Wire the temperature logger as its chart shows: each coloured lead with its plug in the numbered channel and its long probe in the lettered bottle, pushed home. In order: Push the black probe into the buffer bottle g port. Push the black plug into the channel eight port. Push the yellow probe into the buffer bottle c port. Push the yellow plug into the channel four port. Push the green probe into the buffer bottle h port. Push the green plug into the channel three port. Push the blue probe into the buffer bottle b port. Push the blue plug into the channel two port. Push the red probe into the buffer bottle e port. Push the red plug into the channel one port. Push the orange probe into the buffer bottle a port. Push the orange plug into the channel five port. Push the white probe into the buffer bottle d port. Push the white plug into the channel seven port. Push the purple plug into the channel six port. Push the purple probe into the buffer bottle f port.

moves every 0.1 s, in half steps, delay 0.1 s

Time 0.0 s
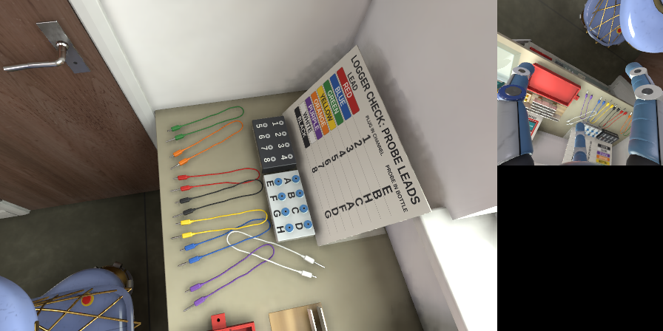C566 R440615197499600500480500598142t500418647i571541647m429541647e361538209

hold
B502503500
B507510500
B513519500
B519528500
B525536500
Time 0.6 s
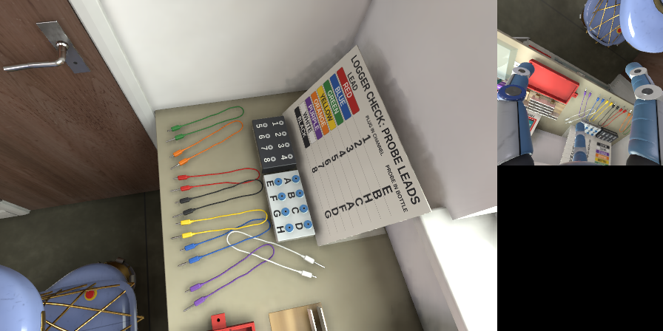C566 R442615204500600500480500598142t500418647i571541647m429541647e363538214

B530542500
B534547500
B536551500
B537553500
B537552500
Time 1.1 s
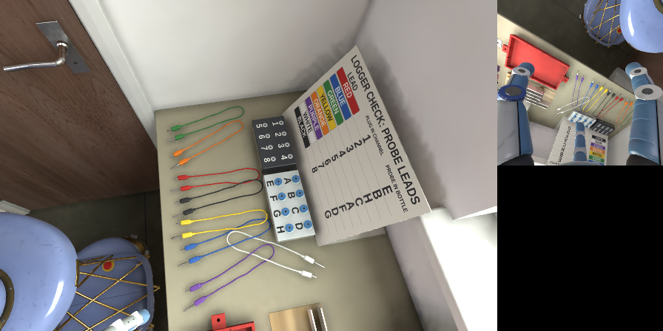C566 R455615233499600500480500598142t500418647i571541647m429541647e375538241

B536551500
B533548500
B529541500
B524534500
B518526500
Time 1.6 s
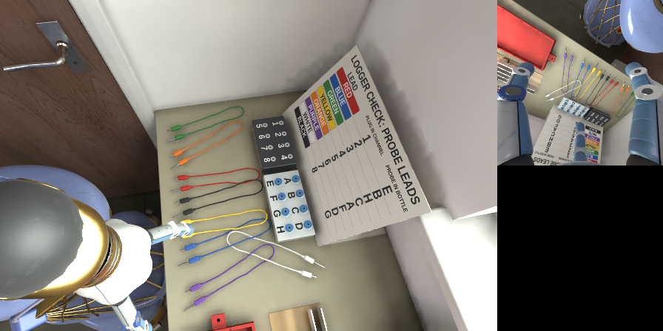C566 R467615261499600500480500598142t500418647i571541647m429541647e387538271

B512517500
B505508500
hold
hold
hold
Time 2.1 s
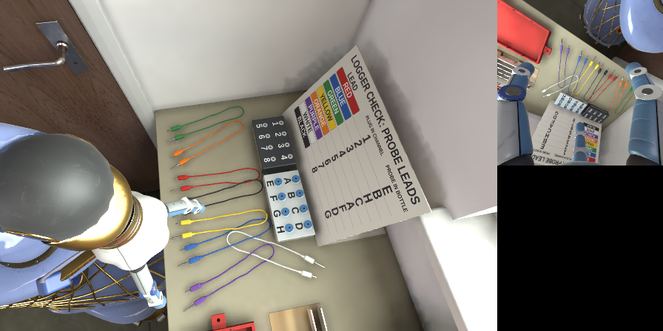C566 R470615268499600500480500598142t500418647i571541647m429541647e391538280

R502502508499506502500t500502500i498499500m502499500
R504506513497510505500t500508500i493496500m507496500
R506518521496514507500t500512500i490494500m510494500
R507530525494520510500t500511500i491495500m509495500
R506536523494522510500t500508500i491495500m509495500
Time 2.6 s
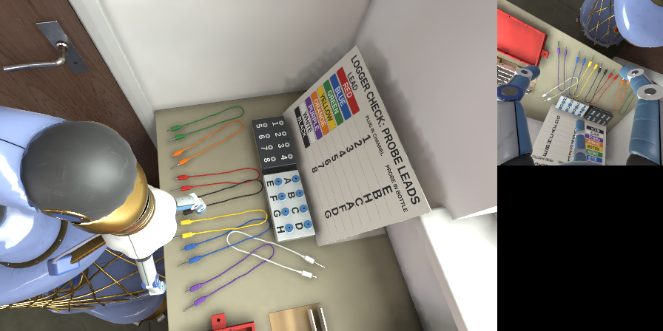C566 R470618271495600498489502599127t500428647i562536647m438536647e394538280

R506536523494522510500t500506500i491495500m509495500
R504536524494520510500t500505500i491495500m509495500
R504538524494520510500t500505500i491495500m509495500
R504538524492522508500t500507500i491495500m509495500
R506536521492520508500t500508500i491494500m509494500
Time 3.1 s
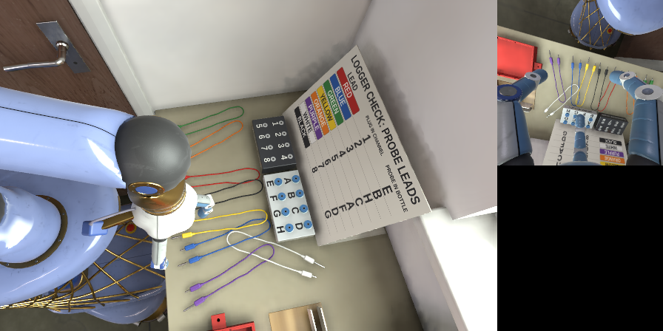C566 R472628278484599494509508599100t500438647i549528647m451528647e404540279

R504538522492520508500t500508500i490494500m510494500
R504538522492522508500t500508500i490494500m510494500
R503538520492520508500t500508500i490494500m510494500
R505538519490520509500t500508500i489494500m511494500
R506538521490520509500t500510500i489494500m511494500
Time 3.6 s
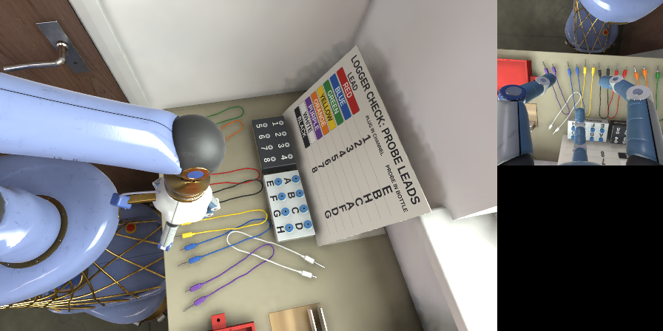C566 R473639283474596489527518595069t500451647i534520647m466520647e415543280

R504538522490520507500t500512499i489494499m511494499
R503538520490520507500t500513499i490494499m510494499
R503538520490520507500t500513500i495497500m505497500
R503540520490520507500t500512500i496498500m504498500
R503540520490520507500t500505500i499499500m501499500
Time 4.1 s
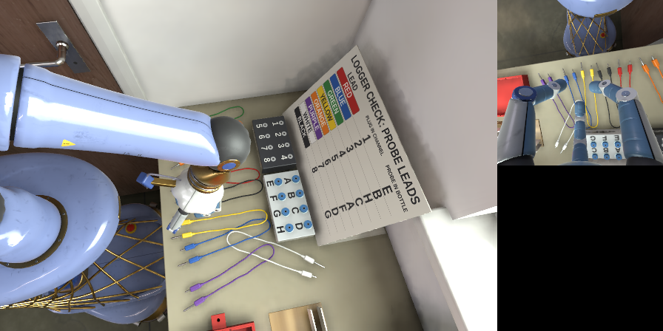C566 R474649289464592485543531585036t500470647i521512647m479512647e427549283

R505540519487518506500t500506497i488493495m512493495
R503540518487518506500t500502500i499499500m501499500
R503538518487520506500t500503500i497498499m503498499
R503538518488518508500t500509497i491495495m509495495
R503540520487518506500t500501501i503502501m497502501
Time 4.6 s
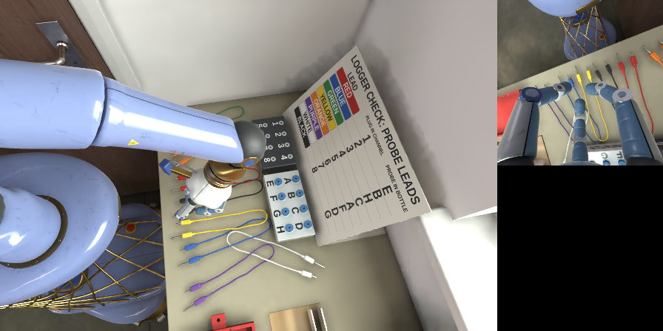C566 R475660294455587481555544571023t500477646i515509645m485509645e439557288

R501540518485518506500
R500540516485518506500
R503542518485518504500
R502542516485518504500
R500540515485516506500
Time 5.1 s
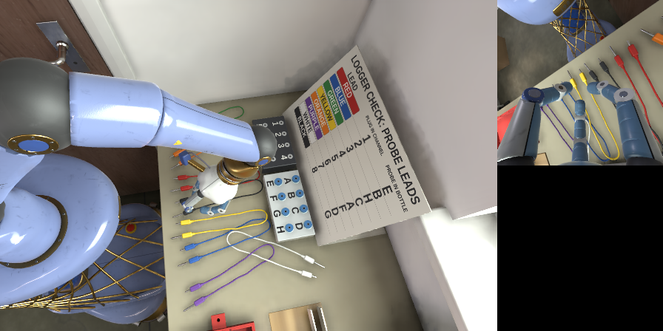C566 R475671299446581478563557554027t500478647i518511646m482511646e449567294

R500540515485516504500
R498542515485516504500
R497538511485516504500
R498536507485514504500
R497528505488510503500
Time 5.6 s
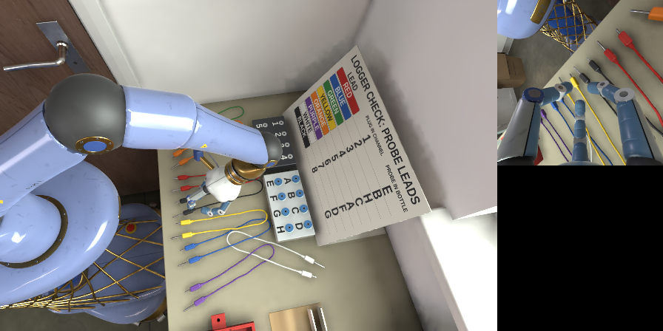C566 R475682302438574475566567534028t500478647i519511646m481511646e456579300

R496520501492506502500
R496512499496504499500
R496508499
hold
hold
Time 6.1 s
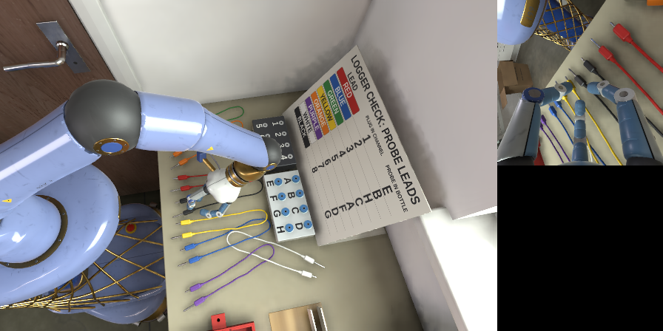C566 R474686303436572473567569527028t500478647i519511646m481511646e458584302

hold
R486506494
R474514489
R476520490502502499500
R484522494
R488516495
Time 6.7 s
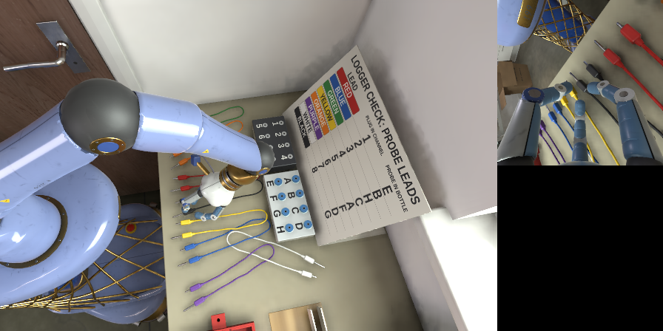C566 R470689301436572474567569527028t500478647i519511646m481511646e458583302

R488510495
R488506495
R490504494t500503500i498499501m501500501
R493506498t500503499i498500500m502500500
R496508499t500507497i493497497m507497497
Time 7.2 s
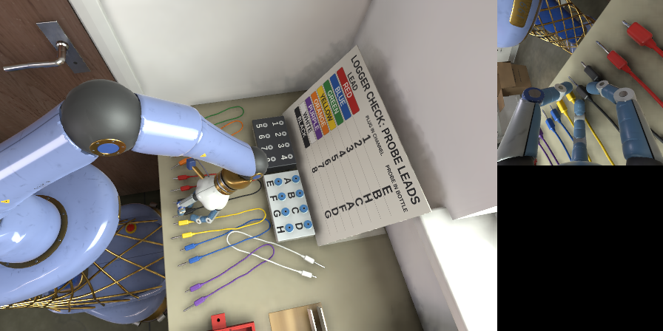C566 R467692300436572475567569527025t500478647i518509646m482509646e458583302

R498508499t500511495i487494494m513494494
Rt500512495i486494493m514494493
Rm511496495
Ri489497495m511497495
Rt500503499
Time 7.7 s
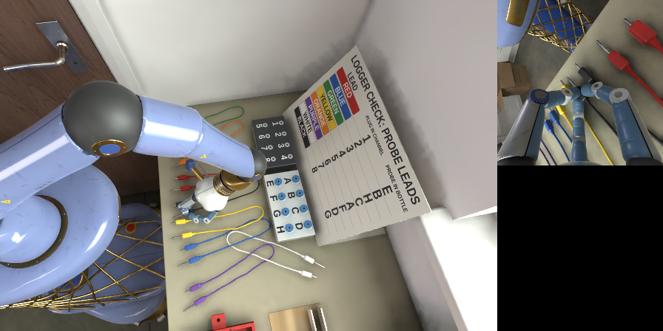C566 R467693300436572475567569527006t500491642i512504643m488503643e458584302

Rm511497495
R500496500t500503499i488496495
R500490500m512496495
R500482500t500503499i488496494
R500474500t500504499
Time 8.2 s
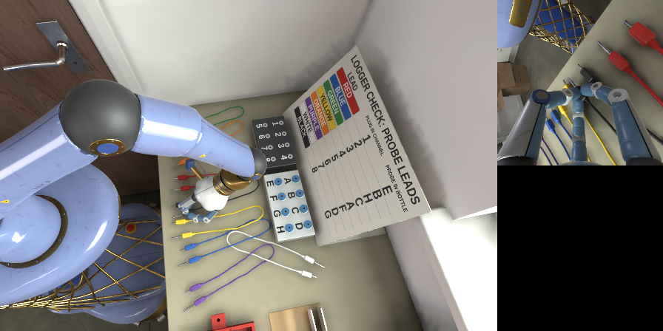C566 R467692300436572475567569527005t500492642i511503644m488503644e458583302

R500468500
R500466500
R500476500
R499492498499500502500m513496493
R500498500
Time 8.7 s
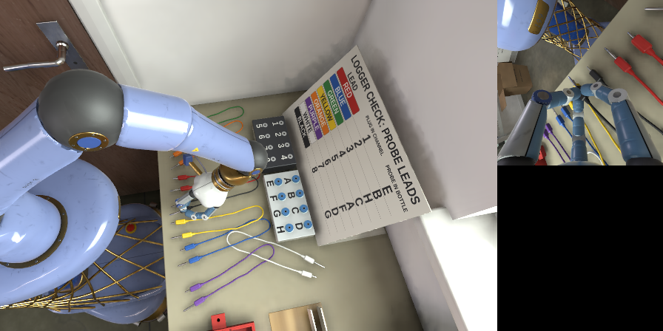C566 R466685300436572475567569527005t500493642i512503644m488503644e455578301

hold
hold
hold
R504488499502500491500
R512472499505500482500
R525462499507502473500
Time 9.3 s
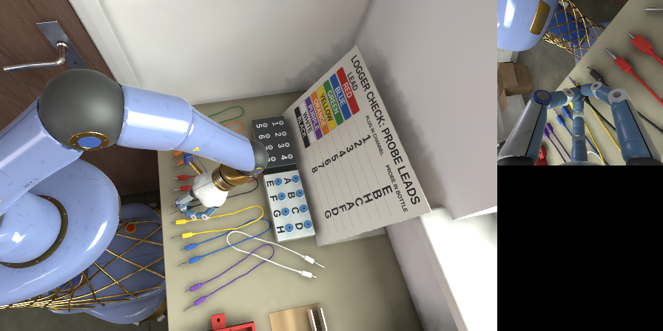C566 R467684300437574475568568527005t500493642i512503644m489503644e454577301

R537462498507502467500
R545464498507502465500
R549470499509502464500
R552474500509502464500
R551476498509502464500
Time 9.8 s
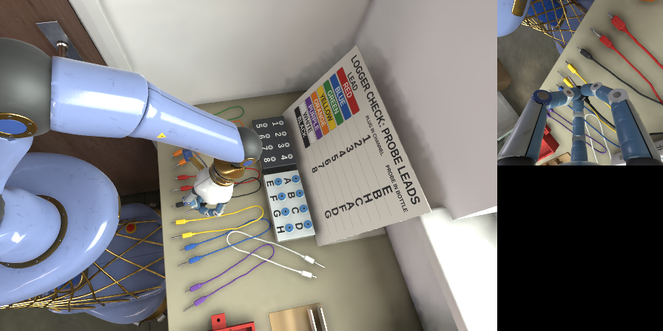C566 R478675299462591481586542530005t500493642i512503644m489503644e444563297

R551478498511502464500
R553478498511504464500
R554480500511504464500
R554484500511502464500
R553486498511502464500
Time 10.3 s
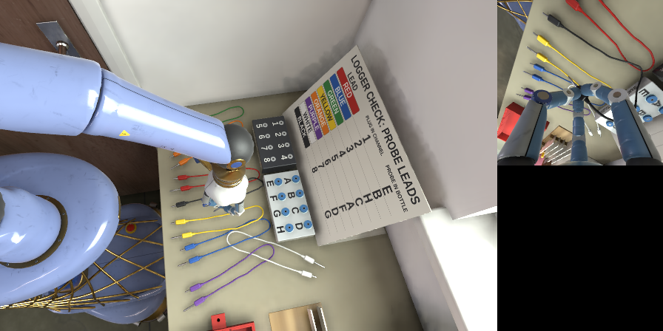C566 R494669299494599491595508529005t500493642i512503644m489503644e436555293

R554488500511502464500
R556490499511504464500
R556492499511504466500
R556496499511502466500
R553498498513502463500
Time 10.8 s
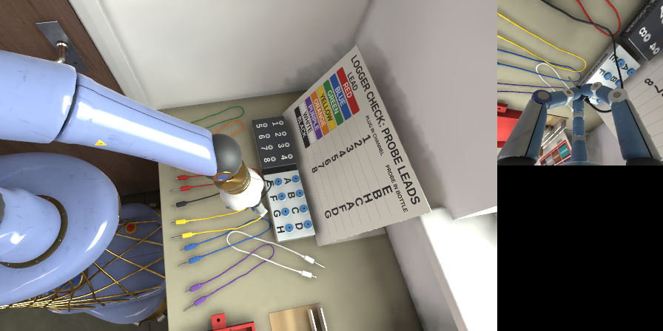C566 R510666299527596500593474526005t500493642i512503644m489503644e433553290

R554502500513502463500
R553508498513502463500
R549516499511502466500i487497494
R539522499511502472500
R525524499508502477500
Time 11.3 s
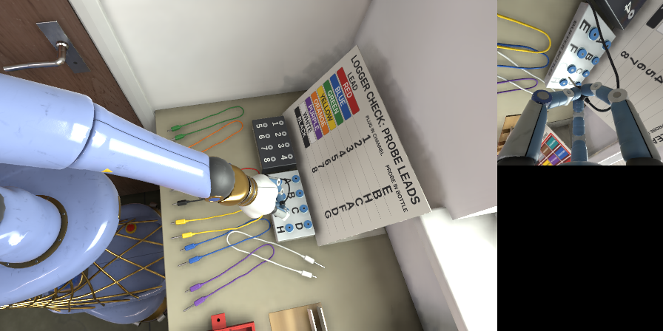C566 R526667298556582508580443520005t500493642i512503644m489503644e437555285

R510524499506500484500i487496493
R502518501504500491500
R500508500
hold
hold
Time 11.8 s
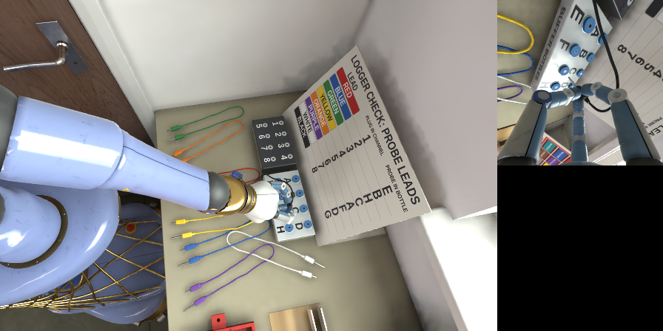C566 R530672299566574511572433516005t500493642i511503644m489503644e442559283

hold
hold
Rm512496494
hold
hold
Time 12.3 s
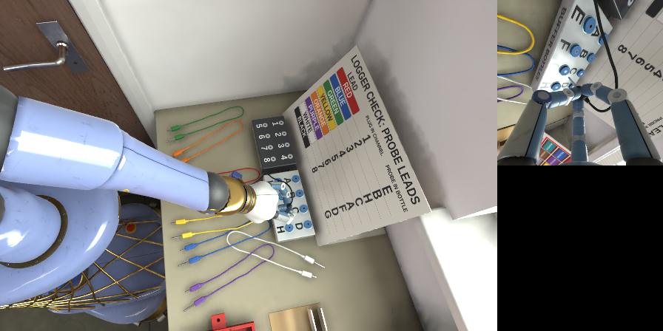C566 R529672298566574511572433516005t500493642i511503644m489503644e442559283

R500500500
hold
hold
hold
hold
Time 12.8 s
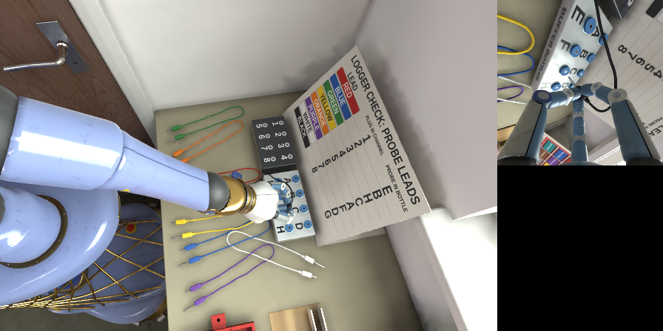C566 R529672298566574511572433516005t500493642i511503644m488503644e442559283

R500500500
R499506502502500499500
R499510502504500501500
R499512502
R499512502
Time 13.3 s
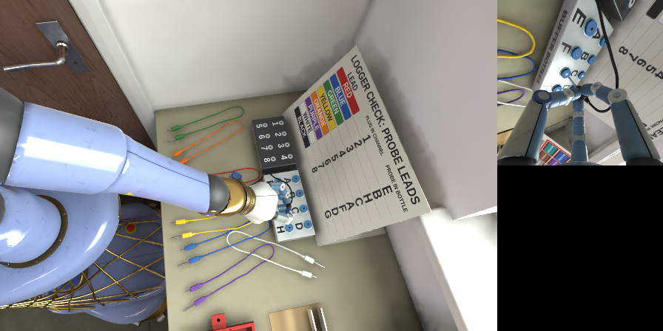C566 R529674299566574513572433515005t500493642i511503644m488503644e443560282

R500512500
R500510500
R500506500
hold
R500500500
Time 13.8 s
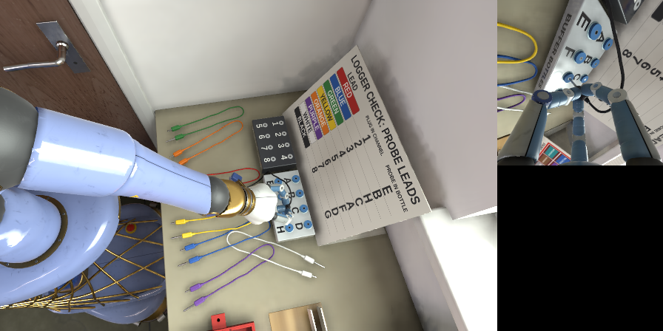C566 R529676299566574513572433515005t500493642i511503644m488503644e445562282

hold
hold
R500506500t500506497i483494490m516494491
R500514500t500507496i482493489m517494490
R500518500
R500518500
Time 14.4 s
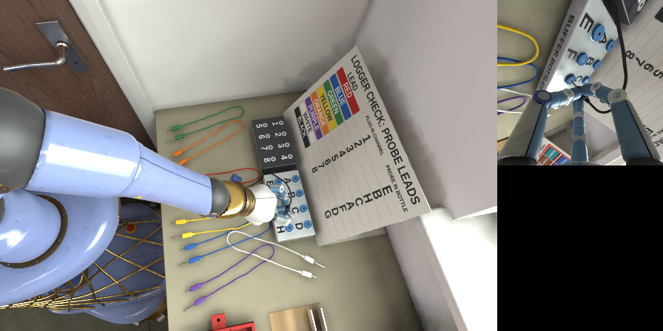C566 R529678299566574513572433515004t500494642i511503644m489503644e446563282

R500520500
R500520500
R500522500t500505497m517493490
R500522500
R500516500
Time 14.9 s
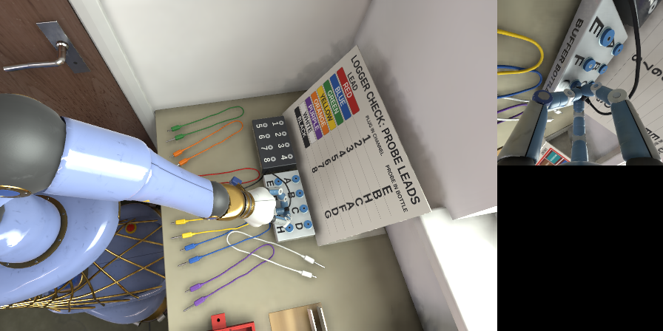C566 R529683299566574513572432515003t500494642i511504644m489504644e449565282

R500512500m517492489
Ri482492488
Rt500503498
R500504500
R500498500
R500498500
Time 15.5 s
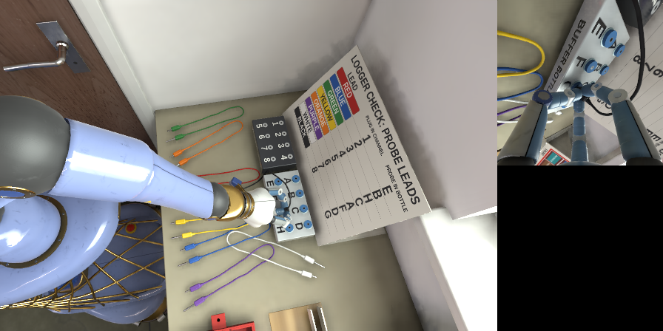C566 R529683299567574513572432515003t500495641i511504644m489504644e449566282

R500498500t500504498
Ri482493489m517493490
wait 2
Rt500502499i490497495m509497495
Rt500500499i499500500m501500500
R498496501t500499500i501500500m499500500
R498490501t500498500i501501500m499501500
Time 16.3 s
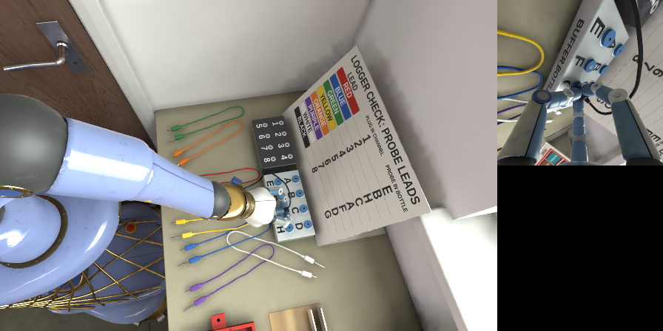C566 R529683299566574513572433515006t500493641i512504645m488504644e449566282

R496482499
R491474498
R485468498500500506500t500496500i503502499m497502499
R480462495498500517500t500493502i504503500m496503500
R478456494497500528500t500491504i504505502m496505502
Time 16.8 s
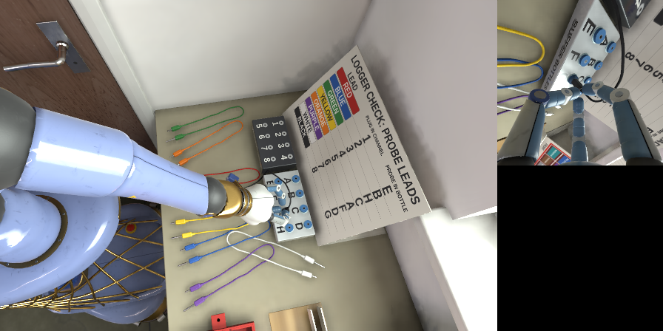C566 R526676299563576513575435515011t500490642i514505644m486505644e444561282

R473450493495500535500t500492504i503504503m497504503
R471448493496502537500t500494503i503503502m498503502
R469448494496502537500t500496501i502502501m498502501
R466454497494502537500
R459464501494502537500
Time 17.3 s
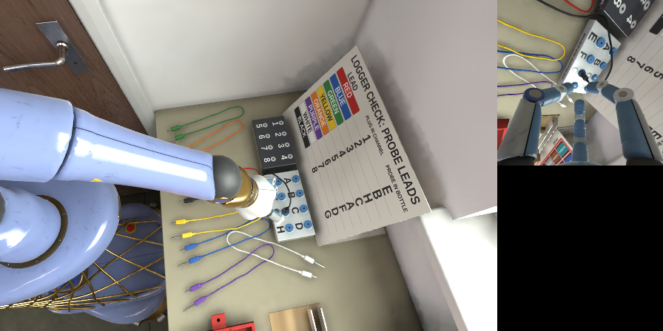C566 R518663297537592509591462516026t500479646i519510647m481510646e434553281

R452478505496502537500
R446494509496502538500
R446510515494500539500
R448520516494500537500
R450524516494502537500
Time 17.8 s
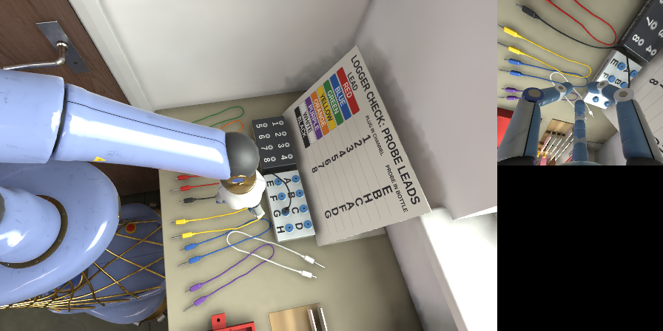C566 R503661299504600504599495516027t500479646i519511647m481511647e433552283

R450528516494502537500
R452534515494502537500
R455536517496502537500
R457536516495502535500
R458540514493502535500
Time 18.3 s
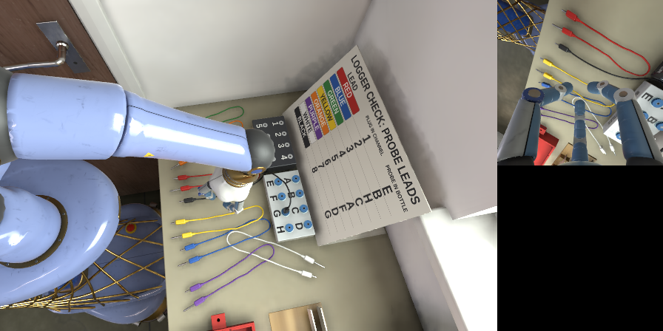C566 R489669304471596499595529514027t500479646i519511647m481511647e443560287

R458542514494502537500
R461544515494502537500
R464544512493502533500
R469544509494500531500
R475538507497500526500
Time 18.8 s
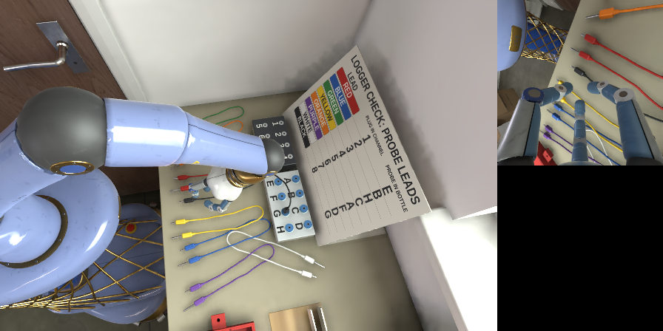C566 R477680307441581494580559509027t500479646i519511647m481511647e455574291

R482530503497502519500
R490522501497500513500
R496512499
R498506501
hold
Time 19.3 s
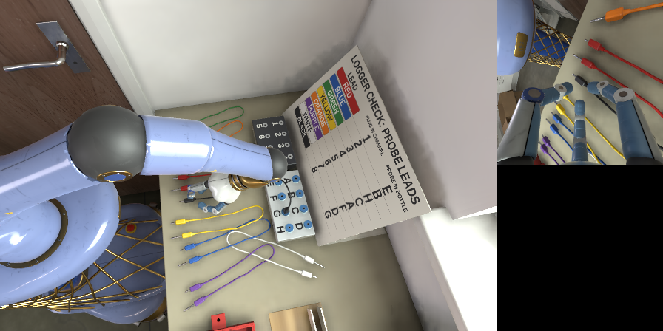C566 R474686308431572493571569508027t500479646i519511647m481511647e461585293

hold
hold
R479506500500492500500
R463514500498484501500
R466518499500488500500
R479520498500494500500
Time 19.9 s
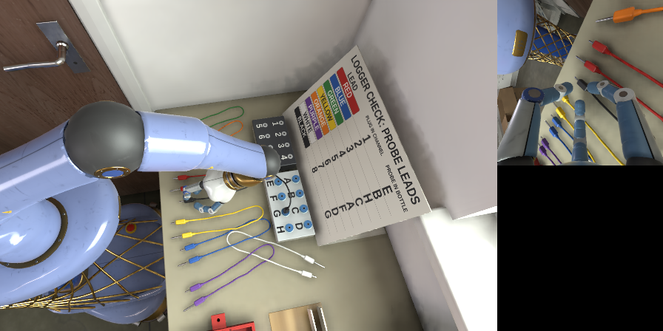C566 R469688308431572488571570512027t500479646i519511647m481511647e460584295

R489518497
R493514498t500502500i497499500m503499500
R496510499t500501500i497498499m503499499
R498508499t500506498i492497497m508497497
R498506501t500510496i487495494m513495494
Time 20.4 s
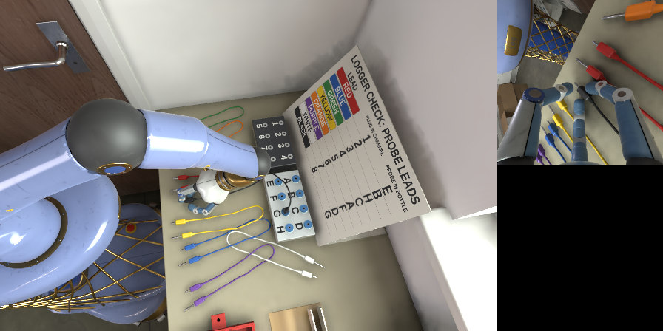C566 R466692307432572487571570514022t500480646i517508646m483507646e461585296

Rt500512495i486494493m514494493
Rt500507497m511496495
Rt500500501i493499498m507499498
Rt500502500i489497495m511497495
Rt500503499i488497494
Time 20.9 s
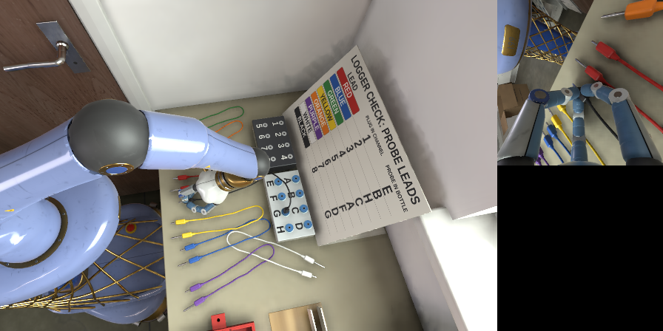C566 R466693308432572487571570514007t500490642i512503643m488504643e461586296

R500494500
R500488500
R500482500t500501499
R499476498
R499468498m512497494
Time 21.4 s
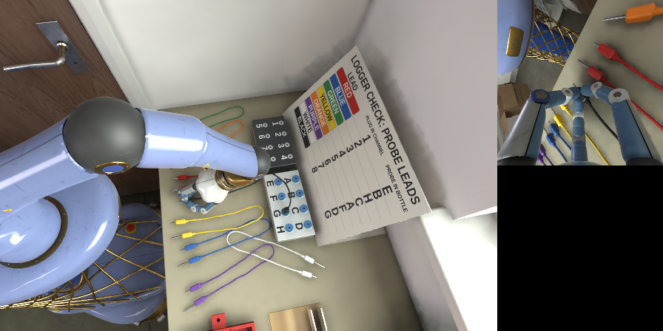C566 R466691308432572487571569514006t500491642i511503644m488503644e460584296

R500464500
R500478500
R500492500
hold
hold
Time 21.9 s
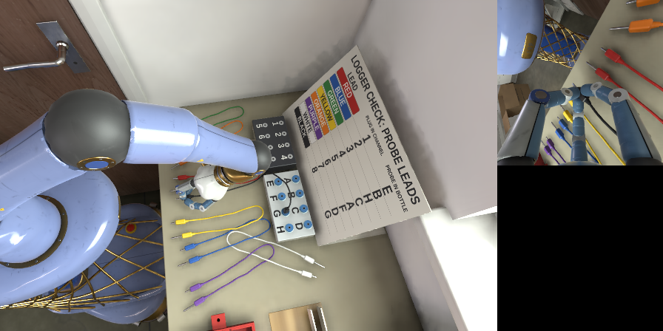C566 R466685307432572487571569514006t500491642i511503644m488503644e458580295

R505486503502500491500
R510472506503500482500m512498494
R520466513505500474500
R534464519507500467500
R542468524509500464500
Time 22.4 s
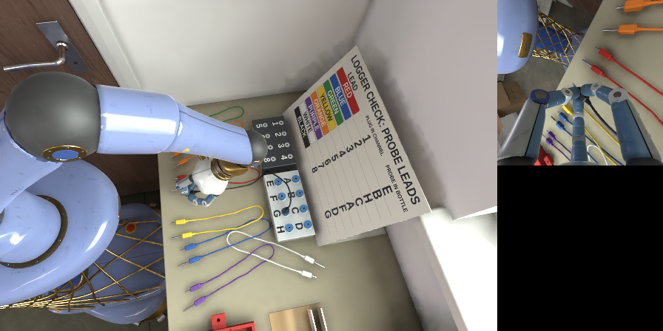C566 R470679310444582489581557515006t500491642i511503644m488503644e453572294

R544472523508500462500
R546476525508500462500
R547478526508500462500
R547482526508500462500
R547484526506500463500
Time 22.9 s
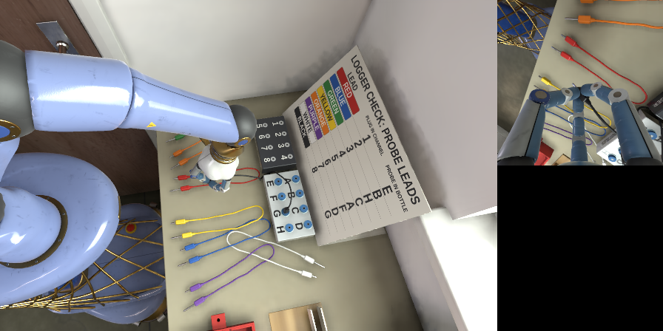C566 R483673316476597495595525519006t500491642i511503644m488503644e442561294

R547486526507500465500
R549488526508500462500
R547492526508500462500
R547492526508500462500
R547494526508500462500
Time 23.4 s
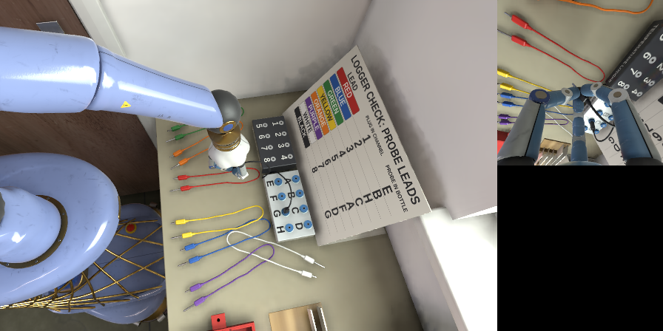C566 R496670323506600501598493519006t500491642i511503644m488503644e436556296

R549496526508500462500i488498494
R549500526508500462500
R549504526508500460500
R547508526508500460500
R544514525506500463500
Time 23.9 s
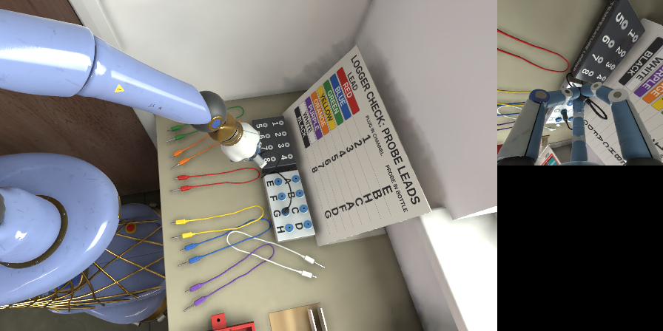C566 R512670331544590509588456517006t500491642i511503644m488503644e432555303

R539520522507500465500t500501500
R532524518506500469500m513498494
R522524511504500476500
R511522503503500481500
R504516499
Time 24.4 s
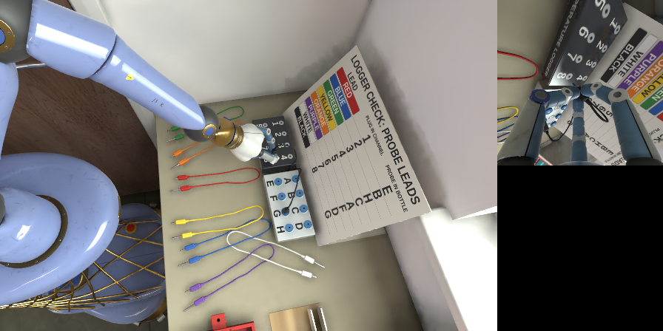C566 R522675337565574513573433515006t500491642i511503644m489503644e431564322

hold
R500504500499500498500
hold
hold
hold
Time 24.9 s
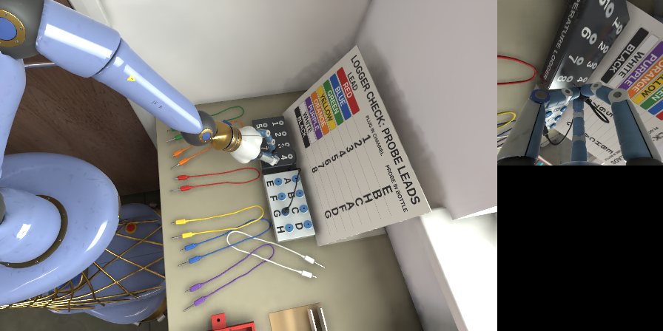C566 R522677337568572514571431514006t500491642i511503644m489503644e430567327

R500504500498500501500
R501510502
R501512504498500501500m513499494
R501512502
R500512500
R500510500
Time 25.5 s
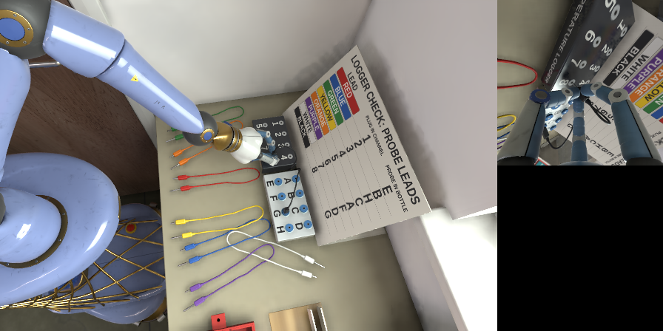C566 R522679337568573513571431515006t500491642i512503644m489504644e431569328

R498506501i487498494
R498504499
Rm513498494
hold
hold
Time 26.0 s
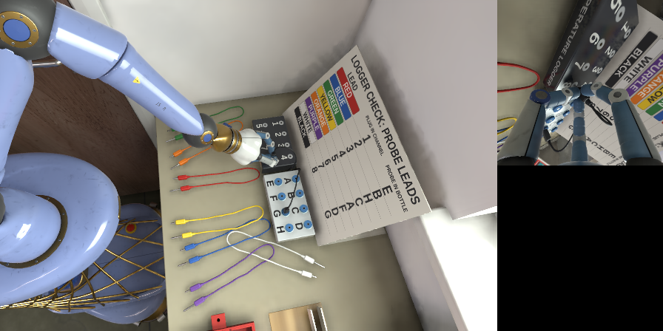C566 R522681337568572513571431515006t500491642i512503644m489504644e431570329

R500508500t500503498i483496491m516495491
R500514500t500504498i482495490m517495490
R502516499
R502516499t500502499i482495489m517494489
R500518500
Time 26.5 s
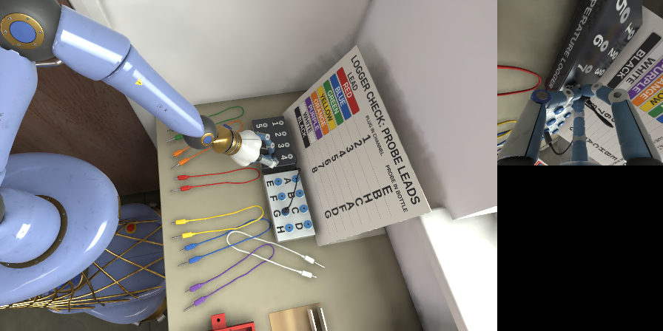C566 R522682337568572513571431515004t500493641i511504644m489504643e432571330

R500520500
R500516500t500501500m518494490
R500516500i483493490e503512510
Rt500499501e502512508
R502512501t500502498i485492491m515492491
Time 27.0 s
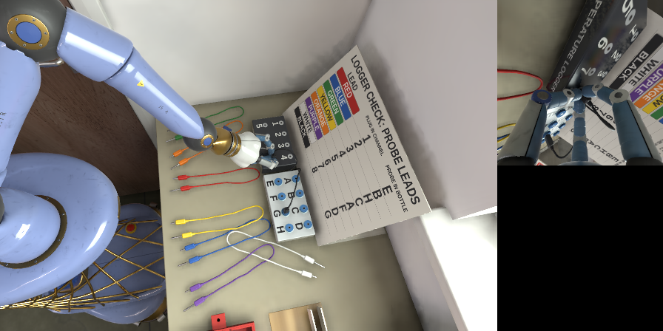C566 R522684337568572513570430515004t500495641i511506643m489506643e432573331

R502504499
R502496499
R500496500t500502499i484493491
R500498500m516495492
hold
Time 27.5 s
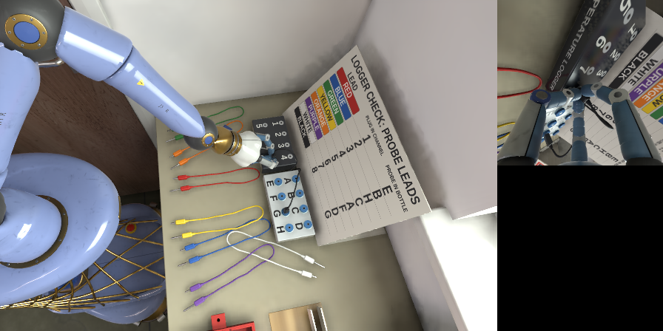C566 R522683337568573513571431515004t500493641i511504643m489503643e432572330

Ri484495491
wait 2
Rt500501499i487497493m513497493
Rt500499501i489498495m511499495
R500496500t500499500i494499497m506499497
R498490501t500501500i499500500m501500500
R494482500t500500499i500500499m500501500
R489472499m501501500
R482464497500500506500t500499500i500501499m501500499
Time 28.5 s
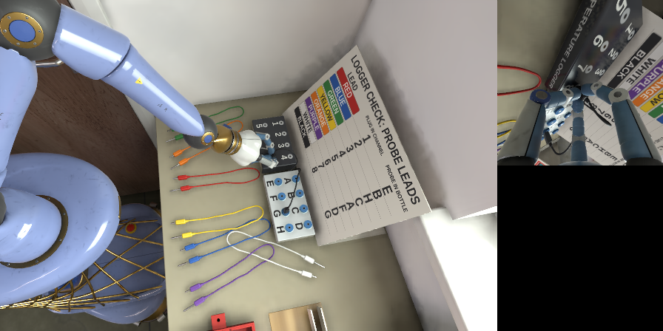C566 R522681337568573513571431515006t500493641i512503644m487503644e431571330

R476454494497500519500t500498500i501501500m500500499
R469446492493500529500t500492503i505504502m495504501
R465438493491500534500t500490505i505505503m494506503
R463432494491500536500t500490505i505505503
R462430490491500536500i503504502m497504502
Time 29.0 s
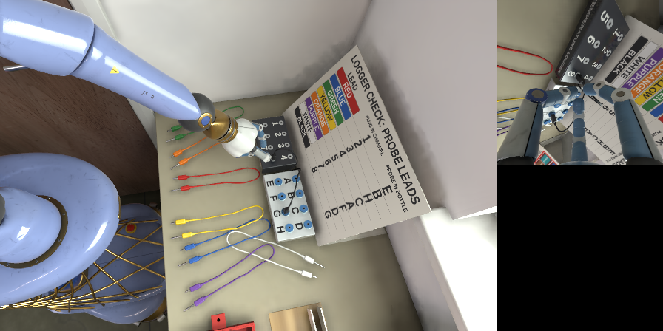C566 R514669336553584509582446518016t500485643i515507645m484507645e428557313

R459436486489498536500t500496501
R457446479490498538500
R457464466492500538500i501501500
R458488452492500538500
R461510440492500538500
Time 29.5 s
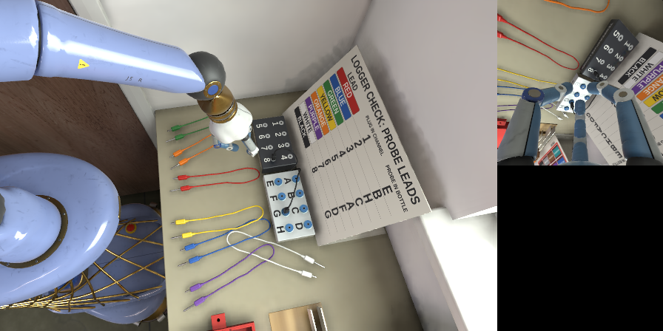C566 R501654330524597502595477521027t500479646i518511646m482511647e425550298

R465522435492500538500
R470530436492498538500
R472534437492498538500
R473538439492500538500
R473542441492500538500
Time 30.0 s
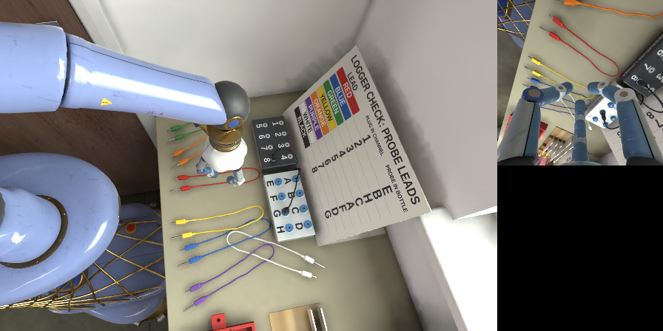C566 R491659313490599495597511523027t500478646i519511646m482511647e433553293

R476544442491500536500
R475546440491500536500
R476548442491500536500
R477550446491498536500
R478552452493498533500
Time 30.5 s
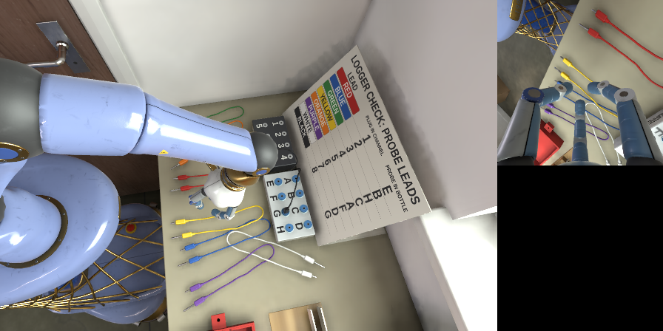C566 R482671297457589488587545521027t500478646i519511646m482511647e447565290

R478552458492500531500
R481546468493500527500
R486538479495500520500
R490526488497500511500
R495514495
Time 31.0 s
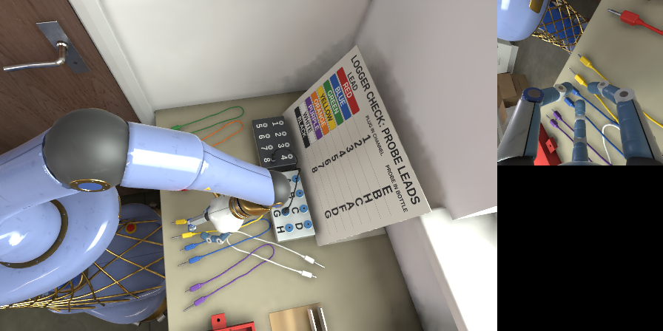C566 R476684287434573484571568518027t500478646i519511646m482511647e460581289

hold
hold
hold
hold
R491506498501502502500
R482512497501504502500
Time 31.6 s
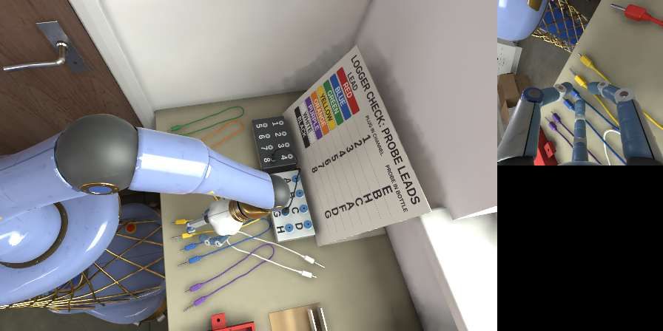C566 R476686286433572483570569518027t500478646i519511646m482511647e460583289

R482520495
R484522496
R484518496
R482510495
R482504495
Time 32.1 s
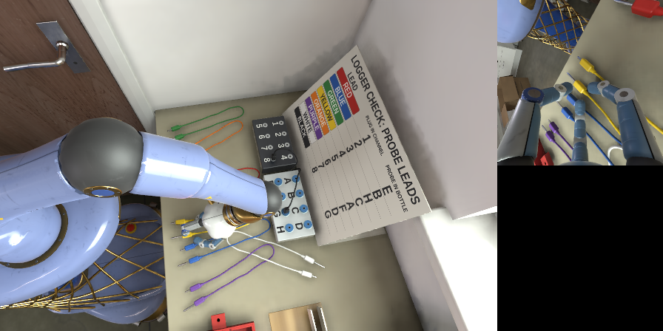C566 R471690285432572484570570516027t500478646i519511646m482511647e461584288

R484504496t500502500i498499500m502499500
R491506498t500501500i498499499m503498499
R496506499t500505498i493496497m508495496
Rt500510496i487493494m513493493
Rt500511495i486492493m514492492
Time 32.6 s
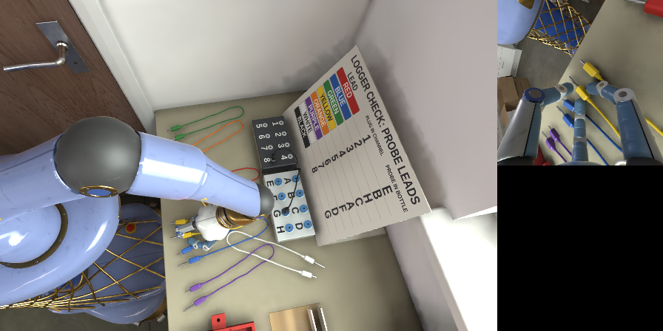C566 R468692284432572484570570516021t500480646i516509645m485508645e461583288

Rt500506498i492495496m508496496
R500500500t500503499i490496496m510497496
Rt500502500i489497495m511497496
Rt500502499m511497495
hold
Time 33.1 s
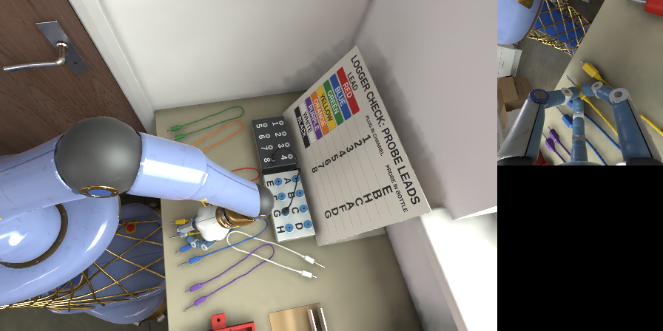C566 R468692284432572484570570516006t500491642i512504644m489502643e461583288

R500494500
R500488500i489497494
R500482500
R500478500
R500470500
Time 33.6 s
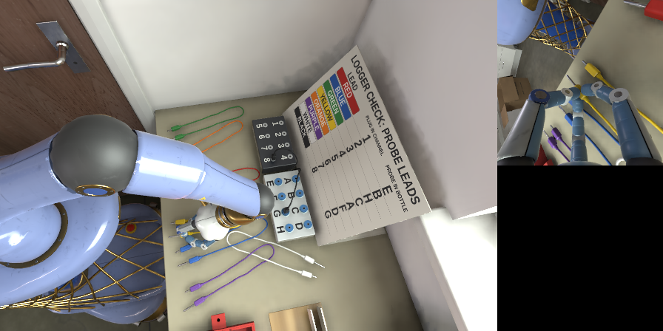C566 R468690284432572484570570517006t500491641i512503643m489502643e460581288

R500464500
R498476499
hold
Ri489498495m512498494
R502500499
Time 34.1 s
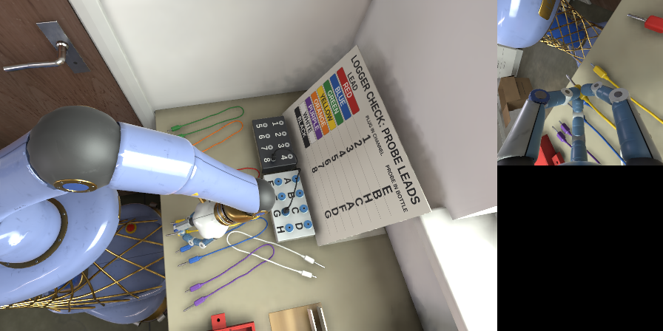C566 R468684284432572484570569517006t500491641i512503643m489502643e457577287

R502496499
R502480499505498496500
R504462501514494490500
R513444503523490485500
R522432504526488482500
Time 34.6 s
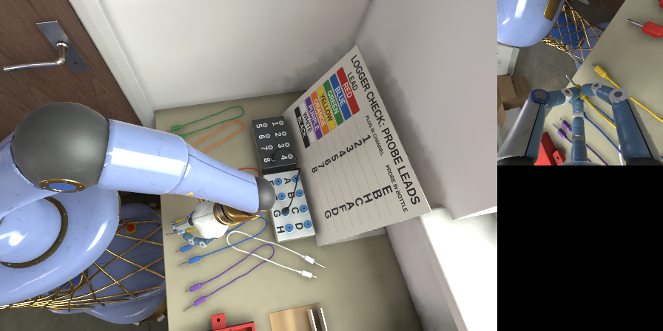C566 R468680284435575487572566521006t500491641i512503643m489502643e454573286

R533430507528486482500
R542436509528486480500i488498494m512499494
R548442509528486480500
R553446510525486478500
R557450511525486478500
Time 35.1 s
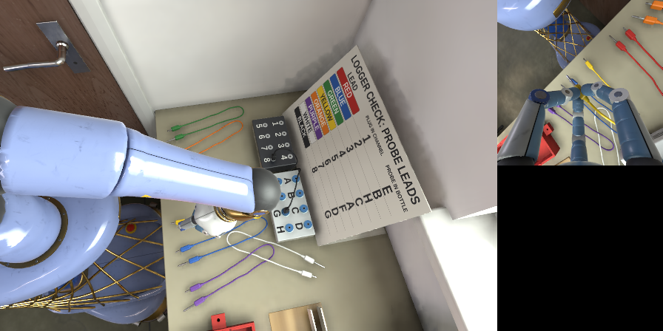C566 R478662287452587500578543546006t500491641i512503643m489502643e443560279

R560454513525484477500
R563460511525484477500
R566464513524484475500
R566468515524484475500
R566470515522484473500
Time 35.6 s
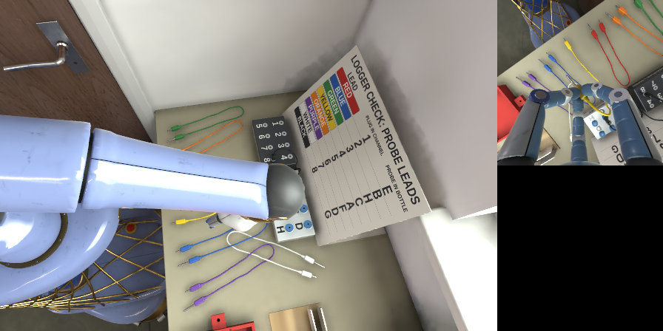C566 R496650290471594515576513564006t500491641i512503643m489502643e440558274

R568476512520484474500
R571480516521484471500
R573486515521484471500
R573488515519486472500
R573496515517486470500
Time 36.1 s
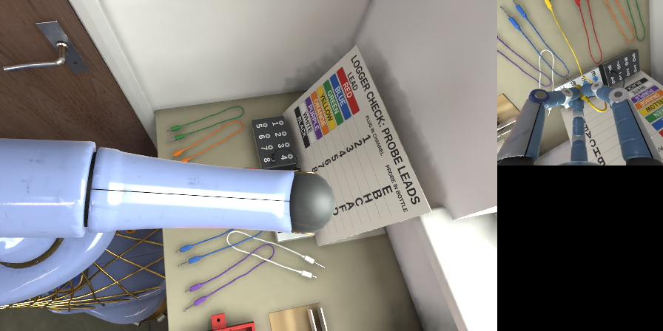C566 R516644295491595531563481575006t500491641i512503643m489502643e444562270

R573504515516486469500
R573516515518488468500
R573530515518492468500
R559558511520498467500
R540584508522504469500
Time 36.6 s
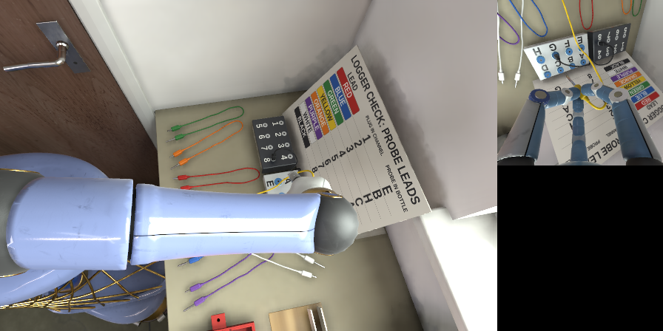C566 R537647299512588546545454577006t500491641i512503643m489502643e451570265

R519592501521506471500
R504588499520506476500t500500501
R496568499516506481500
R495550497511504487500i488499494
R496530499506502492500
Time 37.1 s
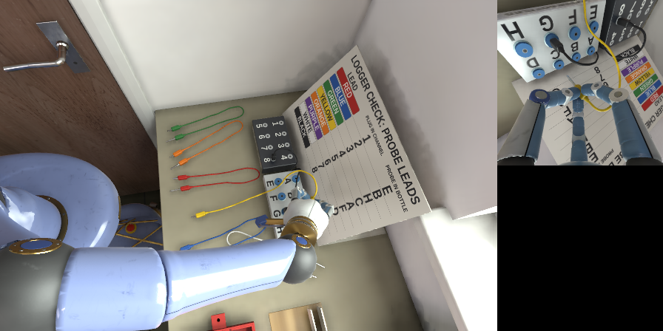C566 R543668300534573559533432565006t500491642i512503643m489502643e453581250

R498514501t500500499
hold
hold
hold
hold
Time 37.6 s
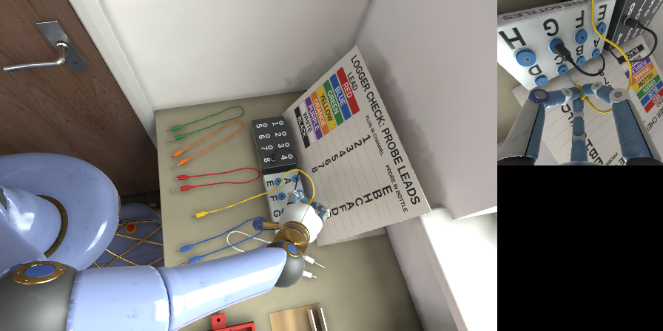C566 R543672300537570561531429563006t500491641i512504643m489502643e453584246

hold
hold
R498506501502500499500
R496510499501500498500
R498512499
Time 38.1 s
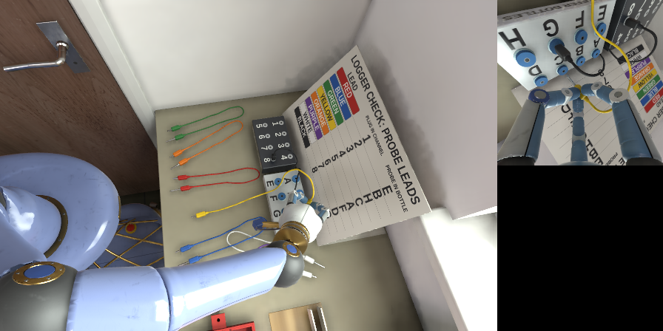C566 R543672300537570561531429563006t500491641i512504643m489502643e453585245

R500512500
R500510500t500500501
R498508501
R498506501
R500504500t500503499i487496494m512497494
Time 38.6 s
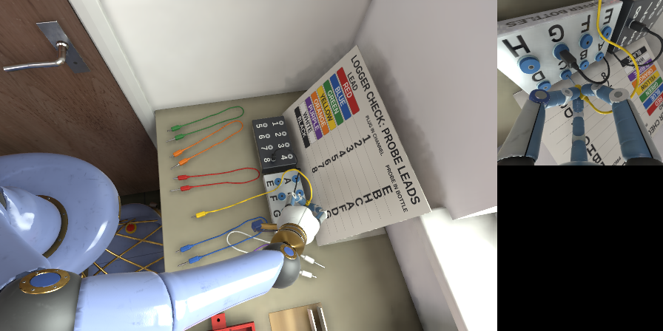C566 R542675300537569561530428563006t500491642i512504643m489502643e453586244

hold
Rt500503499m513497494
R500500500t500503499
Rm513496494
Rt500506497i484494491m516495491
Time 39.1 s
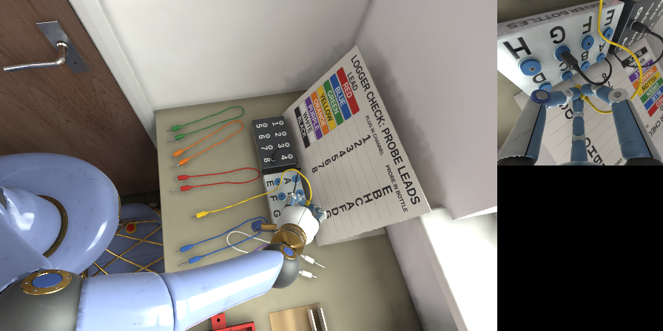C566 R542676300537569561530428563005t500492642i512503644m489502644e454587244

R500506500t500507496i482493490m518494490
R500514500t500508496i481493490m519493489
R500518500
R500518500i481493489
R501518502
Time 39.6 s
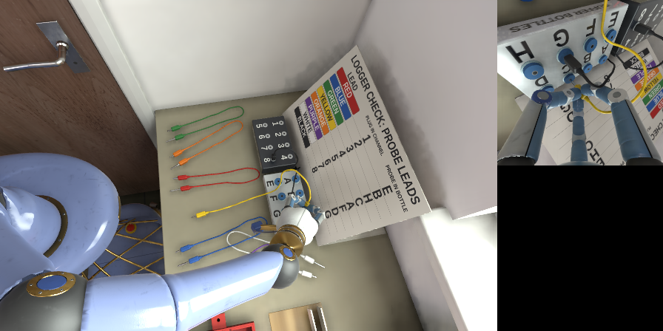C566 R542678300537569561530428563004t500494642i512503644m489502644e454588243

R501520502
R501522502
R501522502
R501518502
R501514502
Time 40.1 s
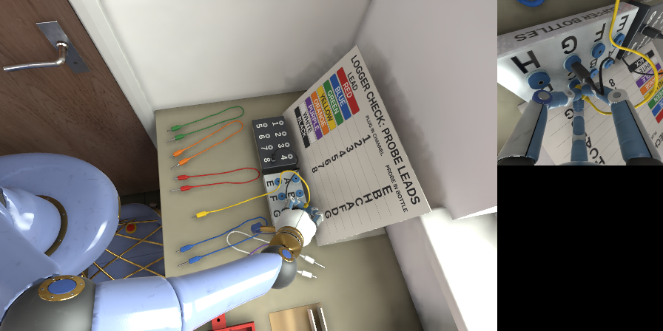C566 R542682300538569561531428562003t500494641i511504644m489503644e455591243

hold
R501510502
R501504502
R501498502
R501498502m520492488
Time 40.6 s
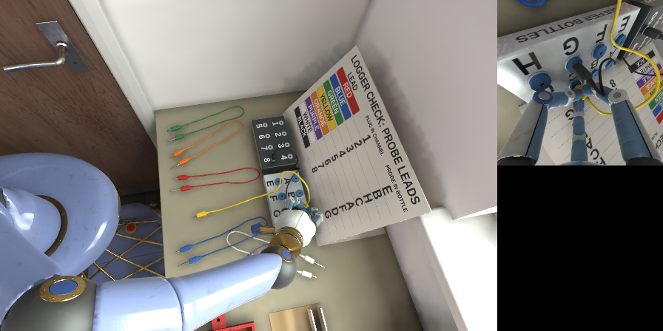C566 R542682300538569561531428563003t500495641i511504644m489503645e455592243

R501498502t500506497
hold
Ri481492489
Rt500507496
hold
Rm520492488
Rt500503498i485495492m515495492
Rt500495502i496501498m504501498
R500494500t500488504i504506501m496506501
R498488499t500487505i505507502m495507502
R496478493i504506502m495508502
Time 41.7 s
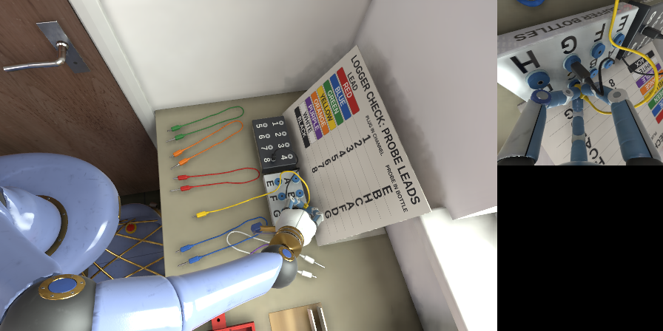C566 R542682300537570561531428563009t500489644i513504645m487503645e455591243

R492472488501500502500t500496501i504503501m496505501
R489464482495502512500t500497500i504502500m496503500
R487456477489504522500
R484448473485506527500i501501500
R483444467484508531500
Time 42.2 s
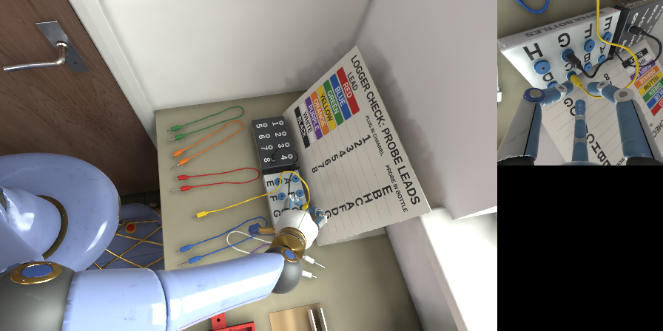C566 R540673296533575558537433565027t500479647i519511646m481511647e452582247

R482442466482508532500
R482442466480508533500
R481444468480510533500
R475448472479510531500
R460466484478508531500
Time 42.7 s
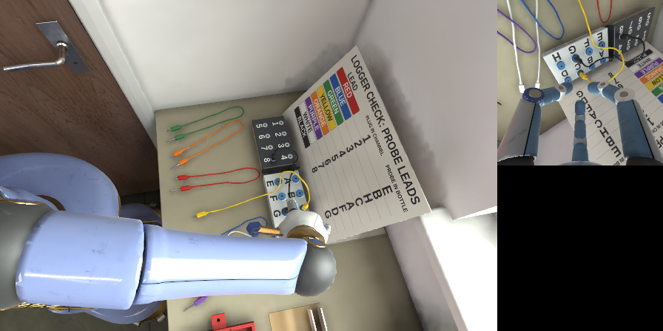C566 R534658287513589543559458569028t500478647i519511646m481511647e450571260

R444486499478508531500
R439506511478510531500
R439520519477510529500
R442528524475510530500
R445530526475510530500
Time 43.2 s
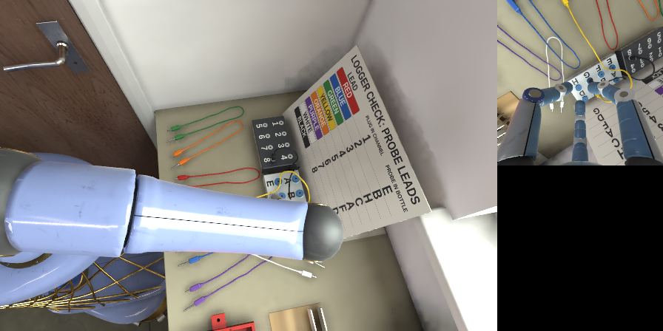C566 R519656286490597524573491568028t500478647i519511646m481511647e449567270

R445536526475510528500
R447538527474510526500
R449538527474510526500
R449540527474510526500
R451542526472510526500
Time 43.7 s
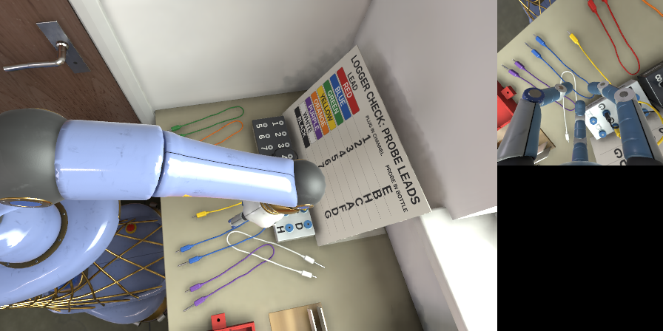C566 R504665293467594504577525558028t500478647i519511646m481511647e452570282

R453544525472510525500
R453546525471510523500
R454546523473508522500
R460546519475508522500
R467544515476506519500
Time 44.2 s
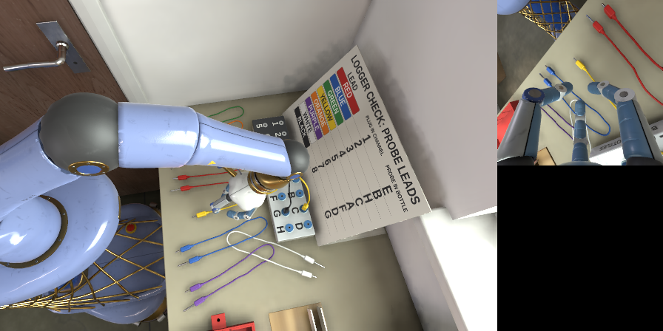C566 R490677299446583484573555540028t500478647i519511646m481511647e458580294

R474538509479504514500
R482530503486504510500
R490518501493502506500
R496508501
hold
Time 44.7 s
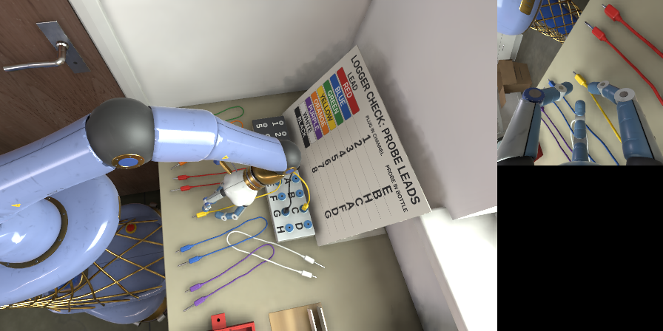C566 R484686301435572474566570527028t500478647i519511646m481511647e462591301

R499500498
hold
hold
R481506493499504498500
R463512485498508499500
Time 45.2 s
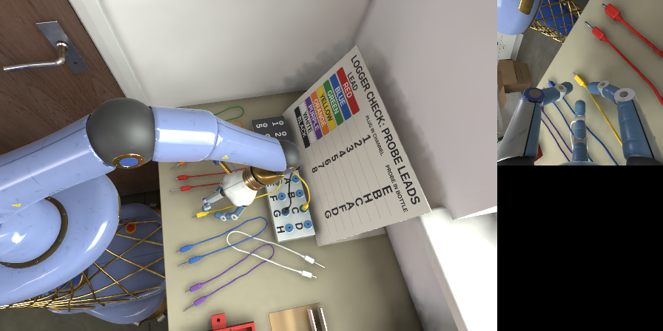C566 R484686301435572474566570527028t500478647i519511646m481511647e462591301

R467516486
R479520491500502500500
R488516495
R493512498t500503500i498498500m502498500
R496510499t500503499i498498499m503498499
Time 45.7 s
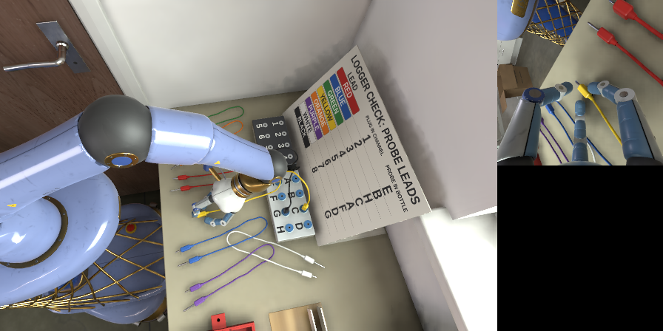C566 R477691298435572476568569524028t500478647i519511646m481511647e461588300

R498508499t500507497i492495496m508495496
Rt500501500i499500500m501500500
Rt500504499i495498499m505498499
Rt500505498i494497497m507497497
Rt500510496i488493494m512494494
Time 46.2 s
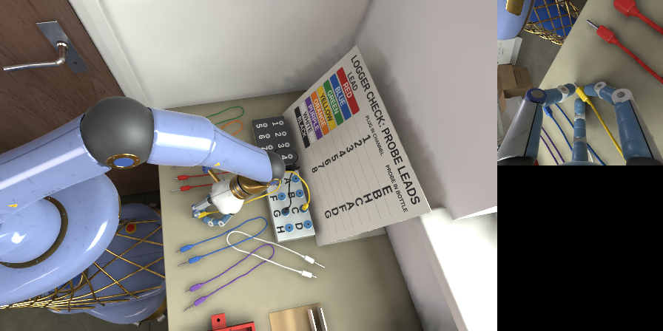C566 R476692298435572476568569524017t500483646i514508645m486508645e461589300

Rt500509496i488494494m511494494
Ri488495494m511495494
hold
Rt500502499m512497494
hold
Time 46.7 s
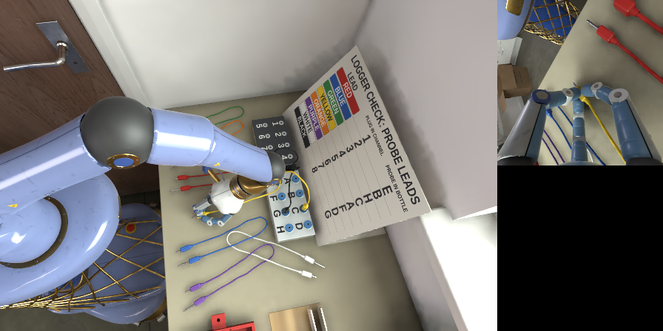C566 R476692298435572476568569524005t500492642i511504643m488504643e461589300

R500494500
R500488500
R500482500
R500476500
R500468500
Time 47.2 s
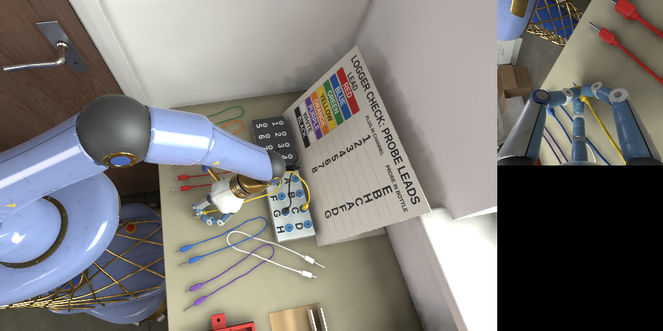C566 R476690298435572476568569524005t500492642i511504643m488504643e461588300

R500464500
R500476500
hold
Rm512498494
hold
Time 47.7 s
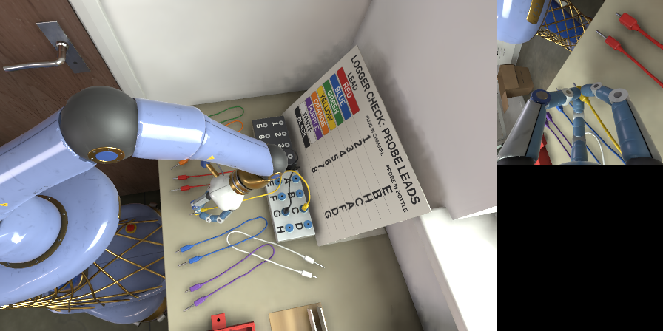C566 R476684298435572476568569524005t500492642i511504643m488504643e459583299

R500496500i488498494
R501478502498502492500
R504458505495504483500
R513438511493506475500
R523426516491508469500m513498494
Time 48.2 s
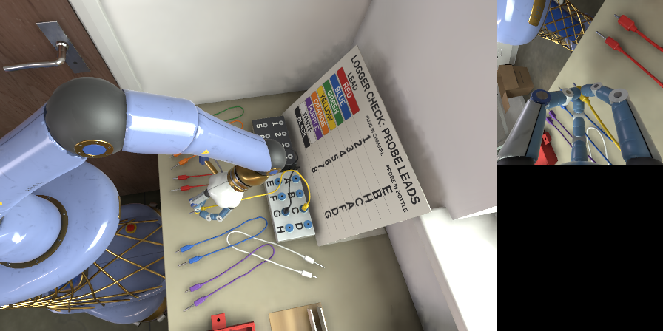C566 R477679299439576476573565522005t500492642i511504643m488504643e455578299

R532424524493510467500
R540430532493510467500t500501500
R548438537493510467500
R552444539495512466500
R555452543494512464500
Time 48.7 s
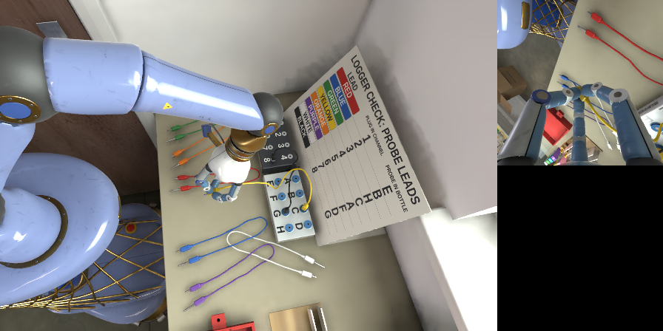C566 R487661306463589474591541510005t500492642i511504643m488504643e443564302

R558458544494510464500
R559464548497510466500i487498494
R561470547499512465500
R563476549499512465500
R564480551499512465500
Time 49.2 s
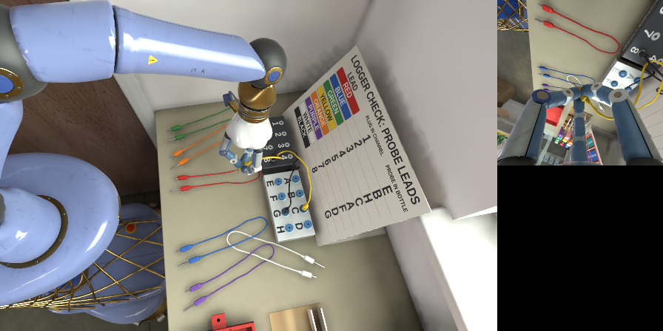C566 R504650318491596473600509498005t500492642i511504644m488504643e439562308

R566490550501510465500
R566498550502510464500
R566508550502512462500
R563518549502510462500m513498494
R556536545504510463500
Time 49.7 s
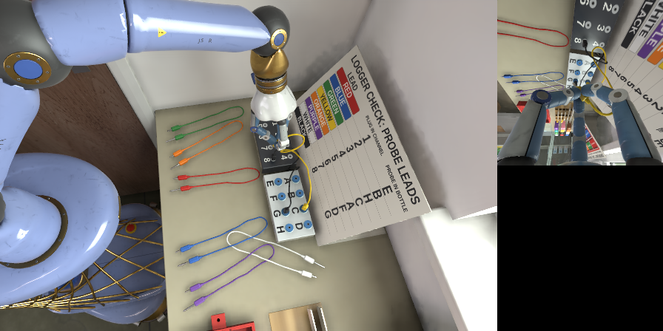C566 R523647332519594472596477487005t500492642i511504644m488504643e440568316

R548554539504510463500
R529572523504510463500
R511582511507508465500
R501580504507508467500
R498574499506506469500
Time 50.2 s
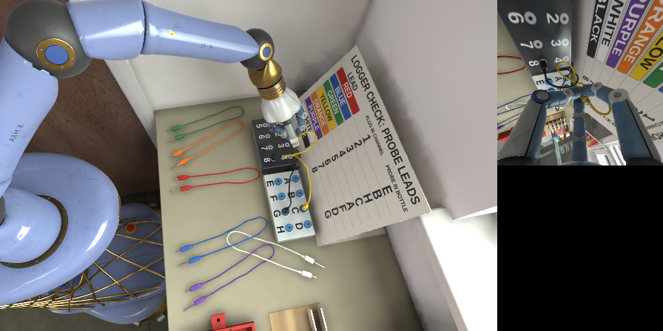C566 R535662340546584472582448476005t500492642i511504644m489505644e438576328

R495560497504504476500t500504498i488495494m512495494
R495542497504504484500
R497524497502502491500
R499512496i487496494
Rm513495494
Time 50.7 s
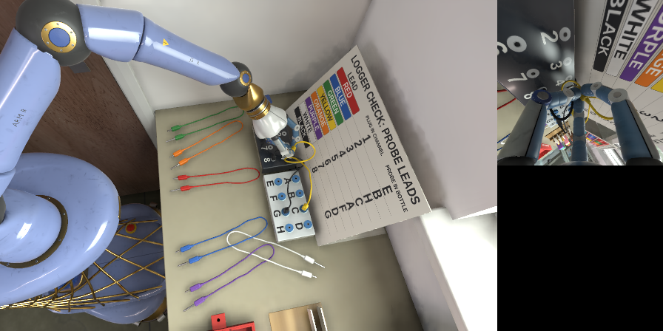C566 R535676340560575473569434470005t500493642i512503644m489504644e433583339

R499502498500500500500
R500500500t500504498
Ri486496493
R500500500500502500500t500505498i485495492m514495492
R494504502501508498500t500506497i484494491m515494491
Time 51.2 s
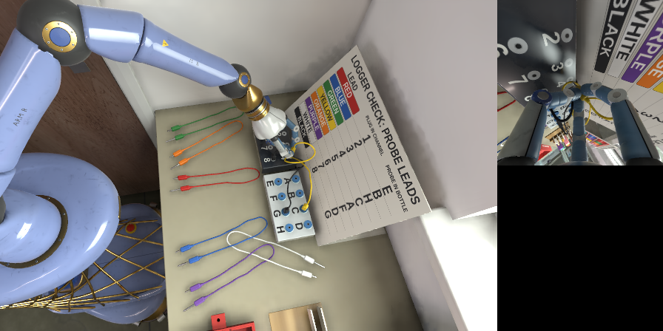C566 R535676340560575473569434471004t500493642i512503644m489504644e433583339

R491508505503514495500m516494491
R491508507501516498500t500506497
R497508503500514500500
R502504493500514500500i483494491
R503502482500514500500t500506497
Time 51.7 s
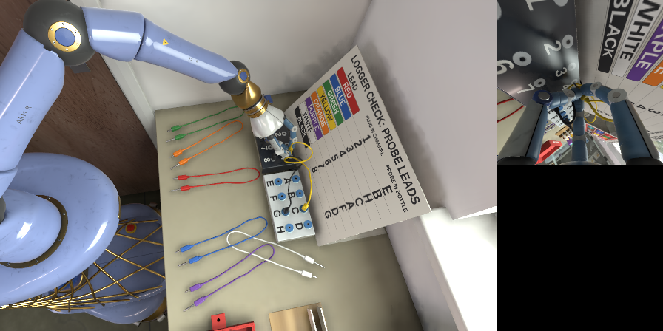C566 R533678341559574467564433463004t500494642i511503644m489503644e432587342

R504500478500514500500
R506500478500514500500
R509500479500512500500t500507497
R509500479500508500500
R506500484500504500500m517493491
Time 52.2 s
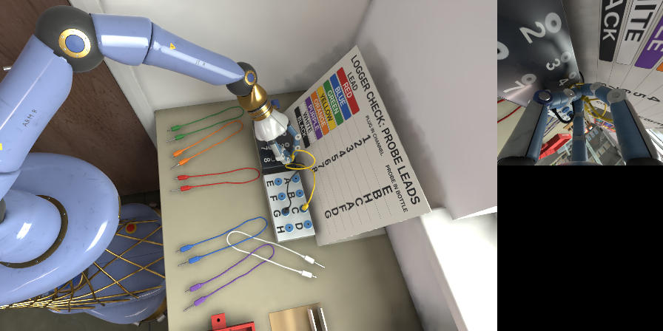C566 R534678336553574460559433454003t500494642i511503645m489504644e435590341

Ri482494490
R501498502t500507496
R499494511i482493490m517493490
R499494519
R499496525
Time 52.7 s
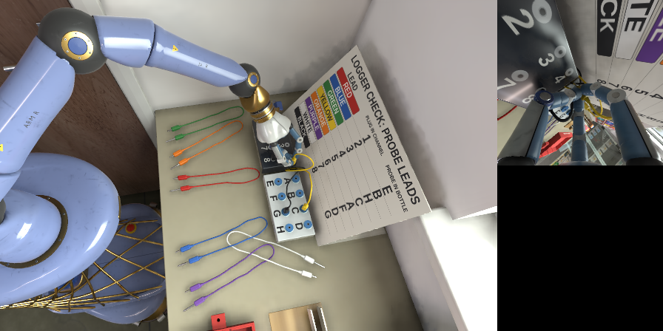C566 R535678335553574459558433453003t500495643i511503645m489504645e435590341

R499498525
R498498521m518493490
R499500513
R499500504
hold
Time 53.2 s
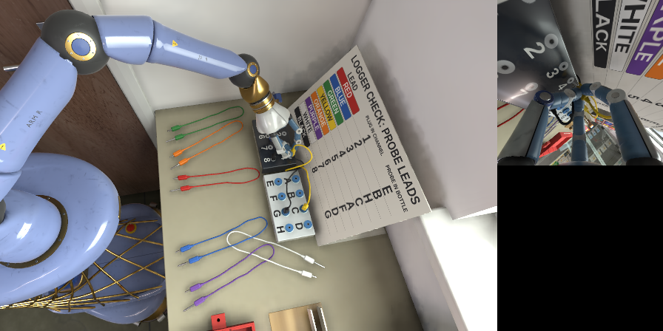C566 R535677341553574459558433453003t500495643i511503645m489504645e435592342

hold
hold
R499498502501500504500
R497498503504500507500
R499500502
R500504500
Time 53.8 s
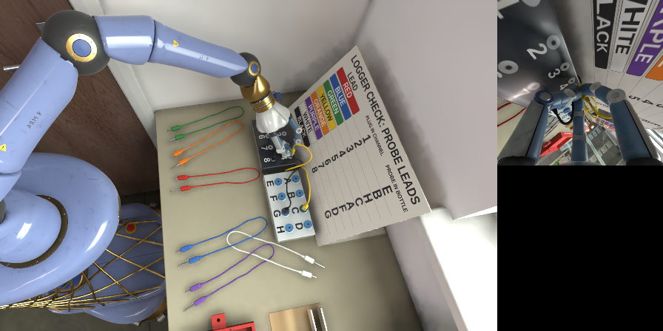C566 R534677341551576460560435453003t500495643i511503645m489504645e436591341

R500508500
R500508500
R500506500
hold
hold
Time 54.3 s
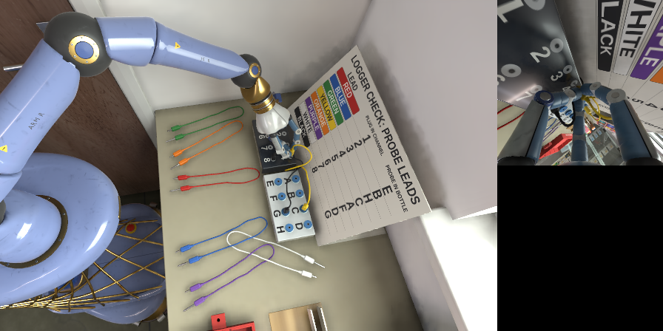C566 R534679341550577460560436452003t500495643i511503645m489504645e436592341

hold
R500508500t500509495i480492488m519491488
R500514500i479492487m520491487
R502516499t500509495
R501516498
R499518498
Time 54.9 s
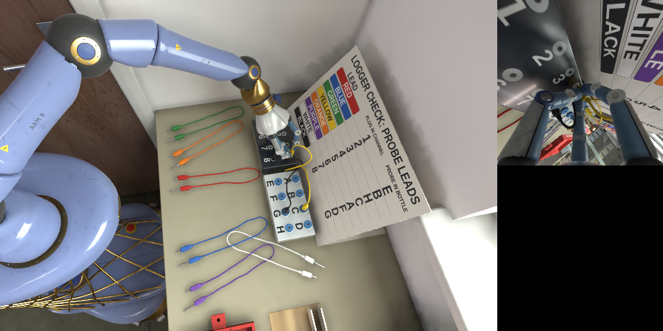C566 R534680341551576460560435452002t500496642i511503645m489504645e437593341

R501520498
R502520499
R501516498
hold
R501512498
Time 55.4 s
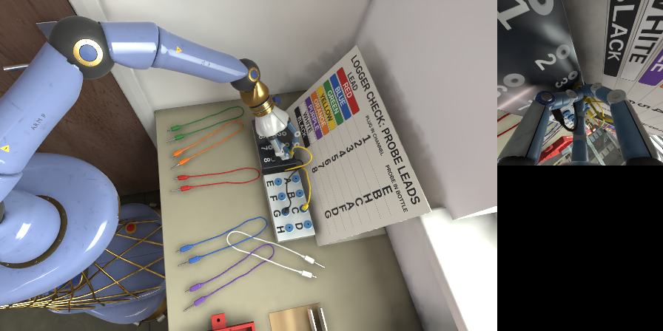C566 R534682341551576460559435452002t500497642i511505645m489505645e437594342

R501504498
R501498498
R501496498
hold
hold
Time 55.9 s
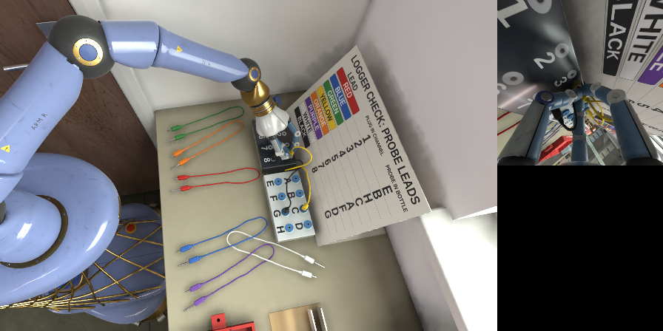C566 R534682341550577460560436452002t500496643i511503645m489504645e437593342

hold
Rt500504497i485494491m515494491
R500498500t500495502i495500498m505500498
Rt500489504i502505501m498504501
Rt500488504i503506502m497505502
Ri502506501m497505501
Rt500495501i503504501m497504501
R500496500t500494501i502502500m497504500
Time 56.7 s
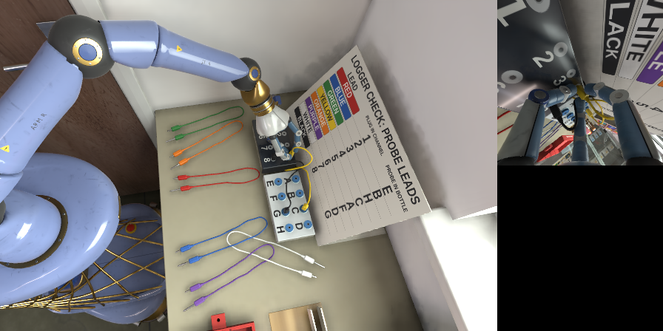C566 R534681341550577460560436452016t500485646i514509647m486509647e437593341

R498488501t500494501i502500500m497503500
R495480504t500495501m498501500
R490470507501500502500t500497500i503501500m498500500
R483456515501498512500t500495500i505503500m495501500
R478446519501494525500t500496500
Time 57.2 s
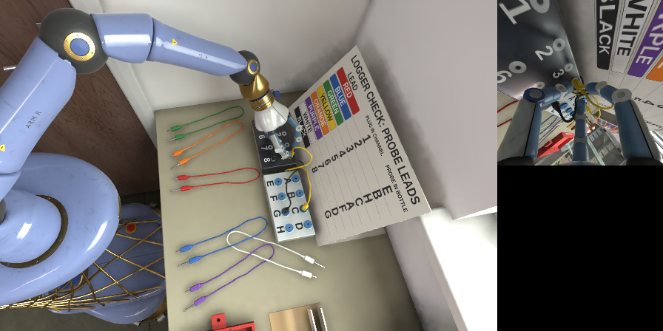C566 R533676342549578460561437452026t500478647i517510647m482512647e435590341

R475436522503492532500t500498500
R472430525504492536500
R470428525506492538500
R468430526506490538500
R457442524506488538500
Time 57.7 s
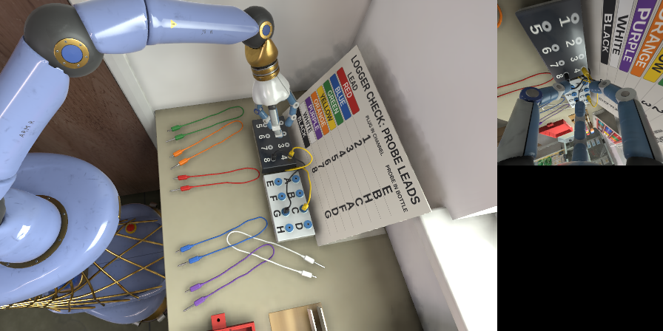C566 R524658349526591467581460456034t500475647i521512647m478513647e439581332

R446458523508490537500
R436482518508490537500
R427506514508490537500
R427522512510490537500
R428530510512488536500
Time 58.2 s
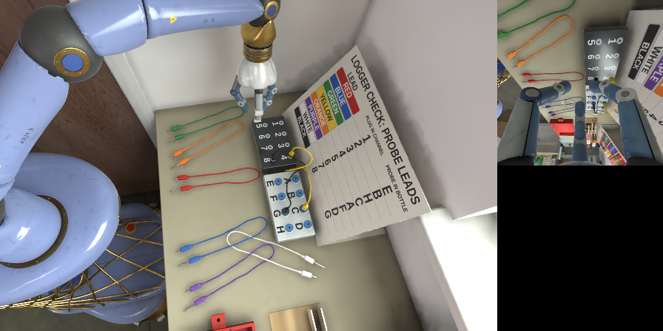C566 R507653355498597475593493464034t500475647i521512647m478513647e441578327

R429536505512488536500
R430540503512490536500
R431544505515490537500
R433546504516490535500
R435548504516490535500
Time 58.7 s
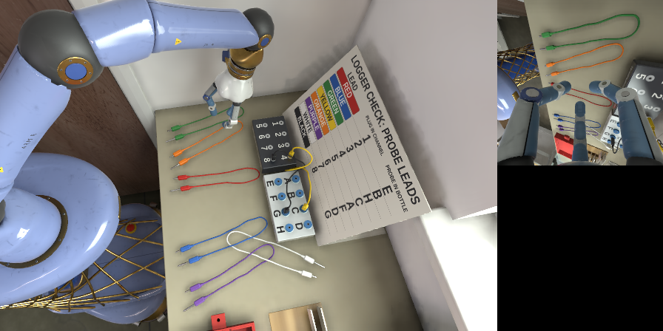C566 R487663357469594486593527475034t500475647i521512647m478513647e443577324

R436550501516490535500
R438552501518490534500
R440554502519492532500
R448552500517492531500
R454550500516492529500
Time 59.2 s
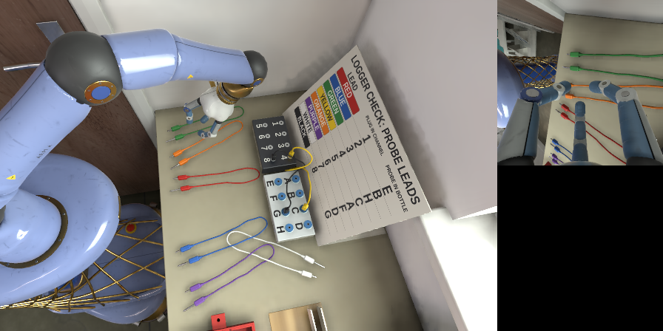C566 R469677358443582496582557491034t500475647i521512647m478513647e449582320

R467542501514496521500
R479532500511498516500
R487520499
R496510499
R499502498500500500500
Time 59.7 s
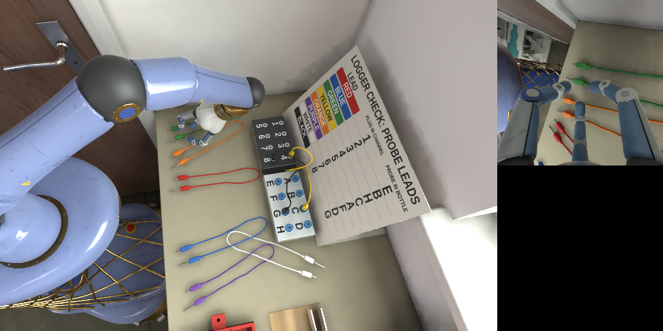C566 R462686358431572500572569500034t500475647i521512647m478513647e454591319

hold
R500500500
hold
R496502499500498500500t500501500i499499500m501500500
R476508503500488500500m502499500
R457516504500480500500
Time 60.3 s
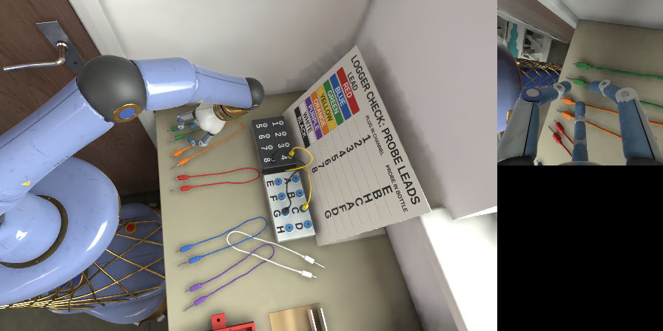C566 R461687358431572499572569501033t500476647i521512647m478513647e454591319

R461520501500484500500
R478520496
R488518495
R493514496t500503500i497498500m503498500
R495508497t500502499i497499499m502499499
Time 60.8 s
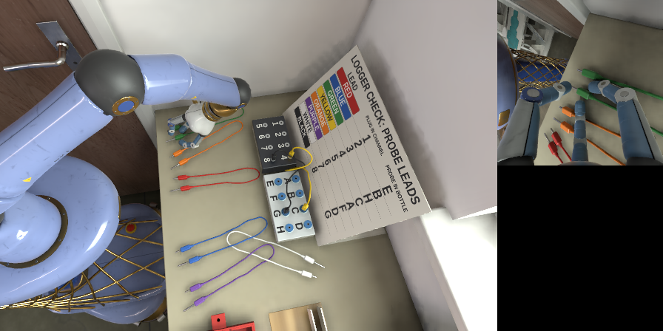C566 R454692358431572493572569507030t500476647i520511647m480511646e453591322

R498508499t500507498i492497497m507497498
Rt500511496i487494494m512494495
R498504501t500512495i485493493m515493493
R498502501
R500500500t500494504i505505504m496505503
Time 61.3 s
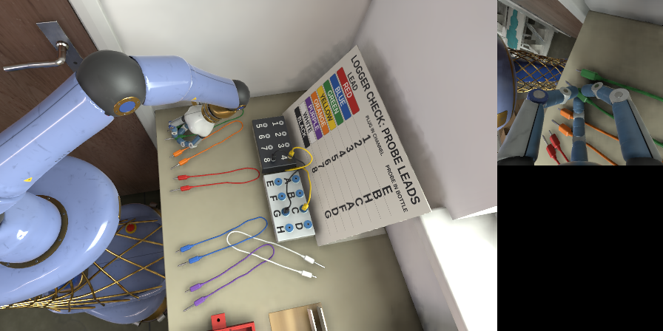C566 R454693358431572493572569507007t500489642i511504643m488503643e453592322

Rt500491505i504506504m497506503
Rt500497502i497501500m504502500
Rt500507496i490497495m511497495
Rt500511494i486494492m514494492
Rt500508496m513495493
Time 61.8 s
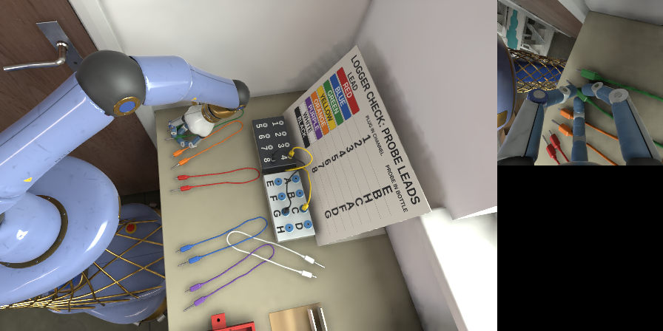C566 R454693358431572493572569507009t500488643i512504644m488504644e453592322

Rt500503499i488496494
Rt500501500
R500494500i488497494
R500488500
R500482500
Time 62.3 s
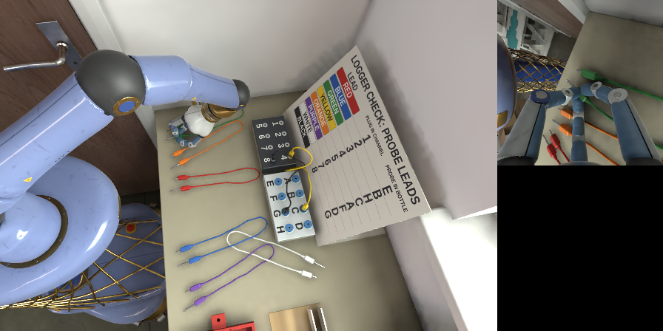C566 R454692358431572493572569507006t500492642i512503644m488503644e453592322

R500476500
R500468500m512498494
R499464498
R499476498
R500492500i487498494m513498494
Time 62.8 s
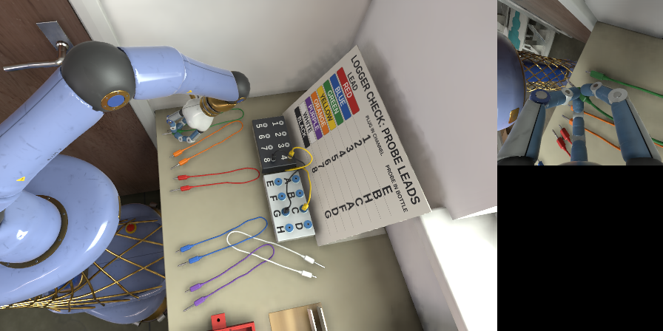C566 R454685358431572493572569507006t500492642i512503644m488503644e451587321

hold
hold
R509482489505498495500
R523462479511496489500
R541452462517496481500
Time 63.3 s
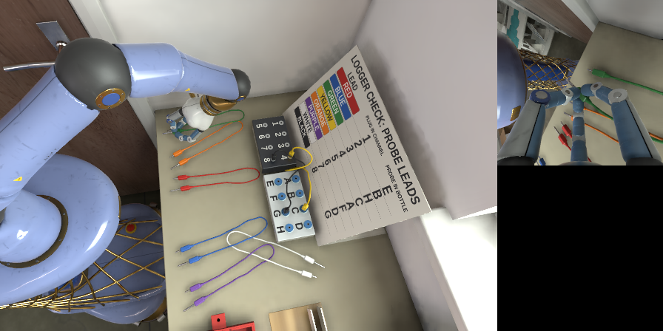C566 R455682356433574494574567510006t500492642i511503644m488503644e450584320

R556452449522494475500m513498493
R564452441524492473500
R566456438521492471500
R568462438519492472500
R568466438519490472500
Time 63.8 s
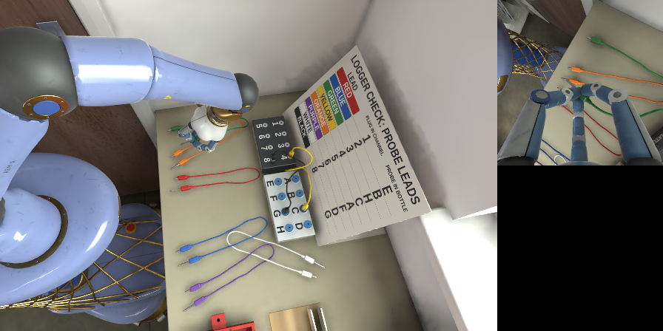C566 R472670342453588508586543526006t500492642i511503644m489503644e445567305

R570468437521490471500
R570468437519492472500
R569470435519492470500
R569472435518490468500
R567474436517490470500
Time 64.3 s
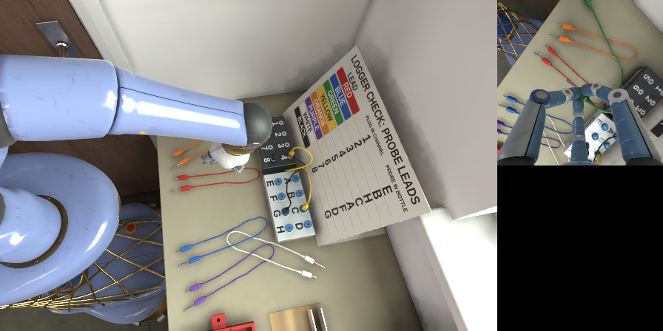C566 R491662324478595522591512540006t500492642i511503644m489503644e441559290

R570476437517490470500
R570480437516492469500
R571480435516492467500i487498493m514499493
R571482433516492467500
R571486433514492467500
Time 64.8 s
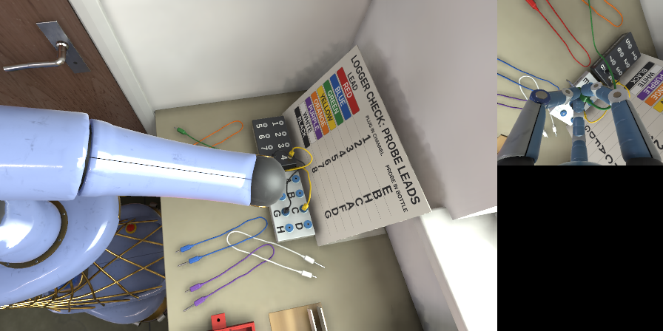C566 R511656307503593536586479547005t500492642i512504644m489503644e439557277

R571490435514492467500
R569498435514492467500
R561520442513492465500
R549542453513494465500
R526562474510494468500
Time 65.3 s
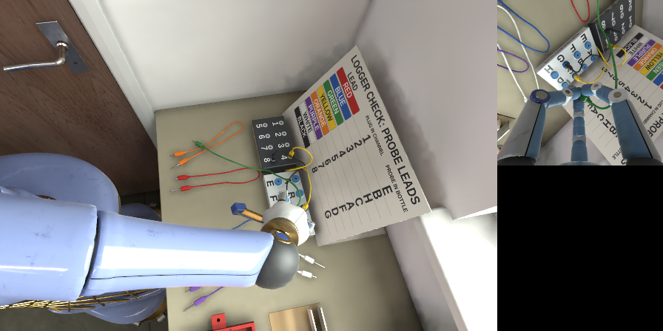C566 R530657290528583548570448549005t500492642i512504644m489504644e442562260

R506572490509496473500
R498562499508498477500i486499493e506542438
R496546501506498484500e505536449
R497528503e502524468
R498512501501500498500e501510487
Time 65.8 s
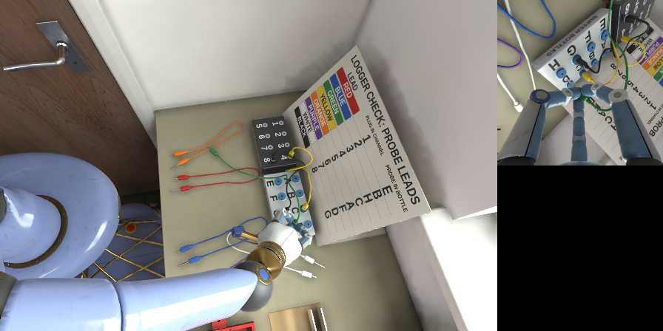C566 R533672288542572555556432548005t500492642i511504644m489504644e445574243

hold
hold
hold
R499506502501500498500
R497514503500500494500
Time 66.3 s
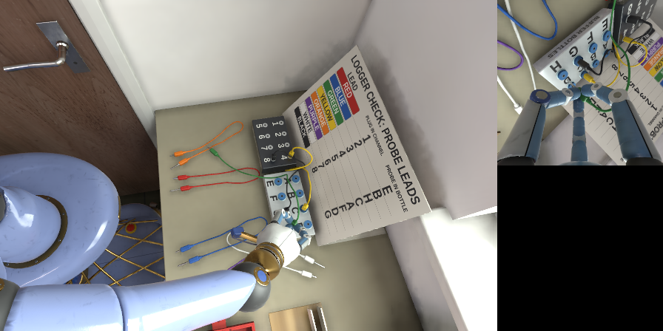C566 R532673288543572555555431547005t500492642i511504644m489504644e445575242

R498516501501500496500
R498514501
R500512500
R500510500
R500506500
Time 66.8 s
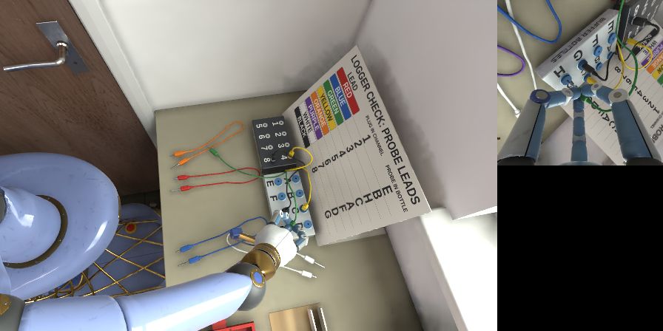C566 R532677288544570556553430547005t500492642i511504644m489504644e445578238

R500502500
hold
R500500500
Rm515499493
hold
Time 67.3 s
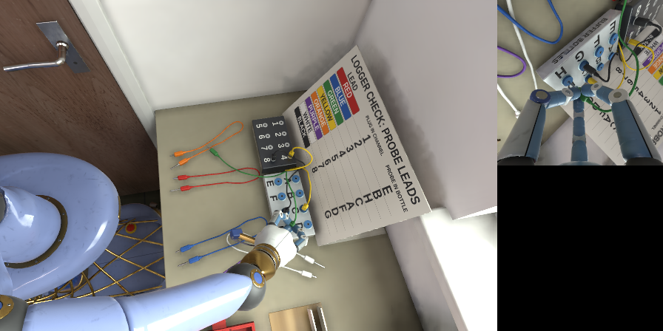C566 R532678288544570555553430547005t500492642i511504644m489504644e445579238

Rt500499500
R500502500t500502499i483497491m517497491
R500506500t500503498i482496490m519496489
R500512500t500504498i481496489
R500516500
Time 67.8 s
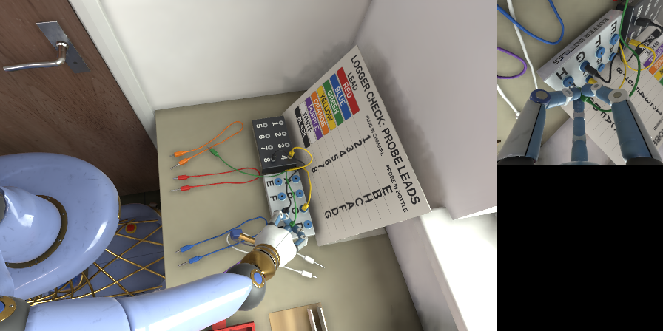C566 R532678288544570556553430547005t500492641i511504644m489504644e446580238

R500518500
R500516500t500502499m519495489
R500516500
R501520502i481495489
R501520502t500501500
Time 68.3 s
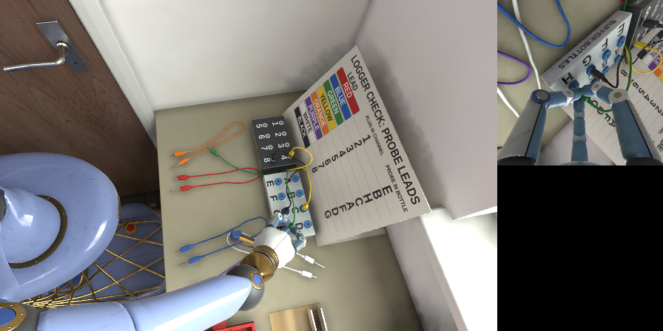C566 R532682288544570556553429547004t500493641i511505644m489504644e446583236

R501516502
R501512502m520495488
hold
R501508502m519495489
R501502502
R501496502m519494488
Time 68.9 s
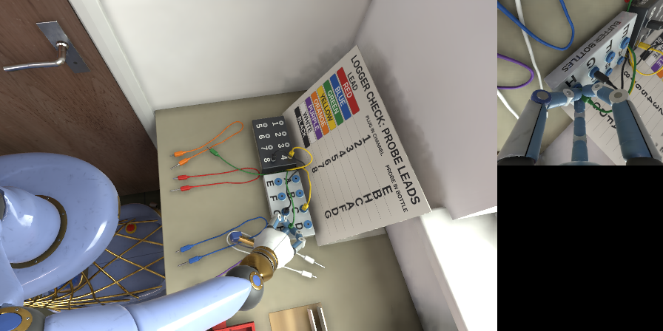C566 R532684288545570556553429547004t500494641i511505644m489505644e447585235

R501496502
R501496502
hold
Ri480496489
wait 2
Rt500498501i485499492m515499492
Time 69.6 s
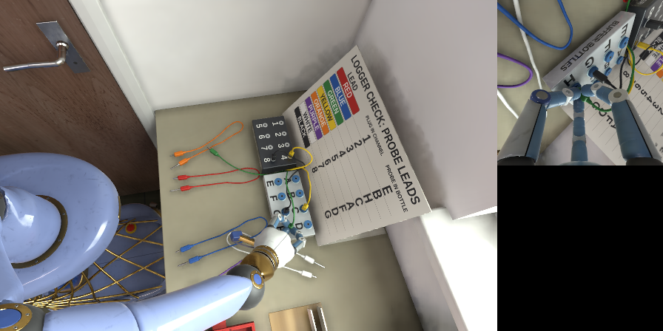C566 R532683288544571555553430547006t500492642i511504644m489504644e447584236

Rt500496502i488500494m512500494
R500496500t500498501i494500497m506500497
R498490499t500501499i499500500m501500500
R497482497t500501499i500501500m500501500
R493472491i500501500
R490464486502502506500
R484458480503506518500t500498501i501501500m499501500
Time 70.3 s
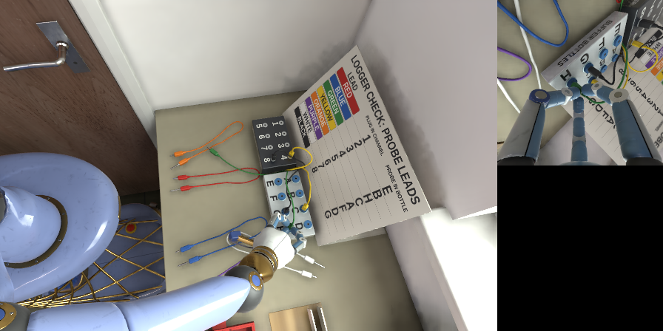C566 R531679287544571555554430547008t500491642i512504644m488505644e445581236

R480454474505510526500t500492502i505504501m495504501
R479446470505512532500t500490503i506505502m494505502
R476442467505514534500t500491503i505505502
R476442467503514534500m497503501
R475444470503514534500t500497502m498502501
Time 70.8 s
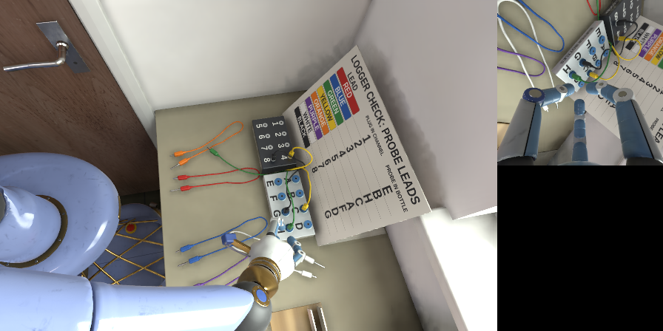C566 R525664279531578555575445536024t500480645i518510646m482509646e441567247

R473446476504516536500
R468458496502516537500
R462478527501514535500
R462498550499514534500
R465510560499516534500
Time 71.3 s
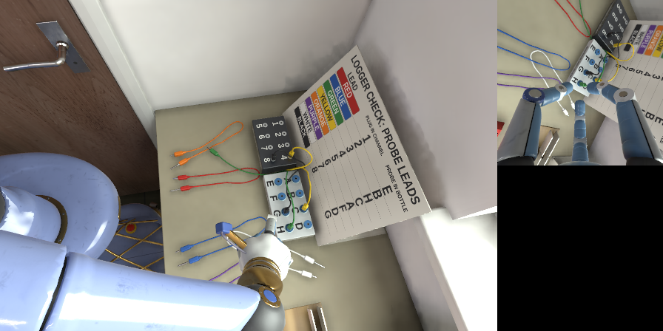C566 R515654279513584553593472523027t500478647i518510646m481511646e438561255

R469516560499516534500
R471520562497516534500
R473522561495516535500
R473524561497516534500
R475526561496516532500
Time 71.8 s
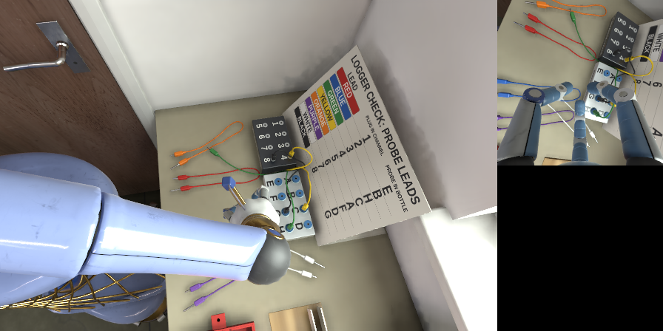C566 R507659296493586550600504507027t500478647i518510646m481511646e442561265

R475526561495516533500
R475526561493516533500
R475528559492516531500
R477530560490516532500
R477530560490516532500
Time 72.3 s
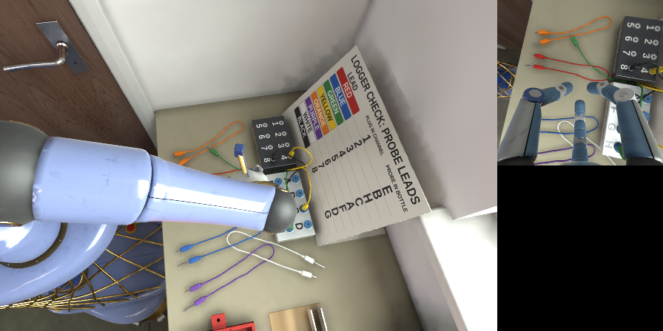C566 R500667313475584548594534490027t500478647i518510646m481511646e449566275

R477532558490516530500
R476532556490516530500
R477534558488516530500
R479538558488516530500
R479538551488514530500
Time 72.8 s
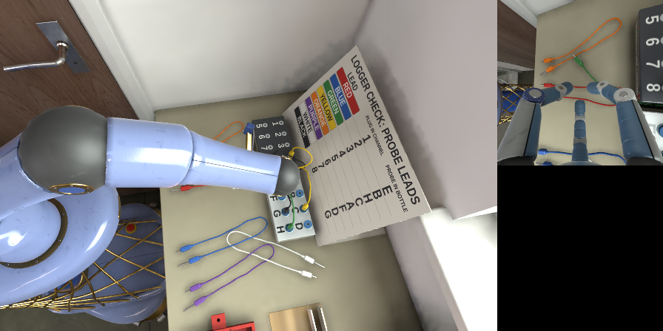C566 R493676329457579543577558472027t500478647i518510646m481511646e456576286

R479536545489512526500
R483534536489510522500
R486530525490508517500
R492522515495506512500
R496512507
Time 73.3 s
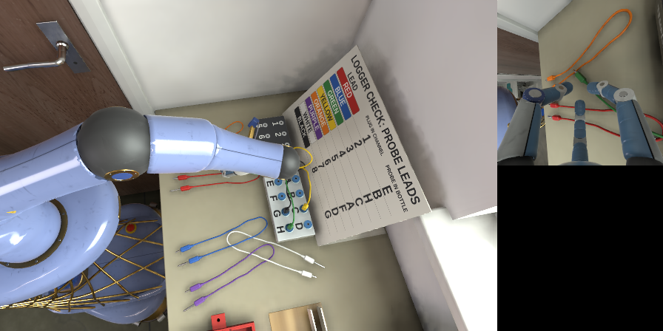C566 R488685339444572540559569459027t500478647i518510646m481511646e462588295

hold
hold
hold
hold
R478510512498502501500
R461520525498504501500
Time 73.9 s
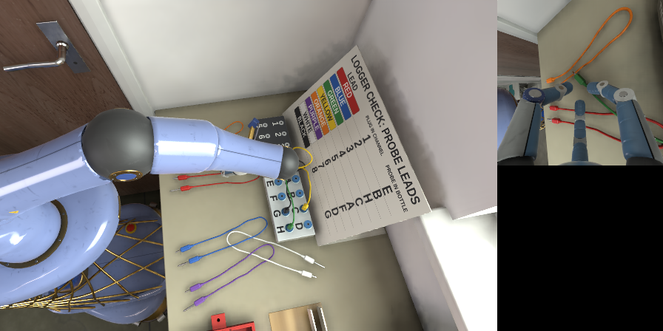C566 R487686340444572541558569458027t500478647i518510646m481511646e463590295

R465524524
R479522514
R490516507
R493512504t500503499i498499500m502499500
R497510503i498499499m503499499
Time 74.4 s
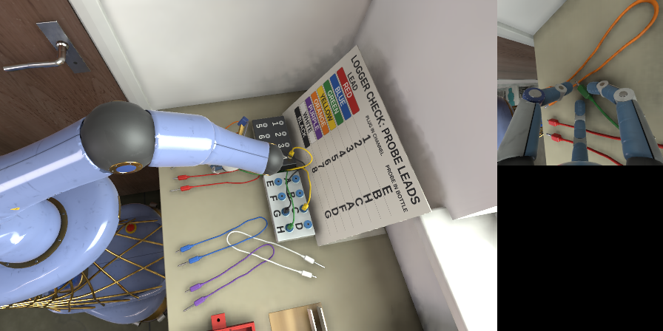C566 R481692344444572541558569457027t500478647i518510646m481510646e462589298

R498508501t500507497i493497497m508497497
R498506501t500510495i488495494m512495494
Rt500511495i486494493m514494493
Rt500507497i490495495m510496495
Ri490496495
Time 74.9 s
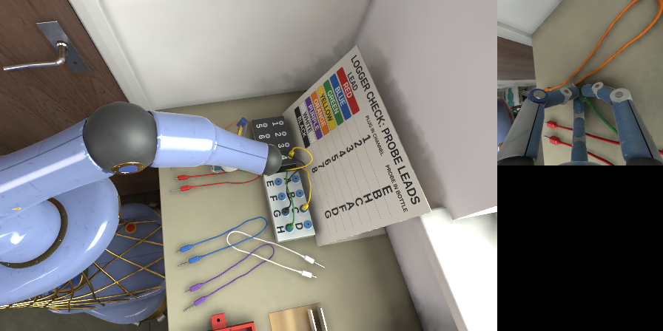C566 R480693345444572541558569457007t500491642i512504643m488504643e462590298

Rm510497496
hold
R500494500
R500490500i490498496m510498495
R500482500
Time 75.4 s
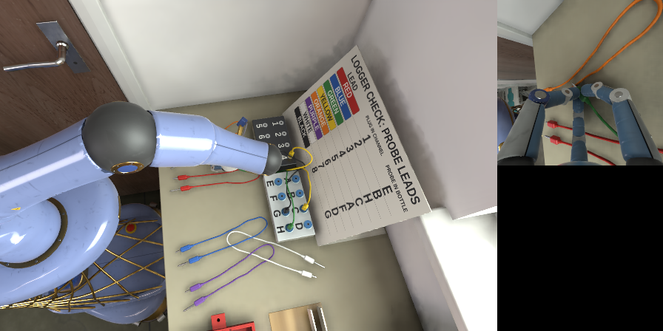C566 R480692345444572541558569457006t500491642i512504643m488503643e462590298

R500476500i489498495
R500468500
R500464500m511498495
R500476500t500501500
hold
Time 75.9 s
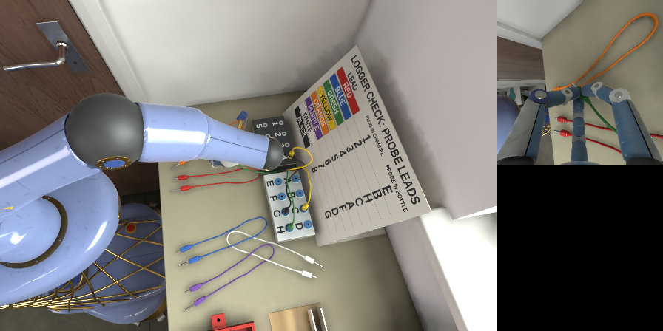C566 R480685345445572541558569457006t500491641i512504643m488503643e460585298

hold
hold
R500482500496500493500
R504462501489500484500m511499494
R513444503485500475500
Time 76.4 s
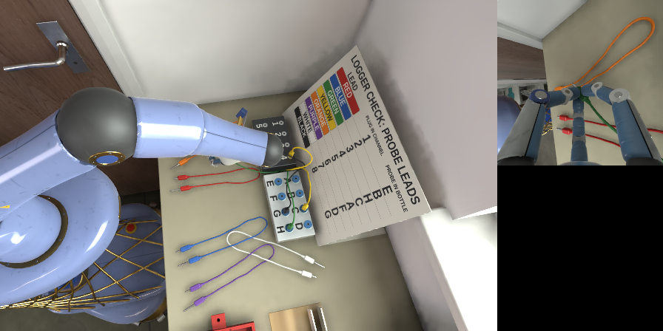C566 R481683345446574540559568456006t500491642i512504643m488503643e458582298

R524434506482500472500
R535432507479500470500
R543438507479498469500
R548444508479498469500i488498495m511499495
R552448508479500469500
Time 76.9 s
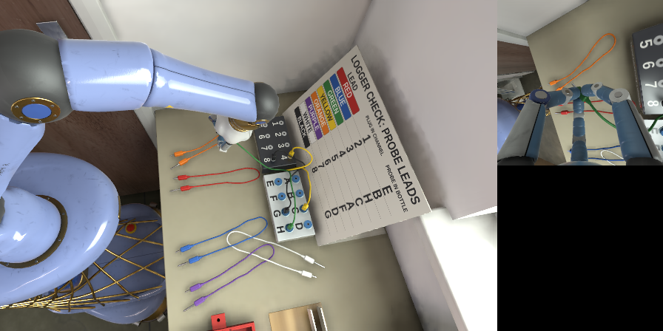C566 R489667346468591526574542446006t500491642i512504643m489504643e446567303

R557454511479500469500i488498494
R559460511479500469500
R563464510478498467500
R565468509478498467500
R565476511479500469500
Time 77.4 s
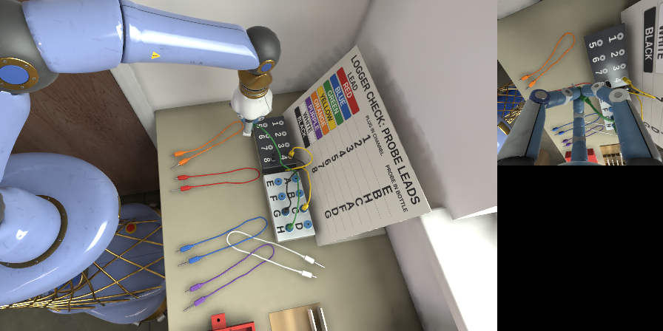C566 R507654347499600505581504442006t500491642i511504643m488504643e439564311

R568484512477500469500
R570494512476500467500
R569506510478498467500
R563526510478498467500
R550548507478500467500i488498494
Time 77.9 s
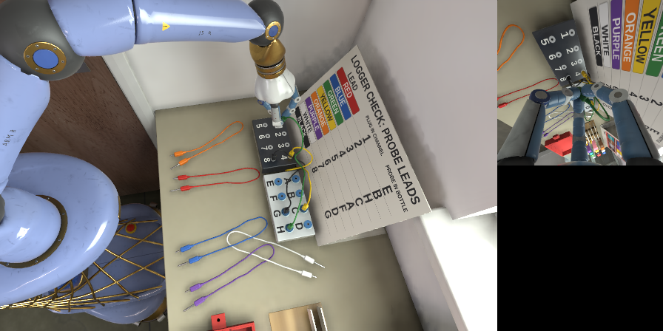C566 R527652349527595484577469445006t500491642i511504643m488504643e439572322

R529566507478500467500
R509574504479498469500
R498572501479498470500m512499495
R496566501482500474500
R496552501486500479500
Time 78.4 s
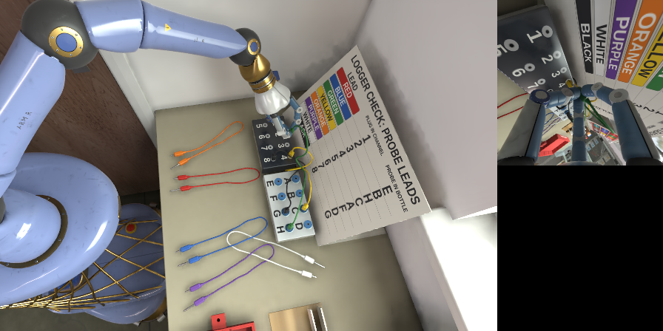C566 R533669350552579467565439454006t500491642i511504643m488504643e435583337

R496538499489498484500m512499494
R498524499493500491500
R499512498
R499504498i487498493
Rm512500494
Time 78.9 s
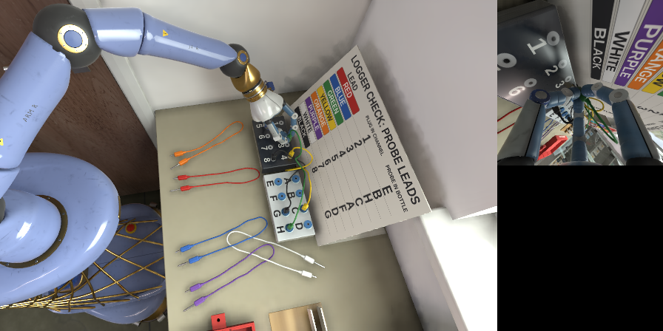C566 R533676350559571462558430459006t500491642i511504643m488504643e431592345

hold
hold
R502506499501500502500
R502512499501500504500
R499514498
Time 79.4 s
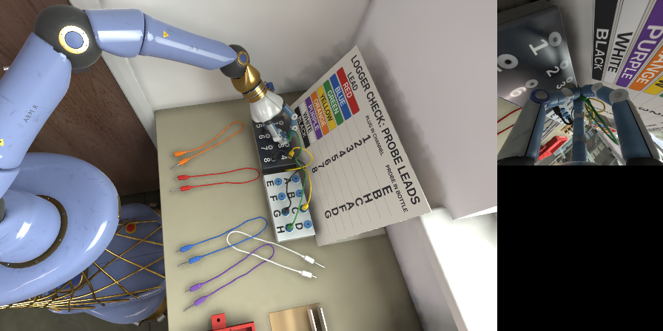C566 R533677350558572462559431459006t500492642i511505643m488504643e431592345

R499512498
R500510500
R500510500
R500506500t500500501m513500494
R500504500
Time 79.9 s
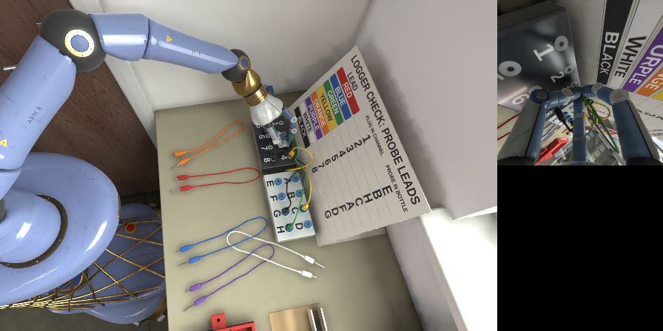C566 R533680350558573462559431458006t500492642i511505643m488504643e432594346

hold
Rm513499494
hold
hold
R499506498t500503498i484495490m516497491
R499512498i483495490m517496491
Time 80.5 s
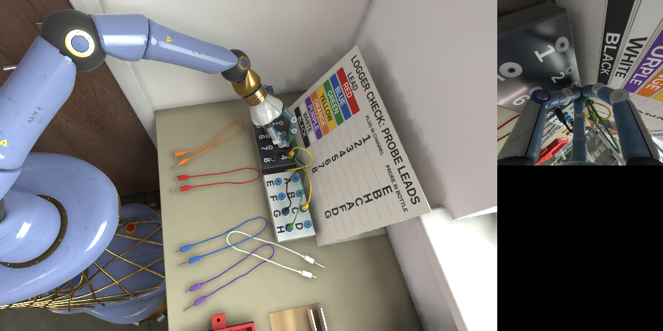C566 R533680350558573463559431458006t500492642i511505643m488505643e432594346

R500516500
R502516499i483495490
R501518498m518496490
R501520498
R499518498
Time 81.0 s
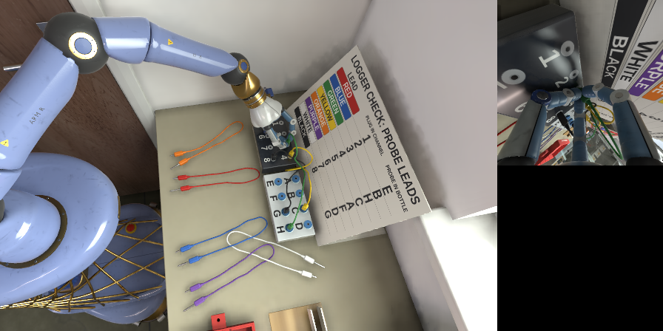C566 R533683350558572462559431459005t500494641i511506643m489505643e432596346

R499516498i482493490
Rt500499500i482493489
R501512498
R501504498
R501496498t500503498i485491492m514492492
R501496498
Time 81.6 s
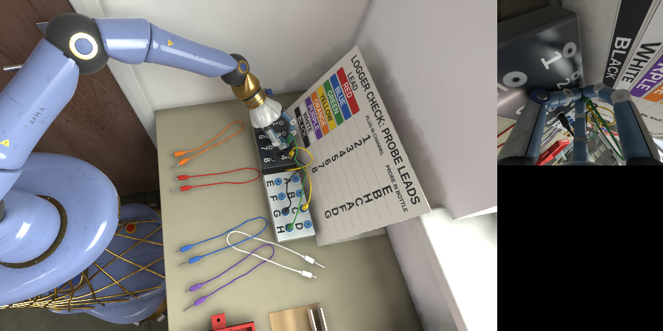C566 R533683350558572462559431459006t500493641i511507643m489506643e432596346

Ri485493492
Rm514495492
R500500500i484495491
hold
Rm514496492
Rt500503499i485495492m513496493
Rt500502499i486496493m512497494
Rt500501500i490498495m509498496
R498494501i496499499m503499499
R496488501t500500499i500499500m501500500
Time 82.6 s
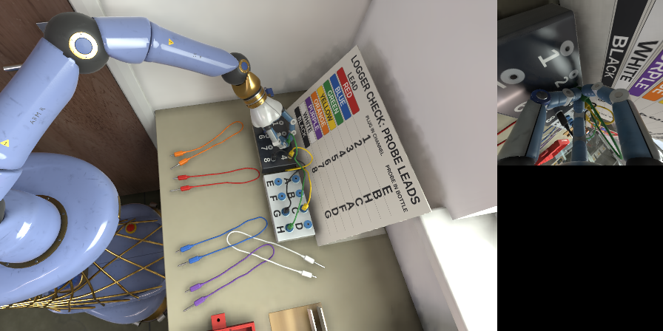C566 R533682350558573463560431458005t500493641i512505643m489504643e432596346

R495478504t500500499i499500499m501500499
R491464505501500502500i498500499
R486442502501502510500i499501499m501500499
R482424497502504522500t500493503i504503501m496503501
R474414480504506530500t500489504i505505502m494505502
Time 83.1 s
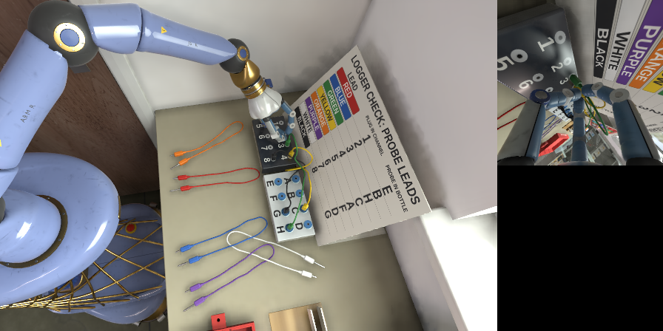C566 R530672351553576463563435458005t500493640i512505643m489504643e431589344

R465414462503504532500t500489505i505505503m494505503
R460426447499498534500t500492503i504504502m496504502
R461446440498494536500t500495502m497503502
R461464434496490537500
R462474432496486537500
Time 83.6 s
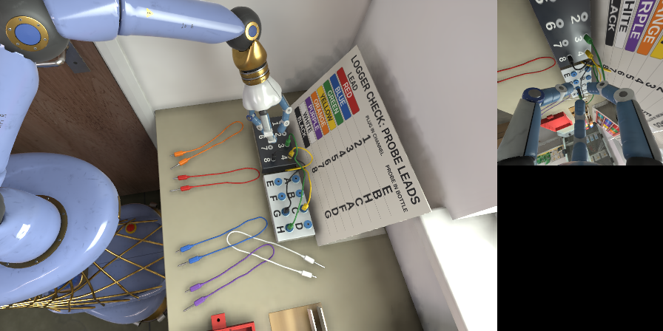C566 R519654339529589464580457458026t500479646i518510646m482510646e432571329

R464484429496484537500
R463492427497484534500
R463498427499484534500
R463504425499482535500
R465510427499482535500
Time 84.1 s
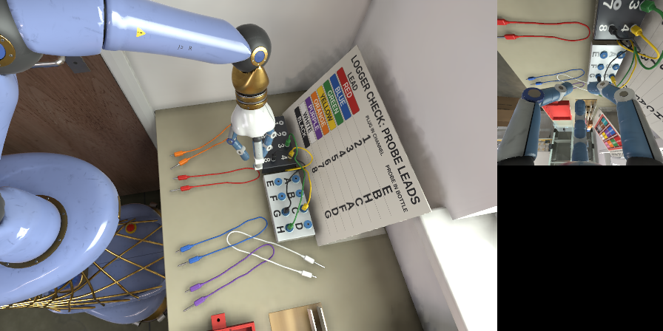C566 R508651319506593465595484473027t500479646i519511646m481511647e434562316

R465514427501482535500
R466518429503484534500
R468522428503484534500
R469526432505484534500
R469530432505484534500
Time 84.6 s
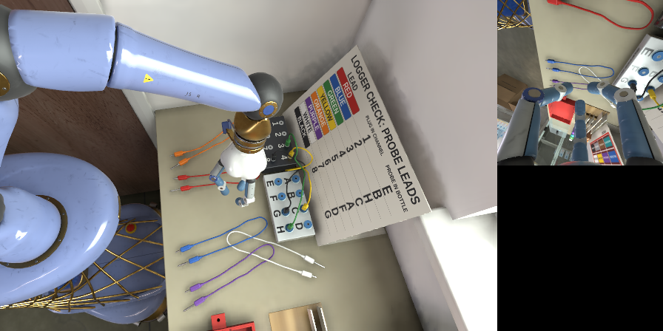C566 R498656300481592467598516490027t500479646i519511646m481511647e438561306

R469534434507482533500
R470538436509482533500
R470542438509484533500
R472548443509486533500
R475554447511486532500
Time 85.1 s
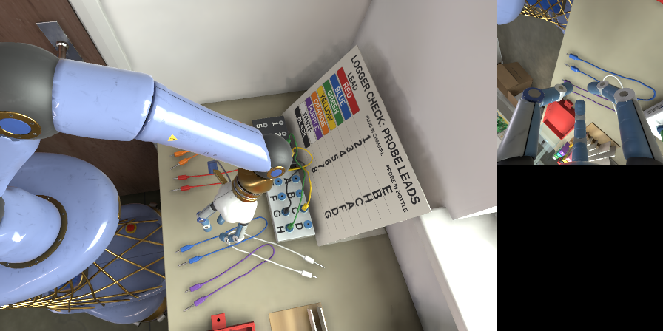C566 R488666282458586470588546508027t500479646i519511646m481511647e446566298

R476558451511484532500
R479560462512486530500
R484560473511488526500
R489550482510492520500
R493538491506494515500
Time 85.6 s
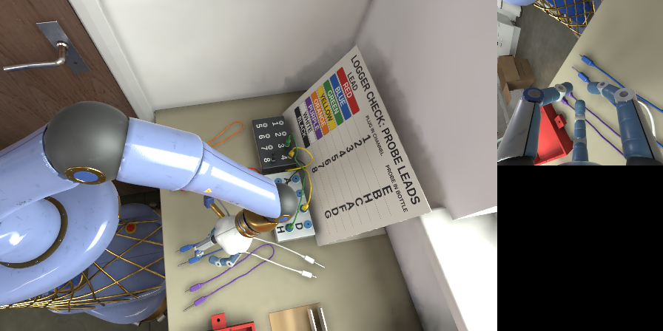C566 R482682272439574472570567525027t500479646i519511646m481511647e459580291

R497522497
R498510499501498502500
hold
hold
R500500500
hold
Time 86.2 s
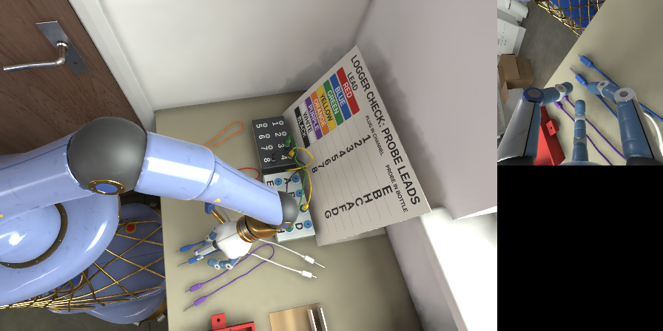C566 R481686271436572473566570528027t500479646i519511646m481511647e462586290

R498502499
R480506495
R464512491499502498500
R468516490
R479520491
R488518495
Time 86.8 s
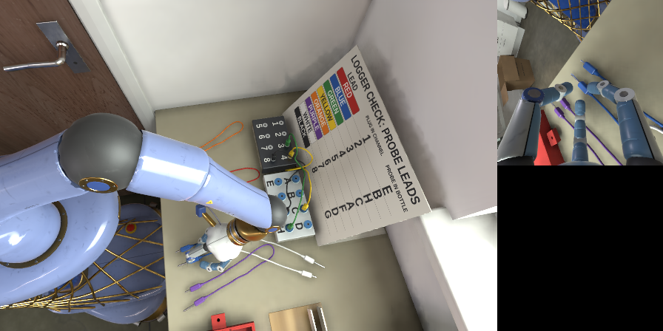C566 R476689270436572473567569527027t500479646i519511646m481511647e461584289

R493514498t500502500i498499500m502499500
R496510499t500501500i498499499m503498499
R498506499t500506498i493496497m508496497
Rt500510496i487494494m513494494
R500502500t500511495i486493493m514493493
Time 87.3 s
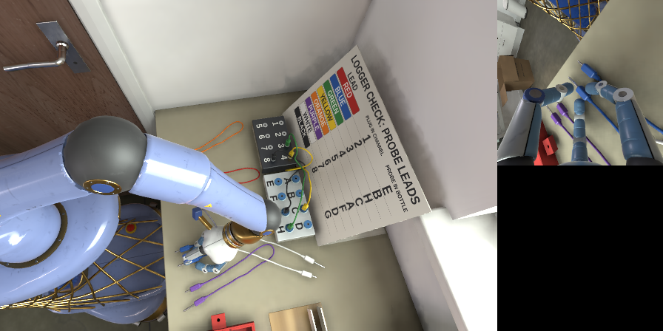C566 R474692269436572473567569527020t500481646i516508645m485508645e462585289

Rt500506498i492496497m508496496
Rt500503499i491497496m510497495
Rt500502499i489497495m511497495
hold
hold
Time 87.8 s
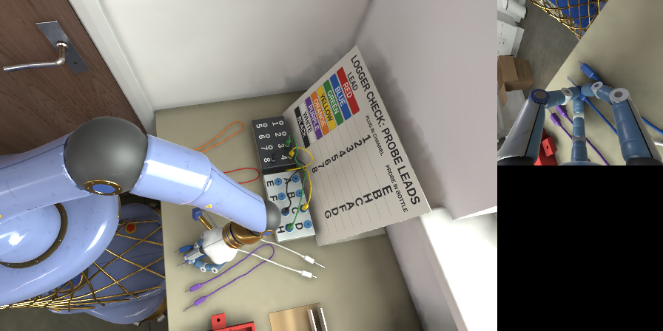C566 R474693269436572473567569527006t500491642i512504643m489503643e462585289

R500494500
R500488500t500501500
R500482500
R500478500
R500470500m511498494
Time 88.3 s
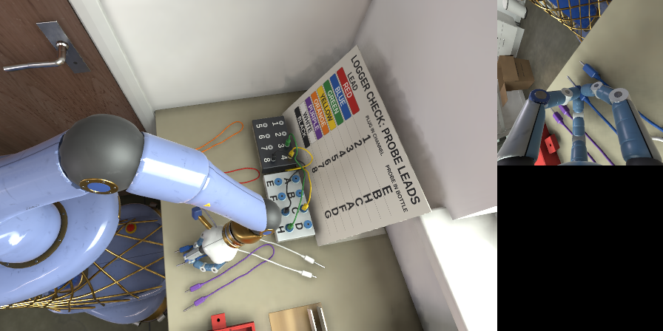C566 R474690269436572473567569527006t500491642i512503643m489503643e461583289

R500464500
R498476501
R500492500
hold
Ri489498495
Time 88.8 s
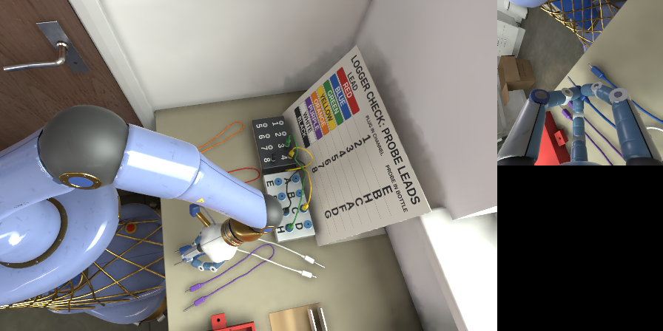C566 R474684269436572473567569527006t500491642i512503643m489503643e458579289

R500496500
R501478502502502493500
R505456503503502482500
R515434510505502474500
R526420520506502469500
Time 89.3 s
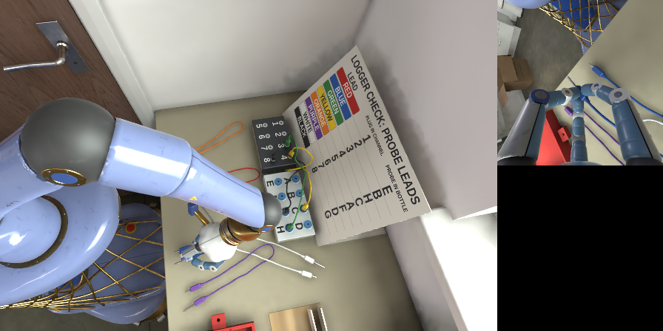C566 R474679269441577474571564528006t500491642i512503643m489503643e455573288

R536422525505504467500
R546428531505504467500
R554436537505504467500
R559442540507504467500m512498495
R561448541507504467500
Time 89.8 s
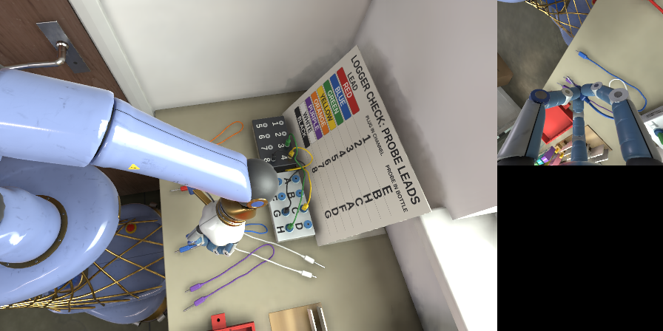C566 R486660277467592480588538528006t500491642i512503643m489503643e439557288

R564454543507504467500
R564462544509504466500m512498494
R567466546509504466500
R567470548509504466500
R570476549509504464500i488498495
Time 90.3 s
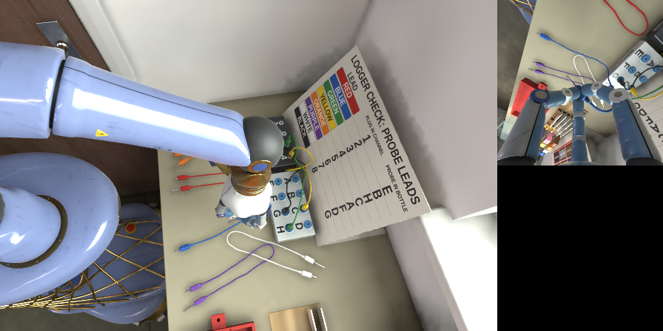C566 R505648289497599487596507526006t500491642i512503643m489503644e433553290

R570484549509504464500
R572490549509504466500i488498494
R572498549511504466500
R572510551511504466500
R567528548511502466500i488499494
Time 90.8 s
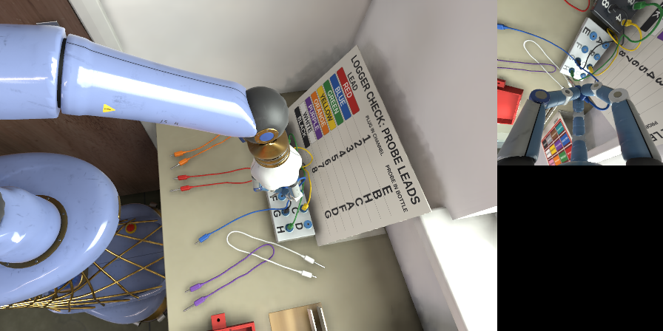C566 R525644302527596495594474521006t500491642i512503644m489503644e434554293

R557546542511502464500
R537566527511504464500
R518582514513504465500
R505584505512502468500
R498578499509502473500
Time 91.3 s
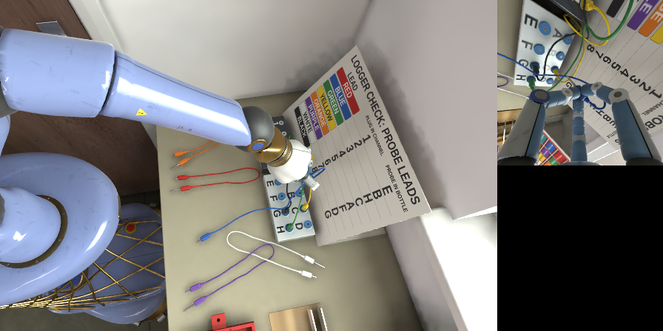C566 R540658312556583503582444513006t500491642i512504644m489503644e439559299

R493562498506502478500
R495544497506500484500
R497526497504500491500t500500501m513499493
R499514498
Rt500500499
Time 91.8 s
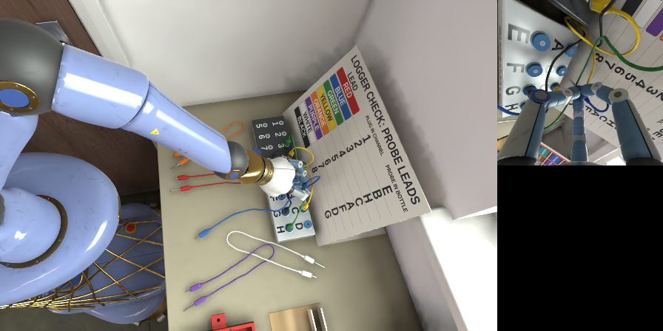C566 R540672312570571507571430509006t500491642i512504643m489503644e444565305

Rt500500499
hold
hold
R498504499501500502500
R497508497501500504500
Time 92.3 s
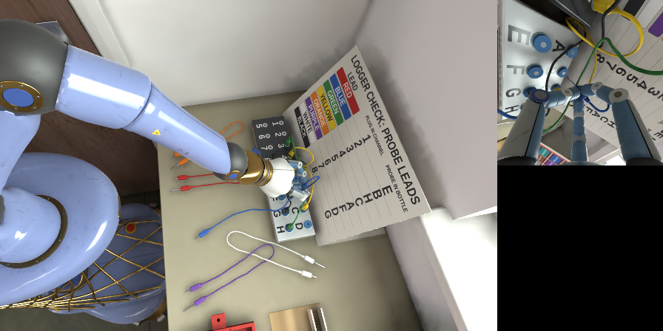C566 R540673312570571506570429509006t500491642i512504644m489503643e444566305

R497510497
R498512501
R500512500
R500510500t500500501i487499494
R500506500
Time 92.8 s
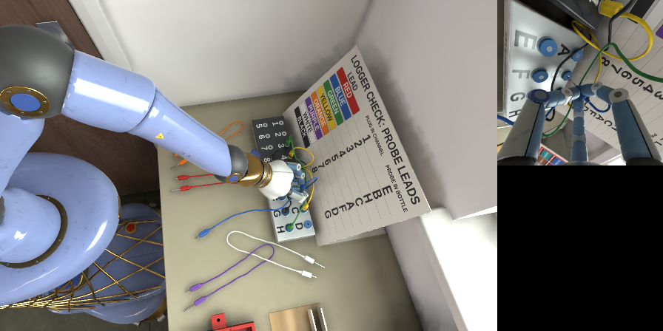C566 R539675312569572507572431508006t500491642i512504643m489503643e445567305

Rt500502499i489497494m510497494
Rm510497495
hold
Ri489498495
Rm511498494
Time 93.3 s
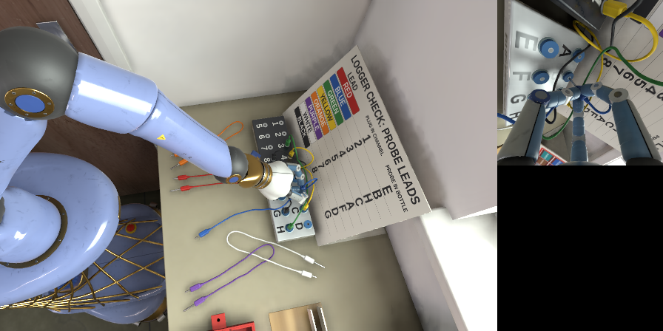C566 R539676312569572507572431508005t500492642i512503643m489503643e446568305

hold
R500502500t500503498i487496493m514496492
R500508500t500504498i485495492m515496492
R500514500i484495491m516496491
R500516500
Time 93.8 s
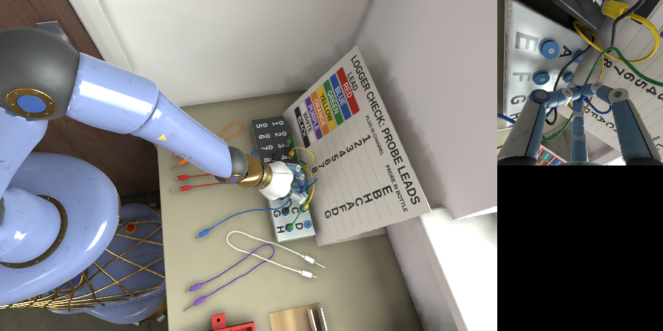C566 R539677312569572507571431508005t500492641i512503643m489503643e446568305

R499518498m516495491
R500520500
R500520500
R498522499
R499524498
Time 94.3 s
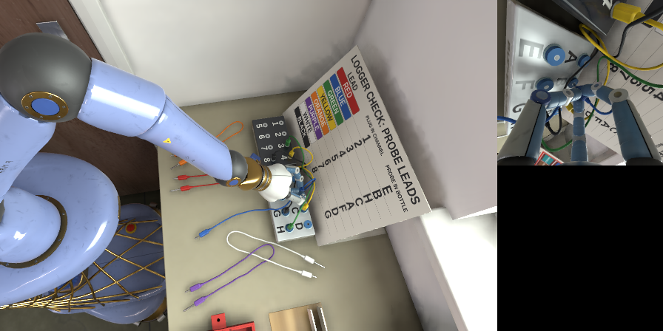C566 R540681312569572507571430508004t500494641i512504643m489504643e448570306

R499520498t500505498i483493490m517493490
R499514498
R500514500
R500512500
R500506500
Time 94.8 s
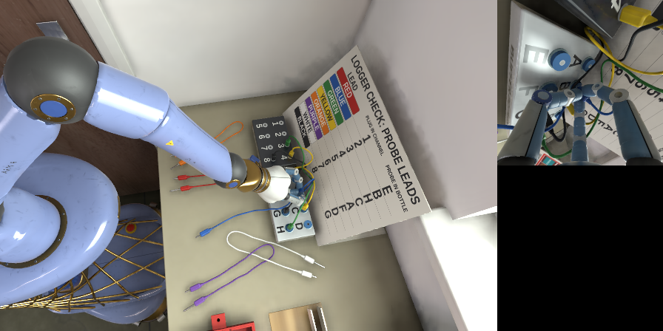C566 R539683312570571507571430508003t500495640i512505643m490505643e449572306

R499500498
R499500498
R499500498
Ri482492490m517492490
hold
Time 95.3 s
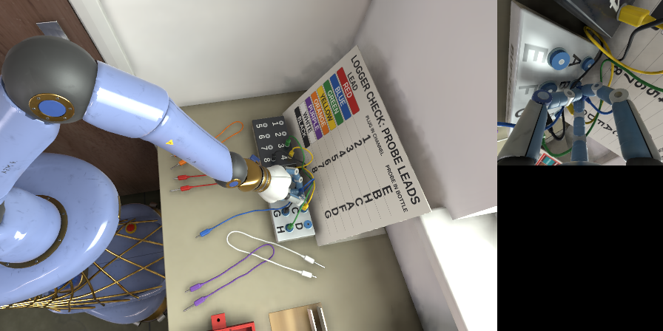C566 R539682312569572507571431509003t500495641i512504644m490504644e448571306

hold
R500506500t500510494i475489483m524488483
R500512500t500512493i473488481m526488481
R500516500m526487481
R502518499i473487481
R502520499i473486480m526486480
R502520499t500509494
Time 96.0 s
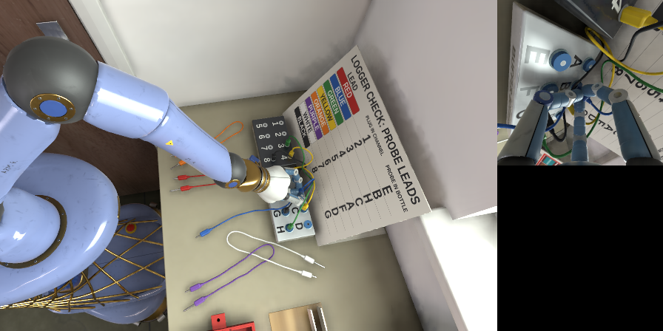C566 R539683312570572507571430508002t500497640i511505644m490505644e449572307

Ri473487481m526487481
R504516499
R504508499
R504498499
R504498499
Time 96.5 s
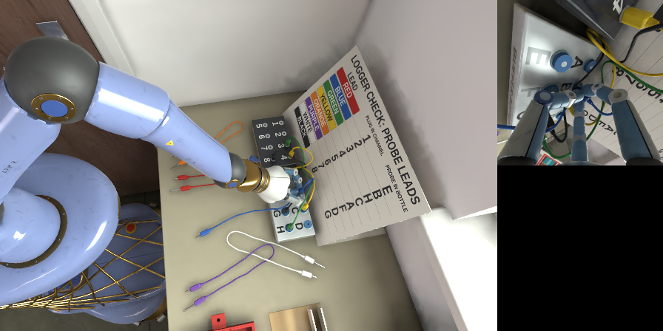C566 R539683312569572507571430509001t500497640i512504644m490504644e449572307

R502500499
R502500499t500510493m526489481
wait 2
Rt500505497i486494492m514494492
Rt500500501i499500500m501500500
Rt500499500i501500500m499500500
Rt500498500i501501499m499501499
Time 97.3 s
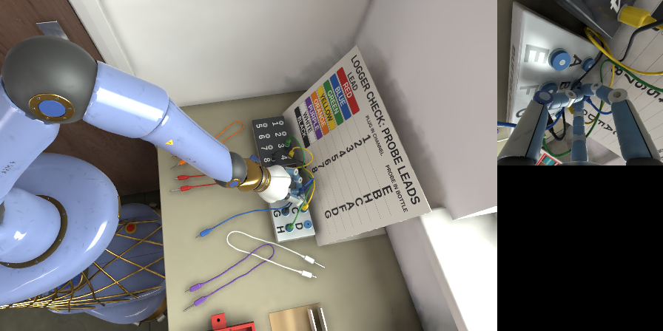C566 R539682312569572507572431509002t500497640i512504645m489503644e449571306

Ri500500499
hold
R502498499500500506500t500498501
R502498499498500517500
R502496499499500525500t500499500
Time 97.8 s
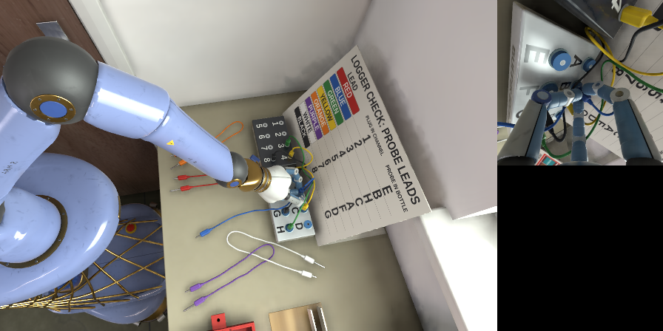C566 R539683312568573507573432509006t500495640i514504644m488504644e449571306

R502494499497500528500i499500500m501500500
R502496499498500521500
R500500500i498500500
hold
hold
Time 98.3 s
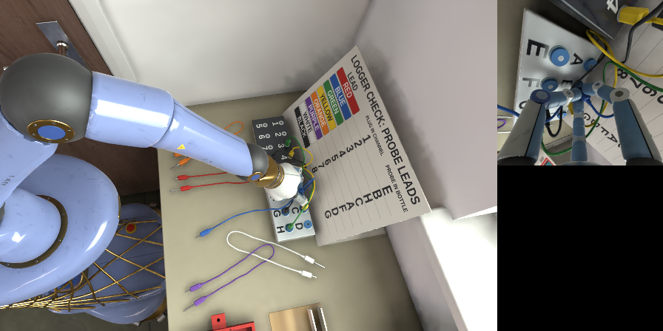C566 R539682312553585505584447509007t500494640i514504644m488504644e450571299

Rt500491507i501505502m497505503
Rt500493507i502505502
Rt500496505m497504502
Rt500503501
Rt500505500
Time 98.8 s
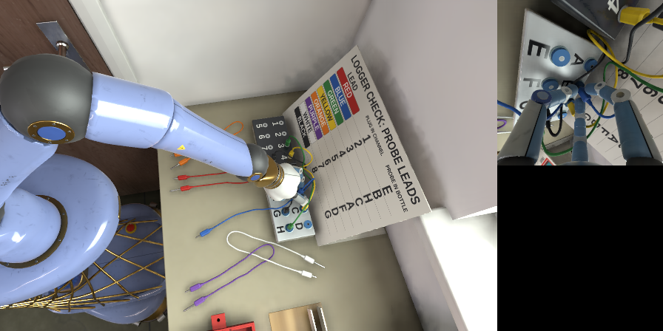C566 R539682312553585505584447509016t500488647i515509646m485509647e450571299

Rt500505500
Rt500505500
Rt500505500
Rt500504498i495497498m505497498
Rt500506496i492495496m509495496
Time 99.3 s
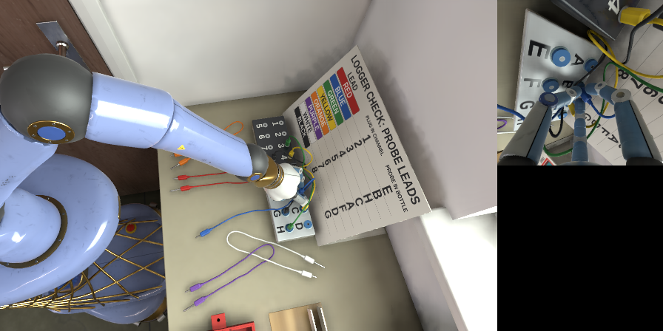C566 R539682312553585505584447509012t500494647i516509647m484509647e450571299

Ri492495497
Ri493496497
Rt500506497i492496497m506497497
Rt500507497i491496496m507496497
R500496500t500508496i491495495m508496496
R502492499i490494494m509495495
R502490499t500509495i488494494m511495495
R500488500t500510494i487494493m512494494
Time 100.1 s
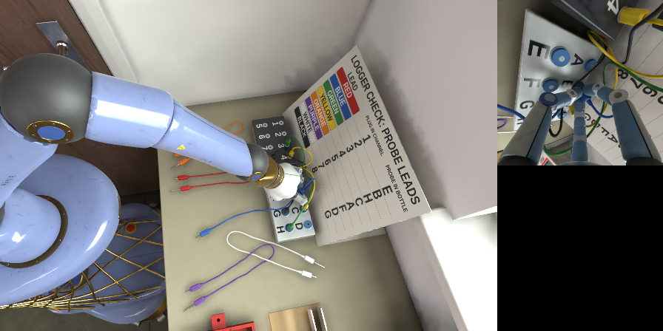C566 R539682312553585505584447509005t500495646i513506646m489506645e450571299

R500486500t500511494i486494493m512494493
R500486500t500512493i485493492m514493492
R500488500500502500500t500513493i484492491m515493491
R498488501500514500500t500514492i483492490m516492490
R499494502500528500500t500514492i482491489m517492490
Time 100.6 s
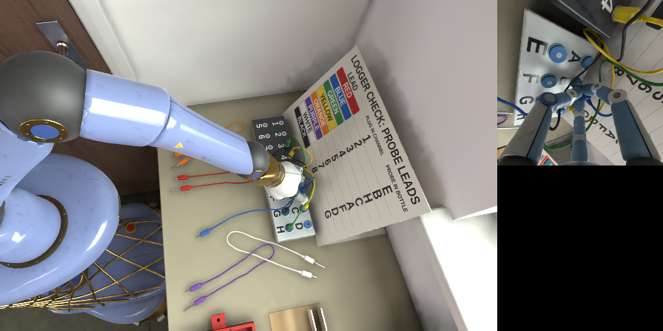C566 R539680312553585505584447509003t500496646i512505646m489505645e449569299

R499500504500536500500t500515491i481491488m518491488
R501502504500538500500i480490487
R501502504500538500500t500516490i479489486m520490487
R501502504498538501500t500516490m520489486
R501502504498536499500t500517489i477488485m521488485
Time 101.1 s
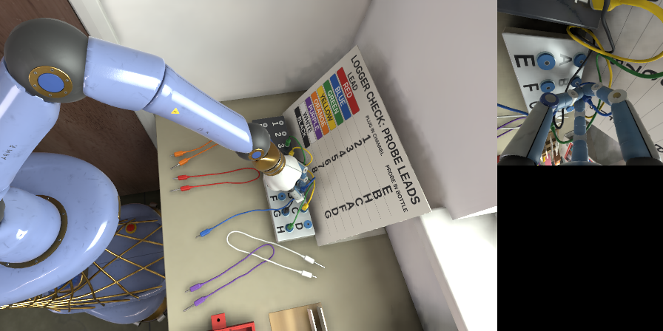C566 R539679312551585489583448482003t500497645i512506646m490506645e445573316

R503502503498536499500t500518488i477488483m522488484
R502502501500536500500i476487483m523487483
R502502501500534500500t500519487i475487482m524487482
R502502501498522499500i474487481m525486481
Rt500520486i473486480m525486480
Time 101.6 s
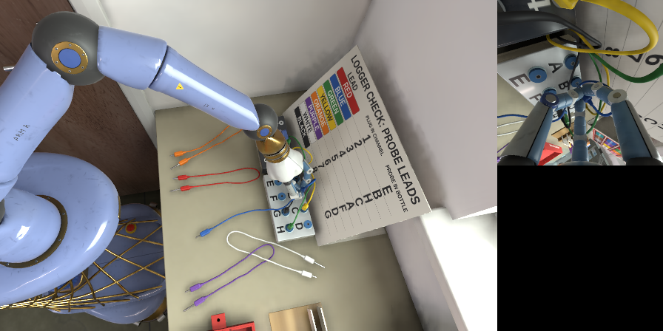C566 R539679313545585473572448455002t500498645i512505645m490506645e443582329

Ri473486479m526485479
Rt500521485i472485478m527485478
hold
Rt500523484i470485477m528484477
Rt500523483i470484476m529483476
R499494498t500521485i472486478m527485478
R498488499500500500500t500519487i474487481m525486481
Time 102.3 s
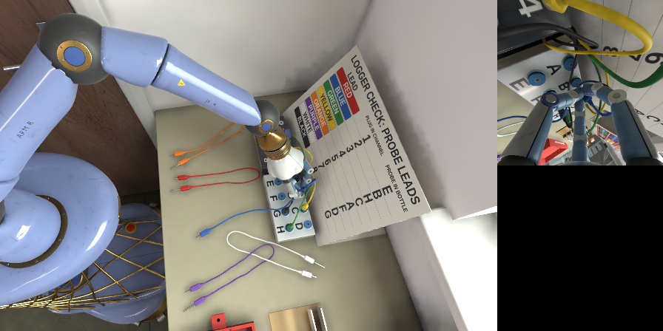C566 R539679314544585470570447453001t500498645i512505645m490505645e442584331

R498482499t500518488i475488483m523487483
R499480498t500517489i477489484m522488484
R502482499t500516490i478489485m521488485
R502480499500498500500t500515490i478489486m520489486
R499476496500486500500i479490486
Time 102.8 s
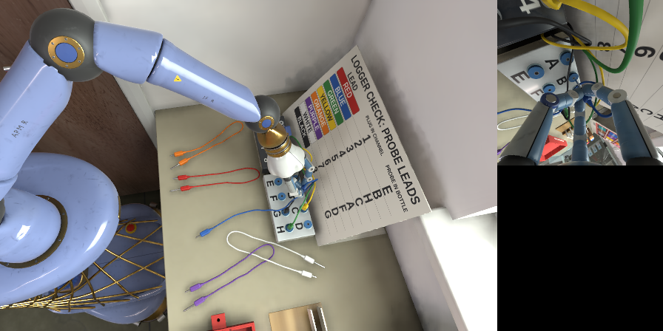C566 R539675313544585470570447453002t500498645i512505645m490506645e441582330

R498476492500474500500t500515491i479490487
R499480488500468500500m520489487
R501482487500464500500t500513492i481492489m517490489
R501484487500466500500t500514491i479490487m519489487
R499488490500470500500
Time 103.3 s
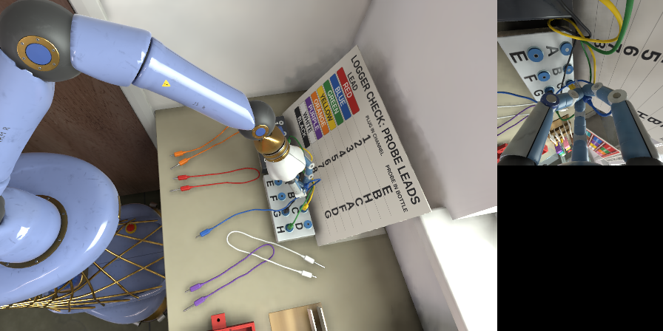C566 R539669311550585481579447471002t500498645i512506646m489506645e440572321

R500494494500480500500i480490487
R501498496501490502500t500513492i482491489m517491489
R499500498501496502500t500509495i486494492m513493492
hold
Rm514493492
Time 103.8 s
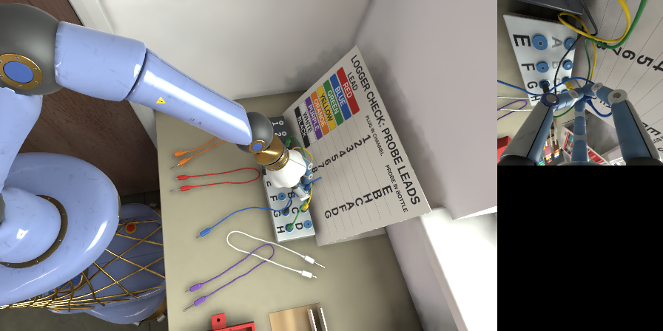C566 R539668310552585490583447484002t500498645i512506646m489506645e441567313

hold
hold
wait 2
R502508499501500504500m513493492
R502516501503500510500
R499522504t500509495i487494493m513494493
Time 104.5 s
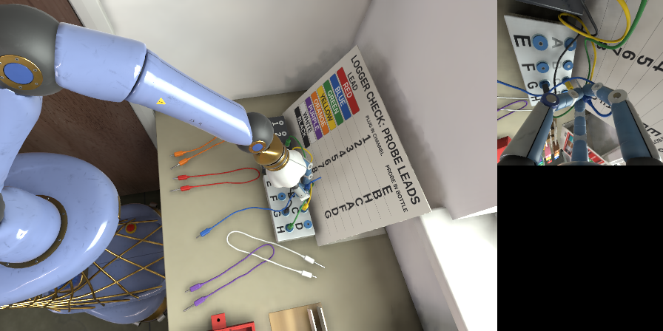C566 R539669310551585490584448484003t500498645i512506646m489506645e442567312

R496522507
R494518510
R496512509
R498508507
R497504505
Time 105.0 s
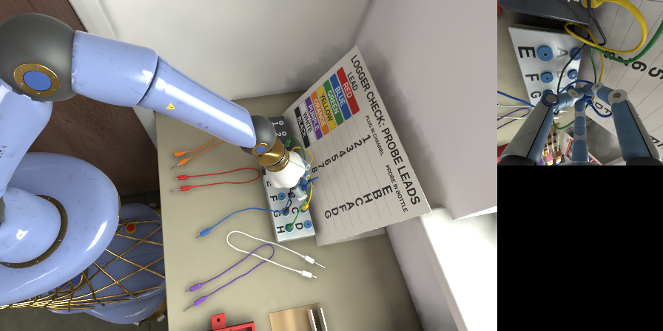C566 R539674312548587491586451484003t500498645i512506646m489506646e444570313

hold
hold
Rm512493493
hold
hold
R502500499499500504500
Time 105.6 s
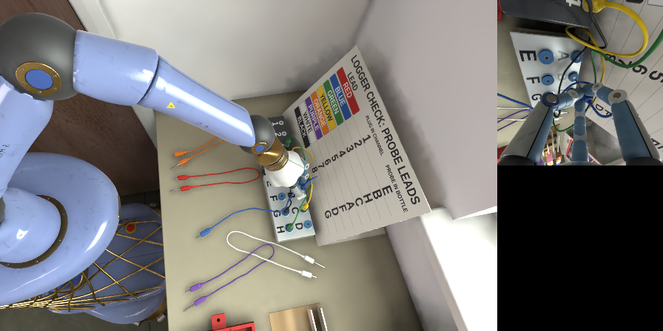C566 R538674313548587491586451484003t500498645i512506646m489506646e444570314

R502502499500500506500
R502504499501500504500
R501506498
R500508500
R500508500
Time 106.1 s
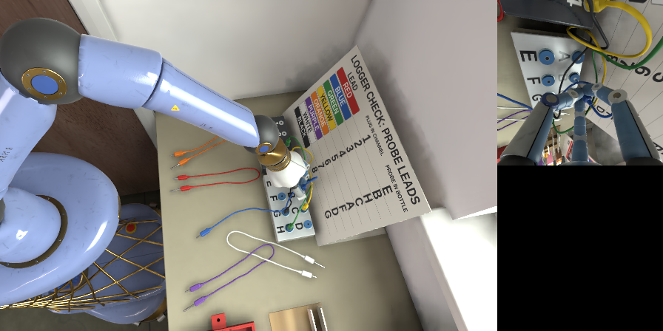C566 R539675313546589491587454484003t500498645i512506646m489506646e445571313

R500506500
hold
hold
R498500501
hold
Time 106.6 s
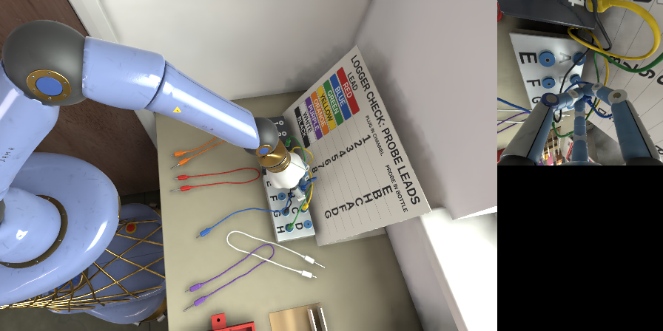C566 R539677313546589491587453484003t500498645i512506646m489506646e446572313

R500500500
Ri486493492
R500508500t500510494m513493492
R500514500m514493492
R500516500
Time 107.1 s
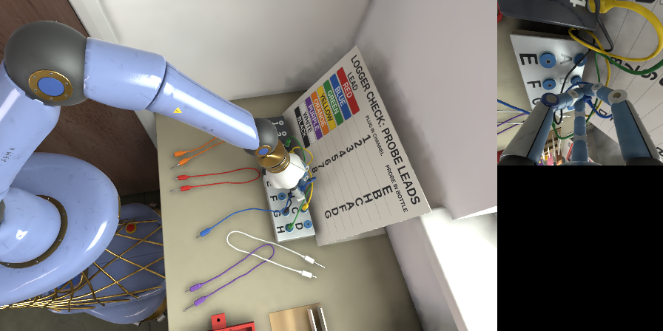C566 R539678313546589491587453484003t500498645i512506646m489506645e446572313

R500518500
R500520500t500511493i483491490m516491490
R500518500t500513492i481490489m517490489
R499522498t500514491i480489487m519489487
R500524500
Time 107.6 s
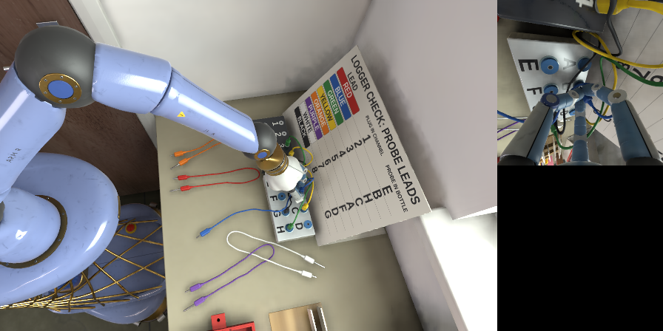C566 R538682313546588491587453484002t500499645i512506646m489506645e447574314

R500518500
R500512500
hold
R502508499
R502502499
R502496499
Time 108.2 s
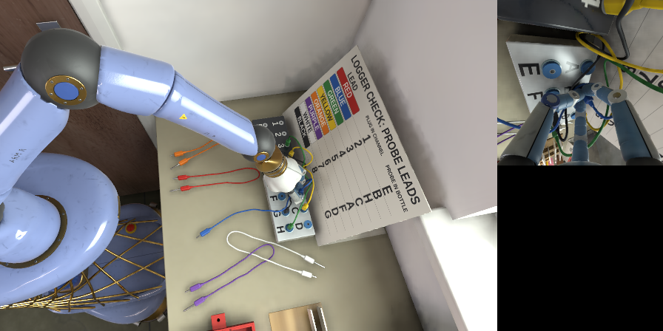C566 R538684313546588491587453484001t500500644i512505645m490507645e448576314

R502496499
Rt500510494i483492490m516490490
R500496500t500508495i486494492m513492492
hold
Rt500510494i484493491m514492491
Rt500511493i482492490m516491490
Rt500512493i482492489m517490489
Rt500506496i486495493m513493493
Rt500494500i495500498m504498498
Rt500486502i501503501m497502501
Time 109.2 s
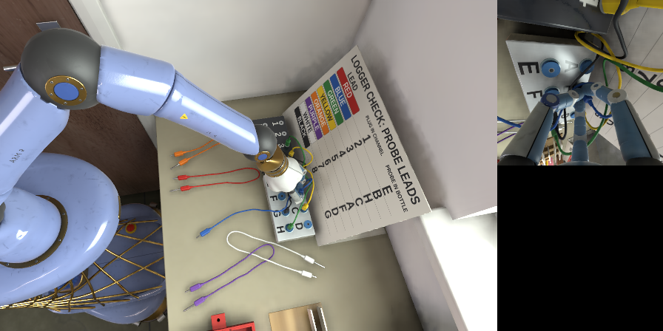C566 R538683313546589491587454484002t500499645i512504646m489506645e448575314

Rt500485502i502504501m497503501
Ri502505501m497503501
Rt500494501
Ri501503500
Rt500495500i502502500m498501500
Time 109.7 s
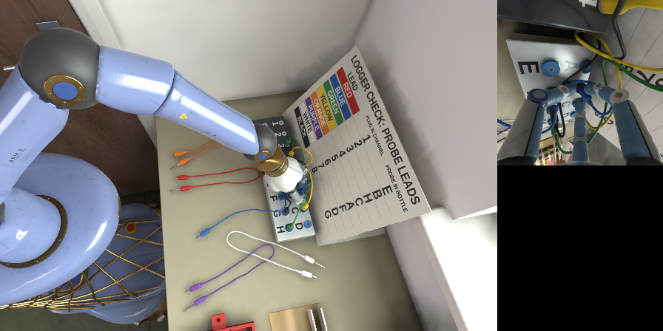C566 R539683313546588491587453484018t500483646i514508647m485508647e448575314

R498494501i501500500m499501500
R498488501i501500500
R496480501
R492470500499500502500t500497500i504502500m497502500
R484450502495502514500t500499500
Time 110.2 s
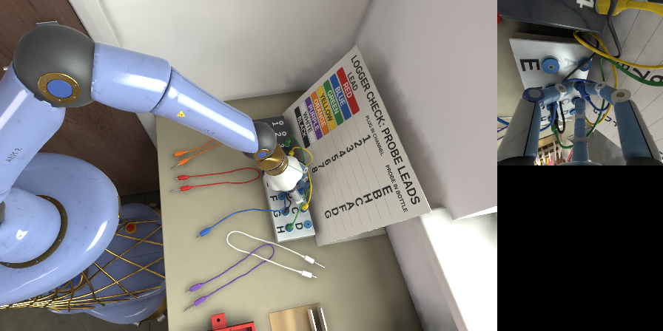C566 R538680313546588491587453484023t500479646i516509647m484509647e447574314

R479432506494502522500
R473420507492502529500t500501500
R471416506488502532500
R472420506486494533500
R474432503486486531500
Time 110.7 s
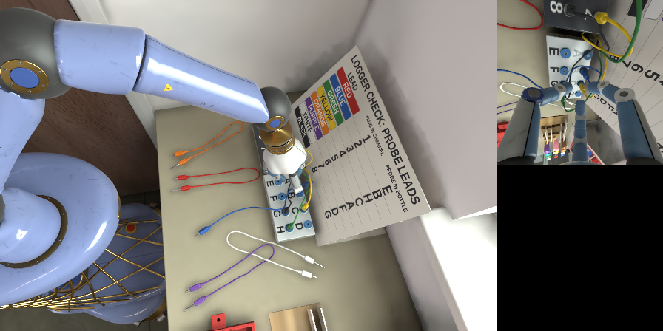C566 R531662314527595485594471485028t500478646i519511647m481511647e442567312

R467448495488482530500
R455466488490482530500
R447490480490482532500
R445512474490482532500
R448530471490482532500
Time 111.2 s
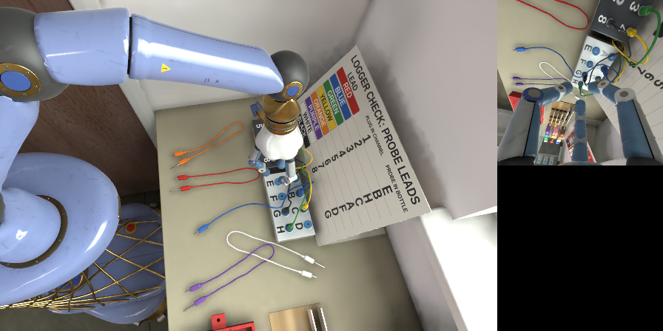C566 R519650312503597477600497502028t500478646i519511647m481511647e442566310

R450536468492482531500
R452540470495482533500
R455542471495482533500
R457544471496482532500
R457546471496482532500
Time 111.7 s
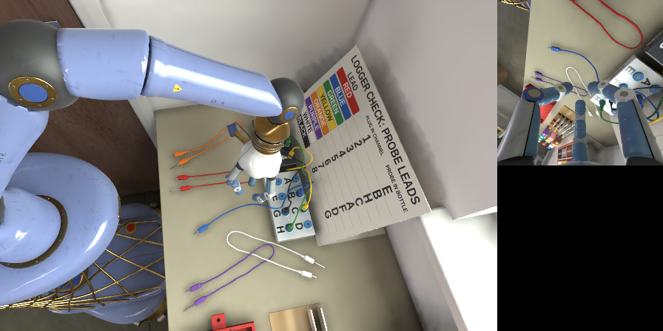C566 R505660304480593470594527519028t500478646i519511647m481511647e445569309

R459548472498484532500
R461548473498484532500
R463550473501484533500
R464550475501486533500
R466550476500486531500
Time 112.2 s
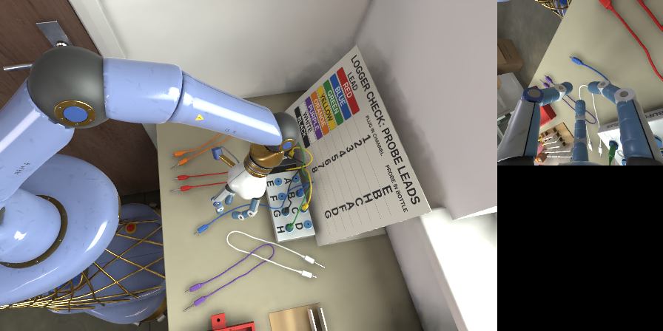C566 R494672297460584464580551532028t500478646i519511647m481511647e453577307

R472548481501488527500
R479538485501492520500
R487530489502494516500
R492518494
R497508497501498502500
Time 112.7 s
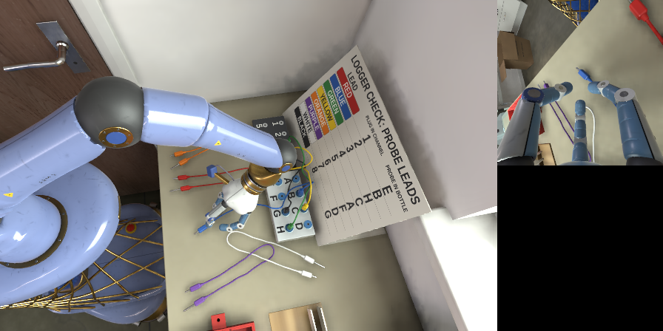C566 R486684291443572460559569541028t500478646i519511647m481511647e459588306

hold
hold
R501500502
hold
hold
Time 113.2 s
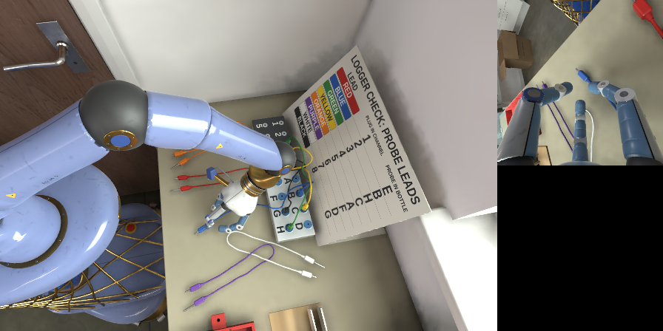C566 R486686291443572460558570542028t500478646i519511647m481511647e460589306

hold
R479500500
R463502500
R468508498
R484514494500502500500
R489520491
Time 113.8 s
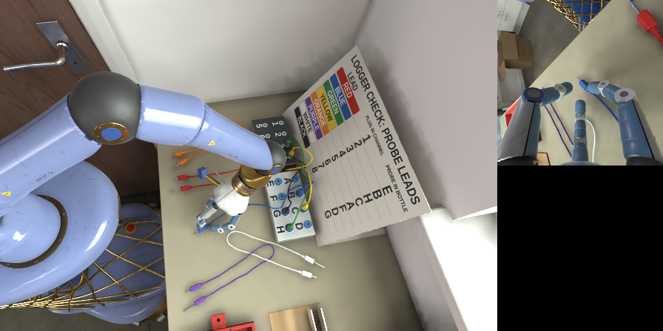C566 R480687291443572460558570542028t500478646i519511647m481511647e458586307

R487522489e500506506
R490518493
R493512496t500502500i497498500m502498500
R497508497i497498499m503498499
R498506499t500506498i492496497m508496497
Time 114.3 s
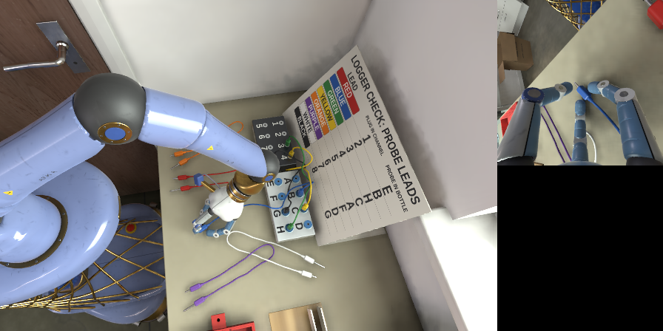C566 R478691289443572460559570541027t500478646i519510647m482510646e458587308

R500506500t500511495i487493493m513493493
Rt500512494i485492492m515492492
Rt500507497i489495495m511495495
Rt500500501i494499498m506499498
Rt500501500i489497495m511497495
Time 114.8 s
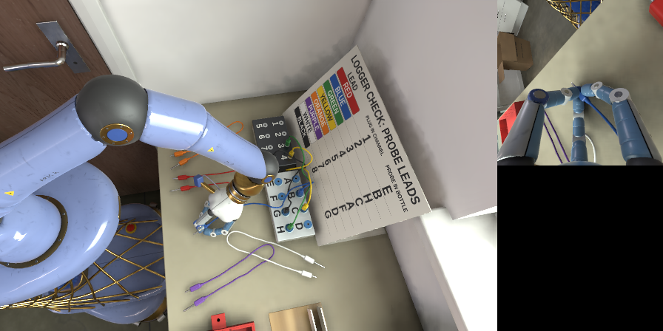C566 R477693289443572460559570541006t500491641i512503643m489503643e458588308

R500498500t500502499
R500494500
R500488500
R500482500
R500476500i488498494
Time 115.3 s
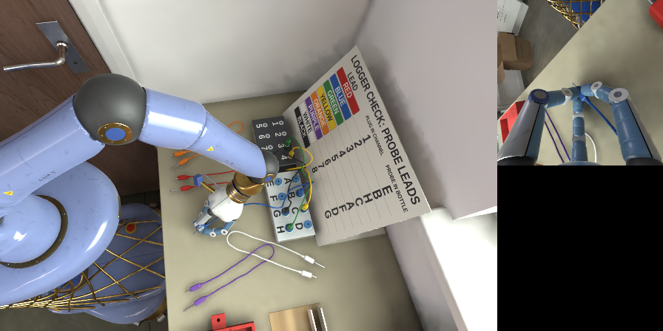C566 R477692289443572460559570541006t500491642i512503643m489503643e458587308

R500468500
R500464500
R498476501
Rm512498494
hold
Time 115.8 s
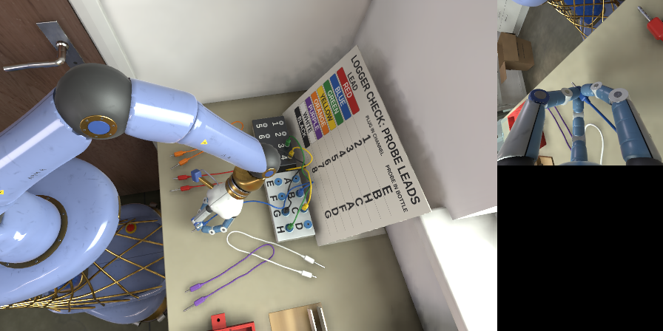C566 R477684289443572460559569541006t500491642i512503643m489503643e456582307

hold
R502478501500502492500t500501500
R504456505499504482500
R511436516497506474500
R521426530498508469500
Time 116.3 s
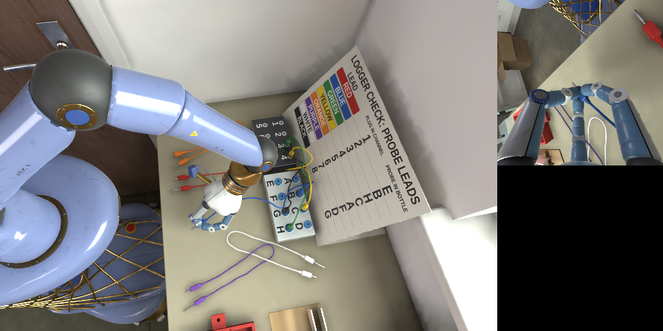C566 R478678290449577461566564540006t500491642i512503643m489503643e452577307

R528426542499510467500
R534434549499510467500
R538442554499510467500
R541448557501510466500m512499494
R544454561501510466500
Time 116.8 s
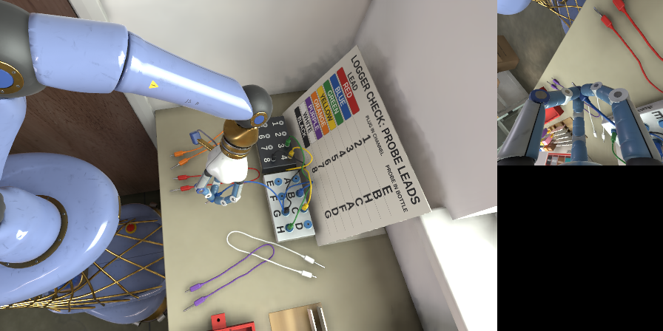C566 R488660303472589463586540532006t500491642i512503643m489503643e439563309

R545460564503512466500
R545466566503512466500
R545470566505512465500i488499494
R548474568505510467500
R548478568505510467500
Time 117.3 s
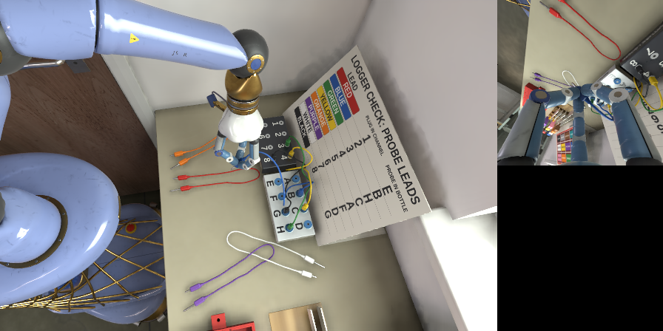C566 R500651319496594467597512523006t500491642i512503643m489503643e433560314

R548484570507512467500
R548488570509512466500
R551494571509510464500
R551500571509510466500
R548508570511510466500i487498494
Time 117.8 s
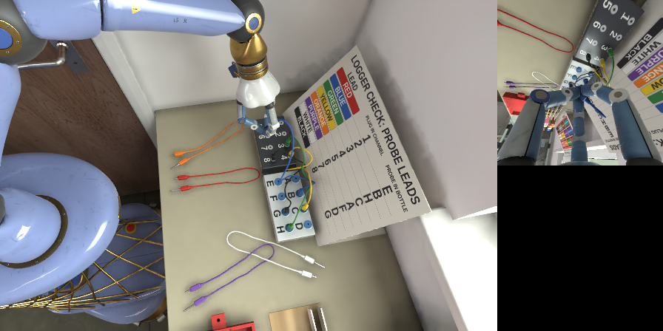C566 R516647340524593472597478511006t500491642i512504643m489503643e431564322

R548518568511510466500
R545534564511510466500
R538550556514510467500
R527568538516508467500
R513580517514508467500
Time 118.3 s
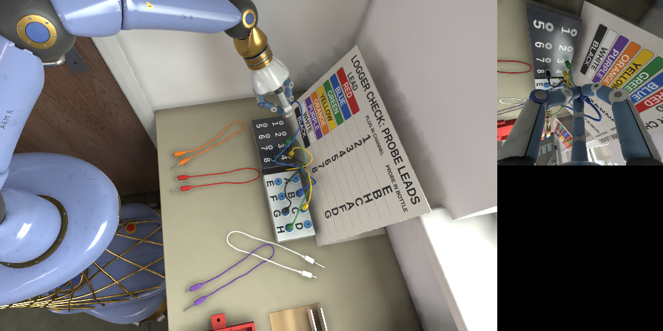C566 R529655357549584478586449497006t500491642i512504644m489503643e432575333

R504582505512508470500
R498576501513506472500
R497560497511504478500m513499494
R496542495506502486500
R496524495504502491500
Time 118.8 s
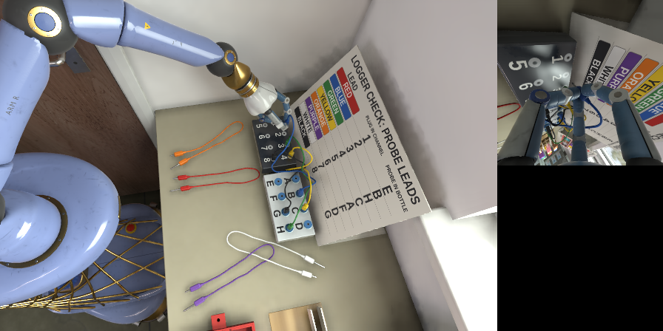C566 R530674359567572482571431485006t500491642i512504644m489504643e424585346

R498510499
R499504498
hold
Ri487499494
hold
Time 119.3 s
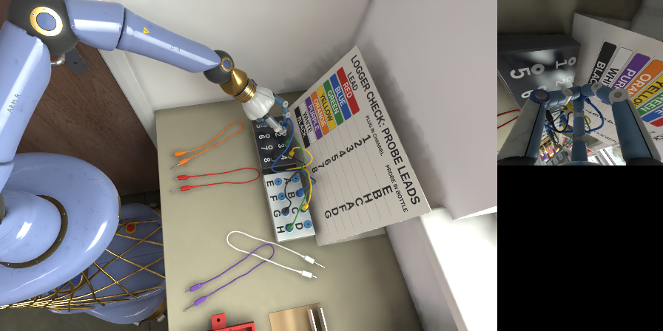C566 R530676359569570483569429484006t500491642i512504644m489504643e422588349

hold
R501504498
R503510497502500499500
R502512499
R499510498
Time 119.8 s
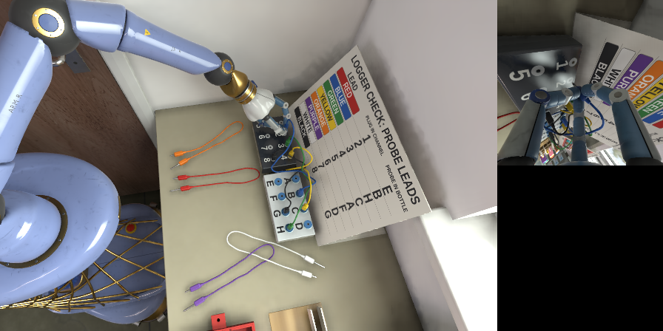C566 R531678359569570483568429483006t500491642i512504644m489504643e422589349

R499510498m513499494
R500510500
R500506500
R500504500
hold
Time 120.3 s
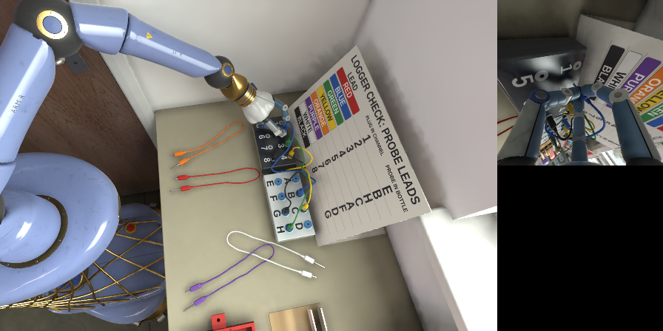C566 R531680359569570483568429483006t500492642i512504644m489504643e423591350

Ri487498493
hold
hold
R500506500t500503499i483496491m517497491
R500512500t500503498i482495490m518496490
R500516500
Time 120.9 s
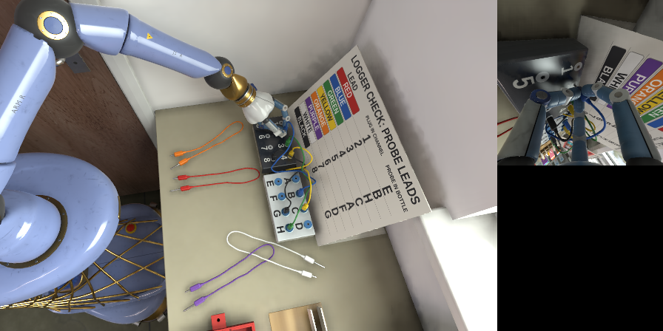C566 R531680359569570483568429483005t500493641i512505643m489504643e423591350

R502516499
R501518498
R499522498t500501500i481494489m518495489
R500518500
R502516499
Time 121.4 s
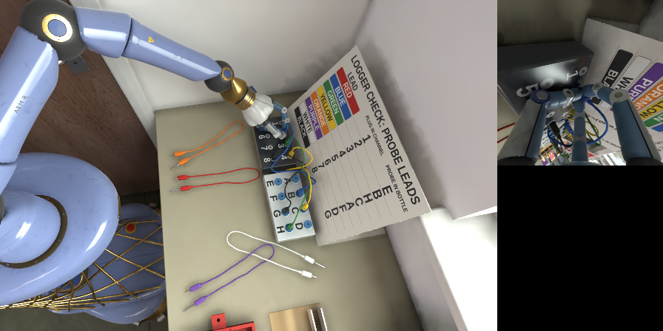C566 R530683359569570483568429484004t500494640i512506643m490506643e423593351

R501516498t500499500m518493489
R501514498t500502499i485492491m515492491
R501506498
R501498498
R501498498
R502498499t500503498i484494491
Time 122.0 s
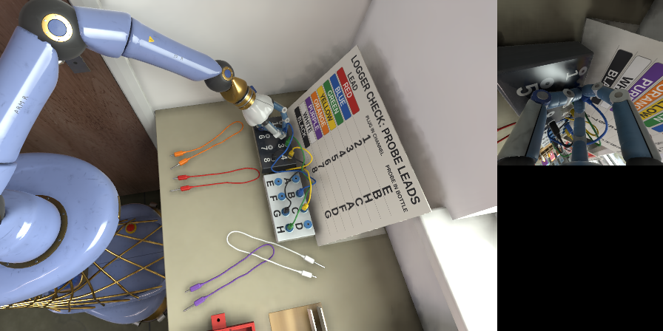C566 R531683359569570484568429484004t500494641i512505643m489505643e423593350

Rm515494492
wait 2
Rt500502499i487497494m512497494
Rt500501499i489498495m510498495
R499498498i494499498m505499498
R498492499t500501500i499500500m501500500
R494482502t500499500i500500499m499500500
R490472503i499500499m500500499
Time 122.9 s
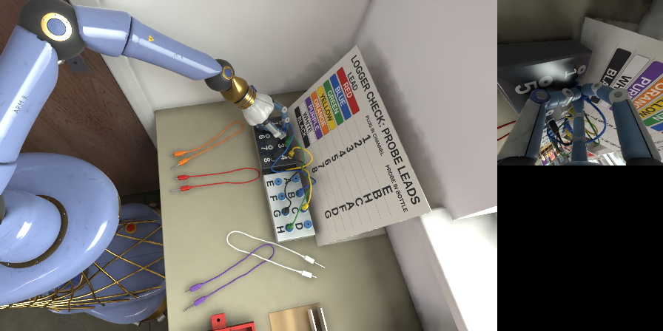C566 R531682359569570483569429484006t500493641i513504644m489504644e423592350

R484464502500500506500
R478458504501500518500t500497501i501502500m498502500
R475452507504500528500t500490503i505505501m493506502
R473444507505498534500t500488505i506506503m493506503
R471442508506498538500t500490504i506505503m494505503
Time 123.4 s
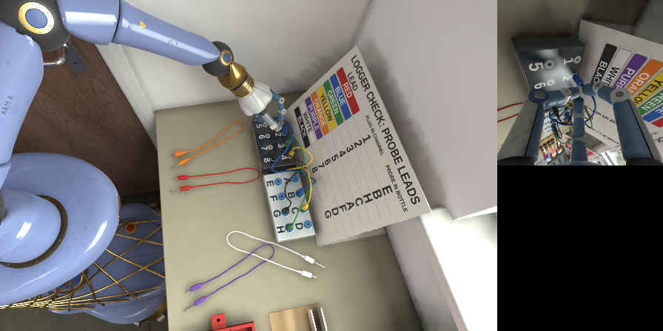C566 R525672360560578484576438483012t500488642i514506644m486506644e424580343

R469440507504498538500t500494503m497503502
R469440507504498538500t500497501i502502501
R469442507506498538500m499501500
R465448499506498538500t500499500m499501500
R458462483504498538500
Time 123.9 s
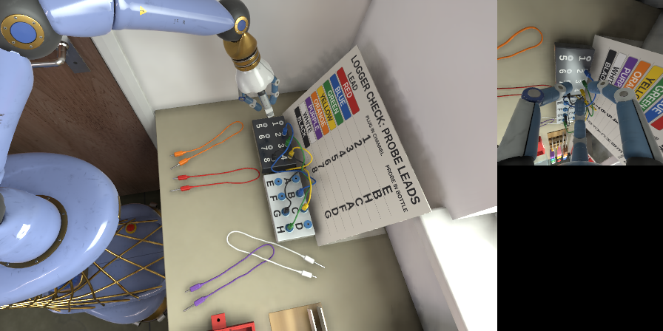C566 R516656362531594490593467482029t500478647i520511647m481511647e431569328

R454478469505500540500
R455494458506500538500
R458508452506498538500
R459516449507498540500
R463520448507498540500
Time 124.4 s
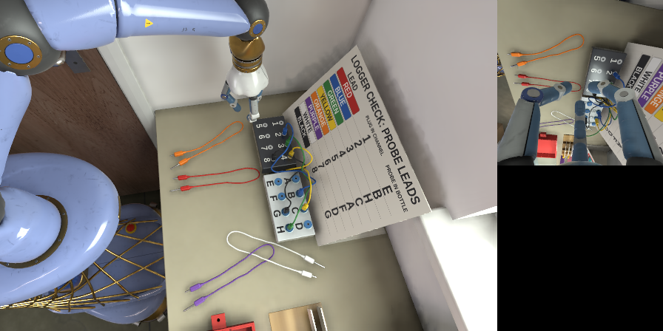C566 R503652354498600496599501483030t500477647i520511647m480512647e436566318

R465524449506498538500
R466528451506500538500
R465530449506500538500
R465532449506498538500
R468534451506498538500
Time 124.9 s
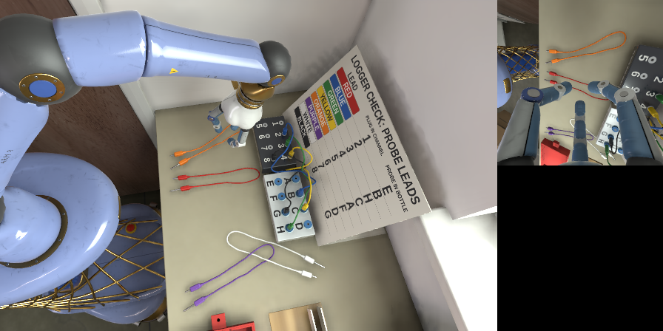C566 R492658340465594502592535485030t500477647i520511647m480512647e445569310

R468536453506498538500
R468538453508498537500
R468542451507500531500
R463548448504500524500
R458554447502498516500
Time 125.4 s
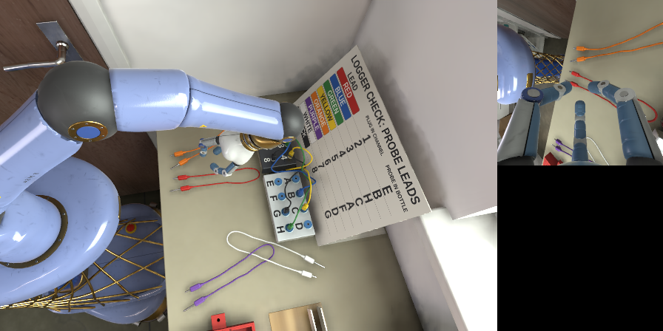C566 R482668327436577507576564490030t500477647i520511647m480512647e455579303

R461558451
R467556463
R475548478
R485534490
R493518496
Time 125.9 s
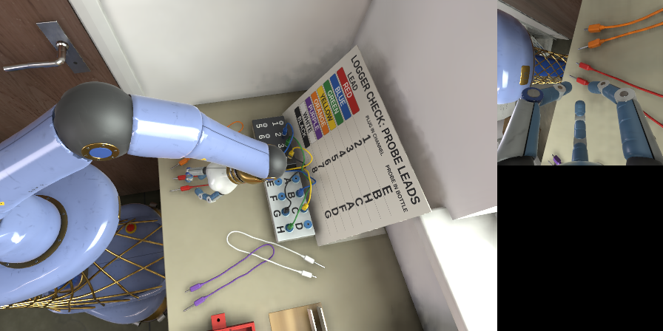C566 R472682317430571508571570492030t500477647i520511647m480512647e458582299

R498506499
hold
hold
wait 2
R493500504500492500500t500501500m501500500
R484502509500482500500
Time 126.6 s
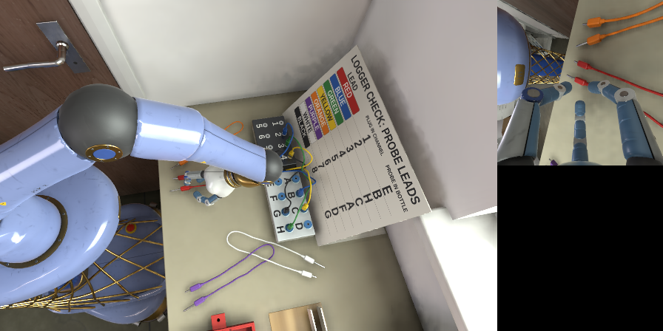C566 R471685316431572508571570492030t500477647i520511647m480512647e458583299

R480502510500478500500
R481504507500480500500
R484510502500486500500
R485514498
R484518496
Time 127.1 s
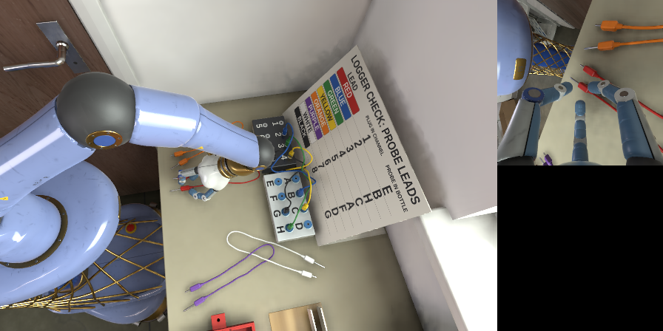C566 R466687317430572496572570503029t500478647i520511647m481512647e457582304

R484520496
R489518497
R491514498
R496508499
Rt500503500i497499500m502499500
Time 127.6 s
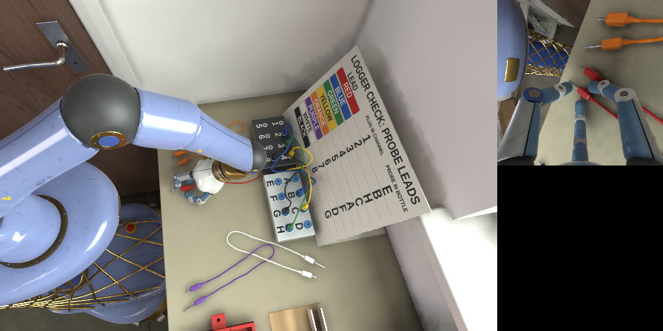C566 R463692317430572496572570504028t500478647i520511647m481511646e458584304

R500506500t500502499i497499499m503499499
Rt500506498i492497497m507497497
Rt500509496i488495494m512495495
Rt500511495i486493493m514493493
Rt500509496i488494494
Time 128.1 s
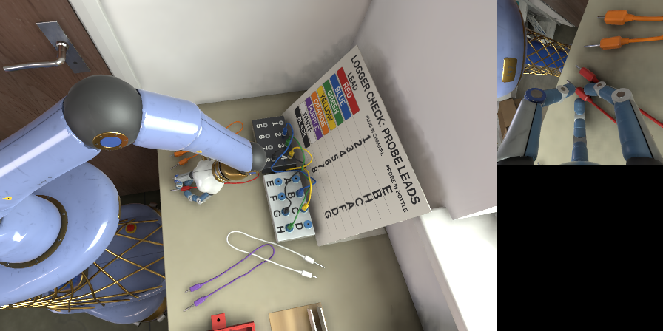C566 R463692317430572496572570504017t500483645i514507645m486507644e458584304

Rt500505498i489496495m511496495
hold
hold
R500496500
R500490500
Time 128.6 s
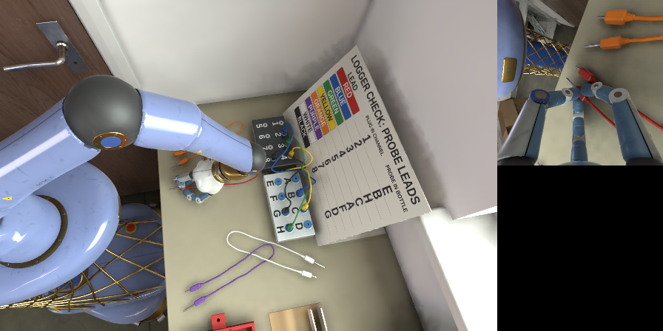C566 R463693317430572496572570504006t500492641i512503643m488503643e458584304

R500482500i489497495
R500476500
R500468500e486478502
R499464498e484476502
R499476498
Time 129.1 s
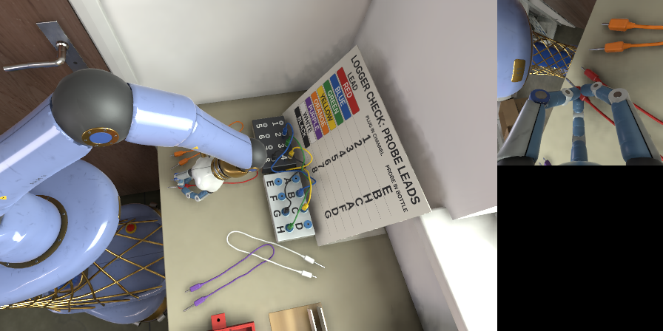C566 R463687317431572496572569504006t500492641i511503643m488503643e456580304

R500492500
hold
hold
R504484501500500492500
R513468501502500483500
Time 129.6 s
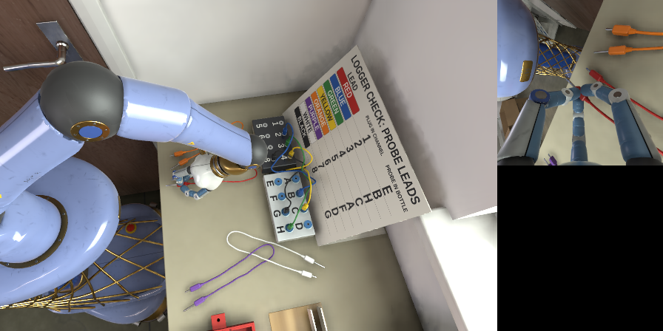C566 R463684317430572496572570504006t500492641i511503643m488503643e454578304

R525456501501502475500t500501500
R540452501502502468500
R547452504503500466500
R551454505502500464500
R553460504501502465500
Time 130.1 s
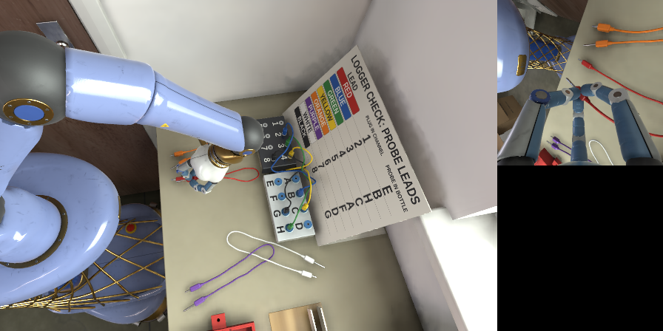C566 R472673317450587498587550504006t500492642i511503643m488503643e444565302

R555462503501502465500
R557464503502500464500
R557466505503502466500
R557468505503502466500
R559470504502500464500
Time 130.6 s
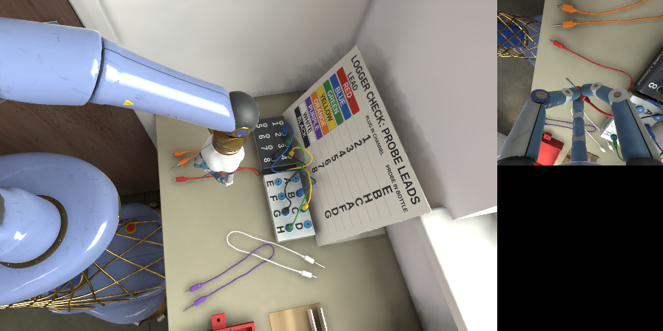C566 R488663318481598500598519503006t500492642i511503643m488503643e435556300

R557470503502502464500
R559472504502502464500
R559476504502500464500
R561480504502502464500t500502499
R563482503502502464500
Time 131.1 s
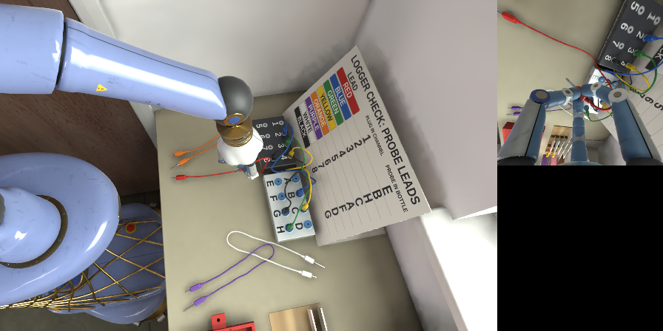C566 R505656319514599502599486502006t500492642i511503643m488503643e429552299

R562488506504500463500
R561500504504502463500
R555516503502502464500
R534542503502502462500i488498494
R511562501504502463500
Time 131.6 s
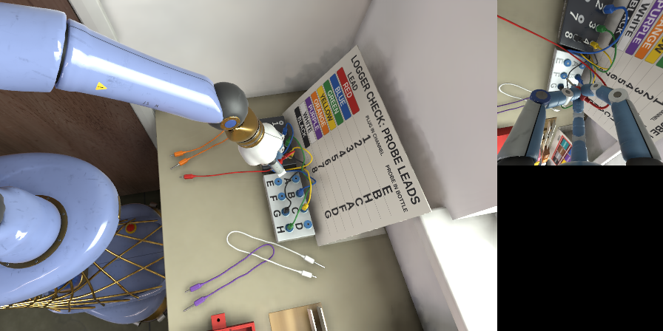C566 R523655320545589504589455500005t500492642i511503643m488503643e429553302

R498566501503500466500
R496560499502500470500
R496546499502500477500
R497532497502502483500
R497520497
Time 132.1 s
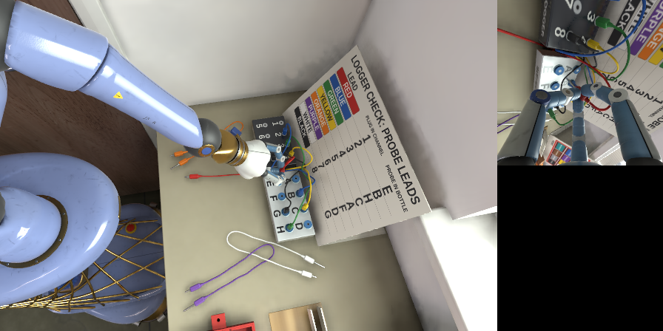C566 R525669321569573506573431498005t500492642i511503643m488503643e431560315

R498510499499500496500
hold
hold
R500500500
hold
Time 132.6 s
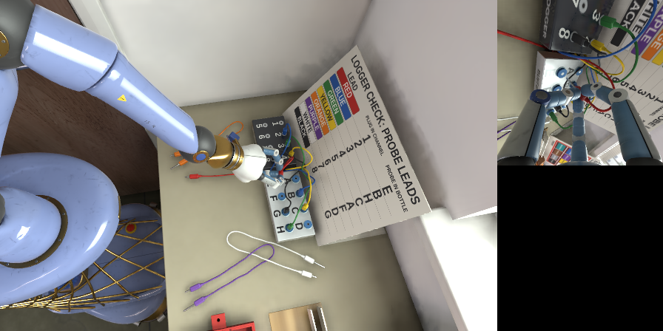C566 R525672320572569505570428498005t500492642i511503643m488503643e432563319

hold
R501506502499500504500
R502512501498500507500
R502514501
R500512500501500502500
R500512500
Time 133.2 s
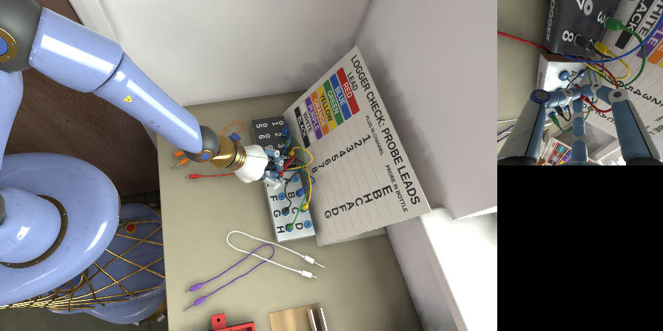C566 R525674321570572505572430498005t500492642i511503643m488503643e433564319

R500510500
R500506500
R500502500
hold
R500500500
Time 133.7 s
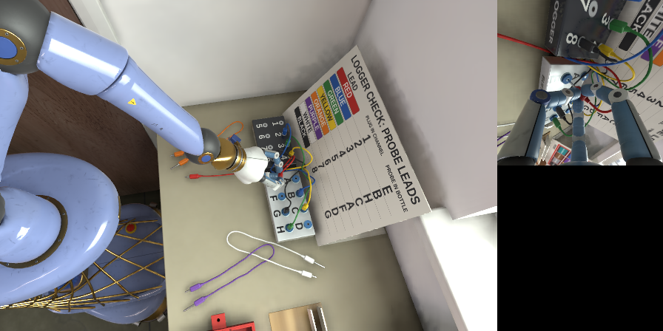C566 R525676321569572505572431498005t500492642i511503643m488503643e435565319

hold
hold
R500506500t500504498i485495491m515496492
R500514500t500505497i484495490m516495491
R500518500
R500518500
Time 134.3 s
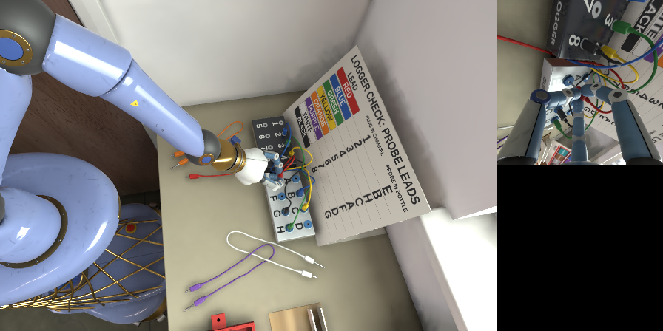C566 R525678321569572505572431498005t500493641i511503643m488503643e436566320

R500518500t500504498
R500518500
R500522500i484494491
R500522500
R500516500
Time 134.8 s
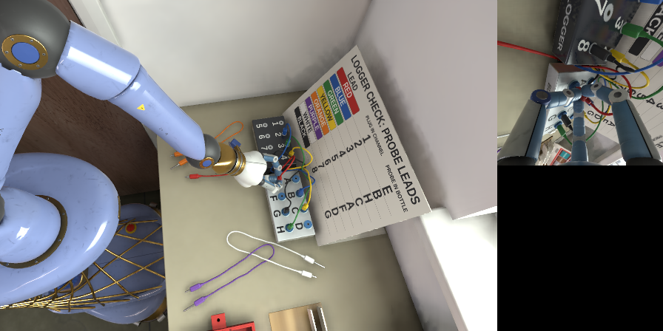C566 R525683321570572505572430498004t500494641i511504643m489504643e438569321

R500512500
Rt500502499
Ri484493490m516493490
R502504499
R502498499
R500496500m516494491
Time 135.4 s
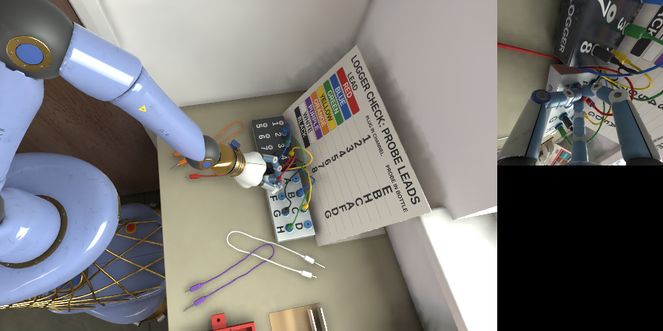C566 R525683321570572505572430498004t500494641i511504643m489504643e438570321

Ri484495491
R500498500t500504498
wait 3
Rm517496491
hold
hold
R500498500t500501499i486497493m513498493
Rt500499501i489499495m511499495
R498494501t500500501i494499497m506499497
R498490501t500501500i499500500m501500500
R496480499t500500499i500501500m500501500
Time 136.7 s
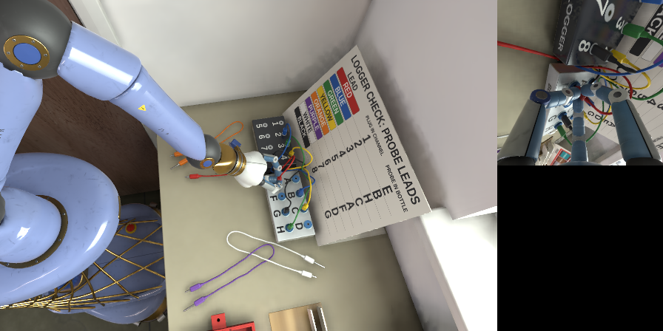C566 R525682321569572505572431498006t500492642i511503643m488503644e438569321

R489472499i500501500
R484468500498500507500m501500499
R479462500497500519500t500494502i504503501m496503501
R474456497495498528500t500490504i506505502m495505502
R470450498493498533500t500490504i506506502m495506502
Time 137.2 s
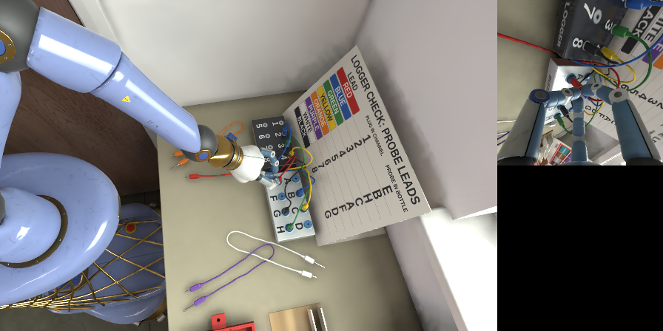C566 R522675321565576504576435499008t500490642i512504644m487504644e433562317

R468448498494498537500t500493503m496505502
R468446496494498539500t500496501i502503501
R470446496494496537500t500497501
R468446498494496537500i501501501
R465454499494498539500
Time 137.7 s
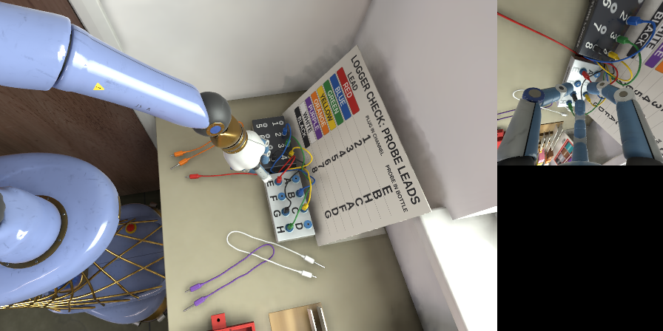C566 R512661320537593501593463504026t500479646i518510646m482510646e427552303

R459462501496498538500
R454482505496496538500
R449506510494496539500
R452528513494498539500
R456540514496498538500
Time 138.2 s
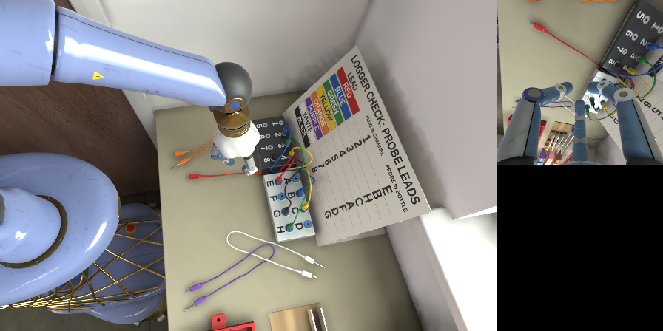C566 R499654321504600497600497508027t500478647i519511647m481511646e429553301

R460544513496496538500
R464548512496496538500
R466552512498498538500
R468552511498498536500
R469552509498498536500
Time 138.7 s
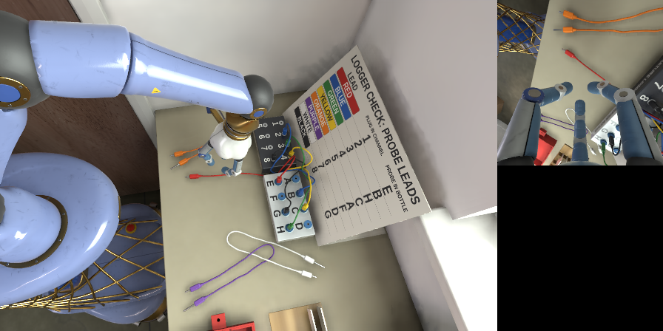C566 R488666324469595493594532510027t500478647i519511647m481511646e442564305

R470556510498498536500
R473554507498498536500
R477550506499498534500
R480544503499498527500
R485534500500498521500
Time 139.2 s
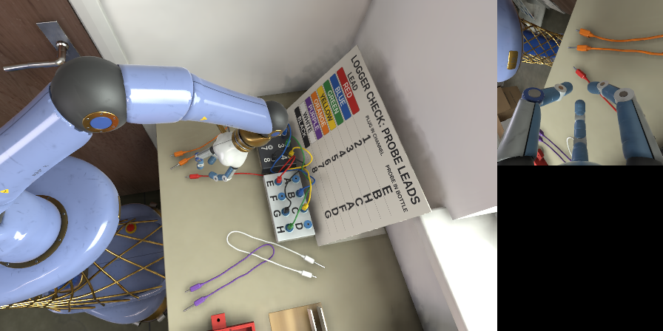C566 R479680327439579490578561511027t500478647i519511647m481511646e455583309

R490522501499500513500
R496514499
hold
R500502500500500500500
R500500500
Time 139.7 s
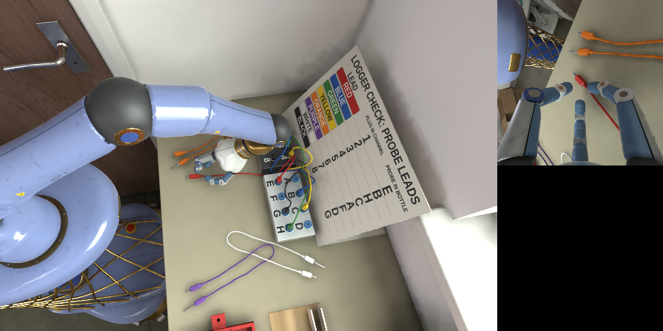C566 R477686327431572490571569511027t500478647i519511647m481511646e459592310

hold
hold
R478508496500504500500
R460516492500506500500
R463520494
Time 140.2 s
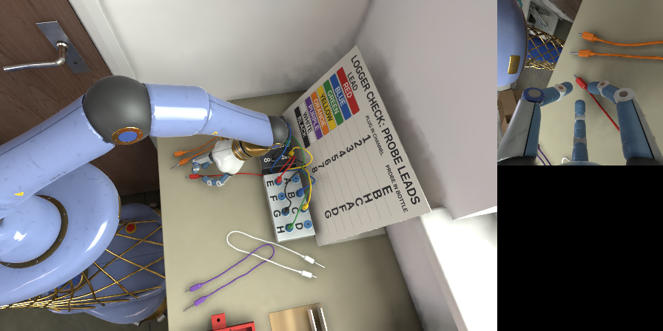C566 R473687326431572491571570510027t500478647i519511647m481511646e459591309

R478520496500502500500
R487518497
R491512498t500503500i498499500m502499500
R496508501t500503499i497498499m503498499
R500506500t500507497i491495496m509495496
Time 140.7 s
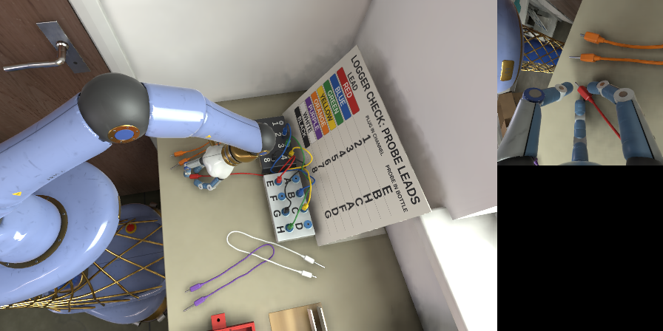C566 R468692326431572492571570509025t500480646i518510647m482510646e458589309

R500504500t500501500i498500500m501500500
Rt500504499i495497498m505498498
Rt500505498i494497497m506497497
Rt500510496i489493494m512494494
Rt500508496i488494494m511494494
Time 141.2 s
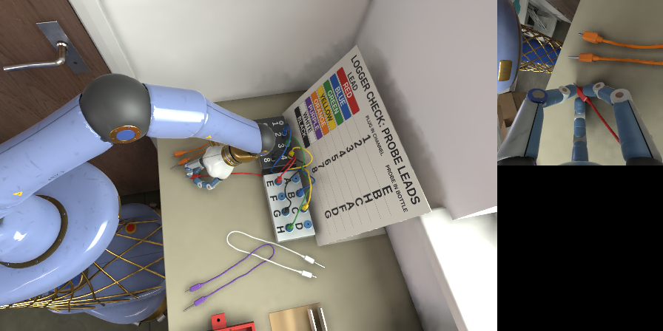C566 R468692326431572492571570509011t500487644i512506644m488506644e459590310

Rt500506498i488495494m511495494
Rt500503499
Rm512497494
hold
R500496500t500501499
R500490500
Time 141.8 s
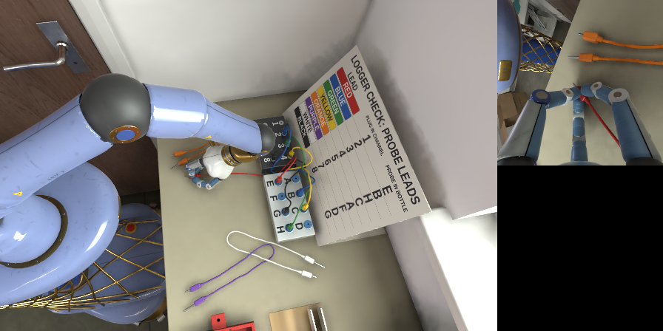C566 R468692326431572492571570509005t500492642i511503643m488504643e459590310

R499482498
R499476498
R500468500
R500464500i488498494
R500476500m512498494
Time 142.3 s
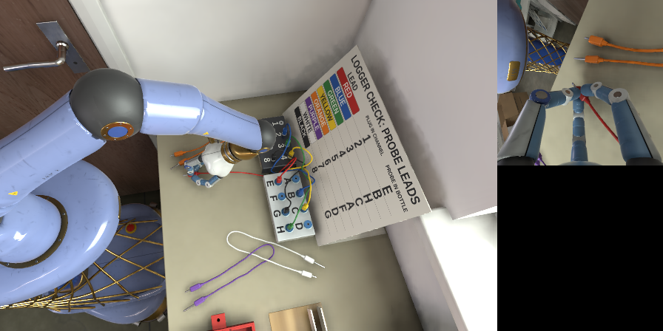C566 R468687326431572492571569509006t500492642i512503643m489503643e457586309

R500492500
hold
hold
hold
R501480502507498494500
R505458503514494490500
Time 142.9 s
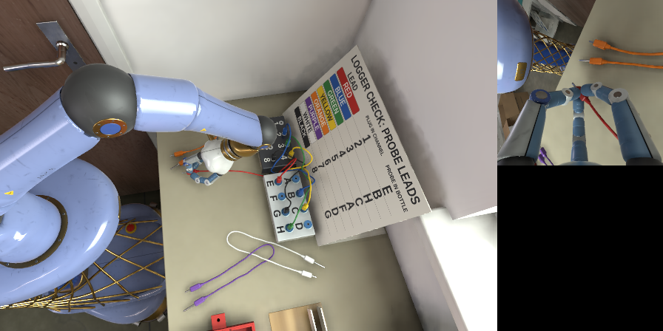C566 R468684326431572492571570509005t500492642i512503643m489504643e456584309

R512440507520492484500
R520430513524490481500m513498494
R528428519525490478500
R538434525525490478500
R545440529525488477500t500501500i487498494
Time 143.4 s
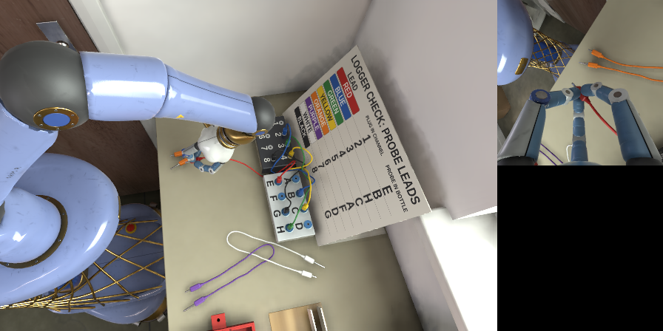C566 R473668329444583502580554526005t500492642i512503643m489504643e448569302

R548446532525488477500m513498494
R551452536525488477500
R554458537522488475500
R556462538522488473500
R557466540522488475500
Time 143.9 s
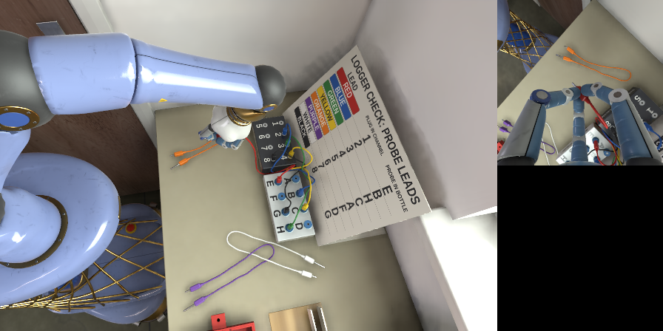C566 R486656337461591514585530544006t500492642i512504644m489504643e443563299

R561470541522488473500
R561476541521486471500
R561482541519486472500
R564488543519488472500m513499494
R564494544519488472500
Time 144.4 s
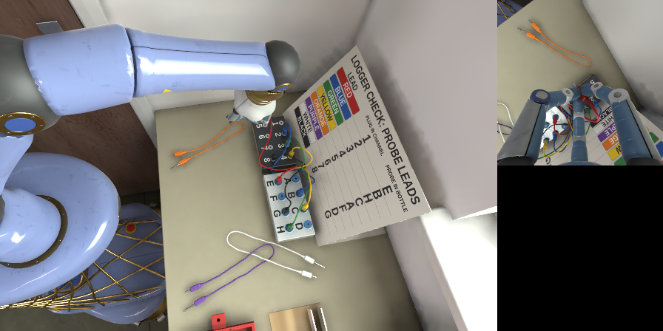C566 R505647350483594530581496559006t500492642i511504644m489504644e445564298

R564500543519488470500
R562512543518488468500
R559524540516488469500
R551540534516490469500
R543556528516490467500
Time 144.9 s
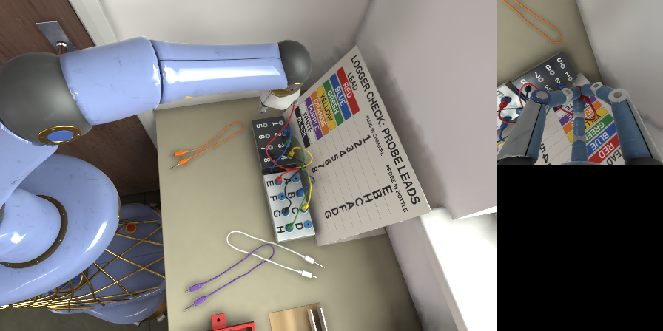C566 R523649362504590544567465565006t500492642i512504644m489504644e450571299

R525570516514488467500
R508578506514490467500t500504499i487496494m512495494
R500574500512492470500
R497568497509492473500m513495494
R495554497506494478500t500504498i486495493
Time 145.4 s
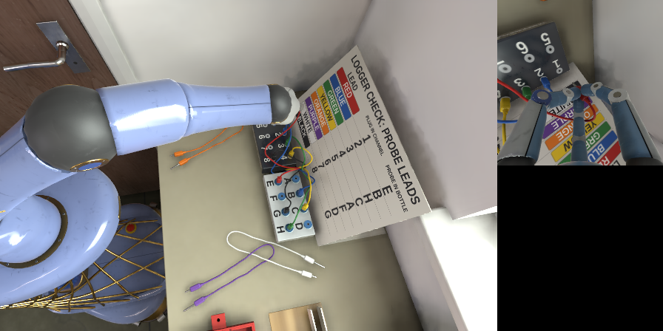C566 R530667366524579556546440565005t500493642i511503644m488503644e456576292

R495538497506496484500m514495493
R498522499
R499510498t500505498
R498504501
hold
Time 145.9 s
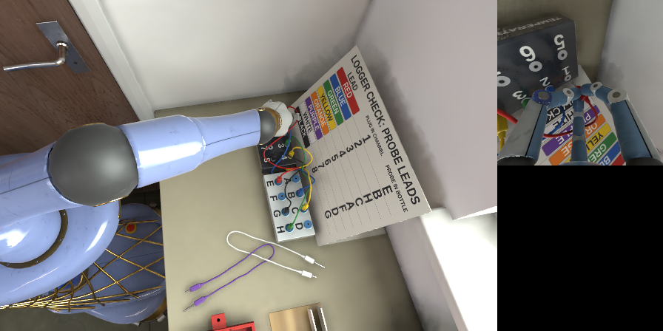C566 R529676366531574560536432564004t500493643i511503644m489503644e460582285

Ri485495493m515495493
hold
Ri485495492
R499504498499500498500t500506498m515495492
R499510498
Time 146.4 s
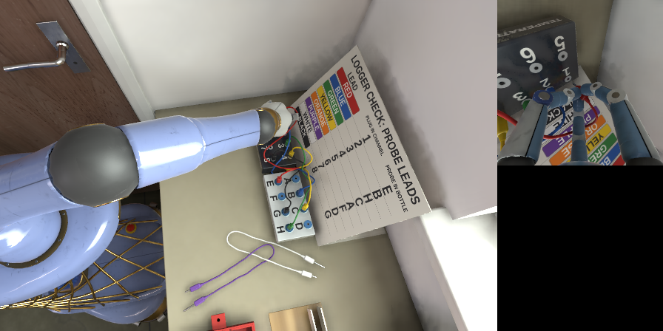C566 R529676366531574560536432564004t500493643i511503645m489503645e460582285

R499514498498500499500t500506497i484494491
R499514498m516494491
R500512500500500500500
R500510500
R500506500
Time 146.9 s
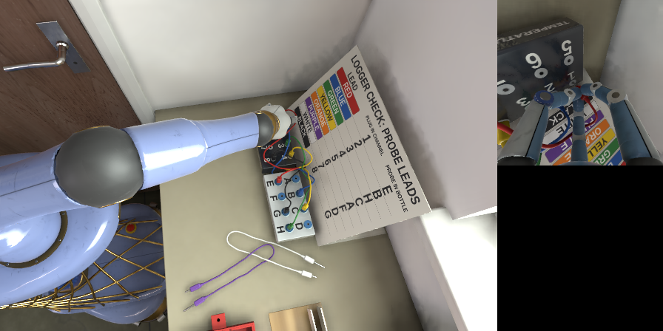C566 R529679366532574559535433565004t500494643i511503645m489503645e461584285

R501504502
hold
hold
R500508500t500508496i481492489m519492489
R500514500t500509495i479491488m520491488
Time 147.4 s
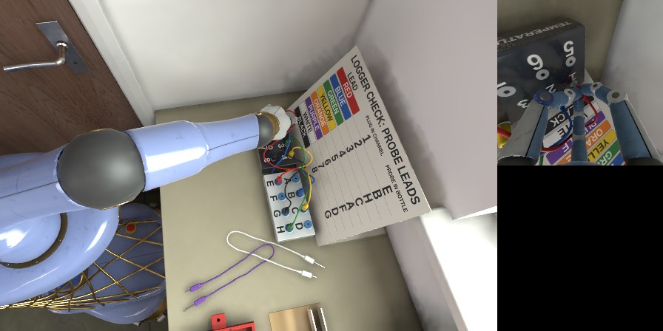C566 R529680366532574559535433565003t500494643i511503645m489503645e462584284

R501516502i479491487m521491487
R501516502
R501520502t500509495
R501522502
R501518502
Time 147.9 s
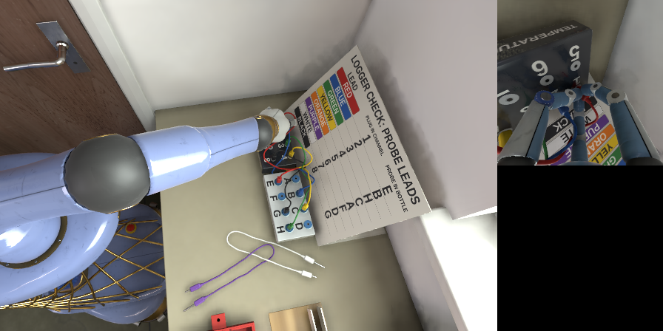C566 R529683366532574559535432565002t500496642i511504645m489504645e463586284

R501518502
hold
R501514504
R501506504
R501498504
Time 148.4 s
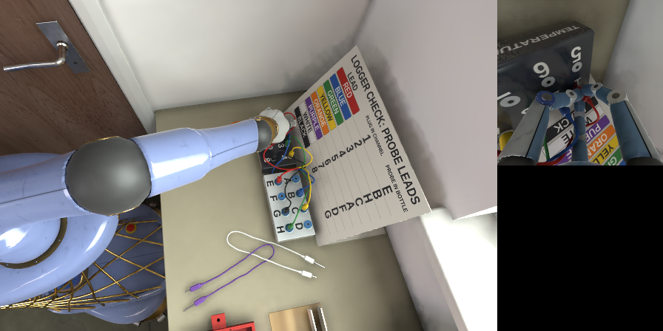C566 R529683365532574560535432565002t500497642i511505646m489505645e463587284

R501498504
R501498504
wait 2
Rm521491487
Rt500504497i484494491m516494491
Rt500495502i495500498m505500498
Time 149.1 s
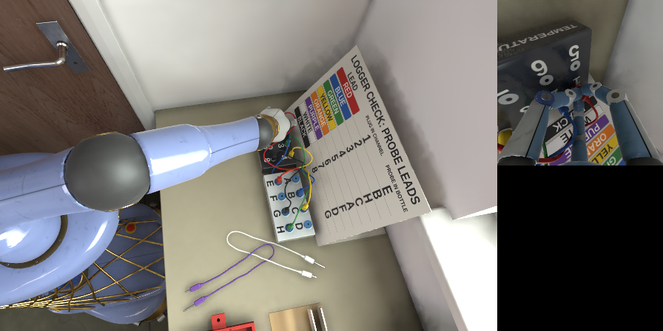C566 R529682366532574559536433565003t500495643i511503645m489503645e462586284

Rt500489504i502505501m498504501
Rt500488504i503506501m497505501
Rt500491503i503506501m497506501
R500500500t500493502i503504501m498505501
R498496499t500492502m497504501
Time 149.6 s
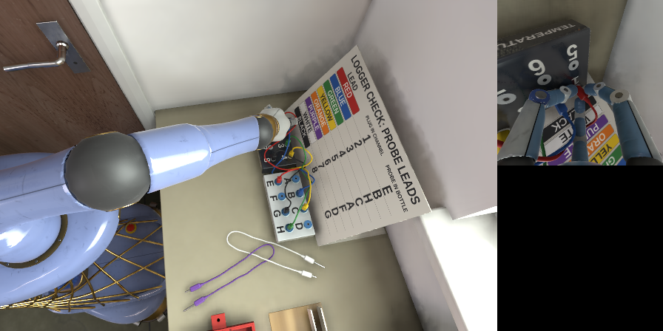C566 R529682366532574559535433565015t500487645i514509647m485509647e463586284

R497490497t500491502i501500500m498501500
R496480493m499499500
R495470489499500502500t500493501i502500500m498500500
R490456480493498510500t500498500i503502500m497501500
R486446471486496518500t500500499e463444533
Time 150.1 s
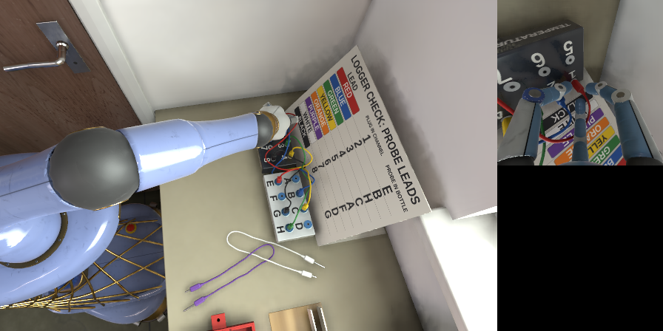C566 R528677364531575558537434566026t500476648i517510647m483510647e461582284

R484432463482494524500t500502499i502501500m497501500
R482424459479494529500m499500500
R480424458478494531500
R476428459477494529500
R465446462477496529500
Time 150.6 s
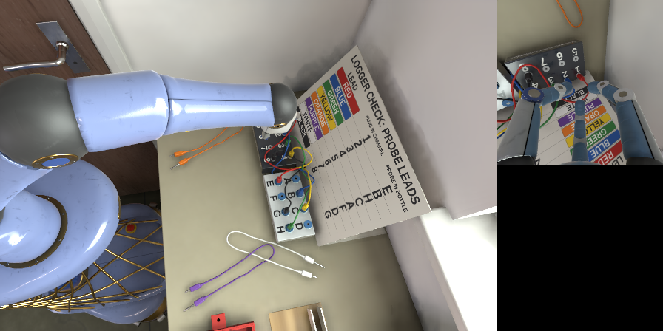C566 R522658353508589545546456577028t500478647i519511647m481511647e451569291

R451470466479502531500
R447492473481510530500
R447508481481516530500
R449518487481518530500
R449522489483518528500
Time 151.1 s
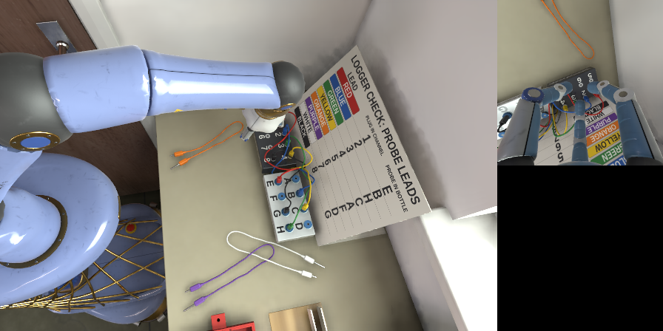C566 R508654345486594530561485578028t500478647i519511647m481511647e448566295

R450524491480518526500
R450526491480518526500
R452530492480518524500
R452530492478518525500
R455530494477518523500
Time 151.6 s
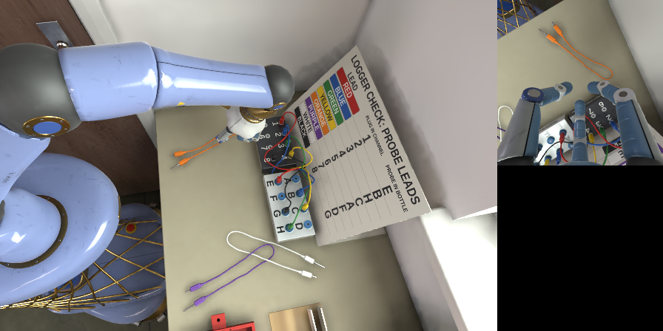C566 R494661343468593517574514565028t500478647i519511647m481511647e448568300

R455532494477518523500
R455534494477518521500
R457534495477516521500
R457534495475516522500
R457538495474518520500
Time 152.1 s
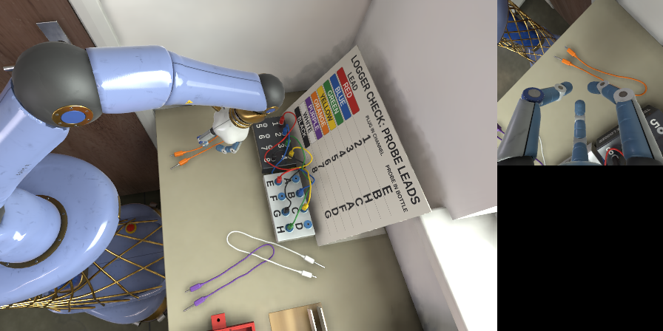C566 R481670341450587504578542546028t500478647i519511647m481511647e450573306

R460540497474516520500
R462540496474516518500
R464538498474514518500
R468536496477512515500
R479532498480510512500
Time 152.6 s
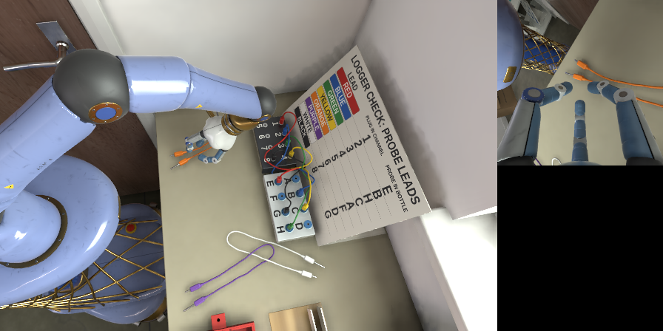C566 R470681340436576492574564521028t500478647i519511647m481511647e453582313

R485524498486506508500
R491514498493502504500
R496506499
hold
hold
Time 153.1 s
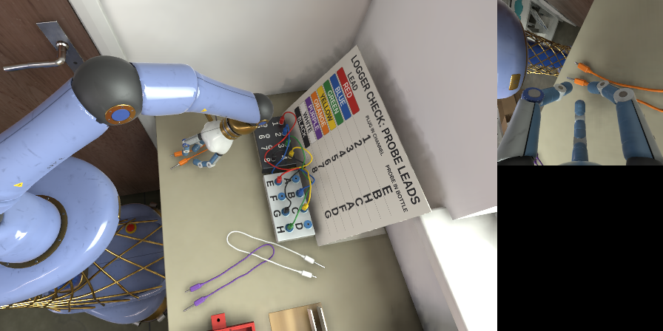C566 R467685339432572488571569512028t500478647i519511647m481511647e455589316

R500500500
hold
R496502499500502500500i499499500m501500500
R477510498500506500500t500501500
R458520499500508500500i499500500
R463522496t500501500
R479520491500502500500
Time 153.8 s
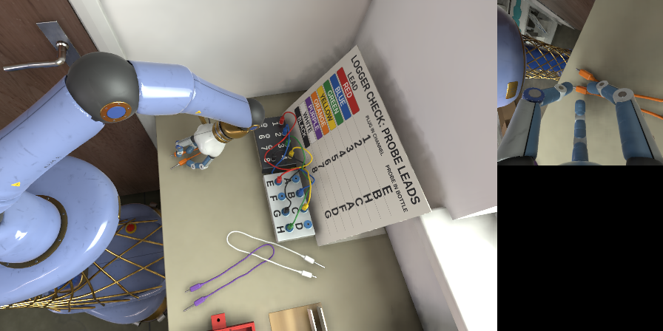C566 R461688339431572491571569509027t500479647i518510647m481511647e454587316

R490516493
R495514495
R497508497
R498504499t500503500i498499500m502499500
R498504499t500503499i495498498m504498499
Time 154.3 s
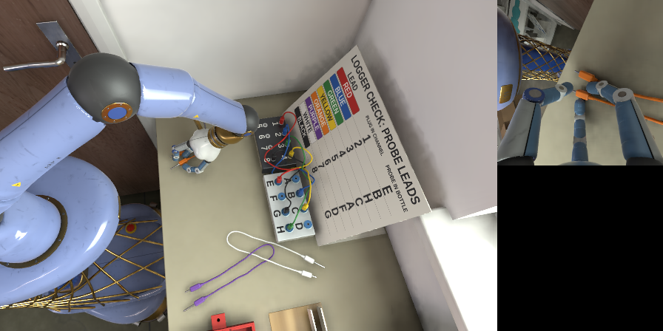C566 R459692338431572492571569509025t500479647i518509647m482510646e454587316

Rt500508497i490495495m509495496
R500504500t500511495i485493493m514493493
Rt500508497i490495495m510495495
Rt500503499i492497497
R500498500t500503498i489496494m512496494
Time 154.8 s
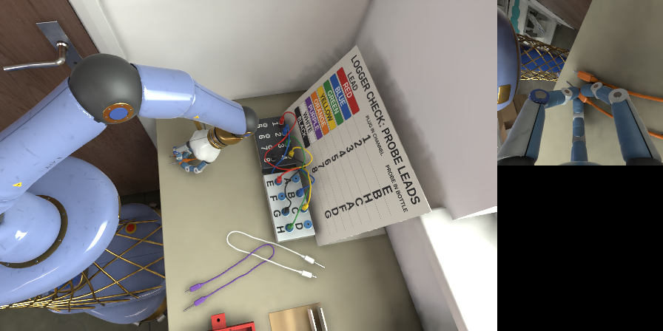C566 R459693338431572491571569509007t500490642i511504643m487504644e454588316

R500496500
R500492500t500503499
R500486500t500501500
R500480500m512498494
R500472500
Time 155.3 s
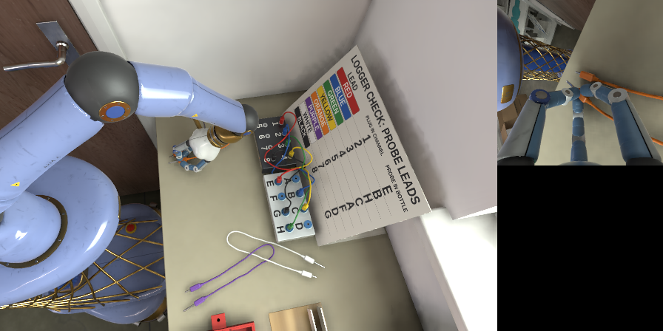C566 R459690338431572491571569509006t500492642i511503643m488503644e454586316

R500464500
R500468500
R500484500
Ri488498494
hold
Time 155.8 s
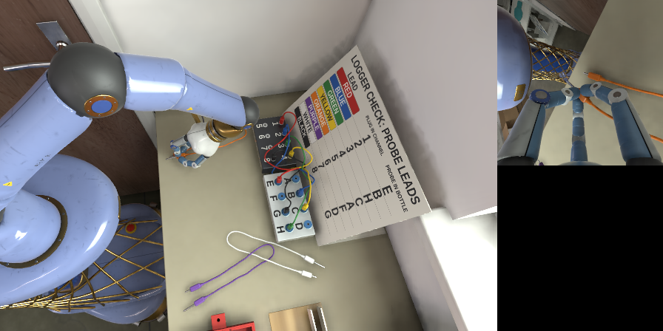C566 R459684338431572492572569509006t500492642i511503643m488503644e452582315

hold
R501478498505498495500m513498494
R507452496513496488500
R521432494520494482500
R535422492523494479500
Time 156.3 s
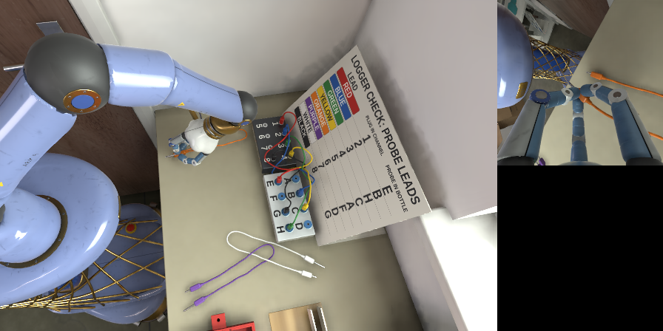C566 R460677337436577495575564515006t500492642i511503643m488503644e449576313

R549424489525492477500
R556428486524492475500
R565438486524492475500
R572444484524490475500
R576450483522490473500
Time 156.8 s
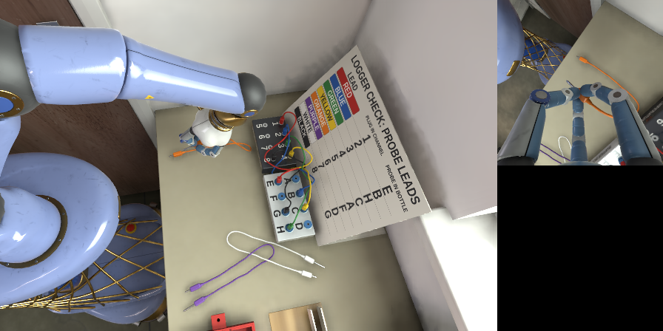C566 R476658334456589510586539533006t500492642i511503643m488503644e440561301

R579456484522492473500
R580462482521492471500i488498495
R582466481521490471500
R584472481519490472500
R586478482519492470500
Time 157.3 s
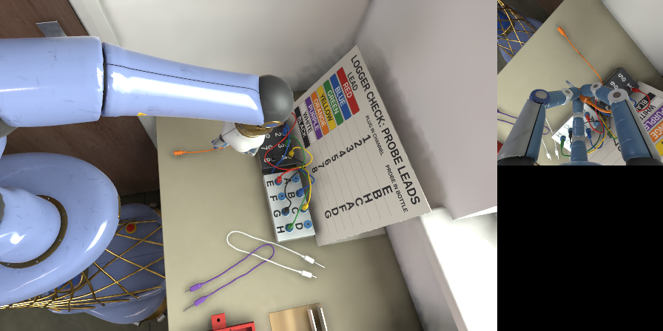C566 R499648330478594526588508546006t500492642i511503644m488503644e440558293

R586484482519492470500i488497494
R586490480519490470500
R588500482518490468500
R588512480518492468500
R580528482518492466500
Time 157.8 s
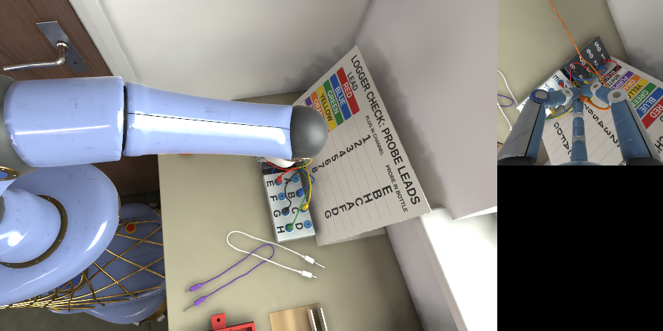C566 R524645325502591541581475553006t500492642i511503644m488503644e446563285

R572544484518492466500m514499494
R549566489516494467500
R525582493514494467500m514499493e515522458
R507584496514494469500m514498493e515524450
R499580498511496472500
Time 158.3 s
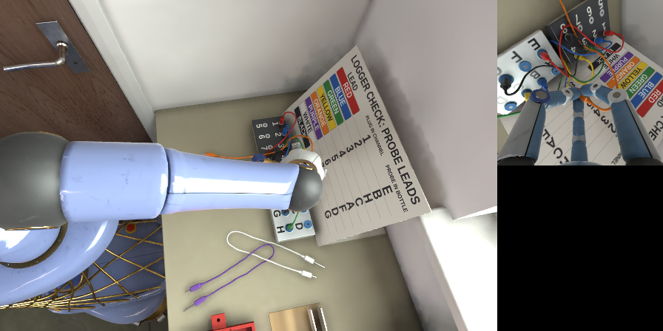C566 R538661322524580554564445553006t500492642i511503644m488504644e453571275

R495562497508496477500
R494544500506498484500
R496526501i487498493
R498512501501500498500t500504499i487496493m513496493
hold
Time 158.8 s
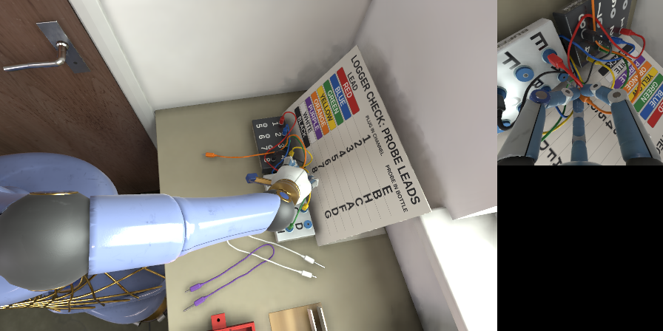C566 R538673322534573559554433551005t500492642i511503644m488503644e456578263

Ri487496494
Rm514496493
hold
Rt500504498i486495493
hold
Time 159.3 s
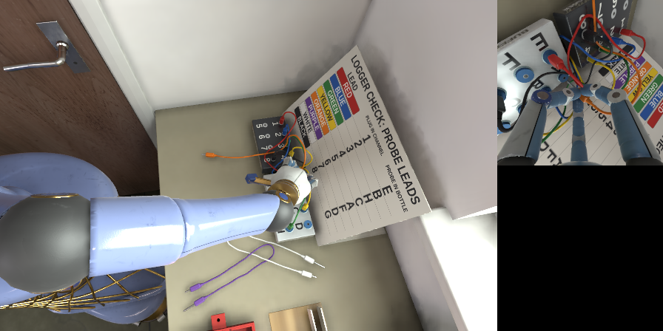C566 R538673322535573560553433551005t500493642i511503644m488503644e456578262

R501502502m515495493
R501506504497500503500
R501510502495500504500
R501510502
R500510500
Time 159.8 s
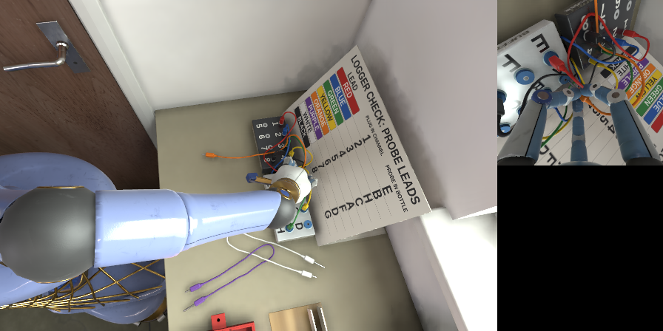C566 R538675322533574558554435553004t500493642i511503644m488503645e457578265

R500512500
R500510500
hold
hold
hold
R501508502t500507497i482493490m519493489
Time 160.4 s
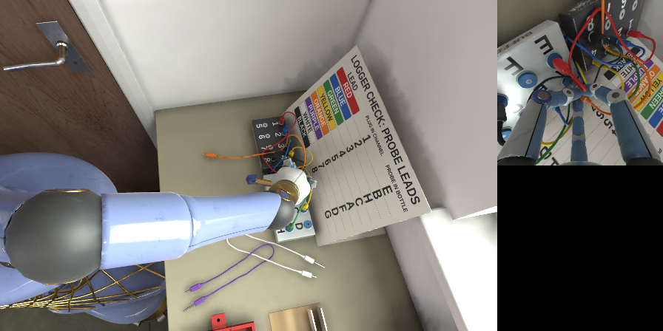C566 R538677322533574558555435553004t500493642i511503644m488503645e458580264

R501516502t500508496i481492488m520493488
R500518500
R501524502i480491488m520492488
R501524502
R503522503
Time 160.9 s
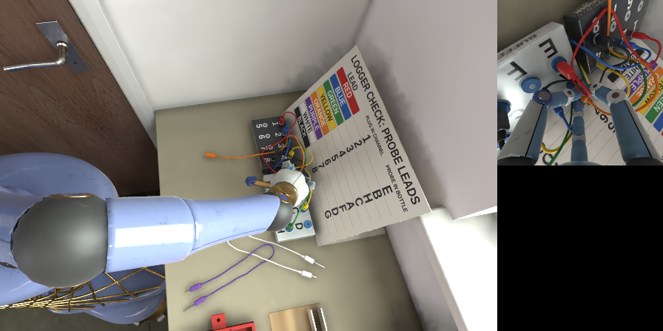C566 R538680322533574558555435553003t500495642i511503645m488504645e459582263

R503526503
R503526503
R503522503
R503516503
hold
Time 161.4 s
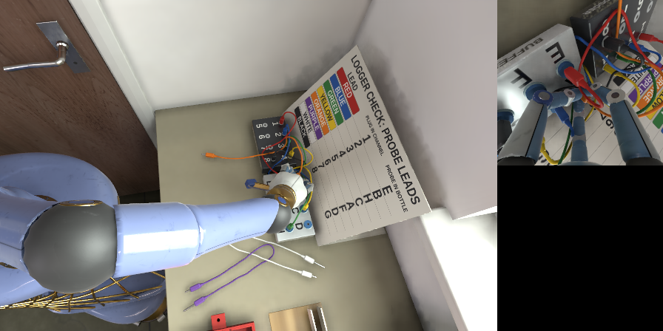C566 R538684322534574558554434553003t500495641i511503645m488504645e460584263

hold
R504508505
R504502505
R504502505
hold
R503502503
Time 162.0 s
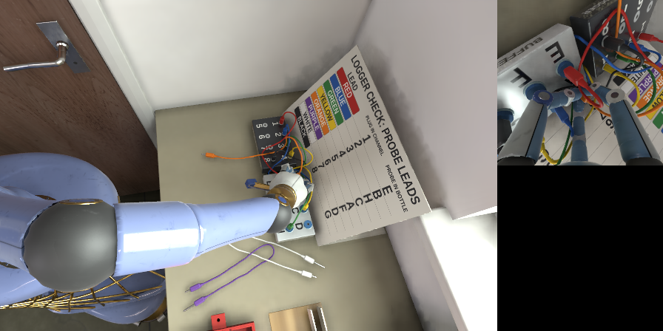C566 R538683322533575558554435553003t500494642i511502645m489504645e460584263

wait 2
R501510504t500513492i473489481m527488481
R501516504t500515491i472488479m528487479
R503520503i471488478
R504524505m529486478
R504526505
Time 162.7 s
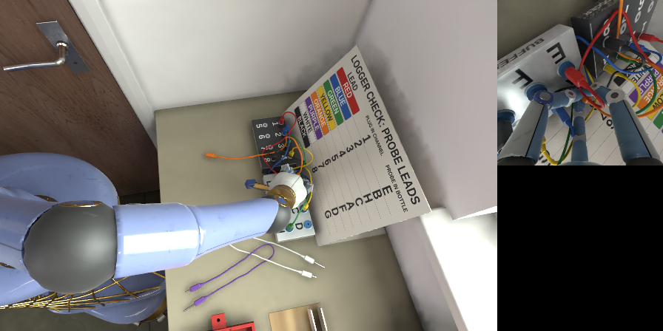C566 R538684321534574558554435553002t500496641i510502645m489505645e460585262

hold
R504524507
R504522507
R504514507
R504506507
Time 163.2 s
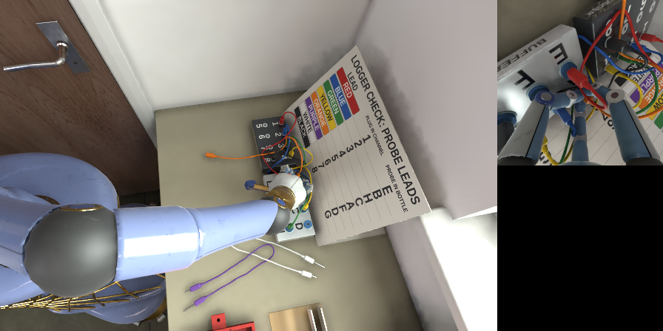C566 R538684321534574558554434552001t500498640i511502645m490506645e460585262

R504504507
R504504507
hold
hold
Rm527486479
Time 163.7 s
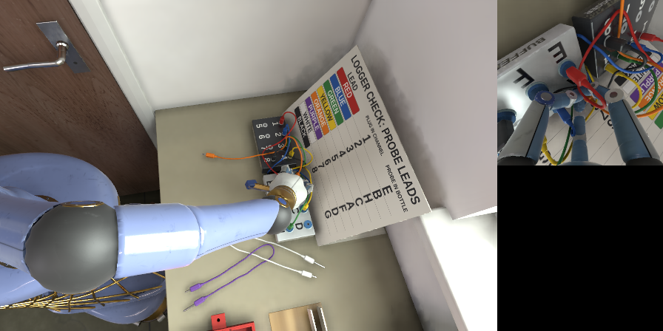C566 R538684321533575558555435553000t500498640i510499644m491504644e460584262

Ri473489480m526486480
R502502506t500505496i478494486m520490486
R499500502t500495503i492503497m506498497
R499500502t500485506i504510502m494505502
Rt500485506i506512503m493507503
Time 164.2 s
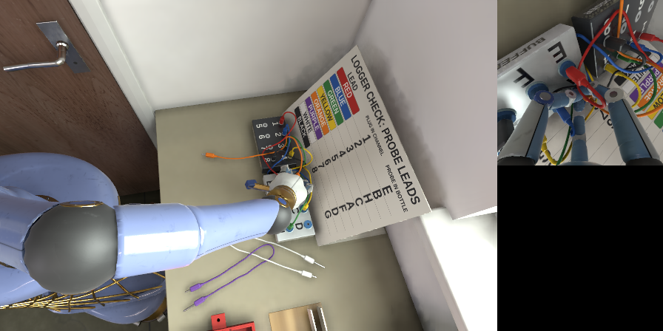C566 R538684321533575558555435553002t500496641i512498644m490503645e460584262

R501500504i506513503m493507502
R501502502t500488504i504509502m495505501
Rt500487504i501502500m498501500
Rt500486505i499499500m500499500
R498498499t500485506m501499500
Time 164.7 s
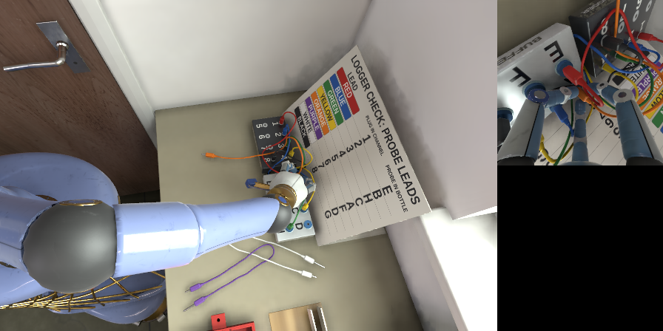C566 R538683322534574558554435553019t500488643i517511647m483510647e459584262

R497492497t500484506
R496486493t500485506i500499500
R495474489499500504500t500489502i503501500m498501500
R492460486497502513500t500495500m497502500
R491450482496506522500t500504498
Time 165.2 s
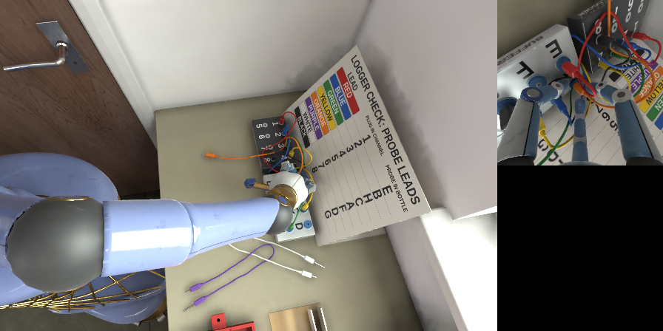C566 R537678320532575557556436553031t500470649i517510647m483510647e458581263

R489440476493510529500t500508498
R488434470493510533500t500507498
R486432471491512536500
R486432473491512536500
R481434476489512534500
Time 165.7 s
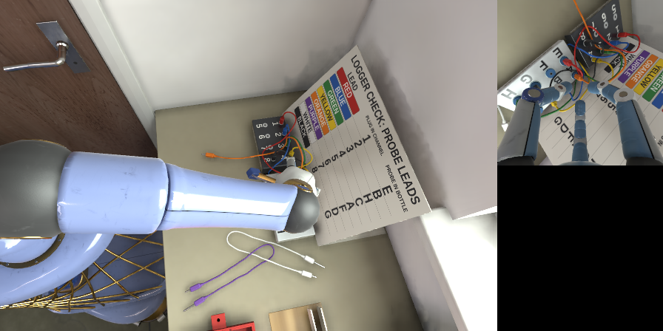C566 R533662312514585550577459549029t500477647i519511647m481511647e453571273

R474440482489512534500
R461456502489512534500
R446480523487512535500
R442500537486512533500
R443514543484512533500
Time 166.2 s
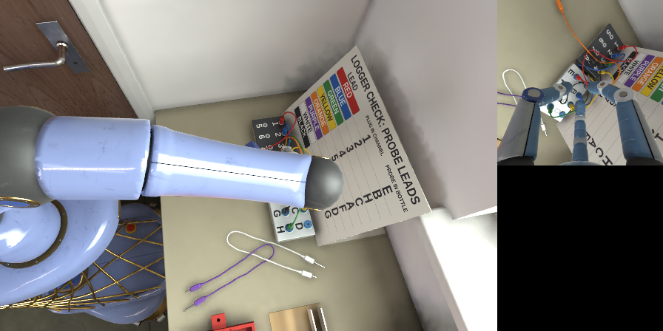C566 R522651313492591540590490542029t500478647i519511647m481511647e451567280

R446524544484512533500
R448530545484512531500
R450534545484512531500
R454536544484512531500
R456540543481512530500
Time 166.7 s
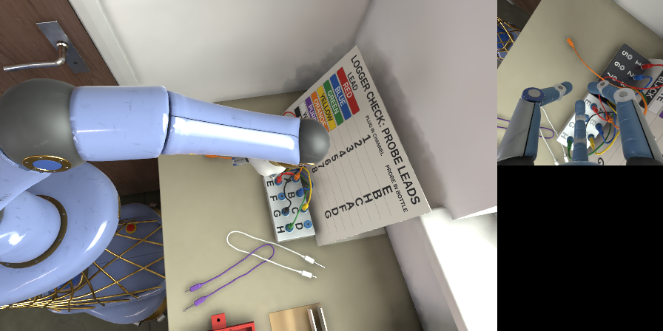C566 R507658324468590529593523529029t500478647i519511647m481511647e452570291

R456542543481512528500
R458544543481512528500
R461548540479512529500
R463552537479512529500
R462554535478512527500
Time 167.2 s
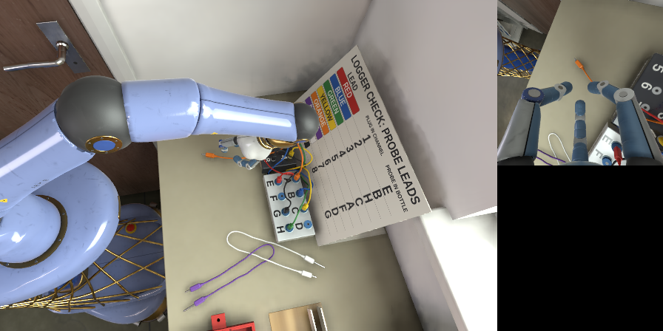C566 R495670336447583517585552511029t500478647i519511647m481511647e457582302

R466554528480510524500
R473552522481508522500
R483544513484508517500
R489534505489506511500
R494522502496502507500
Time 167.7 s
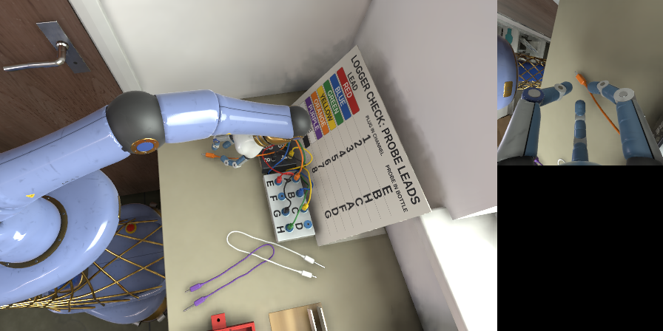C566 R488683342432573508573568493029t500478647i519511647m481511647e462600310

R496510501
hold
R499500498
hold
hold
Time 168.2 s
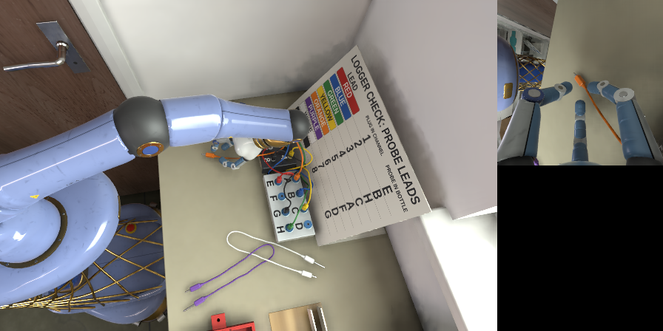C566 R487686342431571508571570492029t500478647i519511647m481511647e463604311

R479506500499508498500
R459512501499512498500
R463514502499508498500
R478518502
R488518501
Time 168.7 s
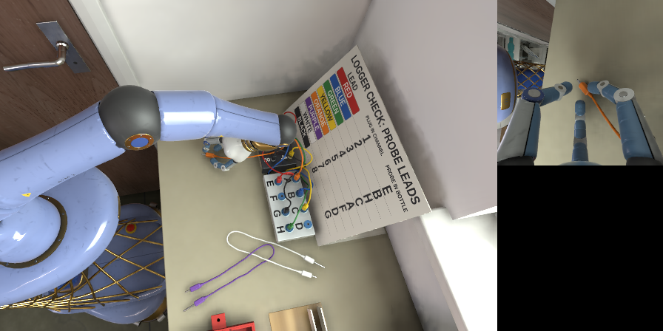C566 R480689342432572512571569488029t500478647i519511647m481511647e461597311

R492514502t500503500i497498500m502498500
R496510501t500503499i496498499m503498499
R498506501t500507497i491495496m508495496
Rt500501500i498499500m501500500
Rt500504499i495497498m505497498
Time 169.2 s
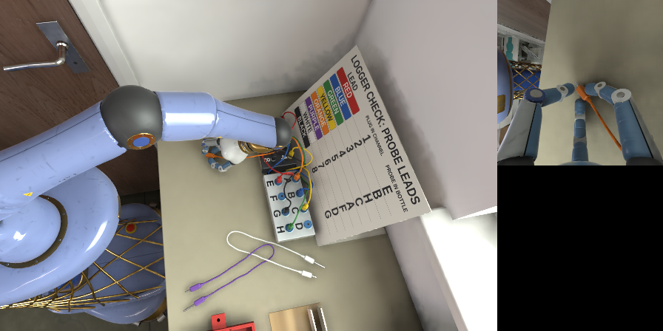C566 R479692342432572512571569488017t500483645i513508645m486508645e461598311

Rt500506498i492495496m508496497
Rt500511495i487492492m513492493
Ri488494493
Rt500505498i488495494m512495494
hold
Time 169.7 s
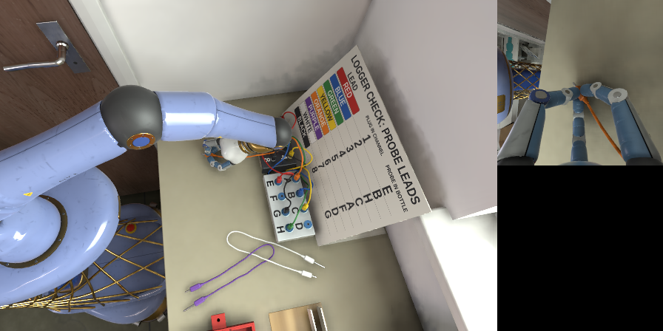C566 R479692342432572512571569488006t500491642i511503643m488504644e461598311

Ri488497494m512497494
R500498500
R500492500
R500486500i487497494
R499480498
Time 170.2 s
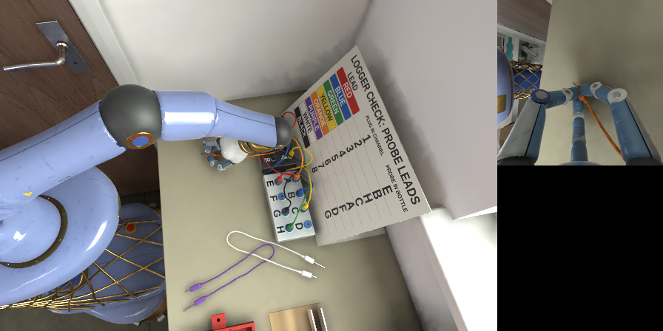C566 R479691342432572512571569488006t500491642i511502644m488504644e461597311

R499472498
R500464500
R500468500i487498493
hold
hold
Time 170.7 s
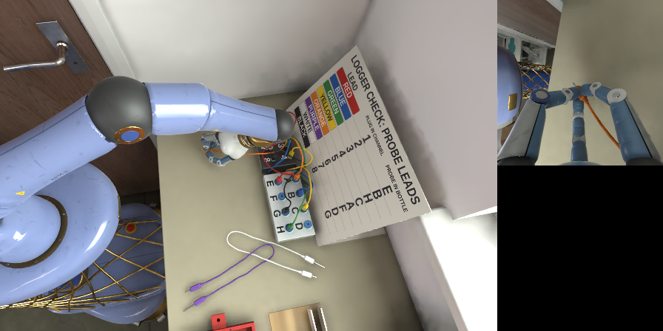C566 R479683342432573512572569488006t500491642i511502644m488504644e459592310

hold
hold
R501488502505496496500m513498494e492488502
R502476501514492492500e487472497
R507464504522488488500e486462487
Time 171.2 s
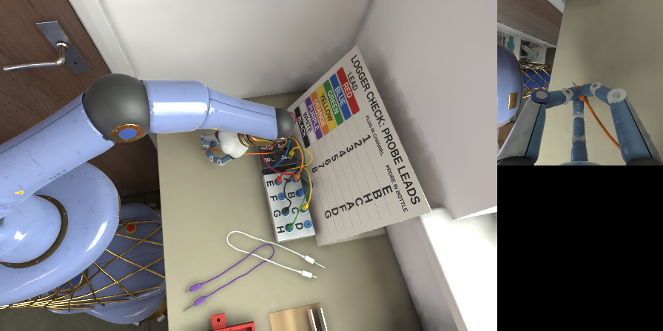C566 R479682343433573512573568492006t500491642i511502644m488504644e459591311

R512458507525484485500
R517456508524480483500
R522458511526480480500
R525462514526482480500
R525464516526482480500
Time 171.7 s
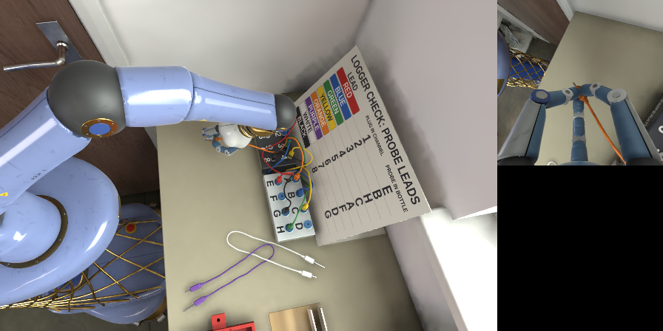C566 R484671345443580520582554519006t500492642i511502644m488504644e455580306

R527466515524480481500
R531468514523480479500
R531470516523480477500i486498493
R532470518523480477500
R532474518521480478500
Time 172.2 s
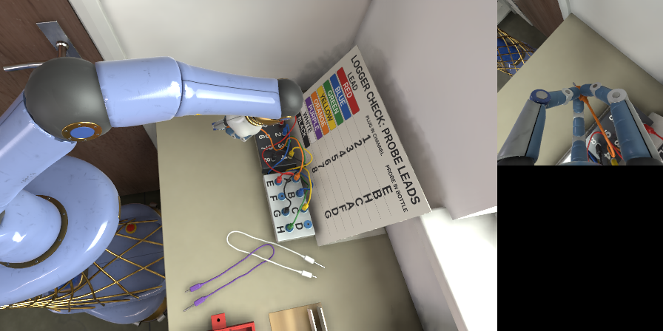C566 R492662350455585529584529545005t500492642i511503644m488504644e453575303

R534476518521480478500
R534476519521478478500
R534478519520478476500
R537482521518480476500
R537484521518480476500i486498493
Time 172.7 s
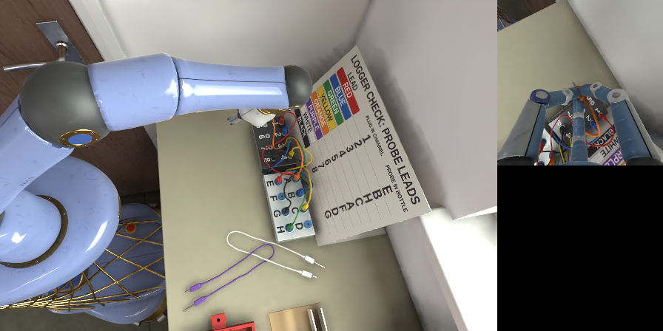C566 R502656355467587537576501565005t500492642i511503644m488504644e453574300

R539488522518480474500
R539492520517480472500
R537498521517480472500
R537506521515478473500
R532520518513478473500
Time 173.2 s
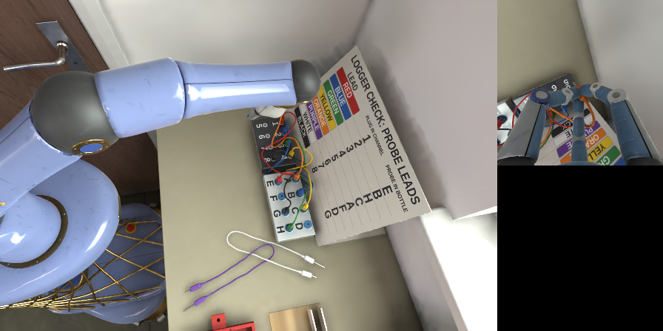C566 R513654361480587546558473577005t500492642i511503644m488504644e455577299

R524532512513480472500
R510540506515480471500
R502544499513480472500m514498494
R499546498511480472500
R498546499510480470500
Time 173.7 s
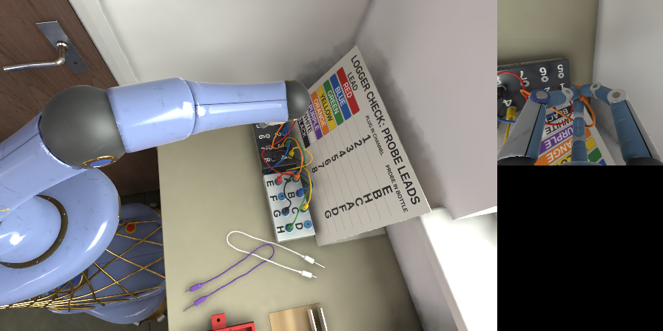C566 R518664364492584553532451582005t500492642i511503644m488504644e457579295

R498542499509484473500m514498493
R498536499508486475500t500501500
R498528499507488479500
R499520498505490486500
R499512498502496493500
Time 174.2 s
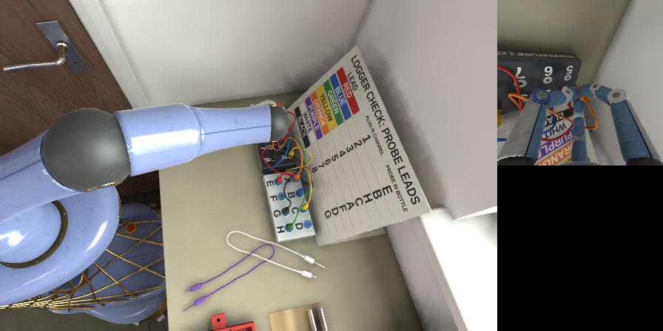C566 R518674364503581559507441580005t500492642i511503644m488504644e459580288

R498508501i486499492
hold
hold
hold
R501504498498500501500t500501499
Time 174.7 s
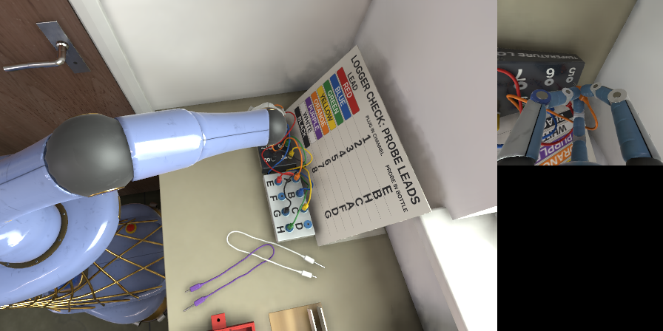C566 R517676364504580560505440580005t500492642i511503644m488504644e459581287

R503510497496500499500
R502512499
R500510500498500501500
R500510500
R500510500
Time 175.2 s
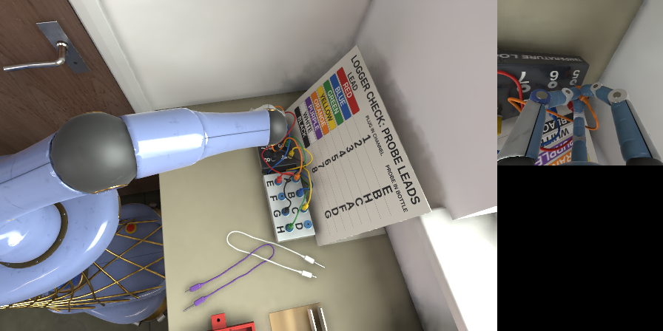C566 R518679363504582558505442581005t500492642i511503643m488504644e460582288

R500506500
R499504498
hold
hold
Ri485498493
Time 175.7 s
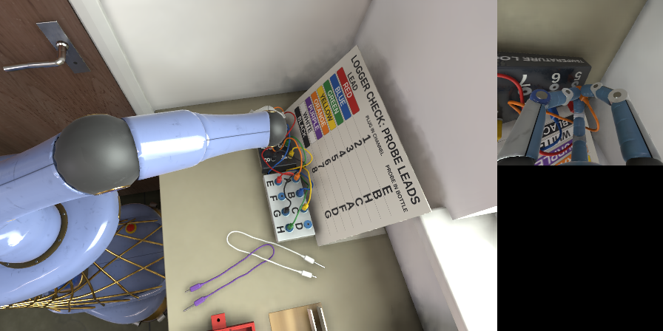C566 R518680363504582558505442581005t500492642i511503643m488505644e460583288

hold
Rt500502499i483497491m517496491
R500506500t500504498i481496489m518495489
R500512500m519495489
R500516500i480495489
R500516500
R500518500t500502499
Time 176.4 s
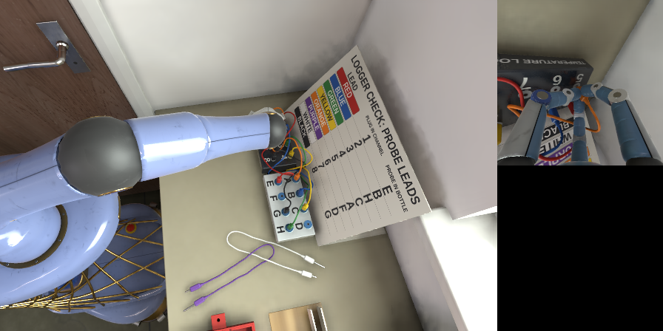C566 R518681363504581558505442581004t500494641i511504643m489505644e461584288

R501520502m519494489
R501518502
R500516500i481495489
Rt500501500m518494490
Rt500503498i484492490m516491490
R499506502
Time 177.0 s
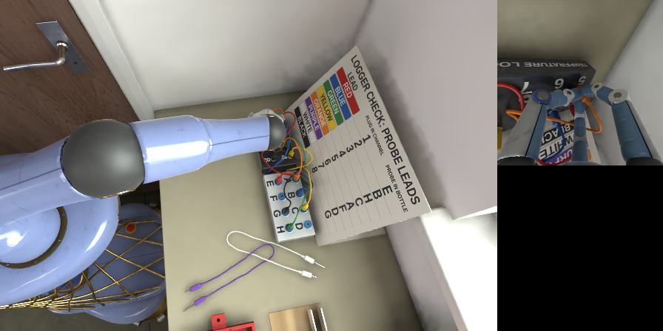C566 R518683363504581558505442581004t500495641i511505643m489506644e462585288

R499498502
R500496500m516492491
Rt500504498i484494491m517494491
hold
hold
Rt500501499i487497494m513497493
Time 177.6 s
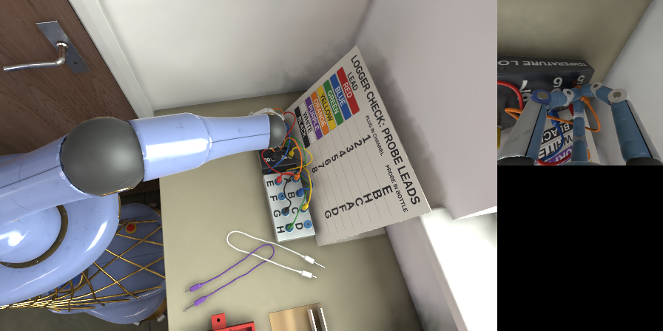C566 R518682363504582558505442581004t500494641i511503644m488504644e461584288

Rt500498501i490499496m509499496
R499496498t500499500i495499498m505499498
R499490498t500501500i500499500m500499500
R499482496t500500499i500500499m500500499
R500472492i500501499m500501499
R498456486495498497500i499501499m501501499
R497436480484496494500t500494502i503503501m497503501
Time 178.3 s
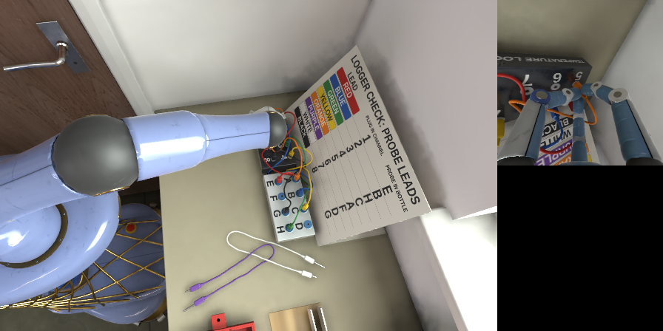C566 R518679362504582558505442581006t500493641i512503644m487505644e460582288

R497420474474494489500t500485504i510507502m490507502
R499408467470492488500t500482505i513509503m488508503
R504412453468492488500t500486504i510508502m490507502
R511424437465492487500t500492502i506505501
R518442422463492487500t500496501
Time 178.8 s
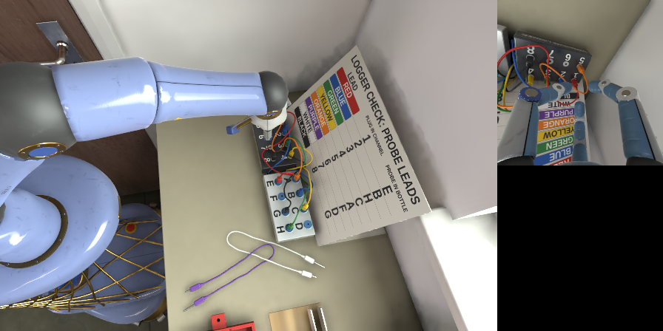C566 R518658353510592539496462592035t500475646i523512646m477512646e447565293

R523458413464492489500
R528472405464492489500
R531484402464492489500
R531492402462490492500
R531500402462490492500e501502512
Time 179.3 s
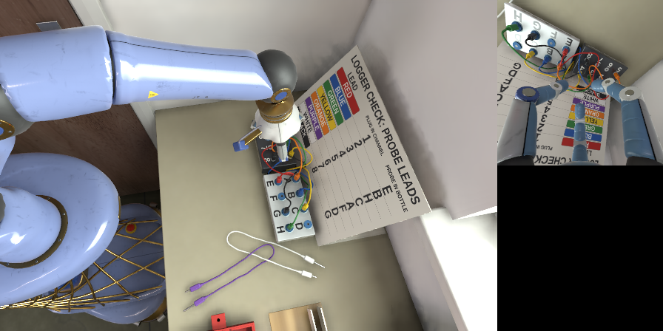C566 R523647331518598512487490599042t500471647i525514646m474514647e441560294

R531508402462492492500
R532512404464492491500
R533520404462492492500
R532530406463492494500
R532542412463492494500
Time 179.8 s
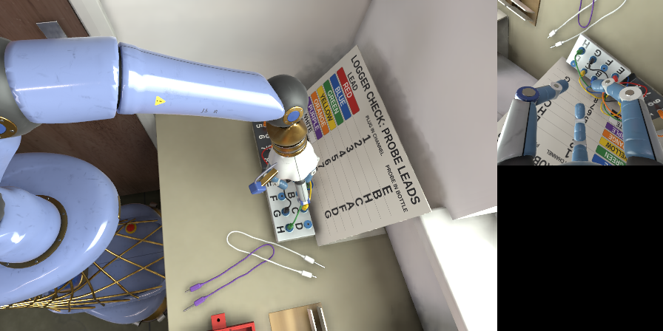C566 R533649300525594478479527594042t500471647i525514646m474514647e443562296

R530552415461492494500
R528566428469494494500
R522582444484496496500
R515590458
R510590476498500499500
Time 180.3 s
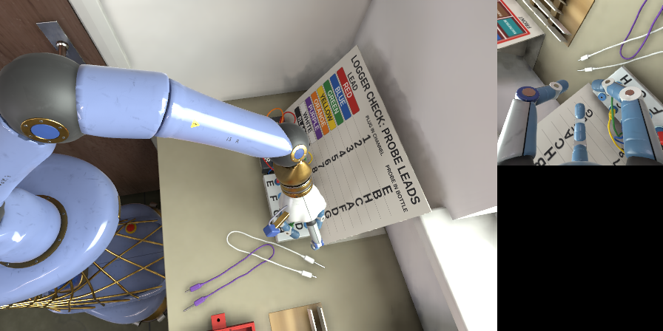C566 R540665279530584456475552582042t500471647i525514646m474514647e451571299

R506580490
R505562495
R503540495
R501522498
hold
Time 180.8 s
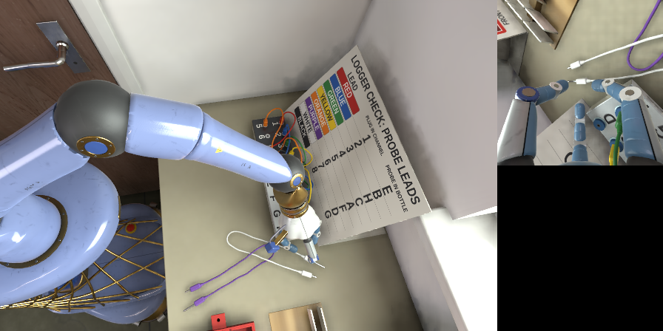C566 R542683275531584455475553581042t500471647i525514646m474514647e458582300

hold
hold
R503514482
R506528469
R511530474
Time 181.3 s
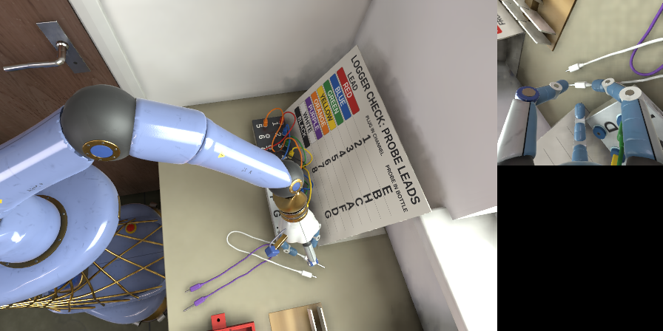C566 R543686273531584455475553581042t500471647i525514646m474514647e459583300

R513524486500502500500
R510520493
R507516494t500503500i498499500m502499500
R503512497t500509500i493497501m507496500
R503512497t500502500i499501501m502499500
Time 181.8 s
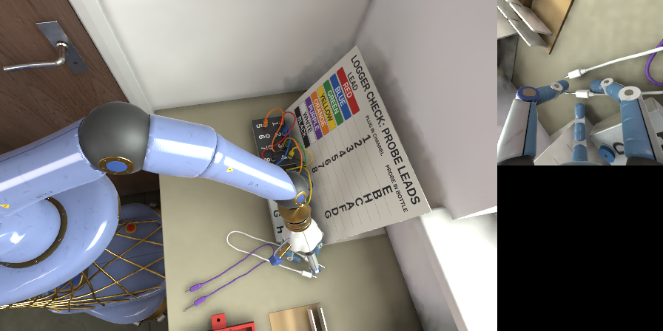C566 R545691270530584455476552582039t500473647i523512645m475514647e462589297

R501510498t500506498i494498499m508496498
Rt500511495i488495495m514492494
R501508498t500514494i485493493m517490492
R501508498t500510496m512493494
Rt500505499i491496496m509496496
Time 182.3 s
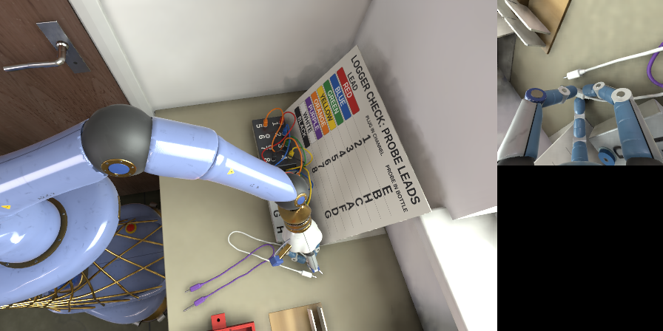C566 R545692270530584456476552582010t500488642i513505642m488505642e462590297

hold
hold
Ri491498496m509498496
hold
R501500498
R501494498
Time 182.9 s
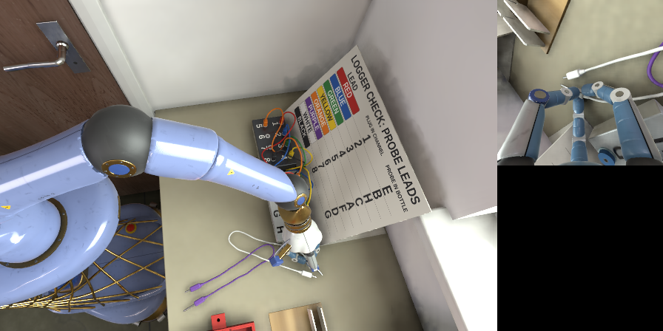C566 R545692270530585456476552582007t500491642i513504643m488504643e463590297

R499488498
R499480498i490498496
R502468499
R502464499500500500500
R500476500
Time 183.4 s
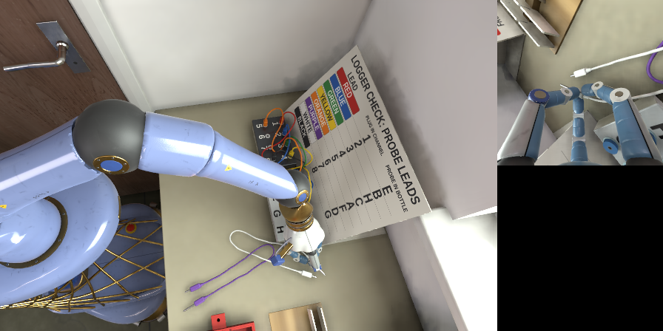C566 R546686269530584455476553582007t500491642i512504643m488504643e461587297

hold
Rt500501499
hold
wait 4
Rm510499496
R500498500
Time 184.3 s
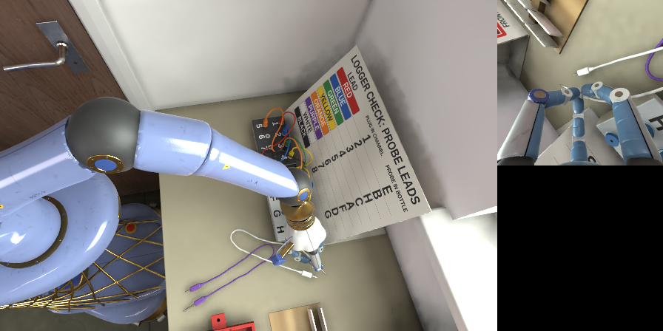C566 R546685269530584455476552582007t500491641i512504643m488504643e460585296

R500490500506502498500
R500480500513506494500
R498472501521512492500t500500501
R499464502529516492500
R499460502531516493500i490498495
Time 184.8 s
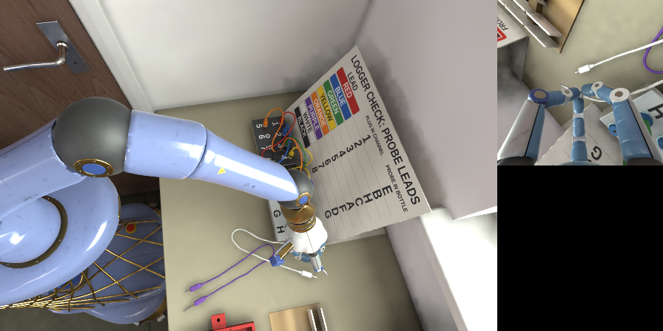C566 R546681270532587461482546587007t500491641i512504643m488504643e459581293

R501460504531516493500
R502460506531516493500
R500460508531516493500
R499462511532516495500
R499464513532516497500i489499495
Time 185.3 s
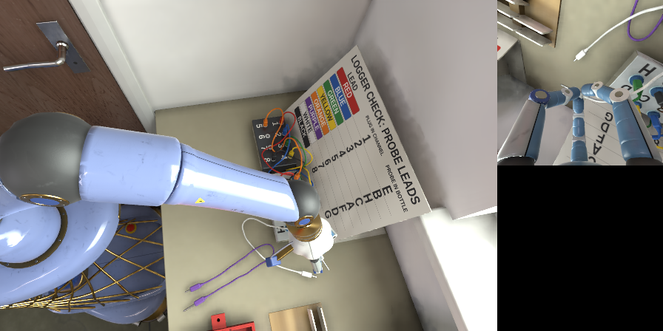C566 R545670272534592482499519598007t500491642i512504643m488504643e454572281

R499464513531516498500
R499464513531518500500
R500466515533518499500
R500466515533516499500m510500495
R498466517532516502500
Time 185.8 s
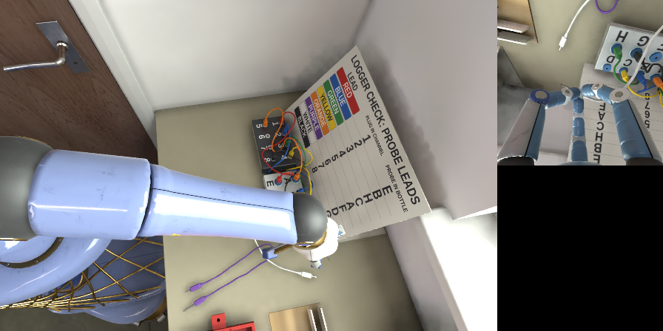C566 R545661277535594504516490598007t500491642i512504643m488504643e450567271

R499468519532516504500
R500472521532516504500
R500474521532516504500
R499476525532516504500
R498484530533516505500
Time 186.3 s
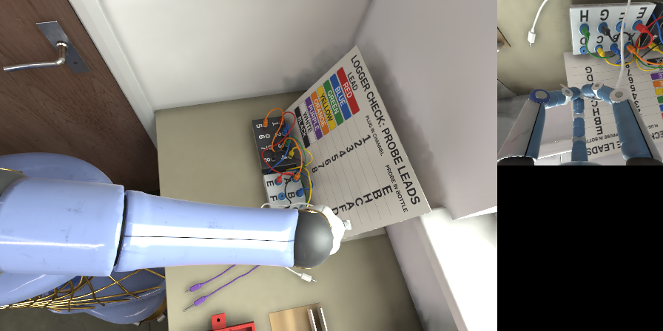C566 R545652283536590526531462587007t500491642i512504643m488504643e447566264

R497502528531514506500
R500520521531514508500
R499530513531514508500
R499538504531514508500
R499540498534514509500
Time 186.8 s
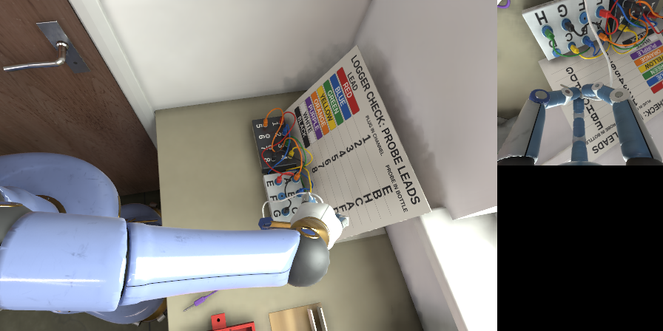C566 R545654290536581546546442567007t500491642i512504643m488504643e448570256

R499540496532512510500e514542459
R499540498532512510500
R499540498532512510500
R501536496530510510500
R501532496526510511500
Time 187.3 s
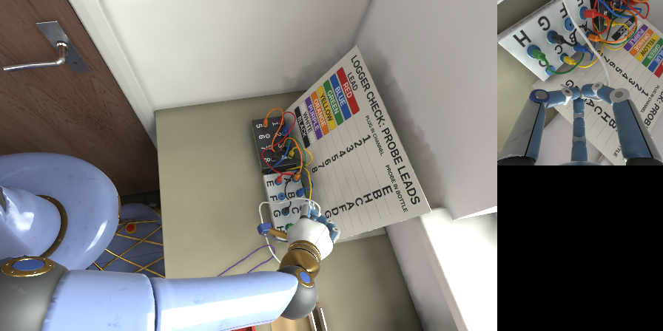C566 R545665291536568564558430541007t500491642i512504643m488504643e452582245

R500526500521508509500
R500520500514504506500
R499512498507502502500m510500496
R498506501
hold
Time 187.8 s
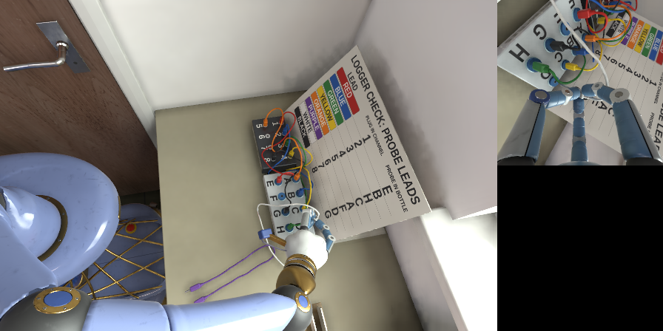C566 R545671290535559573565429526007t500491642i512504643m488504643e453591239

hold
R500500500m511500495
hold
Ri489498494
R498504499502500501500t500503499i489496495m511496495
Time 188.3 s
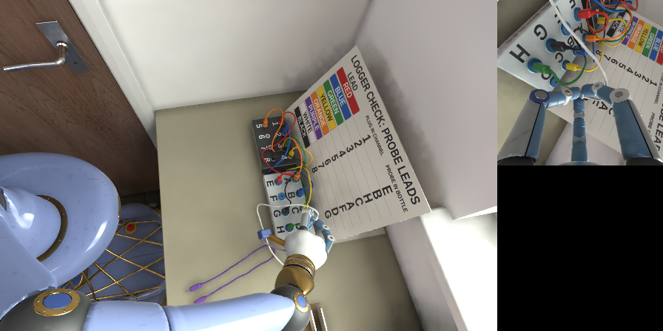C566 R545671290536559572565429526007t500491642i512504643m488505643e453591239

R498510499
R498512499
R500510500t500503499i488496494m512496494
R500510500
R500510500i487496494
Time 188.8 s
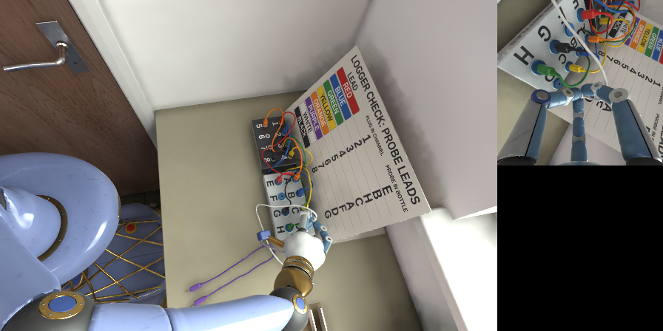C566 R545674290535558573566429525005t500493642i512503643m488503643e454593239

R500508500m513496494
hold
hold
R500500500
R498496501
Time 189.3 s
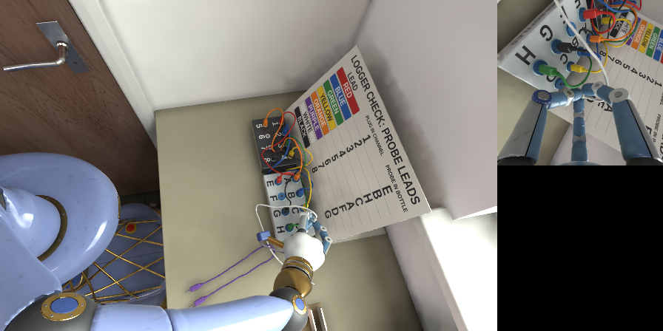C566 R544674290535558573565429525005t500494641i513504644m489504644e454594238

R498494501493500504500t500502500
R498494501489500505500
R500498500490500503500t500503499i486496493
R499502498496500501500m514496493
R500506500t500503498
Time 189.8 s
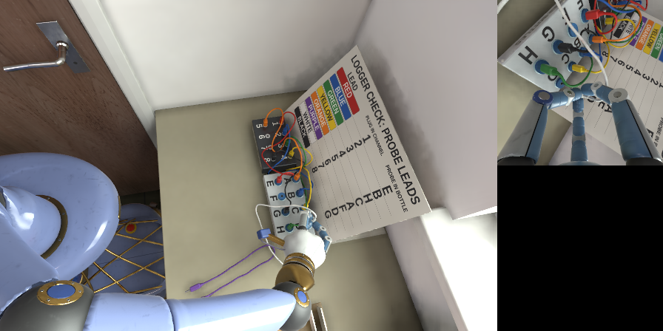C566 R544674290534563570567432529004t500494642i512503644m489503644e454590241

R500512500
R500510500i485495493
hold
Rt500503499
hold
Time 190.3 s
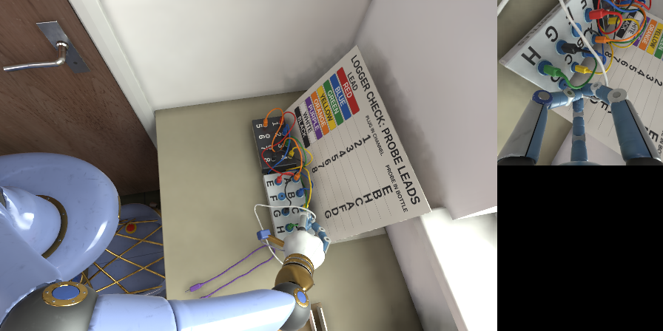C566 R544676290534563570567432529004t500494642i512503645m488503644e455592241

R500500500
Rt500504499i485495492
Rt500506497i482493490m517494491
R500508500t500509495i478491486m521492487
R501514502t500510494m522491486
R501518502i477490485
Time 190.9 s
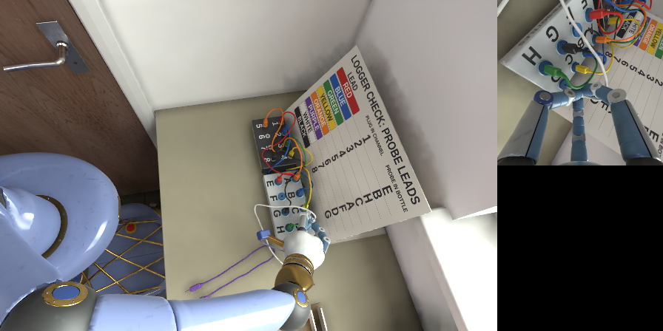C566 R544676290534563570567432529003t500495642i512503645m489503645e455592241

R501520502m522491486
R501518502
R501522502
R501524502
R501522502
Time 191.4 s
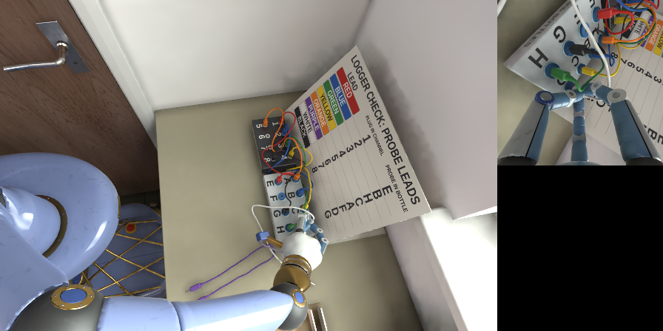C566 R544680289534563570567432529002t500497641i512504645m489504645e456595240

R502516501
R503516503
hold
Rt500504498
R500500506
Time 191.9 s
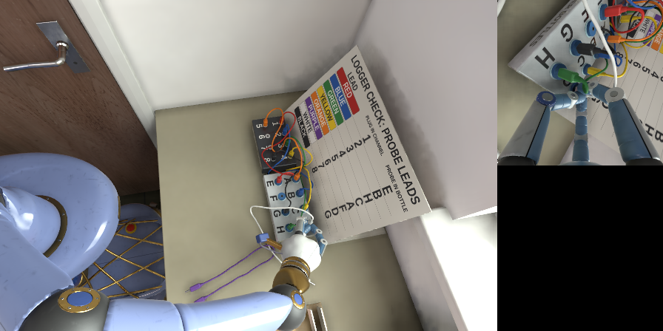C566 R544683289534563570567432529000t500501639i512497644m493507644e456597240

R500492506
R500490506m518487487
hold
Rt500506497
hold
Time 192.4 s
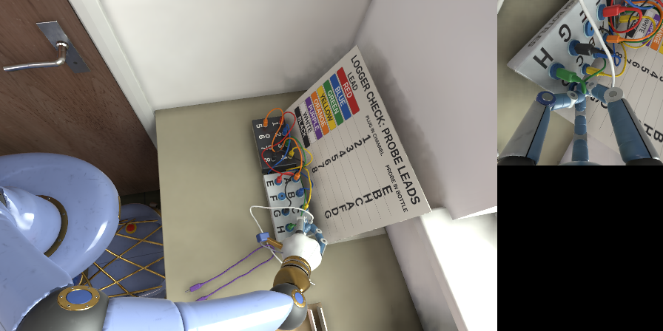C566 R544682289534564569568432529000t500500640i511496644m493505644e456596240

hold
Rt500504498i481494488m517490488
Rt500496502i490499495m508495495
Rt500487505i501505501m497501501
Rt500484506i505508502m493504502
Ri506510503m492506503
Ri505509503m494506503
R500496500t500496501i502513502m495504502
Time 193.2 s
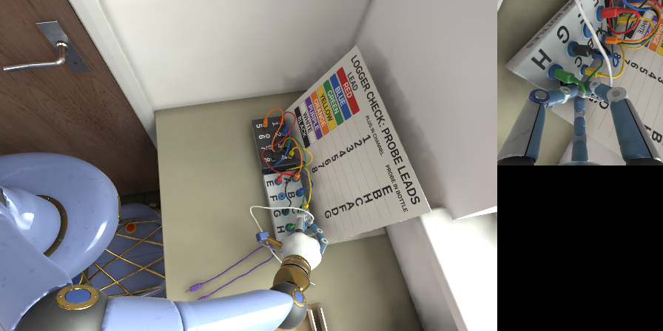C566 R544681290534563570567432529014t500485646i515502645m487507646e456596240

R499490498i500506500m498501500
R498482494i499502499
R495474491i499498499
R491466482493502498500t500496500i503500500m497501500
R486458473482506495500i503501500
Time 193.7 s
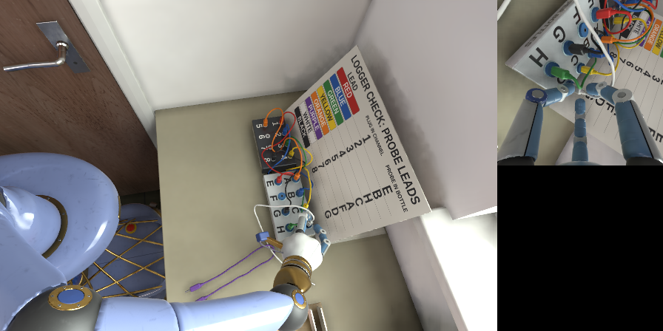C566 R544678289534563570567432529022t500481647i516510646m484510647e455593240

R483450467473508493500m498501500
R479444462469510492500
R479444460466508491500
R480448464466506491500
R484458471468498488500
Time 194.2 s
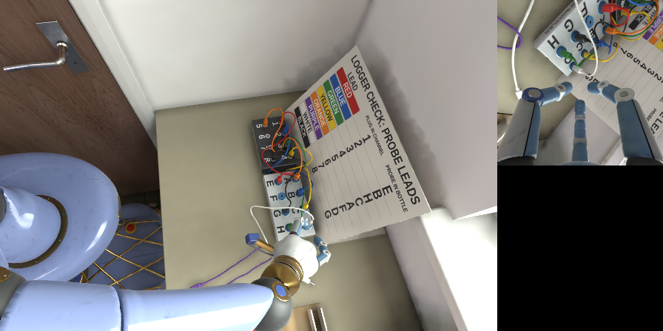C566 R539665279544575550565436540028t500478647i519511646m481511647e444572245

R488470480471486485500
R494480485473480485500
R495484489475478486500
R493486490475476486500
R492490488473476487500
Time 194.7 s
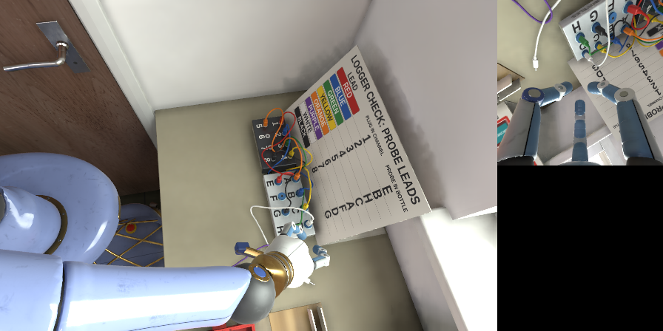C566 R536657273550580534550441564028t500478647i519511646m481511647e437562250

R494496485474478489500
R494504485474478489500
R494512485474476489500
R495514489474476489500
R496516493472478489500
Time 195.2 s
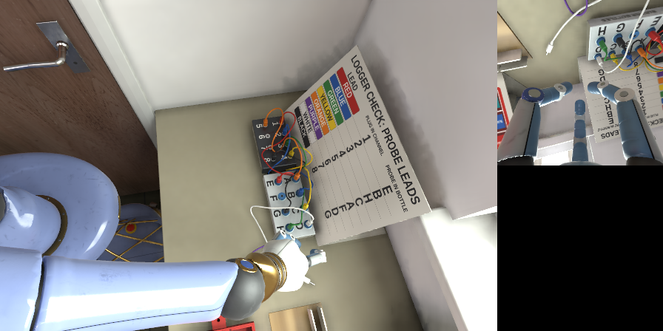C566 R534657269552581526527456586028t500478647i519511646m481511647e434560250

R496518493472478489500
R498518492473478491500
R498520492473478491500
R497518497473476491500
R497518497473476491500
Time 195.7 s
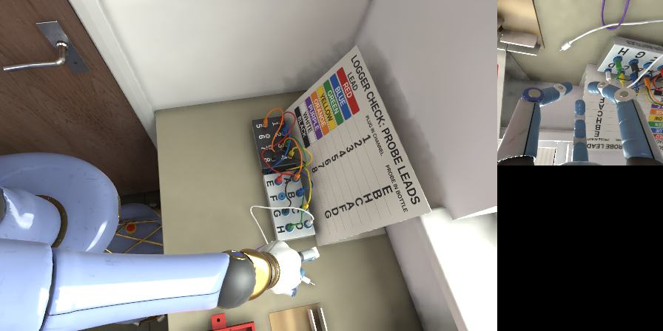C566 R534662266555582516503478598028t500478647i519511646m481511647e435560252

R498520494473478493500
R499520496471478493500
R497520497471476493500
R497518497471478493500
R499520496472478495500
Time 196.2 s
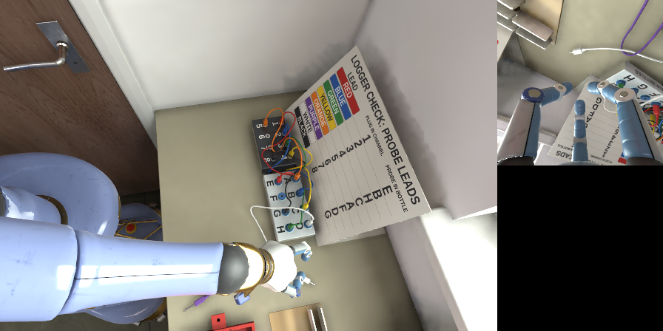C566 R533667265558581508479505598028t500478647i519511646m481511647e438560256

R499520498470478496500
R499520496470478496500
R499520496470478496500
R499520496470478496500
R499520498470478498500
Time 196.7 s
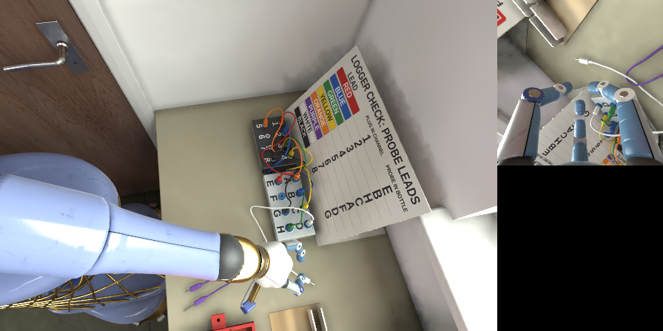C566 R533673263561579499460532586028t500478647i519511646m481511647e443561266

R501520498470478498500
R501520498470480498500
R499520498468480498500e516516552
R501520498468478498500e516518550
R501520496469478500500
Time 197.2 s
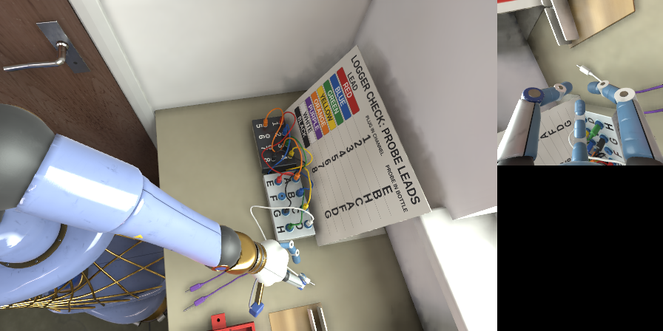C566 R533679263563577490444554563028t500478647i519511646m481511647e448564279

R501520498469480502500
R501520498471482502500
R502518499473482499500
R502516499475484501500
R502512499482488501500
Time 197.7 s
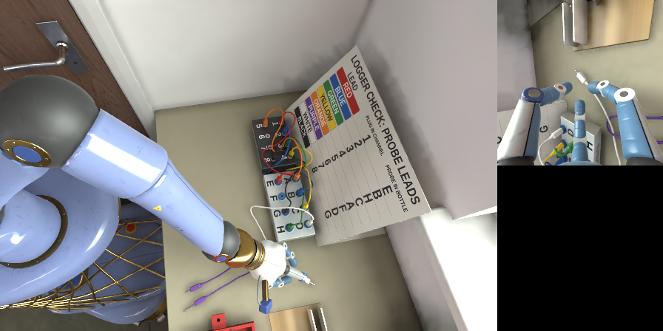C566 R534684262565574482434567533028t500478647i519511646m481511647e452571293

R504508499488494501500
R502506499494498500500
hold
hold
hold
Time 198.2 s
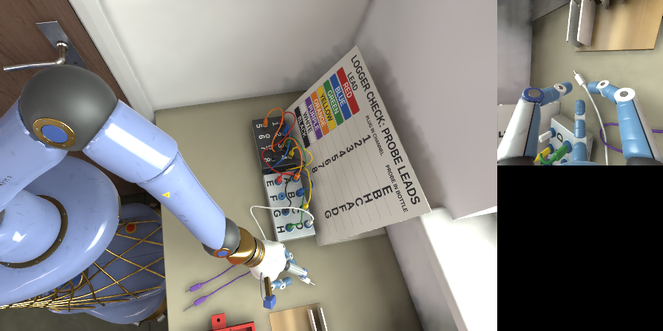C566 R534686261566572479431569522028t500478647i519511646m481511647e453574299

R508500498500510500500
R516500498500518500500
R518500499500520500500
R518500497500520500500
R516506498498512501500
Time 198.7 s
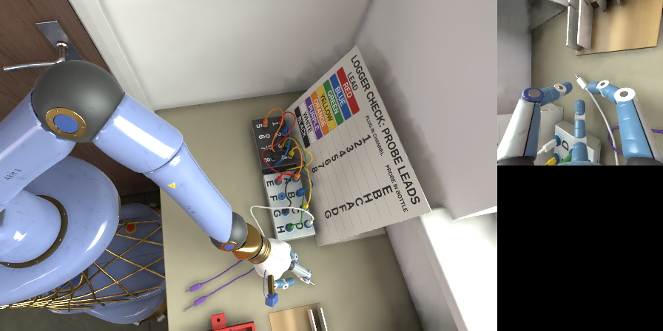C566 R537686261563572472434569530028t500478647i519511646m481511647e454577304

R512516497
R512520492
R514520492
R511518495
R507514496t500503500i498499500m503499500
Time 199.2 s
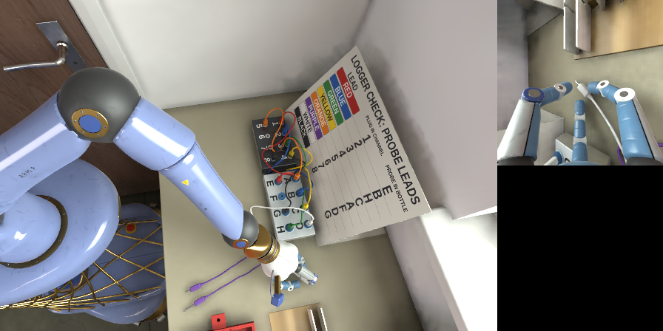C566 R541690259561572468435569533028t500478647i519511646m481511647e457583306

R503508497t500503499i497499499m503498499
R500506500t500507497i492495496m509495496
R500504500t500511495i487493494m514493493
Rt500511495i486492493m514492492
Rm511494494
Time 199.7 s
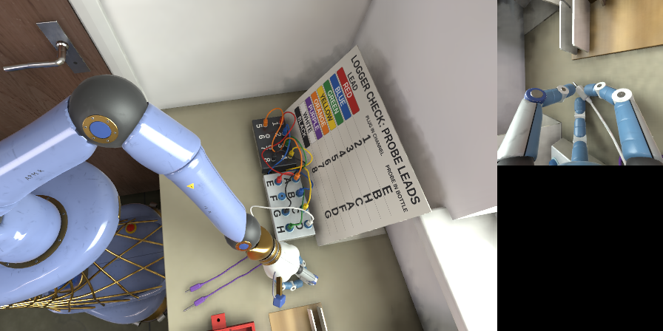C566 R542693259562572468436569533012t500485644i513507644m488506644e458586306

Rt500500501i493498497m507498497
Rt500502500i490497495m511498495
hold
R500496500
R500490500i489498495
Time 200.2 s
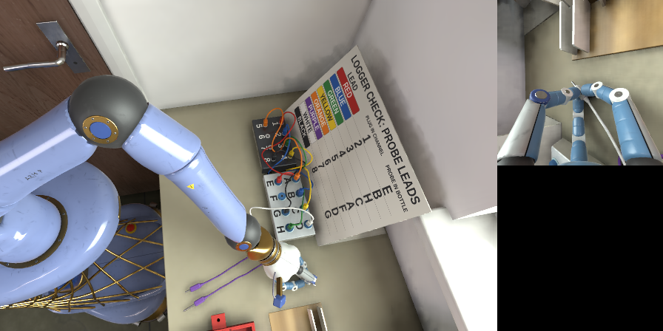C566 R542693259562572468436569533006t500491642i512503643m489503643e458586306

R500482500
R500476500
R500468500
R500464500
R499476498
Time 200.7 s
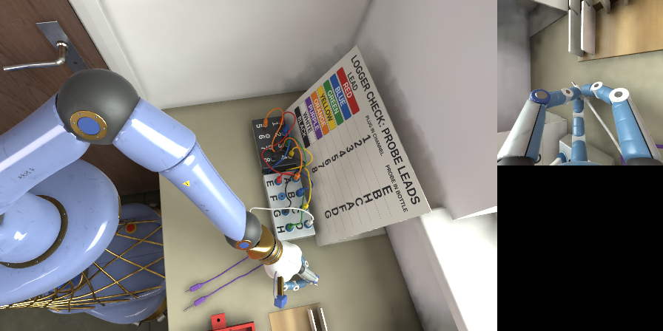C566 R542687259562572468436569533006t500492642i512504643m489503643e456582305

hold
R500498500
hold
R500496500502502499500
R500476500508504500500
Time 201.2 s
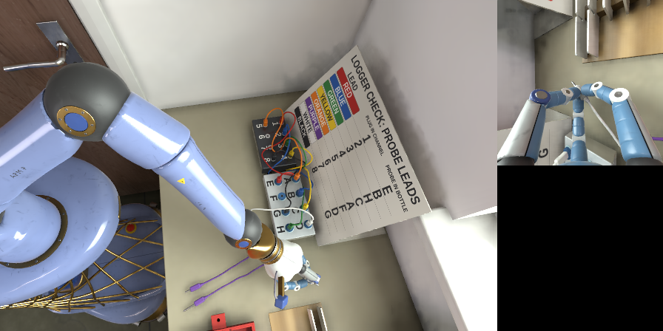C566 R542684259561572468436569533006t500492642i512504643m489503643e455579305

R496450501516508500500
R487428506525510499500i489498495
R476414511531512500500
R458416522534514501500
R441430533534516503500
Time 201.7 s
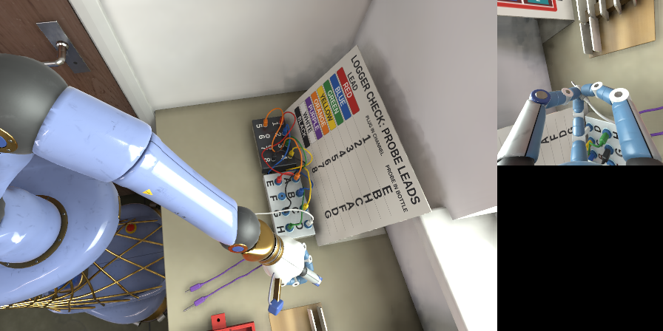C566 R538667261560577478441561552006t500492642i512504643m489503643e447565293

R427458543535516505500m512498495
R418482550535516505500
R417500554535516507500
R419512558533516507500
R423518561533516507500
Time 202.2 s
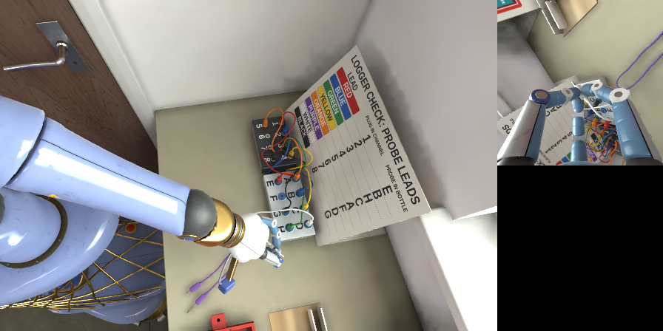C566 R517660274556583494450539577006t500492642i512504643m489503644e429549283

R426522564534516509500
R432522569534516509500
R438518577532516510500i489499495
R455504585532518512500
R475486590532518512500
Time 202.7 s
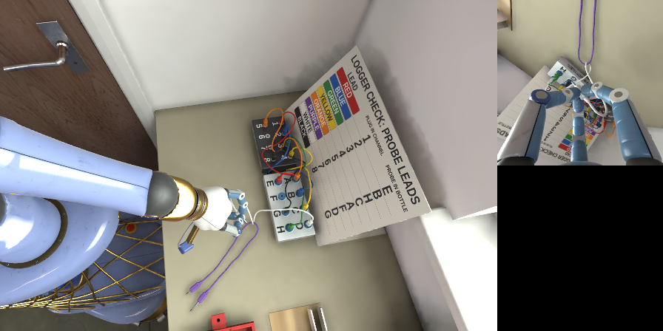C566 R499665294550586511462511592006t500492642i512504643m489503644e421546277

R497468588532516512500
R517456584533516514500m512499494e493498506
R531450581531516514500e502500514
R539448581531516514500e510504512
R544450577531516514500e519508509
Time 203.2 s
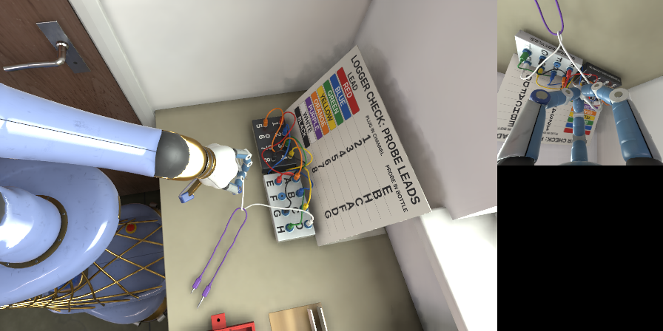C566 R502655317544585528479480596006t500492642i512504643m489503644e419545280

R548454576531516514500e528512511
R552464577531516514500
R554480576530516517500
R554512568530516517500
R547546558530516517500
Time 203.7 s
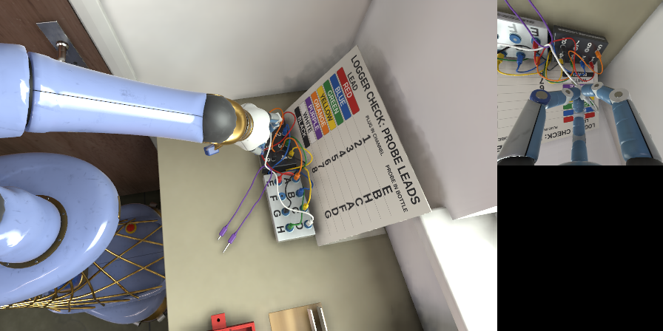C566 R516646338537582544499453588005t500492642i512504643m489503644e428549284

R532576535530518517500i488499495
R515594517528516517500
R505592503526514518500
R501584498523512516500
R499566496518510514500
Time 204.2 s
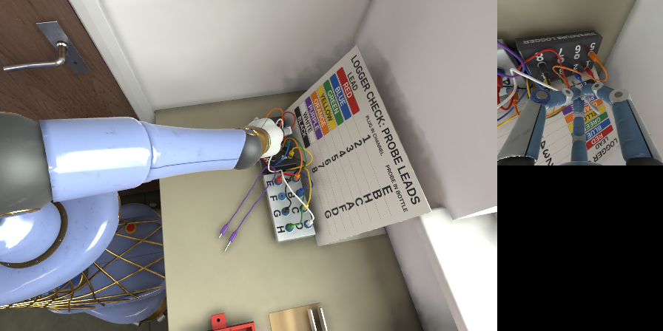C566 R522667346531575559521434573005t500492642i512504644m489503644e448565277

R499548496513508509500
R499528498
R499512498502500501500t500503499i487495494m513496494
hold
hold
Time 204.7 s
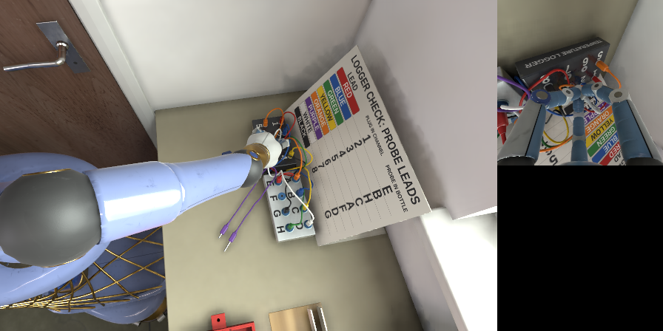C566 R522676345529572563528430566005t500493642i512504644m489503644e456576268

Rt500503499m513496493
Rt500504499m514496493
R498502499t500505498i485495492m515495492
R489506497501504498500t500506497i484494491m516494491
R479510493503508495500i483494491m517494491
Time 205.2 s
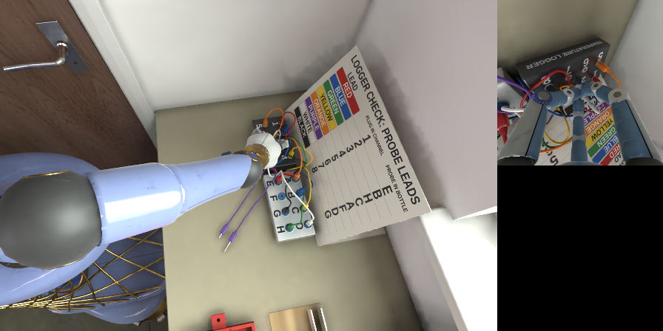C566 R521676345530571563528430566004t500494642i512503644m489503644e456576268

R479510493503510497500
R484508494502508499500
R492504492502506499500
R498500486500504500500m517494490
R501500481500502500500
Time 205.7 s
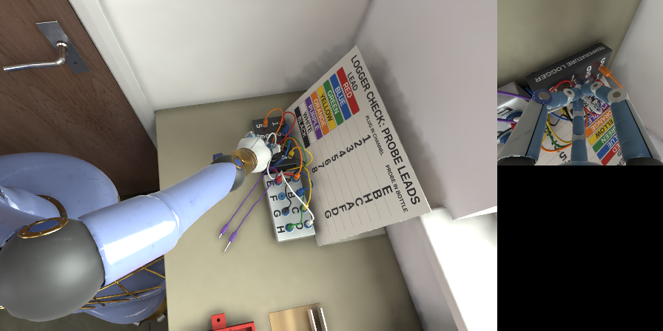C566 R518678343536569562531428562004t500494642i512503644m489502645e456581256

R499502482t500506497
R502500483
R503498487
R503498495
R504496505i482494490m517493490
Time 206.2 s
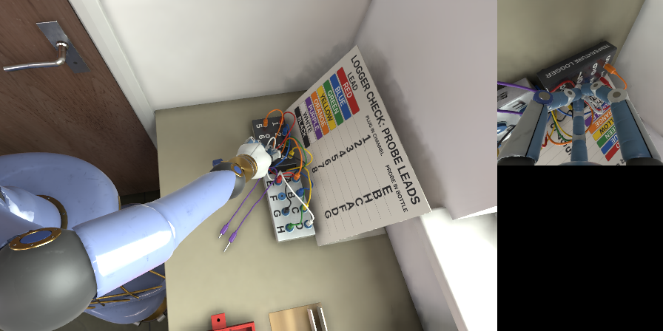C566 R518678339536570562531428562003t500495642i512503645m490503645e455581254

R509494516
R511494524
R513494523
R511494518
R507496510
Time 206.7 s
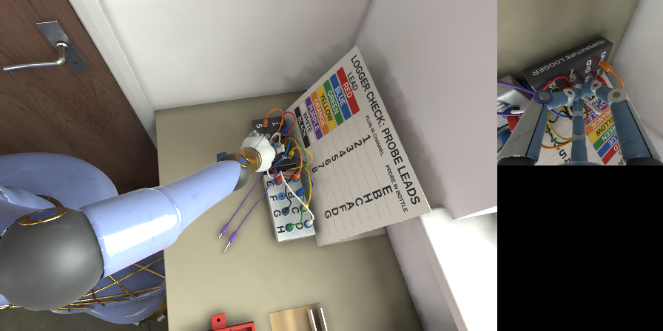C566 R520677344536570562531428562003t500494642i512503644m489502645e456580259

hold
hold
hold
R493502504493500504500
R488502508486500508500
R492500508e486462568
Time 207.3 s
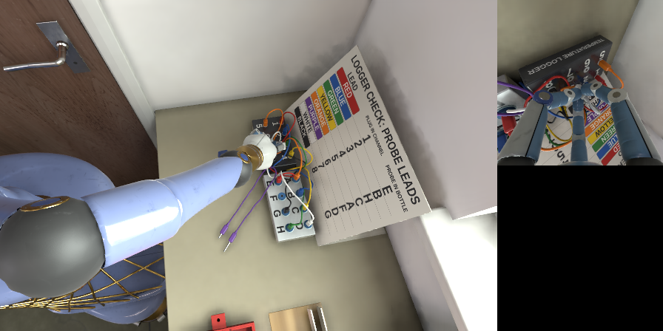C566 R520677345535571561532430564003t500494642i512503644m489502645e456578264

R497502503497502503500e494486531
R501504498e500500508
R506502498498500501500e502502506
R510500499e502502508
R512500497e502502508
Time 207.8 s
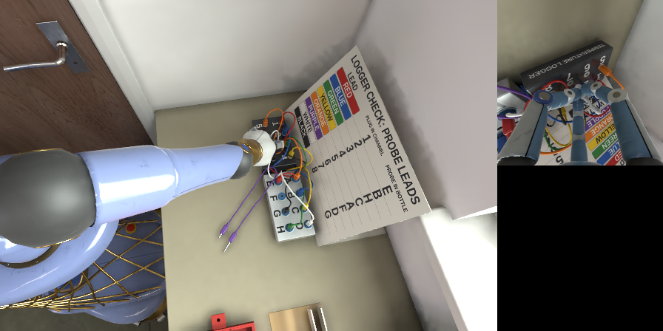C566 R520678346533575557535434567003t500494642i512503644m489502645e455573272

R508500498e502502506
Re501502502
R502506499
R500510500
R500508500
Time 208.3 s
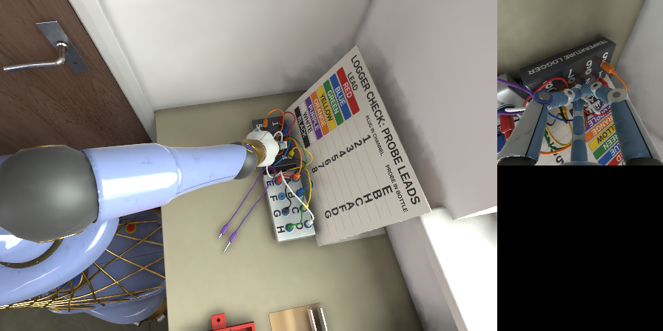C566 R522678345533575557535434567003t500495642i512503644m489502645e455574273

R500508500
hold
hold
R501502502
R501500502
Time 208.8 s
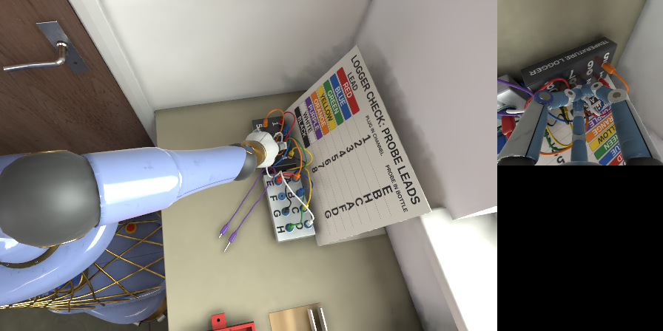C566 R521679345534575557534434567002t500495642i511504644m489503645e455575272

R498502501493500504500
R498498499490500507500
Re487480551
R500500500497500503500e495492526
R500504500e500500506
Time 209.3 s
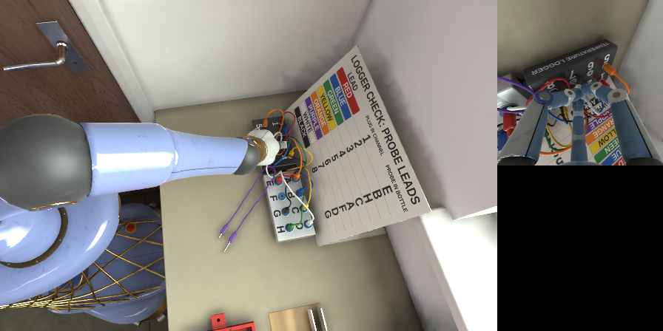C566 R521678345531579554537438570003t500495642i512503645m489502645e453571281

R500510500
hold
R500504500
R500504500
hold
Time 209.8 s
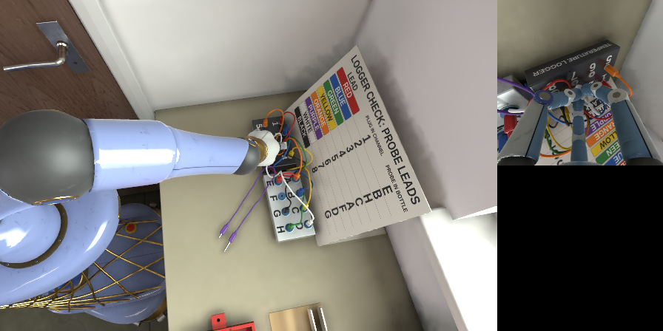C566 R521679345531579553537439570003t500495642i512503645m489502645e454571282

hold
hold
R500508500t500507496i481492489m520493488
R500512500i480492488
R500516500
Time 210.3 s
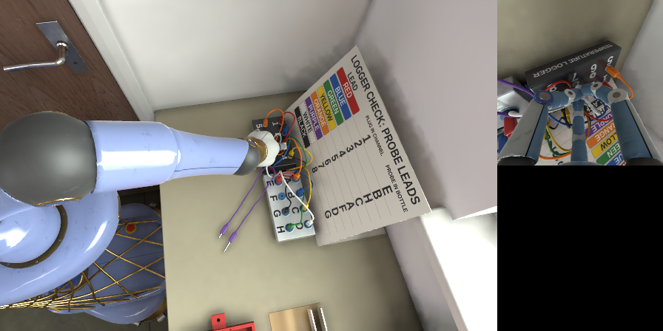C566 R521680345531579553537439570002t500496642i512503645m489503645e454572282

R500520500m520492487
R500522500
R501520502
R501520502m520491488
R501520502
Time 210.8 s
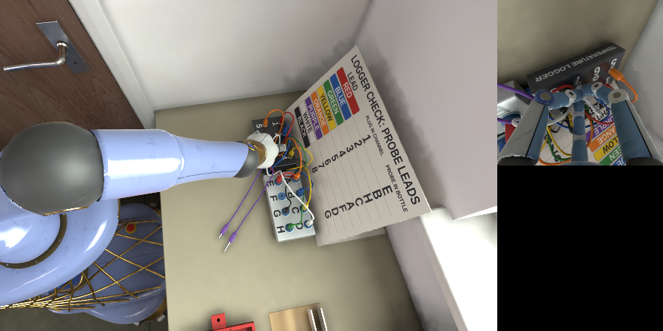C566 R521682345531579553536438570002t500497641i512505645m490504645e456574280

hold
hold
R501508502
R501500502
R501500502
R501500502
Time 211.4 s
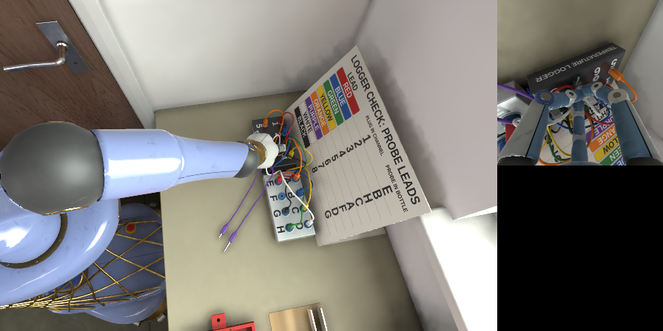C566 R521682345531579553537439570001t500497641i512504645m489503645e455574280

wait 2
Rt500504498i482493490m518493489
Rt500497501i490497495m510498495
Rt500490504i499503500m500503500
Rt500488505i502505502m496506502
Rt500489505i502505502
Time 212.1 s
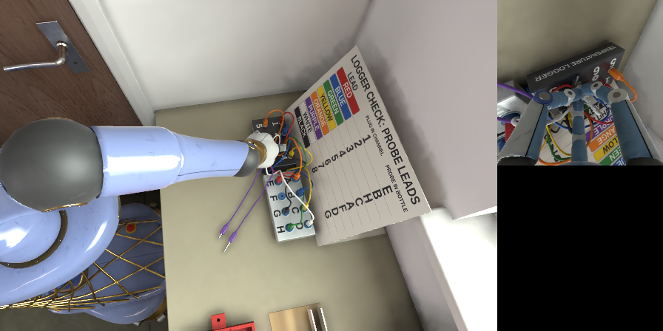C566 R521682345531579553537439570005t500493642i512504645m489503645e455573281

Rt500493503i502505502m497506502
R500498500t500490503i503504501m496505501
R500494500t500489503i502501500m496504500
R499486496t500489503m496502500
R495476491t500491503
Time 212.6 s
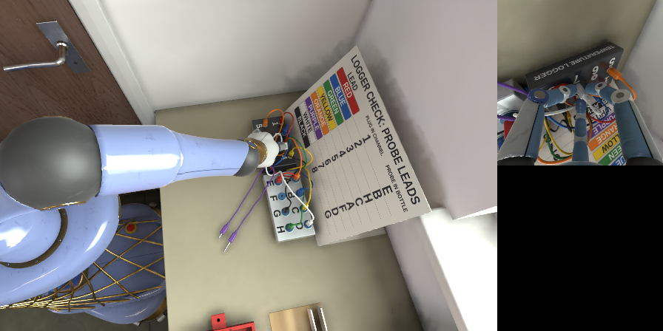C566 R521681345531579553537439570020t500485645i516510647m484511647e455573281

R492466488494500502500t500489502i504502500m496501500
R489456482482498503500t500496500
R486446479471496506500t500501499m498500500
R485436475465494510500
R484430471463496510500t500503499
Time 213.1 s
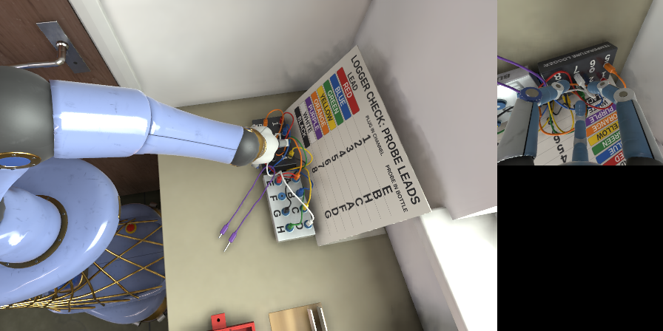C566 R518671341528585544537448577032t500473648i519511647m480512647e445563291

R483432469461496511500
R481434468461494511500
R478440465462494513500
R474460457462496513500
R469492448462496513500
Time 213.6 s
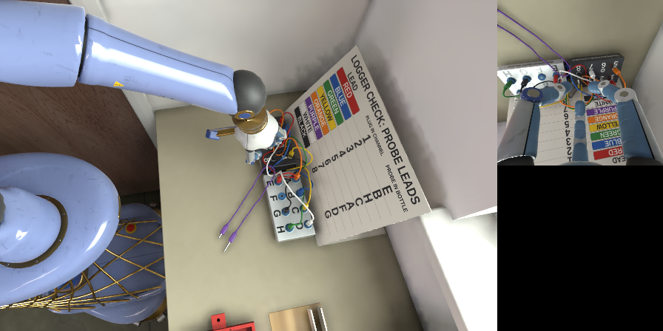C566 R513653331517598514536481591031t500476647i520512647m480512647e432556305

R466516445462496513500
R467534447462494513500
R470544450463494515500
R471550454463494515500
R473554456463496515500
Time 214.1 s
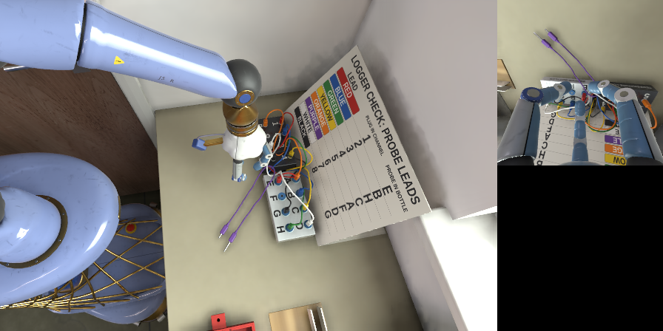C566 R504658316505598481532516593031t500476647i520512647m480512647e431558311

R474558457463496515500
R477560461465494516500
R477562461465494516500e523560554
R479562462465496516500
R481556470468496513500
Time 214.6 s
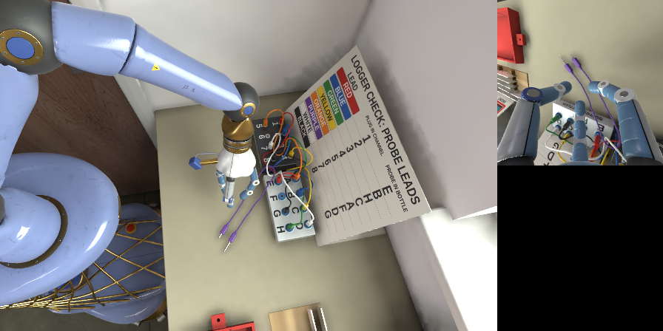C566 R496673303493586450523550583031t500476647i520512647m479512647e437570324

R487548475474496511500
R491540482480498510500
R495528489487500506500
R498514494
R499504498
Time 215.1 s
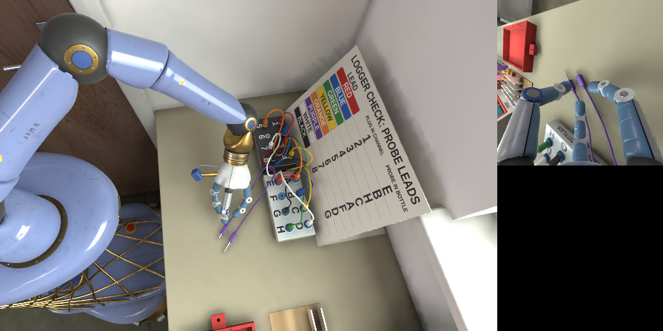C566 R493685297486572432515569571031t500476647i520512647m479512647e442585332

hold
hold
R500500500
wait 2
R500506479501494502500
R499512461501488502500
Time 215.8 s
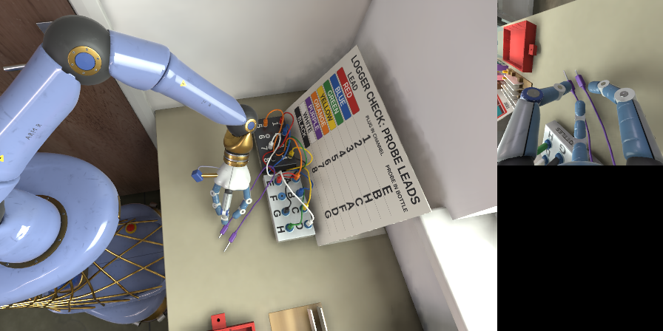C566 R493686296487572432514569571031t500476647i520512647m480512647e442586332

R497516466500492500500
R494518479
R494518487
R496514493t500503500i497498500m503498500
R497508497t500503499i496498499m503498499
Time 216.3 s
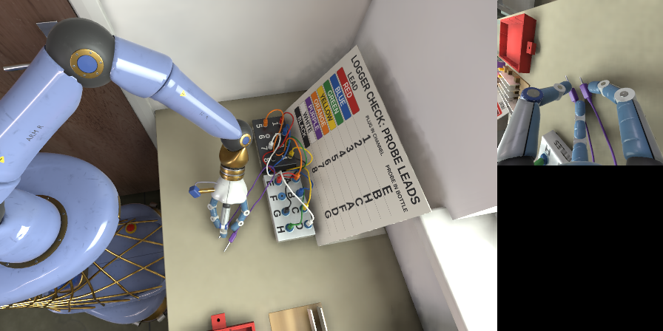C566 R492691289489572431510570571031t500476647i520512647m480512647e443586331

R499506498t500507497i491495496m509495496
R500504500t500511495i486492493m514492493
Rt500512495i485491492m515492492
R500500500t500505498i492496496m508496496
Rt500502499i491497495m509497496
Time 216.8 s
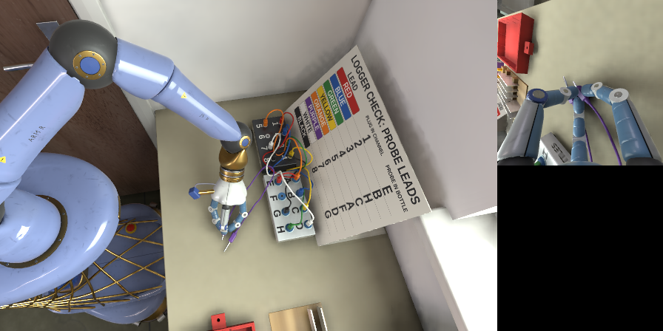C566 R492692289489572431510570571007t500490642i512503643m488504643e444587331

Rt500501500i490498495m510497496
Rt500502500
hold
Rm510498495
Ri489499495
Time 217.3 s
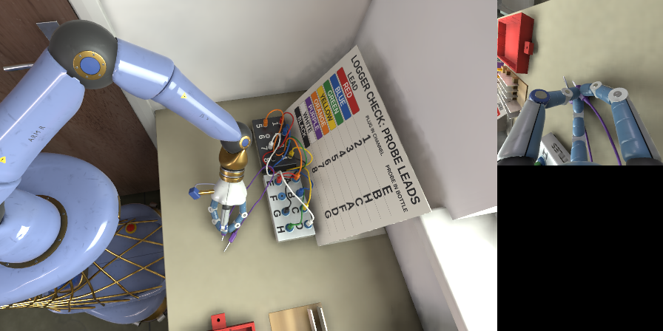C566 R492692289489572431510570571006t500491642i512502643m488503643e444587331

R500494500
R500490500
R500482500
R500476500
R500468500
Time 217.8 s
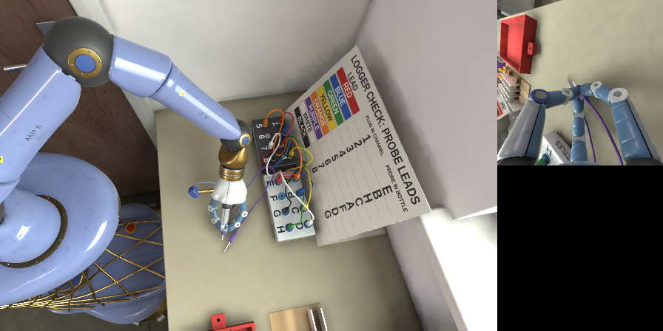C566 R492689289490572431510569571006t500491642i512502643m489503643e443585331

R500464500
R500476500
R500492500
hold
hold
hold
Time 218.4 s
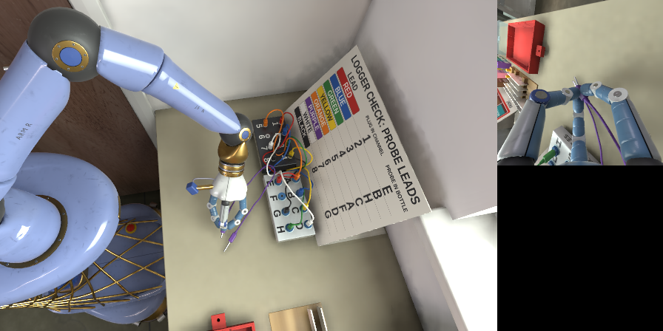C566 R492684289489572431511570571006t500491642i512502643m489503643e441581330

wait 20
Rm509498496
hold
hold
hold
hold
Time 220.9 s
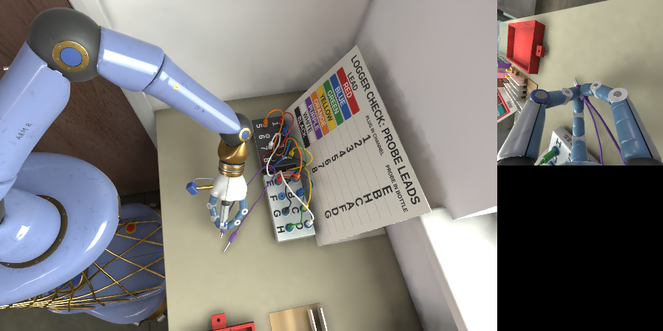C566 R492684289489572431510570571006t500492642i512502643m489503643e441581330

Rm510498495
hold
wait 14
R501476502507500496500
R504452505516502491500
R507430517526504489500
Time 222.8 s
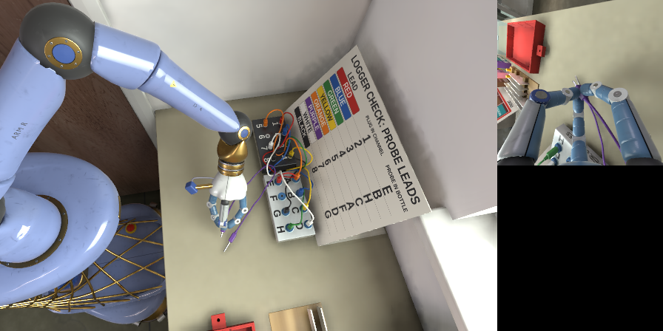C566 R492680289491575434512567574006t500492642i512502643m489503643e440579329

R512420530530504488500e460424453
R518420541531504485500e459434455
R523426552533506485500e465446456
R527436561534506487500
R529444567534504487500
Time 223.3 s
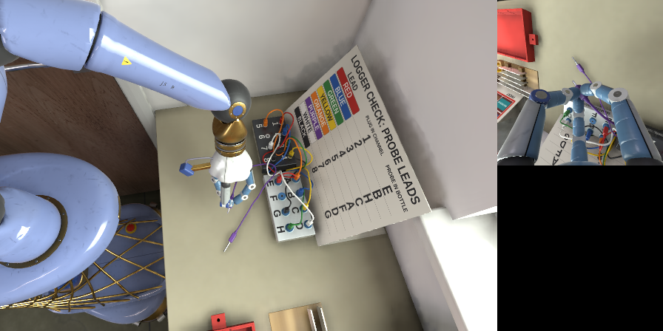C566 R497660301500591459523540589006t500492642i512502643m489503643e430560317

R530452571534504487500
R530458572536506486500
R532466576536506488500
R533472580534506488500
R535480582536506488500
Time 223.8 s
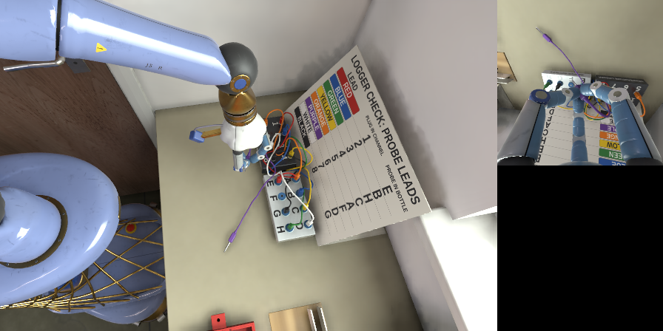C566 R506649322511599489531507595006t500492642i512502643m489503643e427554310

R535490582536506488500
R533500582537504490500
R533512582537504490500
R532530576537506490500
R527548567539506489500
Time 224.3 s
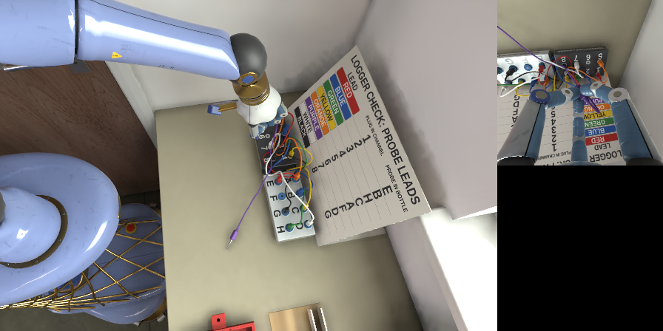C566 R516648345522596520534473590006t500492642i512502643m489503643e431556308

R519570545539504489500
R510586520537504490500e554524454
R503590503535506490500
R497582497529504494500
R496562495524502496500
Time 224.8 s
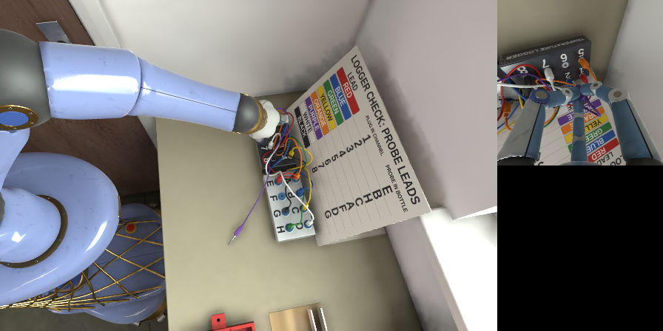C566 R520668355532582548535443575006t500492642i512502643m489503643e443563299

R499544496517502495500
R499526496510502497500
R498512499
Rt500503499i487498494m511496495
hold
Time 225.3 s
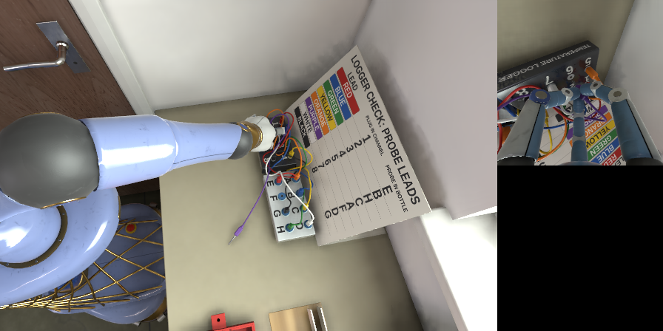C566 R520676354534576556534435568006t500492642i512502643m489504643e454572281

hold
Ri486497494m512496494
hold
Rt500502499
Rm513496494
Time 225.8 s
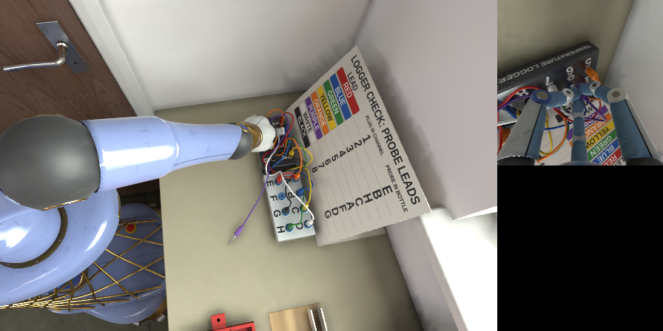C566 R520676354534576556534435568004t500493641i512501644m489503643e454572281

Ri486498493
Rt500502500
hold
Ri485497493
Rt500503499m513495493
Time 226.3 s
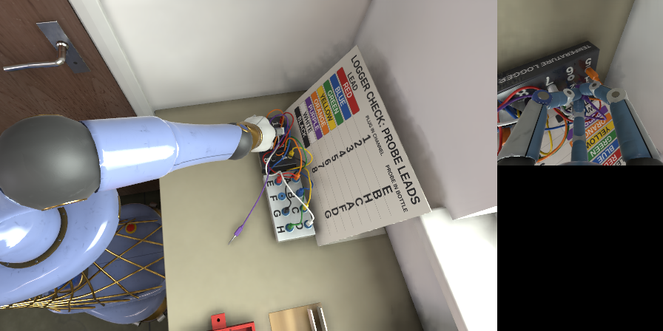C566 R520676354534576556534435568003t500494642i512501644m489504644e454572281

hold
Ri484497492m514495493
R500502500502500499500
R498506501504500499500t500503499m514494493
R498508501504500499500
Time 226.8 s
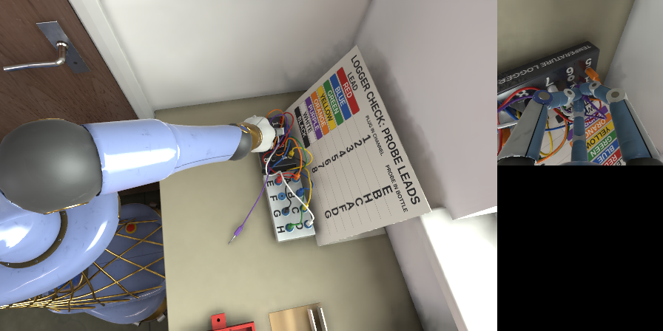C566 R520677354534575556534434567003t500494642i512501645m489504644e455573280

R500508500
R500506500t500504498i483496492m515494492
R500508500502500499500
R499508498
R501508498i483496491
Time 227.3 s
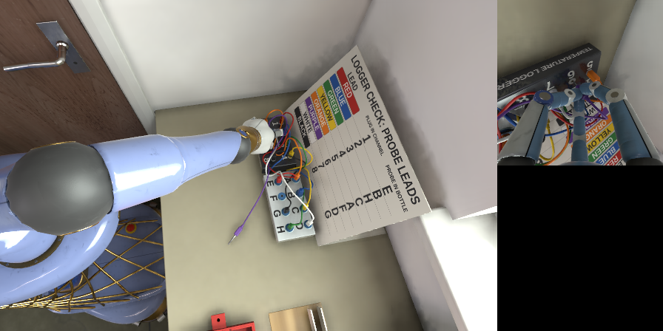C566 R519679354535574558533433566003t500495642i512501645m490504645e457576275

R501508502
hold
R502508499
hold
hold
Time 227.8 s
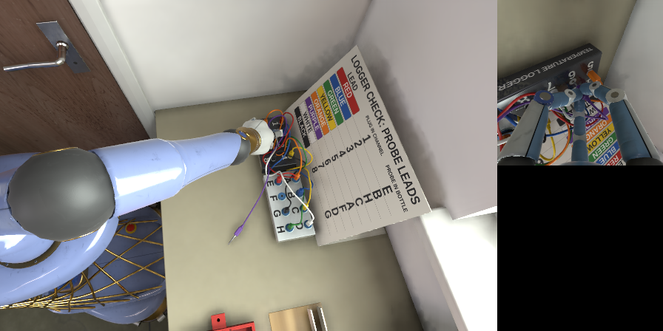C566 R519679354535574558533432566002t500496642i512501645m490505645e457577274

hold
R501502502
R501500502498500501500
R499502498495500505500
R499500496494500510500
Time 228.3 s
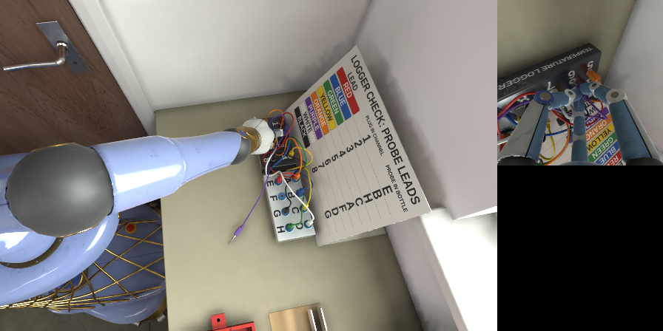C566 R519679354534574557534433566003t500496642i512501645m489504645e457576275

R499498498496500507500e483478550
hold
R499504498
R500510500
R500510500
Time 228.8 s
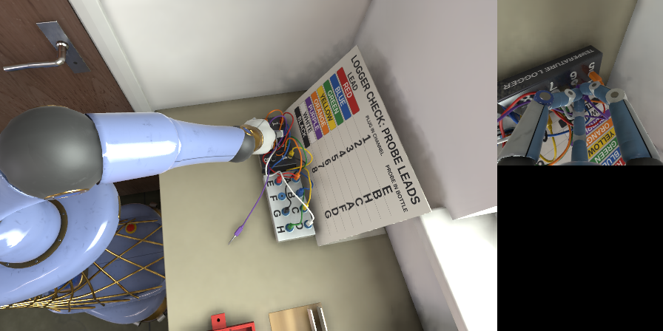C566 R519679354531577556536436568003t500496642i512501645m489504645e454572284

hold
hold
hold
hold
R500508500t500505497i480494489m517491490
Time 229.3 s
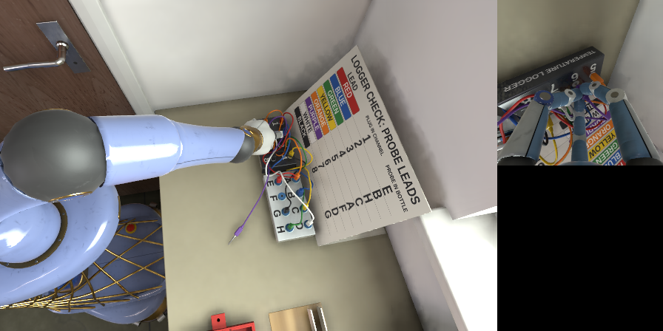C566 R519680354531577556536436568003t500496642i512501645m490505645e455573283

R500512500t500506496i478493487m519490488
R502514499t500506496
R502518499t500506497m520490488
R500522500
R500524500
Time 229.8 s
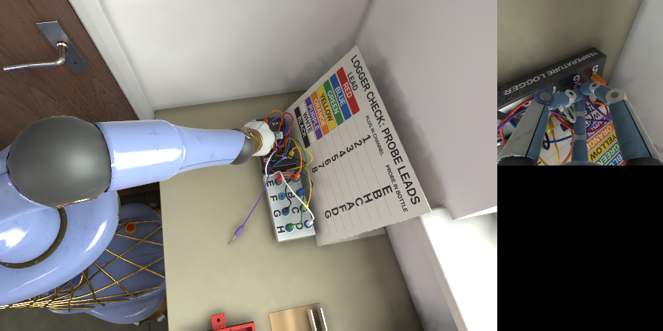C566 R519681354531577556536436568001t500497641i512502645m490505645e456575282

R500520500
R500518500
R501518502
R501516502
R501508502
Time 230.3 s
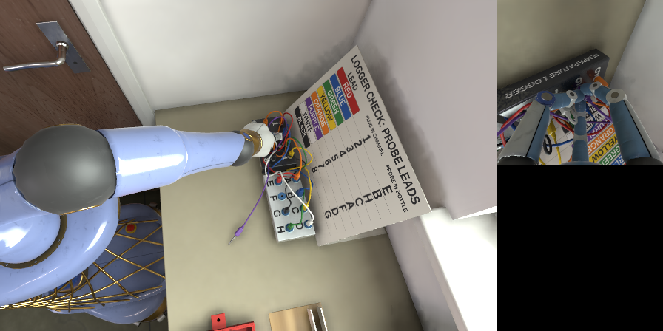C566 R519683354532576556536436567001t500499640i511502645m490507645e457576281

R501500502
R501498502m520488487
Rt500505497i478492487
R500500500
hold
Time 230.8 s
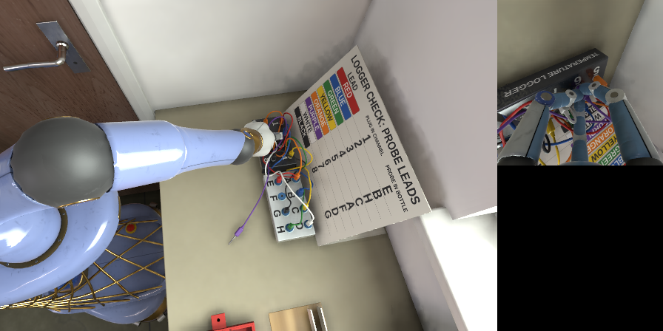C566 R519682354531577556536436568001t500497641i511501645m490505645e456575282

hold
Rt500504498i481493488m518490489
Rt500497501i489498494m510495495
Rt500489504i500504500m500501500
Rt500487505i504506501m497503501
Rt500489504i504506501m496504501
Rt500495502i502507501
R500498500t500494501i502505500m496503500
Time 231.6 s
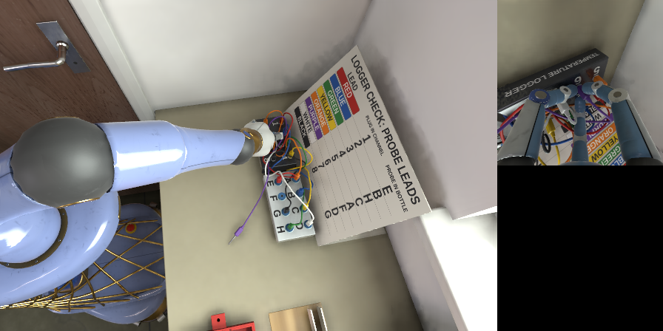C566 R519682354531577556536436568014t500487645i515505646m487508646e456575282

R499492498t500493501i501502500m497501500
R499484496t500493502m499500500
R496474493t500496501
R492466488495500504500t500497500i503502500m498501500
R488458480487500512500
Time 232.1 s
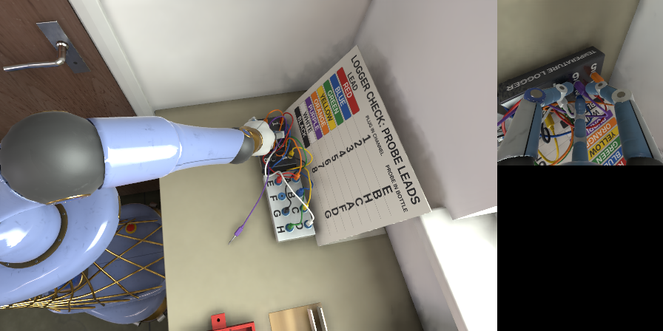C566 R519678353531577556536436568023t500479647i516509646m484510646e454572282

R488448478480502518500t500499500
R487440475475504522500
R486436471473504522500t500501500
R485436469471504523500
R485438469471504523500
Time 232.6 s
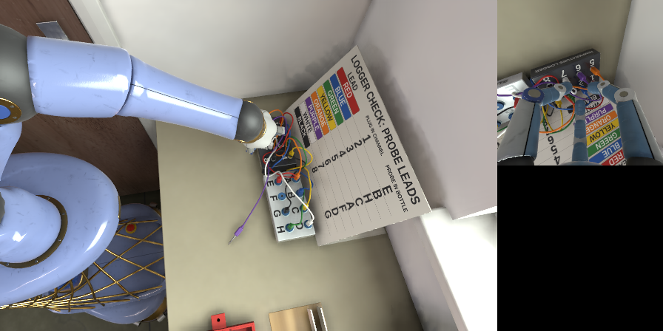C566 R514664346519589541546455577028t500478647i519511646m481511646e440560300

R485440467471502523500
R486456456470504521500
R490480443469504521500
R495502437469504523500
R499522436471504523500
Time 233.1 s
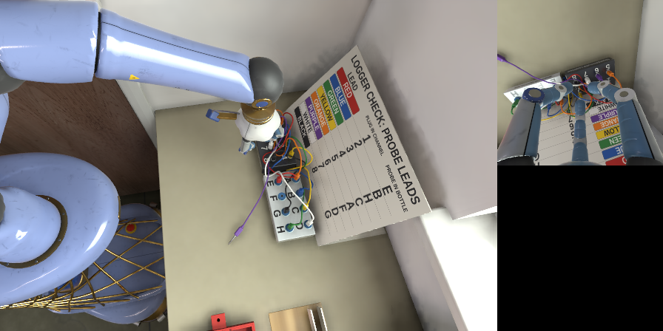C566 R510652333501599515555487582028t500478647i519511646m481511646e436559307

R499534438470504521500
R500540440469504521500
R502544446470502521500
R502546448470502519500
R500548448470504519500
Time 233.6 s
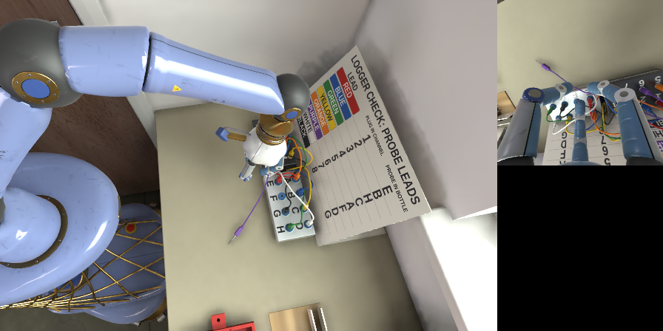C566 R509660316481597488557521579028t500478647i519511646m481511646e446571310

R501550450470504519500
R501554452469504517500
R500556454469504517500
R499556459471502516500
R498554463473502516500
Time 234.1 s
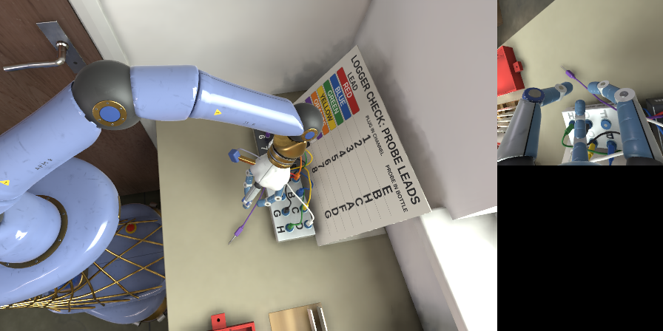C566 R509674302463585463554552567028t500478647i519511646m481511646e457590314

R496546472477502513500
R495538481482500509500
R495526489489500505500
R496514495
hold
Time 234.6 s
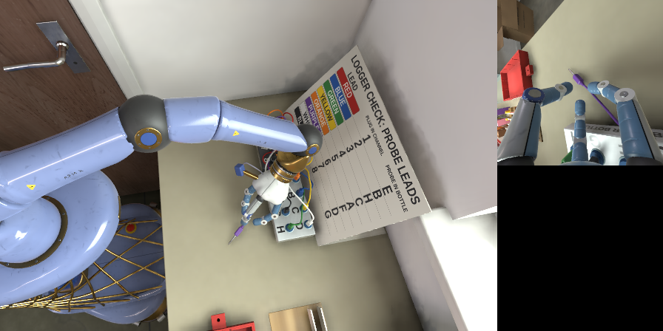C566 R507685295454573449548569554028t500478647i519511646m481511646e462608315

R499500498500500500500
hold
R500500500
hold
hold
R483504482500494500500
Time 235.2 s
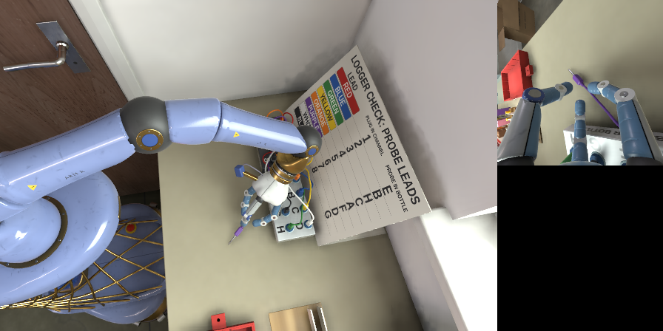C566 R507686294454572448548569554028t500478647i519511646m481511646e462609315

R468508467498488501500e479456522
R472512473e484472519
R484516481e494492508
R492518488
R495514495t500503500i498499500m502499500
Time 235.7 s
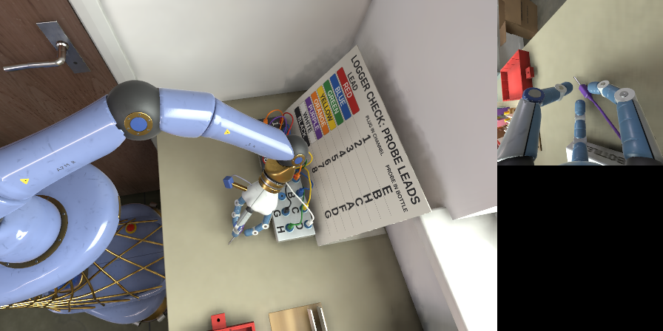C566 R502689288456572446545570556028t500478647i519511646m481511646e459603318

R498510499t500503499i497498499m503498499
R499506498t500507497i492495496m508495496
Rt500501500i499499500m501500500
Rt500504499i496497498m504497498
R500500500t500505498i494496497m506496497
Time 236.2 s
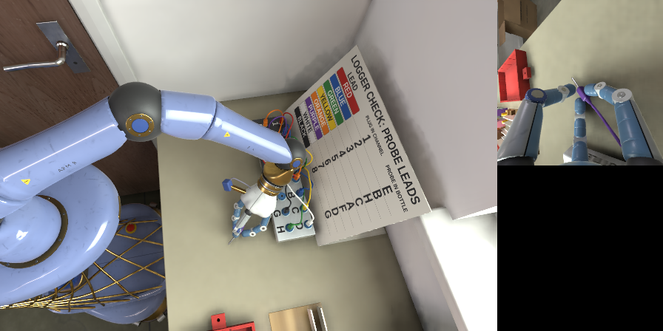C566 R501691288456572446545570556018t500483645i515508645m486508645e460604318

Rt500510496i488493494m512493494
Rt500508496i488494494m512494494
Rt500506498
Rm511497495
hold
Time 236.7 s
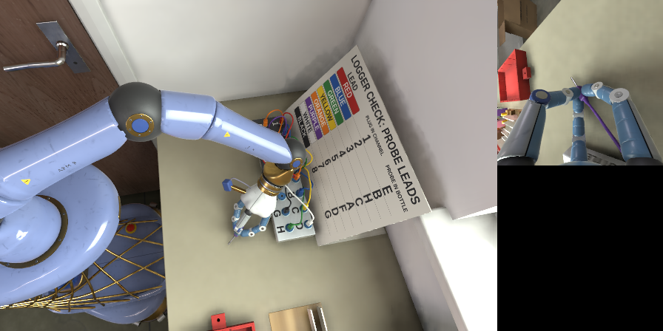C566 R501691288457572446545570556006t500492642i512504643m489503643e460604318

hold
R500494500i488496494
R500488500
R498482501
R500476500m512498494
R500468500
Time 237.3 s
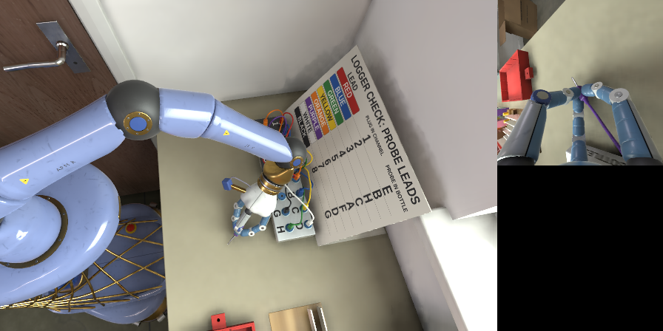C566 R501689288457572446545570556005t500492643i512504643m489503643e459602318

R500466500
R500478500
R500492500i488497494
hold
hold
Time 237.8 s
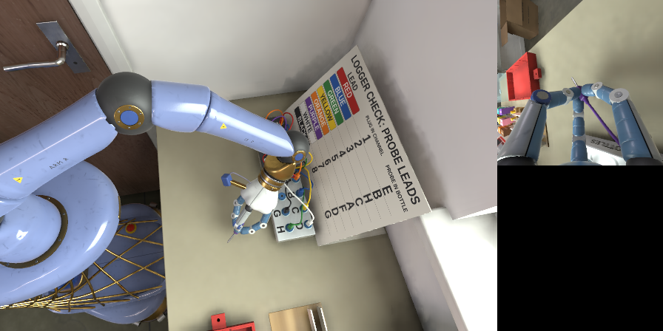C566 R501683288457572446545570556005t500492643i512504644m489503643e458598318

R500484500507500496500
R502466501513500488500
R510450506520500482500
R516442512523502479500
R521440515525502477500
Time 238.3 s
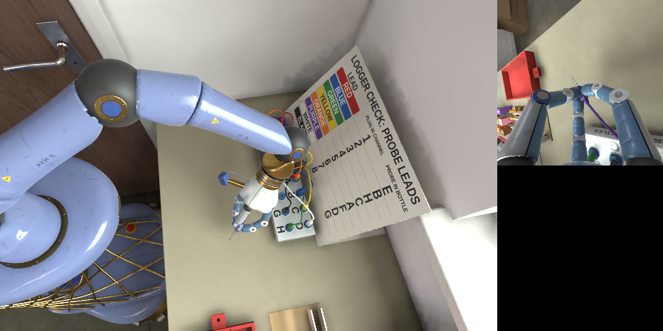C566 R502677288463580452550560562005t500492642i512504644m489503643e455588316

R524442518527502476500
R527446522527502476500
R532448524527502476500m512498494
R534452526527502478500
R537456527527502478500
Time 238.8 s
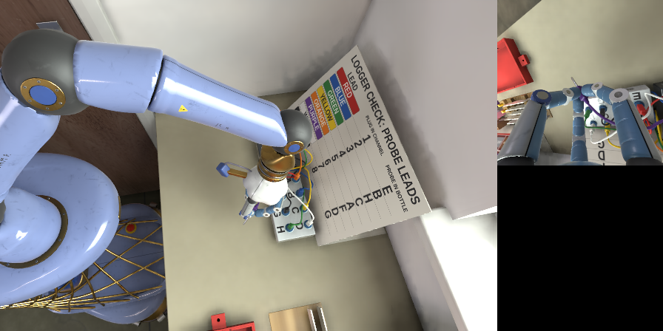C566 R510662295482595474562531572005t500492642i512504644m489503643e446570308

R537460529527502476500
R538464531527502476500
R542472532528502475500
R545486533529502477500m513499494e495488483
R537510529529500477500t500502499
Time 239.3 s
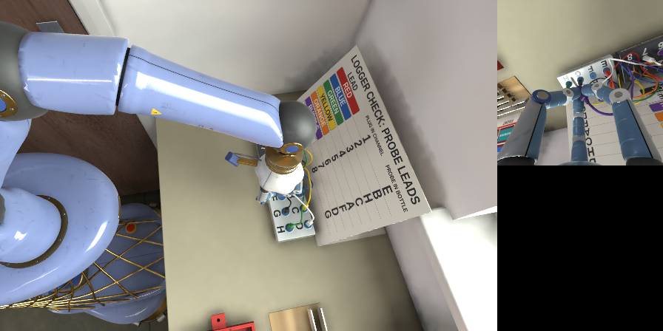C566 R521652304504600499567498575005t500492642i512504644m489503643e442563301

R527538522528500475500
R513554509528502475500i487497494m512498494
R502562499527502478500
R496560495525502478500
R495554495524502481500
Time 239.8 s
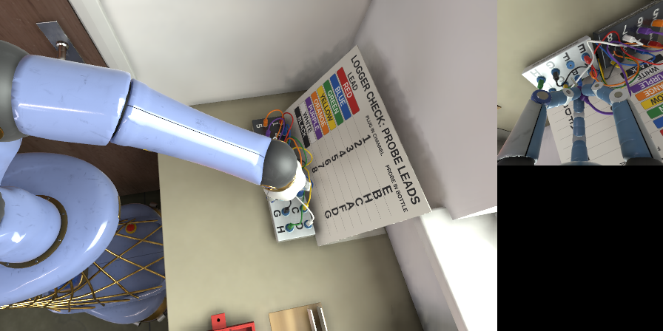C566 R528660309523595522564468570005t500492642i512504644m489504643e443561293

R495544497519500484500
R497532497512500490500
R497518497507500496500
R498510499
hold
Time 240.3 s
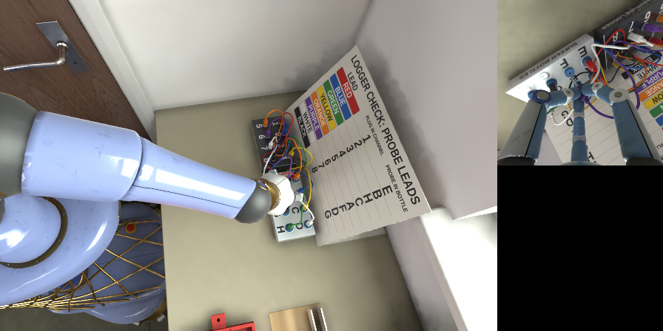C566 R528672309536586537558448563005t500492642i512505644m489504643e446563280

hold
hold
R501506502504500499500
R501512502506500498500
R500512500t500504498i487495493m512496494
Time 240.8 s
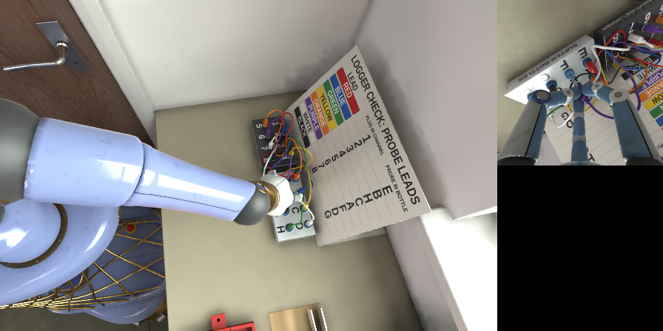C566 R528673309536585538558447562005t500492642i512505644m489504643e447564279

R498510501502500501500
R498512501i487495494
R500510500
R500506500t500504498
R500502500m513496494
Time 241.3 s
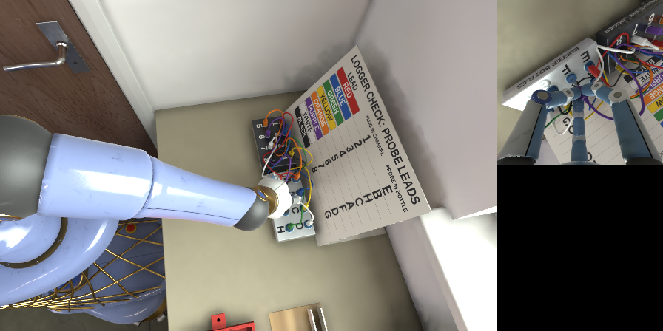C566 R528676309536584540558446561005t500493642i512504644m489503643e449566276

hold
R500500500i486495493
Rt500505498
hold
R500502500t500507497i483494491m516494492
R500508500t500509496i481492489m518493490
R500516500t500509495i481492488m519493489
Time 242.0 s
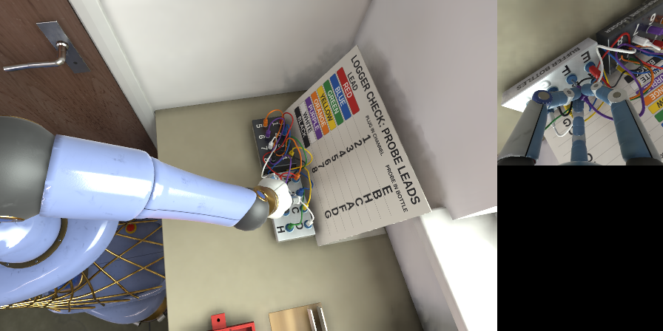C566 R528677309536584540558446561004t500493643i512504645m489503644e449566276

R500520500t500509495i480492488
R500522500m519492489
R500522500i480491488
R501524502
R501520502
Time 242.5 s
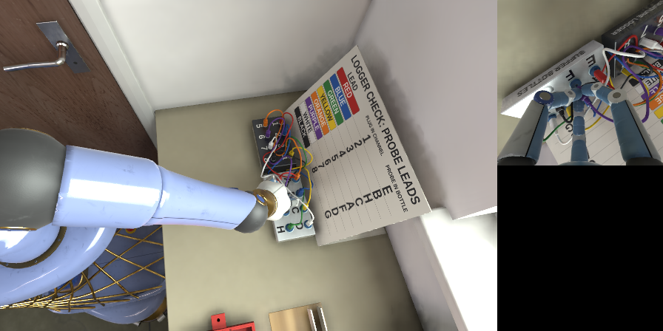C566 R528681309537584540558446560003t500495642i511504645m489503644e451569274

R500514500e505508503
hold
R501510502
R501504502
R501498502
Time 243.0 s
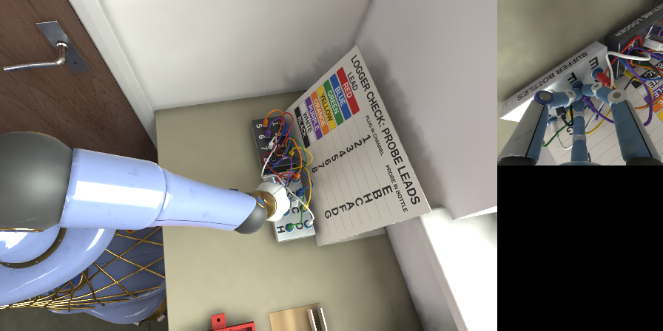C566 R528682309537584540558445561003t500495642i511505645m489504644e452569274

R501498502
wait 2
Rt500507496i482492489m518493490
Rt500500499i490497495m510498496
Rt500492503i499502500m500503500
Rt500490504i503504502m497505502
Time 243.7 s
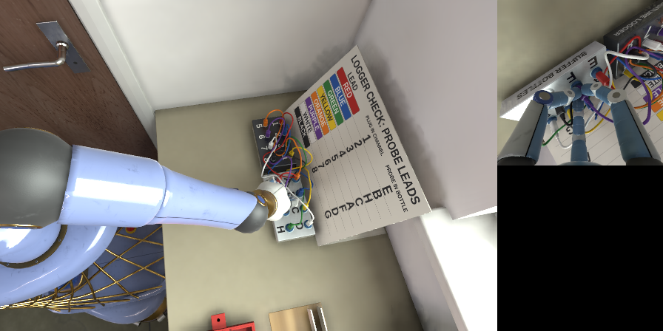C566 R528682309536584540558446561005t500493643i512504645m489503645e451569275

Rt500490504i502505502m497506502
R500500500t500495501i502505501m497506501
R500496500t500497500i503503500m496505501
R499490498i502501500m498502500
R497482497i501500500m499500500
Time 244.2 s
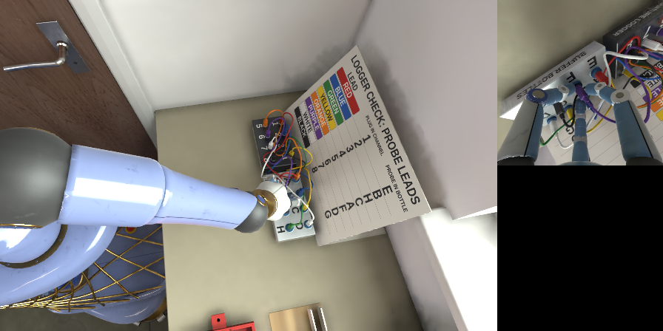C566 R528681309536584540558446561021t500482647i515510647m484510647e451569275

R495474495
R492464492t500496500i503501500m497501500
R487456485
R481440478498504501500m498501500
R476422473497508503500
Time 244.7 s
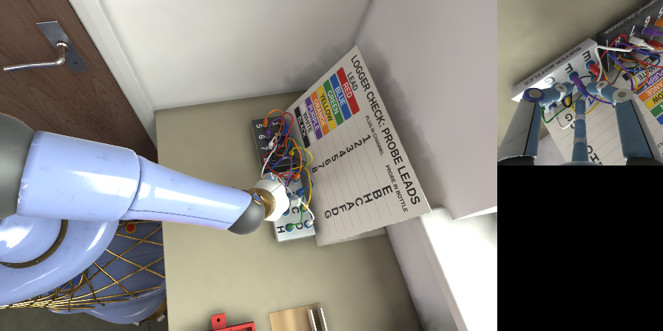C566 R525672306537584540559446560027t500478647i518510647m482511647e446563276

R468412474496514507500t500496500i505503500m496502500
R456412475493518510500t500490500i509505500m491505500
R443418481491522511500t500485500i513508500m487507500
R430426486491524511500t500483500i515509500m485509500
R425436490493522510500t500483500i516509500m484509500
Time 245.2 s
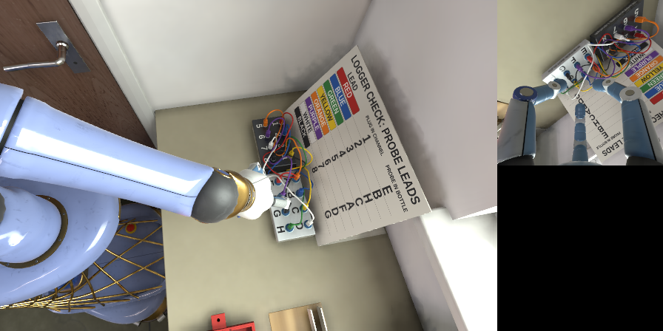C566 R513649300536588529571453553051t500465647i529516647m472517647e426548282

R424446494493522510500t500483500i516509500m484509500
R432458496492518508500t500483500i516509500m484509500
R446468498493514506500t500483500i516510500m484509500
R463480500495510505500t500482499i516509499m484509499
Rt500483500i516509499m484509499
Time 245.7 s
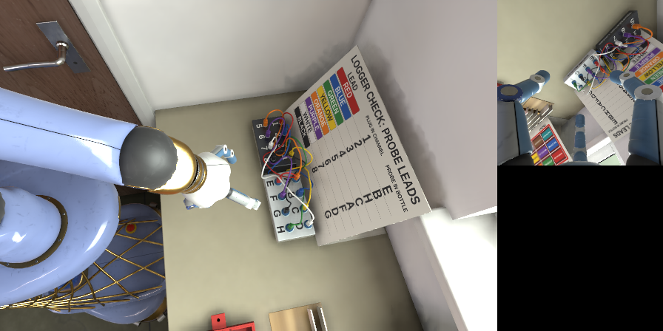C566 R495637298535592518582461542107t500438647i553531647m447530647e404540283

Rt500485500i516509499m484509499
hold
Rt500493500i505503500
hold
Rt500499499
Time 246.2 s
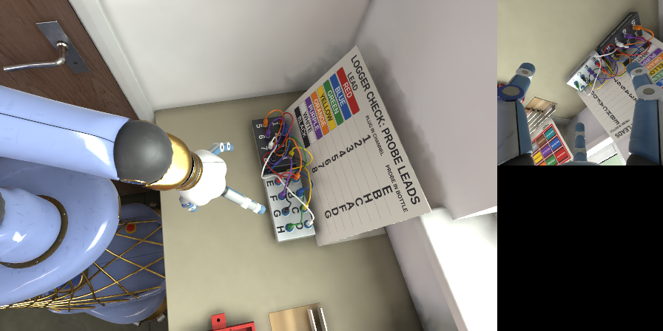C566 R494637298534593516583462541142t500418647i571541646m429541646e402540283

Rt500501500
hold
hold
hold
hold
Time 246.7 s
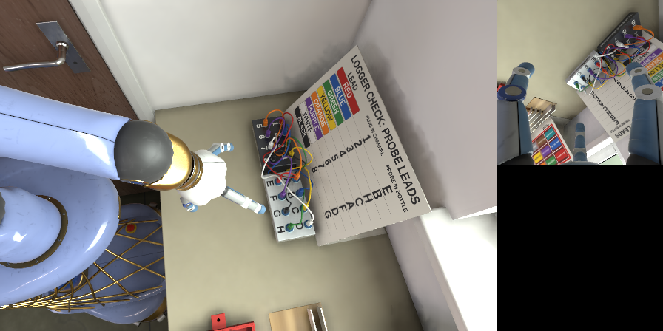C566 R494637298534593516583462541142t500418647i571541647m429541646e402540283

hold
hold
hold
hold
hold
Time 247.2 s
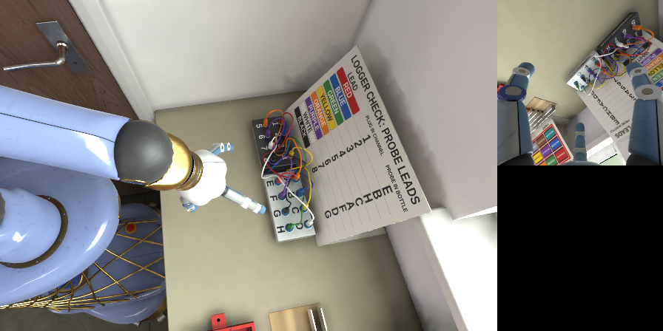C566 R494637298534593516583462541142t500418647i571541647m429541646e402540283

done
